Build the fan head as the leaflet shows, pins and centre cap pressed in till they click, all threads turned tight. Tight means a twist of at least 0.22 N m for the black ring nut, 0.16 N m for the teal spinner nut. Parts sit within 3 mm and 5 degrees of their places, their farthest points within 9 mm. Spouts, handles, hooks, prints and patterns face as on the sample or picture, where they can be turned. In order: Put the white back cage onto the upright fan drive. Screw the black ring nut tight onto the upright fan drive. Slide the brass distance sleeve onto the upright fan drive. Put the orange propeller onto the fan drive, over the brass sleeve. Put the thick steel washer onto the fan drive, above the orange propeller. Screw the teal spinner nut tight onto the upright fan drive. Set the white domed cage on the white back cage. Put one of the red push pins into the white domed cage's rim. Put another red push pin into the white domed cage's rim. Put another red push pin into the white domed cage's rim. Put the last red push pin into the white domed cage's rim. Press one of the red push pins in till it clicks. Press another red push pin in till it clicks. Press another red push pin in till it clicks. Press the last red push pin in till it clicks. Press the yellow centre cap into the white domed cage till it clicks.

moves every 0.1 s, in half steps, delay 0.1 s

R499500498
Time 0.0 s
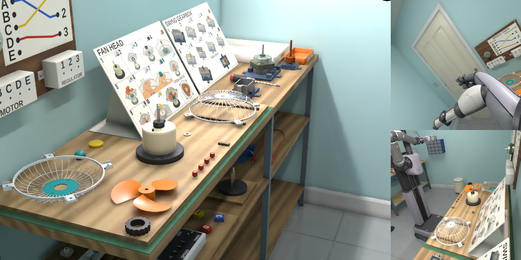C523 R558532466456502410410498544081t513490603i518589604m503590605r489590602e619520564

R499506498
R499520498e500518500
R499536498e500536500
R497548499e503552501
R497544499e503550501
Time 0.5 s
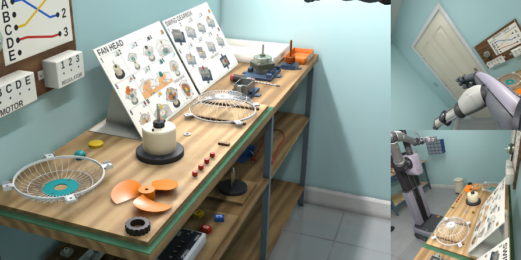C523 R558535466456502410410498544081t513490603i518589604m503590605r489590602e619522563

R499530498
hold
hold
R499502498
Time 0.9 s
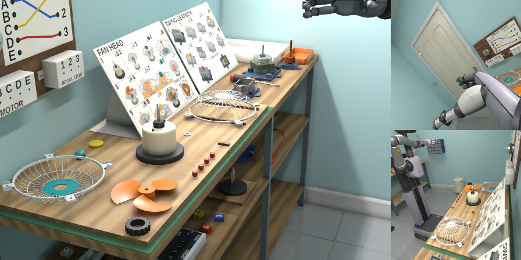C523 R558540466456502410410498544081t513490603i518589604m503590605r489590602e619528563

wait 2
R497500499
R495496497497498499500
R487490493495494497500
R476480489490488495500e487506504
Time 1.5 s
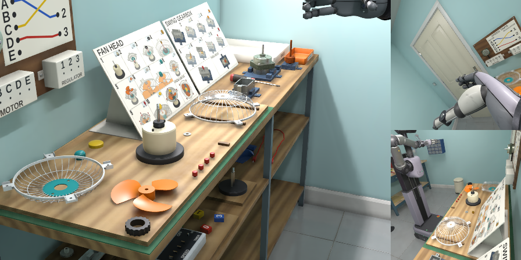C523 R557540466456502410410499544081t513490603i518589604m503590605r489590602e619528563

R464472486484482495500e481510506
R451462484479476492500e473512506
R438458488476470491500e465516509
R425456494476466489500e457520511
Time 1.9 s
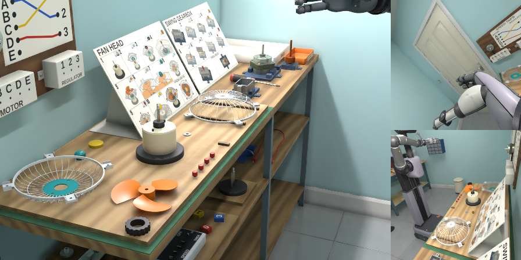C523 R553536464463497407407504537081t513490603i518589604m503590605r489590602e616529564

R411460505477462486500e452526513
R398470517481460485500e446532515
R389486533486460481500e442536514
R380512550493462479500
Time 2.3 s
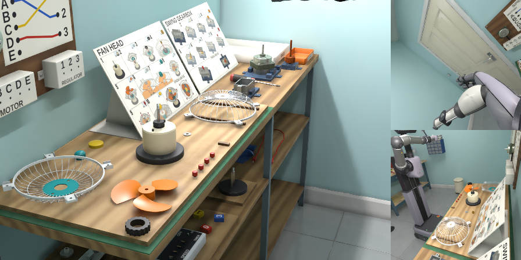C523 R542529464481487403403514517081t513490603i518589604m503590605r489590602e609533566

R376542566502464474500
R376574585513466467500e438550515
R379606603521470460500e441554512
R387640619531474451500e441558512
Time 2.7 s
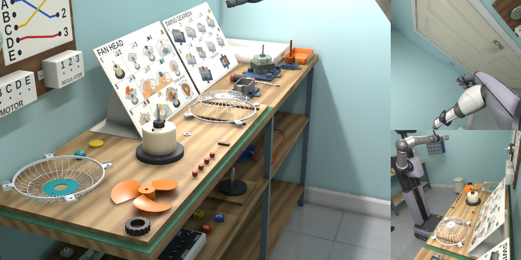C523 R524533472499486401404526498081t513490603i518589604m503590605r489590602e600539568

R400670636539480444500e445560511
R418690652545484436500e446560509
R442704663549490430500e453562511
R465706670553496423500e456560506
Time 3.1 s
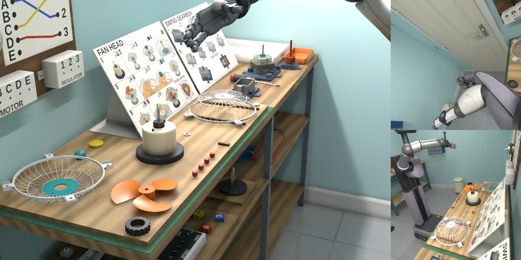C523 R507556492510502400415552493081t513490603i518589604m503590605r489590602e591548570

R489698671553500421500e461558504
R509682669553504421500e465556503
R525660660549508424500e469552501
R535636646545510429500e473548502
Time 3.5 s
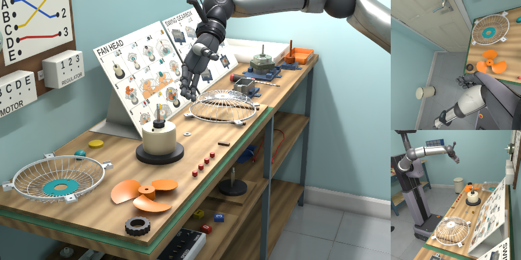C523 R503588518516523404442581510081t513490603i518589604m503590605r489590602e585558571

R542610627541510437500e479540500
R541586604533510446500e483534499
R538562580528508456500e487528498
R530540556520506469500
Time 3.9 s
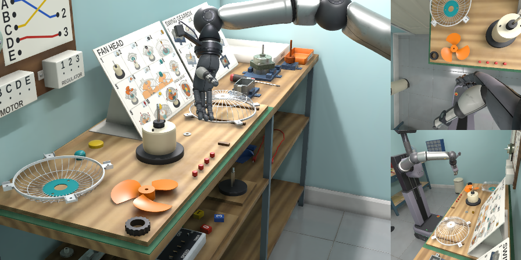C523 R508608540522538410474591532081t513490603i518589604m503590605r489590602e581564571

R518522532513504481500
R511510513
hold
hold
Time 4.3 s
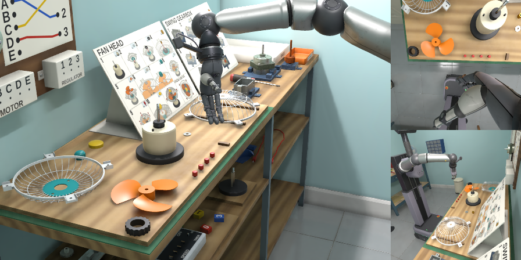C523 R512613547525542413488591540081t513490603i518589604m503590605r489590602e580567571

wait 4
R503496495
hold
hold
hold
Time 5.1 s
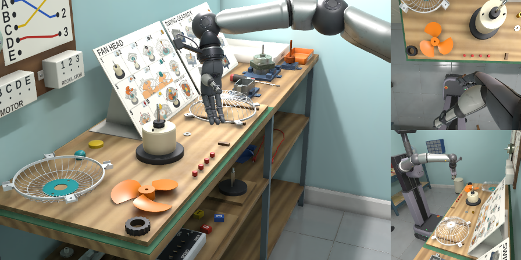C523 R512613547525542413488591541081t513490603i518589604m503590605r489590602e580567571

hold
B502501500
B509505502
B519511504
B530517506
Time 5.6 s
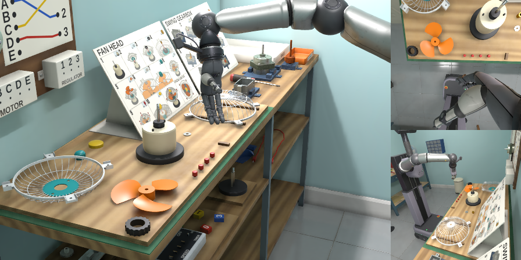C523 R512613547525542413488591541081t513490603i518589604m503590605r489590602e579567571

B539522508
B547527510
B553530511
B557532512
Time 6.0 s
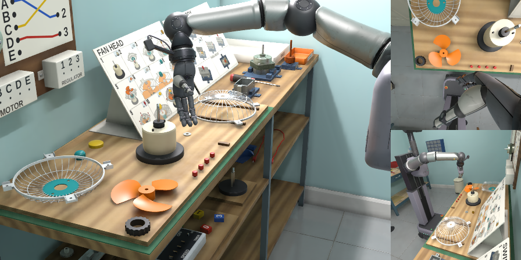C523 R492613543527542413487591540081t513490603i518589604m503590605r489590602e560567569

B559534512
B560534512
B559534512
B555531512
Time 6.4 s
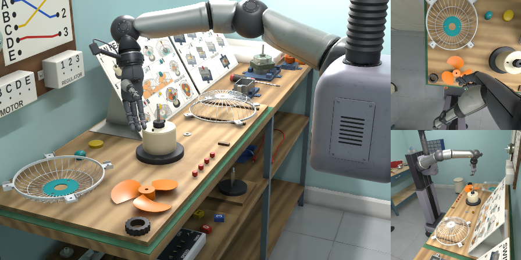C523 R462613537530542414486591540081t513490603i518589604m503590605r489590602e529567565

B550529511
B543524509
B535520507
B526514505
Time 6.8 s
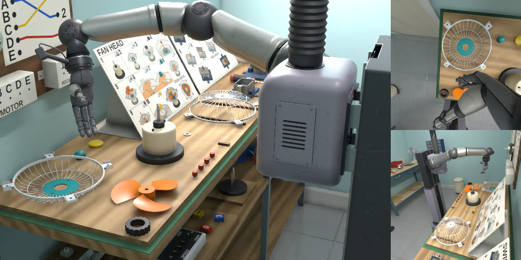C523 R436614531533542415485591539081t513490603i518589604m503590605r489590602e502566561

B516509503
hold
hold
hold
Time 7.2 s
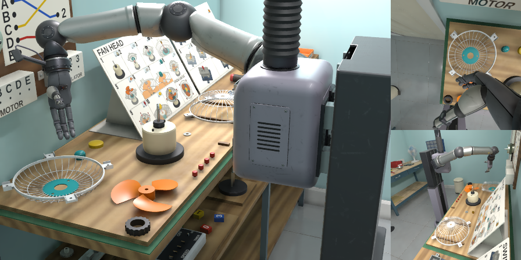C523 R427614528534542416485591539081t513490603i518589604m503590605r489590602e493566560

hold
hold
R497500497
hold
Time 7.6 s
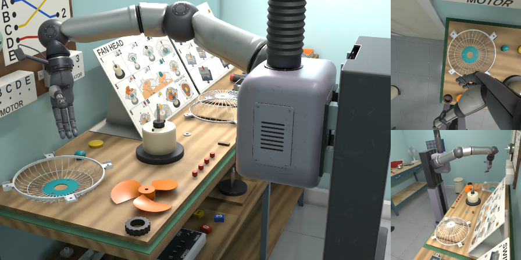C523 R428613529533542416484591539081t513490603i518589604m503590605r489590602e493567559

hold
hold
Rr500497501
Ri501500500m501500500r500480500
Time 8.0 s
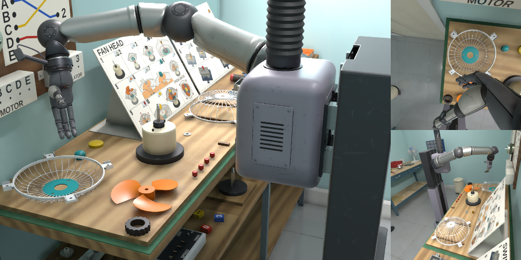C523 R428613528533542416484591539081t513490603i518589604m503590605r489590602e493567559

Ri502500500r501451484
Rm502500500r502449462
Rr502468457
Rr501491472
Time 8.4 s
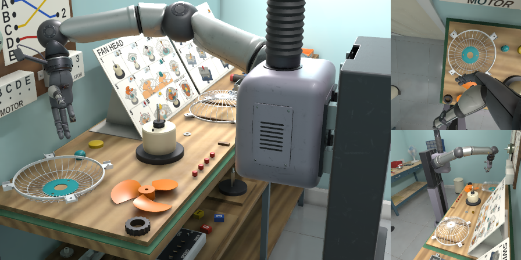C523 R427613528533542416484591539081t513490603i519589604m505590605r491537577e493567559

Rr501499489
Rr500500495
R501504497t500505501i500492501m500494500r500500496
R502522499t500512501i500485501m500488500
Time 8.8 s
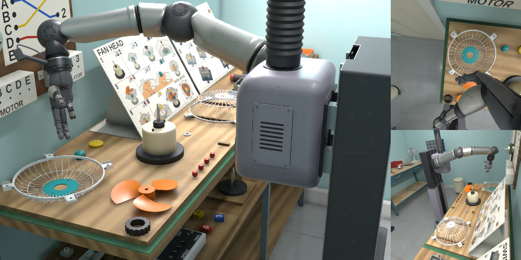C523 R427613528533542416484591539081t513490603i520589604m505589605r492534557e493567559

R500548500500498500500i500486501m500488500
R498578501500496500500t500512500i500489500m500488500
R494604502500494500500t500512500i500489500m500488500
R494622502500494500500t500513500i500490500m500488500
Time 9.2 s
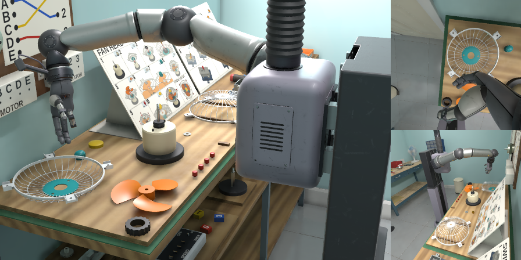C523 R427621529534542416484591539057t513504604i520571606m505574605r492534555e492569559

R495628504500494500500t500513500i500489500m500488500
R497622503501494502500t500510500i500494500m500495500
R496606501501494502500t500503500i500495500m500495500
R498582501t500503500i500498500m500496500
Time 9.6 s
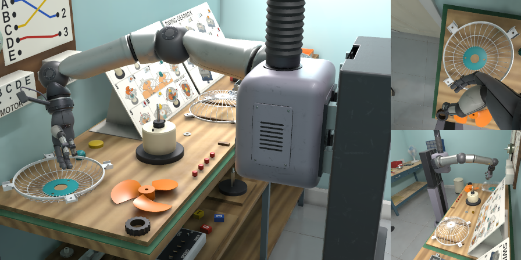C523 R426640530537542417483591538031t513518605i520560606m505563605r492534555e489579558

R498560501t500505499i500495499m500496499
R500534500t499500500i500500499m500499500
Rt500501500i500501500m500499500
hold
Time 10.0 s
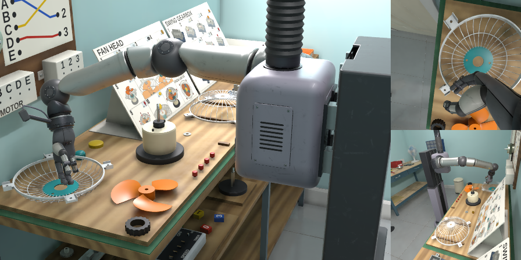C523 R426649530538542418482591538026t512520604i520557605m505559605r492534555e487586555

hold
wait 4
R505510496
R509522495502500499500
R510536493
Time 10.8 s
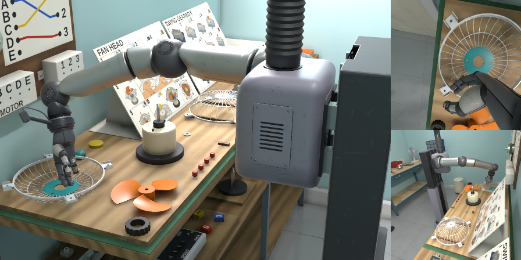C523 R426650530538542418482591538026t512520604i520559605m505558605r492534555e487587555

R509540489
R511538482
R513530475500500500500
R516520470e504502511
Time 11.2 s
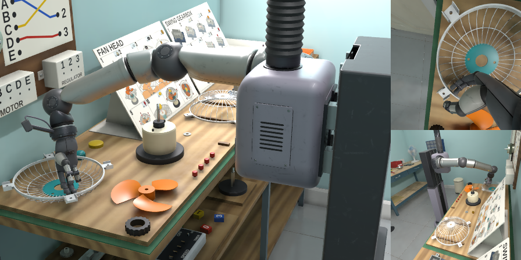C523 R427656529538543418482590539026t512520604i520559605m505558605r492534555e487589555

R516512466e506498513
R516506466
R515502468
R512500477m500501500
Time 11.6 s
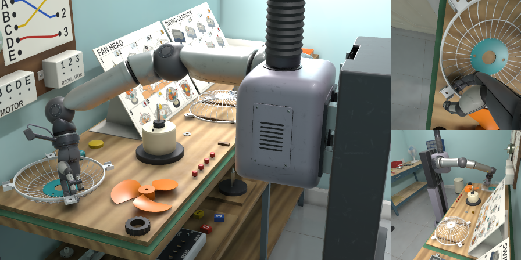C523 R429658524538542418482591539026t512520604i520559605m505558605r492534555e487589557

hold
hold
hold
hold
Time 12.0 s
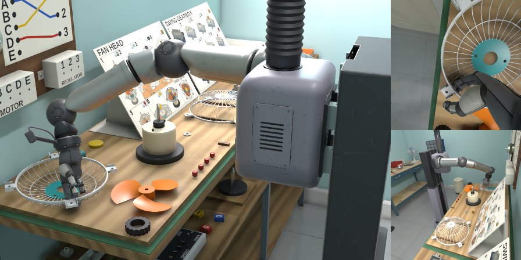C523 R431659522538543418482590539026t512520604i520559605m505559605r492534555e488588558

Rt502506500i498494500m498500500r500498494
Rt503520497i498489498
Rt504521496i499489498m498492501
Rt503519495i499487496m498493501
Ri499487495m498493501
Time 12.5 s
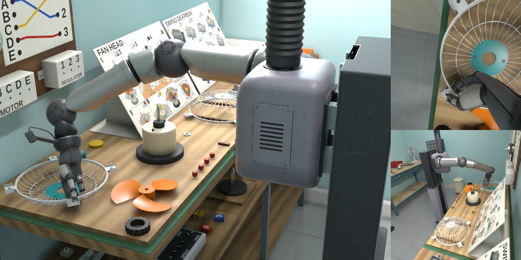C523 R431659522538543418482590539004t516537602i518552605m503554606r492532550e488588558

R501498497t502515494i499487495m500492500
Rt503521490m501492499
Rt503524487m502491497
Rt503526484i499486495
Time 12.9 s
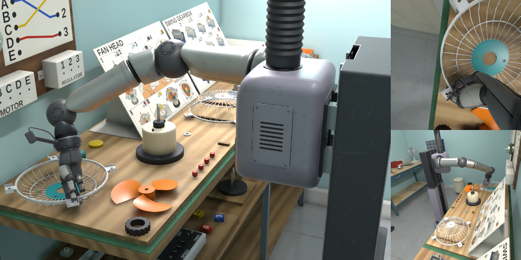C523 R431659522538542418482591538000t516540602i518553605m502549607r492532550e488588558

Rt503528480m501493497
Rt503528478i499484494
hold
hold
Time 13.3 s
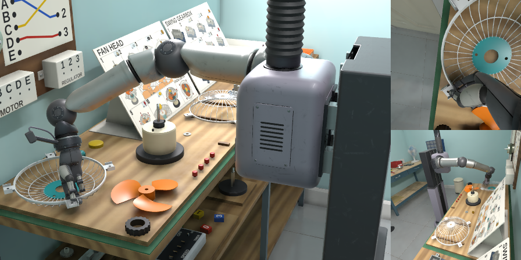C523 R431659521538542418482591538000t517545600i519556606m503549607r492532550e488588558

R499492498
R501484497
R501470497
R501458497
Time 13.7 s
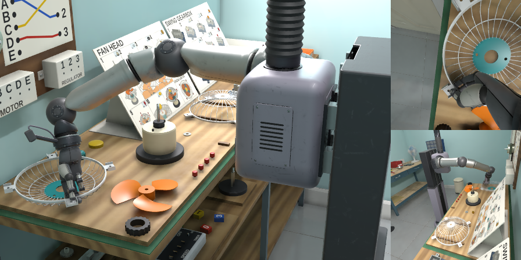C523 R431657522538542418482591539000t517547598i520557606m503550608r492532550e488587558

R501444497
R501436497
R501434497t500496503
R501438497
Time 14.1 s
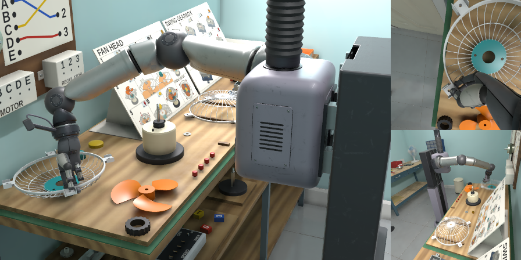C523 R431650521538542418482591538000t517547598i520558606m503551608r492532550e489583559

R501448497
R501460497t498501501
Rt498506498m500497498
Rt497510496m500498499
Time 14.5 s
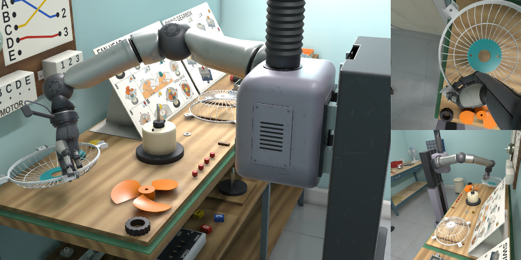C523 R431642521538542418482591538000t517536604i519551605m504545606r492532550e490578559

hold
hold
R502496499
hold
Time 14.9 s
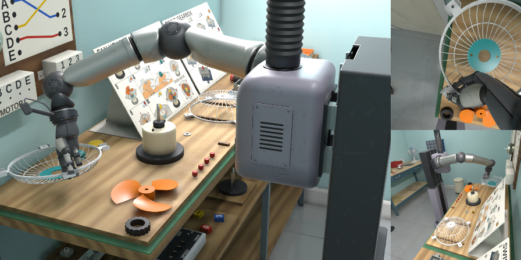C523 R431641521538542418482591538000t515537604i519551605m503546606r492532550e490577559

hold
R501498497
hold
hold
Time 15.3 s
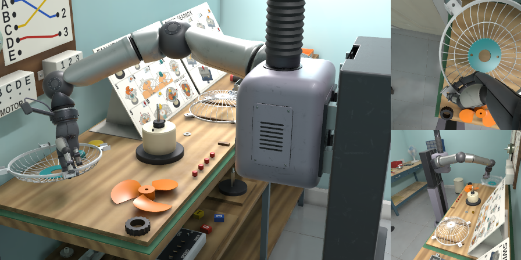C523 R431641522538542418482591538000t515537604i519551605m503546606r492532550e490577560

R508492506
R517484514503500501500
R531474526503502503500
R543466537
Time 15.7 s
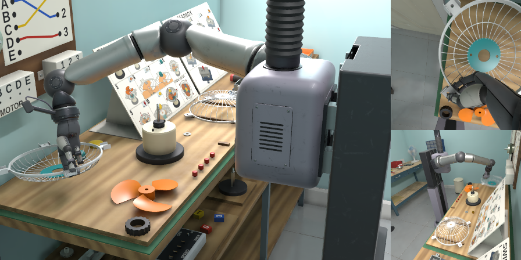C523 R432640523538542418482591538000t515537604i519551605m503546606r492532550e491576560

R555458548503504503500e556456558
R564450557505504503500e568454563
R570446564505504503500
R575442567505504503500
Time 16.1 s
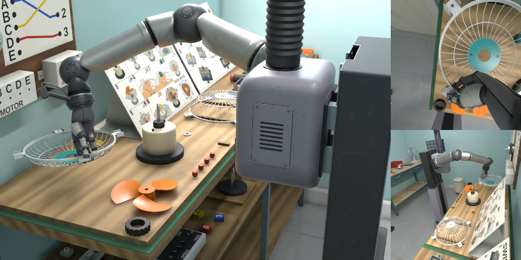C523 R440634530536544418482590540000t515537604i519551605m503546606r492532550e498569568

R577442566505504503500
R577442566505504503500
R578444568508504504500
R580446567508504504500e598474545
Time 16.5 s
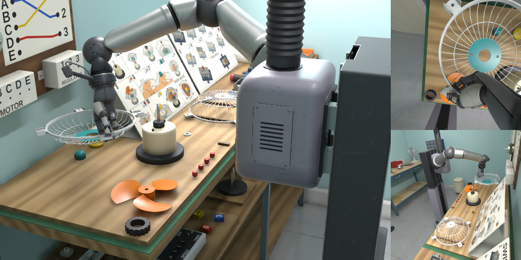C523 R451626541533546418482589543000t515537604i519551605m503546606r492532550e511562577

R582450569508504504500
R582454569505504503500
R585460570505504503500
R587466569505504503500
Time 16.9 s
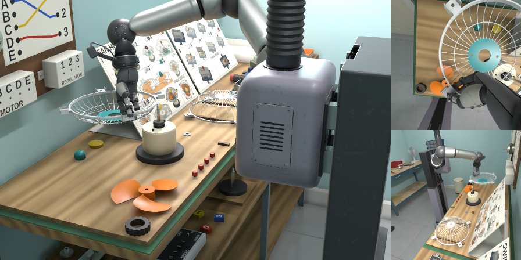C523 R463619552530549418481587546000t515537604i519551605m503546606r492532550e527559584

R589474569505504503500
R591482568507504502500e608534529
R592492567507504502500
R591506562505504503500
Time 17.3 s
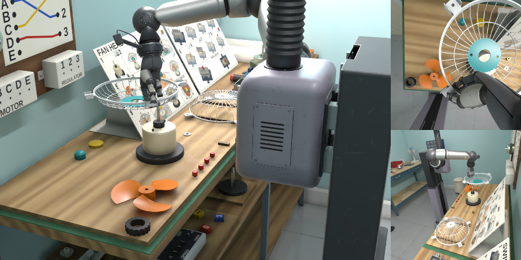C523 R476615563527552419481585548000t515537604i519551605m503546606r492532550e543560589

R569534546
R544562526
R520576510
R505576503
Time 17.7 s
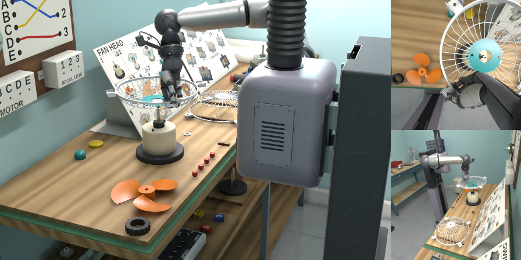C523 R487620571525553419481585549000t515537604i519551605m503546606r492532550e556569592

R502564499
R501548497
R501530497
R499514498
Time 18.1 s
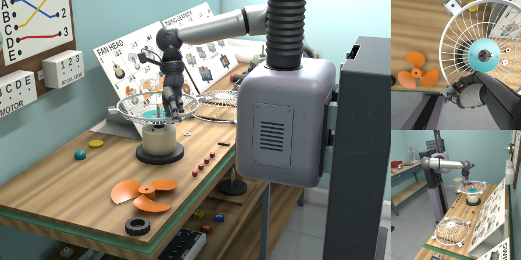C523 R487630571526553419481585549000t515537604i519551605m503546606r492532550e556572593

hold
hold
hold
hold
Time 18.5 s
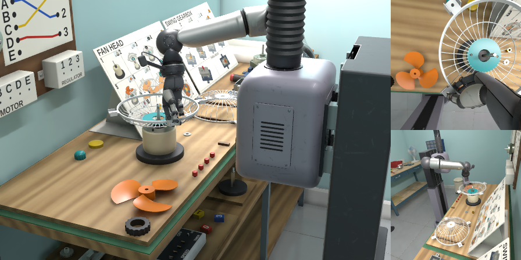C523 R487631571526553419481585549000t515537604i519551605m503546606r492532550e555572593

hold
R497498499
hold
hold
hold
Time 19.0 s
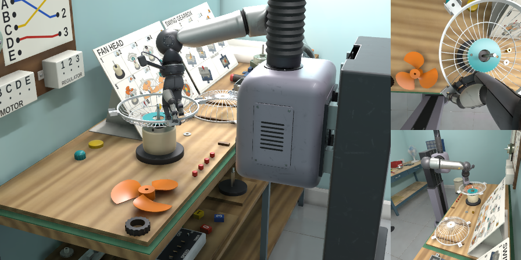C523 R487631571526553419481585549000t515537604i519551605m503546606r492532550e555572593

hold
hold
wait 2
R499502498504500499500
R499504498
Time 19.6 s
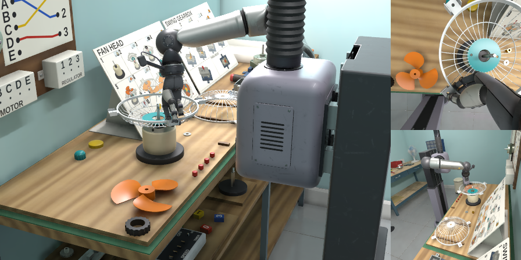C523 R487631571526553419481585549000t515537604i519551605m503546606r492532550e555572593

R499506498503500497500
R501508497503500497500
R502508499503500497500
R502510499
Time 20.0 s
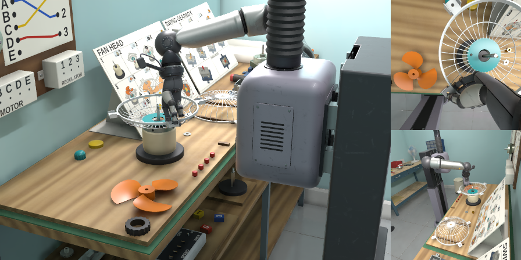C523 R487633571526554420482584551000t515537604i519551605m503546606r492532550e554571593

R499510498
R499512498
R499512498
R499512498
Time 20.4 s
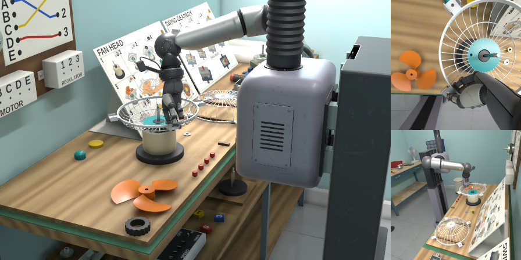C523 R487634571527554420483584551000t515537604i519551605m503546606r492532550e553571593

R499510498
R499510496500502500500
R497510497
R497510497
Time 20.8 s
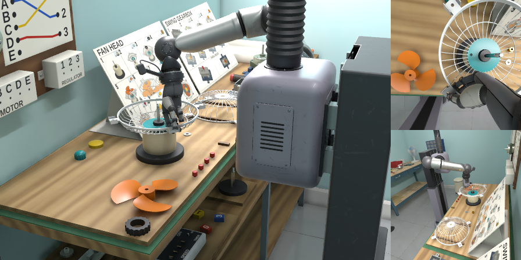C523 R487636571527554420483584551000t515537604i519551605m503546606r492532550e553571593

R497506497503502501500
hold
hold
hold
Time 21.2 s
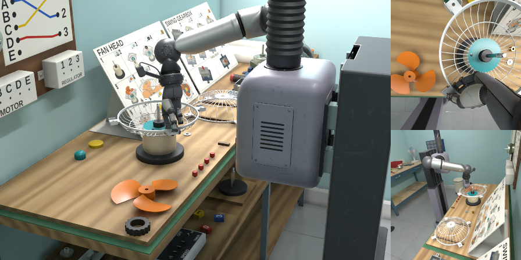C523 R487638571526554420484584551000t515537604i519551605m503546606r492532550e552571593

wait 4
R499500498500500500500t501505498i499493497m500498499
Rt500501500i500499500m500499500
Rt500499500i500501500m500502500
R500498500t499497500i500503500m500503500
R497498509t499496500i500503500m499504500
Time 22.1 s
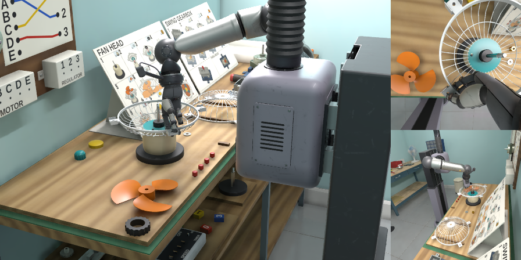C523 R487638571526554420484584551003t516535604i519553605m503547606r492532550e552571593

R491498519t499489500i500508500m500510500r500500502
R485494534t498486500i500509500m501513499r500501504
R481486540t498489500i500505500m502511498
R484468534i500499500m502503499r500502503e487492498
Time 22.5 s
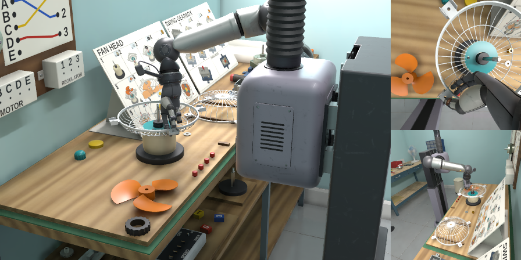C523 R485637574526554420484584551024t514524604i519561605m503559606r492532552e551571593

R488452523r500501502e497494499
R493440513r500501502
R497440505m500499500
R498454501m500499500
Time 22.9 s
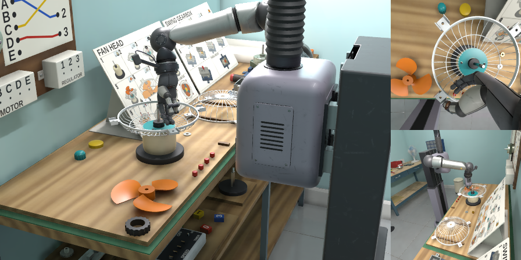C523 R483631578526554420484584551027t513520604i519559605m505560605r492533555e550570593

Ri501499500
hold
hold
hold
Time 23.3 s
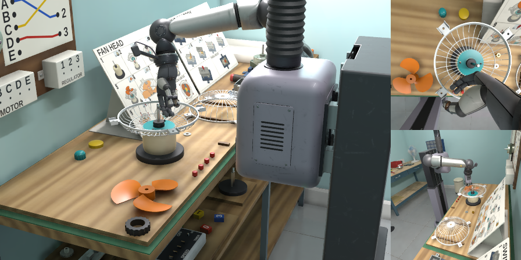C523 R483626578526554420484584551026t513520604i520558605m505559605r492534555e551568592

hold
R492488482503500503500t500491500i500510500m500509500
R484480461507502508500t500482500i500518500m500518500
R473474429512506517500t500482500i500517500m500517500
R469478403515508527500
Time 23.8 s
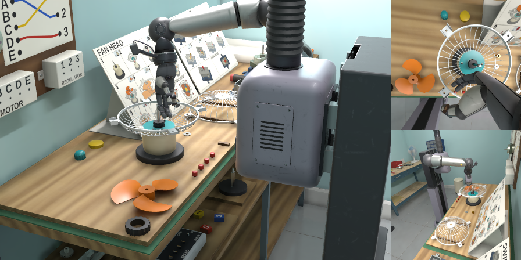C523 R482625576524556421482583553050t513509604i520571606m505571605r492534555e551568592

R467492382517510534500t500495500e522496497
R472508370519508540500e516496497
R475526365523500541500e496484495
R478538369529494539500e471462486
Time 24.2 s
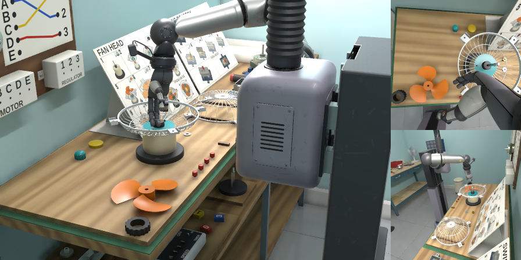C523 R477625559510566426471573562064t513501604i520577605m505577605r492534555e553566591

R481546374534486533500e440444477
R484550383536480527500e413432464
R487550391538476522500e390428451
R487552399538474515500
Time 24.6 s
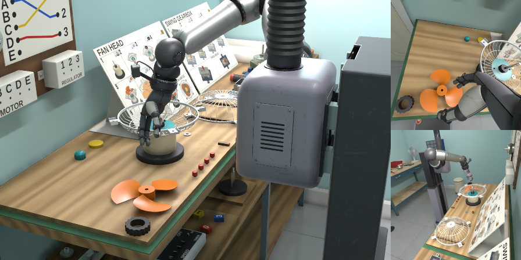C523 R473632541502580440455555571064t513501604i520577605m505577605r492534555e546559588

R489552405540474513500
R488552409541474510500
R489552411542476508500
R487552412544476507500
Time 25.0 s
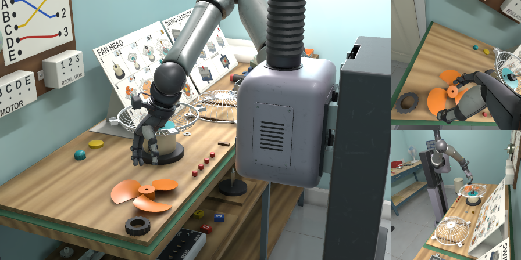C523 R472640527503591459442535573064t513501604i520577605m505577605r492534555e526549577

R487556412546478507500
R486558410546480507500
R488558409544482507500e381536349
R489556411538484509500
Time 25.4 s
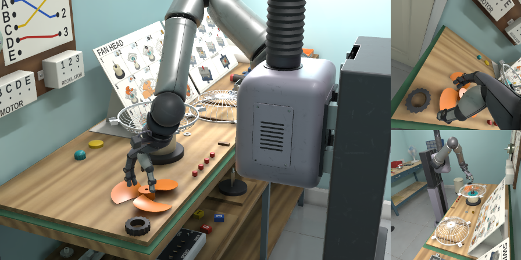C523 R470649515504598483433516573064t513501604i520577605m505577605r492534555e504547557

R493548423530488507500
R494538441521492506500
R499524463
R500512481505496503500
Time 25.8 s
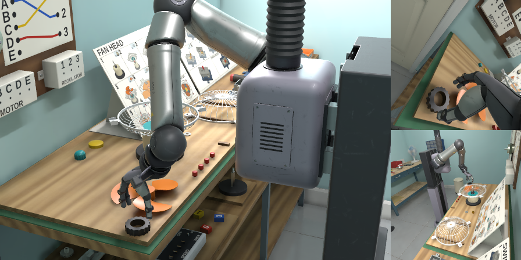C523 R468657505501600499428502570064t513501604i520577605m505577605r492534555e490554537

hold
hold
hold
hold
hold
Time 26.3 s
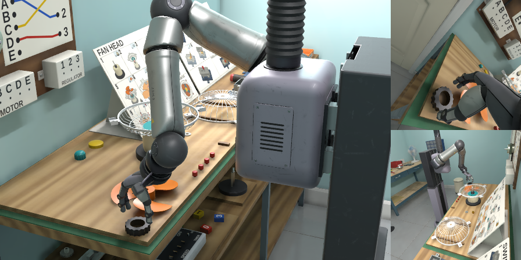C523 R468658503500600500427500569064t513501604i520577605m505577605r492534555e489555533

hold
R501500502
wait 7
R499506498
R499514496500502500500
R499524496e486526496
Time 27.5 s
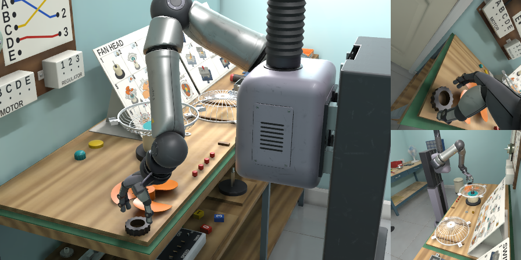C523 R468658504500600500427500569064t513501604i520577605m505577605r492534555e489555533

R499530498e482538503
R500530500e482540510
R502526499e485538511
R502518499e490526509
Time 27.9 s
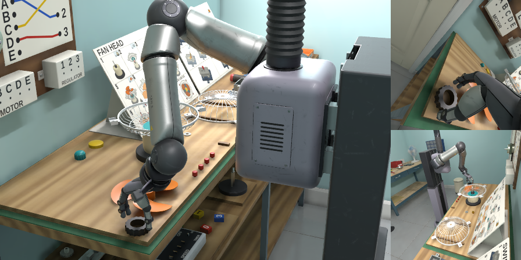C523 R468662503500600500428500569064t513501604i520577605m505577605r492534555e487560533

hold
hold
hold
hold
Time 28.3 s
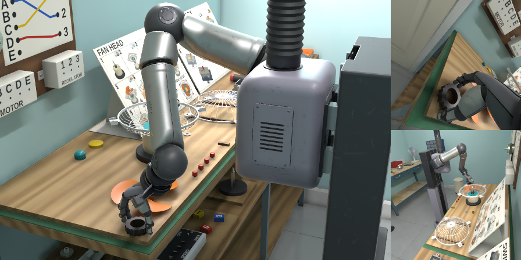C523 R468664503500600500428500569064t513501604i520577605m505577605r492534555e485563535

Rt500510500i500492500m500491500
Rt500513500i500488500m500488500
Rt500505500i500497500m500495500
Rt500506500i499499500m500499500r500500499
Rt500514499i499496500m500496499r500500498
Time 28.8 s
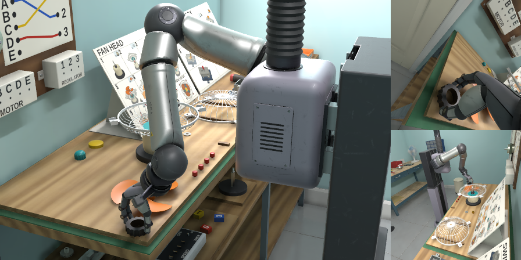C523 R468664503500600500428500569051t513507604i520570606m505570605r492534555e485563535

Rt501522497i499490499m500490498r500500497
hold
Rt501521496i499488498m500487497r500500498
R500492500i499488499r500500498
R500480500r500500498
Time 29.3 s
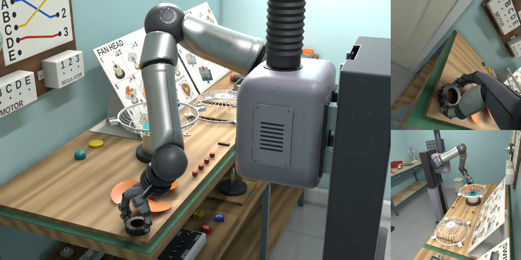C523 R468664503500600500428500569047t513510604i520569605m505570605r492534552e485563535

R494464506499500503500t502522496m500488498r500500498
R485448519495502504500
R473432542488504508500r500501498
R465418568479508515500
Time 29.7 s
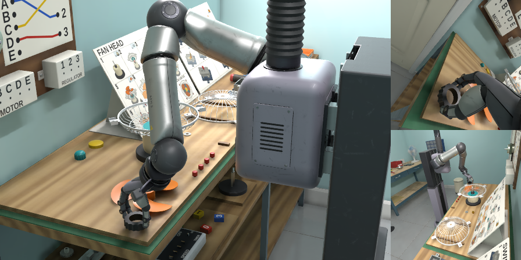C523 R467660504499600499428500569047t513510604i520569605m505570605r492534550e487560537

R461414590469510522500e590444633
R467418603462512527500r500501498e610458650
R476428610459512530500e627478657
R485436618460514532500e642498652
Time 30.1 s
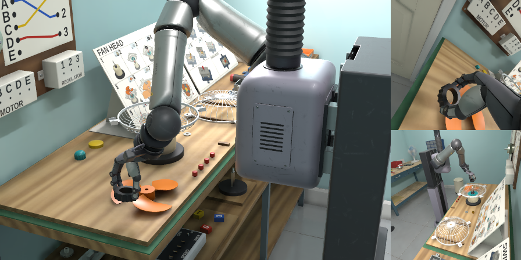C523 R461648516490599486431503573047t513510604i520569605m505570605r492535548e499551554

R493440626463516530500e660516643
R500442634467518527500e677528629
R508444640474518523500e683534604
R517444641482518516500e676532575
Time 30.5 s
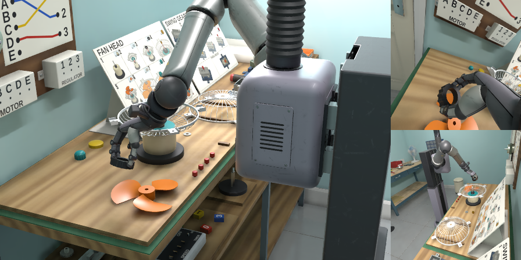C523 R458638534473591468436508577047t513510604i520569605m505570605r491535547e522551577

R522442638492516507500e658520543
R525440635503516497500e633502515
R529440631514514485500
R532444628524512476500
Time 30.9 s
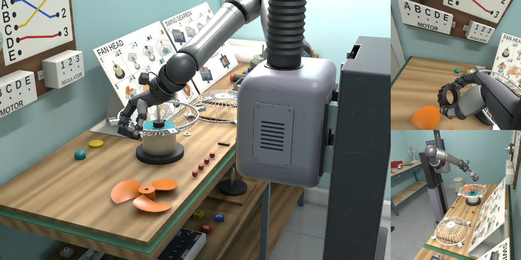C523 R461629556465587465443510581047t513510604i520569605m505570605r491536547e547555586

R532448622530512468500
R533456613534510462500e518456469
R534468607536510460500e502464474
R535484604536510460500e490472480
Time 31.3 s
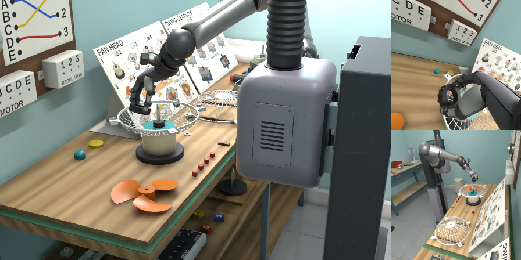C523 R466622576476595479449506586047t513510604i520569605m505570605r491536547e556549582

R536510600530510463500e479482488
R535542592524508469500e470496499
R528568571518506478500e468510510
R518582543e464522518
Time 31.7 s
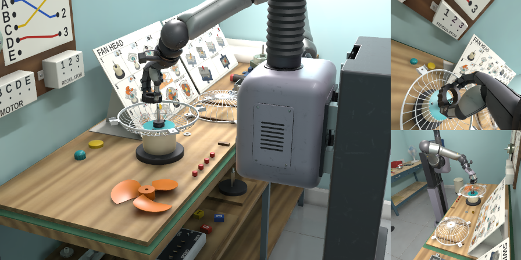C523 R472622592494600496454501589047t513510604i520569605m505570605r491536547e554546580

R508576520
R504562505
R502540499
R501522497
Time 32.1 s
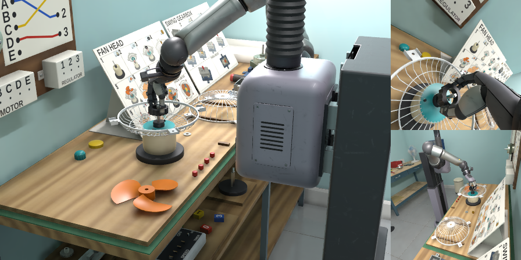C523 R474634598500600500456500590047t513510604i520569605m505570605r491536547e548549582

hold
R499502496
hold
hold
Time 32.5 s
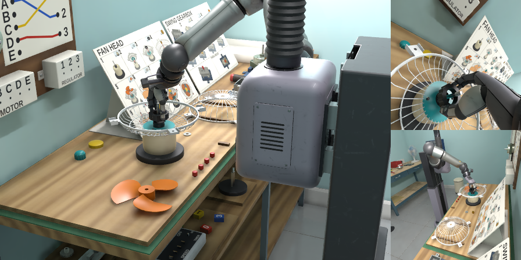C523 R474637598500600500456500590047t513510604i520569605m505570605r491536547e547550583

hold
hold
hold
hold
R499498496
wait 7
R499500498
R499506498
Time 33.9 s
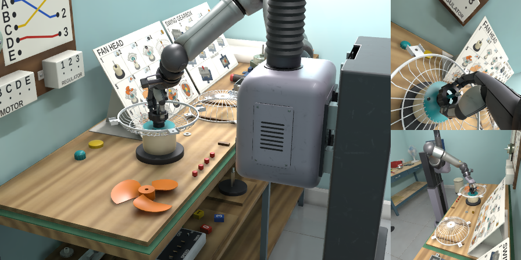C523 R474637598500600500456500590047t513510604i520569605m505570605r491536547e547550583

R499510498
R499512498
R499512498
R499510498
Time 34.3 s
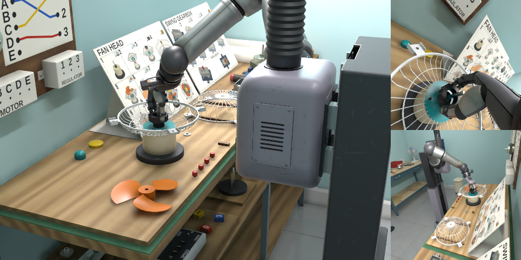C523 R474638598500600500456500590047t513510604i520569605m505570605r491536547e546550583

R501510497
R501510497
R501510497
hold
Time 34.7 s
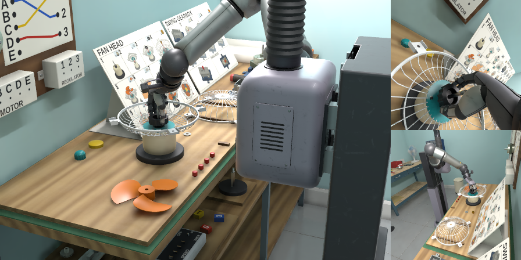C523 R474640598500600500456500590047t513510604i520569605m505570605r491536547e545551584

hold
hold
R499502498500548500500
R499502498500594500500
R497502499500634500500
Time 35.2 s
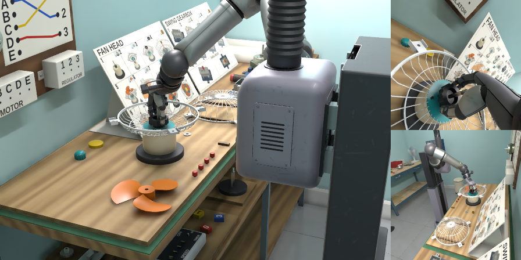C523 R474640598500600500459500591047t513510604i520569605m505570605r491536547e544551584

R497502497500650500500e382510472
R499502496500656500500
R499502496500658500500e399536479
R499502496499660498500
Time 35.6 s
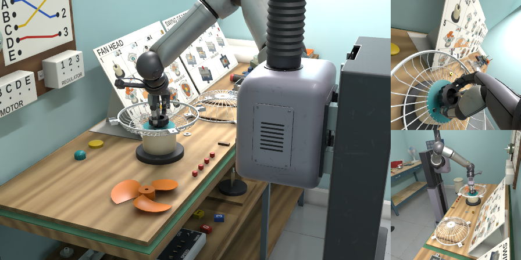C523 R474640598499600500529500596047t512510604i520568605m505569605r491536547e528551580

R498502494499660498500e426552492
R498502494499660498500
R498504494500658500500e440540483
R500504494499652498500e431520459
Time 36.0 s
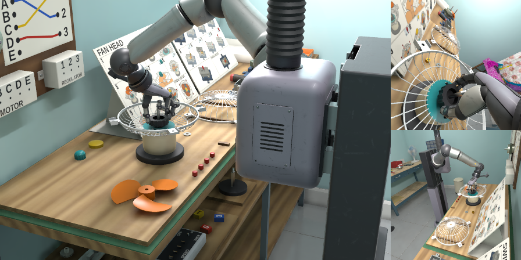C523 R474641598500600500590500543047t512510604i520568605m505569605r491536547e516558578

R500504494499646498500e416506432
R498502494500636500500e410508419
R497502497503628501500i499492499m499491499r500501500e406524414
R495502497503620503500e411542417
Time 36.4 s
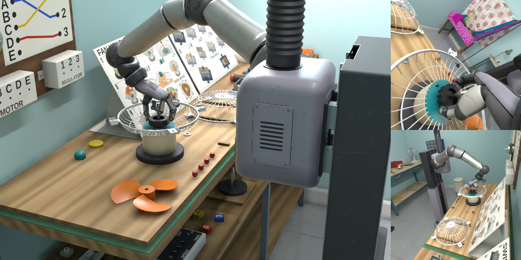C523 R475641598502600499594498467047t514508604i520567605m505567605r491536547e505560570

R491500499503588503500e434542437
Re459534463
Rt501526495m500492498
R495500497501508502500
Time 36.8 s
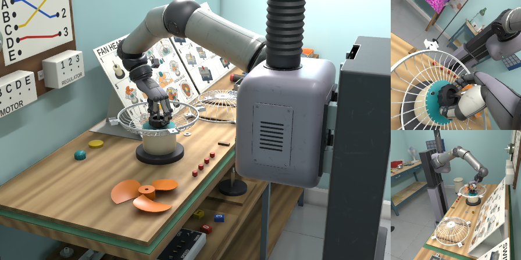C523 R475641598501600500565499424047t513509604i520568605m505568605r491536547e494565560

R495500497t500523496i499490499m500490498
hold
hold
R499498498500500500500
hold
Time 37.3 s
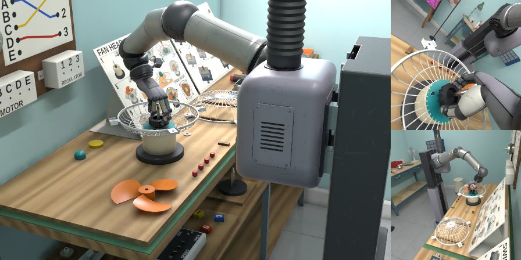C523 R474641598500600499563499422047t514510604i521569605m505570605r491536547e493566559

hold
hold
R499498498
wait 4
Rt500511499i499495500m500494499
Rt500499500i500499500m500499500
Rt500499500i500501500m500501500
Rt500498500i500503500m500503500
Rt500497500i500504500m500504500
Rt500492500i500507500m500507500r500499502
Rt499494500i500505500m500504500r500499504
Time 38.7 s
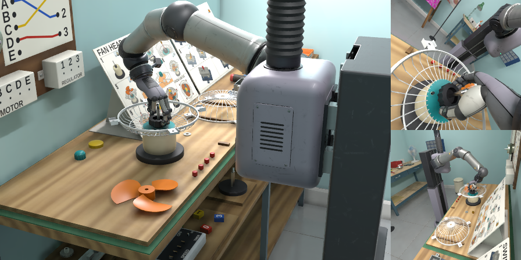C523 R474641598500600499563499422053t514507604i521573605m505573605r491536547e493566559

Rt499497500i499502500m500501500r500499504
Ri499499500r500499505
Rr500499504
R501500496501476502500r500499504
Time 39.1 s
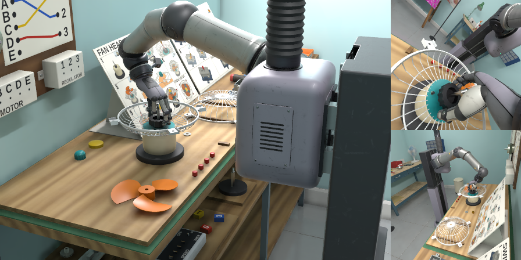C523 R474641598500600499563499422062t513502604i520577605m505577605r492535551e493566559

R499500496503434501500
R496500495503392501500
R496498495502364499500
R498498494499352498500
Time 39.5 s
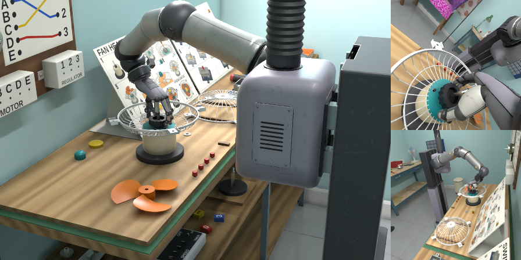C523 R474641598499600500580501440062t513502604i520576605m505576605r492534555e491565555

R501496496499346498500
R501496497499346498500e502438405
R503496497501346497500e521426420
R503496497501346497500
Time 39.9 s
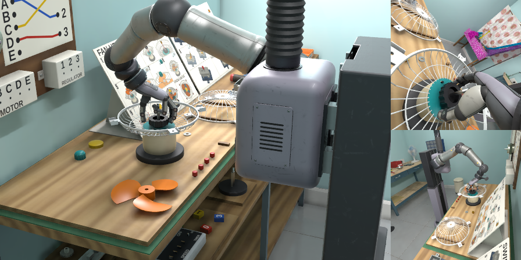C523 R474641598499600500599501514062t513502604i520576605m505576605r492534555e489559542

R501496496502344499500e544420455
R499496496500344500500
R498498494500344500500
R500498492500344500500
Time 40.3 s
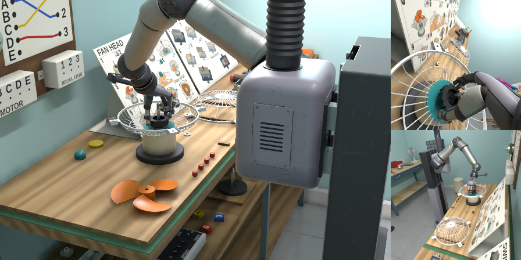C523 R474641599500600501558499582062t513502604i520576605m505576605r492534555e494547533

R500498492500346500500
R500498492500346500500
R500498494500346500500e501502516
R500498494498346501500e502508546
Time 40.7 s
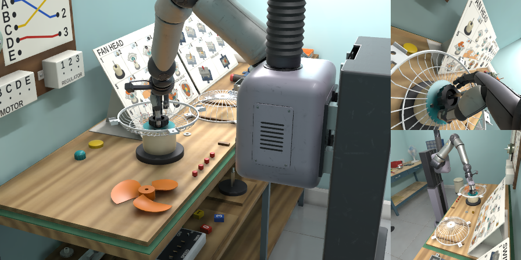C523 R474641598500600501480499598062t513502604i520576605m505576605r492534555e498542529

R500500494498346501500
R501498496498346501500
R503498497500346500500
R503498497500346500500
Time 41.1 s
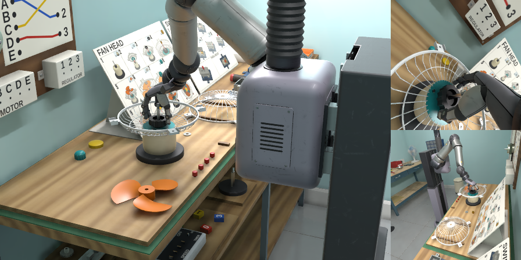C523 R474641598500600500415500553062t513502604i520576605m505576605r492534555e499543538

R503498497500346500500
R505498496498346501500
R506498498499346498500
R506498498499346498500
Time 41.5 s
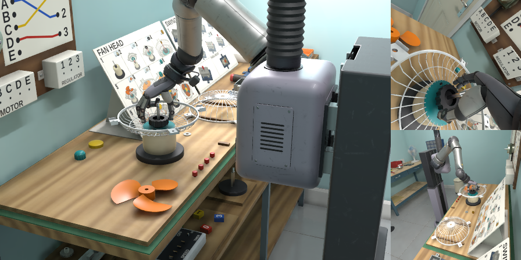C523 R473641598500600501403500474062t513502604i520576605m505576605r492534555e502547553

R504498499499348498500
R504498499499348498500
R502498499499348498500
R502498499499348498500
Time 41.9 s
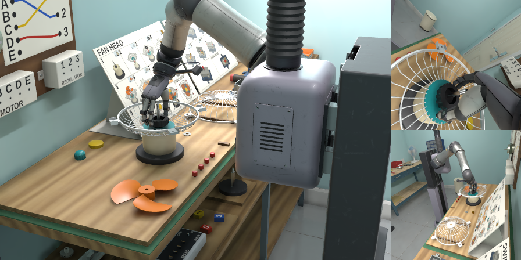C523 R474641598500600501453501412062t513502604i520576605m505576605r492534555e499556561

R499498498499346498500
R499496498500370500500
R499496496498414501500
hold
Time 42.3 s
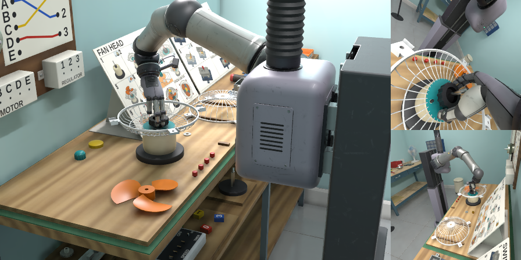C523 R474641598500600501530501405062t513502604i520576605m505576605r492534555e494565561

R501498497
hold
hold
hold
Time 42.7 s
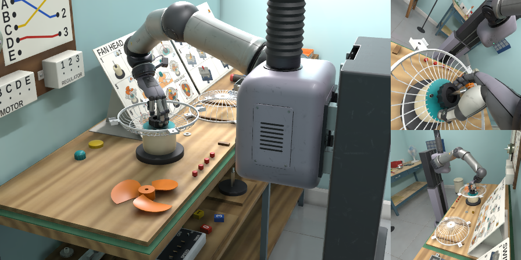C523 R474641598500600500547500412062t513502604i520576605m505576605r492534555e493567560

Rt500509500i500492500m500492500
Rt500503500i500499500m500499500
Rt500510500i500496500m500496499r500500499
Rt501516499i499493500m500494499r500500497
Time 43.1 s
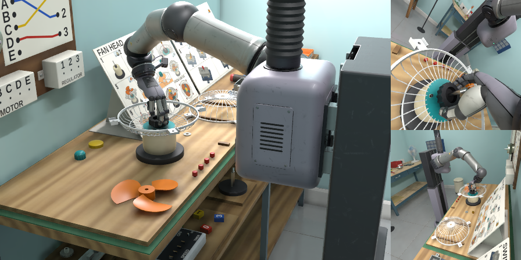C523 R474641598500600500547500412054t513507604i520573605m505573605r492534555e493567560

Rt501522497i499488499m500489498
hold
Rt501521496i499487499m500489498r500500498
Rr500500498
R501498497500524500500r500500498
R501498497502566499500r500500498e518482517
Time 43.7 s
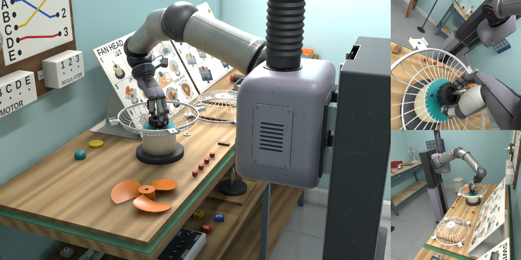C523 R474641598500600500547500412047t513511605i520571605m505570605r492534551e493567560

R504498499500608500500
R503498497500636500500r500501498
R503498497500650500500
R501498497500654500500
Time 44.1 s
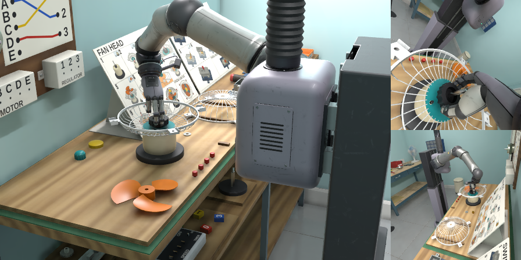C523 R474641598500600500506500400047t512511605i520571605m505570605r492534549e496563562

R501498496498654501500t503522496r500501499
R501498496498654501500e523432466
R501498496498654501500
R501498496500654500500
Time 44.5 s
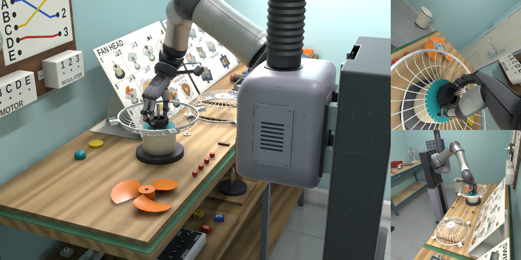C523 R474641598500600500432500427047t512510605i520570605m505569605r492536548e500554559

R501498496500654500500
R498498494500654500500
R498498494500654500500
R498498494500654500500
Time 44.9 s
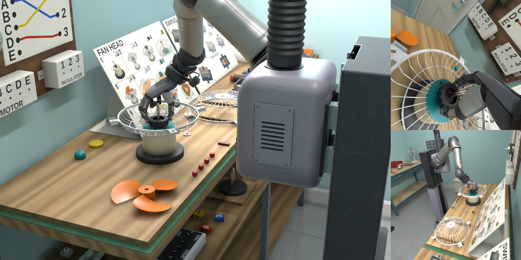C523 R474641598500600500400500500047t511509604i520569606m505568605r492536548e501545549

R499498496500654500500t505523496i499491499m500492499r500501499e489482405
R499498496500654500500
R496498495500654500500
R496498495500654500500
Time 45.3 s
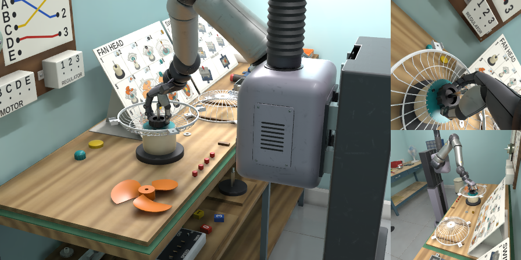C523 R474641598500600500431500572047t511509604i520569605m505568605r492537547e499542535

R494498495502654499500
R494498495502654499500e481522500
R492498496500654500500
R492498496500654500500
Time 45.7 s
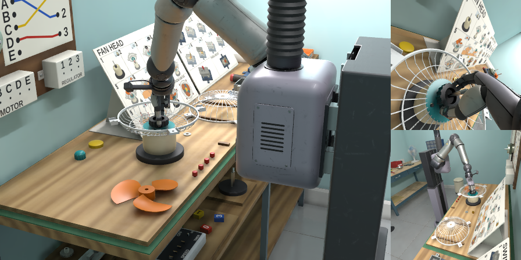C523 R475641598500600500506500600047t512509605i520569605m505568605r492537547e498542530

R492500496500652500500
R493500498500652500500e465564561
R493500498500652500500t505524496
R494498500500654500500
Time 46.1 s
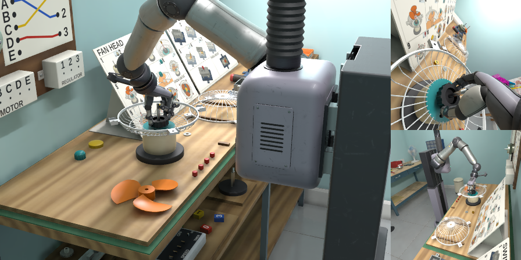C523 R475641598500600500577500564047t512510604i519569605m505568605r492537547e493550535

R494500502500654500500
R496498501500652500500
R497498503500652500500
R499498503500652500500
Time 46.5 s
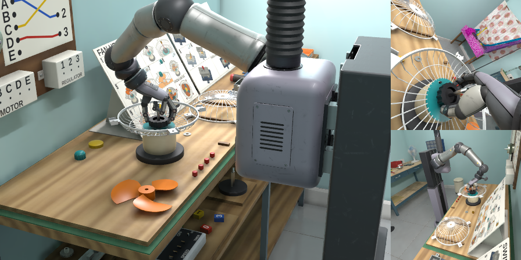C523 R474641598500600500599500488047t513511605i520570605m505569605r492537547e490560548

R499498503500628500500e517534562
R499498503500586500500
hold
hold
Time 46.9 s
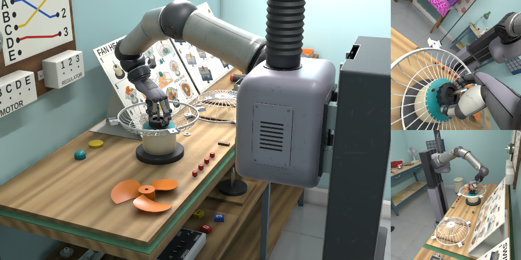C523 R474641598500600500568500427047t514511605i520570605m505569605r492537547e493566558

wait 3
Rt501511499i500494500m500495499
Rt500499500i500499500m500499500
Rt500498500i500501500m500501500
Rt500497500i500502500m500502500
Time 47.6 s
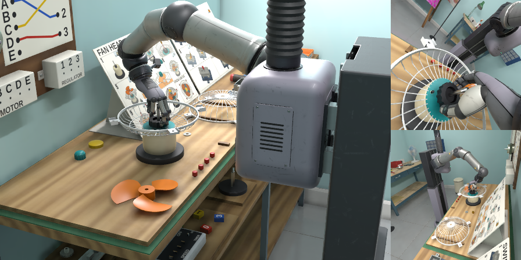C523 R474641598500600500562500422050t514509605i520572605m505571605r492537547e493566559

Rt500497500i500504500m500504500
Rt500493500i500506500m500506500r500499502
Rm500506500r500498505
Rt499496500i500501500m501502500r500498505
R501498497500476500500i500498500r500498506
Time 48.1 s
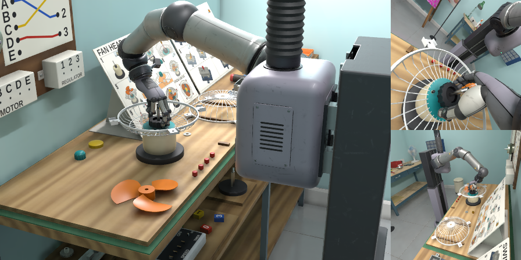C523 R474641598500600500563500422062t514503605i520578605m505577605r492536549e493566559

R501498497500434500500
R501498496500392500500m500499500
R500498494500364500500r500500501
R500496494500350500500r500500501
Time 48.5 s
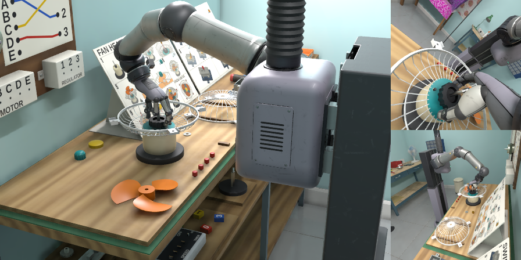C523 R474642598500600500580501440062t513502605i520576605m506577605r492534554e491566556

R501496496499346498500
R501496497501346497500
R501496497501346497500e519428419
R503496497501346497500e533420439
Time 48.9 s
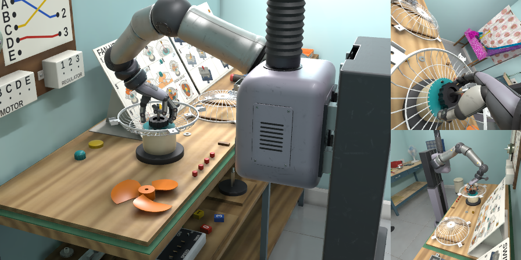C523 R474642598499600500599501514062t513502605i520576605m505576605r492534555e489559542

R503496497501344497500e546418458
R501498496500344500500
R498500494500344500500
R498500492500346500500
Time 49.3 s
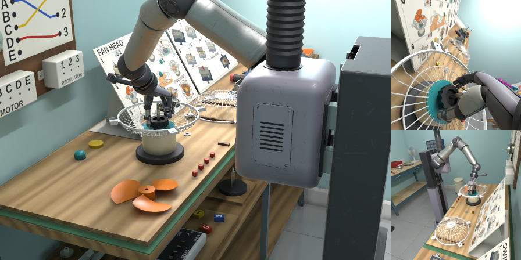C523 R474641599500600501558499582062t513502605i520576605m505576605r492534555e494547533

R500500492500346500500
R500498494500346500500
R500498494498346501500e501502516
R500498494498346501500
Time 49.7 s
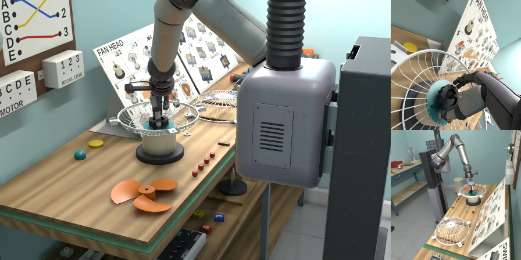C523 R474641598500600501480499598062t513502605i520576605m505576605r492534555e498542529

R502498493498346501500
R501498496498346501500e518508597
R503498497500346500500
R503498497500346500500
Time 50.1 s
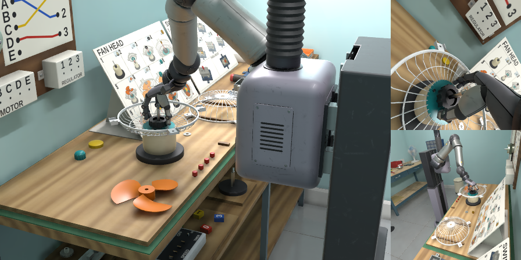C523 R474641598501600500415500553062t513502605i520576605m505576605r492534555e499543538

R503500497500346500500
R503500497498346501500
R505500496498346501500
R505498496497346499500
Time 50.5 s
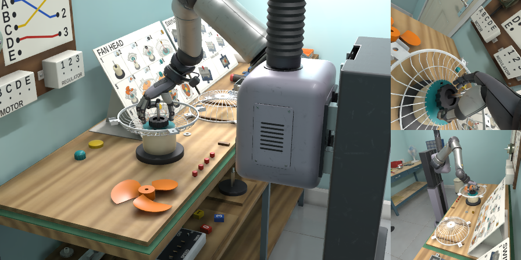C523 R473641598500600501403500474062t513502605i520576605m505576605r492534555e501547553

R503498497499346498500
R504498499499348498500
R502498499500348500500
R502498499500348500500
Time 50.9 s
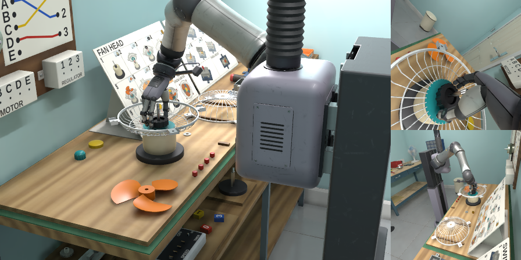C523 R474641598500600500453500412062t513502605i520576605m505576605r492534555e499557561

R501498497500346500500
R499498498499372498500
R499498496499414498500
hold
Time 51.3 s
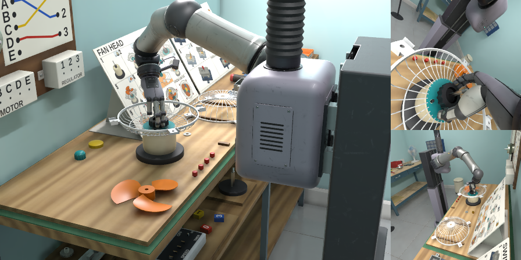C523 R474641598500600500530500405062t513502605i520576605m505576605r492534555e494566561

R501498497
hold
hold
hold
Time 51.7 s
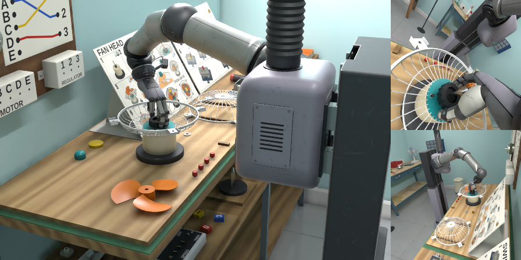C523 R474641598500600500547500412062t513502605i520576605m505576605r492534555e493567559

Rt500507500i500492500m500492500
Rt500511500i500489500m500488500
Rt500511500i500490500m500493500
Rt500499500i500501500m500500499
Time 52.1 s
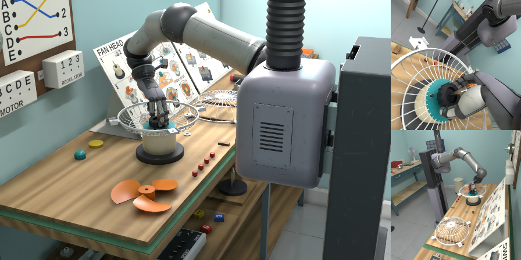C523 R474641598500600500547500412050t513508605i520570606m505570606r492534555e493567559

Rt500506500i499497500m500496499r500500499
Rt501515498i499493499m500492498r500500497
Rt501520497i499489499m500489498
hold
Rt502520496i499486498m500486497r500500498
Rr500500498
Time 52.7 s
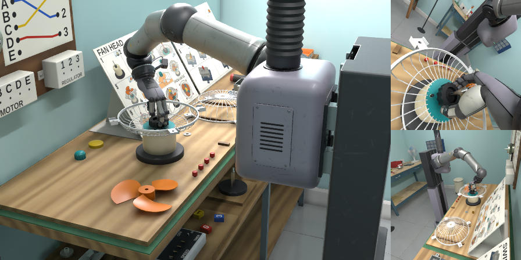C523 R474641598500600500547500412047t512510605i520570605m505570605r492534552e493567559

R501498497500524500500r500500498
R502498499501568502500t502521497i499487499r500500498e521480519
R502498499501610502500
R502498499501638502500i499488499r500501498
R502498499500650500500
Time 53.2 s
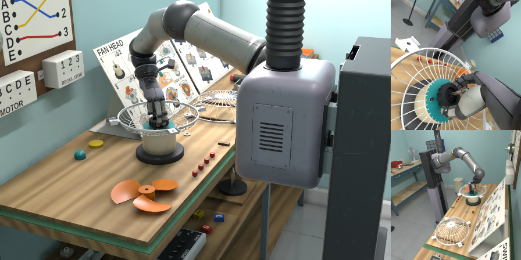C523 R474642598500600500524500403047t512510604i520569605m506569605r492534550e495565561

R502498499500654500500
R501498497498656501500t503522497m499488498r500501499e527432479
R501498497498656501500
R501498497498656501500
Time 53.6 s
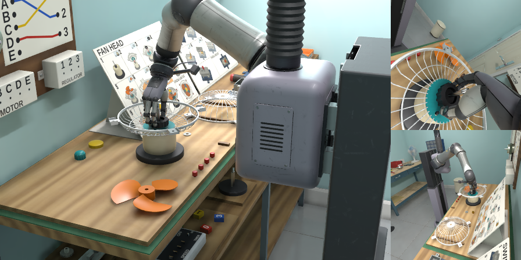C523 R474642598500600501448500415047t512509605i520568605m506568605r492535548e499557560

R503498497500654500500
R503498495500654500500
R503498495500654500500
R501498496498654501500
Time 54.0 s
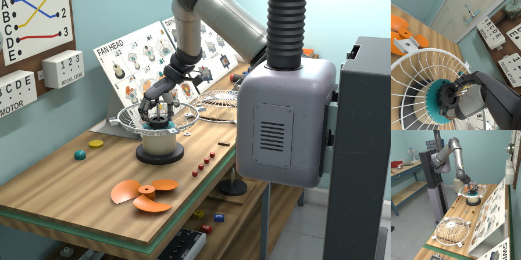C523 R474642598500600500402500480047t512508605i520568605m505567605r492535548e501547552

R501498496500654500500
R500498494500654500500e490480407
R500498494500654500500t505524496i499491499m500490498r500501499
R498498492500654500500
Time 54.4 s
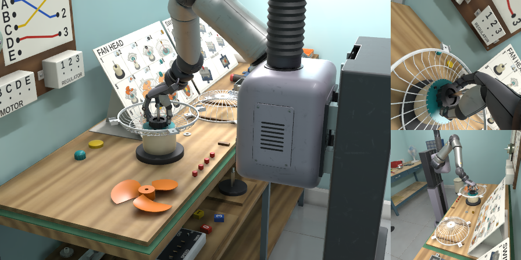C523 R474642598500600500418500557047t511508605i520567605m505567605r492535548e499543538

R498498492500654500500
R496498493500652500500e488512476
R494498494501652502500e480522498
R492498494501652502500e474534517
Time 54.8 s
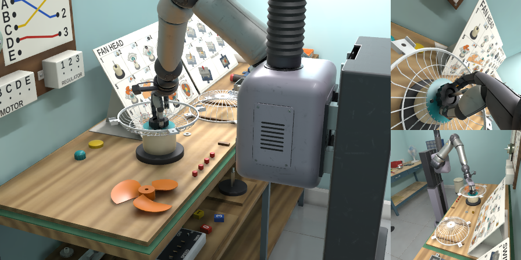C523 R475642598500600500486500599047t513508605i520568605m505567605r492536547e498542530

R492498494500654500500e468546533
R492498496500654500500e464558547
R491500497500654500500
R491498499500652500500
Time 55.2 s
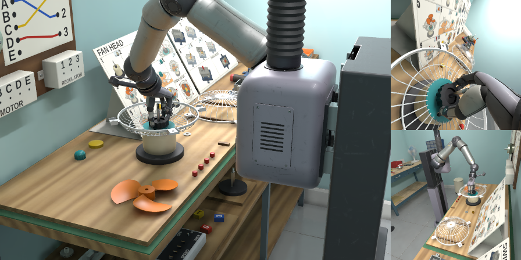C523 R475642598500600500562500578047t513508605i520568605m505567606r492536547e494548533

R491498499500652500500
R494498500500652500500
R494500502500652500500t503523496i499488498m500489497
R495498504500652500500
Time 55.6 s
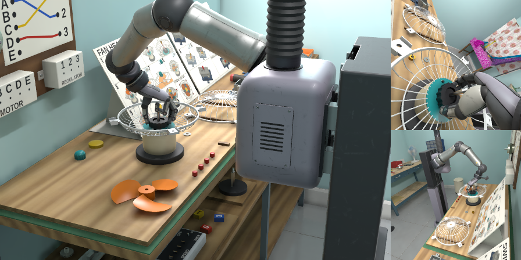C523 R474642597500600500600500509047t513509605i520569605m505568606r492536547e490558544

R497498503500652500500
R497498503500628500500
R499498503500586500500t501522497
hold
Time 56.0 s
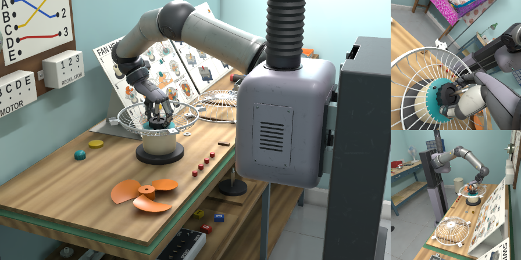C523 R474642598500600500576500435047t514509605i520569605m505568605r492536547e492566557

hold
hold
hold
hold
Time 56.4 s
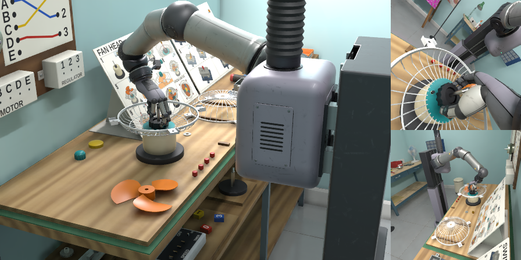C523 R474642598501600500563500422047t513509605i520569605m505568605r492536547e493566560

R499498503501500502500t501511499i499494500m500494499
Rt501500500i500499500m500499500
Rt500498500i500501500m500501500
Rt500497500i500502500m500502500
R500498500t500496500i500503500m500503500
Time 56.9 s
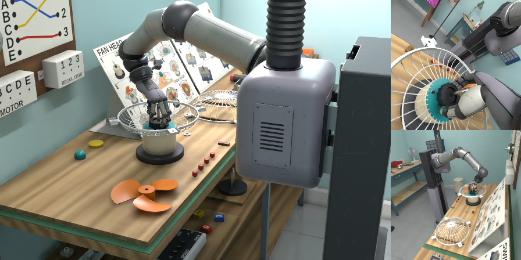C523 R474642598500600500562500422050t513508605i520571605m505570606r492536547e493566560

Rt500494500i500506500m500506500r500499502
Rt500496500m500506500r500499504
Ri500502500m500503500r500499504
R501498497500476500500r500499505
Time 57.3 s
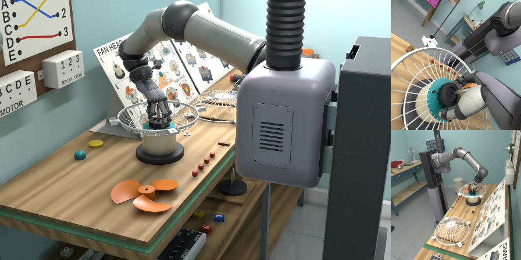C523 R474642598500600500562500422061t513503605i520577605m505576606r492535549e493566560

R501498497500434500500r500499504
R499498496500394500500r500499504
R499498496502368499500
R498496494502356499500
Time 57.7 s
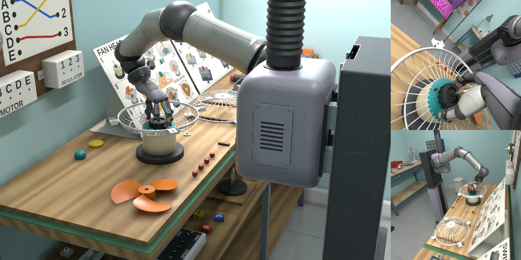C523 R474642598499600500580500439062t513502605i520577605m505577606r492534554e492566557

R501496496501352497500
R501496497501350497500
R503496497501350497500e510436413
R503496497499350498500e525428427
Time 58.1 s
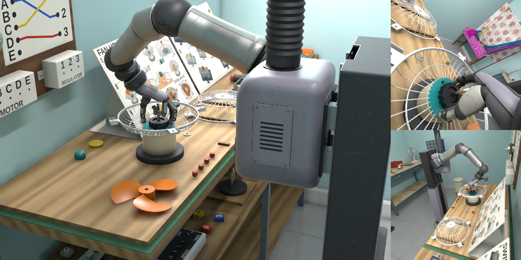C523 R474642598499600500599501511062t513502605i520577605m505577606r492534555e489559543

R503496497499350498500e539424450
R501498496499350498500
R498498494500350500500e540440467
R498500494500350500500
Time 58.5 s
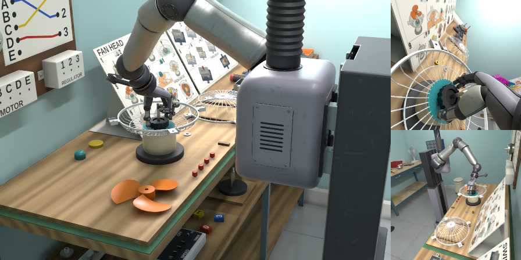C523 R474642598500600500562500578062t513502605i520577605m505577606r492534555e493548533

R500500492500350500500
R500500494500350500500
R500498492498350501500e511490515
R500498494498350501500e519490553
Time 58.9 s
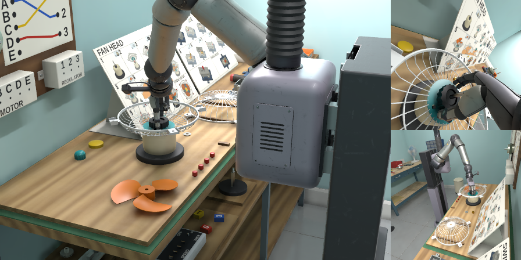C523 R474642598501600501488499599062t513502605i520577605m505577606r492534555e497543529

R501498496498352501500
R501498497499352503500
R501498497499350503500e534504607
R501498496499350503500
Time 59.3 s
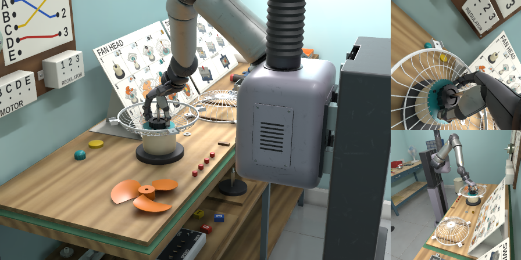C523 R474642598501600500421501561062t513502605i520577605m505577606r492534555e501541539

R503498495500350500500
R505500496500350500500
R506500498500352500500
R506500498499352498500
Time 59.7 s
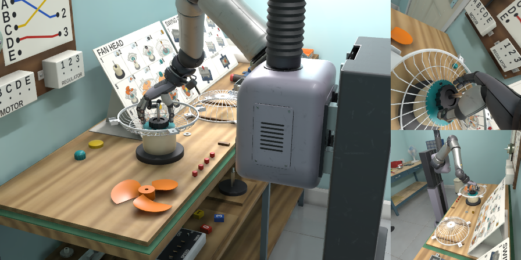C523 R473642598500600501401500487062t513502605i520577605m505577606r492534555e504545553

R504498499499352498500
R504498499499352498500
R503498497499352498500
R503498497499352498500
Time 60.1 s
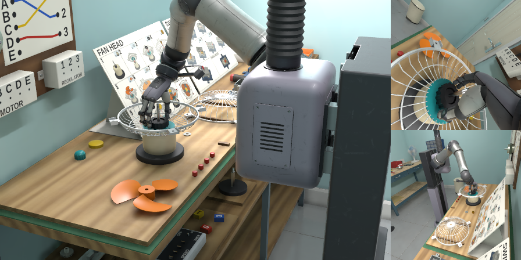C523 R474642598500600501440500420062t513502605i520577605m505577606r492534555e502554562

R501498497499352498500
R499498498499374498500
R499498498500416500500
hold
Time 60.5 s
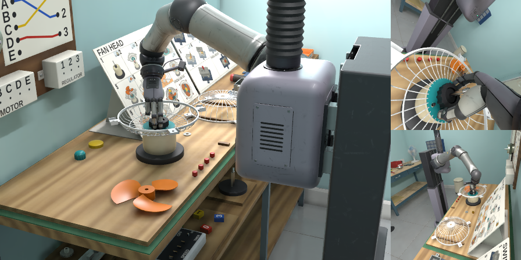C523 R474642598500600500512500401062t513502605i520577605m505577606r492534555e497564563

R501498497500484500500
hold
hold
hold
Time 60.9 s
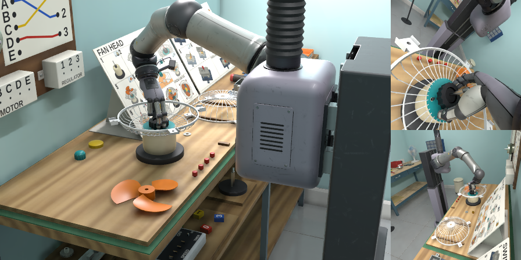C523 R474642598500600500530500405062t513502605i520577605m505577606r492534555e495565562

Rt500507500i500492500m500492500
Rt500510500i500488500m500488500
Rt500510500
Rt500503500i500501500m500500499
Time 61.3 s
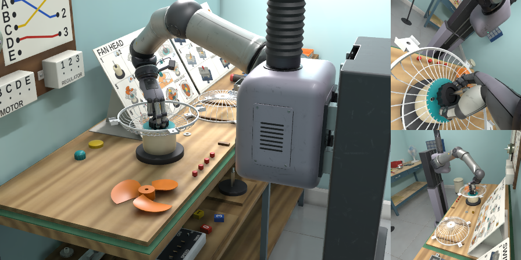C523 R474642598500600500530500405049t513508605i520570605m505569606r492534555e495566562

Rt500506500i499497500m500497499
Rt501514498i499493499m500492498r500500498
Rt501520497i499488499m500488498
Ri499488499m500488497r500500497
Rt502521496i499486498m500486497
Rm500487497r500500498
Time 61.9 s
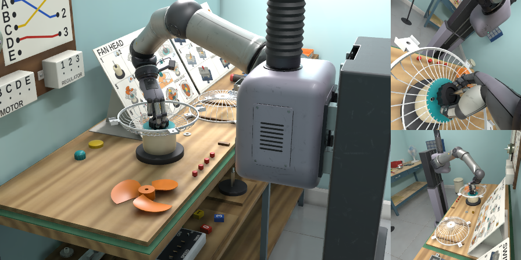C523 R474642598500600500530500405047t512510605i520570605m505569605r492534553e495566562

R502496499500522500500r500500498
R502498499500562500500r500500498
R502498499500602500500
R502498499501628502500r500500498
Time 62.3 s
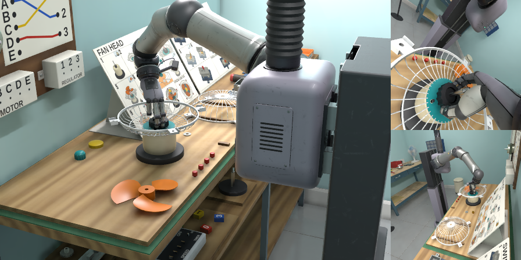C523 R474642598500600500515500401047t512510604i521569605m505568605r492534550e496565562

R502496499500640500500
R502496499500646500500
R501496497500646500500i498488499r500501498e525432473
R501496497500646500500
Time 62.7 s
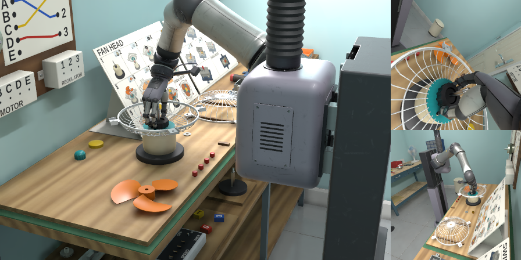C523 R474642598500600500446500416047t512509604i521568605m505568605r492534549e499557562

R503496497500644500500
R503496495500644500500
R503496495500644500500i499489499m500490498r500501500
R501496496500644500500
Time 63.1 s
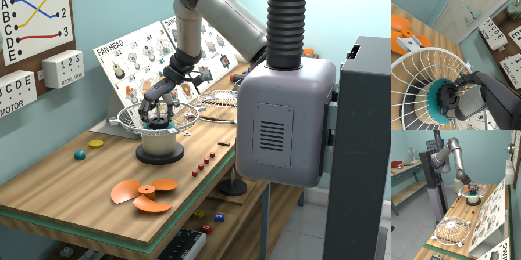C523 R474642598500600500403500476047t512508604i520568605m505567605r492535547e502548556

R501498496500644500500
R501498496500642500500
R500498494500642500500t504524497i499490499
R500498494500642500500
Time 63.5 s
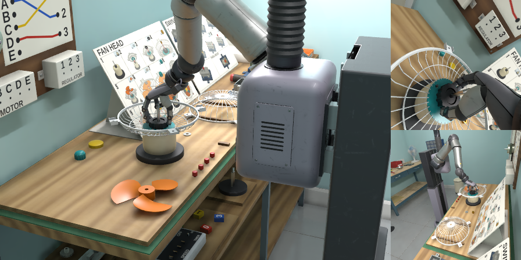C523 R474643598500600500413500550047t511508604i520568605m505567605r492536547e501542543

R498498494500644500500
R498498492503644501500
R496498493502620499500
R495498491500580500500
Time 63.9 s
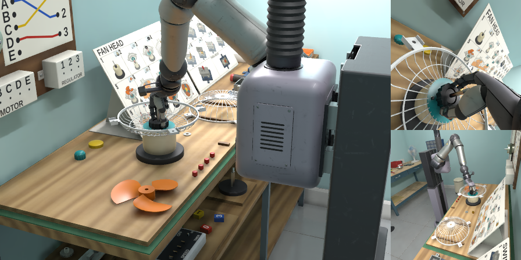C523 R475643598500600500471500596047t512508605i520568606m505567605r492536547e498542531

hold
hold
hold
Rt504522496i499488498m500488497
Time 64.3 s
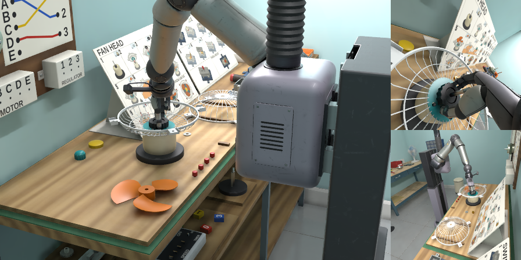C523 R475643598500600500498500600047t512510605i520569606m505568606r492536547e497543529

hold
R492498496502504499500t505532492i498482497m500482495
R492498496502516499500t505537489i498479496m500480494
R492498496501526502500t504537488
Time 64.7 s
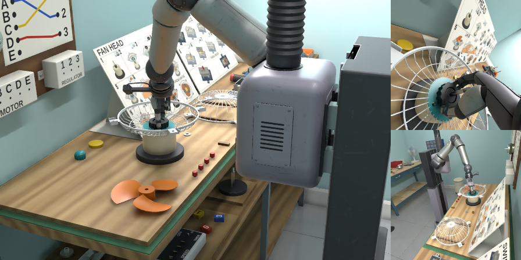C523 R475643598500600500500500600046t514510605i520569605m505568606r492536547e497543529

R491498497501534502500t504537488i498478496m500480494
R491498499501536502500
R491498499500538500500e494508508
R491498499500538500500e493510511
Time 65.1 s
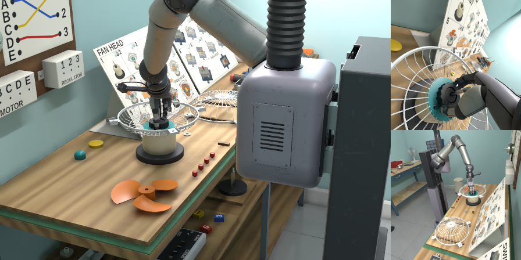C523 R475643598500600500518500598046t513511605i520569605m505568606r492536547e496544528

R491498499500538500500e493510513
R491498499500538500500t504536489i498479496e491512511
R491500499500538500500t504535489i498480496m500481494e491514511
R491500499500540500500t504534490e492514515
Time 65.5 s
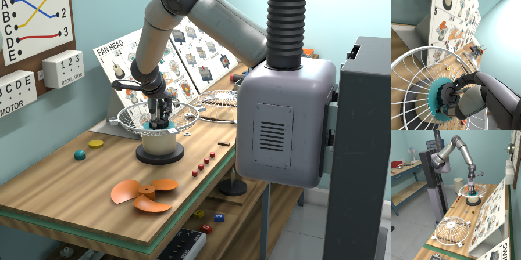C523 R475643598500600500539500592046t513510605i520569605m505568606r492536547e495546530

R491500499500540500500e495512523
R493500498500540500500t505533491i498481497m499482495e496510526
R493500498501540502500
R493500498501540502500
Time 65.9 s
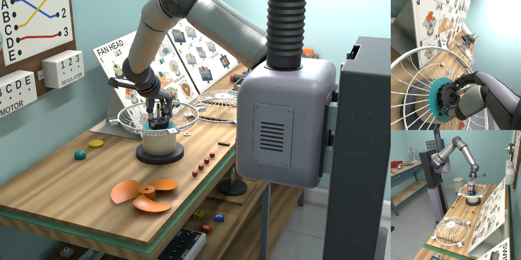C523 R475643598500600500558500582046t511510604i521569605m505568605r492536547e494548532

R493500498500540500500t507532491i497482497
R496500499500540500500
R495500497500542500500t510532492
R495500497500538500500t512532492
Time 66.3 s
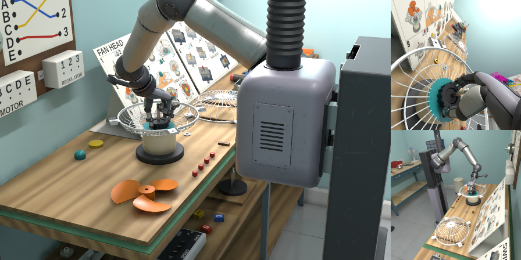C523 R474643598500600500573500568046t507510604i521568605m505569605r492536547e493550535

R497500497500530500500
R495500497500522500500
R496500499501518502500t516531492m500482495
R496500499501516502500
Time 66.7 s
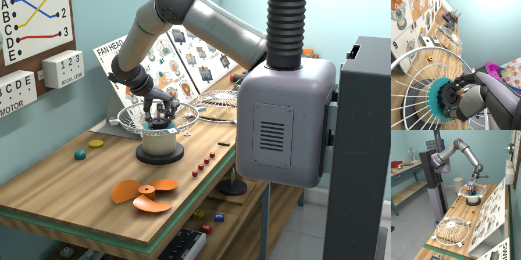C523 R474643598501600500583500556045t506511604i522568605m505568605r492536547e492552537

R496500499501516502500t518529493i495483497m499483496
R499498498500500500500t519529493m499484496
hold
Rt520529493
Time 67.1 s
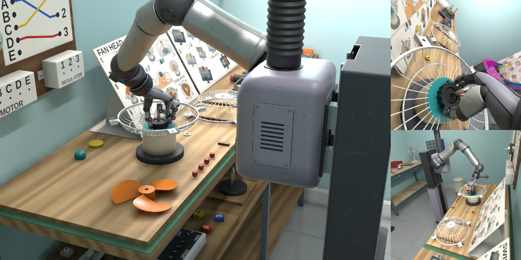C523 R475643597500600500585500552045t508511604i521569605m504567605r492536547e491553538

hold
Rm500488496
R500500500500500500500
hold
hold
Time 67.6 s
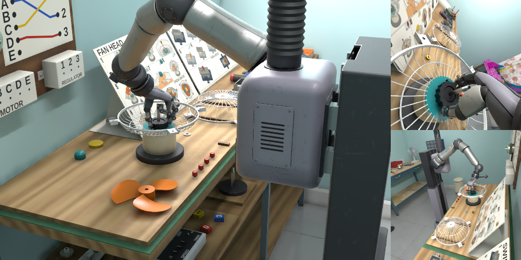C523 R475643597500600499584500554045t511510604i520569605m504566605r492536547e492552537

hold
R495500506t511530492m500492498
hold
Rt506517498i498490499m500496499
Rt501501500i500499500m500499500
Rt500499500i500501500m500501500
Rt501498500i500503500m500503500
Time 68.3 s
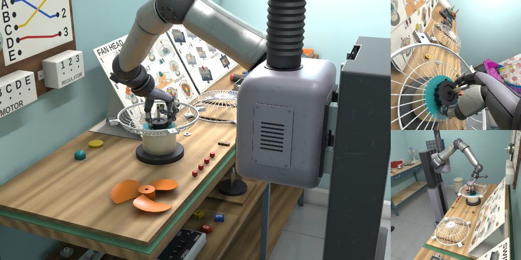C523 R476643596501600499584500554045t513509605i520569605m504563604r492536547e492552537

Rt502497500i500504500m500504500
Rt502493500i500507500m501508500r500499502
Rt501492499i500507500m501512500r500499504
Rt499496500i500503500m501509501r500499504
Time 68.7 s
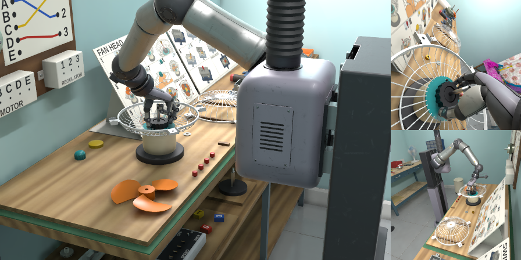C523 R475643597501600499585500553054t514505605i520574605m504568604r492536548e492552537

Rm501504501r500499505
Rt499501500i500499500r500499504
Rt499502500r500499503
Rr500500502
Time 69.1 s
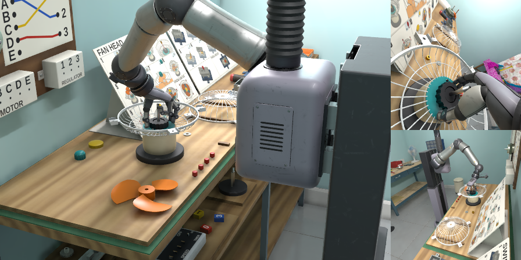C523 R475643597501600499584500554064t513501604i520577605m505577605r492534553e491552537

R499494498
R496484501
R494470502
R496458501503500501500
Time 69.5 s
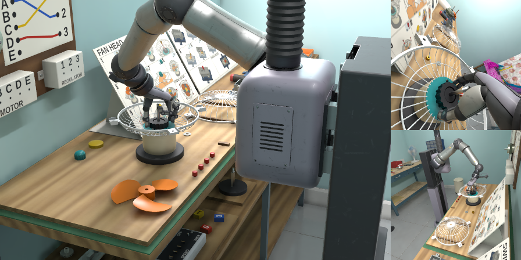C523 R475642597501600499584500554063t512502604i520577605m505577606r492534555e492552537

R498450501
R501442497
R501440497
R501440497
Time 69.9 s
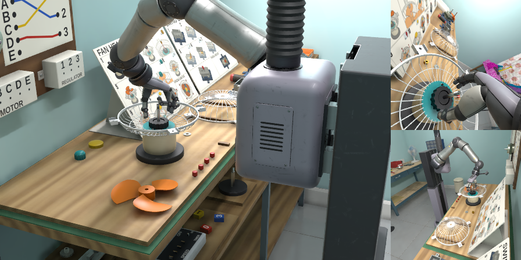C523 R474635598500600500584500554063t512502604i520577605m505577606r492534555e493549536

R501450497
hold
R501482497
hold
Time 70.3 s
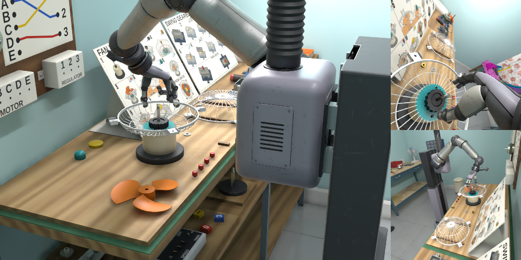C523 R474628597500600500584500554063t512502604i520577605m505577606r492534555e496545534

hold
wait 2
Rt500499500i499501500m500497499
Rt500495500i497505500m499484493
Rt500491500i495509500m499466478
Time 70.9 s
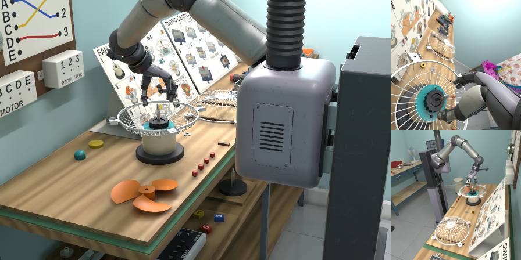C523 R475627597500600500584500554062t512501604i519578605m505574605r492534555e496545534

Rt500490499i494510499m500466465
Rt500492499m501478466
hold
hold
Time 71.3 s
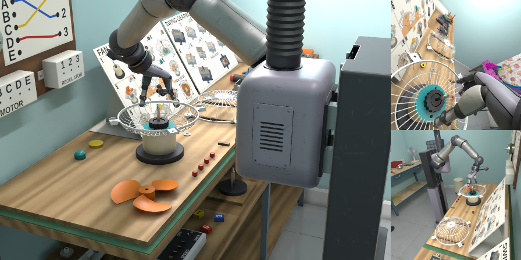C523 R475627597500600500584500554060t512490603i513587604m505537568r492534555e496545534

Rm500500497
hold
R501496504501494502500t500508500i500494500
R503490518506484506500t501513497i500488493
R506486532512472511500t500515490i500487490
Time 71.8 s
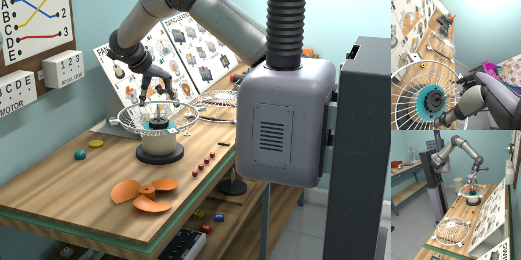C523 R474627598500600500584500555054t513494604i513583605m505537563r492534555e496545534

R509484541516464518500t500513487i500489487
R512486544519460521500t500511490i500490492
R514490546518458524500t500510496i500493498
R516494545518458524500t500504499i501497499m500500499
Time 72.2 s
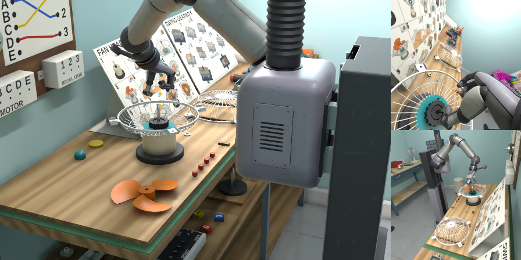C523 R475625604490599507572502569029t513511591i513567592m505537563r492534555e499541532

R516496545517458526500t500502499i500498499m501500500
R516500545515458527500t500503499i501495498
R517502547513458527500t501512497i502487496m500500498r500500498
R519504547511456528500t500499500i500499500m499500500r500500501
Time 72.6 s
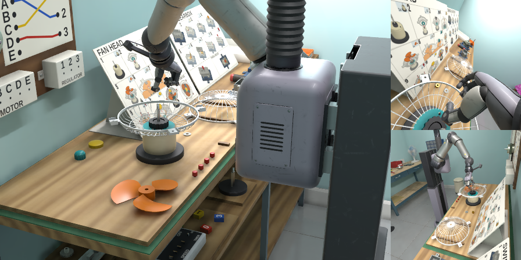C523 R477625612475596511555505583021t513516590i514562591m506537562r492534555e503537533

R519506547508456527500t500501500i500498500r500500501
R519508547508456527500t500496501i499505502m500500501r500500501
R517508547506456525500
R517510547505454523500
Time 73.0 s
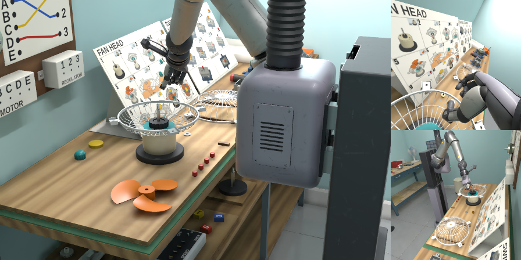C523 R479626619459591508533507594018t513518590i514560591m505537562r492534556e508535540

R517514547503452522500e577500604
R516516545502452520500e592508612
R516518545502452518500
R513520542501450516500
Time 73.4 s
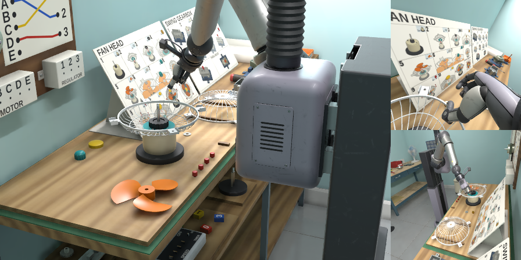C523 R481628627449586497508508599020t513517591i514561591m505537562r492534556e519534556

R513524540500450515500
R509526537502450512500e657568612
R506526534502454508500e624574589
R505526530504458505500e561562561
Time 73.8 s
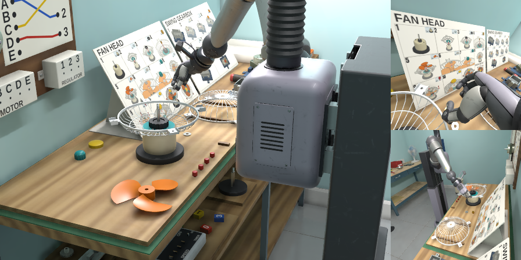C523 R483632633445582483481508598020t513517591i514561591m505537562r492534556e540540574

R502532527505458503500e507552542
R501538523505456503500
R498548520504452501500
R497556516504450501500
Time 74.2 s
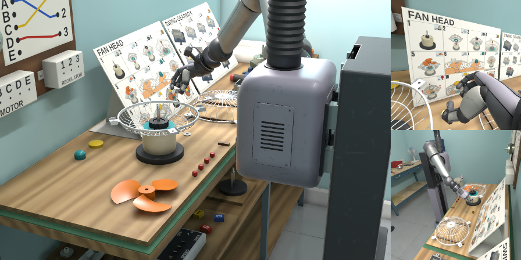C523 R483637637448581473460505591020t513517591i514561591m505537562r492534556e546549582

R493568511506448500500
R489578504506448500500
R486586494507452502500
R481590487505456503500e477602532
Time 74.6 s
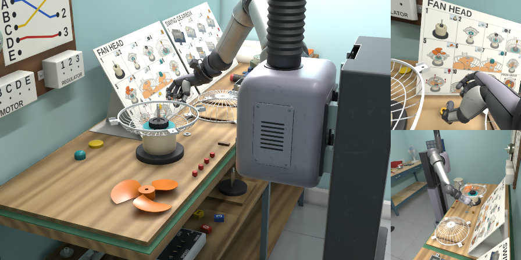C523 R482647638457582462436502577020t513517591i514561591m505537562r492534556e541560588

R484582484503464503500e482592524
R487566485501474502500
R492544488501484502500
hold
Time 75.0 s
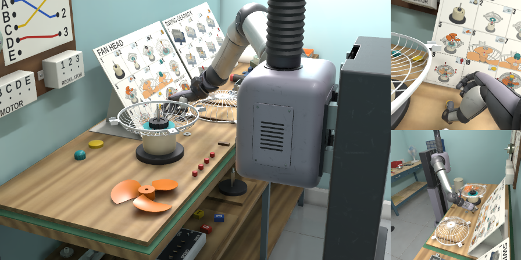C523 R480660636464582455423501564020t513517591i514561591m505537562r492534556e537574592

hold
hold
R499500498
hold
hold
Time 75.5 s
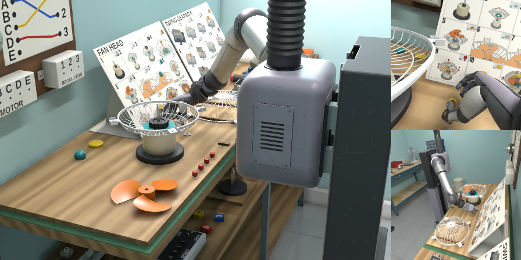C523 R479662636464582455422500562020t513517591i514561591m505537562r492534556e536577593

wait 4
R503504497
R503512495
R503522495
R503528497
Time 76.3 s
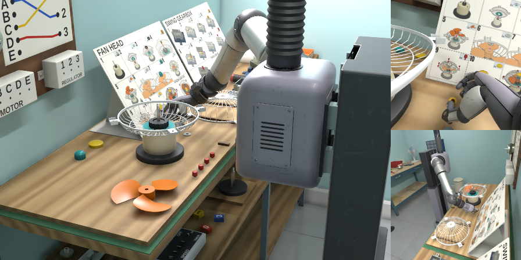C523 R480663636464582455422500562020t513517591i514561591m505537562r492534556e536577593

R501528497
R501524497
R499516498
hold
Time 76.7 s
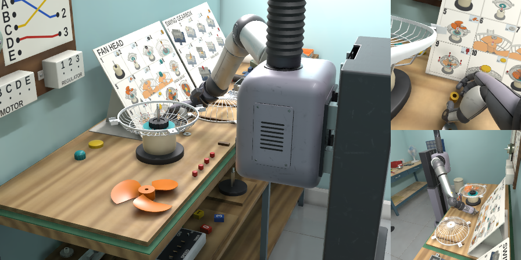C523 R480667635464582455422500562020t513517591i514561591m505537562r492534556e535581593

hold
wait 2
Rt501504500i501496500
Rt501512500i501489500
hold
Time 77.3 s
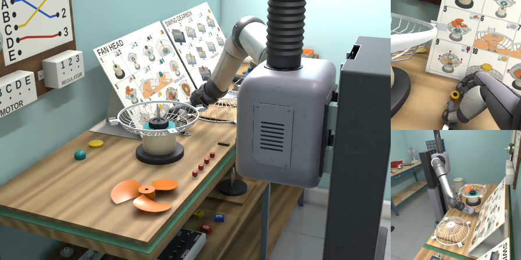C523 R480668635464582455422500562019t514517591i514561591m505537562r492534556e535582593

Rt500501499i500499499r500500499
Rt499493500i500499500r500499500
Rt500495499i501497499r500500499
Rt500501499i501494498m500500497r500500498
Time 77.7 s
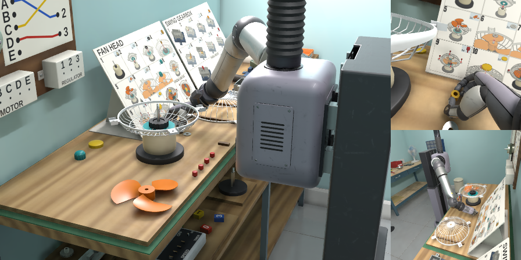C523 R480668635464582455422500562010t514523590i515554591m505537562r492534555e535582593

Rt501505499i501494498
Rt501504501i500499501m500500501r500500501
Rt500500501
Rt500502499i500498499m500500501r500500501
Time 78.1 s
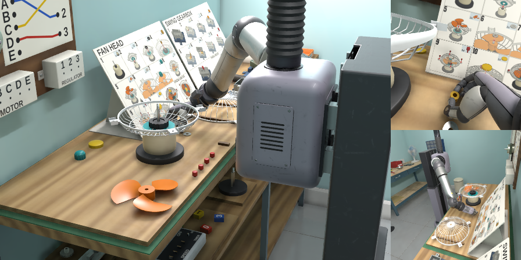C523 R480668635464582455422500562008t514523590i515550591m505537560r492534554e535582593

Rt500504498i501495497m500500497r500500497
Rm500500497r500500497
Rt500505498i501494497m500500497
R501496497m500500497r500500498
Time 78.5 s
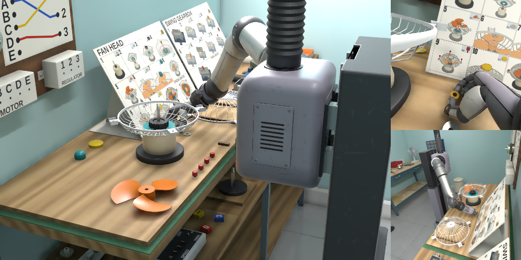C523 R480668635464582455422500562006t514524590i516550591m505537559r492534553e535582593

R501486497r500500498
R501472497500502500500m500500497r500500498
R504450501500504500500
R510430505500508500500i501494497m500500498r500500498e523444495
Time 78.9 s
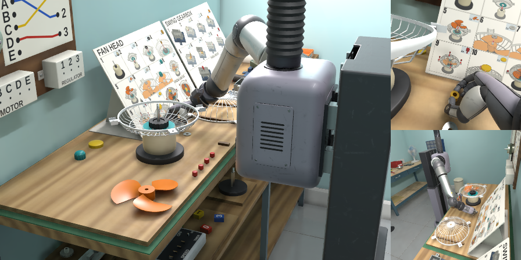C523 R480667635464582455422500562006t515525590i515550591m505537556r492534550e535581593

R517402507500512500500e534418487
R523378505500520500500m500501498r500501498
R522362491500528500500
R519356475500536500500
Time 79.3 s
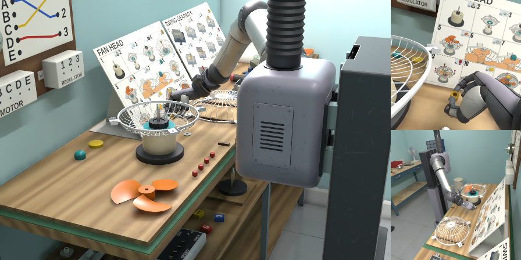C523 R481654637462582457425500566006t515525590i515550591m505537554r492534548e539570592

R510364446501542502500
R501380424501548502500r500501499e531364411
R492406400501548502500e521380405
R484432383497546499500e486392395
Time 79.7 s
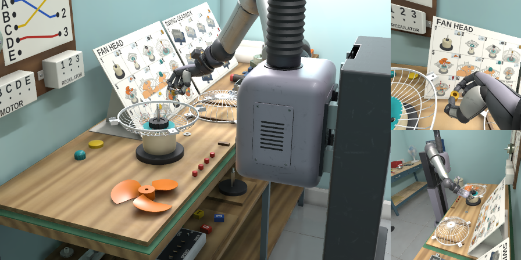C523 R483634631453581466440499580007t515525590i515550591m505538553r492535548e545548582

R476458371497544497500e429404380
R468478363497544497500e378420358
R465496375499542498500e357446358
R465508394499536498500e368474372
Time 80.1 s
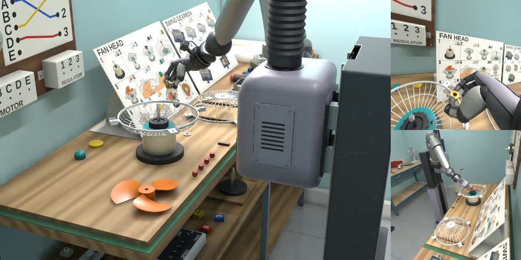C523 R479625614446581477461500592007t515525590i515550591m505538553r492536547e538532564

R471514421500528500500e397494400
R477516446500520500500e423506428
R485512467500514500500e452508454
hold
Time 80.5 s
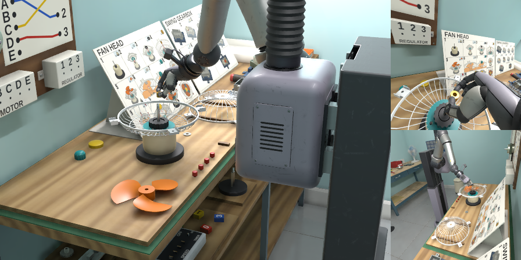C523 R474626600444582486477500597007t515525590i515550591m505538553r492536547e520529547

hold
R499500496
hold
hold
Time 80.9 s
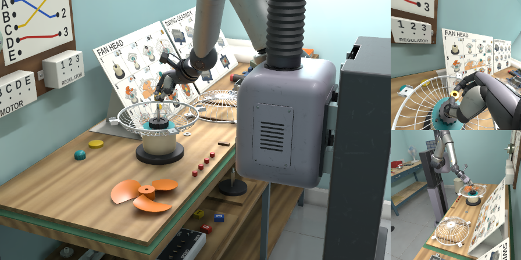C523 R473627598443582488480500598007t515525590i515550591m505538553r492536547e517530544

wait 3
R499500498
R499502498
R500506500
R500508500t499504499i501493497r500501500
R500510500502500499500
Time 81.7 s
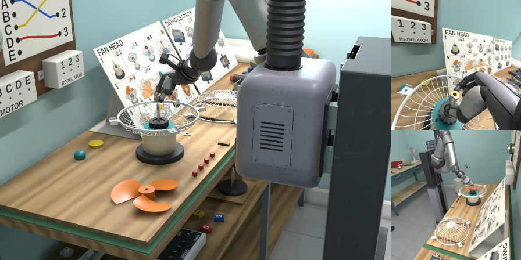C523 R473628598444582488480500598007t514525590i515550591m505538553r492536547e517530544

R500512500
R499514498
R499514498
R499514498
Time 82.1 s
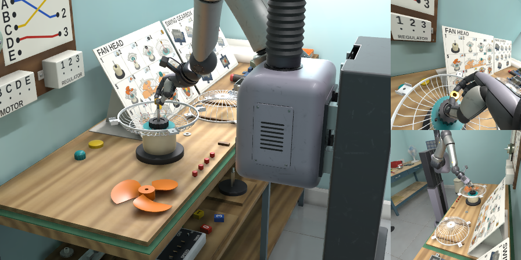C523 R473630598444582489480500598007t514525591i515550592m505538553r492537547e515532545

R499514498
R499514498
R499514496
R501516496
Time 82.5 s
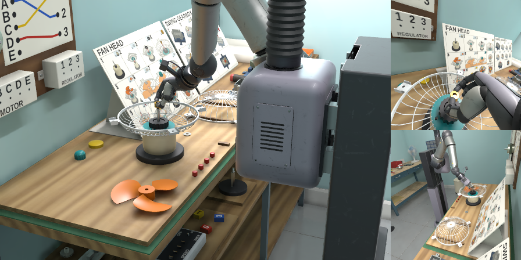C523 R473632598444582489480500598007t513525591i515550592m505538553r492537547e513533546

R501516496
R499516498
R499514498
R499514498
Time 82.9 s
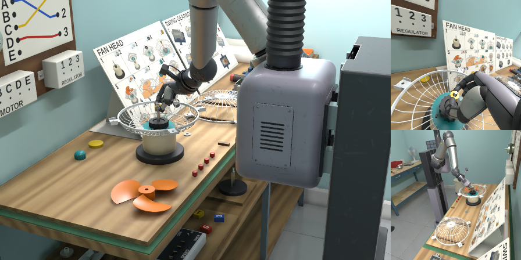C523 R473635598444582489480500598007t513525591i515550592m505538553r492537547e511535547

R499514498
R499514498
R499516498
R499516498
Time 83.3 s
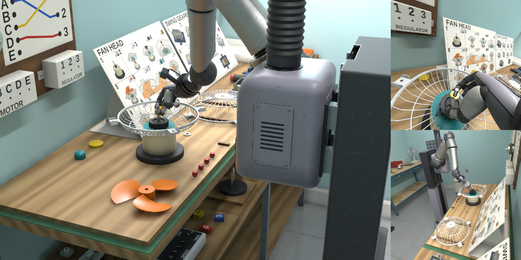C523 R473637598444582489480500598007t513525591i515550592m505538553r492537547e509537548

R499514498
R499514498
R499514498
R499514498
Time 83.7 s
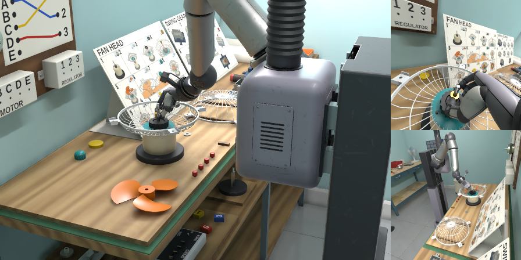C523 R473640598444582489480500598007t513525591i515550592m505538553r492537547e507539549

R499516498
R499514498
hold
hold
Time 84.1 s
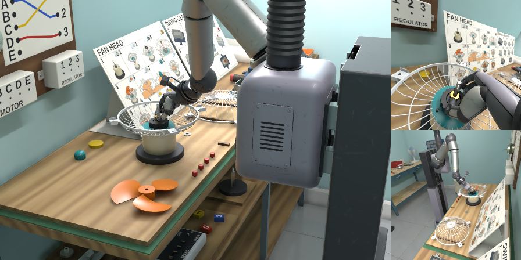C523 R473642598444582489480500598007t513525591i515550592m505538553r492537547e506541550

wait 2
Rt500503499i501495497
Rt500501499i500498499
Rt500499500i500501500
Rt500498500i500502500
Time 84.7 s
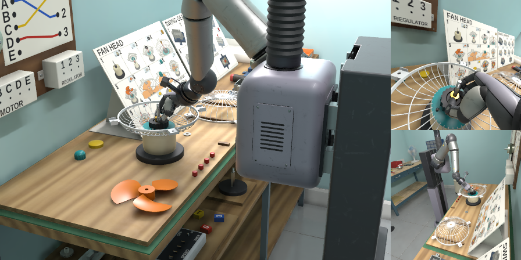C523 R473643598444582489480500598007t513524591i515550592m505538553r492537547e505541551

Rt500496500i500503500
Rt499495500i499504500
Rt499489501i498513500m500499504r500498504
Rt499486502i498518501m500499506r500497505
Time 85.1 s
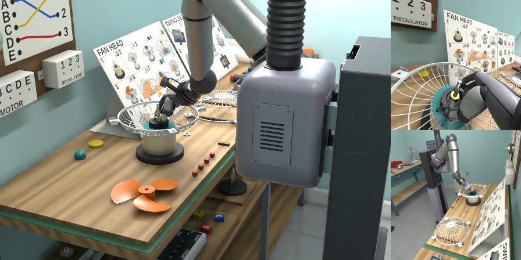C523 R473643598444582489480500598014t513520591i515554592m505538553r492537547e505541551

Rt500490501m500499506r500498506
Rt500494500m500500505r500499505
Rt500496500m500500504
hold
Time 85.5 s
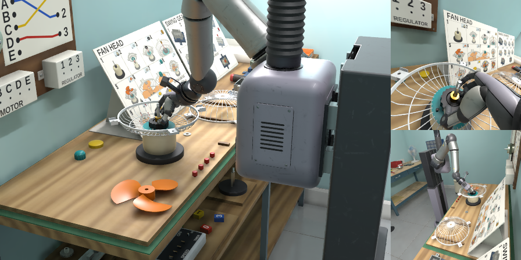C523 R473643598444582489480500598033t513508592i513571593m505536560r492534554e506541551

Rt499498500r500500501
Rt499500500e526492523
Rt500501500e556484552
Rt500502500e584480574
Rt500501500e597486583
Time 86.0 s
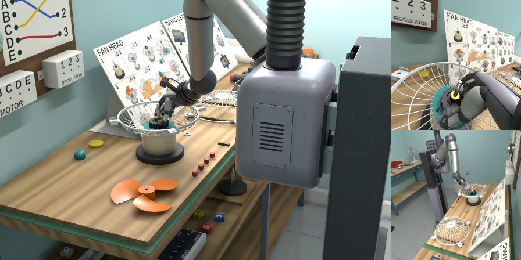C523 R473643598444582489480500598034t513507592i513571593m505536562r492534555e508540553

Re602496583
Re603506581
Re602516577
Re601524573
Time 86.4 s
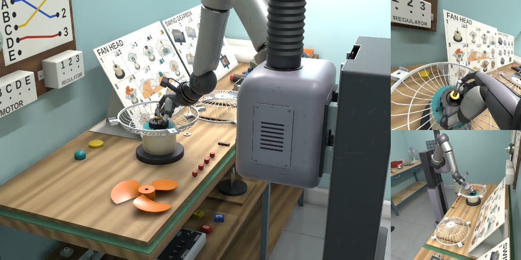C523 R473643598444582489480500598034t513507592i513571593m505536562r492534555e523539566

Rt500501500e601534569
R501492497e590530553
R501480497t500502499e565512526
R499460496
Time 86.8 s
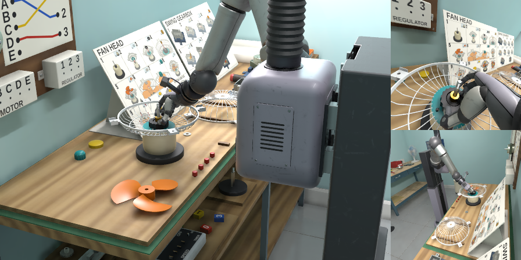C523 R473643598444582489480500598034t513507592i513571593m505536562r492534555e538543576

R499438496t500500499
R496420487498506501500t500499500
R495410470492516500500
R491418446484528503500
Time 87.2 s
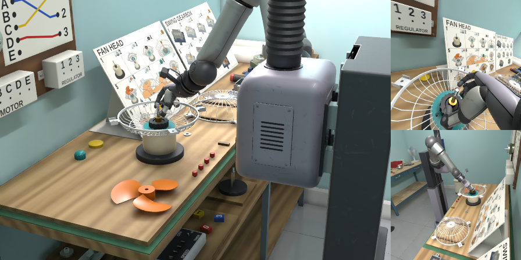C523 R473635598443582489481500598033t513508591i513571593m505536562r492534555e543538573

R482436422479536507500
R478460402477542507500
R474482389477544507500
R475502380480546504500
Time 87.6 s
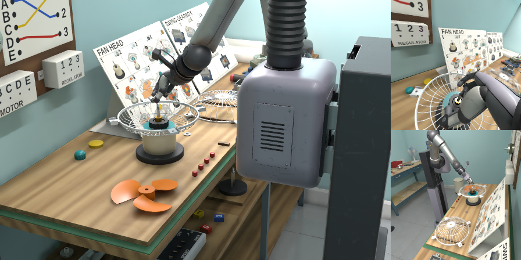C523 R471624589440579491497509600033t513508592i513571593m505536562r492534555e539527557

R477522373485548500500
R482540369492550494500e402508380
R487558372496548489500e399524398
R495572378500546481500e398542423
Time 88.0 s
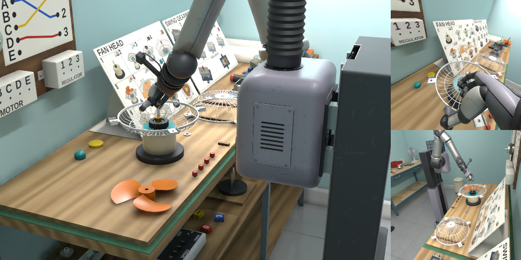C523 R467625571437578500521517596033t513508592i513571593m505536562r492534555e525524538

R502584386502544474500e394556462
R507594395503542470500e392572482
R511602402504540465500e390586490
R514604412502536466500e394598504
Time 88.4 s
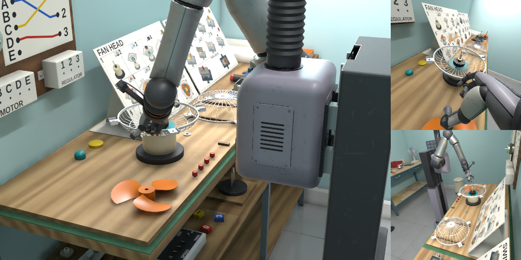C523 R466637554448584515545512589033t513508592i513571593m505536562r492534555e509532529

R513598421501532470500e405602511
R511584436501526477500e423594522
R508566451500518485500e444578522
R507546468499512490500
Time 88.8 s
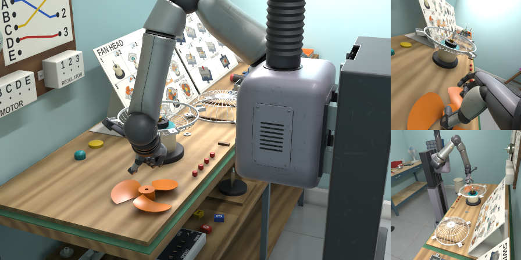C523 R468653542466591524561502579033t513508592i513571593m505536562r492534555e494546529

R505526482
hold
hold
hold
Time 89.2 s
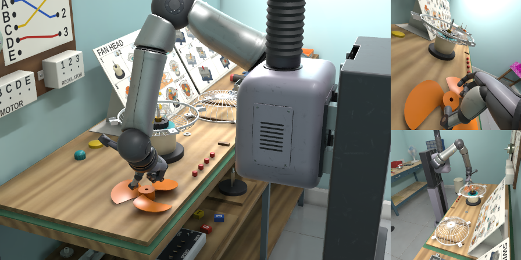C523 R469659538471592525565500576033t513508592i513571593m505536562r492534555e490553531

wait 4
R500506500
R503514501
R503524501
R503530501e486530509
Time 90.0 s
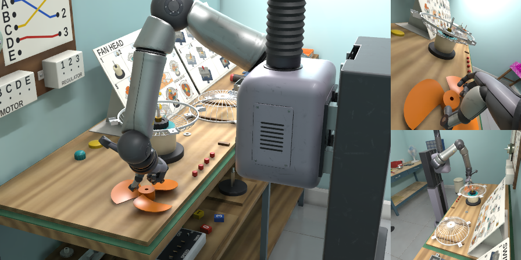C523 R469660538471592525565500576033t513508592i513571593m505536562r492534555e489554531

R500530500e486532515
R500526500e488530521
R500516500e492520515
hold
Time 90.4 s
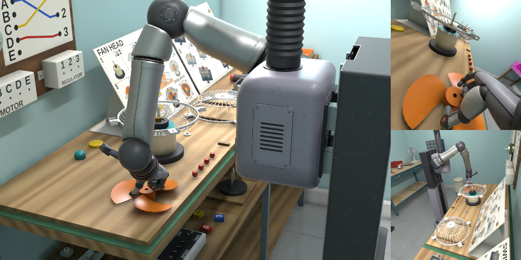C523 R469664538471592525565500576033t513508592i513571593m505536562r492534555e487558533

hold
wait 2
Rt501505499i501492499
Ri501490499
hold
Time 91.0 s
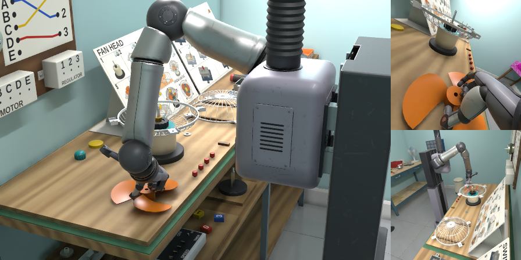C523 R469665538471592525565500576032t513509591i513569593m505536562r492534555e487560534

Rt500505499
hold
Rt500501500
Rt500501500i500495498m500500499r500500499
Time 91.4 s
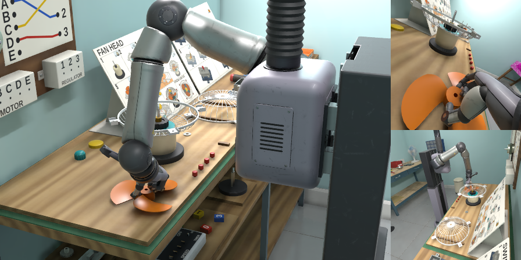C523 R469665538471592525565500576022t513514590i514562592m505536562r492534555e487560534

Rt500504499i501492497m500500497r500500498
Rt500507499i501491497r500500497
Rm500500497
Rt501508498i502491497m500500497r500500498
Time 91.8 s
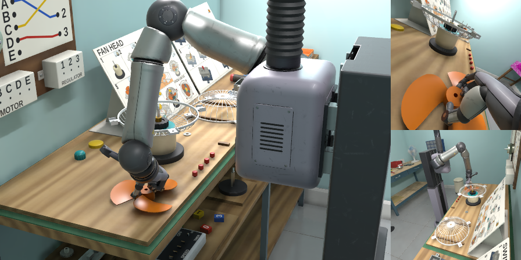C523 R469665538471592525565500576021t513515591i514560591m505537560r492534553e487560534

Rr500500498
R501494497m500500497r500500498
R501482497t500506498i501491497r500500498
R501460497m500500498r500500498
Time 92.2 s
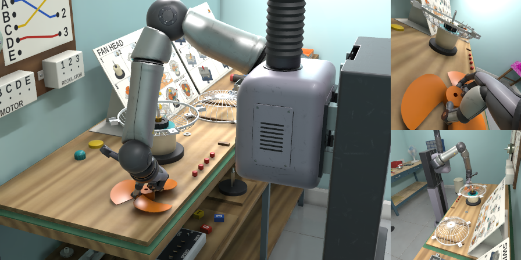C523 R469665538471592525565500576021t514516591i515560591m505537557r492534551e487560534

R501436497500498500500t500505498i500492498m500500498r500500498
R499408498500494500500i501493498r500501498
R499382503500490500500i501493498m500501498
R499364517500484500500t500504499
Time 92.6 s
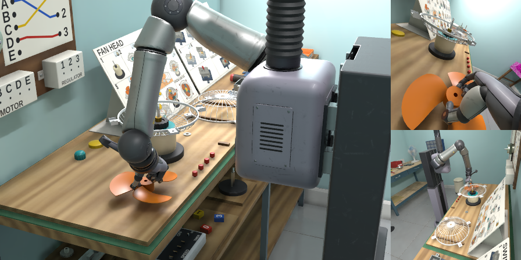C523 R469657538471592524565500576021t514516591i514561592m505537554r492534548e490554535

R503358537500478500500t500503499i501494498r500501499
R505366563500472500500
R508382592502468499500r500501499
R509404617503466501500t500502499r500501500
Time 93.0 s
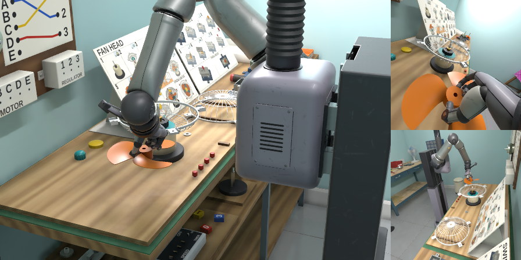C523 R469637542468593521556500583021t514516591i514561592m505538553r492535547e504539542

R512426632503466501500m500500501
R514448644500466500500r500500501e623480585
R516468650500468500500i500495499e616496581
R516484652500470500500m500500501e606510576
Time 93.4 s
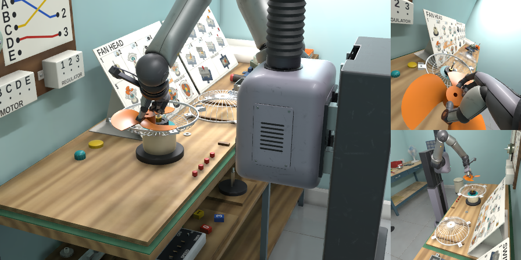C523 R470624561465592515541500591021t514516591i514561592m505538553r492536547e524532556

R516496650502472499500e596522573
R515504640502476499500
R511510622502480499500r500500501
R509512596502486499500
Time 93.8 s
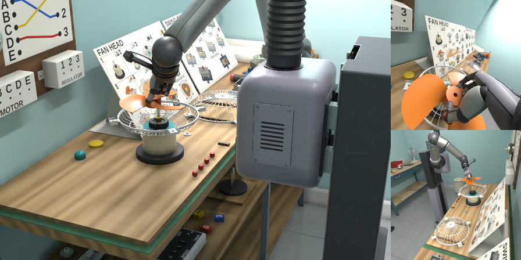C523 R472622584463592509526501596021t514516591i514561592m505538554r492536548e539534567

R505512570502490499500t499501499m500500501
R503508543r500499501
hold
Rt500503499i501494498
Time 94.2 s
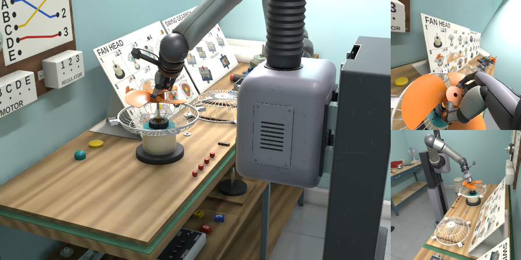C523 R473624597463592507520500598021t514515591i514561592m505538555r492536549e544537572

R501500502m500500499r500500499
Rr500501499
hold
hold
hold
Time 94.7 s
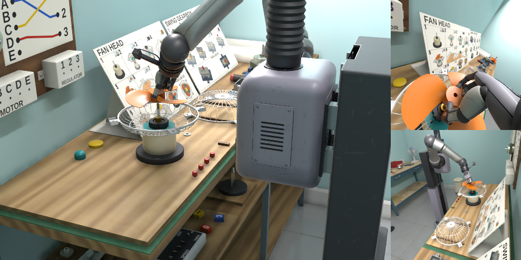C523 R474625598463592507519500598021t514515591i514561592m505538554r492536548e544538573

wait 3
R499502498
R498504501500502500500
R498506501
R498508501500504500500
R497510499
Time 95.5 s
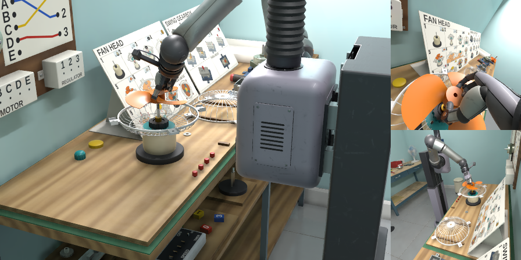C523 R473625599463592507520500598021t514515591i514561592m505538554r492536548e544538573

R499512498
R499514498
R499514498
R499516498
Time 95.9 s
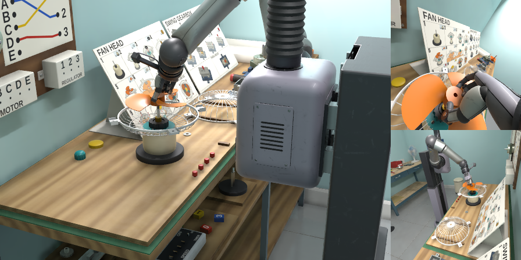C523 R473627599463592508521500598021t514515591i514561592m505538554r492536548e542539573

R499516498
R499514498
R499514498
R499514498
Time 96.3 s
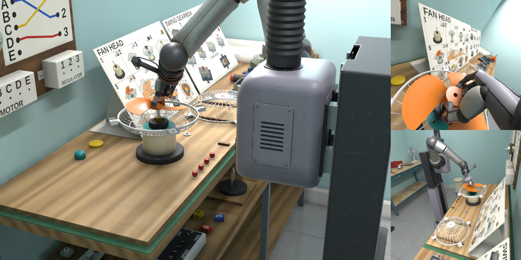C523 R473630599463592508521500598021t514515591i514561592m505538554r492536548e541540574

R499516498
R499516498
R499514498
R499514498
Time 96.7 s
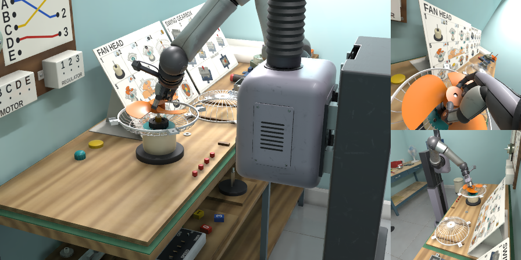C523 R473633599463592508521500598021t514515591i514561592m505538554r492536548e539541575

R499514498
R499516498
R499516498
R499516498
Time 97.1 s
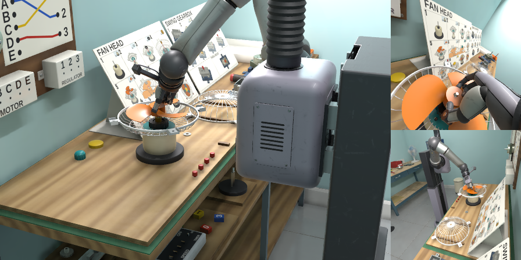C523 R473635599463592508521500598021t514515591i514561592m505538554r492536548e538542576

R499512498
hold
hold
hold
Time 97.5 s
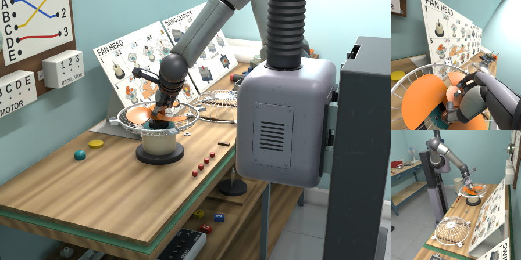C523 R473637599463592508521500598021t514515591i514561592m505538554r492536548e537543576

Rt500502499i501496499
Rt500501500i500499500
Rt500499500i500501500
Rt500497500i500502500
Rt498496500i499503500
Rt499495500i499504500
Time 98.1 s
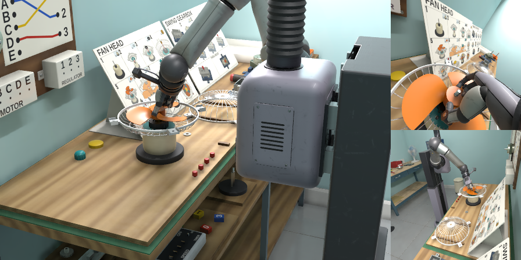C523 R473637599463592508521500598023t514514591i514562592m505538554r492536548e536543576

Rt499494502i499508501m500499504r500499503
Rt500496501m500499506r500499504
Ri500504500m500499506r500499505
Rm500500504r500499504
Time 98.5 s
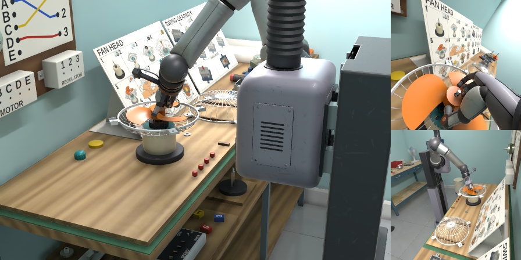C523 R473637599463592508521500598033t512508592i513570593m505537558r492535551e536543576

R499496498r500499503
R499484498
R501470497502498499500m500500501
R506452500503492501500
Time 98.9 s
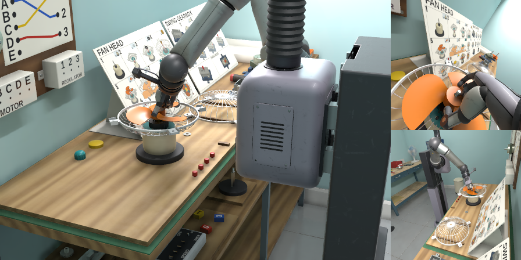C523 R473637599463592508521500598034t512507592i513571593m505536561r492534555e537543576

R513438507503484501500
R520438517506472505500t500501500
R527448527511462509500e560454456
R532462534514456512500e520434423
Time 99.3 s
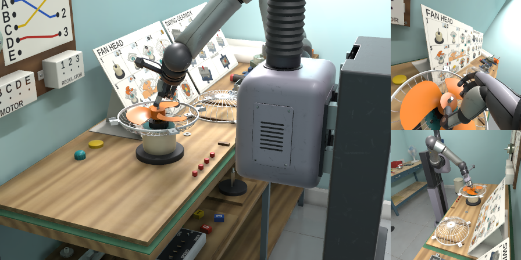C523 R474629600462592507515499599034t512508592i513571593m505536562r492534555e544539574

R535472539515452514500e488430407
R537482537510454512500e481448426
R539490536507456508500e491472457
R540498536506458506500e503492489
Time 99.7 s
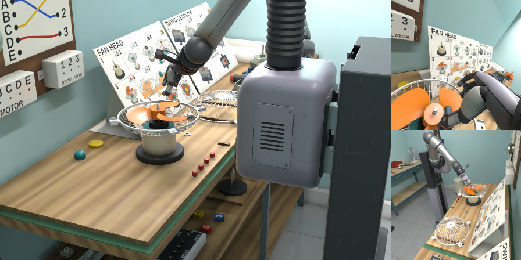C523 R478623606453588504491491599033t512508592i513571593m505536562r492534555e546530563

R537504539506456506500e512506511
R533506540506454506500e519516528
R532512542506450506500e525526540
R533518544506448505500e530536549
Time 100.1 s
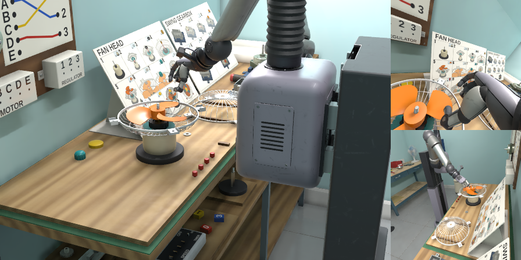C523 R484623612449586496470487594033t512508592i513571593m505536562r492534555e547530563

R533524544504446501500e525542553
R531530545505446496500e499542551
R530534541506446492500e464540545
R525538540507448489500e430540539
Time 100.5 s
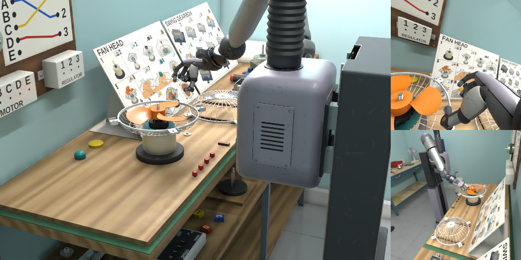C523 R489626619450585485446483582033t512508592i513571593m505536562r492534555e550536570

R522542535508448485500e415546535
R518546532509448482500e421552535
R513550529513450481500
R510552526517452480500
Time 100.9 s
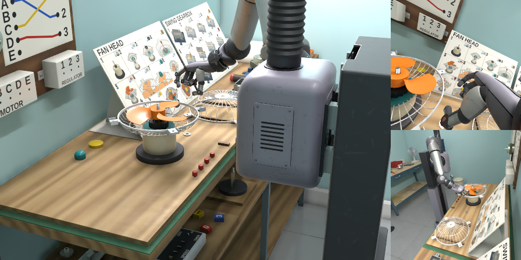C523 R493632625461589476425484564033t512508592i513571593m505536562r492534555e540542576

R507554523519454479500
R504556520523456478500
R501560516524458478500
R498564513527458479500
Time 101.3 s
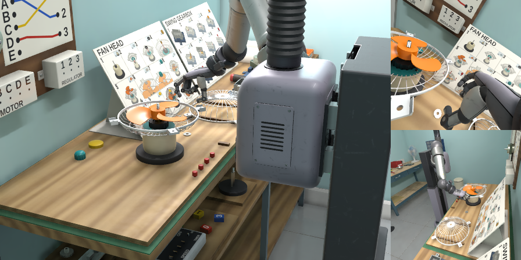C523 R495641629477595477410489541033t512508592i513571593m505536562r492534555e533550581

R495570510527458479500
R492574507528458481500
R489578504529460485500e481554521
R487580500527462487500e487552519
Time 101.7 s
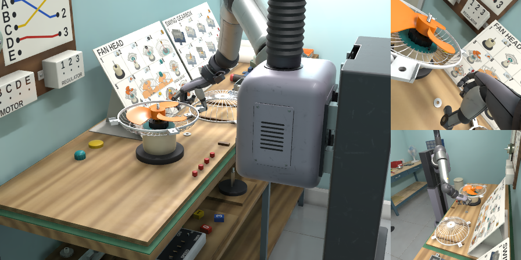C523 R495652632492599487402495519033t512508592i513571593m505536562r492534555e528558584

R489570497522468491500
R490554495515476495500
R492532496
R495516497504492499500
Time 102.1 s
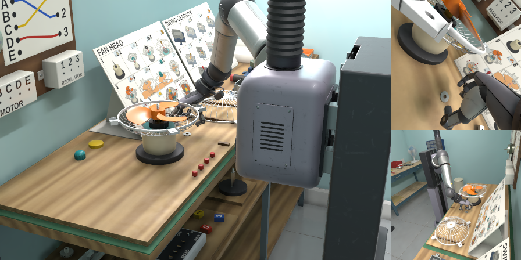C523 R493663632499600498400499500033t512508592i513571593m505536562r492534555e526565586

hold
hold
hold
hold
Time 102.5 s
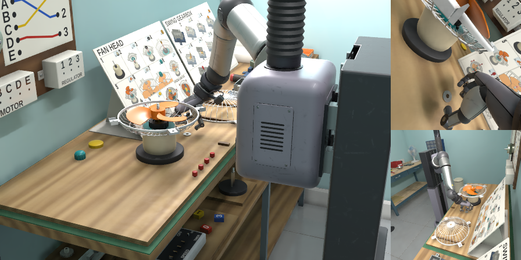C523 R492665632500600500400500497033t512508592i513571593m505536562r492534555e525567587

R501498497
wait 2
R501500497t501505499i501495499
R501504496500502500500
R503510495i500496499
R501512496t500503499i500496500
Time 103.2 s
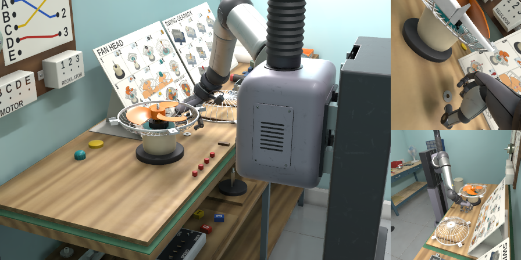C523 R492666632500600500400500497028t513512591i514567592m505536562r492534555e525567587

R501514496t500501499i500498499
R499512498i500498500
R499510498i500498500
R499508498t500504499i500495499m500500498r500500499
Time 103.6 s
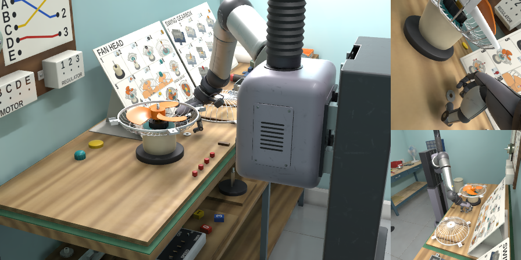C523 R493668632500600500400500498024t513514590i514564591m505536562r492534555e525568587

R501508497t500501500i500499500m500501500r500500501
R501506497t500503500i500497499m500500499r500500499
R501506497t500500501i499502501m500500501r500500501
hold
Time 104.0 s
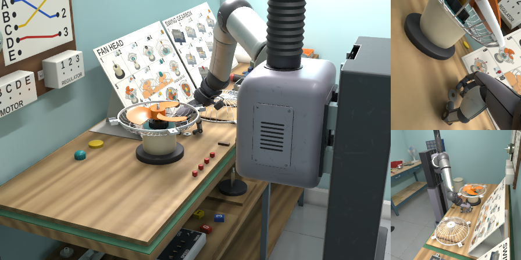C523 R493669632500600500400500498021t513516590i514561591m505537562r492534555e525570588

R499498498
Ri500503501
Rt501499500
Ri500503501
Ri499503501
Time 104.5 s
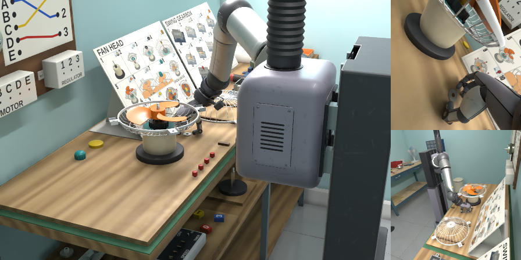C523 R493669632500600500400500498021t514516590i514562591m505537562r492534556e525570588

hold
Rt500502500i500500501
Rt500505500i500496500
R501500497i500495500
hold
Rt500502500i500495500
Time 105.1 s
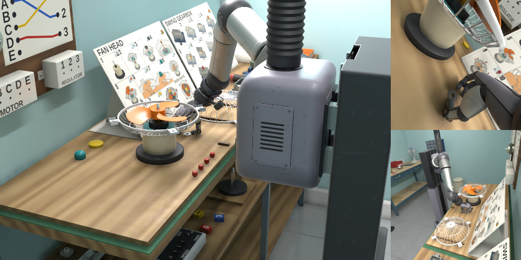C523 R492669632500600500400500498016t514520590i514559591m505537562r492534556e525570588

Ri500495500
Rt500502500
Rt501502500i501496500
Rt501503500i501496501
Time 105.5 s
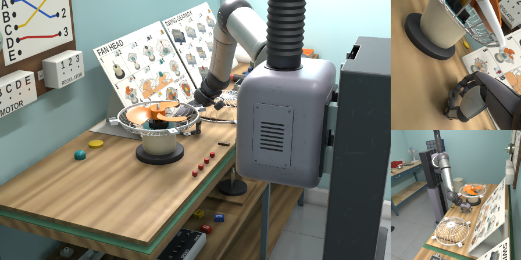C523 R493669632500600500400500498011t514522590i515555591m505537562r492534556e525570588

Rt500499500i500500501
Rt500502499i500497499m500500499r500500499
R499502498t500503498i500497498m500500498r500500498
Rt500505498i500496498m500500497r500500497
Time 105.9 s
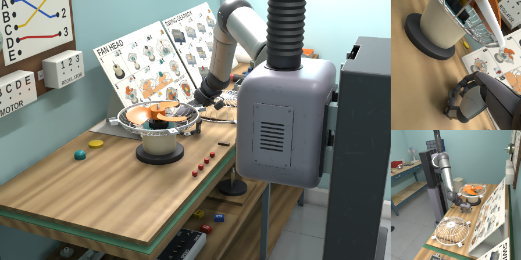C523 R493669632500600500400500498010t514523590i515554592m505537562r492534555e525570588

Rt500504499
Rm500500498r500500498
Ri501495498m500500498r500501498
hold
R499500498
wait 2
R499492498
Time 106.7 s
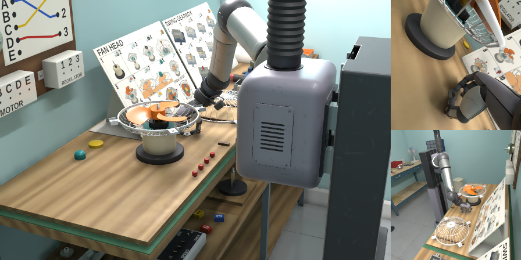C523 R493669632500600500400500498010t515523590i515554591m505537558r492535551e525570588

R500484500
R500470500
R501456504499502503500t500506498i501493498m500500498r500500499
R502432508496508508500
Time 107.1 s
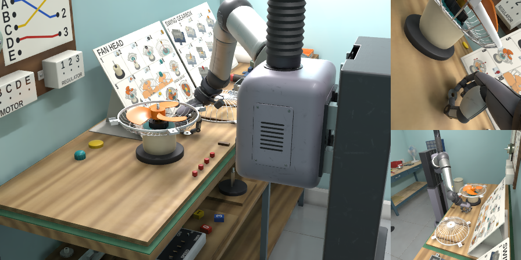C523 R493668632500600500400500498010t514523591i515554591m505537557r492535551e525568587

R504408513493512513500t500508497i501492497m500500498r500500498
R505388511488518523500i502491496m500501498
R506378505486522529500t501509496i502491495r500501498e550434484
R501380491484526536500e559432481
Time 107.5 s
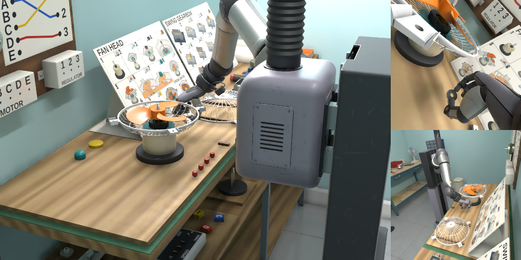C523 R493656634494600497400495503010t514523591i515553592m505537555r492535549e527561585

R497388476484528536500e564430476
R488398456487534533500m500500499r500501499e557422461
R476408436492538528500e533412444
R465422421496542514500e498406419
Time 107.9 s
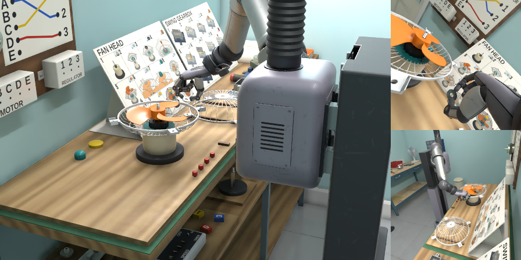C523 R492639631475597491404477518010t515523591i515553592m505538554r492536548e536550582

R457438411499544498500e457408396
R454456407500542481500e425422381
R452474408501540470500e414436374
R451486411501536464500e414454374
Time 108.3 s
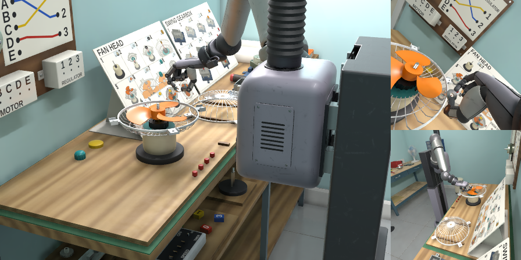C523 R486628619470595497412474539010t515523591i515553592m505538553r492536547e533536568

R450498415499532463500
R452504421499528463500
R456510428499524469500
R465510442499518477500
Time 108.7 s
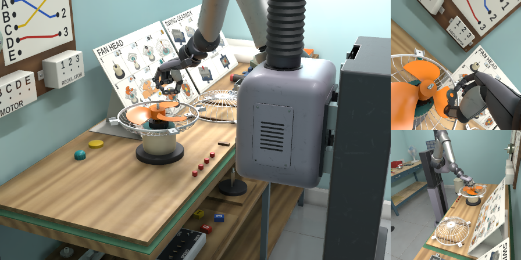C523 R479627607489599500417490555010t515523591i515553592m505538553r492536547e521530550

R475510455500512485500
R485506471500508492500
hold
hold
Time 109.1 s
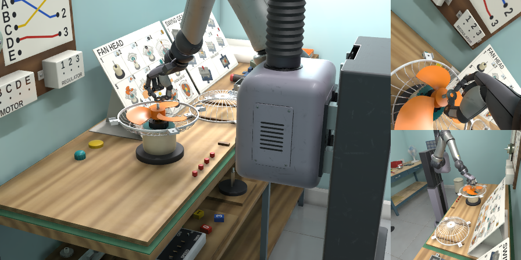C523 R475628599499600500421499562010t515523591i515553592m505538553r492536547e516530541

hold
R499498498
hold
hold
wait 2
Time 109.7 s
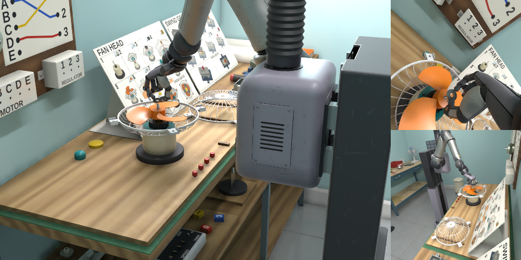C523 R474628598500600500422500563010t515523591i515553592m505538553r492536547e516530541

hold
R499498498497500503500
R500500500489500505500
R501500502484500509500
R501502504481500512500
R503502503479500513500
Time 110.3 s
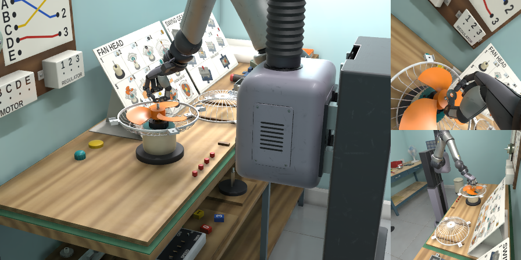C523 R474629598497600495422501562010t515523591i515553592m505538553r492536547e518529544

R503502503479500513500
R503502501479500513500
R501502502479500513500
R503504501483500512500
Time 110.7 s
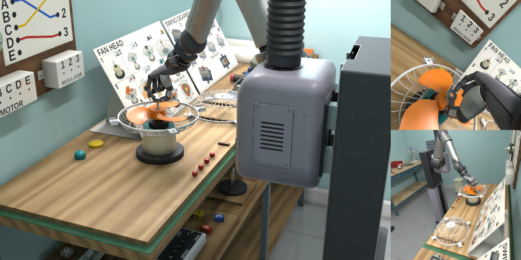C523 R474629599490598484422502562010t515523591i515553592m505538553r492536547e521530550

R503506501488500508500
R502508499
R499510498
R499512498
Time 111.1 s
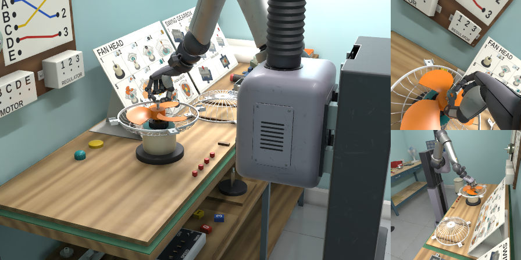C523 R474630599486596477422503562010t515523591i515553592m505538553r492536547e523531554

R499512498
R499498498
hold
hold
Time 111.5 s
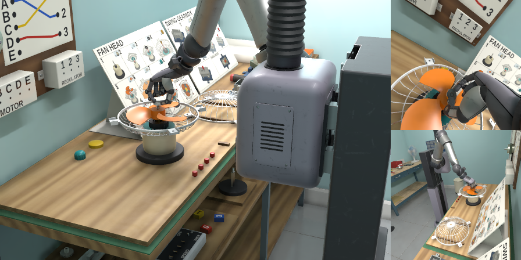C523 R474632599486596477422503562010t515523591i515553592m505538553r492536547e523532556

hold
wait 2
R500500500
R500502500499500498500
R499502498
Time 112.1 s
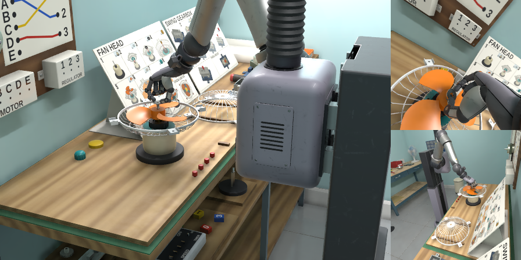C523 R474631599486596477422503562010t515523591i515553592m505538553r492536547e523531555

R501502496
hold
R503502495
R503500497
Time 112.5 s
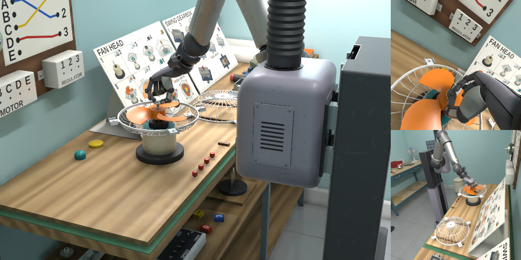C523 R474631599487596477422504562010t515523591i515553592m505538553r492536547e522532555

hold
R504498501
R503500501
R501500502
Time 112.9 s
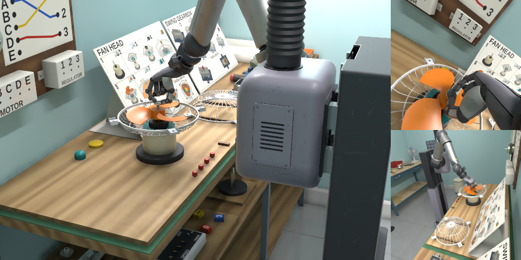C523 R475631599486596477422504562010t515523591i515553592m505538553r492536547e523532555

R499500503
R498498501
R497498499
hold
R499500496
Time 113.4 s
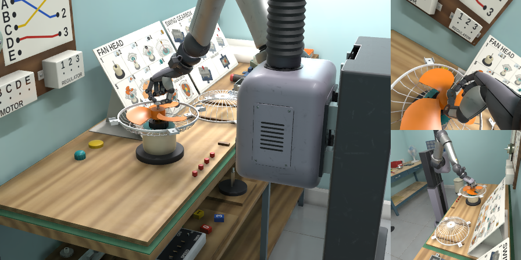C523 R475631599487596477422504562010t515523591i515553591m505538553r492536547e522532555

hold
hold
hold
hold
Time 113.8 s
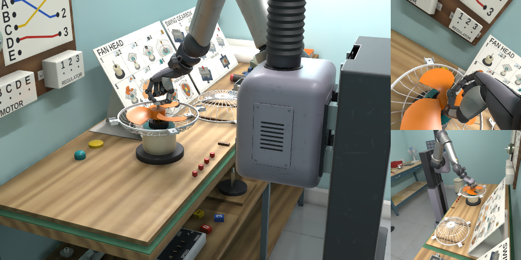C523 R474632599487596477422504562010t515523591i515553591m505538553r492536547e522532555

hold
R499502498
R499506498
R499510498
R502512499
R501512497
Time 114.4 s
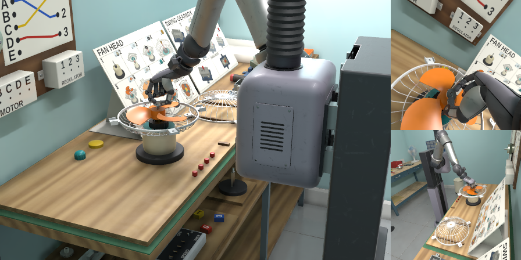C523 R474632599487596477422504562010t515523591i515553591m505538553r492536547e522532556

R501512497
hold
hold
R499502498
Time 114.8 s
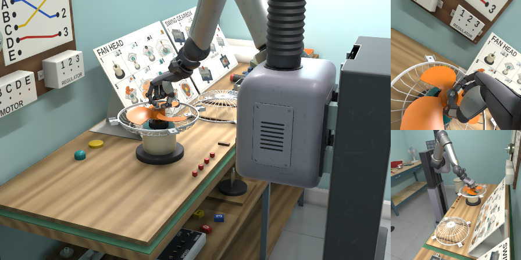C523 R475634599486596477422504562010t515523591i515553591m505538553r492536547e522533557

R499500498
hold
hold
Rt500505498i501496498
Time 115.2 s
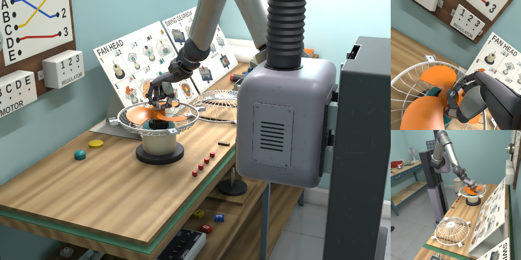C523 R475634599487596477422504562010t515523591i515553591m505538553r492536547e522533557

Rt499500500i500499500
Rt500498500i500502500
Rt500497500i500503500
Rt500495500i499506500m500500501r500500501
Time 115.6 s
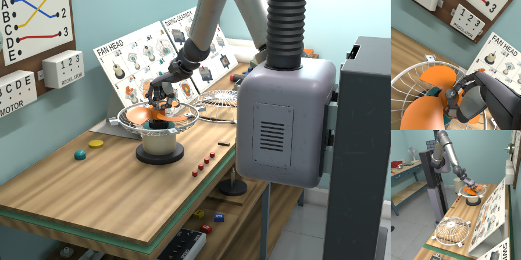C523 R474635599487596477422504562010t515522591i515553592m505538553r492536547e522533557

Rt499493500i498509500m500499504r500499504
Rt499495499m500500505
Ri499505500m500500505r500499504
Rm500500505r500499504
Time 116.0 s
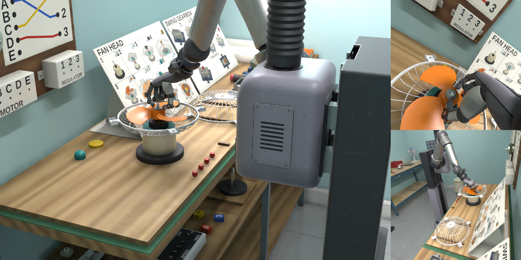C523 R474635599487596477422504562021t514516591i514562592m505537557r492536550e522533557

hold
R499494498r500499503
R501486497m500500501
R501474497
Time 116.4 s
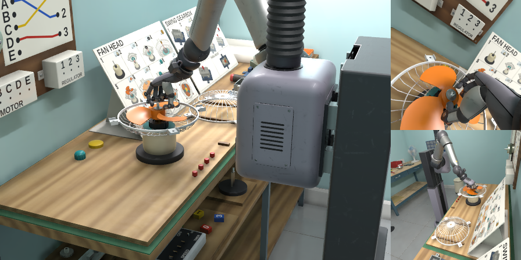C523 R474635599487596477422504562023t514515590i514563592m505537561r492534555e522533557

R501466497m500500501
R499458498
R499456498
R499460498
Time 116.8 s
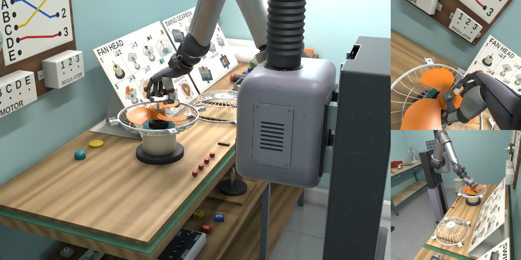C523 R475630599487596477422504562023t514515590i514564592m505537562r492534556e522531554

hold
hold
hold
hold
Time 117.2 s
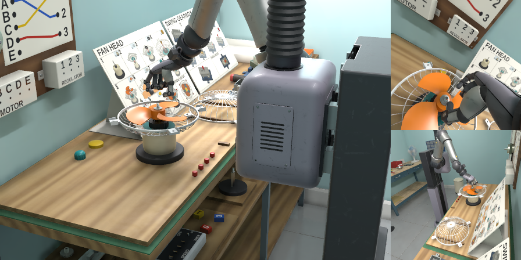C523 R475626599487596477422504562023t514515590i514564592m505537562r492534556e522530550

hold
Rt500500501i500501501
Rt500496507i500506508m499500510
Rt500488513i502516513m499509528
Rt501479512i505521511m499533540
Rt500479506i505517504m501550531
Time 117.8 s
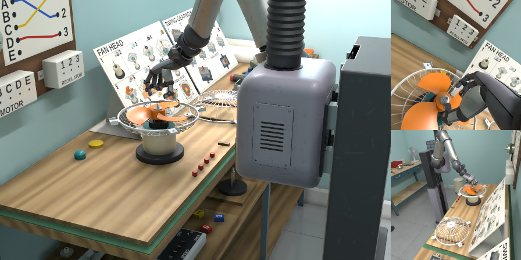C523 R475626599487596477422504562031t514511598i513571600m504537574r492534556e522530550

Rt499487500i502508499m501543514
Rt498494499i503503500m501525502
hold
hold
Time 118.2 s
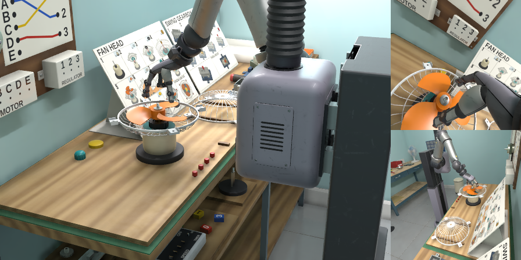C523 R475626599487596477422504562081t513490604i518587605m505587606r492534556e522530550

R481490493499508503500t500505501i500495501m500496500
R463484489498516507500t500513501i500485501m500488499
R438480488496528514500t500515501i500485501m500489500e492498488
R421482489493534519500t500512500i500488500m500489500
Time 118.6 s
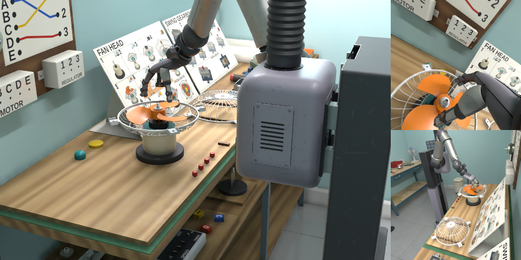C523 R473625599485596477424504564076t513495604i520582605m505584605r492534556e522530549

R409490497493540523500t500511500i500490500m500488500
R400500502495544525500t500506500i500495500m500488500
R389512506498546520500t500506500i500495500m500495500
R377524503504544511500t500501500i500499500
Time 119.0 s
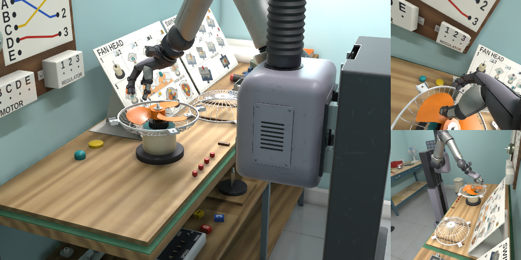C523 R459623598470593478437498578047t513510605i520568605m505569605r492534556e519531548

R371542496506534500500t500506500i500497500m500499500r500500499
R369558491509522489500t500502500i500499500m500498500r499500500
R379572483511512474500t500504500i500497500m500497500
R393580479514506464500t500499500i500501500m500499500
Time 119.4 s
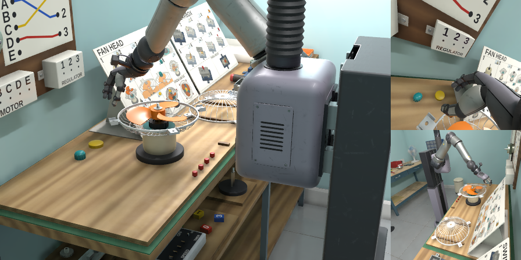C523 R440628599465593487454495589040t513514605i520565605m505567605r492534555e504539544

R411586478516504457500i500501500e450590549
R425592475515502455500i500501500r501500500
R440594475515502460500
R453590477511502467500
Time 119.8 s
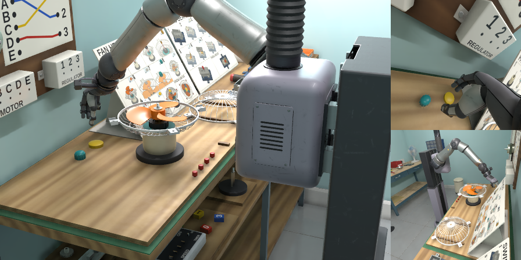C523 R425642596484599494455498589040t513513605i520566605m505566605r491534555e496552551

R466576479508500479500
R476558484505500488500
R488534489
hold
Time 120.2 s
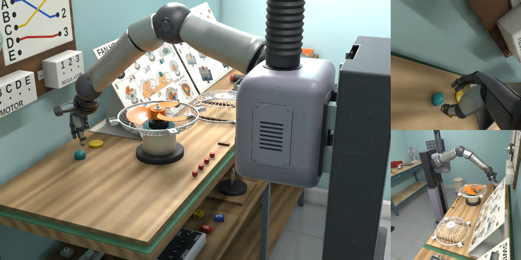C523 R419655593499600499456500590040t513513605i520566605m505566605r492534555e489567551

R499506496
hold
hold
hold
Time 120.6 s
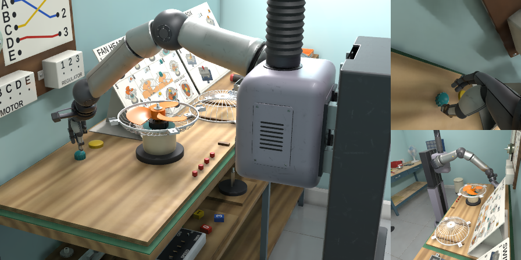C523 R419657593500600500456500590040t513513605i520566605m505566605r492534555e488569551

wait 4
R502506499
R504516499502500499500
R503528497
R503534497
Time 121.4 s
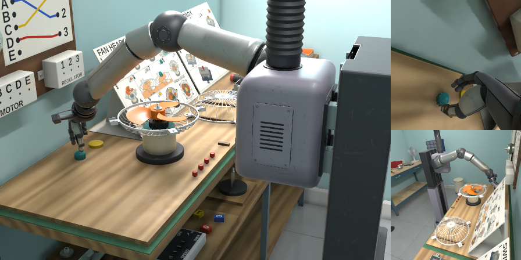C523 R419658593500600500456500590040t513513605i520566605m505566605r492534555e487570551

R501534497
R501530497
R499518498500500500500
R501510497
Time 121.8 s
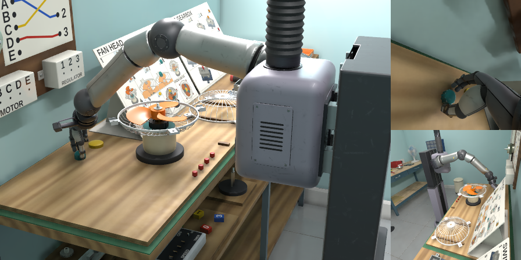C523 R419664593500600500456500590040t513513605i520566605m505566605r492534555e486574550

hold
hold
hold
Rt500505500i500495500m500495500
Rt500512500i500488500m500488500
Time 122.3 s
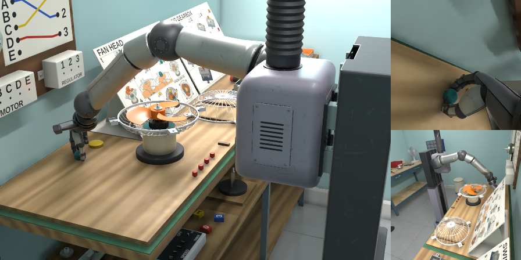C523 R419665593500600500456500590040t513513605i520566605m505565605r492534555e486575550

Rt500506499i500497499m500497499
Rt500502500i500497500m500498500
Rt500502499i500498499m500498499
Rt501510498i499493499m500493499r500500499
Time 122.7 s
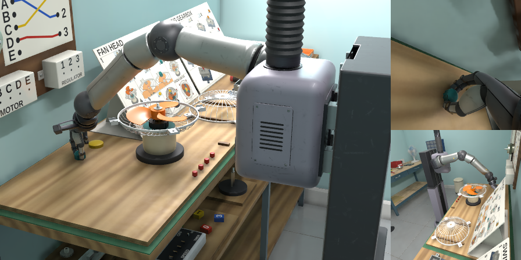C523 R419665593500600500456500590028t513520604i520559605m505560605r492534555e486575550

Rt501517495i499490498m500490497r500500497
Rt502520494i499490498m500490497
hold
Rr500500498
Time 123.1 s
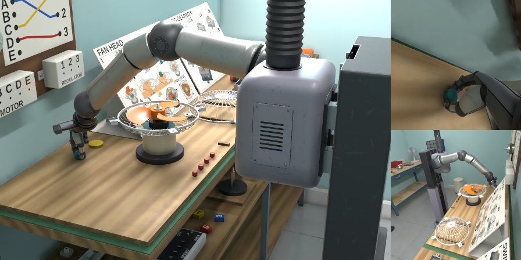C523 R419665593500600500456500590023t513522604i520556605m505557605r492534553e486575550

R501496497m499490496r500500498
R501486497r500500498
R502472499
R512452505497500505500r500500498
R522436510493500511500
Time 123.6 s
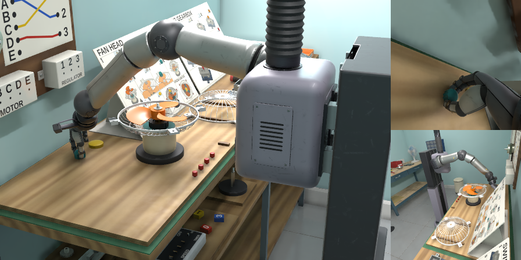C523 R419663593500600500456500590023t513522604i520556605m505557605r492534550e486574550

R533418519486500523500
R541410523481500533500r500501498
R547408523477500539500
R551410522473502542500
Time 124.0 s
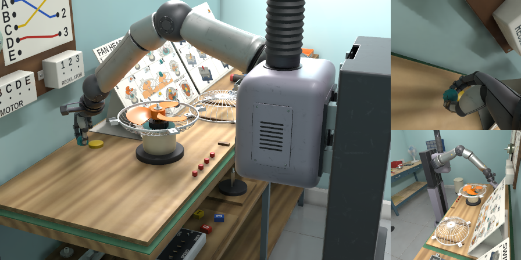C523 R422653595491599495455501590023t513522604i520556605m505557605r492534549e491562552

R556412518474502544500
R564410518473502542500t501519494r499501499
R582410514479502534500
R598410511486500521500
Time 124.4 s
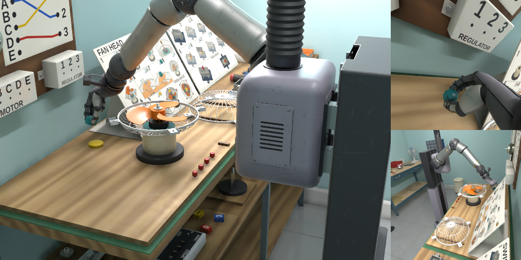C523 R429639598469593482456503590023t513522604i520556605m505557605r492535547e501549555

R612424503498500501500
R614438496511498482500
R610458489519498467500
R601472487525498459500e546452454
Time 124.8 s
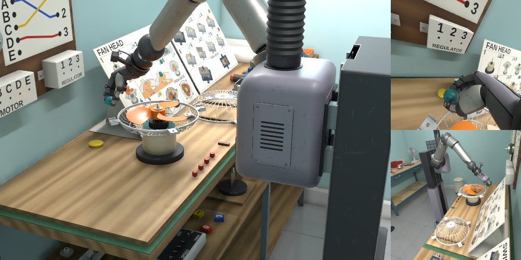C523 R445627600463591478456504590023t512522604i520556605m504557605r491536547e516536557

R596484487526498456500e530462449
R595490489526500456500e518468444
R591494488523500461500e509474443
R583496491521500466500e504478446
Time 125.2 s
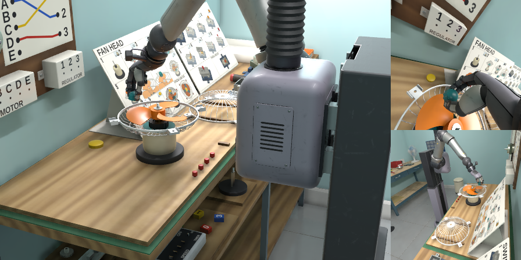C523 R461624599484598490455502589023t512522604i520556605m504557605r491536547e522529549

R567498492516500476500
R550498493510500484500
R530498495
hold
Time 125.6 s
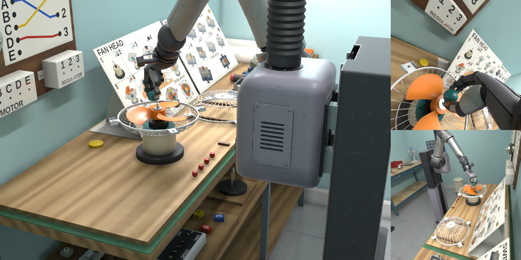C523 R472624598498600500456500590023t512522604i520556605m504557605r491536547e522527541

hold
hold
Rt502518495i498490497
hold
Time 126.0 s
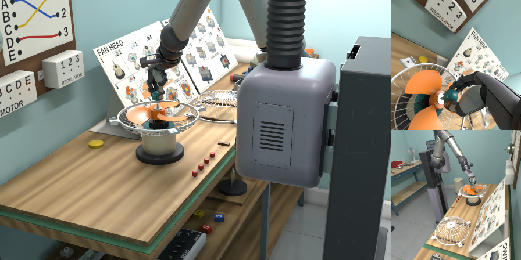C523 R474624598500600500456500590023t512522604i520556605m504557605r491536547e522526540

hold
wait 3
R499500498
R499504498
R499508498
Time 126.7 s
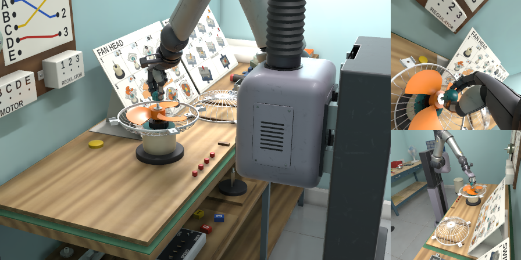C523 R474624598500600500456500590023t512521604i520556605m504557605r491536547e522526540

R499510498
R499510496
R499510496
R501512496
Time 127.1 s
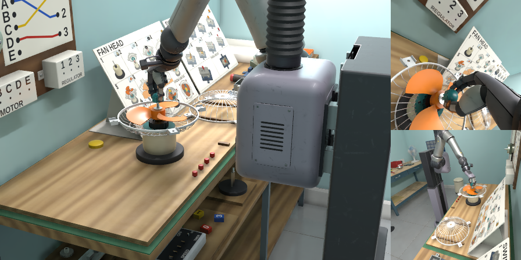C523 R474625598500600500455500590023t512521604i520556605m504557605r491536547e519527539

R501514497
R499514498
R499514498
R499510498
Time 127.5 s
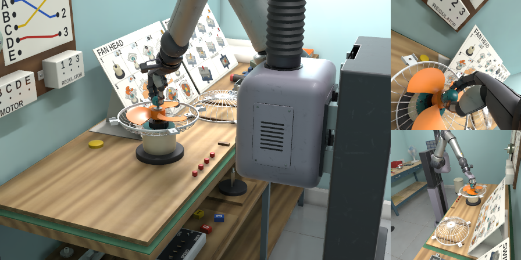C523 R474627598500600500456500590023t512521604i520556605m504557605r491536547e515529536

hold
Rt501519494m501491497
hold
hold
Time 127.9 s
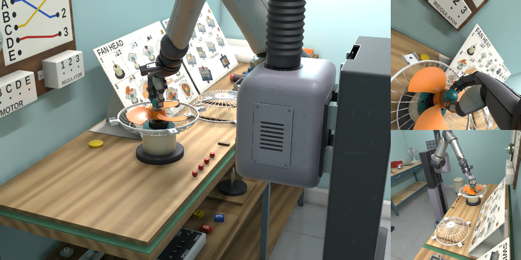C523 R474629598500600500456500590023t512521604i520556605m505557605r491536547e512530534

R500502500500546500500
R500502500500592500500
R499500498500632500500
R499502498500650500500e462532525
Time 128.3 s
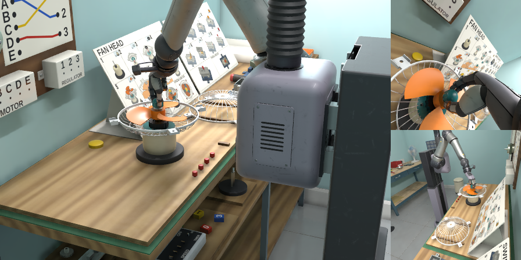C523 R474629598500600501479499598023t511521604i520555605m506557605r491536547e513530536

R499502496498658501500
R501502496498660501500
R501502496498660501500t505520494i499493498m499492497e440568544
R498502494498660501500
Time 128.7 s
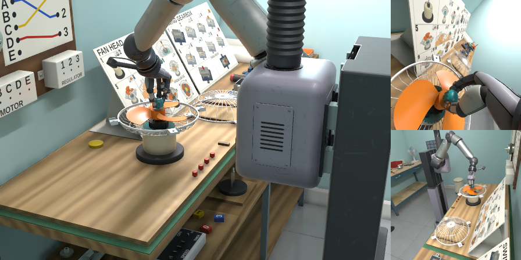C523 R474629599500600501557499582023t510521604i520554605m506557605r491536547e506536539

R498502494498660501500
R499502496498660501500
R497502497498660501500e479576580
R497502497498658501500
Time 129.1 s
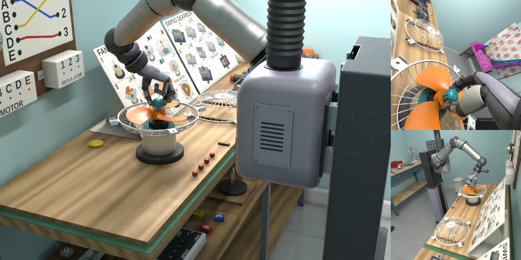C523 R474629598499600501599500513023t511522604i520556605m505557605r491536547e498547547

R497500499497646499500t505519495i498490497m500490497
R499500498497634499500e495548544
R499502498499612498500e479546513
R497502499500578500500
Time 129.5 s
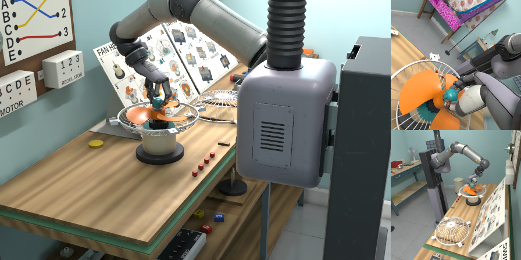C523 R474629598500600500581500441023t513522604i520556605m506557605r491536547e498556558

hold
hold
hold
hold
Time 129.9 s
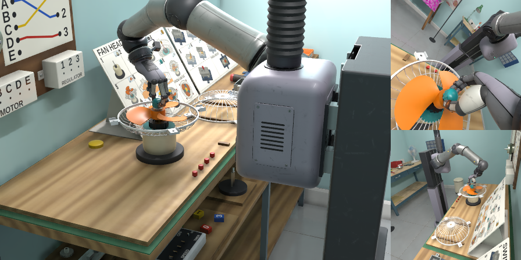C523 R474629598500600500563500422023t514522604i520556605m506557605r491536547e495560558

hold
R499500498500500500500
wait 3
Rt501514496i499492498m499493498
Rt500505499i500497499m500498499
Rt500499500i500501500m500501500
Rt500498500i500502500m501502500
Rt500497500i500503500m500503500
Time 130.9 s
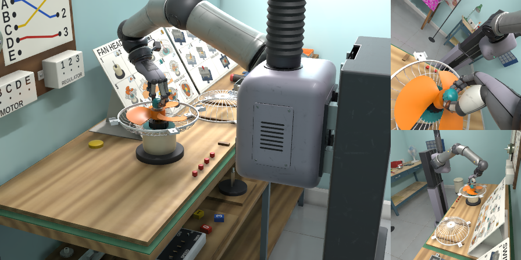C523 R474629598500600500563500422025t513521604i520557605m505558605r491536547e495559558

Rt500496500i500504500m500504500
Rt500495500i500506500m500505500r500499504
Ri500504500m500503500
Rr500499504
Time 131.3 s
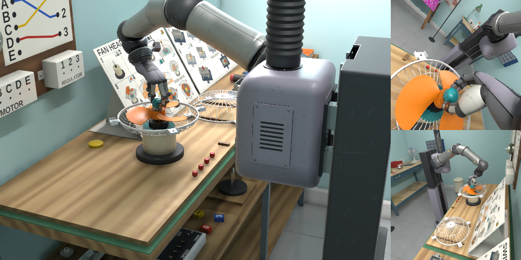C523 R474629598500600500563500422033t513517604i520562605m506563605r491536547e495560558

Rr500499505
R499498498500492500500t499500500
R499498498500456500500r501499504
R499498498500412500500
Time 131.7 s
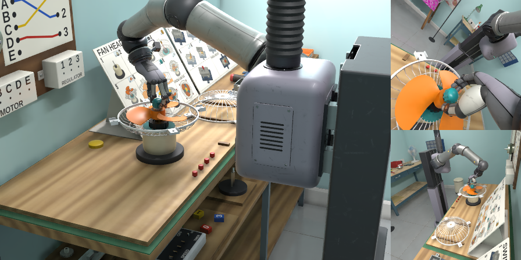C523 R474629598500600500563500422037t513514604i520564605m506564605r491534553e495560558

R499498496502374499500
R499498496502356499500
R499496496500348500500
R501496496499346498500
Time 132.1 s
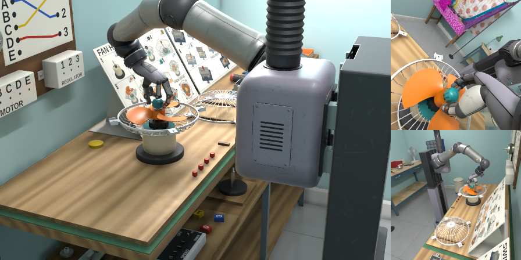C523 R474629598500600501594500465037t512515604i520564605m506564605r492533555e492557550

R501496497499346498500e519432408
R503496497501346497500e540422429
R503496495501346497500
R501496496499344498500e562422456
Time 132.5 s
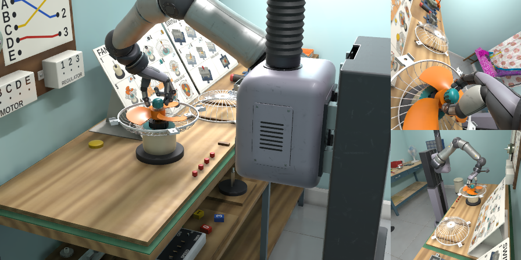C523 R474629598500600500590500543037t512515604i520564605m506564605r492533556e494548536

R500496494500344500500
R500498494500344500500
R500498494500346500500
R500500494500346500500
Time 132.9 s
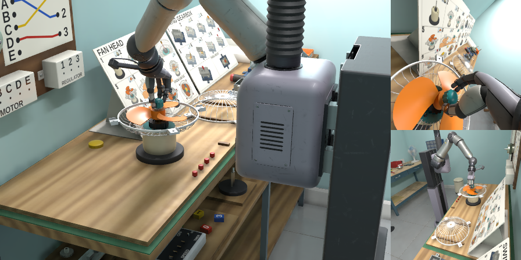C523 R474629599500600500530500595037t512515604i520564605m506564605r492533556e503536530

R500498494500346500500
R500498494500350500500e585466591
R500498494498370501500e597474610
R501500496499392503500e607486620
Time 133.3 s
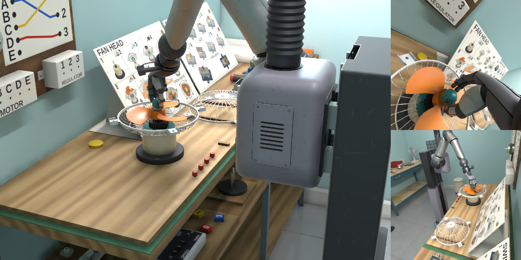C523 R474629598501600500452500588037t512515604i520564605m506564605r492533556e513530536

R501500497501412502500e599498609
R499498498501422502500e567506580
R497496499502410499500
R497498497500388500500
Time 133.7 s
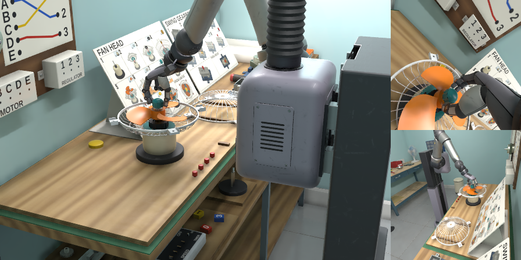C523 R474629598500600500414500551037t512515604i520564605m506564605r492533556e528528553

R501500496499366498500e481536552
R506502498499354496500
R508502500501348496500e473556567
R508500500501346496500e466564565
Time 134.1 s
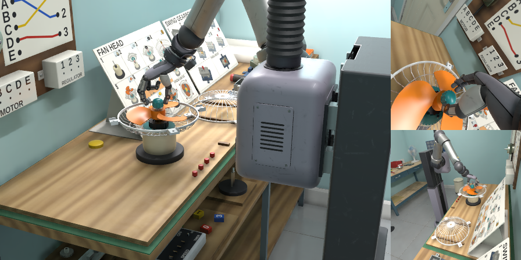C523 R473628598499600501401499490037t512514604i520564605m506564605r492533556e526533560

R506500498499346498500e449570550
R506498498499346498500e420576527
R504498499499348498500e396582501
R501498497499346498500e390582482
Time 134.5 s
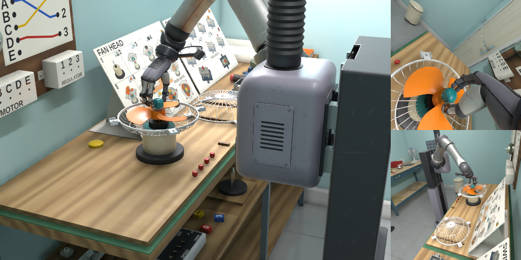C523 R474629599500600501439501421037t512514604i520564605m506564605r492533556e519543568

R498498494499346498500e394580468
R498498492497348499500e405572457
R498496494497378499500e429554460
R498496494497422499500
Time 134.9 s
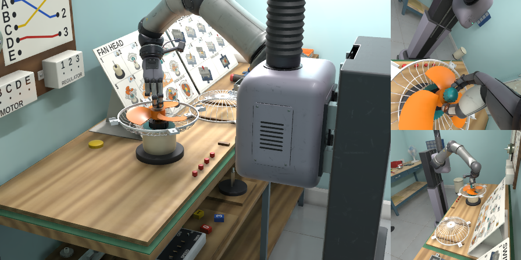C523 R474629599500600502516502401037t512514604i520564605m506564605r492533556e503554564

hold
hold
hold
hold
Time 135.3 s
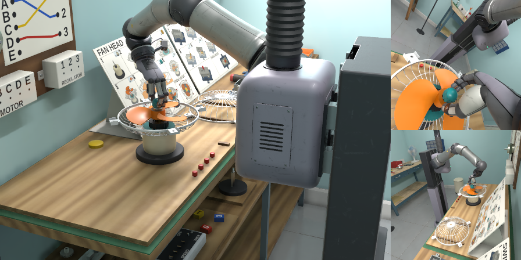C523 R474628598500600500547500412037t512514604i520564605m506564605r492533556e498558561

Rt500502500i500499500m500498500
Rt500510500i500490500m500490500
Rt501504500i500498500m500498500
Rt501511498i499495499m500495498r500500498
Rt501515496i499493498m499494497
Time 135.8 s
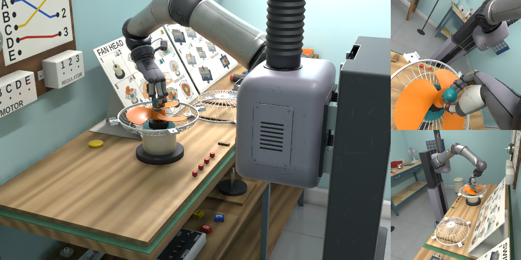C523 R474628598500600500548500412027t512520605i520560606m506559606r492533556e498558560

Rt501517495i499491498m499492497r500500497
Rt502516495i499489498m500490497
Rt502516495m500490497r500500498
R501498497500502500500r500500498
R501498497500532500500r500500498
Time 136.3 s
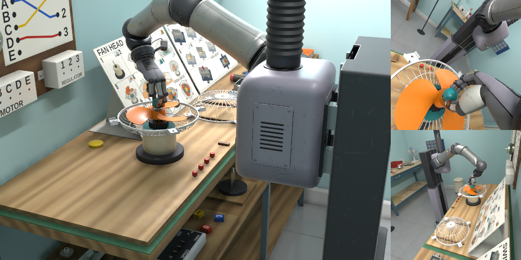C523 R474628598500600500548500412023t513523604i520559605m505558605r492534552e498558560

R501498497500576500500r500500498
R501498497500616500500
R501498497500640500500r500500498
R501498497500650500500e540440494
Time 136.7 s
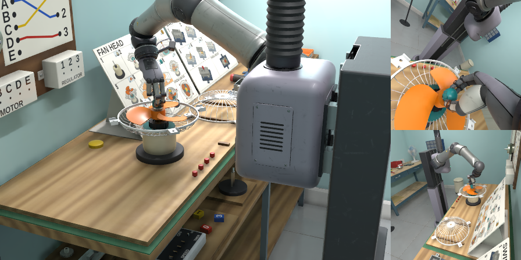C523 R474629598500600501521501402023t513523604i520559605m505558605r492534550e500557562

R501498497500654500500
R501498497501656502500t502518495m500492498r499501499
R501498496501656502500
R499498496501654502500
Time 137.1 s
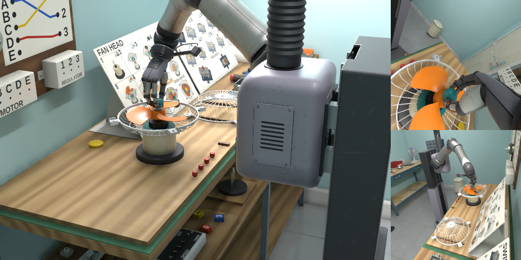C523 R474629598500600501445501417023t513523604i520558605m505557605r492534548e505547559

R499498496498654501500
R499498498498654501500t502519494r500501499
R499498498500654500500e490468396
R499498498500654500500e487476391
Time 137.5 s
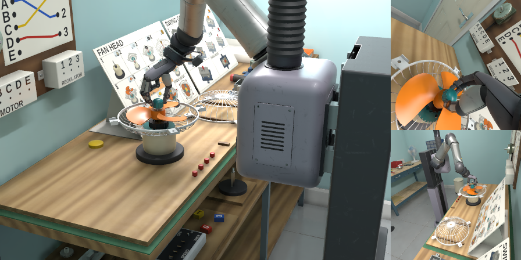C523 R474629598500600500401500483023t512521604i520557605m505556605r491535548e506539548

R499500496501654502500e507472408
R499500496501642502500e515474428
R499500496500624500500
R499500498502608499500
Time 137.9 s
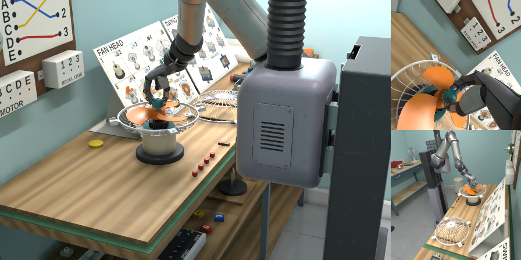C523 R474629598500600500420500559023t511522604i520557605m505556605r491535547e506535534

R496498499502606499500e565466553
R496498499504618501500e549480564
R496498499501634502500
R496498499500646500500t504519494r500501500
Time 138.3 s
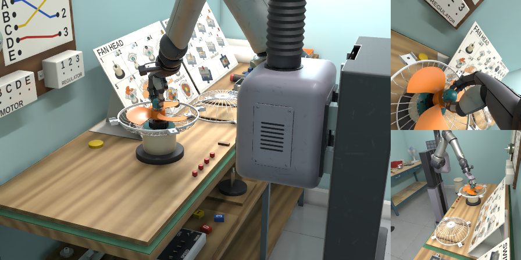C523 R474629598500600501467499594023t511522604i520557605m505556605r491535547e514530537

R495500497497652499500
R497500497497654499500e441554531
R497500497498654501500
R495500497498654501500t505521494i499494498m500494498
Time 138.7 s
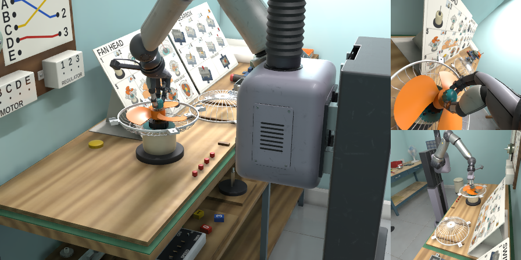C523 R474629598500600501543499590023t511521604i520556605m505556605r491536547e509534541

R496500499500654500500e448574554
R496500499500652500500
R496500501500652500500t504519494i498492498m500493497
R499500503500652500500
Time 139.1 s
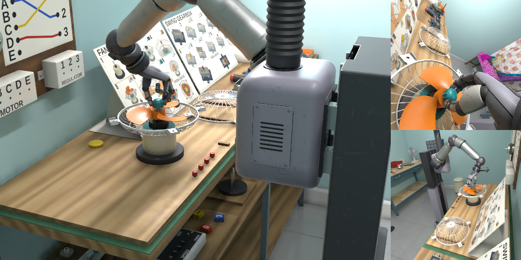C523 R474629598500600500595500531023t513523604i520558605m505557605r491536547e501545549

R501500502500648500500e490566562
R501500502500638500500e488556543
R501500502500626500500e478552515
R501498502500596500500e474542498
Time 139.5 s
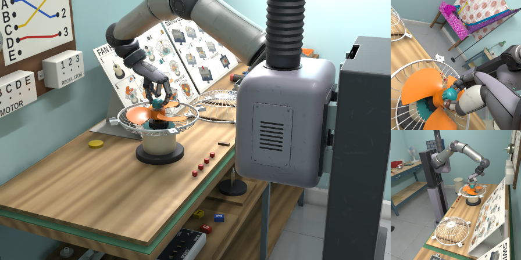C523 R474629598500600500589500455023t513523604i520558605m505557605r491536547e498555558

R500498500
hold
R500498500503510501500
hold
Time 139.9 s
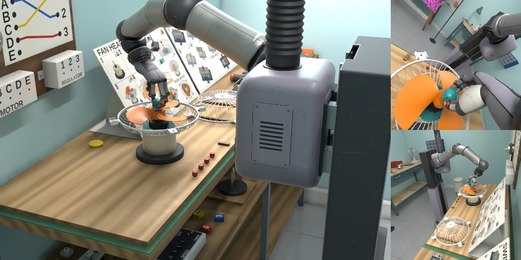C523 R474629598501600499564499423023t514522604i520558605m505557605r491536547e495560557

hold
Rt501518494i499490497
Rt501516495i499491498m500493498
Rt501507498i499496499m500497499
Rt500499500i499500500m500500499
Rt500498500i500502500m500501500
Rt500497500i500503500m500503500
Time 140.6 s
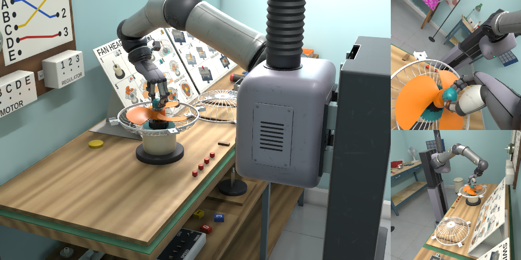C523 R474629598500600500562500422026t513521604i520560605m505559605r491536547e495560557

Rt500496500i500504500m500504500
Rt500494500i500505500m500505500r500499503
Ri500502500r500499504
R501498496500498500500r500499504
R501498496500466500500r500499504
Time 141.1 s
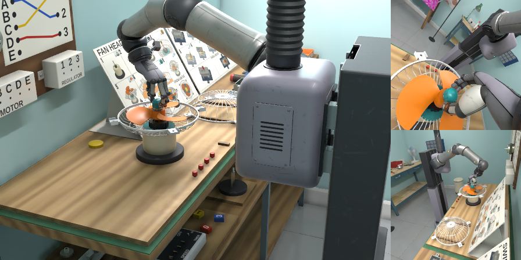C523 R474629599500600500562500422036t513516604i520565605m505564605r491535549e495560557

R499498496500422500500r500499504
R499498496500384500500r500499504
R499498496500360500500
R501498496499350498500
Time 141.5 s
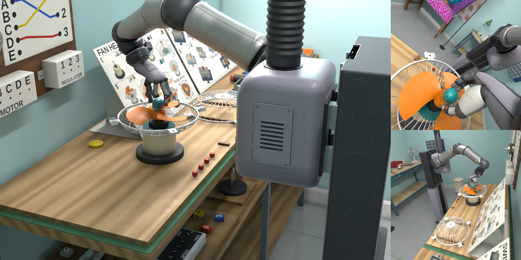C523 R474629598500600500582500443037t513515604i520565605m505565605r491534554e493559553

R501496496501346497500
R503496497501346497500e516434405
R503496497501346497500e537422423
R503496495499346498500
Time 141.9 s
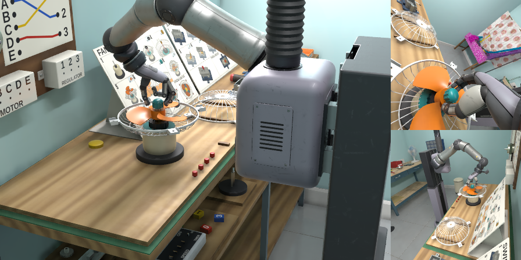C523 R474629598499600500598500519037t513515604i520564605m505565605r491534555e492552539

R501496496499344498500
R498498494499344498500
R500498494500344500500e564436476
R500498494500346500500
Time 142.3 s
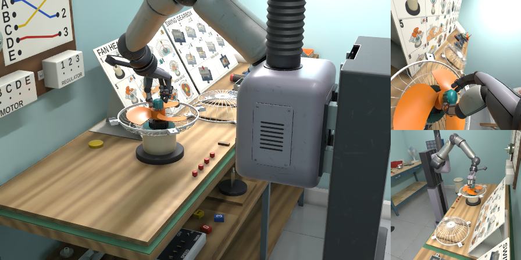C523 R474629599500600500554500584037t513515604i520564605m505565605r491534555e500540530

R501500496500346500500
R500500494500346500500
R500500494498346501500
R500500494498366501500
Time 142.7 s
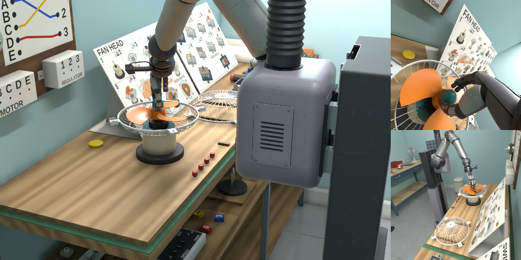C523 R474629599501600500476500597037t513515604i520564605m505565605r491534555e509532532

R501498496499396503500
R501500496501422502500
R499498496501438502500
R499498498500444500500
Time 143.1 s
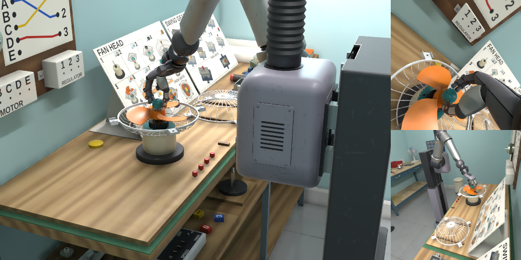C523 R474629598501600500424501564037t513515604i520564605m505565605r491534555e525528549

R500498500501448502500e665568645
R501498502501450502500e625568610
R499498498500452500500e567548561
R496498493500452500500e534532533
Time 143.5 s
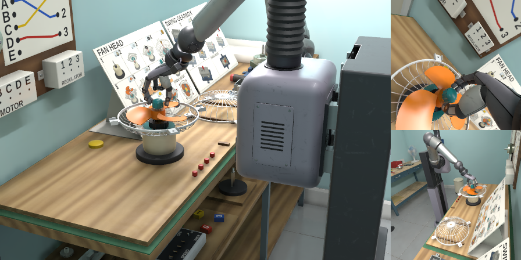C523 R475629599500600500409500540037t513515604i520564605m505565605r491534555e548535570

R496498495500452500500e520524523
R499500498501454502500e515522522
R500498500501454502500e514524523
R499498498501448502500
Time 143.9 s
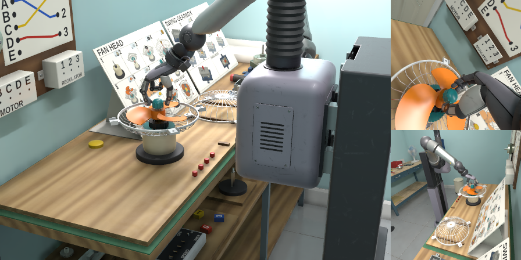C523 R475629598501600500401501517037t513515604i520564605m505565605r491534555e552540575

R497498497500422500500e524562549
R497498497500390500500
R498500501500366500500
R501498502501352502500
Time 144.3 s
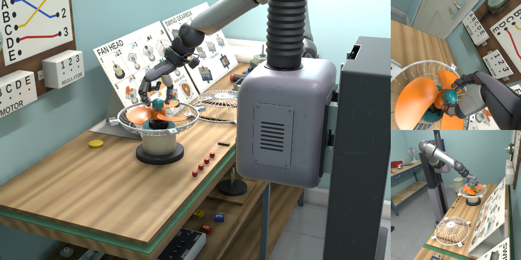C523 R474629598501600500402501481037t513515604i520564605m505565605r491534555e555547581

R503498503501348502500
R504498501500348500500
R502498499498346501500
R499498496497346499500
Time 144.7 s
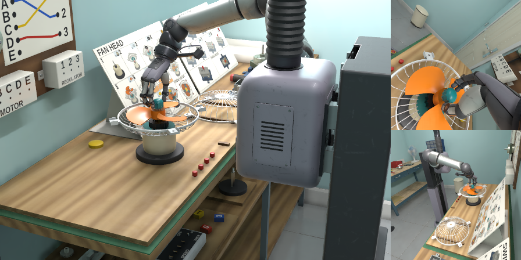C523 R474629599501600501444502417037t513515604i520564605m505565605r491534555e548561589

R498498494497344499500
R498500492497352499500
R498498494497390499500
R500498494497434499500
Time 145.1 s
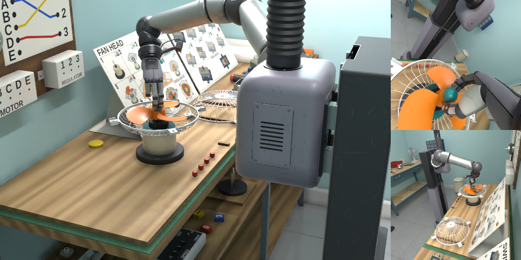C523 R474629599500600502521502402037t513515604i520564605m505565605r491534555e528564587

hold
hold
R501498497
R499498498500500500500
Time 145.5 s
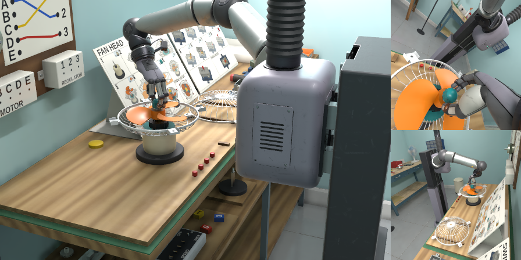C523 R474629598500600500548500412037t513515604i520564605m505565605r491534555e523565585

hold
hold
Rt500504500i500496500m500496500
R501498497t500510500i500489500m500489500
Rt500505500i500497500m500498500
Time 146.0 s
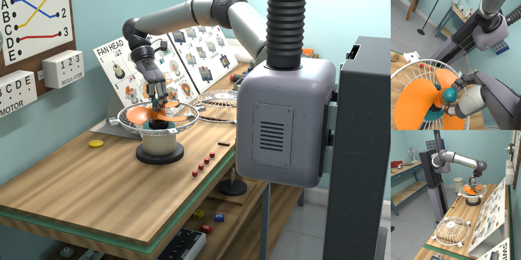C523 R474629598500600500548500412034t513517604i520562605m505563605r491534555e522565585

Rt499501500i500499500m500498500
Rt500502500i500496499m500497499
Rt500510498i499491498m500493498r500500498
Rt501517495i499488497m500490497
Rt502518494i499488497m500490497r500500497
Ri499488497
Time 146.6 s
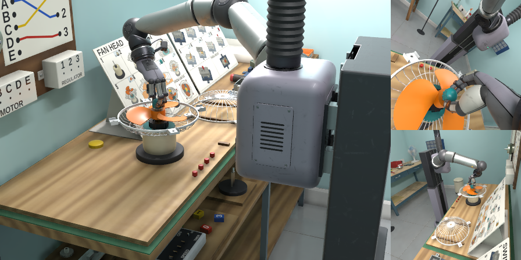C523 R474629598500600500548500412023t512522604i520558605m506557605r491534553e522565585

Rt502517495m499490497r500500498
Rr500500498
Rr500500498e491486490
Re481476481
Rr500501498e472468471
Re466466467
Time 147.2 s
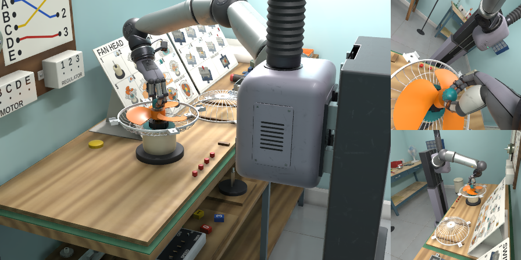C523 R474629598500600500548500412023t512522604i521558605m505557605r491534550e521564584

Rt502515496i498490498m500492497r500501498e463468463
Rt502513497i498491498m500493498r500501498e461472462
R500498500500514500500t502512497m500494498e469478468
R500498500503554501500t502513497r500501499
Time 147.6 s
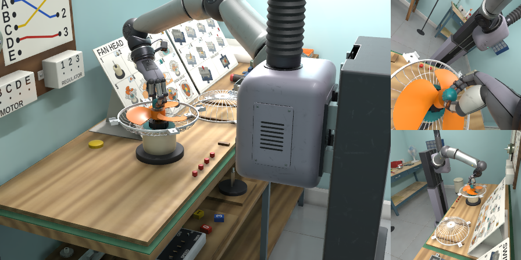C523 R474629598500600500548500412023t512522604i520558606m505557605r491535548e516559579

R500498500503598501500t502515496i499490497m500492497
R502498499501630502500t502517495i499489497e566456511
R502498499500648500500t502518494m500491496
R502498499498654501500
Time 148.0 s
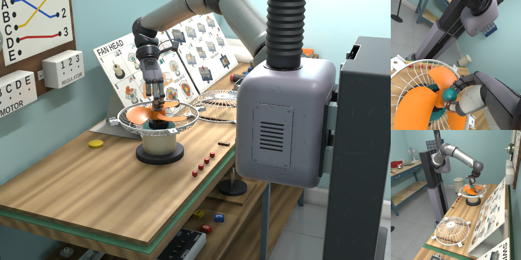C523 R474629598500600501512501401023t512522604i520558606m505557605r491536547e519554578

R501498497498656501500i498488497
R501498497498656501500e578430469
R501498497498656501500
R501498496498656501500
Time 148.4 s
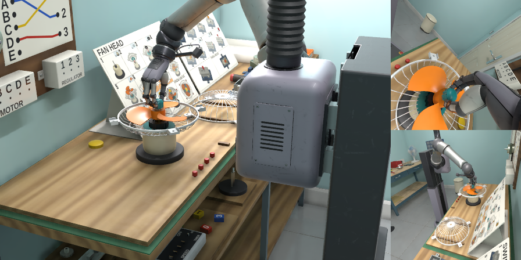C523 R474629598500600501437501422023t512522604i520557606m505556605r491536547e532545576

R501498496500656500500e535434437
R501498497500656500500
R501498497500656500500t504520494i499491497m500493498
R501498497502654499500
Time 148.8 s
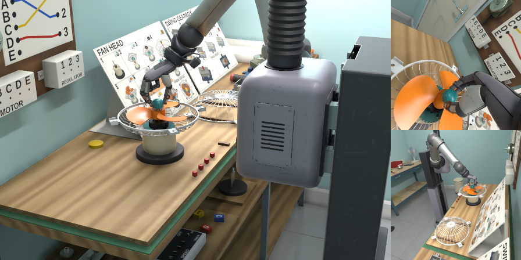C523 R474629598500600500400500493023t511520604i520556605m505555604r491536547e538534568

R501498496502654499500e459468435
R501498496502654499500t505521494
R499498496502654499500e398486410
R497498497503654501500
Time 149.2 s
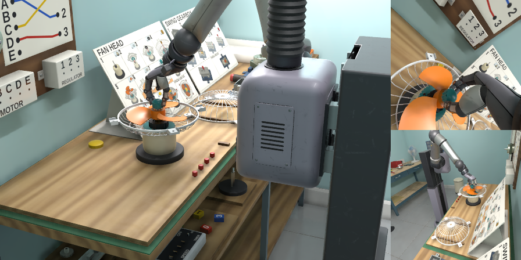C523 R474629598500600499427500568023t512521604i520556605m506556605r491536547e534529558

R496498495502652499500
R496500495500652500500
R494500495500652500500
R494500494498654501500
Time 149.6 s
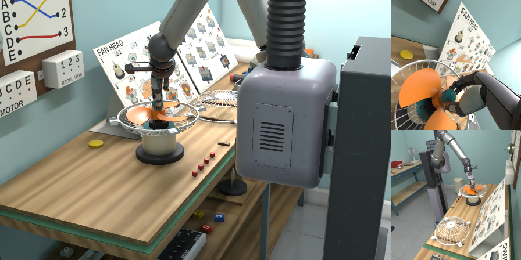C523 R475629598500600501499499600023t512520604i520555605m506555605r491536547e520530549

R494500495498654501500
R492500496498654501500
R492500496498652501500e459578569
R492500496500652500500t506521494e484588597
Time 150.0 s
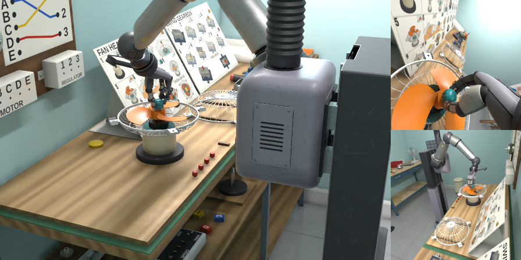C523 R475629598500600500572500569023t512520604i520555605m506555605r491536547e510538552

R493500498500652500500e506592611
R496500501500654500500e520592609
R497500503500654500500e537588604
R499500504500656500500e555584600
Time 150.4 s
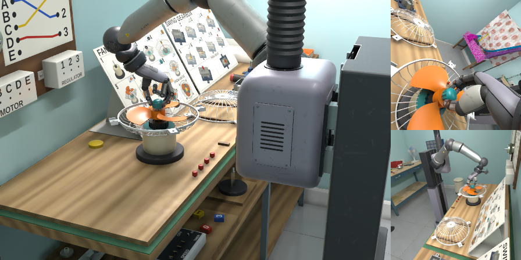C523 R474629597500600500600500496023t514522604i521558605m506556605r491536547e508551567

R499500504500642500500e565572588
R501498504500602500500t502518494i498488497
R501498504500558500500
R501498502500526500500
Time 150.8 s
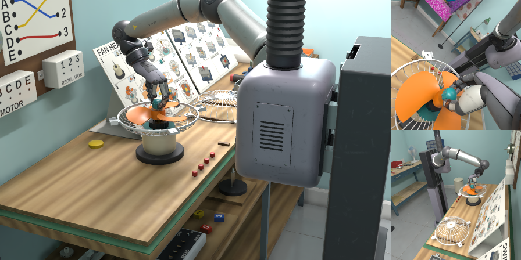C523 R474629598500600500571500430023t515522604i521558605m506556605r491536547e516562580

hold
hold
Rt502516495i498489497m499493497
Rt501511497i499493498m499495498
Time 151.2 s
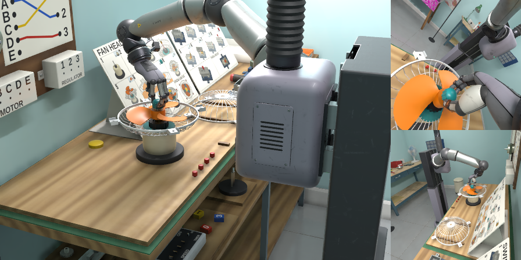C523 R474629598501600500563499422023t514522604i521558606m506556605r491536547e518563582

Rt500503500i500498500m500499500
Rt500499500i500501500m501501500
Rt501498500i500502500m501502500
Rt501497500i500503500m500503500
R502500499t501495500i500505500m500505500r500500501
Rt499495500m500506500r500499504
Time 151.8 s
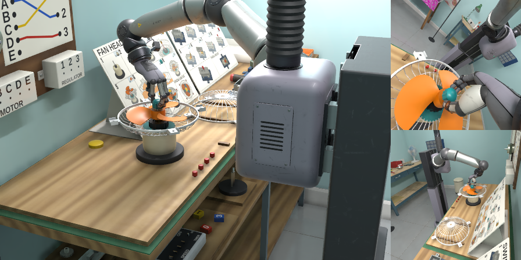C523 R474629598500600500563500422028t514520604i521561606m506560605r491536547e518563582

Rm500504500r500499504
Rm500501500r500499504
Rr500499504
R499498498500486500500i499499500r500499504
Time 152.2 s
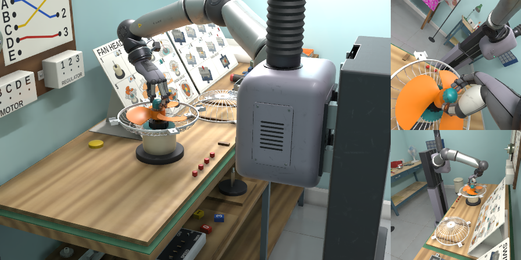C523 R474629598500600500563500422037t513515604i521565606m506565606r491535551e518563582

R499498498500444500500
R499498496500400500500
R500498494500366500500
R500496494500350500500
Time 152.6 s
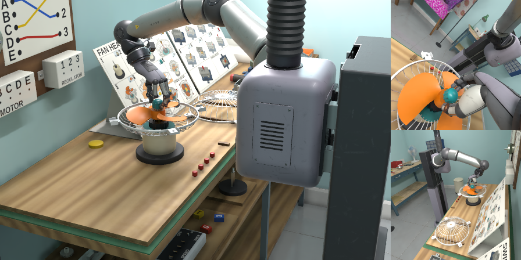C523 R474629599500600500578500437037t513515604i520564606m506564606r491534555e516563581

R501496496500344500500
R501496497500342500500
R501498497500342500500
R501498497502342499500
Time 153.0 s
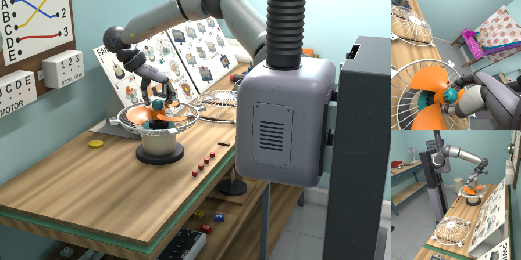C523 R474629598500600500599500511037t513515604i520564606m506564606r491534555e517557578

R501498496501342497500
R501496496501342497500
R501496496499342498500
R501498496500340500500
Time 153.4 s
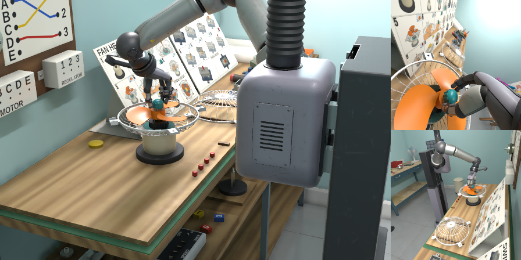C523 R474629598500600500558500581037t513515604i520564606m506564606r491534555e527550579

R501498496500340500500
R500498494500350500500
R500498492502380499500
R500500492503412501500
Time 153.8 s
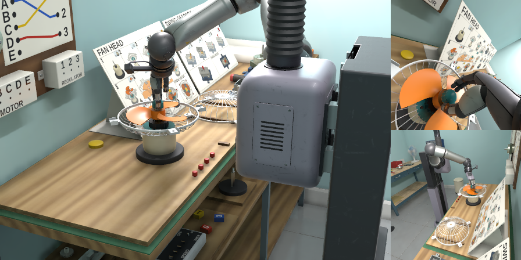C523 R474629598500600499480501598037t513515604i520564606m506564606r491534555e547552585

R498500494503436501500
R497500497502448499500e557560520
R497498497500452500500e564626537
R499498498500454500500e565674540
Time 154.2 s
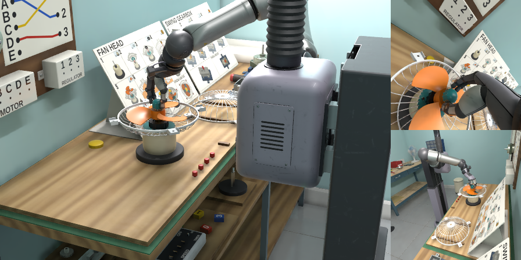C523 R474629598500600500441500581037t513515604i520564606m506564606r491534555e559558587

R500498500500444500500
R503500501500420500500e547684510
R502500499502402499500
R504500501502416499500
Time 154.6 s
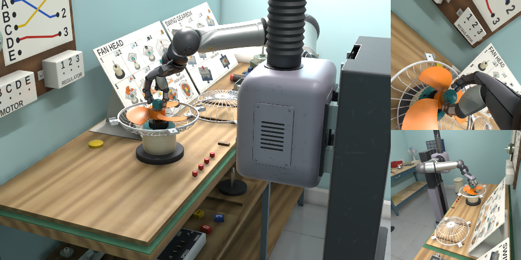C523 R474629597500600500420500560037t513515604i520564606m506564606r491534555e568584593

hold
hold
hold
hold
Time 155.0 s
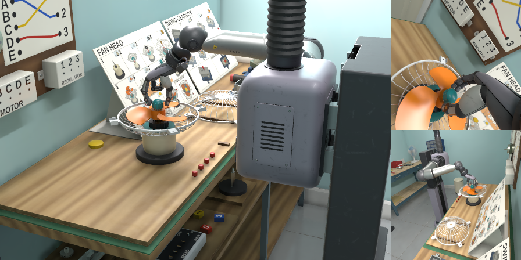C523 R474629598500600500404500528037t513515604i520564606m506564606r491534555e571595592

hold
hold
Rt499504500i500494500m500495500
Rt499510500m500494500
Rt500507500i500493500m500494500
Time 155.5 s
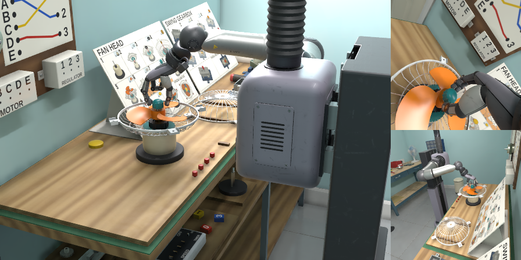C523 R474629598500600500404500527032t513517604i520561606m506562606r491534555e571595592

Rm500494500
Rt500502499i500496499m500498499
R499500498t501510497i499493498m499495498r500500499
Rt502518495i499490497m499492497r500500498
Rt502520494i499489497m499491497
Rt502520494r500500498
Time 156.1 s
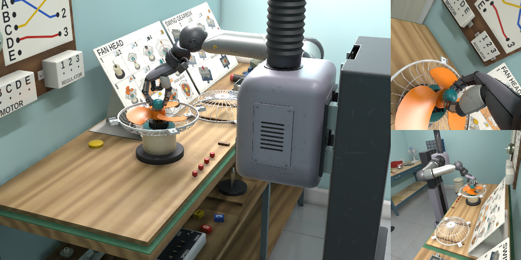C523 R474629598500600500404500527023t512522604i520557606m505557605r491534553e571595592

Ri498489497m500491497r500500498
R499498498500508500500r500500498
R500498500500546500500r500500498e493470504
R499500498500588500500
R499500498500624500500r500500498e447398512
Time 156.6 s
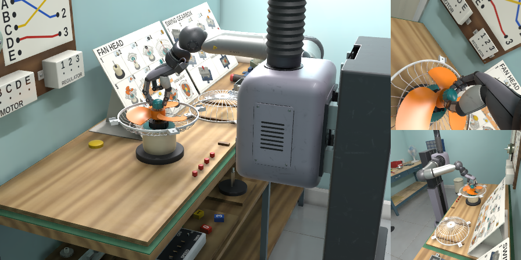C523 R474629598500600500407500537023t512522604i520557606m505557605r491534551e571595592

R499500498501644502500
R497500497503652501500i498488497r500501498
R497498497503654501500
R497498499504656501500
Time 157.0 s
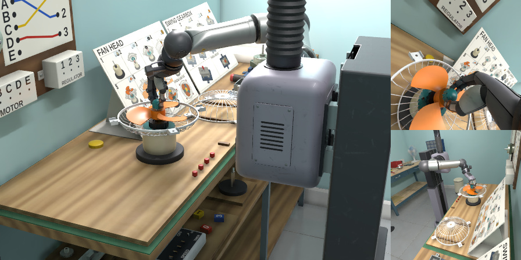C523 R474629598501600499455502590023t513522604i520557606m505557605r491535549e561577593

R497498499504656501500r500501498
R497498499504656501500
R497498497503654501500
R499500496503654501500e389484461
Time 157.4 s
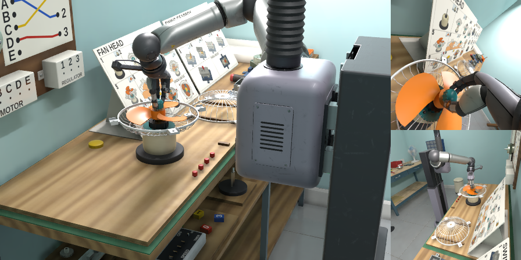C523 R474629598500600500535500594023t512521604i520556606m505556605r491536547e539563589

R499500496502654499500e401486458
R499498498502654499500e413488458
R499498498502656499500
R497498499501656502500
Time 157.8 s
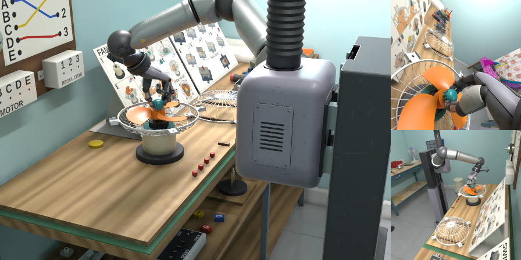C523 R474629598501600500592499539022t512522604i520556606m505556605r491536547e523560583

R497498499501654502500
R497498499501654502500
R499498498500654500500
R499498498500654500500
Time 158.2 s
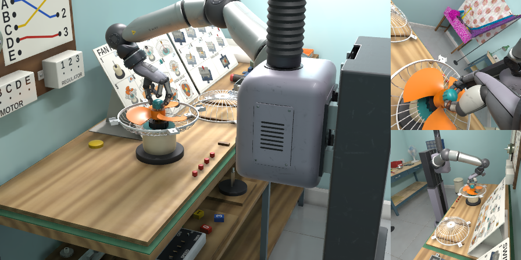C523 R474629598500600500592500460022t511522604i520557606m505557605r491536547e518564582

R500498500500654500500
R500498500500654500500
R500498500500656500500
R500498500500656500500
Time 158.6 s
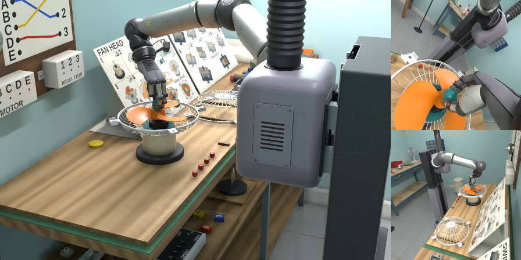C523 R474629598500600501534501406022t512522604i520557606m505557605r491536547e525567587

R500500500499656503500e637492524
R499500498499656503500
R499500498499652503500
R499500496499636503500
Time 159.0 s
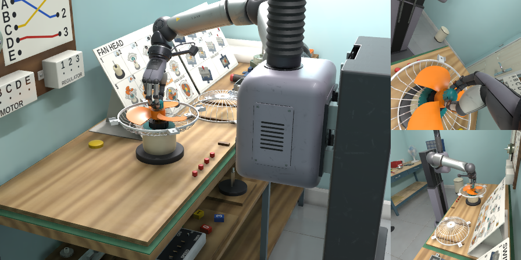C523 R475629598501600501455502411022t512523604i520558606m505558605r491536547e544566591

R499500496499618504500
R496500495499602504500e551442469
R496498493501604504500e499378437
R499498496501618502500e459342410
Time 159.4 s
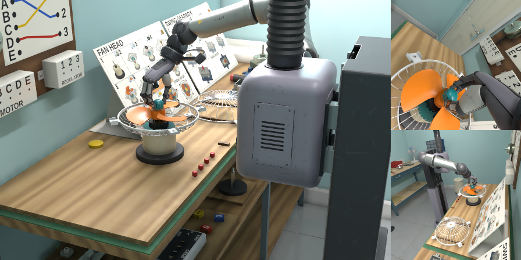C523 R474629598501600500411500455022t512522604i520557606m505557605r491536547e559563590

R500498500502610499500
R503498501503580501500
hold
hold
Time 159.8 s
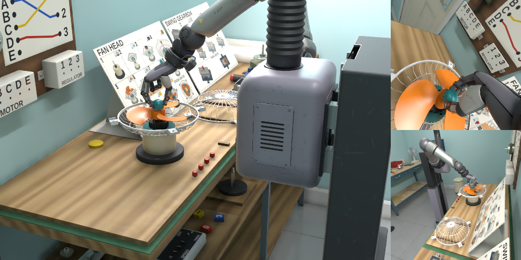C523 R474629598500600500400500505023t511521604i520556606m505556605r491536547e553542578

hold
hold
hold
Rt501511498i499494499m500496499
Rt500501500i500499500m500499500
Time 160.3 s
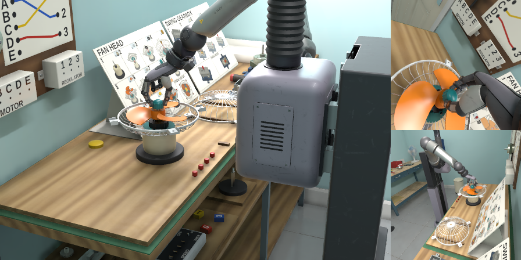C523 R474629598499600500400499510024t512521605i520557606m505557606r491536547e552540576

Rt500498500i500501500m500501500
Rt500497500i500502500m500502500
Rt500496500i499503500m500504500
Rt500494499i499507499m500506499r500499502
Rt500496500i500506499r500498505
Ri500503499m500503500r500498505
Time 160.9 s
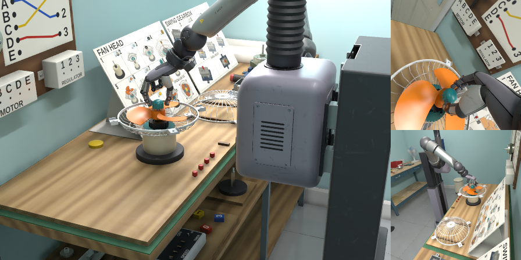C523 R474629598500600500400500509035t512515604i519563606m505562605r491535548e552540576

Rr500499505
Rt501500500r500500504
R499500498499476498500
R499500496499436498500r500500502
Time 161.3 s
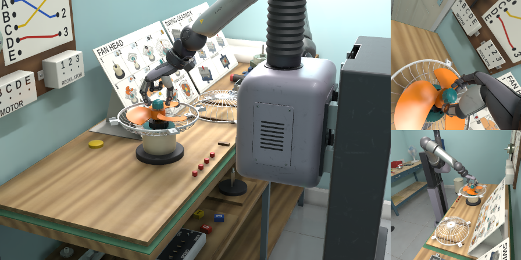C523 R474629598500600500400500509038t512514604i519564605m505564605r491534554e552540576

R497498497500396500500e552626584
R498500501500370500500e535660592
R501500504500360500500
R504500507502358499500e450614554
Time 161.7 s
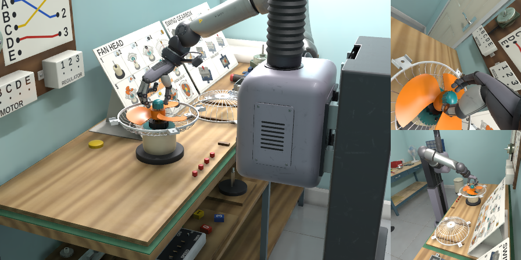C523 R473629597500600500409500458038t513514604i519564605m505564605r491534555e558554586

R506498505500356500500e415574531
R505496503498354501500
R502498499496354501500
R498498494496352499500
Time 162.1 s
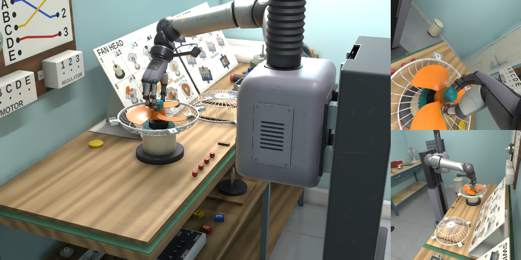C523 R474629599501600502462502407038t513514604i519564605m505564605r491534555e548568592

R498500492496352499500
R498498492497352499500
R498498494497354499500
R498498494497354499500
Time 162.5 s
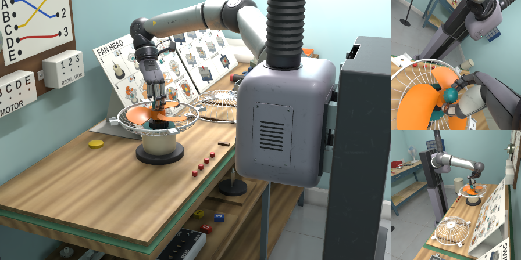C523 R474630599500600501538501408038t513514604i519564605m505564605r491534555e529569589

R498498494499354498500
R499498496499354498500e463470470
R499496496500354500500e481454472
R501496497499354498500
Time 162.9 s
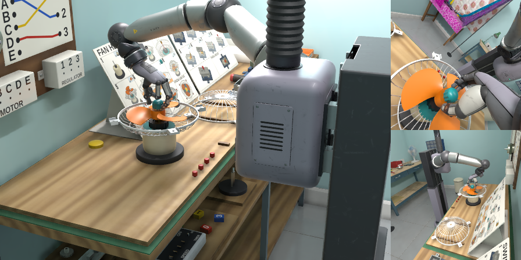C523 R474630598500600501592500460038t513514604i519564605m505564605r491534555e519567584

R501496497499354498500
R501498497499352498500
R501498497499352498500
R501498496500352500500
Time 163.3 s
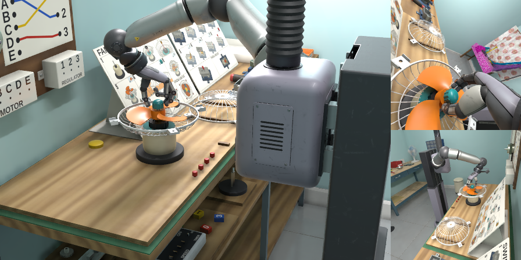C523 R474630598500600500593500535038t513514604i519564605m505564605r491534555e520560582

R501498496500354500500
R501498496500354500500
R500498494500376500500
R500498494502418499500
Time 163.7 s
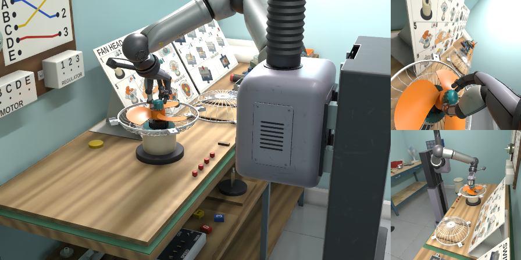C523 R474630599500600500542500591038t513514604i519564605m505564605r491534555e531556584

R500498494
R499498496502484499500
hold
hold
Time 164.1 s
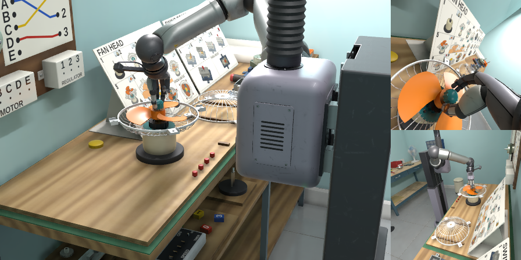C523 R474629598500600501517499599038t513514604i519564605m505564605r491534555e539556586

R501498497
Rt500508500i501492500m500491500
Rt500502500i501500500m500499500
Rt500509499i500497500m500496499r500500499
Rt500504500i500495500m500494500r501500500
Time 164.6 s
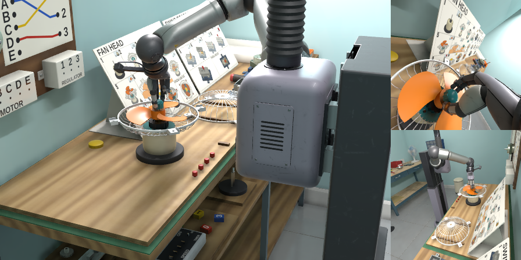C523 R474629598500600501517499599029t513518604i520560605m505560606r491534555e539556586

Ri500495500m500495500
Rt500498500i500495500m501500500r500500501
Rt500505499i499499500m500497499
Rt501513497i499496499m500493498r500500498
Rt501515496i499495498m500492497
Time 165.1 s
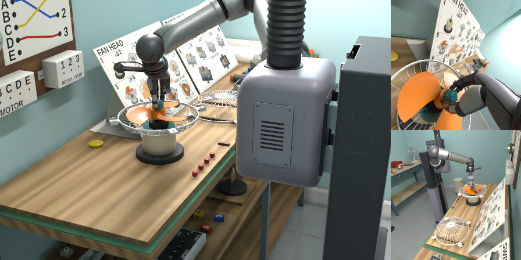C523 R474629598500600501517499599026t513519604i520557606m505558606r492534555e539556586

hold
Rt501514496i499493498m500492497r500500498
Rr500500498
R499498498500522500500t502515496r500500498
R500498500500562500500m499491497r500500498
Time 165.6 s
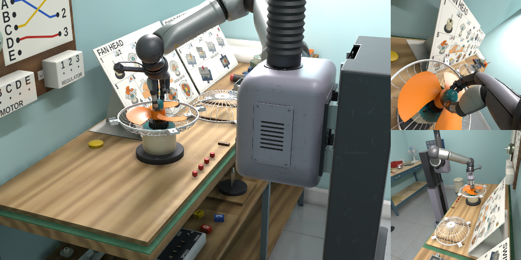C523 R474629598500600501517499599023t512521604i520557605m505557605r492534552e539556586

R500498500500600500500r500500498
R497498499500626500500t502516496r500500498
R497498499500636500500t502517495r500500498
R497498499500640500500t502519494i499492498m500491496r500501498
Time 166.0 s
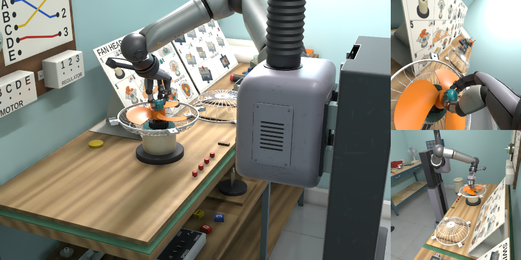C523 R474629598500600500561500579023t513521604i520557605m504557605r492534549e530556584

R499498498500640500500t502520494m500490496
R499498498502640499500
R499498498502640499500r499501499
R499498498502640499500
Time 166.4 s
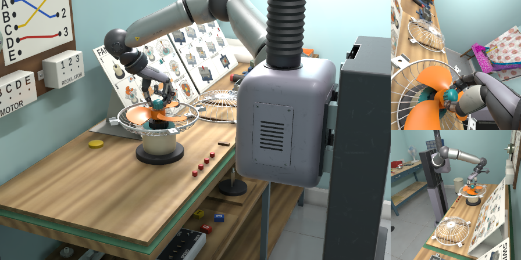C523 R474630598500600500599500517023t512522604i520557605m504557605r492535548e520560582

R499498498500642500500
R499498498501642502500
R499498498501642502500
R499498498500640500500
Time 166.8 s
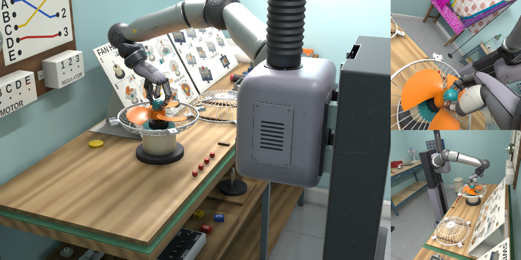C523 R474630598500600500584500446023t513522604i520557605m504557605r491536547e518565583

R499498498500640500500
R499500498500642500500e597520541
R499498498500642500500e616526543
R500498500498642501500
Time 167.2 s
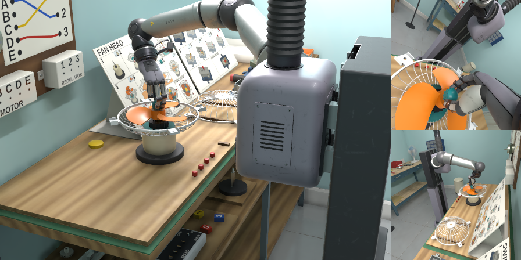C523 R474630598500600501525501403023t514522604i520557605m504557605r491536547e527567588

R497498499498620501500
R497498499499580503500
hold
hold
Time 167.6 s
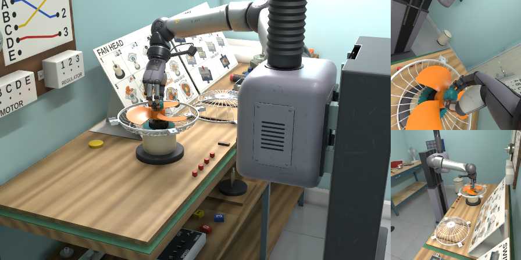C523 R474630598500600500467500405023t514523604i520557605m504557605r491536547e544571593

hold
hold
hold
R497498499502512499500t501527489i498485495m500485494
R497498499502524499500t502531486i497483494m500483493r500501500
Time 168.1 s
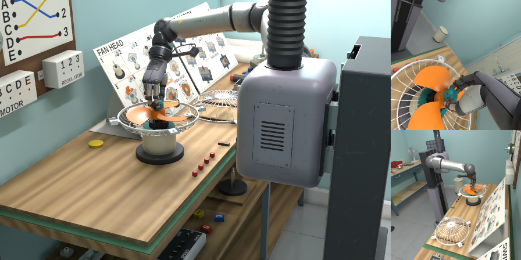C523 R474630598500600500463500407023t514522604i520557605m505557605r491536547e546571593

R497498499502534499500t502532485i497482494m500482492
R497498499501538502500
R497498499501540502500t504532485
R497498499501540502500
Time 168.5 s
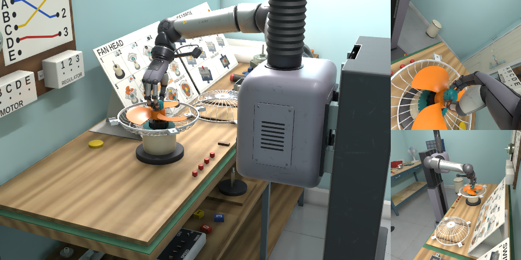C523 R475630598501600500450500413022t511523604i521556605m506557605r491536547e550572593

R497498499502542499500
R496498499502542499500
R496498501502542499500t508533485m498481492
R496498501503542501500
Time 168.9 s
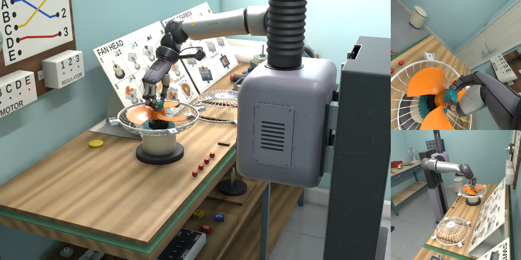C523 R475630598501600499433500426022t509523604i521556605m506558605r491536547e556574593

R498498501503542501500
R496498501503540501500t511533485
R497498499502534499500
R497498499502526499500e521528500
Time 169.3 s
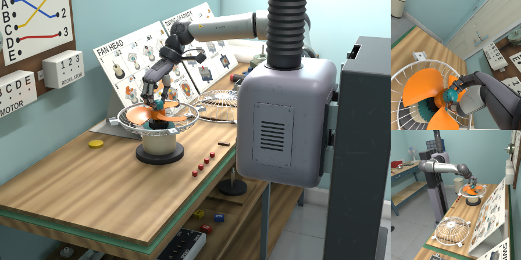C523 R474630598500600500418500442021t508523604i521556605m504556605r491536547e562578593

R497498499502520499500t512533485m501484493
R497498499501516502500
R497498499501514502500
R499498498500514500500
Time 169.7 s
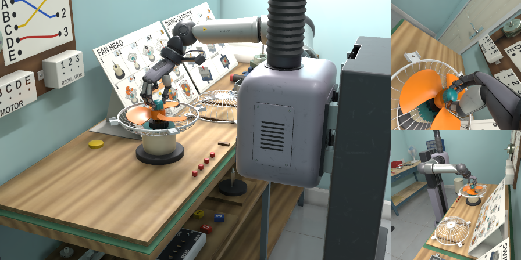C523 R474630598500600500412500453021t510523604i521556605m505556605r491536547e565581593

R499498498500514500500t512534484i496483494m499483492
R499498498502516499500
R499498498502516499500
R499498498500516500500
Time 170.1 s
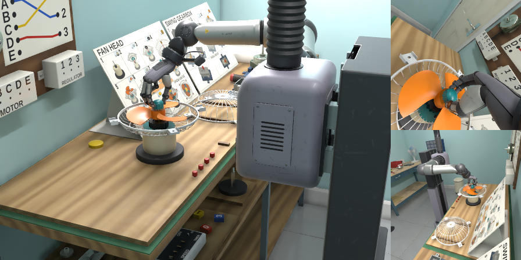C523 R474630598500600500409500459021t510523604i521556605m506556605r491536547e566584593

R499498498500516500500
R499498498500514500500t513534484
R499498498500500500500
hold
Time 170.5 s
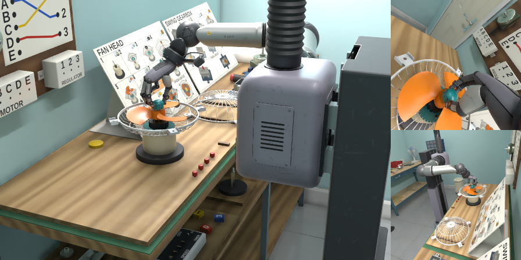C523 R474630598500600500406500466021t510523604i521555605m506556605r491536547e568586593

Rt514534483
hold
hold
Rt511533485
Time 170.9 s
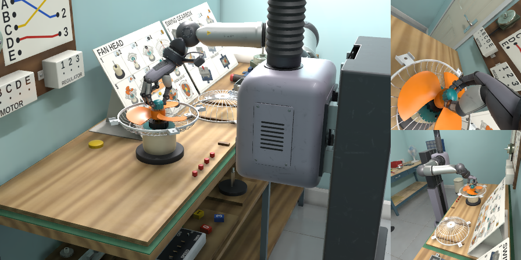C523 R474630598500600500407500464021t513522604i521556605m506556605r491536547e567585593

Rt505517495i498492498m499491497
Rt499500500i500501500m500500501
Rt499499500i500502500m500502500
Rt500498500i500503500m500503500
R499500498t501497500i500503500m500503499
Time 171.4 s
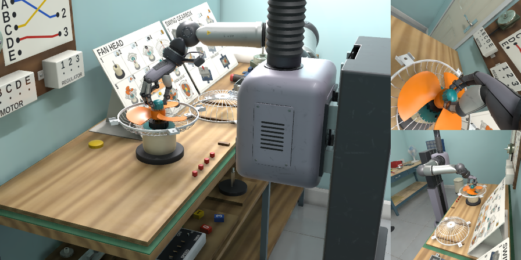C523 R474629598500600500407500464026t512520605i522558605m506559606r491536547e567585593

Rt501492500i500508500m500507500r500499502
Rt501493500i499506500m500505500r500498505
Rt500496500m500503500r501498506
Ri499500500r501499505
Rt500501500i499500500r500499504
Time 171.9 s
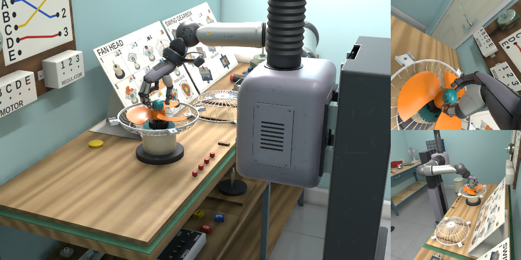C523 R474630598500600500407500464039t513513605i521565605m506564606r491534551e567585593

hold
hold
R499492498
R499482498
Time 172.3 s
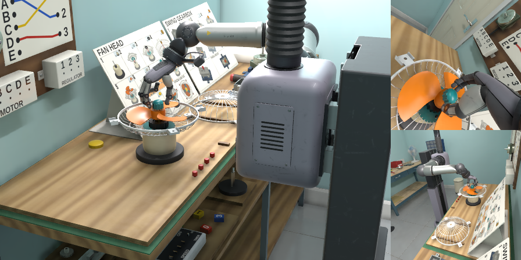C523 R474630598500600500407500464038t513514605i520565605m506564606r491534555e567585593

R499470498
R499458498
R499448498e499496503
R499438498
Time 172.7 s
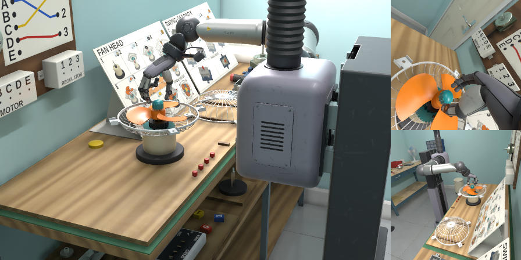C523 R474625598500600500407500464038t513514605i520565605m506564606r491534555e567585593

R499436498
R499438498
R499450498
hold
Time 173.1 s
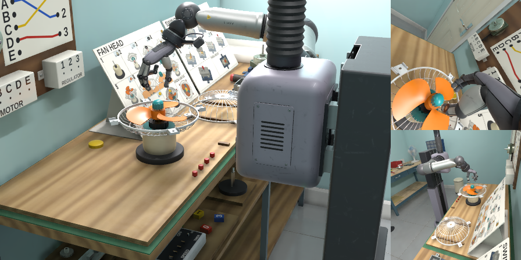C523 R474616598500600500407500464038t513514605i520565605m506564606r491533555e567583593

hold
hold
hold
hold
B499499501
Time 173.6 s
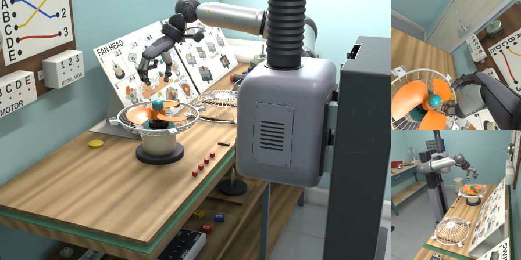C523 R474613598500600500407500464038t513514605i520565605m506564606r491534555e566582593

B496494504
R501498497 B491485510
B484475518
B477465525
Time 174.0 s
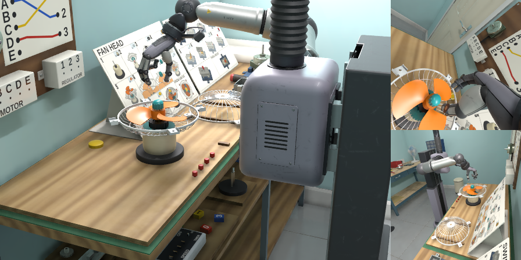C523 R475613599500600500407500463038t513514605i520565605m506564606r491534555e567582595

B472457530
B469450534
B466445538
B464443540
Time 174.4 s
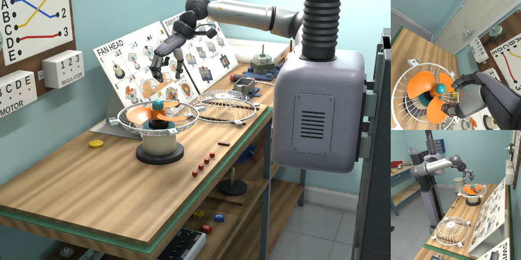C523 R483613605500600500411500454038t513514605i520565605m506564606r491534555e574582608

B464442541
B465443540
B467446538
B470452534
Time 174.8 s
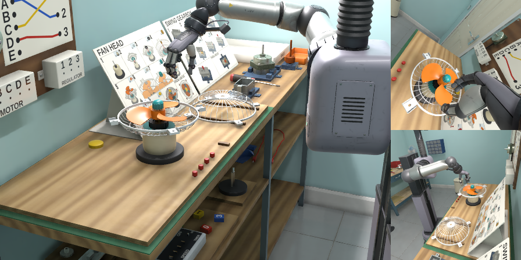C523 R492613614500600500417500444038t513514605i520565605m506564606r491534555e581582627

B474459529
B479467523
B485477517
B491487509
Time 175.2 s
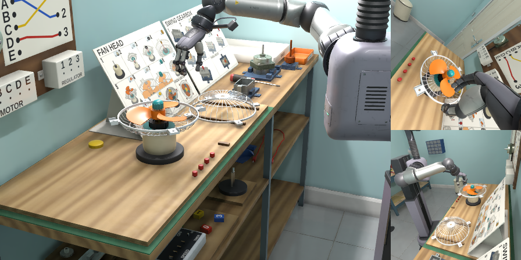C523 R497613620500600500422500438038t513514605i520565605m506564606r491534555e585582642

hold
hold
hold
hold
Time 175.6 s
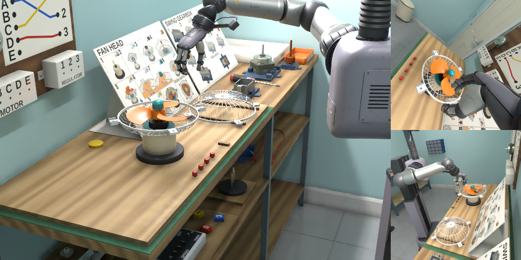C523 R497613620500600500422500437038t513514605i520565605m506564606r491534555e586582644

hold
hold
hold
hold
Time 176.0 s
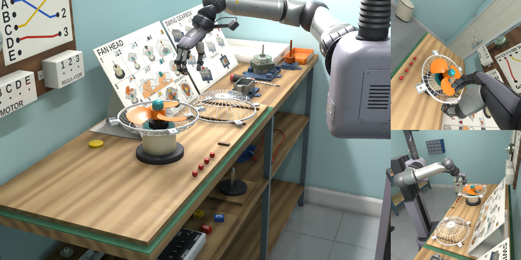C523 R497613621500600500422500437038t513514605i520565605m506564606r491534555e586582644

Rt500488500i498505500m497491500r500498494
Rt501482501m497488497
Rt502479499i498504500m499487495
Rt502477495m501487494
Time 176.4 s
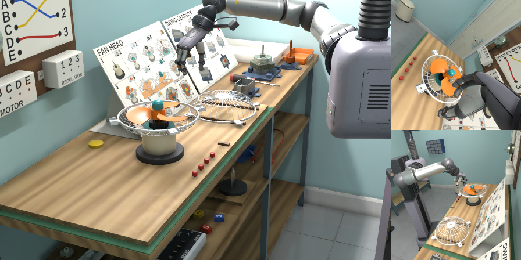C523 R497613621500600500422500437049t513500606i518569605m503555604r491532550e586582644

Rt501478491m501488493
Rm500488493
Rm500489492
Rm500490491
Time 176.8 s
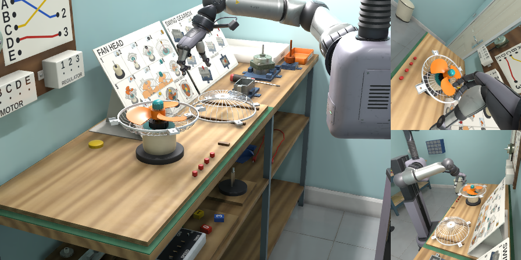C523 R497613621500600500422500437065t515477598i518569605m504540596r491531549e586582644

Rm500491491
Rm500492490
Rm500492490
Rm501493489
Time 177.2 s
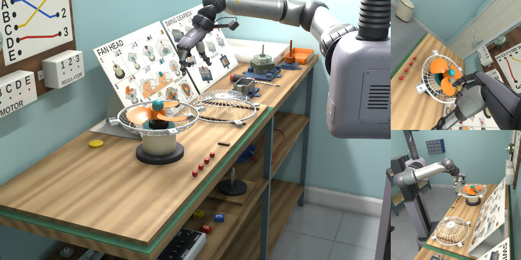C523 R497613621500600500422500437061t514475596i518569605m504529584r491531549e586582644

Rm500495490
Rm500498492
R499498498500498500500m500500494
R502498499500482500500m500501495
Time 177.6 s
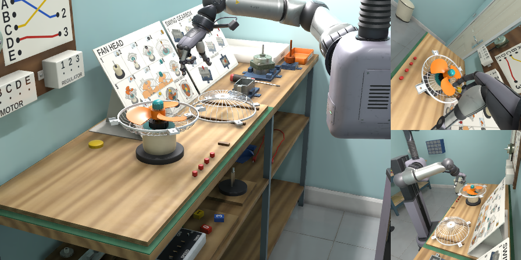C523 R497613621500600500422500437059t514475596i518569605m504523572r491531549e586582644

R503498503500462500500m500501496
R507500508500436500500m500501496
R508500512500416500500m500502496
R509500516500398500500m500502496
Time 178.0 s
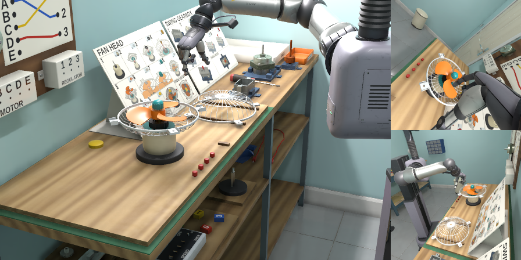C523 R498613622500600500437500423059t514475596i518569605m504524566r491531549e584579644

R512498519500386500500m500502496
R514498523498380501500m500502496
R517498526498376501500m500502496
R520502531498376501500m500502497
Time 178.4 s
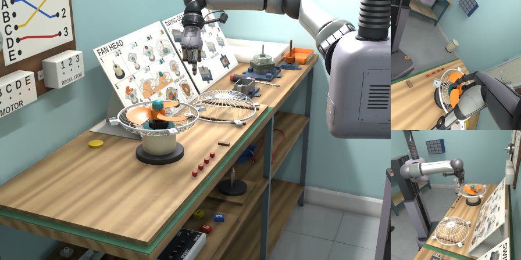C523 R500614625501600501490501401061t514475596i518569605m504527561r491531549e573571640

R523504535498376501500m500503497
R527506540498376501500m500503497
R528508542500376500500m500503497e442484464
R531512545499374498500m500503497e454468460
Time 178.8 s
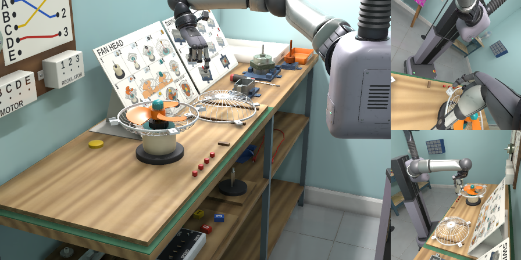C523 R503615631500600500552500415062t514475596i518569605m504531557r491531549e561568634

R532514549499376498500e470458463
R533518552499376498500m500502498e485450467
R536522554499376498500m500501499e499444471
R536526556500374500500e513436473
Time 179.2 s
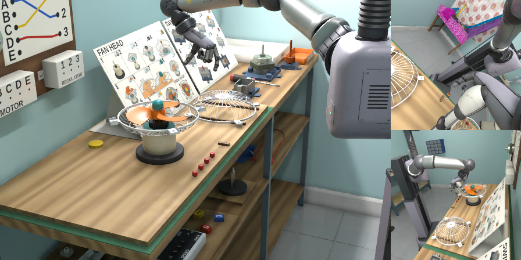C523 R507617639500600500593500464064t514475596i518569605m504534554r491531549e555563629

R539530557499374498500e529444485
R539536559501376497500e545460503
R539542559501376496500e558476519
R537546558502376493500
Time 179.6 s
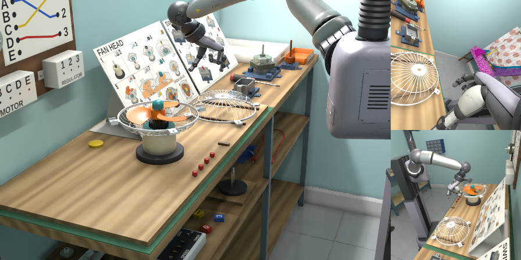C523 R513622648500600501596500528064t514475596i518569605m504534554r491531549e558555626

R534550554506376492500
R533552551508376491500
R531556547510376493500
R528558544513380494500e564476505
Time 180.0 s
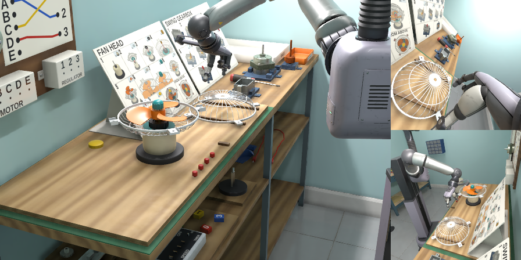C523 R518630657503600504559495581064t514475596i518569605m504534554r491531549e569553631

R527558540513388496500e537452478
R527556538513400496500e509442462
R527552533512414498500e495454464
R526548530512428498500e488474476
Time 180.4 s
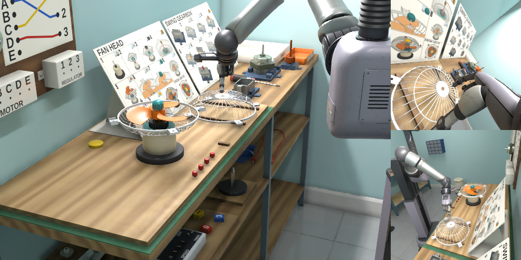C523 R522639664500599513504487599064t514475596i518569605m504534554r491531549e577548630

R525546526511442501500e491492490
R521538521511458501500e495506504
R516532516509470501500e499514511
R509520508507482502500e501512510
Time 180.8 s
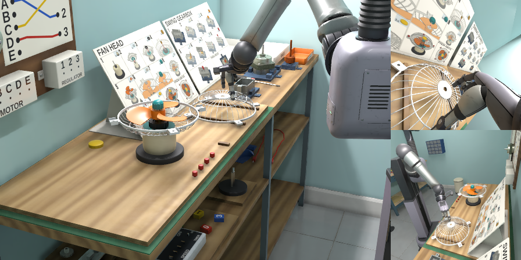C523 R526646669495598518475481595064t514475596i518569605m504534554r491531549e575545627

hold
hold
hold
hold
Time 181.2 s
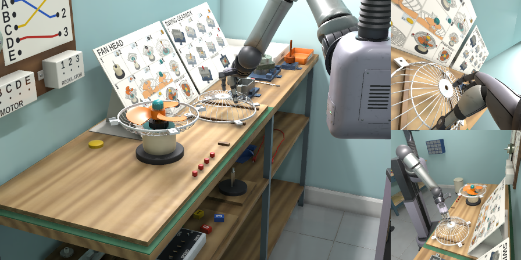C523 R526648670493598520469479593064t514475596i518569605m504534554r491531549e575547628

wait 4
R496504495502498499500
R494512494502496499500e486508502
R491518492e480510502
R494522495500496500500e475512501
R497522497e477512501
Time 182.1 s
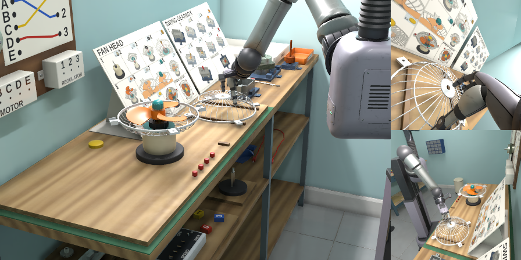C523 R526650670493598521468478592064t514475596i518569605m504534554r491531549e574548629

R499522498e477512501
R499518498e479510498
R501516497e479508498
Re485508498
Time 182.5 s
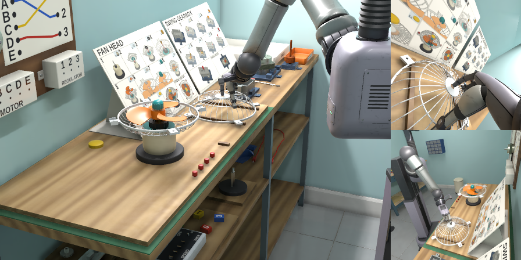C523 R525652669493598521467478592065t514475596i518571605m504534554r491531549e570549628

Ri500499500
hold
hold
hold
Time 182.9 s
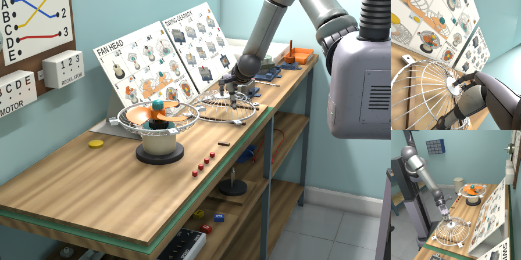C523 R525653669492597522467477592066t514475596i518573605m504534554r491531549e569549628

Rt499502501i500500501
Rt499510505
Rt497512506i500499500
Rt497507504
Rt496503501
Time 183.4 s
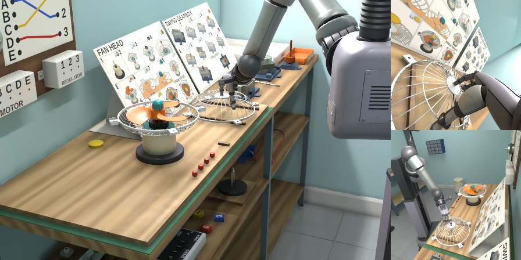C523 R525653669492597522467477592058t514484601i517575605m504534554r491531549e569550628

Rt494505501
Rt492506501
Rt490505501
Rt492503500i501496501
hold
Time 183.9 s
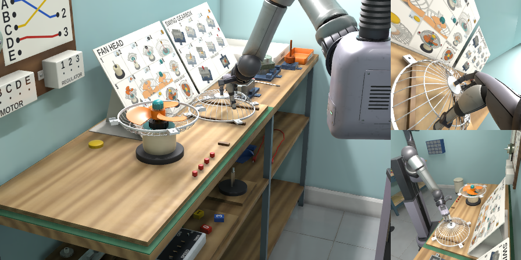C523 R525653669492597522468477592057t509487602i517578604m504534554r491531549e569550628

hold
hold
R502496499
R502484499
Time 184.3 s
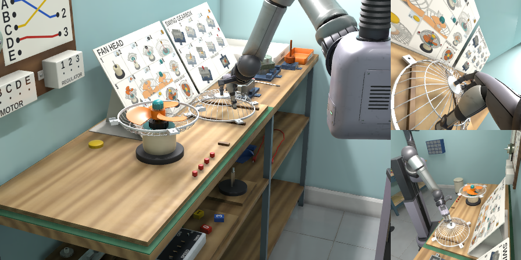C523 R525653669492597522468477592056t508488602i517578605m504534554r491531549e569550628

R501466497e492466469
R499450496t504502501i500497500e486452454
R497436490e485446444
R494432487t504501501
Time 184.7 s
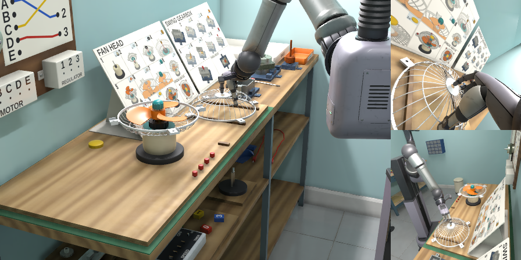C523 R525650670493598520467479592052t505489602i518573605m504534554r491531549e568546625

R495448489
hold
hold
hold
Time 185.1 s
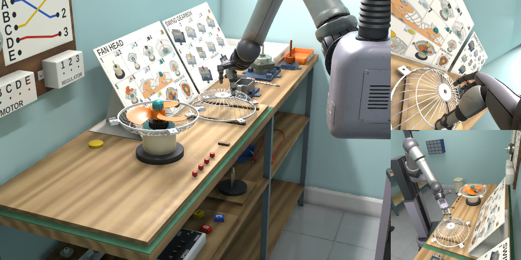C523 R524642668493598520467479592052t509490603i518573605m504534554r491531549e567539617

hold
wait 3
Rt504495499i500497500
Rt505487495
hold
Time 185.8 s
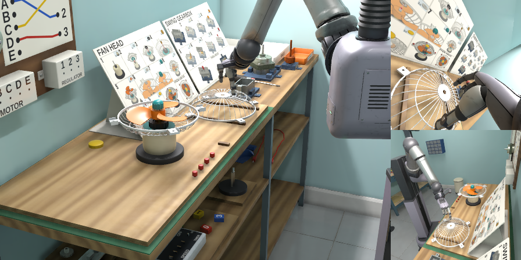C523 R524641668493598520467479592052t509489603i518572605m504534554r491531549e567539617

Rt502491495
hold
hold
hold
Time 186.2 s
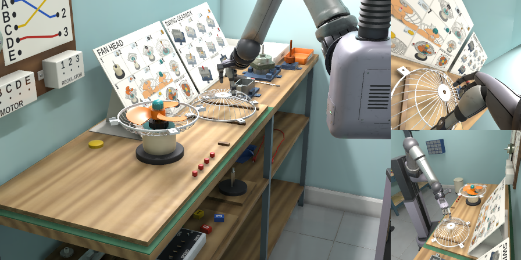C523 R524641668493598520467479592064t514476597i518570605m504534554r491531549e567539617

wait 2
R503506503500498500500
R505514509503494501500
R507526515503492501500e507522529
R507532517503490501500e501528529
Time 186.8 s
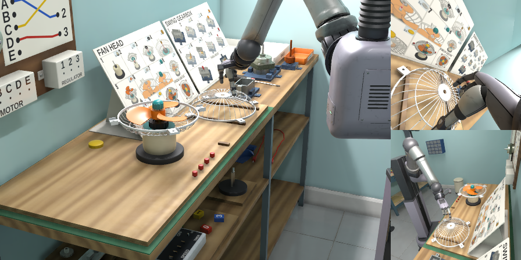C523 R525642669493598520466479592064t514475596i518570605m504534554r491531549e567539618

R509538514e496530528
R507540510501492502500e499532532
R504536507e501532529
R503534503e500530525
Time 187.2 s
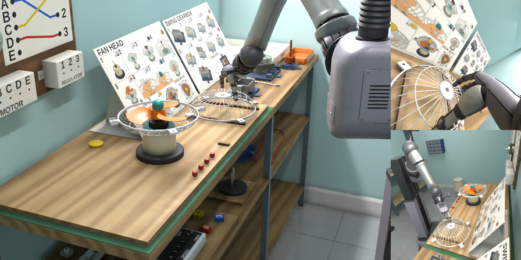C523 R526647671491597521462478590064t514475596i518570605m504534554r491531549e567543622

R502528499e498526521
R501524497502500499500e497522518
R499520498
R499516498
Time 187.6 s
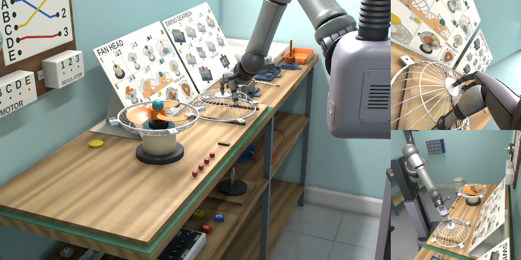C523 R526652672491597521461477589064t514475596i518570605m504534554r491531549e567547626

hold
Ri500500501
hold
hold
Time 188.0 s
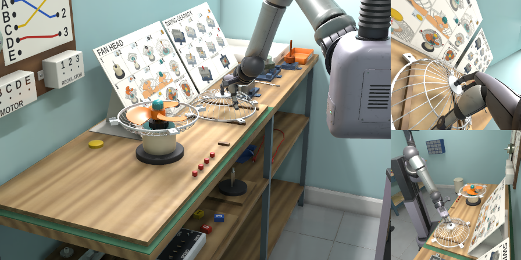C523 R526655672491597521461477589064t514475596i518570605m504534554r491531549e566549627

hold
Ri500500499
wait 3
Rt500501501i500493500
Rt499510505i500494500
Rt498512506i500499500
Rt496508504i500494500
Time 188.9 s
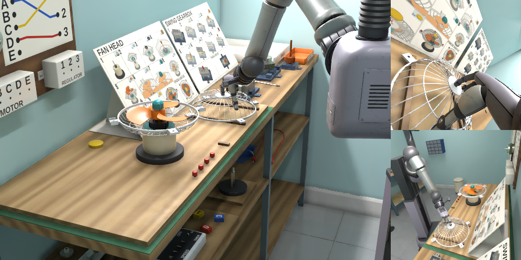C523 R526655672491597521461477589059t513479598i518566605m504534554r491531549e566549627

Rt494505502i500494500
Rt493507501
Rt494510502
R499498498500500500500t498511503
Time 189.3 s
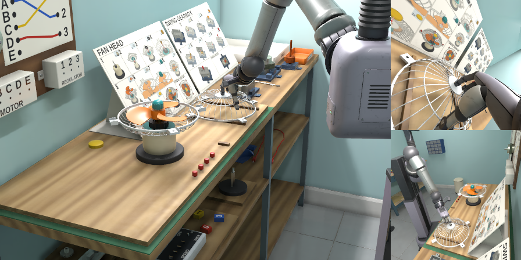C523 R526655672491597521461477589054t507484600i518567606m504534554r491531549e566549627

Rt503510502i500494500
Rt509512503
hold
hold
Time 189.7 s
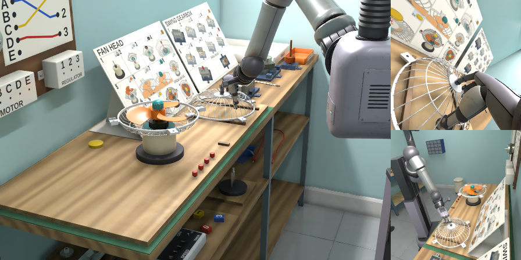C523 R526655672491597521461477589048t510492603i518571606m504534554r491531549e566549627

Re510502505
Re523506514
Re536510520
R502490499
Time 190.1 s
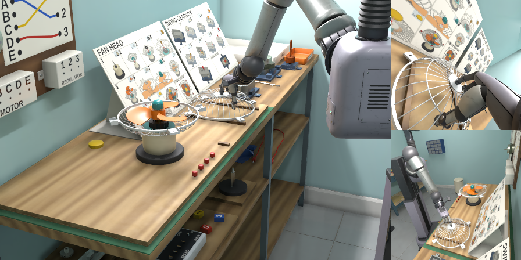C523 R526655672491597521461477589048t514493603i518572606m504534554r491531549e567550628

R501478497e508486493
R501462497e489466470
R499448496e482454457
R498438494e494450456
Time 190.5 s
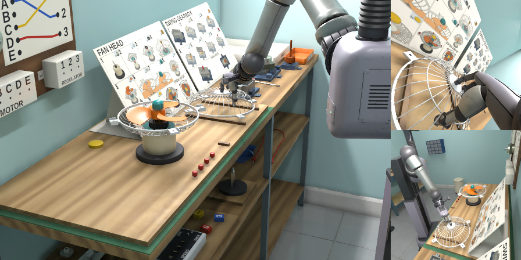C523 R526652672491597521461477589048t514493603i518572606m504534554r491531549e570548628

R495430489e507448454
R493426483
R486424477
R481424466500502500500
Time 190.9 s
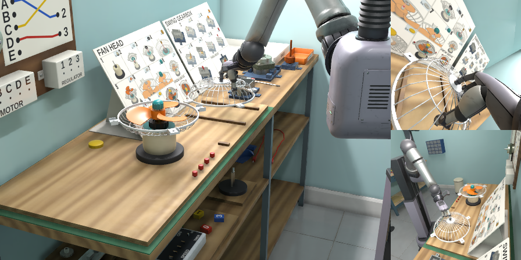C523 R525642670491597521461477589048t514493603i518572606m504534554r491531549e570541621

R474424456
R466426446500504500500
R462428439500504500500
R458432432500506500500
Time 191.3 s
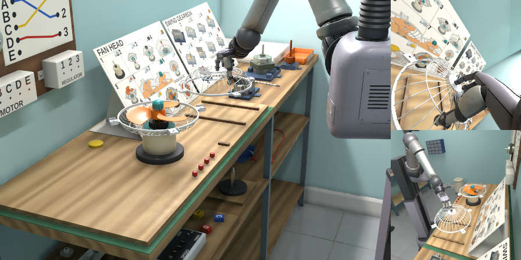C523 R521630664491597521463477590048t514493603i518572606m504534554r491531549e568532609

R454436426500506500500
R453440423500506500500e447488351
R454444420500506500500e436508329
R455452424500506500500e437528327
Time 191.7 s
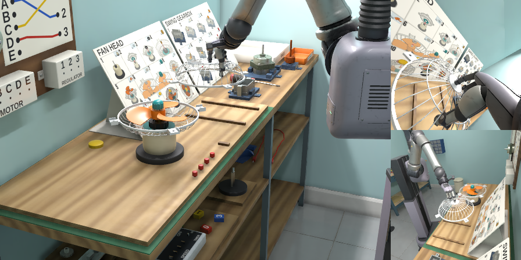C523 R515621654492597521465477591048t514493603i518572606m504534554r491531549e560528589

R458460432e461524370
R460468439501504502500e504502438
R461472441e534480494
R461472435501506502500e545472515
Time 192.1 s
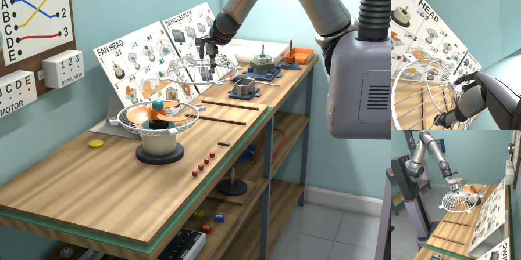C523 R508615643493597522468477592048t514493603i518572606m504534554r491531549e554530567

R457472423500506500500e540476513
R452474412500506500500e528486502
R449478405500506500500e516494491
R447484404500506500500e503502482
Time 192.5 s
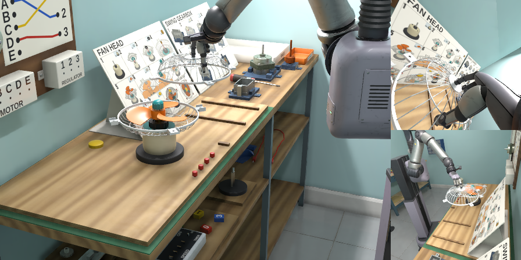C523 R501611633493597522471477593048t514493603i518572606m504534554r491531549e560526569

R447490404500506500500e493506479
R446492402500506500500e486510475
R445496400
R445498400498504501500e478514490
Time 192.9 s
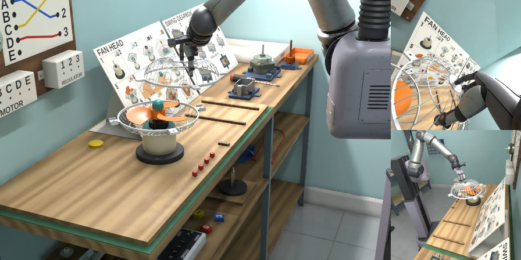C523 R493610618494597523474477594048t514493603i518572606m504534554r491531549e559527566

R446498402498504501500e475516493
R447498405e473516502
R452498412500504500500e470518505
R458498421
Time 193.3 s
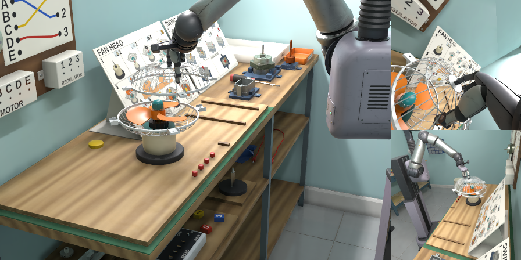C523 R485610603495597522476477594048t514493603i518572606m504534554r491531549e556529564

R464498434
R473500446
R481502458e482512502
R487510473e482510508
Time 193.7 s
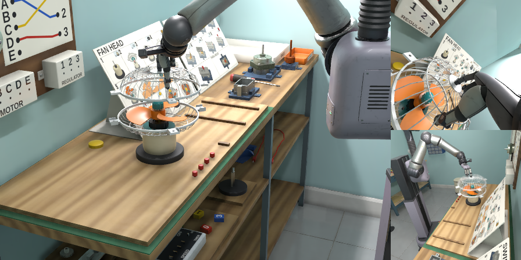C523 R479610593495597522477477594048t514493603i518572606m504534554r491531549e552532564

R493522483e481512512
R496538493
R498552494
R501552496
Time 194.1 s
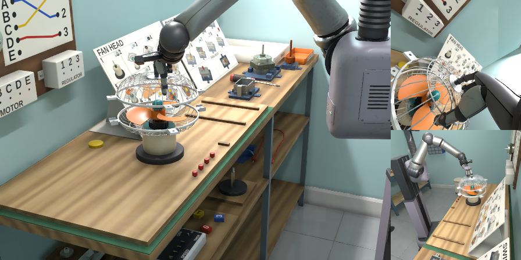C523 R478614591495597522477477595048t514493603i518572606m504534554r491531549e549534565

R503542497
hold
R502512499
hold
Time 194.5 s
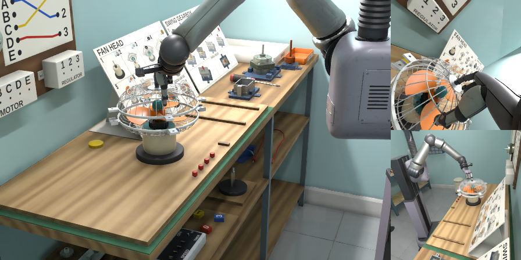C523 R478620591495597522477477595048t514493603i518572606m504534554r491531549e546537564

hold
R501498497
hold
hold
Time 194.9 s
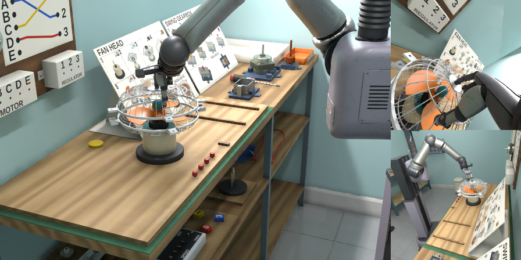C523 R478621591495597522477477595048t514493603i518572606m504534554r491531549e545537564

hold
hold
hold
R502500499503498501500
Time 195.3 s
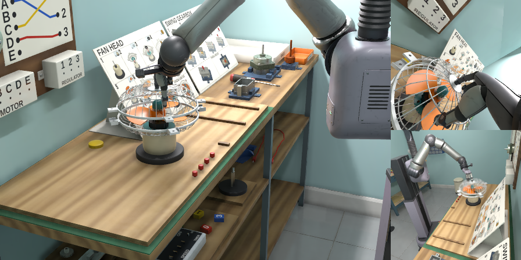C523 R478621591495597522477477595048t514493603i518572606m504534554r491531549e545537564

R503504497503496501500e499500503
R505508496504494501500e497500505
R505510494504494501500e496502508
R505510496504494501500
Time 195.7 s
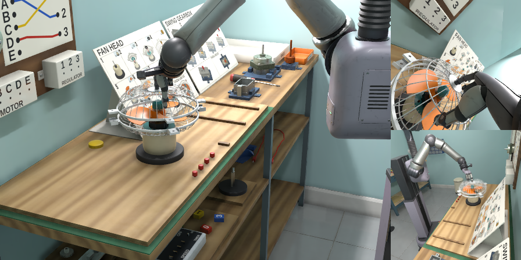C523 R478622590494597523475476594048t514493603i518572606m504534554r491531549e545537564

R505510496505494503500
R505510496505492503500
R505510496505492503500e498502501
R505508496
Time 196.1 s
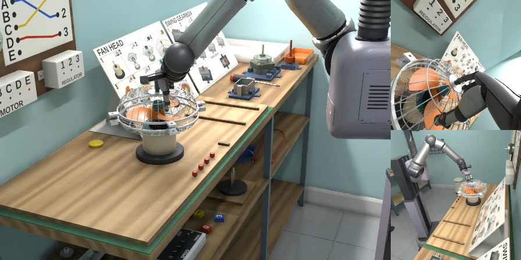C523 R478624590492596525472473592048t514493603i518572606m504534554r491531549e545537564

R503504497
hold
hold
hold
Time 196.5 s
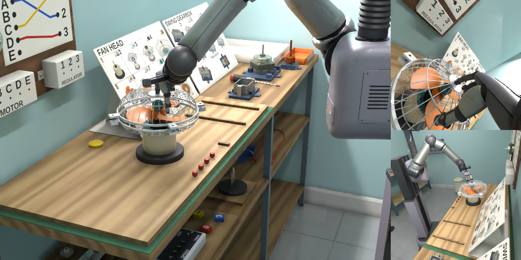C523 R479625590491596526470472591048t514493603i518572606m504534554r491531549e545538564

hold
hold
hold
hold
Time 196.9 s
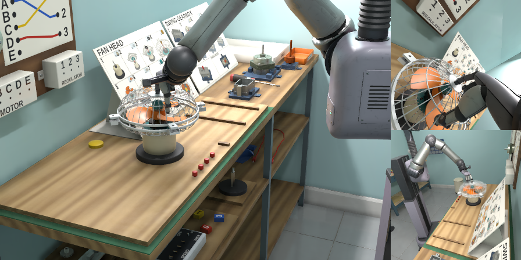C523 R479625590491596526470472591048t514493603i518572606m504534554r491531549e545538564

R502500499501500497500
R502504499
R502508499
R499510498
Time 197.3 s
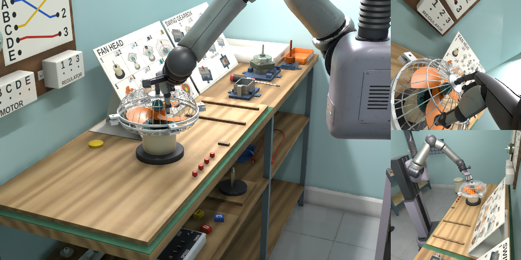C523 R479625590492596526470473591048t514493603i518572606m504534554r491531549e544538565

R499510498
R501510497
hold
hold
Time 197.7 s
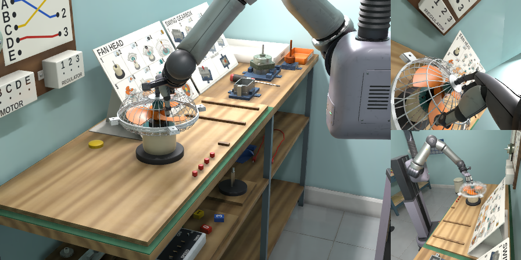C523 R478627590493596527470472591048t514493603i518572606m504534554r491531549e543539564

hold
Rt502497500i500499500
Rt508489497i500500501
Rt509489497i500499500
Rt510489495
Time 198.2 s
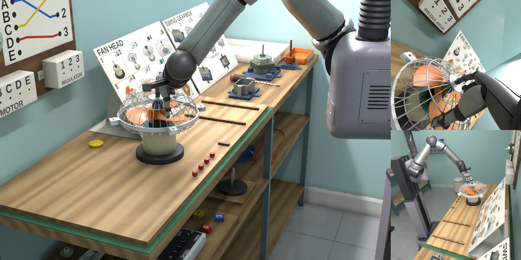C523 R479627590492596527470472591055t517487602i519574606m504534554r491531549e543539564

Rt509489494
Rt507490494
hold
Rt505494496
hold
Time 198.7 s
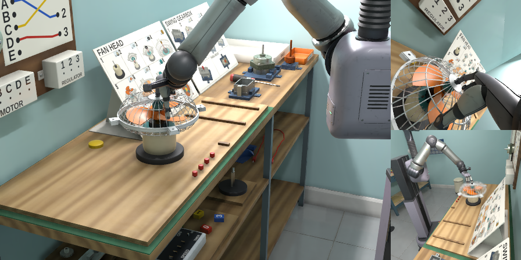C523 R479627591492596527469472591064t519477598i519572606m504534554r491531549e543539564

hold
R497488497
R496476501
R496464501
R498456501
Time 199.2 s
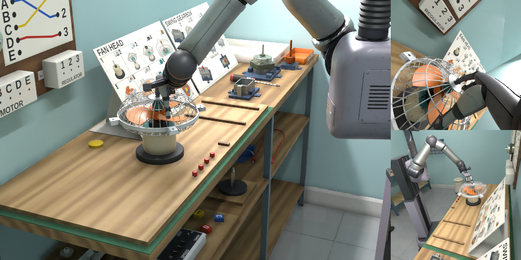C523 R479626590493596527469472591068t519473595i519573606m504534554r491531549e544539565

R500466500
R500478500
hold
hold
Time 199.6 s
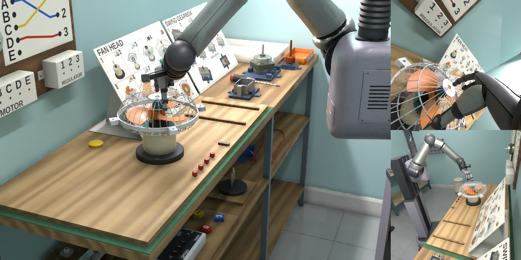C523 R478621591492596527470472591069t525472594i519572606m504534554r491531549e546536566

hold
hold
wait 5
R501486497t488525510i501496499m500500527r500502506
R505474496498500501500t488529510i501492499m501523552
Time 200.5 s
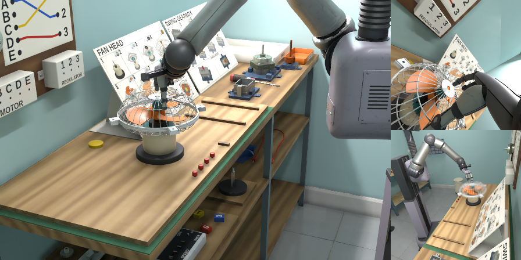C523 R478621591492596527470472591068t524472595i519572606m504533554r491532550e546536566

R525470486490498507500i501490500
R549476476479496515500t497515502i501489500
R568486468469494522500t499506500i500495500
R579498465462492527500t500506499i500495500
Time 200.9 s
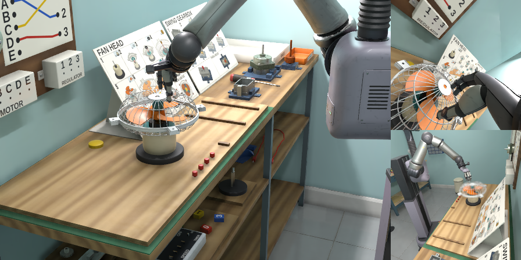C523 R482617589488597521470476592043t513503605i520560606m505556605r491533555e550533567

R589514464461494529500t500509500e585454505
R600532464460494527500t500510500e581462483
R609556466t500511500e554478471
R613580473485498505500t500506500e512496486
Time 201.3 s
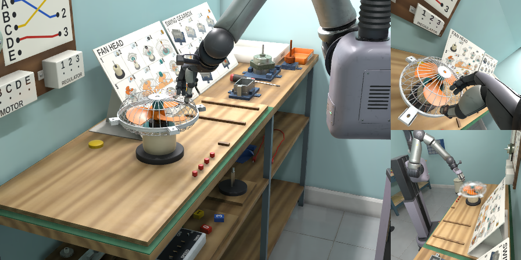C523 R494619583473596501469491594033t513512605i520557606m505557605r491533555e563525569

R604602484496498489500t500506499i500497499m500497499r500500499e463516503
R587620502502498474500t500504500i500500499m500500499r501500500e427536508
R561630521506496465500t500506499i500498499m500498499e398556503
R537634537506496460500t501513497i499495499m500495498r500501498
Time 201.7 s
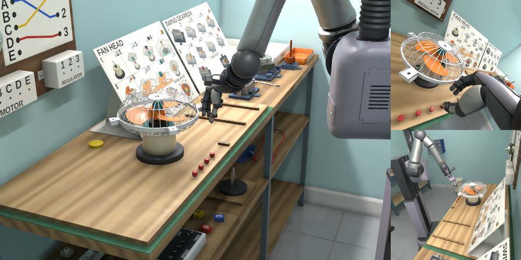C523 R510635581478598497467495594024t513519605i520555605m505555605r492533555e561526567

R512624546506494465500t500504499i500501500m500499500r499500500
R495610552506496471500t500509498i500497500m500497500r500500499
R488584548502496480500t499496502i501504501m500504502r500500502
R487560538m500504501r500500501
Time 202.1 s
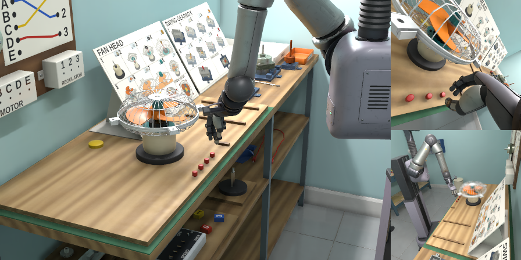C523 R513654588496600500464499593013t513528603i520553605m505553604r492534554e544537568

R491534524500498494500
Rt500497500
hold
hold
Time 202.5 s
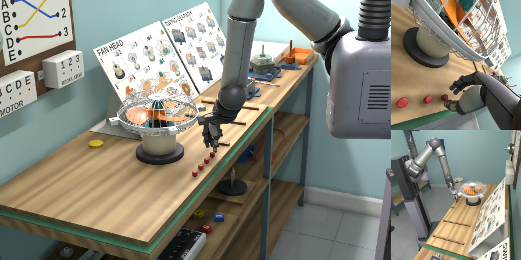C523 R511660592500600500463500593022t512522605i520556605m505557605r491534555e538544570

R499498498
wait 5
R499504498
R499510496
R501518496
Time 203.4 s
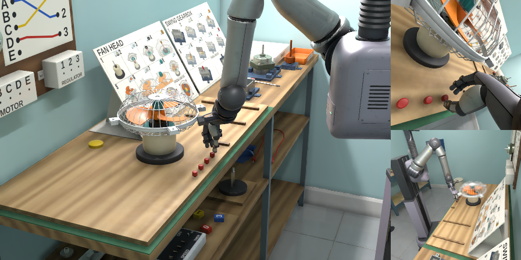C523 R511660592500600500463500593022t512522604i520556605m505557605r491534555e538544570

R501524497
R501522497
R500518500501500502500
R500512500
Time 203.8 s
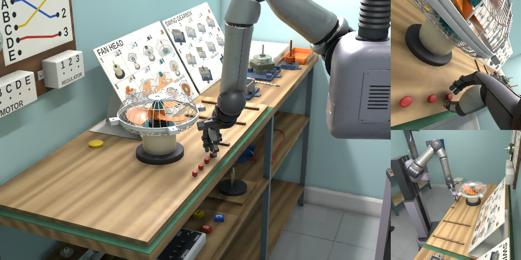C523 R511663591500600500463500593022t512522604i520556605m505557605r491534555e536547570

hold
hold
R501500497
hold
hold
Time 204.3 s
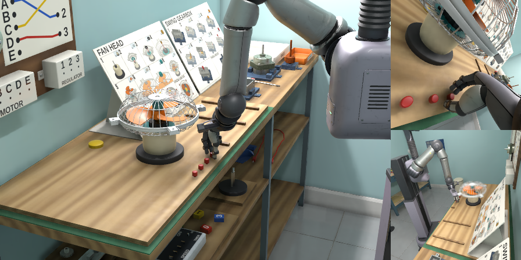C523 R511665591500600500463500593022t512522604i520556605m505557605r491534555e535548570

Rt500505500i500495500m500495500
hold
Rt500505500i500495500m500495500
Rt500504500i500495500m500495500
Rt500504500i500495500m500495500
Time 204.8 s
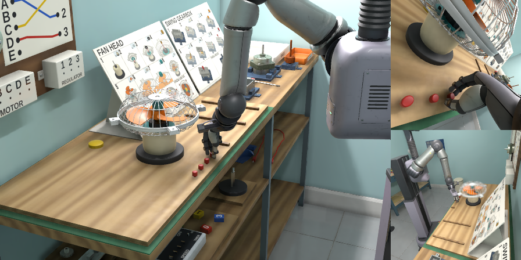C523 R511665591500600500463500593013t513526604i520552605m505552605r491534555e534548570

Rt500504500
Rt500502499i499499499m500499499
Rt501508498i499498499m500497498r500500499
Rt501512495i499496498m499494497r500500497
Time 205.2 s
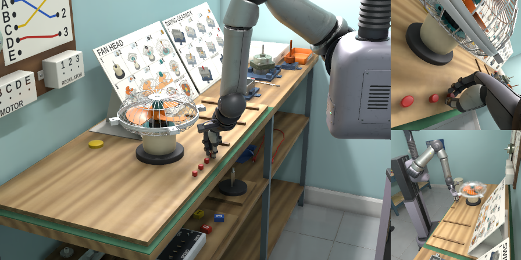C523 R511665591500600500463500593008t513528605i520548605m505549606r491534555e535548570

Rt501510497m499495498
Ri499495499m500494498
Rr500500498
R502492499t500509497r500500498
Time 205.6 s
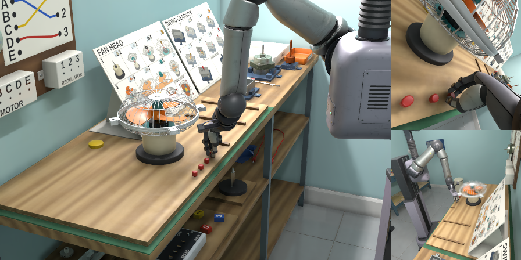C523 R511665591500600500463500593006t513530604i520548605m505549605r491534553e534548570

R502480499r500500498
R506462498498502501500
R515440493495504504500i499496498m499494497r500501498
R520416492488508508500
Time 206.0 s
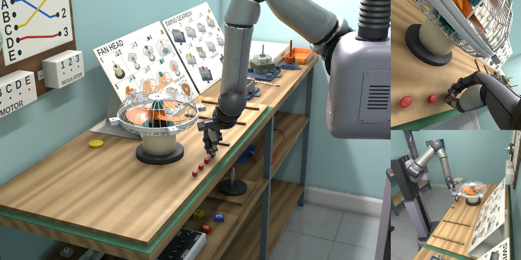C523 R511663591500600500463500593006t513529604i520547605m506549606r491534550e536546570

R521390493480512517500
R515374500474516523500r500501498
R503368510469520527500
R489372524469522527500
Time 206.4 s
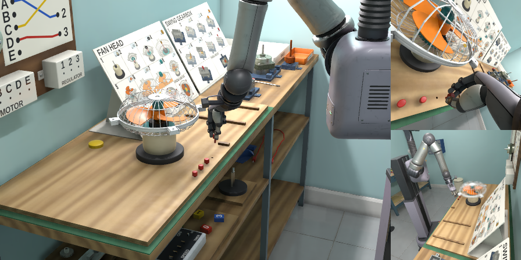C523 R513648591493599492468505595006t513529604i520547605m505549605r491535548e549533574

R473378542472524525500
R464398559485518513500
R461430571503510495500
R465468570521502479500
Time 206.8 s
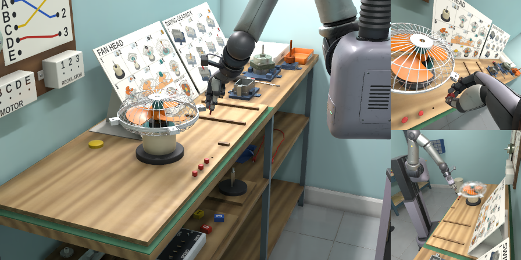C523 R510629596478595480478516596006t513530604i520547605m505549605r491536547e569524587

R471498561530498468500
R475512548533498466500
R475516535528498470500
R482514522521498479500
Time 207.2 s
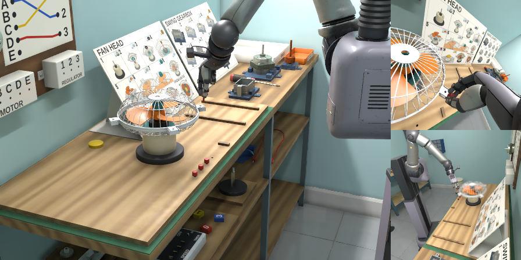C523 R505626606490599491480507598006t513530604i520547605m505549605r491536547e566526591

hold
R495504504
hold
Rt499509497r500501500
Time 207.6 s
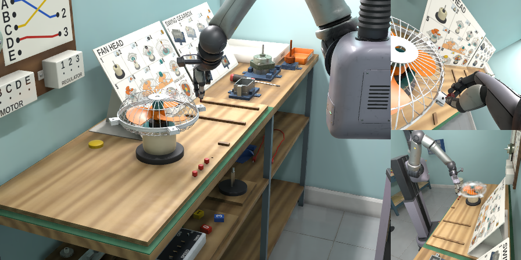C523 R503628609499600499480500598006t513530604i520547605m505549605r491536547e559528590

hold
hold
hold
hold
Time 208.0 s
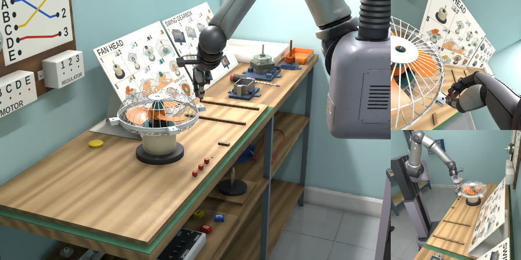C523 R503628610500600500480500598006t512529604i520547605m505549605r491536547e559528589

hold
R501500497502500499500
R499504498504500499500
R499506496506500498500
R499508496506500498500
R499510496
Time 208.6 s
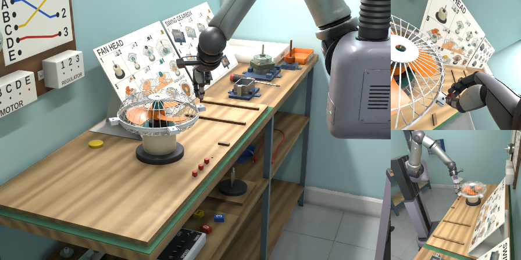C523 R503629610500600501480499598006t512529604i520547605m505549605r491536547e558529589

R499510496504500499500
R499510496
R501512497
R501512497
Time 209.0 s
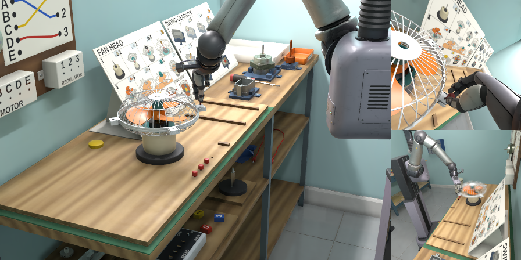C523 R503630609501600503480497598006t512529604i520547605m505549605r491536547e556530587

R501512497
R501512497
R501514497t500511496m500493497e489506491
R500514500t500513496e489506491
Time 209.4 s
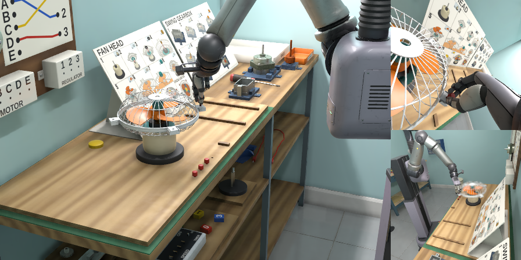C523 R503632609501600504480497598006t512529604i520547605m505549605r491536547e555530587

R499500498t500514495i499495499m500492497
hold
R499494498i499495498
Rm499491496
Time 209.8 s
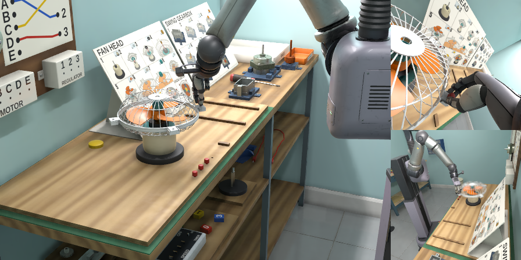C523 R503632609501600504480497598006t512530604i520547605m505549605r491536547e554530586

hold
hold
Rt501512496m500492496
Rt500506498i500498499m500496498
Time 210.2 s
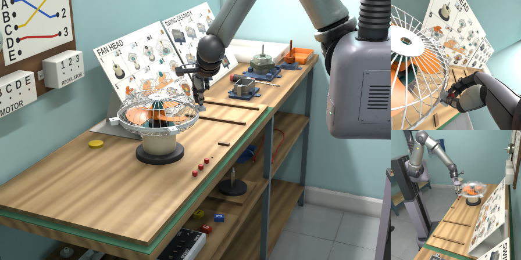C523 R503632609501600503480497598005t511530604i520547605m504549605r491536547e555530586

Rt500499500i500501500m500501500
R501496497t500498500i500502500m500502500
Rt500497500i500503500m500503500
Rt500496500i500504500m500504500
Rt501495500i500507500m500506499r500499503
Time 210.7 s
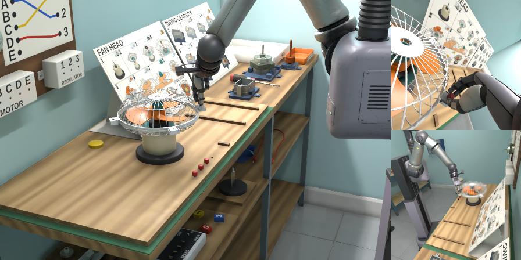C523 R503632609501600504480497598011t511527604i520549605m504552606r491536547e555530586

Rm501504500r500498505
Rr500498506
Rr500499505
Ri500501501
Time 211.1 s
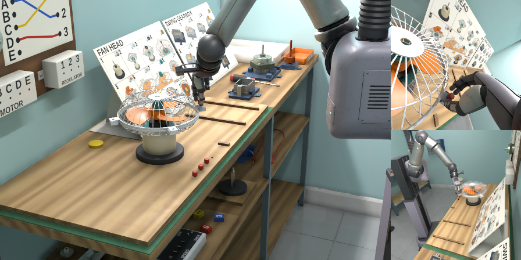C523 R503632609501600503480497598021t512523604i520555605m505557606r491534553e555530586

R501490497
R501476497
R505460488498500501500r500500501
R511450474497500503500
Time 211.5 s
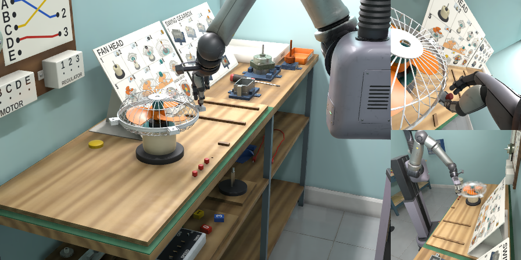C523 R503630609501600503480497598021t512523604i520556606m505557606r491534555e555530586

R521452445488500510500
R529464418481500519500
R532486402471502528500
R532512400466502532500
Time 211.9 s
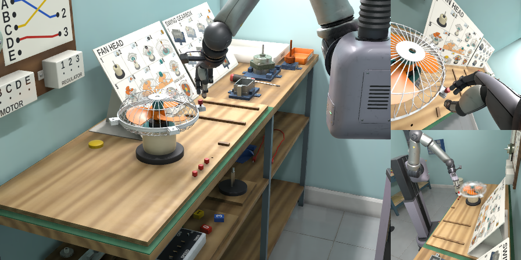C523 R505624601495600497480502598021t512523604i520556606m505557606r491534555e563526587

R530544402468504531500
R530574409474504525500
R532598421487496511500
R532614435501488496500
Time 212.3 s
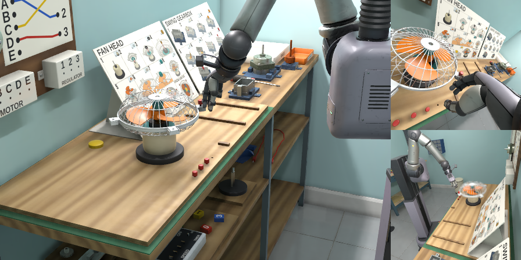C523 R509630586479596482480514597021t512523604i520556606m505557606r491534555e566524581

R524614457514480483500
R513608475524476476500e395572441
R493596492528476475500e401578466
R474586504528478475500
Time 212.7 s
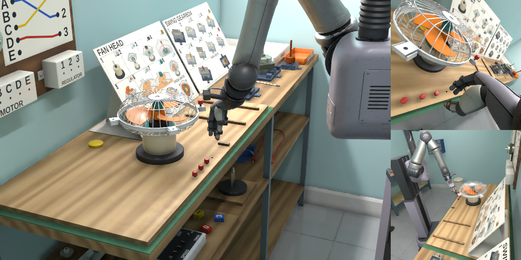C523 R513647580488599487472509595021t512523604i520556606m505557606r491534555e552531567

R464570511523484480500
R464550513517490486500
R471530509
hold
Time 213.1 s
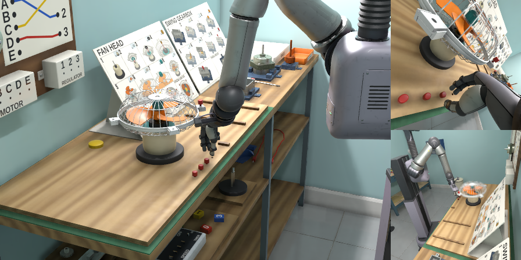C523 R508658582499600499464501593021t512523604i520556606m505557606r491534555e540542565

hold
R498500501
hold
hold
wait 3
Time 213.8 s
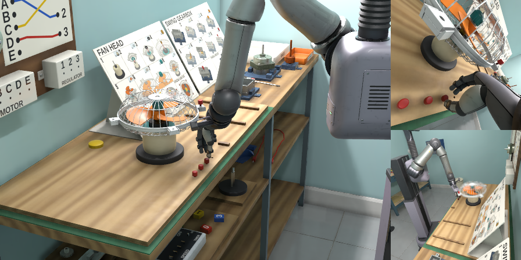C523 R507659582500600500464500593021t512523604i520556606m505557606r491534555e538545565

R502504499
R502512499e490510507
R502520499e483518514
R502526499e479524519
R500524500e481522514
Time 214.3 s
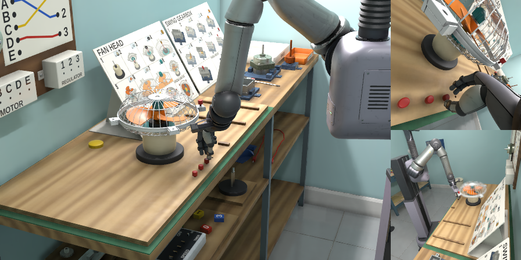C523 R507661582500600500464500593021t512523604i520556606m505557606r491534555e537546565

R502520499e485520507
R499512498e490514501
Re494508500
hold
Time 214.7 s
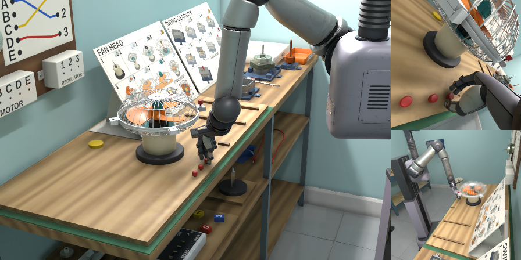C523 R507664582500600500464500593021t512523604i520556606m505557606r491534555e534549567

R502500499
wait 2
Rt500503501i500494500m500495500
Rm500494500
Rt500504500i500493499m500494499
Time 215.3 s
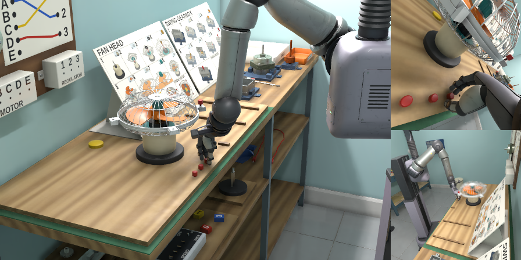C523 R507665582500600500464500593020t512523604i520555606m505556606r491534555e534549567

Rt500506500i500494500m500494500
Rt500506500i500496500
Rt500503500m500497500
Rt501505498i499497498m500498498r500500499
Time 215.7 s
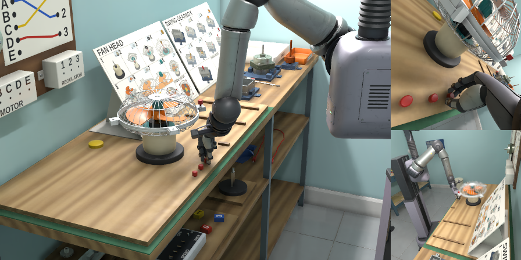C523 R507665582500600500464500593009t512528605i520548606m505549606r491534555e534549567

Rt502511496i498494498m499495497r500500498
Rt502514495i498494497m499495497
Rt502514495i498493497m500494497r500500498
Rt501515495i499491497m500493497r500500498
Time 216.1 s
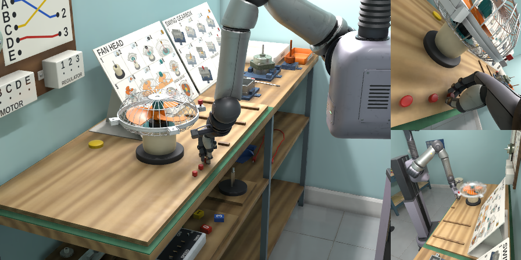C523 R507665582500600500464500593006t513529604i520548606m505548605r491534554e534549567

R500488500r500500498
R501474497r500500498
R508456485501500502500
R517440467501498504500m500492496r500500498
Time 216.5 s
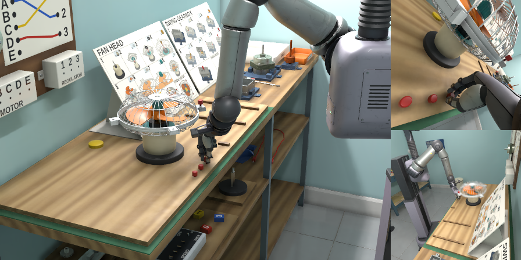C523 R507664582500600500464500593005t512530604i521546605m505548605r491534552e535548567

R524418449499492509500
R522398437498482515500
R513386441495472523500r500501498
R498382454494464527500
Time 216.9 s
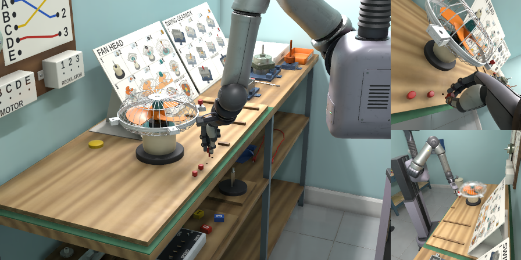C523 R509653576496600499461499592005t512530604i521546605m506548605r491534550e543539566

R481388474492460528500
R467394494489458526500r500501498
R452402513489456524500
R441408531488454523500
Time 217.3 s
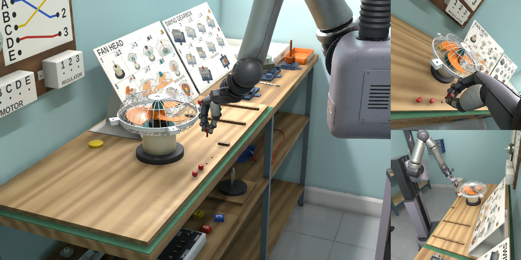C523 R507635571483598493444496583005t512530604i521546605m506548605r491536548e558527569

R433414546489452518500
R426420559490452516500
R420428573493450511500
R418436585495448506500
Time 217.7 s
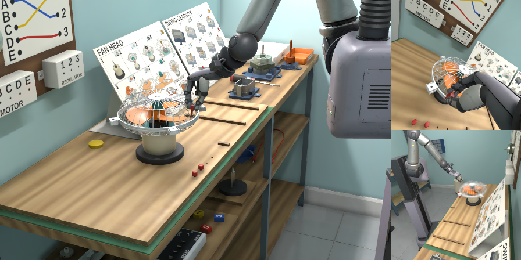C523 R497622576476595482426494567005t512530604i521546605m506548605r491536547e569523583

R415444596501448502500
R417454604504448499500
R420464607509450495500
R425474607515450493500
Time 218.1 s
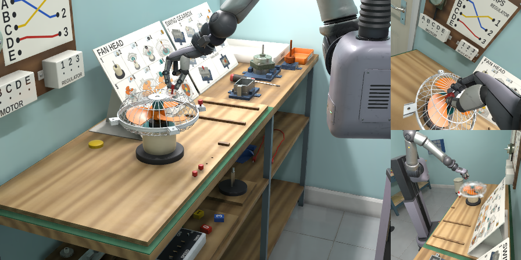C523 R484613589480594474411493544005t512530604i521546605m506548605r491536547e570524593

R430488604518452490500
R436500602522454491500
R444514597526456490500
R450528593529456491500t503514495i497492497
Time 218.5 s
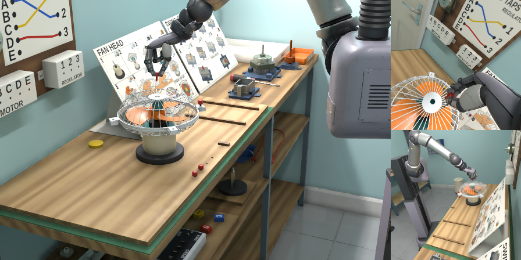C523 R473610606491597477402495519005t512530604i521546605m506548605r491536547e561529596

R455546585529458493500
R461562577530458495500
R472570563526464496500
R480570548520470498500
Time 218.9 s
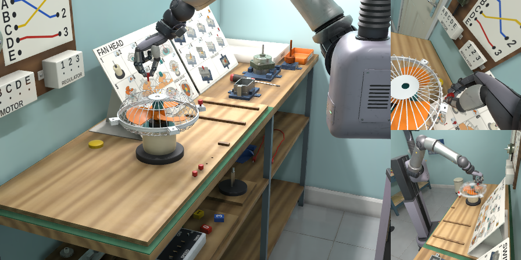C523 R466616620499600491400498496006t513530604i520547606m506548605r491536547e551539603

R488558529513478500500
R493544517507486502500
R496526508
hold
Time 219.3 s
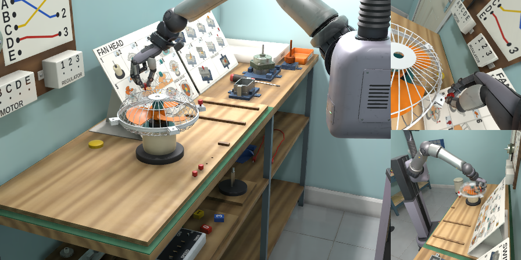C523 R463626627500600499402500482005t513530604i520546606m506548605r491536547e546547609

hold
hold
hold
Rt500514495
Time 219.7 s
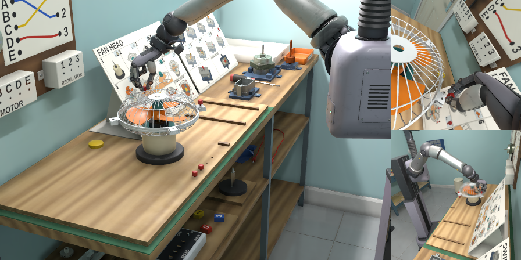C523 R462628627500600500402500480005t513529604i520546605m506548605r491536547e545549610

hold
hold
R503500497501500502500
R505502496500500506500
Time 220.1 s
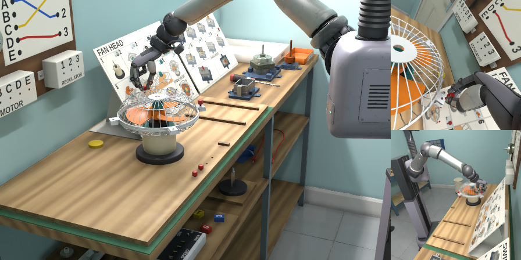C523 R462628627500600500402500480005t513530604i520546605m506548605r491536547e545549610

R507504496499500509500
R507506496497500511500
R507508496497500511500
R505510496
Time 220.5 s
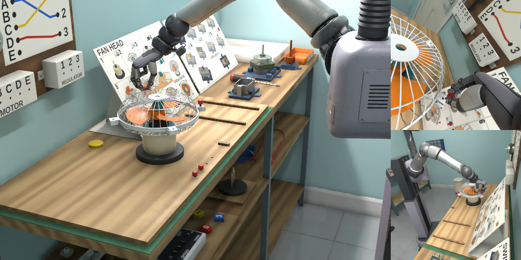C523 R463629627496600499402496481005t512530604i520546605m506549605r491536547e547549612

R503510497
R501510497
R499510498
R499512498
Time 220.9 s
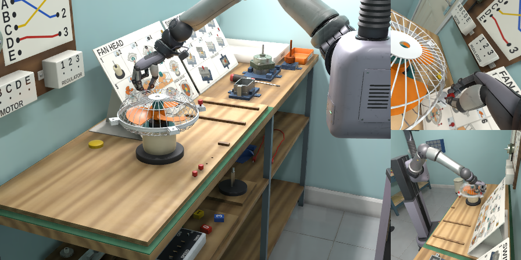C523 R463630627493600499402493480005t512530604i520546605m506549605r491536547e549550615

R502512499
R502512499
R502512499
hold
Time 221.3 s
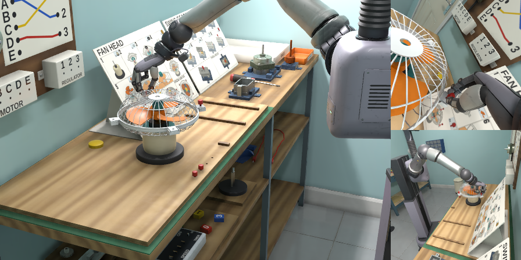C523 R463632627492600499402492481005t512530604i520545605m506549605r491536547e549551615

R502510499
hold
hold
R499498498
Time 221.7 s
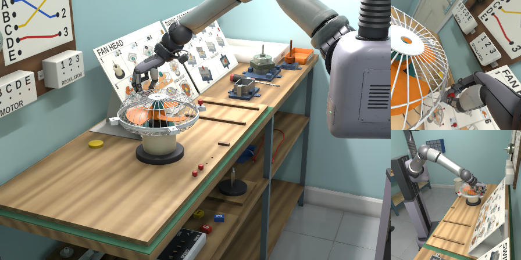C523 R463633627492600499402492480005t512530604i520545605m506549605r491536547e548551616

hold
hold
Rt503514495i498494497m499491496
hold
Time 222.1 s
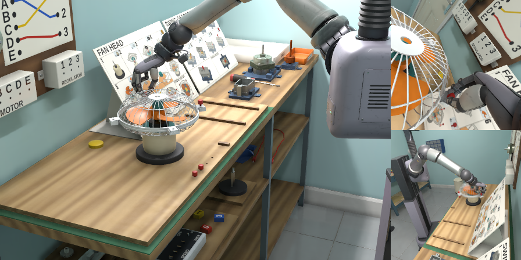C523 R463633627493600498402492481005t512530604i520545605m506549605r491536547e548551615

hold
hold
hold
Rt502513495
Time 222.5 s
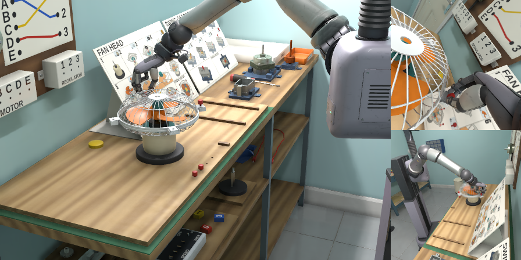C523 R463633627493600499402493480006t512529604i520546605m505548605r491536547e548551615

Rt501506498i500497499m500496498
Rt500499500i500501500m500501500
Rt500498500i500502500m500502500
Rt500497500i500503500m500503500
Rt500497500i500504500m500504500
Rt500494500i500508500m500506500r500499502
Rt500496500r500499504
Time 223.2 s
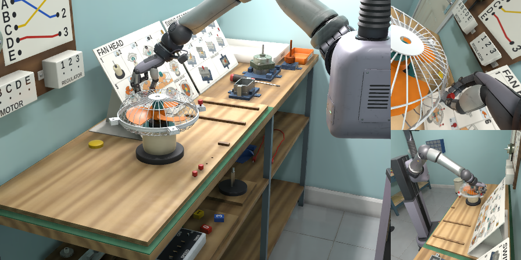C523 R463633627493600499402493480013t512526604i520550605m505553605r491536547e548551615

Rr500500505
Rt501499500r500499505
Rr500499504
Rr500499503
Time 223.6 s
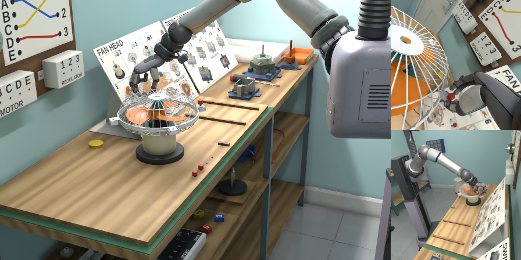C523 R463633627493600499402493480022t512522604i520556605m505556605r491535552e548551615

Rr500499502e492496488
Re487494479
Rr500500501e483492472
R501492497e485490473
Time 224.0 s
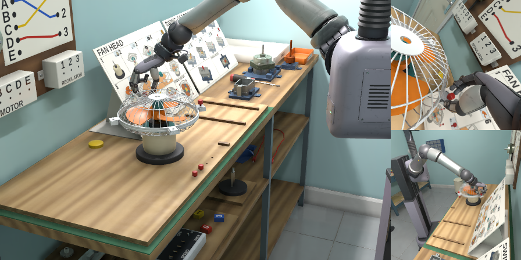C523 R463633627493600498402493480022t513522604i520556605m505557605r491534555e548551614

R504482499e493486477
R508462493
R516440484500504500500
R531422465500510500500
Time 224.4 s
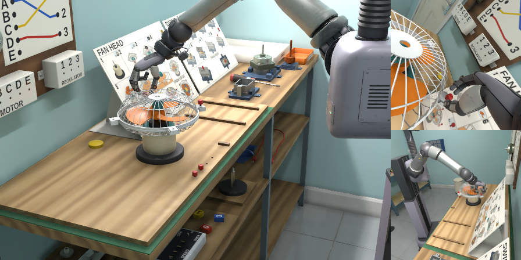C523 R463630627493600498402492481022t513522604i520556605m505557605r491534555e546549610

R550412440499518498500
R570416417501524497500
R583430398501530497500
R591450388501532497500
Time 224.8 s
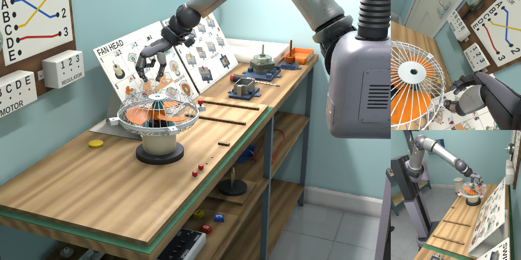C523 R470618618493600499401493489022t513522604i520556605m505557605r491534555e553537602

R593472383501534496500
R594494380499536496500
R594514380499536496500
R593532381499538496500
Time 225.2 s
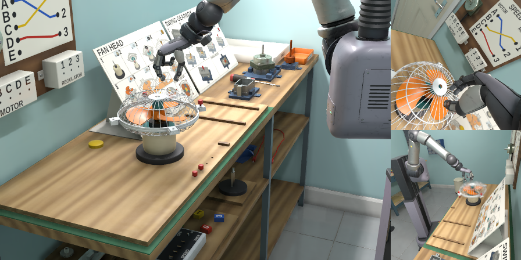C523 R484613600494600500400494507022t513522604i520556605m505557605r491534555e565525587

R589548384501538496500e533482431
R585566390500538494500e511494469
R581580397500538494500e482506497
R574596408498538494500e447520504
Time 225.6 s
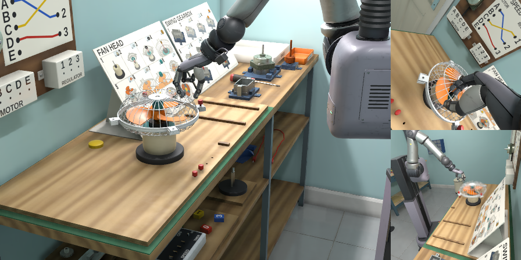C523 R497620582496600501404496527022t513522604i520556605m505557605r491534555e571521576

R564610417499540496500e412536492
R546624433499540496500
R525634454499540498500
R504634480497536499500
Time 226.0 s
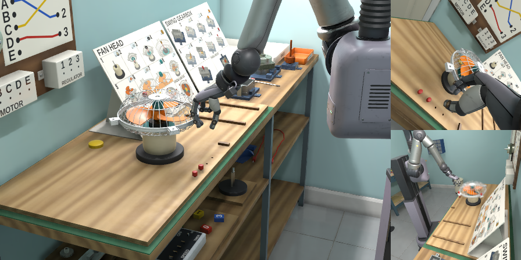C523 R507637571499600501412498547022t513522604i520556605m505557605r491534555e560526576

R487622504497530499500
R477598520497522499500
R475570527
R480544523500508500500
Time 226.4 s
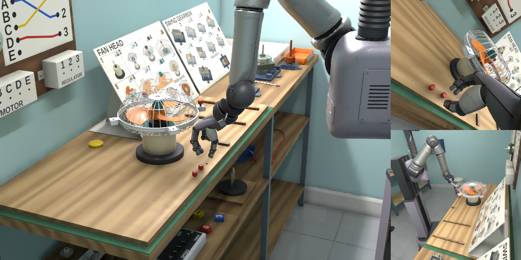C523 R505655571500600500420500560022t513522604i520556605m505557605r491534555e541539573

hold
R495510506
hold
hold
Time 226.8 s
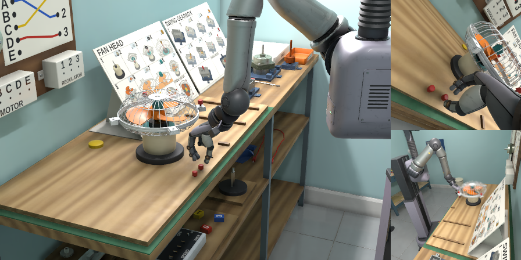C523 R503660573500600500422500562022t513522604i520556605m505557605r491534555e537545574

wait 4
R499504498
R497510499
R497518499
R500522500
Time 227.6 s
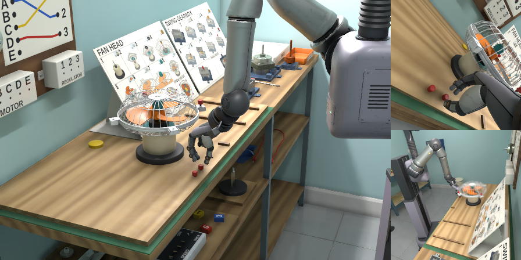C523 R503660573500600500422500562022t513522604i520556605m505557605r491534555e536545574

R500522500
R502518499
R502512499
hold
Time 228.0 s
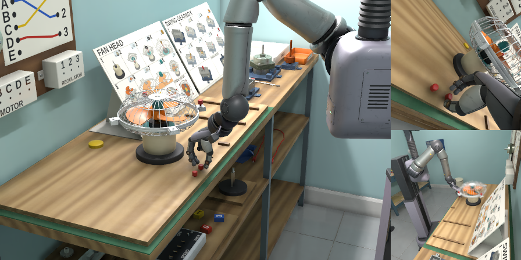C523 R503664573500600500422500562022t513522604i520556605m505557605r491534555e534548574

hold
hold
R499500498
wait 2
Rt500504500i500497500m500496500
Ri500496500m500495500
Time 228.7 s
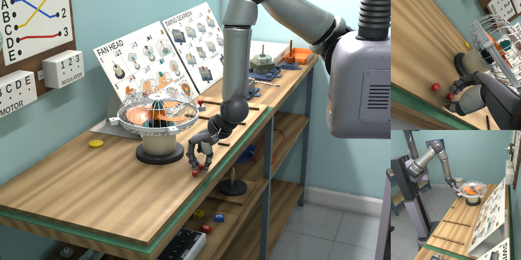C523 R503665573500600500422500562022t513522604i520556605m505557605r491534555e533549574

Rt500504500i500496500m500495500
Rt500504500i500496500m500495500
Rt500504500i500496500m500495500
Rt500504500i500496500
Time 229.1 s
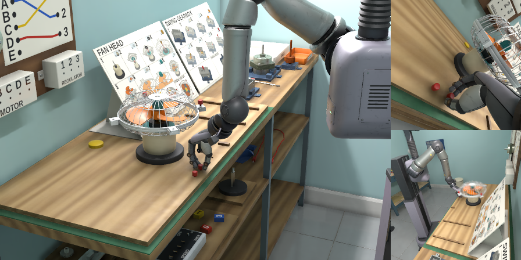C523 R503665573500600500422500562012t513527604i520552605m505551605r491534555e533549574

Rt499500500i499500500m500499500
Rt500505498i499499499m500498498r500500499
Rt501510496i499496498m500495497r500500497
Rt501513495i499495498m500494497
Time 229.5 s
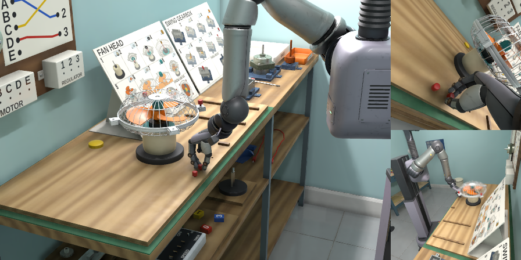C523 R503665573500600500422500562009t513528604i519550605m505549606r491534555e533549574

hold
Rt500508498i500496499m500495498r500500498
R502496499r500500498
R502486499r500500498
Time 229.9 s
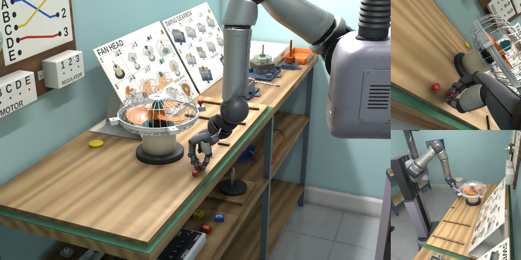C523 R503665573500600500422500562007t513530604i519549605m505549605r491534552e533549574

R503472497r500500498
R507454483496502501500
R515438466492502502500r500501498
R517416447483506505500
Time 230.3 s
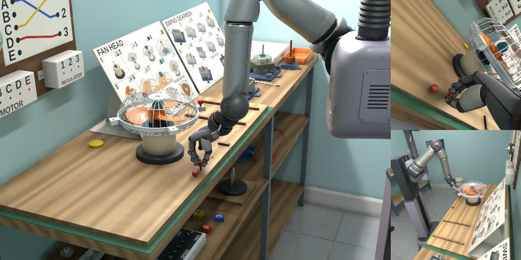C523 R503662573500600500422500562007t513529604i520549605m505549605r491534550e535546574

R513398435473508508500
R499392437464512513500r500501498
R483394447457514516500
R461400464453516519500r500501499
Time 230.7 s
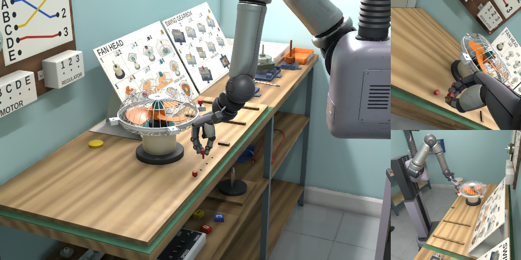C523 R505648564496599489424504565007t513529604i520549605m505549605r491535548e546535576

R438406477453518519500
R414414493459520517500
R390420505467522515500e514500546
R374430519480520508500
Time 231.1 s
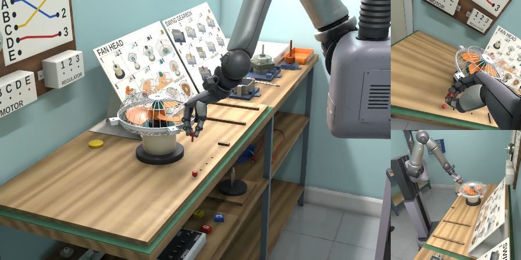C523 R497633559485593466430514570007t513529604i520549605m505549605r491536547e555530585

R362440529493518504500
R358454540511516495500
R357466547524514488500
R366480553534512481500
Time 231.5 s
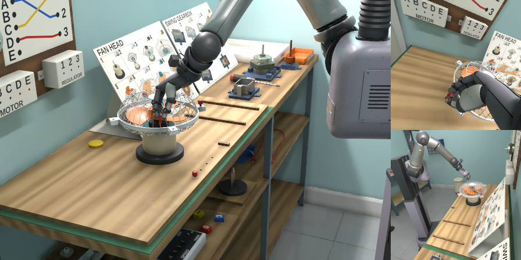C523 R476623562478590462437516576007t513529604i520549605m505549605r491536547e552533589

R379494557540510475500t501510497i499496499
R393506565542510472500t501512496i499495498m499494497
R405518572541508470500t501513495i498494498m499493497
R424526572534508475500
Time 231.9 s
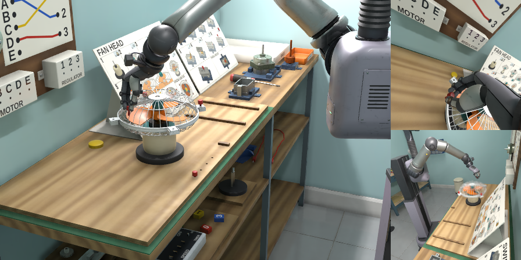C523 R457622572487597481443508582006t514530604i520549605m505549605r491536547e539544587

R444528568528506481500i499493498m500492497
R463524556517506488500
R477518541513504494500t500510497i499493498m500493498
R489510524t500508498i499495498m500495498
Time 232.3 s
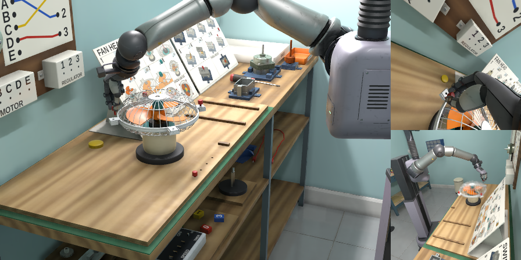C523 R447626583499600497447502585005t514530604i520548605m505548605r491536547e530557583

R495506512
Ri499496498
Rt500510497
hold
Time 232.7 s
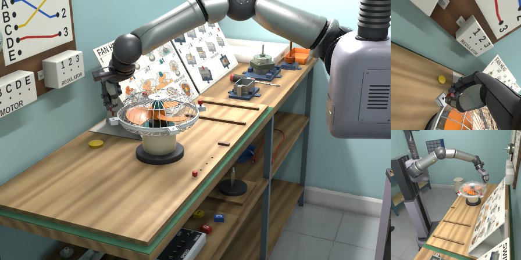C523 R445628586500600500448500585006t514529604i520548605m505548605r491536547e528560583

hold
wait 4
R502500499503500501500
R503504497505500503500
R503506497507500502500
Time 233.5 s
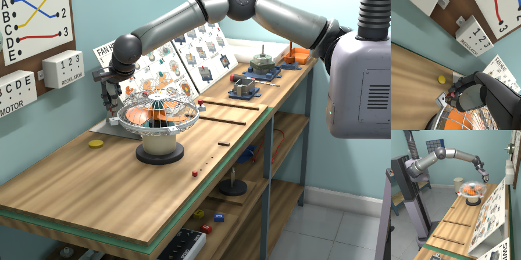C523 R445628587500600500448500585006t514529604i520548605m505548605r491536547e528560583

R503508497507500502500
R503510497
R503510497
R501512497502500499500
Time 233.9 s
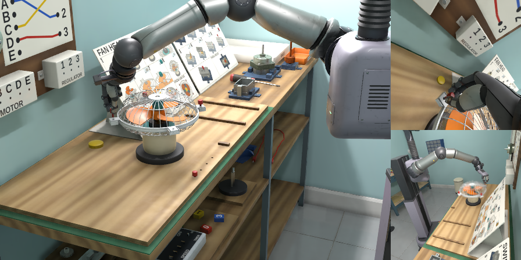C523 R445630587499600503448497585006t514530604i520548605m505548605r491536547e528560582

R502510499t499510497i499496499
R502512499
R502510499
R502514499
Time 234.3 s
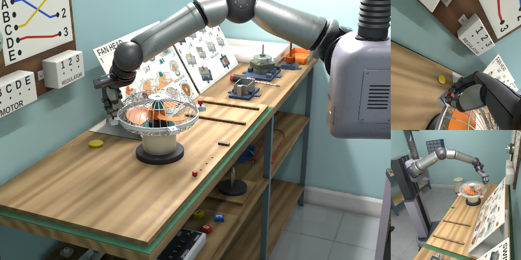C523 R445631587499600504448496585006t514530604i520548605m505548605r491536547e527561581

R502514499t499511496i499494498m500494497
Rt499513495m500493497
Rt499514495i499494498
R500500500m500493497
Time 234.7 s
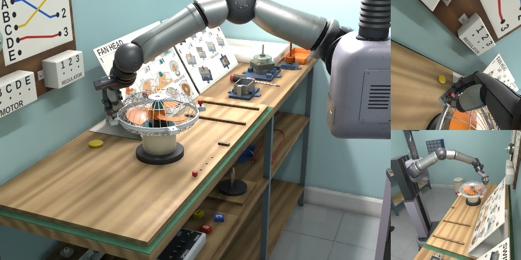C523 R445632587499600504448496585006t513530604i520548605m505548605r491536547e527562581

hold
hold
R501496497
hold
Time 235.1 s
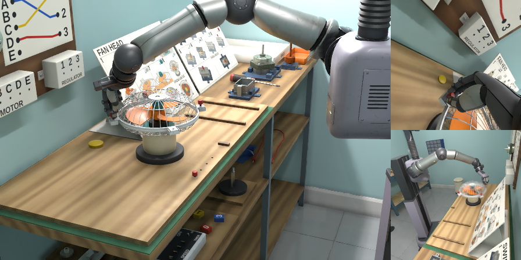C523 R445632587499600504448496585006t513530604i520548605m505548605r491536547e527562581

hold
Rt500509497i499496498m500495497
Rt500502500i500499500m500499500
Rt500499500i500501500m500501500
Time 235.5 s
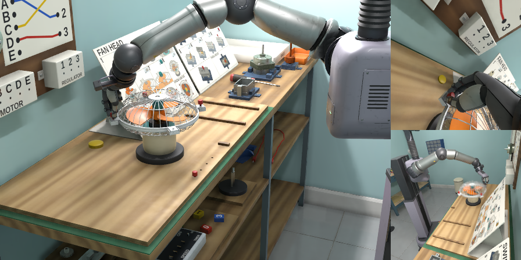C523 R445632587500600504448496585006t513530604i520548605m505548605r491536547e527562581

Rt500498500i500502500m500502500
Rt500497500i500504500m500504500
R504498499t500495500i500506500m500507500r500500501
Rt500494500i500506500m500507500r500499504
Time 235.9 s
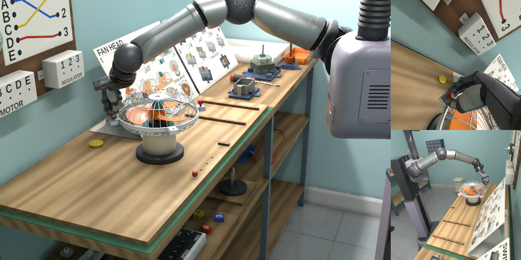C523 R445632587499600504448496585012t513527604i520551605m505552606r491536547e527562581

Rt500496500m500504500r500498505
Rr500498506
hold
R501494497r500500503
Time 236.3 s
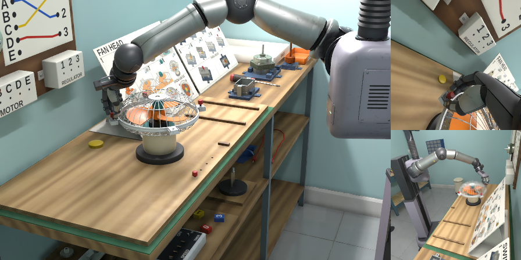C523 R445632587499600504448496585022t513522604i520556605m505557606r492534553e527562582

R501482497
R505468494
R514452483499496503500r500500501
R527448466494492506500
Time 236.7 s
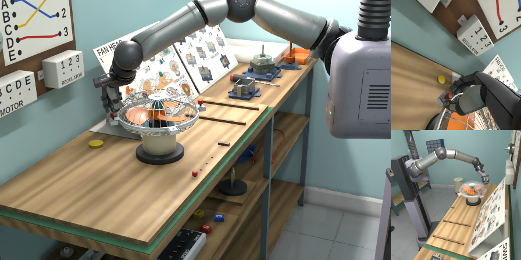C523 R445630586499600504448496585022t513522604i520556605m505557606r491534555e528561582

R550450445485486513500
R572460427477482520500
R586474421470478524500
R597488421466476525500
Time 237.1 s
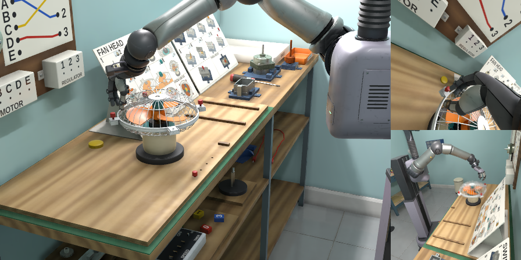C523 R452623578492600497442498581022t513522604i520556605m505557606r491534556e533550584

R606502423464474524500e578422522
R615514426465472522500
R625526429469470516500
R630536434476468510500
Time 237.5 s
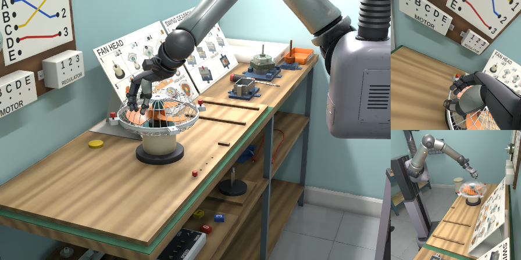C523 R467623566480595477431503572022t513522604i520556605m505557606r491534556e545538587

R632548440484466503500
R628558447495466497500
R620566456508464491500e497504511
R607572466522466489500e481510493
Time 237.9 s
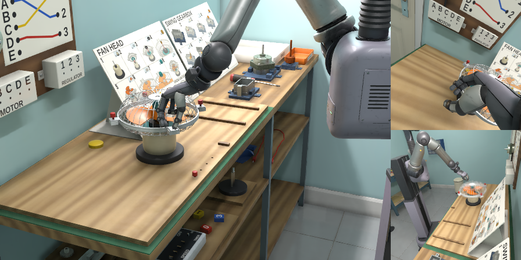C523 R486630557483593467420506559022t513522604i520556605m505557606r491534556e552532589

R590576478529466487500e468516472
R569582493536468487500e458524454
R547588510540470487500e448534447
R527592525541474489500
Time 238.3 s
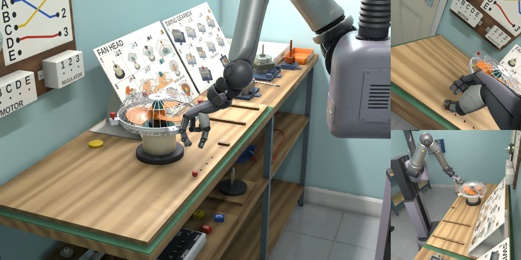C523 R500642555494598479411504545022t513522604i520556605m505557606r491534556e548534586

R503588537536478493500
R488578542528482495500
R481562540518486497500
R482542531
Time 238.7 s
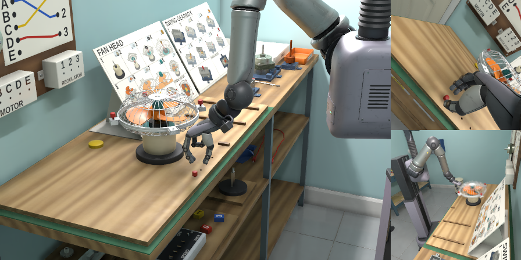C523 R501655561499600497406501534022t513522604i520556605m505557606r491534556e540542580

R487524519
R495510510503498501500
R499504503
R500500500
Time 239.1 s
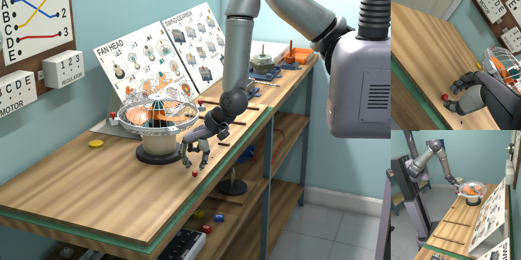C523 R499659564500600500405500532022t513522604i520556605m505557606r491534556e536546580

hold
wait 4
R499504498
R499512498
R499520498
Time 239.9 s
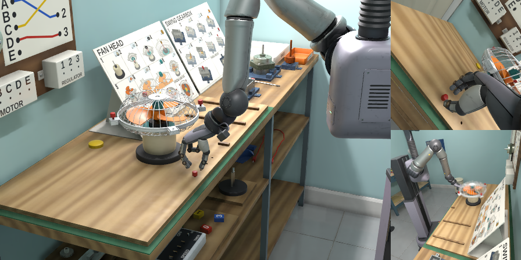C523 R499660564500600500405500532022t513522604i520556605m505557606r491534556e536546580

R501524497
R501524497
R501520497
hold
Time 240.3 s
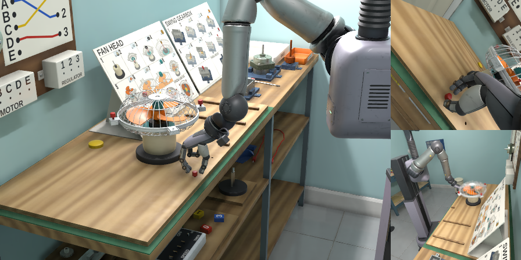C523 R499663564500600500405500532022t513522604i520556605m505557606r491534556e534549580

hold
hold
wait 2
Rt500505500i500496500m501494499
hold
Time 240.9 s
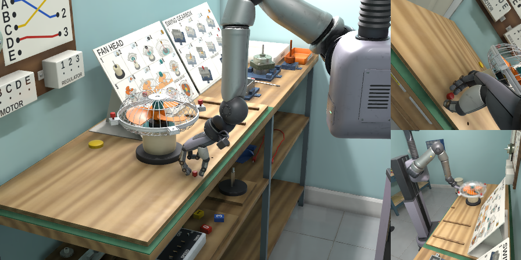C523 R499665564500600500405500532022t513522604i520556605m505557606r491534556e532551580

Ri500496500m500495500
Rt500504500i500496500m500496500
Rt500504500i500496500m500496500
Rt499504500i500496500m500496500
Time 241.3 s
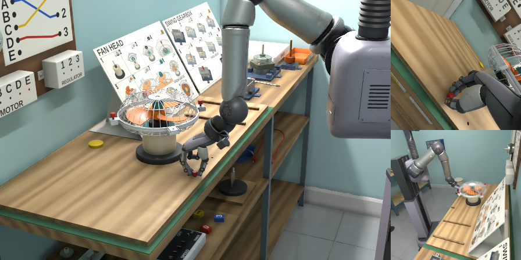C523 R499665564500600500405500532012t513527604i520552605m505551605r491534556e532551580

Rt500503499i499499500m500499500
Rt500508497i499497499m499497498r500500498
Rt501514495i499495498m499494497
Rt501514494i499494497m499493496r500500497
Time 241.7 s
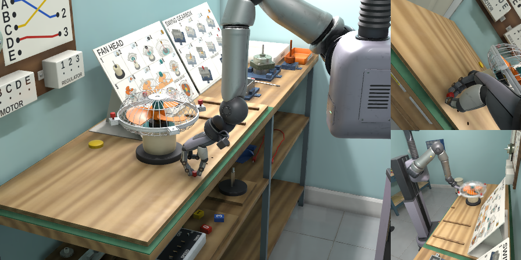C523 R499665564500600500405500532008t513529604i520550605m505549605r491534555e532551580

Rt501514495i499493497m500492497
Rm500493497r500500498
R500494500i498492498r500500498
R499482498r500500498
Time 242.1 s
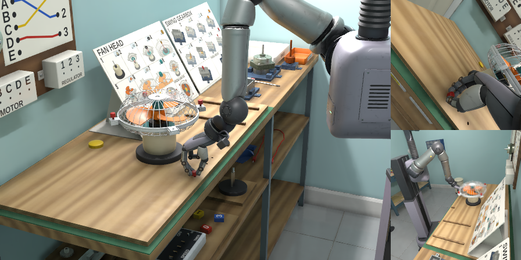C523 R499665564500600500405500532006t513531604i520550605m505548605r492534552e532551580

R508470493500496500500
R522458485500490500500i499492497r500500498
R531444478500478500500
R532430475500466500500
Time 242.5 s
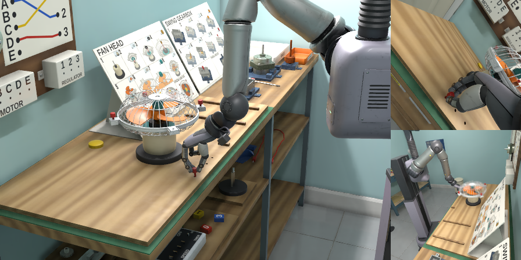C523 R500661563500600500405500530006t513531604i520550605m505548605r492534550e535548580

R523416478500456500500r500501498
R508408485500452500500
R491406492500450500500
R479406500500450500500
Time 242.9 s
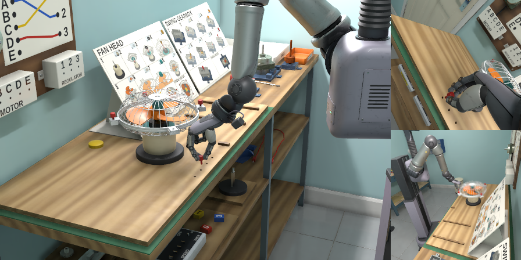C523 R503650560500600500401500511005t513531604i520549605m505548605r491535548e544538582

R469410508500450500500r500501499
R462414514500450500500
R456424520500450500500
R450434526500448500500
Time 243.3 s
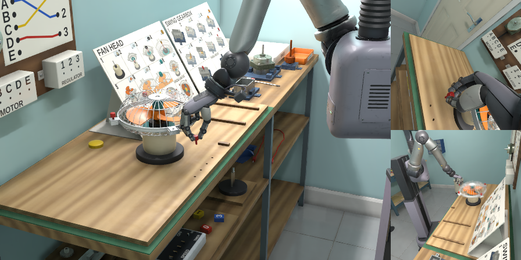C523 R500636561500600500401500484005t513531604i520549605m505548605r491536547e556529587

R445450532500450500500
R442470535500454500500
R448488535502464499500
R457500530502474499500
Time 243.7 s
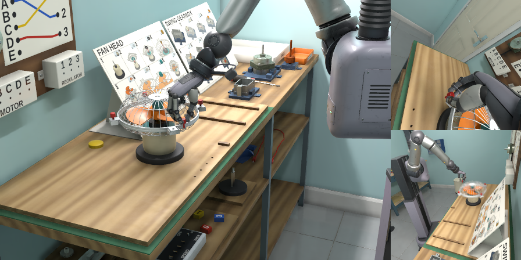C523 R492628565500600499409500459005t513531604i520549605m505548605r491536547e559530595

R471504522500484500500
hold
hold
hold
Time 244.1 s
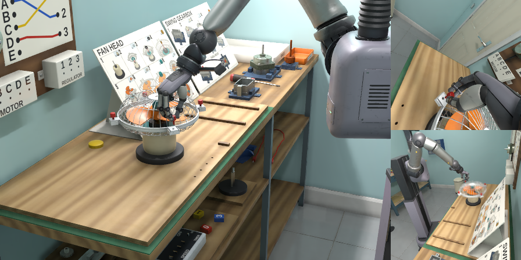C523 R486628569500600499414500449005t513531604i520549605m505548605r491536547e556533600

hold
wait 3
R501502497499500503500
R502504499495500506500
R504508499493500511500
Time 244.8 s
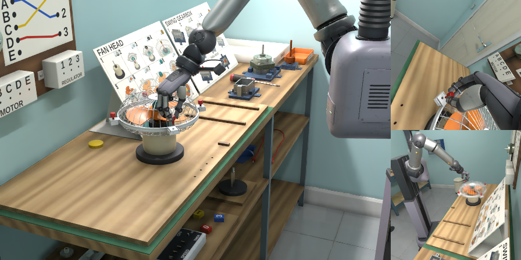C523 R486628570500600499414499448005t513531604i520549605m505548605r491536547e556534601

R504508501491500511500
R506510500493500511500
R504510499
R503512497
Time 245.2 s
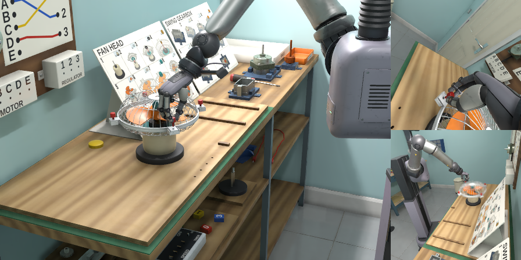C523 R486629570495600495415493448005t513531604i520549605m505548605r491536547e557537607

R501512497
R501512497
R502512499
R501512497
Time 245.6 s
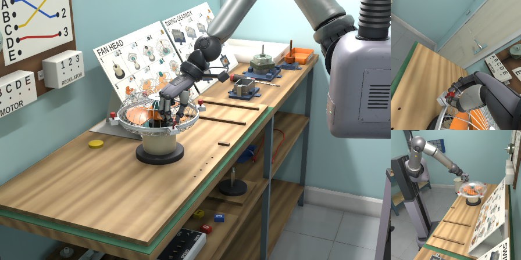C523 R486631570493600494415491448005t513531604i520549605m505548605r491536547e556539610

R501514497
R499514498
Rt501513496i498492497
hold
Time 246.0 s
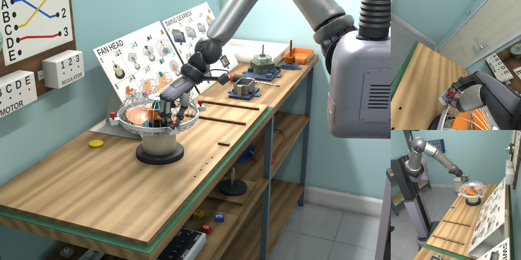C523 R486633570493600494415491448005t513531604i520549605m505548605r491536547e555540610

hold
R499500498
hold
hold
hold
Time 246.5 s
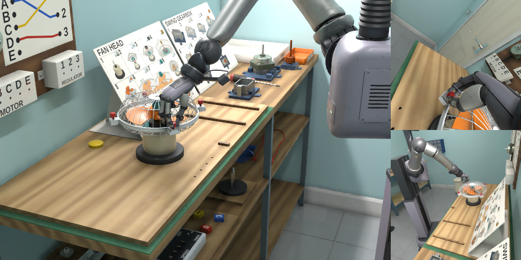C523 R486633570493600494415491448005t513530604i520549605m505547605r491536547e555540610

hold
R499500498
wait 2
Rt502512496m500494497
Rt501506498i499496499m500497499
Rt500499500i500501500m500501500
Rt500498500i500502500m500502500
Rt500498500i500503500m500503500
Rt500497500i500504500m500504500
Rt500494500i500506500m500507500r500499502
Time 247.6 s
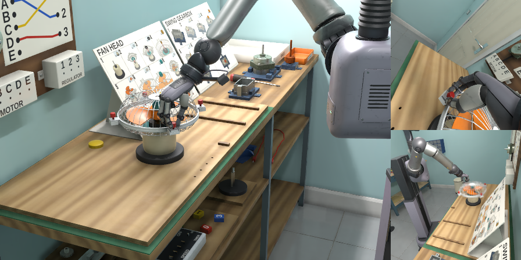C523 R486633570493600494415491448011t513528604i520552605m505550605r491536547e555540610

Ri500504500r500499504
Rr500500505
R501498497r500499505
Rr500499504
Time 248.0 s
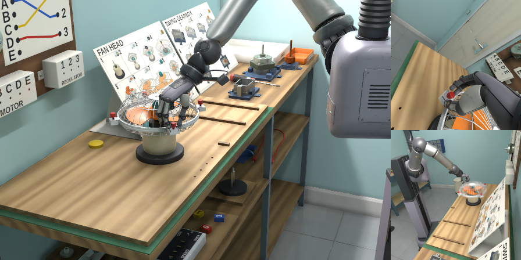C523 R486633570493600494415491448021t513522604i520556605m505556605r492535551e555540610

R501494497r500499503
R501486497r500499502
R501474497
R501464497r500500501
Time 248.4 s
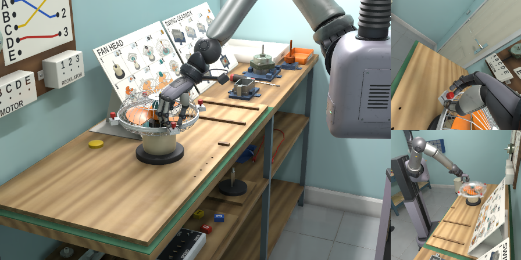C523 R486632570493600494415491448022t513522604i520556605m505556605r492534555e556540610

R501466497
R501476497
hold
hold
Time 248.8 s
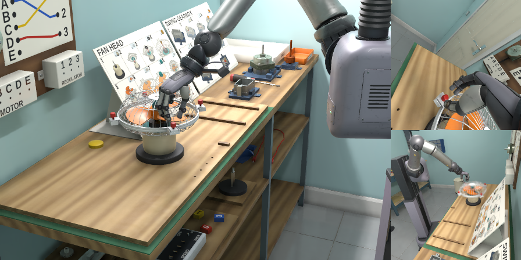C523 R486628570493600494415491448022t513522604i520556605m505556605r492534555e558537608

hold
Rt500498500i499500500r500498500
R501498497t500486500i498497500m499495499r500497499
Rt501485500i499493498m499494497
Rt501485500m499494497r500498500
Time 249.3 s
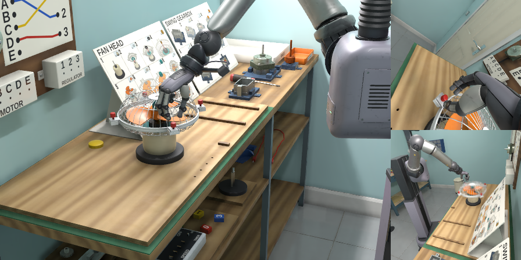C523 R486627570493600494415491448024t513519604i519556605m505556605r492532555e558536608

Ri500493498m500494497
Rt500494500i499494498m500494497r500499501
Rt499496500i499494498m500494497r500499501
Rt499496500i499494497m500494496r500499501
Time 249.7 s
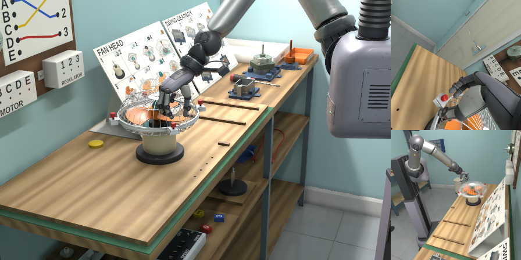C523 R486627570493600494415491448030t513504605i519547603m504547601r492530556e559536608

Ri499494497m500494496r500499501
Ri499494497m500495496r500499501
Rt500499500i499494497m500495496r501499501
Ri500494497m500495496r501499502
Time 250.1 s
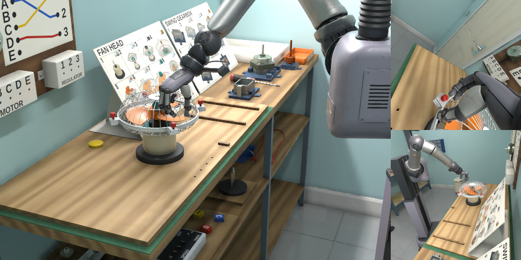C523 R486627570493600494415491448027t513501605i517539599m504540596r492529557e559536608

Ri500494496m501495496
Ri499495496m501495496r500499502
Rt500499500m500496496
Ri500499498m500496496r500499502
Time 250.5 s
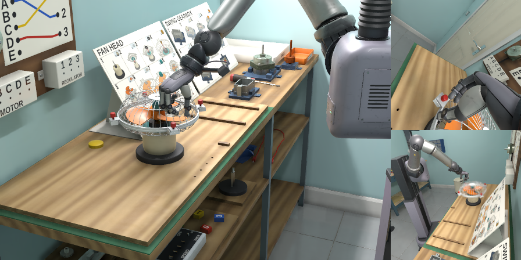C523 R486627570493600494415491448021t513500605i517532595m504534591r493528559e559536608

Ri500498498m500496495
Ri500498498m500496495r500499502
Rt500499500i500498498m500496495
Ri500499498m500496495
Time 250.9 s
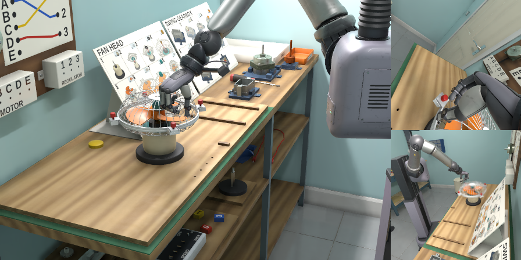C523 R486627570493600494415491448018t512499605i516530592m505529585r493527561e559536608

Rm500497495
Rt500501500i500499498m500497495
Ri500499498m500497495
Rm500497495
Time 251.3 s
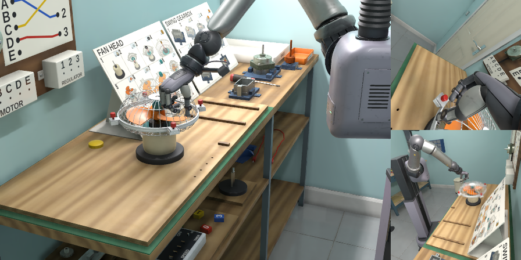C523 R486627570493600494415491448016t513499605i516528590m505525579r492526562e559536608

Rt500501500i500499498m500498496
hold
Ri500499498m500500498
Rt500499500
Rt500498500i500500498m500501498
Ri500500498
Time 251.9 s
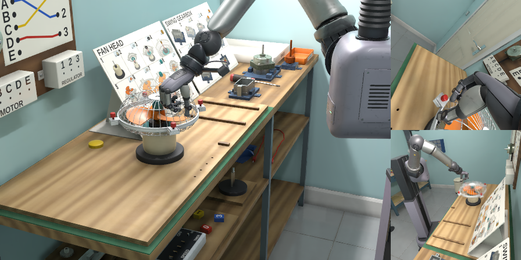C523 R486627570493600494415491448014t512499605i516527585m505522572r492526562e559536608

Rt500501500i500499493m500502493
R505502494i500499493m500502493
R508506491501500497500i500499493m500503493
R511510488503500497500i500500493m500504494
R513512488505500494500i500500493m500504494
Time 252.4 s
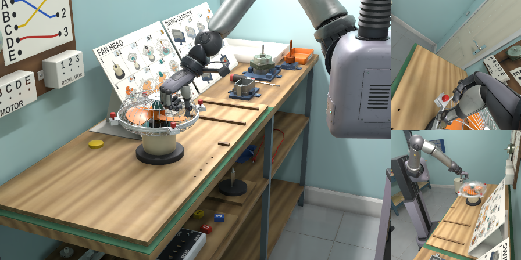C523 R487628569494600495415492448013t512500605i516526577m505525564r492526562e558536608

R515512487505500494500i500501493m500504494
R515512487505500494500i500501493m500505494
R515512487505500494500i500501495m500505495
R513512488505500494500
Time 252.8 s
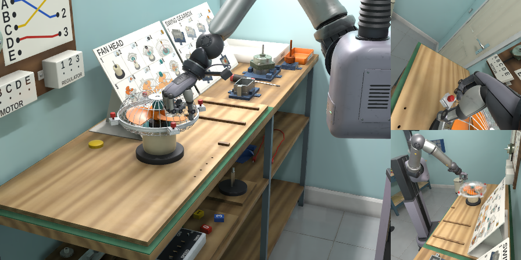C523 R489630568496600497414495448017t513500605i516527568m505531556r492526562e557535605

R513512488505500494500
R513512488505500496500
hold
hold
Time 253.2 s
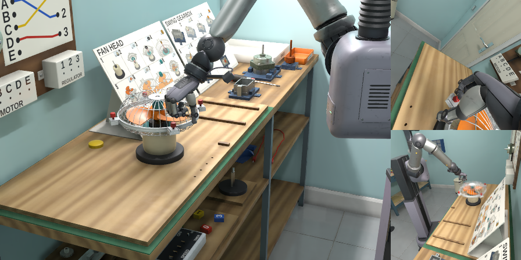C523 R491632566499600499414499448018t513500605i516527566m505534554r492526562e556534602

hold
hold
R501500497
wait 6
R503510497
R503520497499500498500
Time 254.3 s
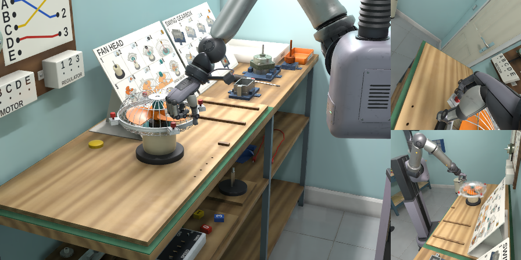C523 R491632566499600500414499448018t513500605i516527566m505534554r492526562e556534601

R503528497
R501528497
R501524497
R501520497
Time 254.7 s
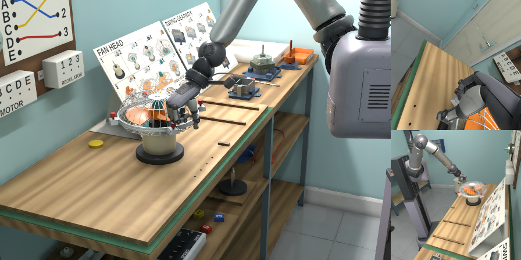C523 R492636566500600500414500448018t513500605i516527566m505534554r492526562e554536602

R499516498
R499516498
R501518497
R501522497
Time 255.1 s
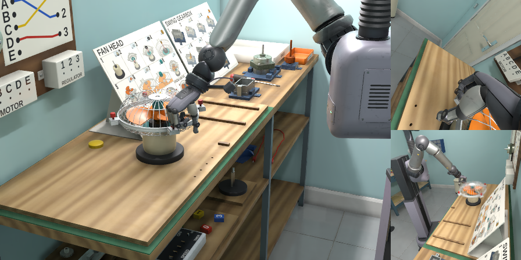C523 R491638566500600500414499448018t513500605i516527566m505534554r492526561e552538603

R502526499
R502528499r500501503
R500522500r499502503
Rr499502505
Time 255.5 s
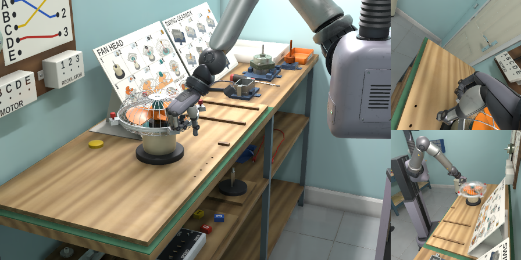C523 R491640565498600500414499448018t513500605i516527566m505534554r493525560e551539604

Rr499503506
Rr500503508
Rr500503509
Rr500503509
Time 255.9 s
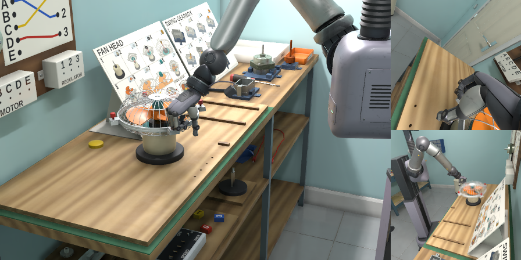C523 R491640565497600500414498448018t513500605i516527566m505534554r492526560e551540604

R502518499r500503509
R500506500
R503490501r500503507
R511472515498510494500r500503505
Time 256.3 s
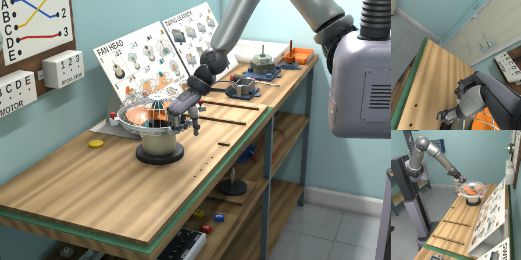C523 R492639566498600500414498448018t512500605i516527566m505534554r493526564e551539604

R522454531499522496500r500502500
R535448550499534498500r500500495
R543452562500544500500r500498495
R541464571500550500500r500498497
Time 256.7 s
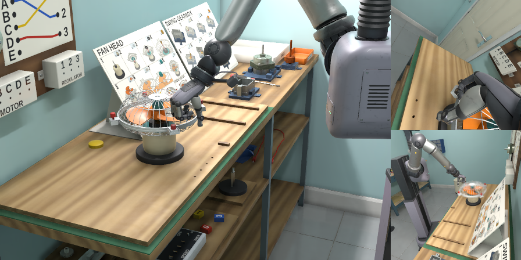C523 R495634571500600500409500458018t513500605i516527566m505534554r493528564e557534602

R536474575500552500500
R533484578502552499500r500499499
R531490578502552499500
R529496579502552499500
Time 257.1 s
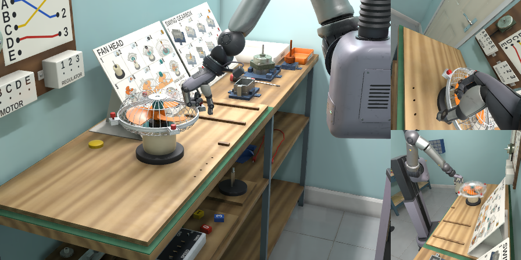C523 R500630582500600499401500484018t513500605i516527566m505534554r493526562e566528600

R527500580500552500500
R524506583500552500500
R522512583500552500500
R518518584502552499500
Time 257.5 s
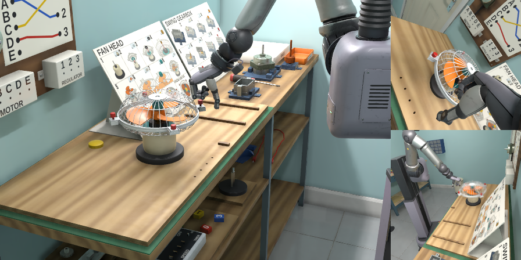C523 R504630595500600499401500511018t513500605i516527566m505534554r493526562e570526598

R516524579502548499500e487508511
R510524566502538499500
R507522550502528499500
R504514532
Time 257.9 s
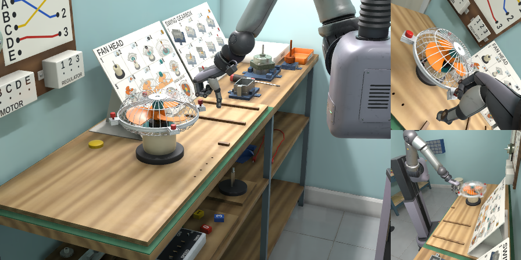C523 R506634607500600500406500535018t513500605i516527566m505534554r493526562e569527600

hold
R501502504500504500500
hold
hold
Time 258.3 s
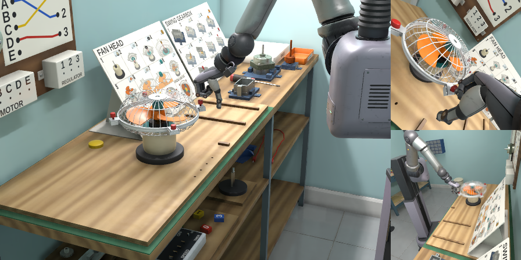C523 R507635610500600500408500540018t512500605i516527566m505534554r493526562e568528601

hold
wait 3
R500506500
R498512501
R498518501
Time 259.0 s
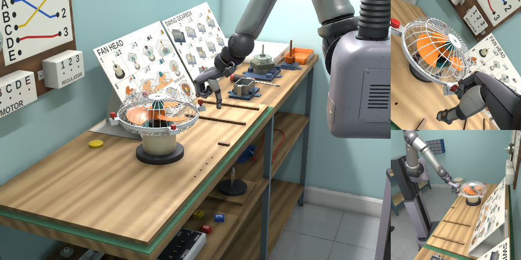C523 R507635610500600500408500540018t513500605i516527566m505534554r493526562e568528601

R498516501
R499516498
R501516496
R503520495i500502502
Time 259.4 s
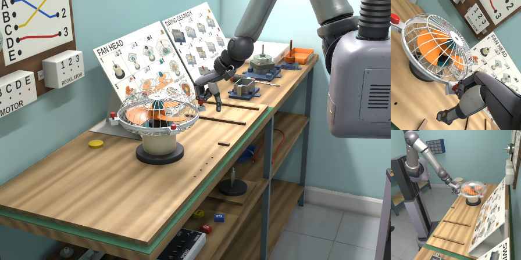C523 R507638610500600500408500540018t512500605i516526564m505534554r493526562e566530604

R501522497i500503504
R501526497i500504505
R501530497i500504507
Ri501505509
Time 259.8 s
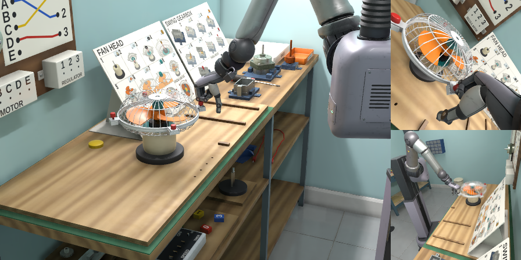C523 R507638610498600500408498540018t513500605i516527564m505534554r493526562e566531605

Ri501504510
Ri501504510
Ri501504511
Ri500504509
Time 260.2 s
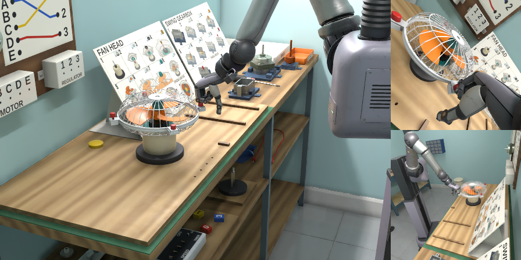C523 R507639610498600500408498540018t512500605i517527566m505534554r493526562e566532607

Ri500503508
Ri499503506
Ri499503504e476504482
Ri499503503e464498459
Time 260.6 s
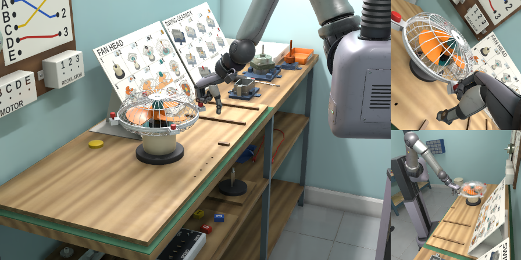C523 R507639610498600500408498540018t513500605i516526567m505534554r493526562e566532607

Ri500504502e454494439
Ri501503502e449496432
Ri502503504e451498430
Ri502502507e450502428
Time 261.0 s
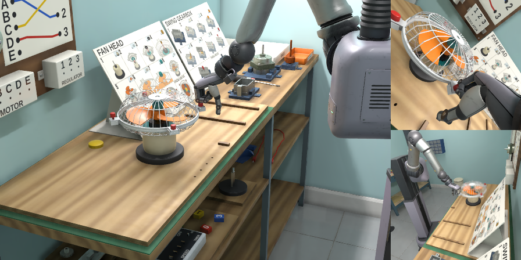C523 R506639610498600500408498540018t513500605i516528563m505534554r493526562e562530599

Ri502502510e452506427
Ri501502511e451510425
Ri500503511e451516423
Ri498504511e450522419
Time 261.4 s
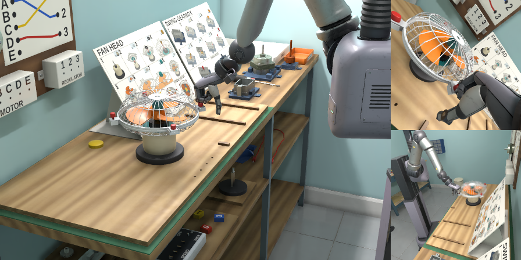C523 R506639610497600500408498540018t513500605i518526566m505534554r493526562e557529588

Ri497505509e447528412
Ri497505507e445536404
R499518498i499506504e450538407
R499506496i502506501e473522433
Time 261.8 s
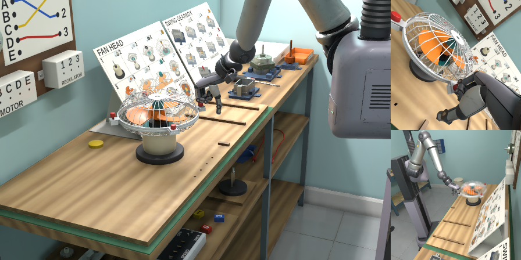C523 R507639610497600500408497540018t513500605i513527568m505534554r493526562e551531576

R497490503499496496500i504505500e498504473
R490478520497492503500i505504501e515488521
R478468538492488513500i504501502e520484559
R472468551486482523500i502497500e518488591
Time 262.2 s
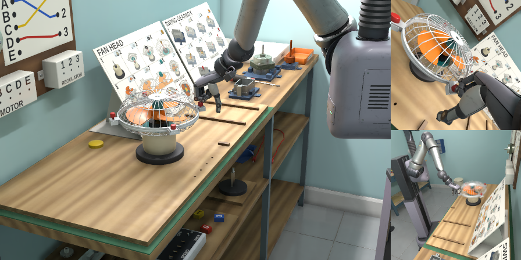C523 R506638611498600499408498538021t512500605i518532567m505534554r493526562e550533570

R466474553482478529500i499496499
R459484551479474534500
R448492548479472532500i498498499
R433496546479466527500
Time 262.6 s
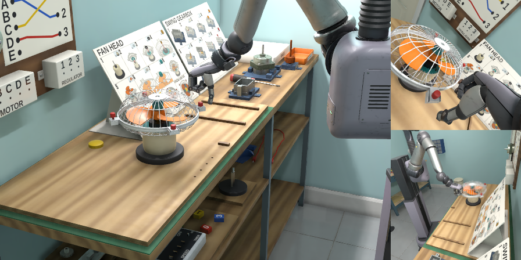C523 R500634619484598488405488528018t513500605i517528566m505534554r493526562e552532585

R418498547487464519500
R406498546499462503500
R399498540512466490500
R401498531523470478500
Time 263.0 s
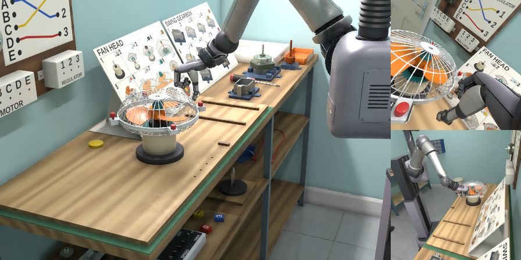C523 R487634626479595478402481510018t512500605i517527566m505534554r493526562e551538601

R407500519532476475500
R413502509534478475500
R420506500533482477500
R433508494524484484500
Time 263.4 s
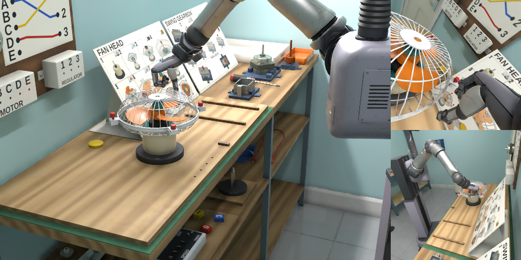C523 R473634630494599491400493495018t513500605i517527566m505534554r493526562e540546596

R451508490516490491500
R470504491509494495500
hold
hold
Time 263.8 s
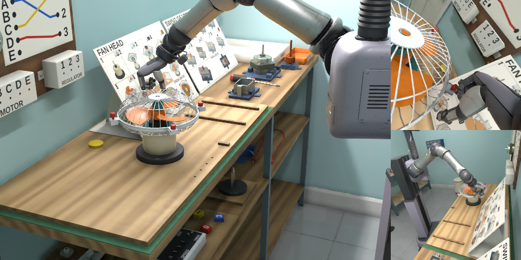C523 R466635629500600499401500489018t513500605i517527566m505534554r493526562e534552591

hold
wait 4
R502504499
R502510499
R502516499
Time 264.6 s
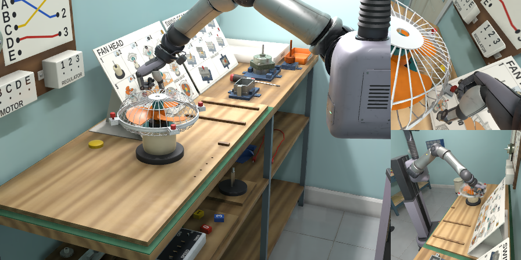C523 R465635629500600500401500489018t513500605i517527566m505534554r493526562e533553590

R502516499
R504514499
R503514497
R503518497i500501501
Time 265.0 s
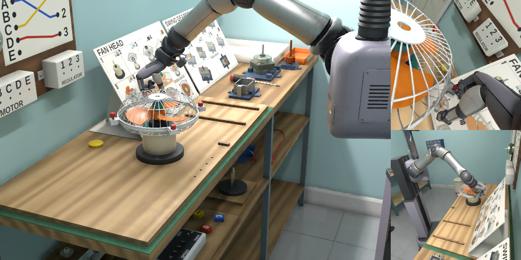C523 R465638629500600500401500489018t513500605i517527565m505534554r493526562e533554591

R501522497500500500500i500502503
R501526497i500503504
R502530499i500504505
R502530499i500504506
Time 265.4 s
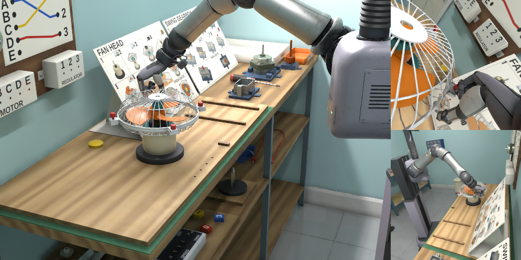C523 R466638629499600500401499489018t513500605i516527564m505534554r493526562e533554591

Ri500504508
Ri500503508
Ri501502509
Ri501501508
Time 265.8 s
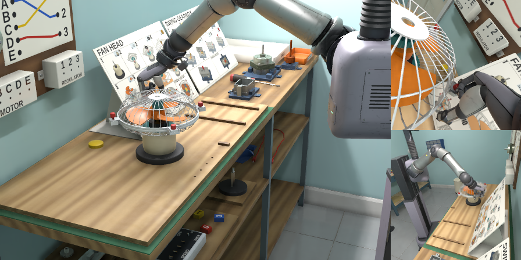C523 R466639629498600500401498489019t512500605i516528566m505534554r493526562e533555592

Ri501501506
Ri501501503
Ri500501501
Ri500502499
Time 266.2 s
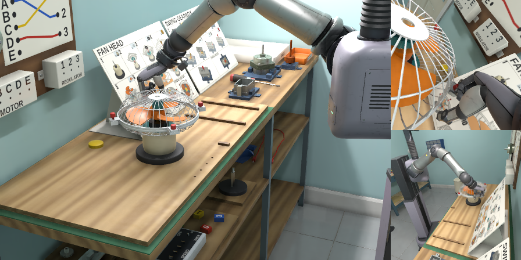C523 R466639629498600500401498489018t513500605i517526568m505534554r493526562e533555592

Ri499503499
Ri498504500
Ri498503503
Ri499502506
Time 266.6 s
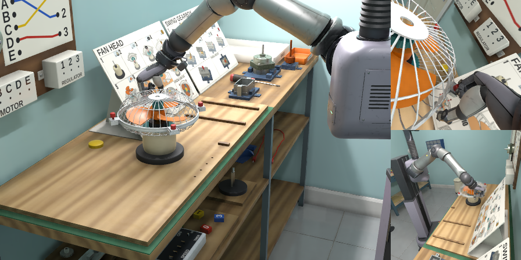C523 R465639629498600500401498489018t513500605i516528562m505534554r493526562e532555592

Ri501501510
Ri502500510
Ri503501510
Ri503502509
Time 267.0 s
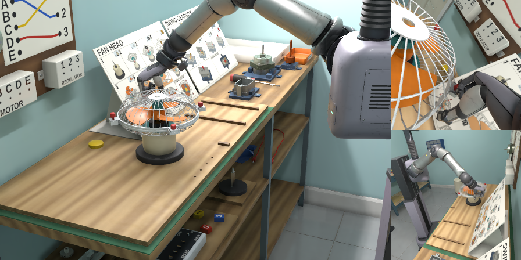C523 R466639629498600500401498489018t513500605i515527566m505534554r493526562e532555592

Ri503502507e504502520
Ri501503504e513496536
Ri499504500e521494548
R500520500i496506498e523494547
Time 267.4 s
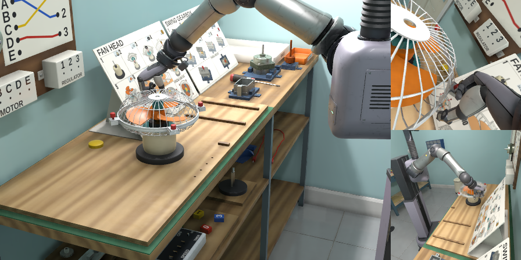C523 R466639629498600500401498489017t513500605i519525569m505534554r493526562e533554594

R500506500i496506498e518492530
R497486499499500498500i496505501
R487462500492502500500i498502505
R475438500483506505500i500499507
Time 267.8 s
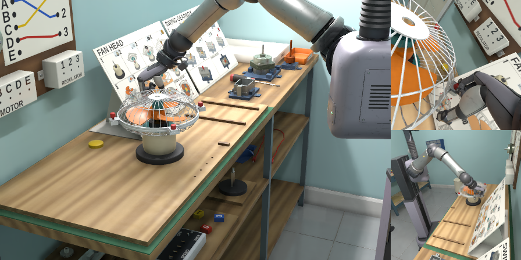C523 R466639630499600500401499489020t512500605i515531563m505534554r493526562e537552599

R470426499471510509500i502496504
R470430493462514514500i502496500
R473442487457514516500i502498497
R475450481453514519500i501499497
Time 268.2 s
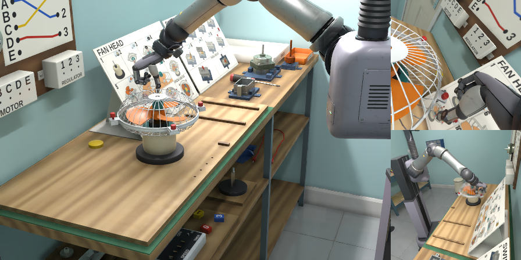C523 R462630629495599488400494493019t513500605i516528569m505534554r493526562e538551599

R477458474454512521500
R477462465455512523500e524500543
R477466455455512525500e525500540
R474468443457516524500e525496534
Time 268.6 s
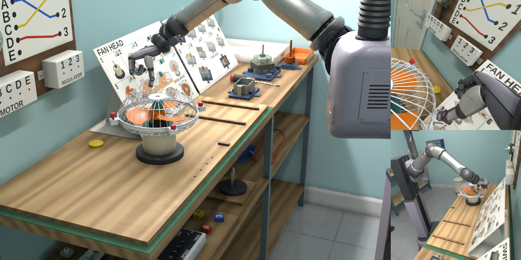C523 R457623625484592465401484503018t512500605i516527566m505534554r493526562e540551605

R469472422461522523500
R463476401471528520500
R461484389488534508500
R462494386505538496500
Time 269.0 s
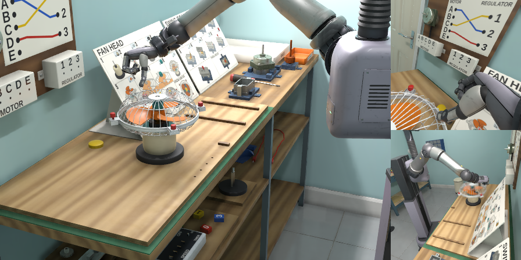C523 R452618614469580449405474518018t513500605i516527566m505534554r493526562e544550608

R470504396517538482500
R475512407524534476500
R479518421528532468500
R482522430530528468500
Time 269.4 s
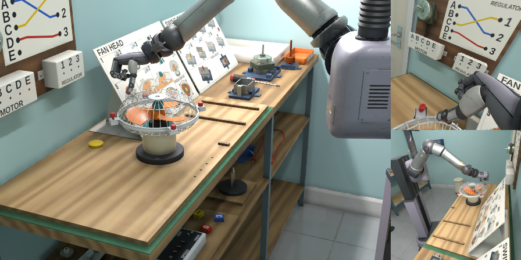C523 R446618599463584460409477535018t513500605i516527566m505534554r493526562e543544599

R485526438531526465500e475508447
R486528443531524465500e471520461
R490532447530522463500e466530467
R495540449530520461500
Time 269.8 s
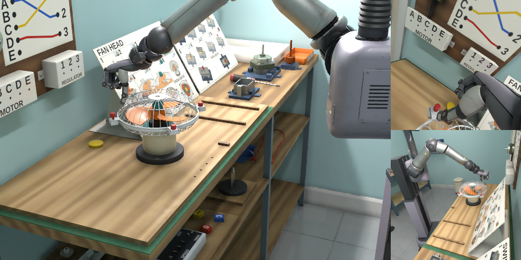C523 R443622590475594478412486545018t513500605i516527566m505534554r493526562e539545588

R500550452526520463500
R507556454523518466500
R510552463517512474500
R511542474512506484500
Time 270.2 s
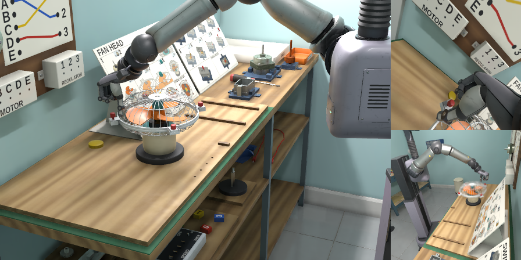C523 R443630583492600494415496553018t513500605i516527566m505534554r493526562e533551582

R510526484
R506512494503502497500
hold
hold
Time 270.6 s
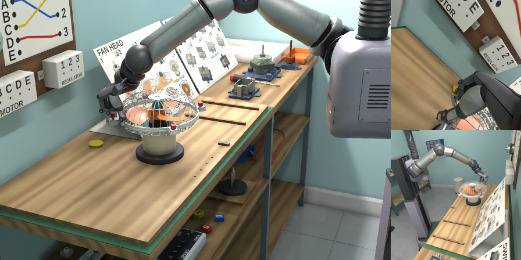C523 R444635580499600499416500555018t513500605i516527566m505534554r493526562e530555578

hold
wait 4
R501506497
R501514497
R499518498
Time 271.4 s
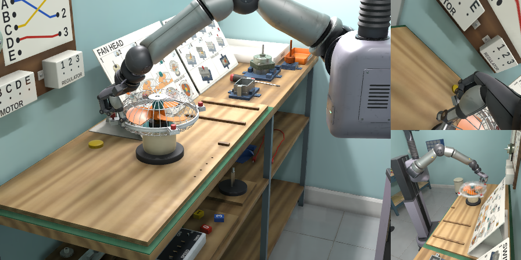C523 R445636580500600500417500555018t513500605i516527566m505534554r493526562e530555578

R499518498
R501516497502500499500
R505518496
R505522496r499502502
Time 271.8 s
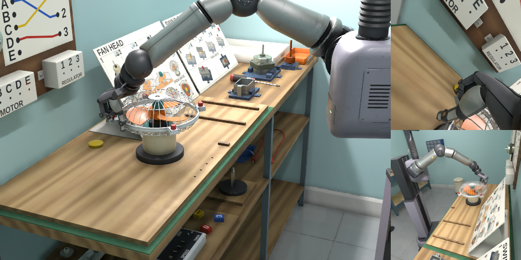C523 R444638580499600500417499555018t513500605i517527566m505534554r493525561e529556577

R504526499
R504530499r499503503
R502532499r499502504
R502532499
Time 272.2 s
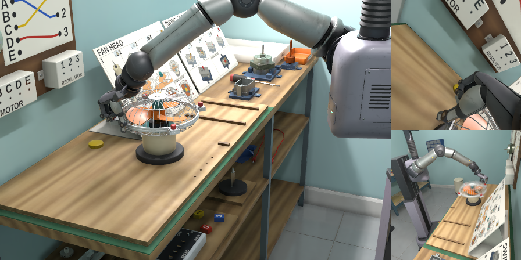C523 R445639580499600502417498555018t512500605i516527566m505534554r492527561e529557576

Rr500501505
Rr501500505
Rr502499505
Rr503499504
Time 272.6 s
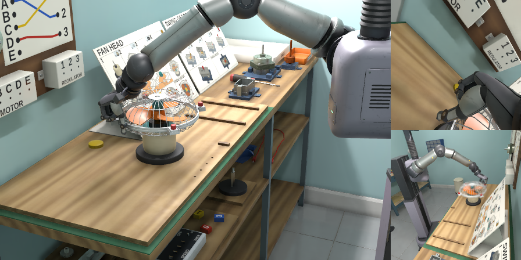C523 R445640580499600502417498555018t513500605i516527566m505534554r492526562e528558576

Rr502499503
R502522499r500500501
R502514499r498502500
R502502499r496504500
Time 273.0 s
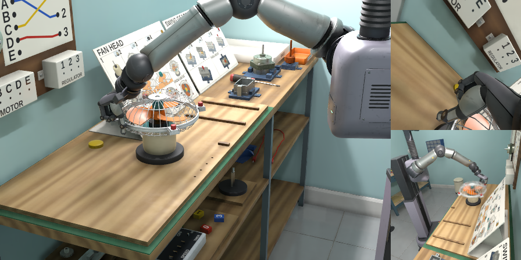C523 R445640580499600502417498555018t512500605i516527566m505534554r494524562e528558576

R501488497r495505500
R501472497r496505502
R499454498r498503503
R502438499r502499501
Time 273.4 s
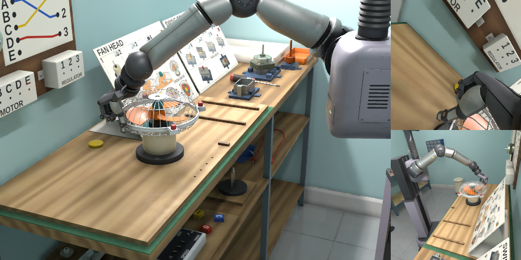C523 R445638580500600501417500555018t513500605i517527566m505534554r489530562e529557576

R504434499r503497500
R504442499r503497499e516476518
R501460497
Rr501499499
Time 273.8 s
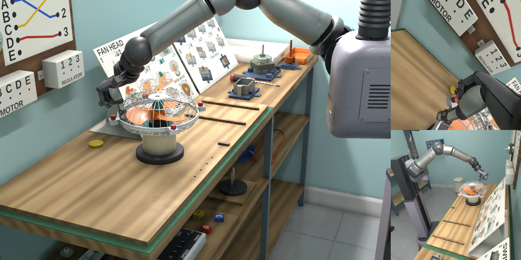C523 R445629580500600500417500555018t513500605i516527566m505534554r492527562e531552578

hold
R501494497
hold
hold
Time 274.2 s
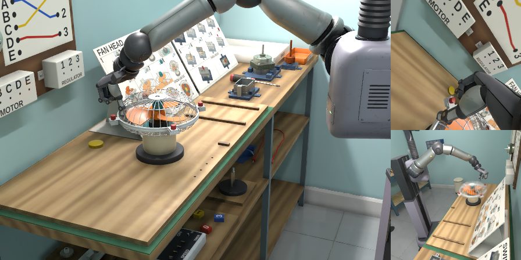C523 R445627580500600500417500555018t513500605i516527566m505534554r493526561e532551579

R502498499
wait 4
R504498499 B504500500
B517500500
R500500500 B533501500
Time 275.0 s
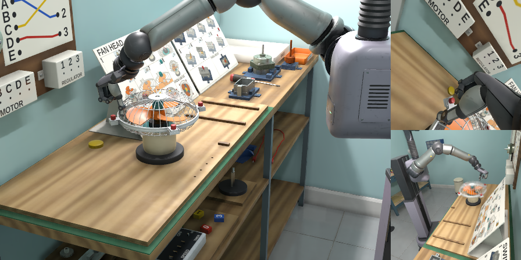C523 R444627580500600500417500555018t513500605i516527566m505534554r493526561e532551579

B545501499
B547501499
B539500500
B522500500
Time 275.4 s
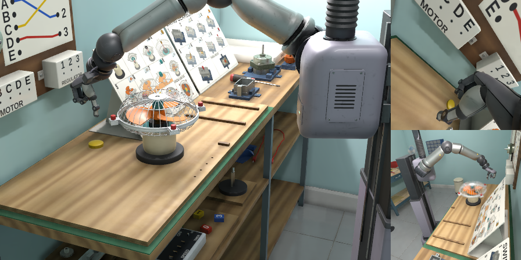C523 R425628581500600500417500555018t513500605i516527566m505534554r493526561e516551580

hold
hold
hold
hold
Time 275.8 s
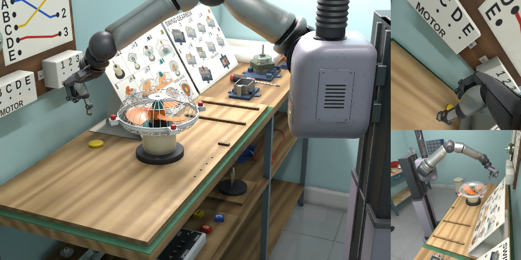C523 R424626581500600500417499555018t512500605i516527566m505534554r493526561e511551581

hold
hold
hold
R504498501t500503500i500500503m500499503r500501499
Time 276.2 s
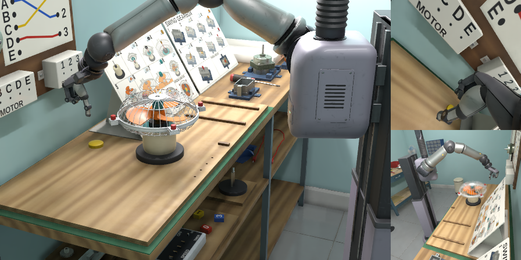C523 R423627581500600500417500555018t513500605i516527566m505534554r493526561e510551581

R503512516494506502500t500505500i502519531m500508535r499507495
R504528532487514504500t500505500i503544539m501540551r499507495
R505542549477524507500i503542530
R508550558470530511500i502529509m501529516r500502499
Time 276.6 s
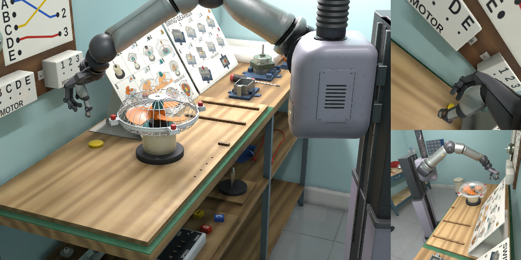C523 R423630584499600497419501559036t513505605i519554602m505551598r492533556e510552582

R508554565469534514500i501511501m500512502
R509560568473538515500
R508564573482544510500m500503501
R509568575495546504500
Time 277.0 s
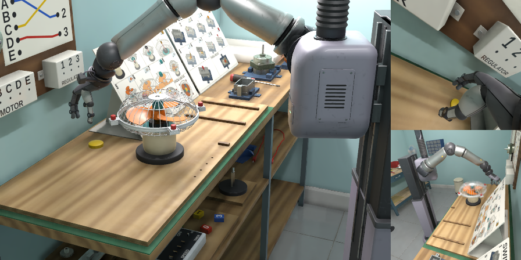C523 R424638593491598482431506572055t513506605i520573605m505573605r492534556e509555587

R508568571507544496500
R506566567519542486500
R507564561525538480500
R509562556526534477500
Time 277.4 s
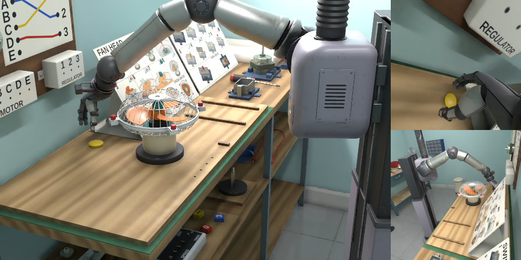C523 R424649605490599487449506586055t512506605i520573606m505573605r492534556e506562586

R511554547521526481500
R511544536514518485500
R509528522
R507514510505506496500
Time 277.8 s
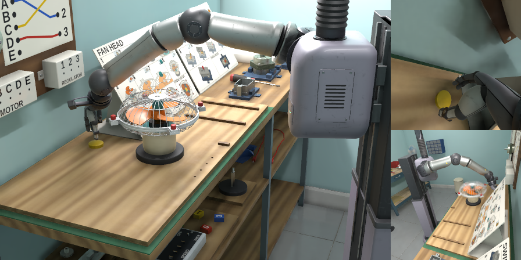C523 R426658613499600499462501592055t512506605i520573606m505573605r492534556e502574584

hold
hold
R501498497500500500500
hold
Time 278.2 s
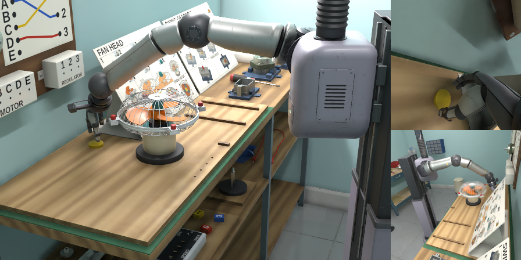C523 R426659614500600500464500593055t512506605i520573606m505573605r492534556e501577584

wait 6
R501496497
hold
hold
R501504497
R502512499
R504524499
R504530499
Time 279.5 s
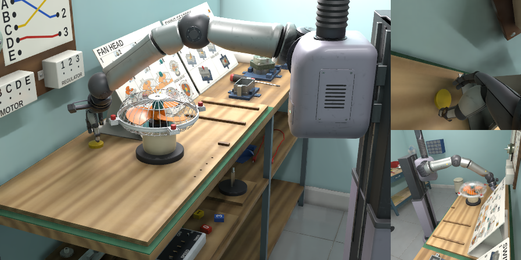C523 R426659613500600500463500593055t512506605i520573606m505573605r492534556e501578584

R504530499
R501524497
R501516497
hold
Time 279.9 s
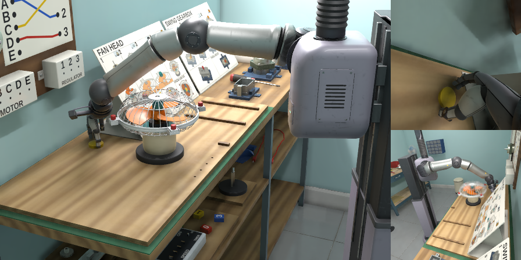C523 R427664614500600500463500593055t512506605i520573606m505573605r492534556e500581584

hold
hold
hold
Rt500504500i500497500m500496500
Rt500512500i500489500m500488500
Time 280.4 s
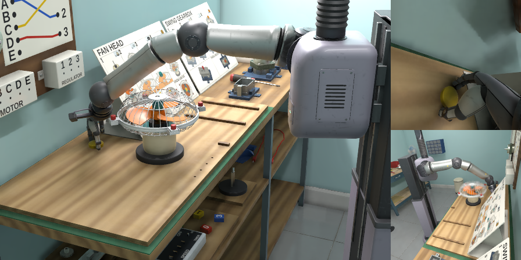C523 R426665613500600500463500593055t512506605i520573606m505573605r492534556e500582584

Ri500489500
Rt500502500i500499500m500499500
Rt501508499i499498500m500497499r500500498
Rt501516497i499494499m500493498
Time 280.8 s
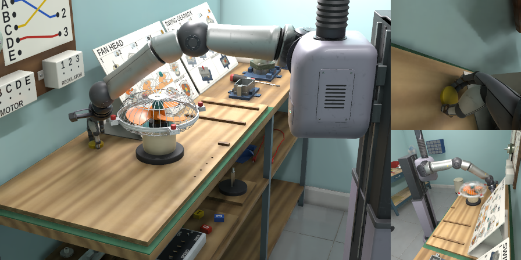C523 R426665613500600500463500593040t513513605i520566606m505566606r492534556e500582584

Rt501519495i499491498m500490497r500500497
Rt501517496
R502496499t501519495i499489498m499488497r500500498
R502486499r500500498e502490508
R501470497r500500498
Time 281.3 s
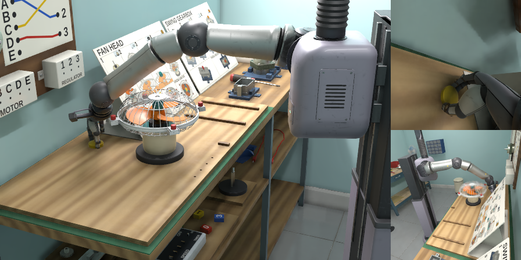C523 R426665613500600500463500593036t513516604i520564605m505564605r492534552e500582584

R500448492495500506500
R500426485490498509500t501520495r500500498
R506410479481498519500
R514400477472498525500
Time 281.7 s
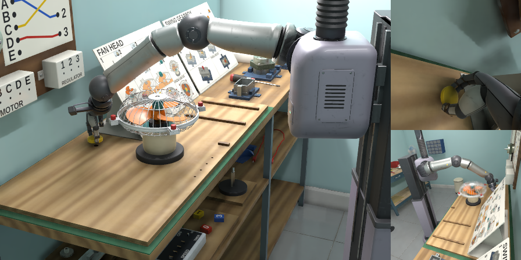C523 R426660613498600498463501593036t513516604i520563605m505563605r492534550e501577585

R526396475466498532500r500501498
R536396476463498535500
R551392476461498535500e580374540
R563388474462498533500e593378542
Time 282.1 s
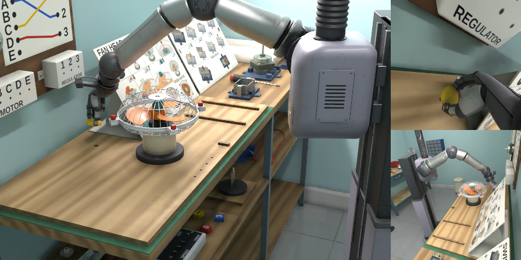C523 R428645609484597483461510592036t512516604i520563605m505563605r492535548e508558588

R580384473472496524500r499501499
R592386471483492512500
R600396471501488497500
R602412472518484484500
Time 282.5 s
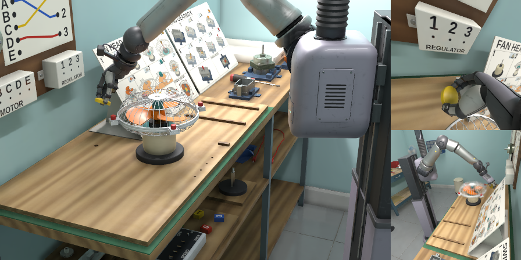C523 R438627605470590467458519589036t512516604i520563605m505563605r491536547e522540593

R599436473532484475500
R595456476539484469500e560452452
R593476477542486468500e548464439
R594492479542490468500e540470433
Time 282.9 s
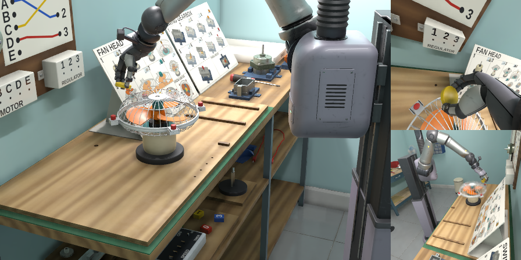C523 R453616602481595475452513587036t512516604i520563605m505563605r491536547e535529589

R592504480538492473500
R584512482529494478500
R569516485521496485500
R550514491
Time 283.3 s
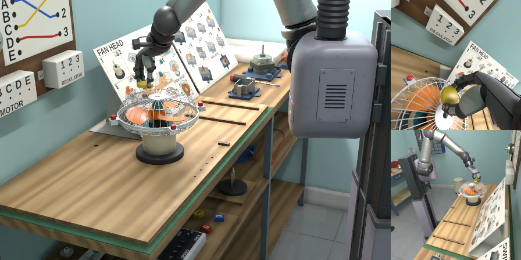C523 R468616599496600495449502586036t512516604i520563605m505563605r491536547e541524578

R530510495
R516504497
hold
hold
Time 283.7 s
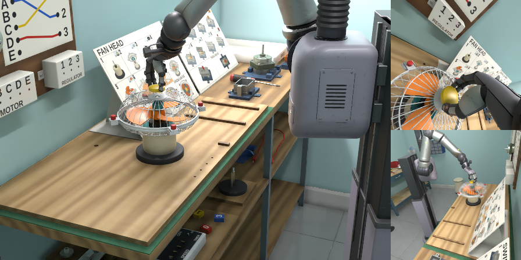C523 R474618598500600500448500585036t512516604i520563605m505563605r491536547e543524573

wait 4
R499500498
hold
R499500496
hold
hold
hold
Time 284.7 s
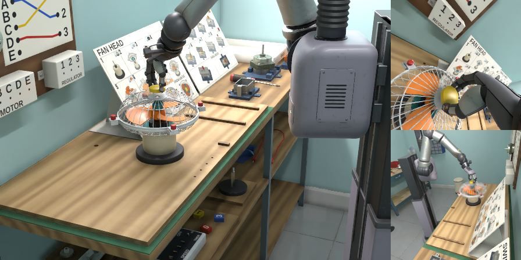C523 R474618598500600500448500585036t512516604i520563605m505563605r491536547e543524573

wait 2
R499502498
R501504497
R501508496501500497500
R501508496
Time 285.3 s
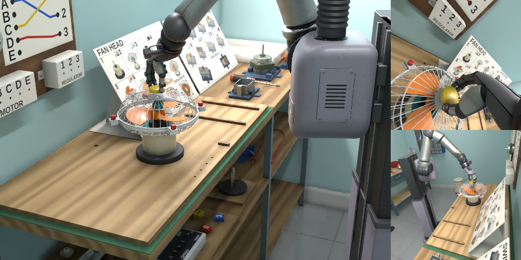C523 R474618598500600500448500585036t512516604i520563605m505563605r491536547e543524573

R501510496
R499512496
R499514498
R501514497
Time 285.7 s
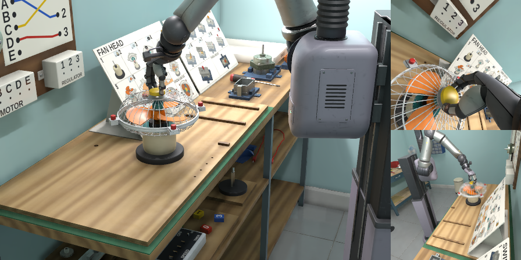C523 R474620598501600500448500585036t512516604i520563605m505563605r491536547e541524572

R501512497
R501508497
hold
hold
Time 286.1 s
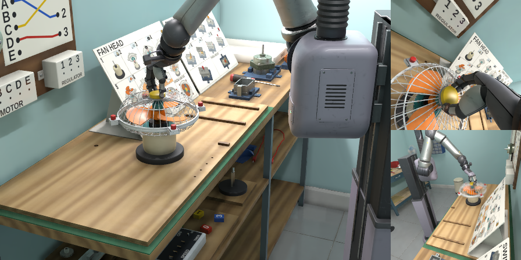C523 R474622598501600500448500585036t512516604i520564605m505564605r491536547e540525571

hold
R501504497t502530491i498485497m501484495
R501510497t503539484i498480494m500479492
R501516497t504540483i498479494
R499520498t505540483i498478494m499478492
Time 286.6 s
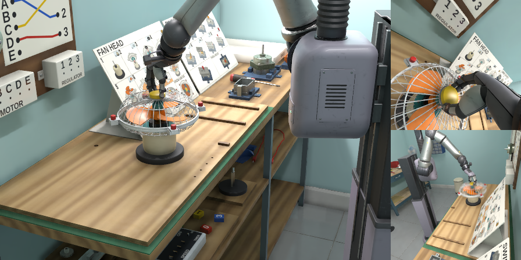C523 R474622598501600500448500585035t512516604i520563605m505564605r491536547e540525571

R499524498e484510497
R499526498
R500526500t506540482
hold
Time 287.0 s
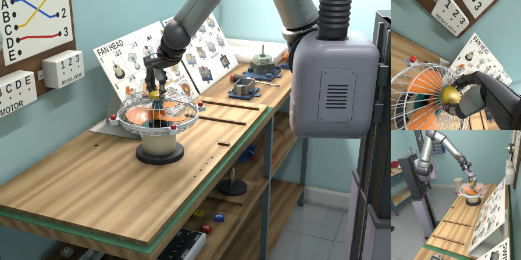C523 R474623598500600501448499585034t511517604i520563605m505564605r491536547e539526570

hold
hold
R499512498
R499500498
R499498498
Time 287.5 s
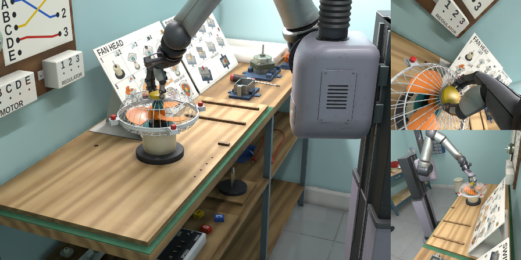C523 R474623598500600501448499585034t511517604i520563605m505564605r491536547e539526570

R501498497
hold
Rt506538484i498480494m500479492
Rt505536486i498481495m500480493
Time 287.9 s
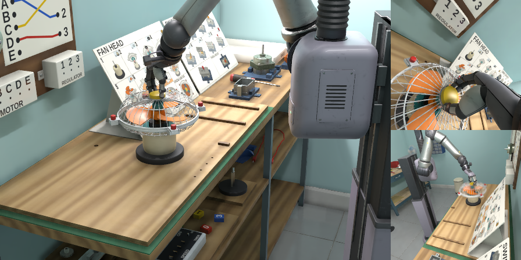C523 R474622598501600500448500585034t511517604i521563605m505564605r491536547e540525571

Rt505535487i497482496m500481494
Rt503527492i498487497m499486496
Rt501509498i499495499m500495499
Rt500499500i501500500m500501500
Rt500498500i500502500m500502500
Rt500497500i500503500m500503500
Rt500497500i500504500m500504500
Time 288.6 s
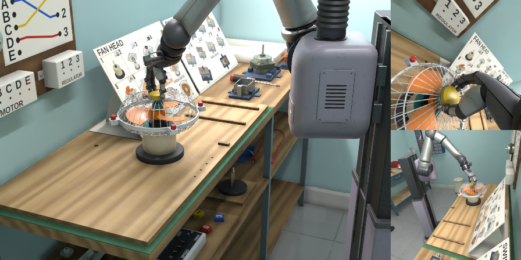C523 R474622598501600500448500585039t511514604i521565605m505566605r491536547e540525571

Rt501488500i500512500m500512500r500499504
Rt501484500i499516500m500516500
Rt501487500i499511500m500511500r500499504
Ri499504500m500504500r501499505
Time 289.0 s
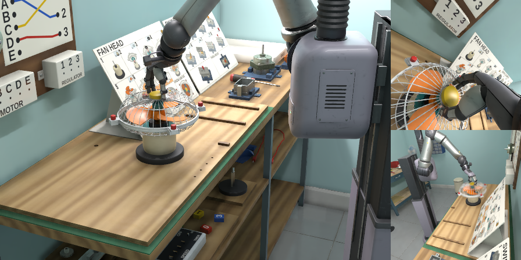C523 R474622598501600500448500585061t512504604i521577606m505577606r491535550e540525571

R500496500t500498500
R500484500r500499503
R499470498r500500502
R501450497
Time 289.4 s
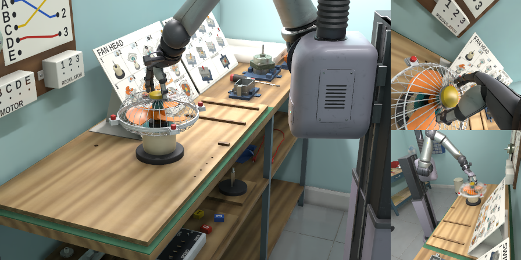C523 R474622598501600500448500585071t512497604i520581606m505581606r492534554e540525571

R501438497
R508440498
R515454493499500498500e539484532
R526476488498498492500e532496595
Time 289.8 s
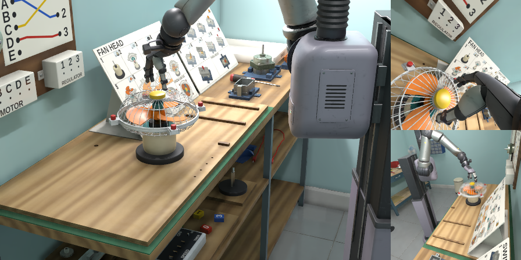C523 R474614598501600500448500585071t512497604i520581606m505581606r492534556e546523575

R526478490499498496500e525520674
R520472496501500502500e525534687
R515464502e527534645
R530460495e530546629
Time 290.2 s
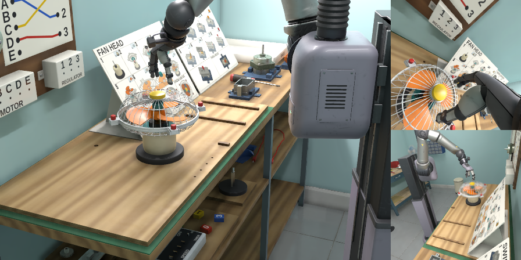C523 R478610596504600499447502585071t512497604i520581606m505581606r492534556e550524594

R555454481e535566638
R570452476e535578638
R570454484e530576616
R555466489e520556576
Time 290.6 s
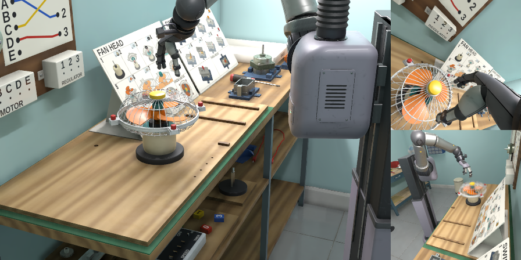C523 R484604594501600500448500585071t512497604i520581606m505581606r492534556e555532614

R533478492e511534541
hold
hold
hold
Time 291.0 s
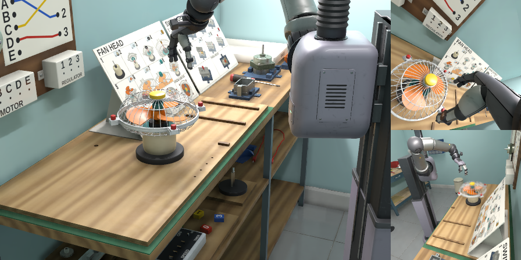C523 R491600593500600500448500585071t512497604i520581606m505581606r492534556e557539624

hold
hold
hold
hold
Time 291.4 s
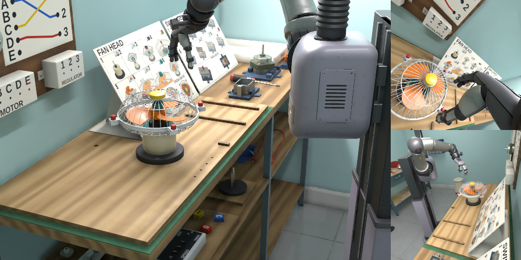C523 R491599593501600500448500585071t512497604i520581606m505581606r492534556e558539624

hold
hold
hold
hold
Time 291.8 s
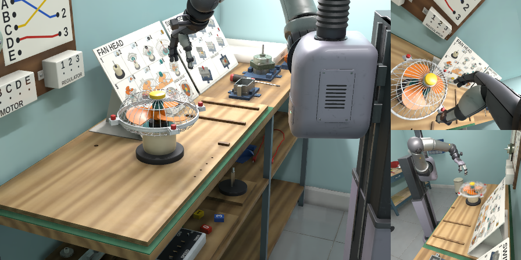C523 R491600593501600500448500585071t512497604i520581606m505581606r492534556e558539624

hold
hold
hold
hold
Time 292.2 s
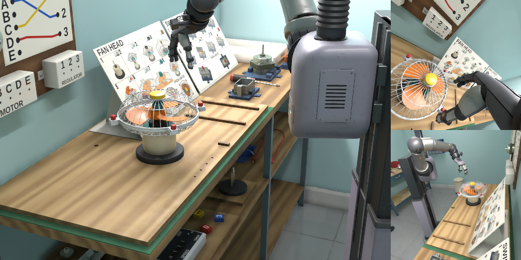C523 R491600593501600500448500585071t512497604i520581606m505581606r492534556e558539624

done
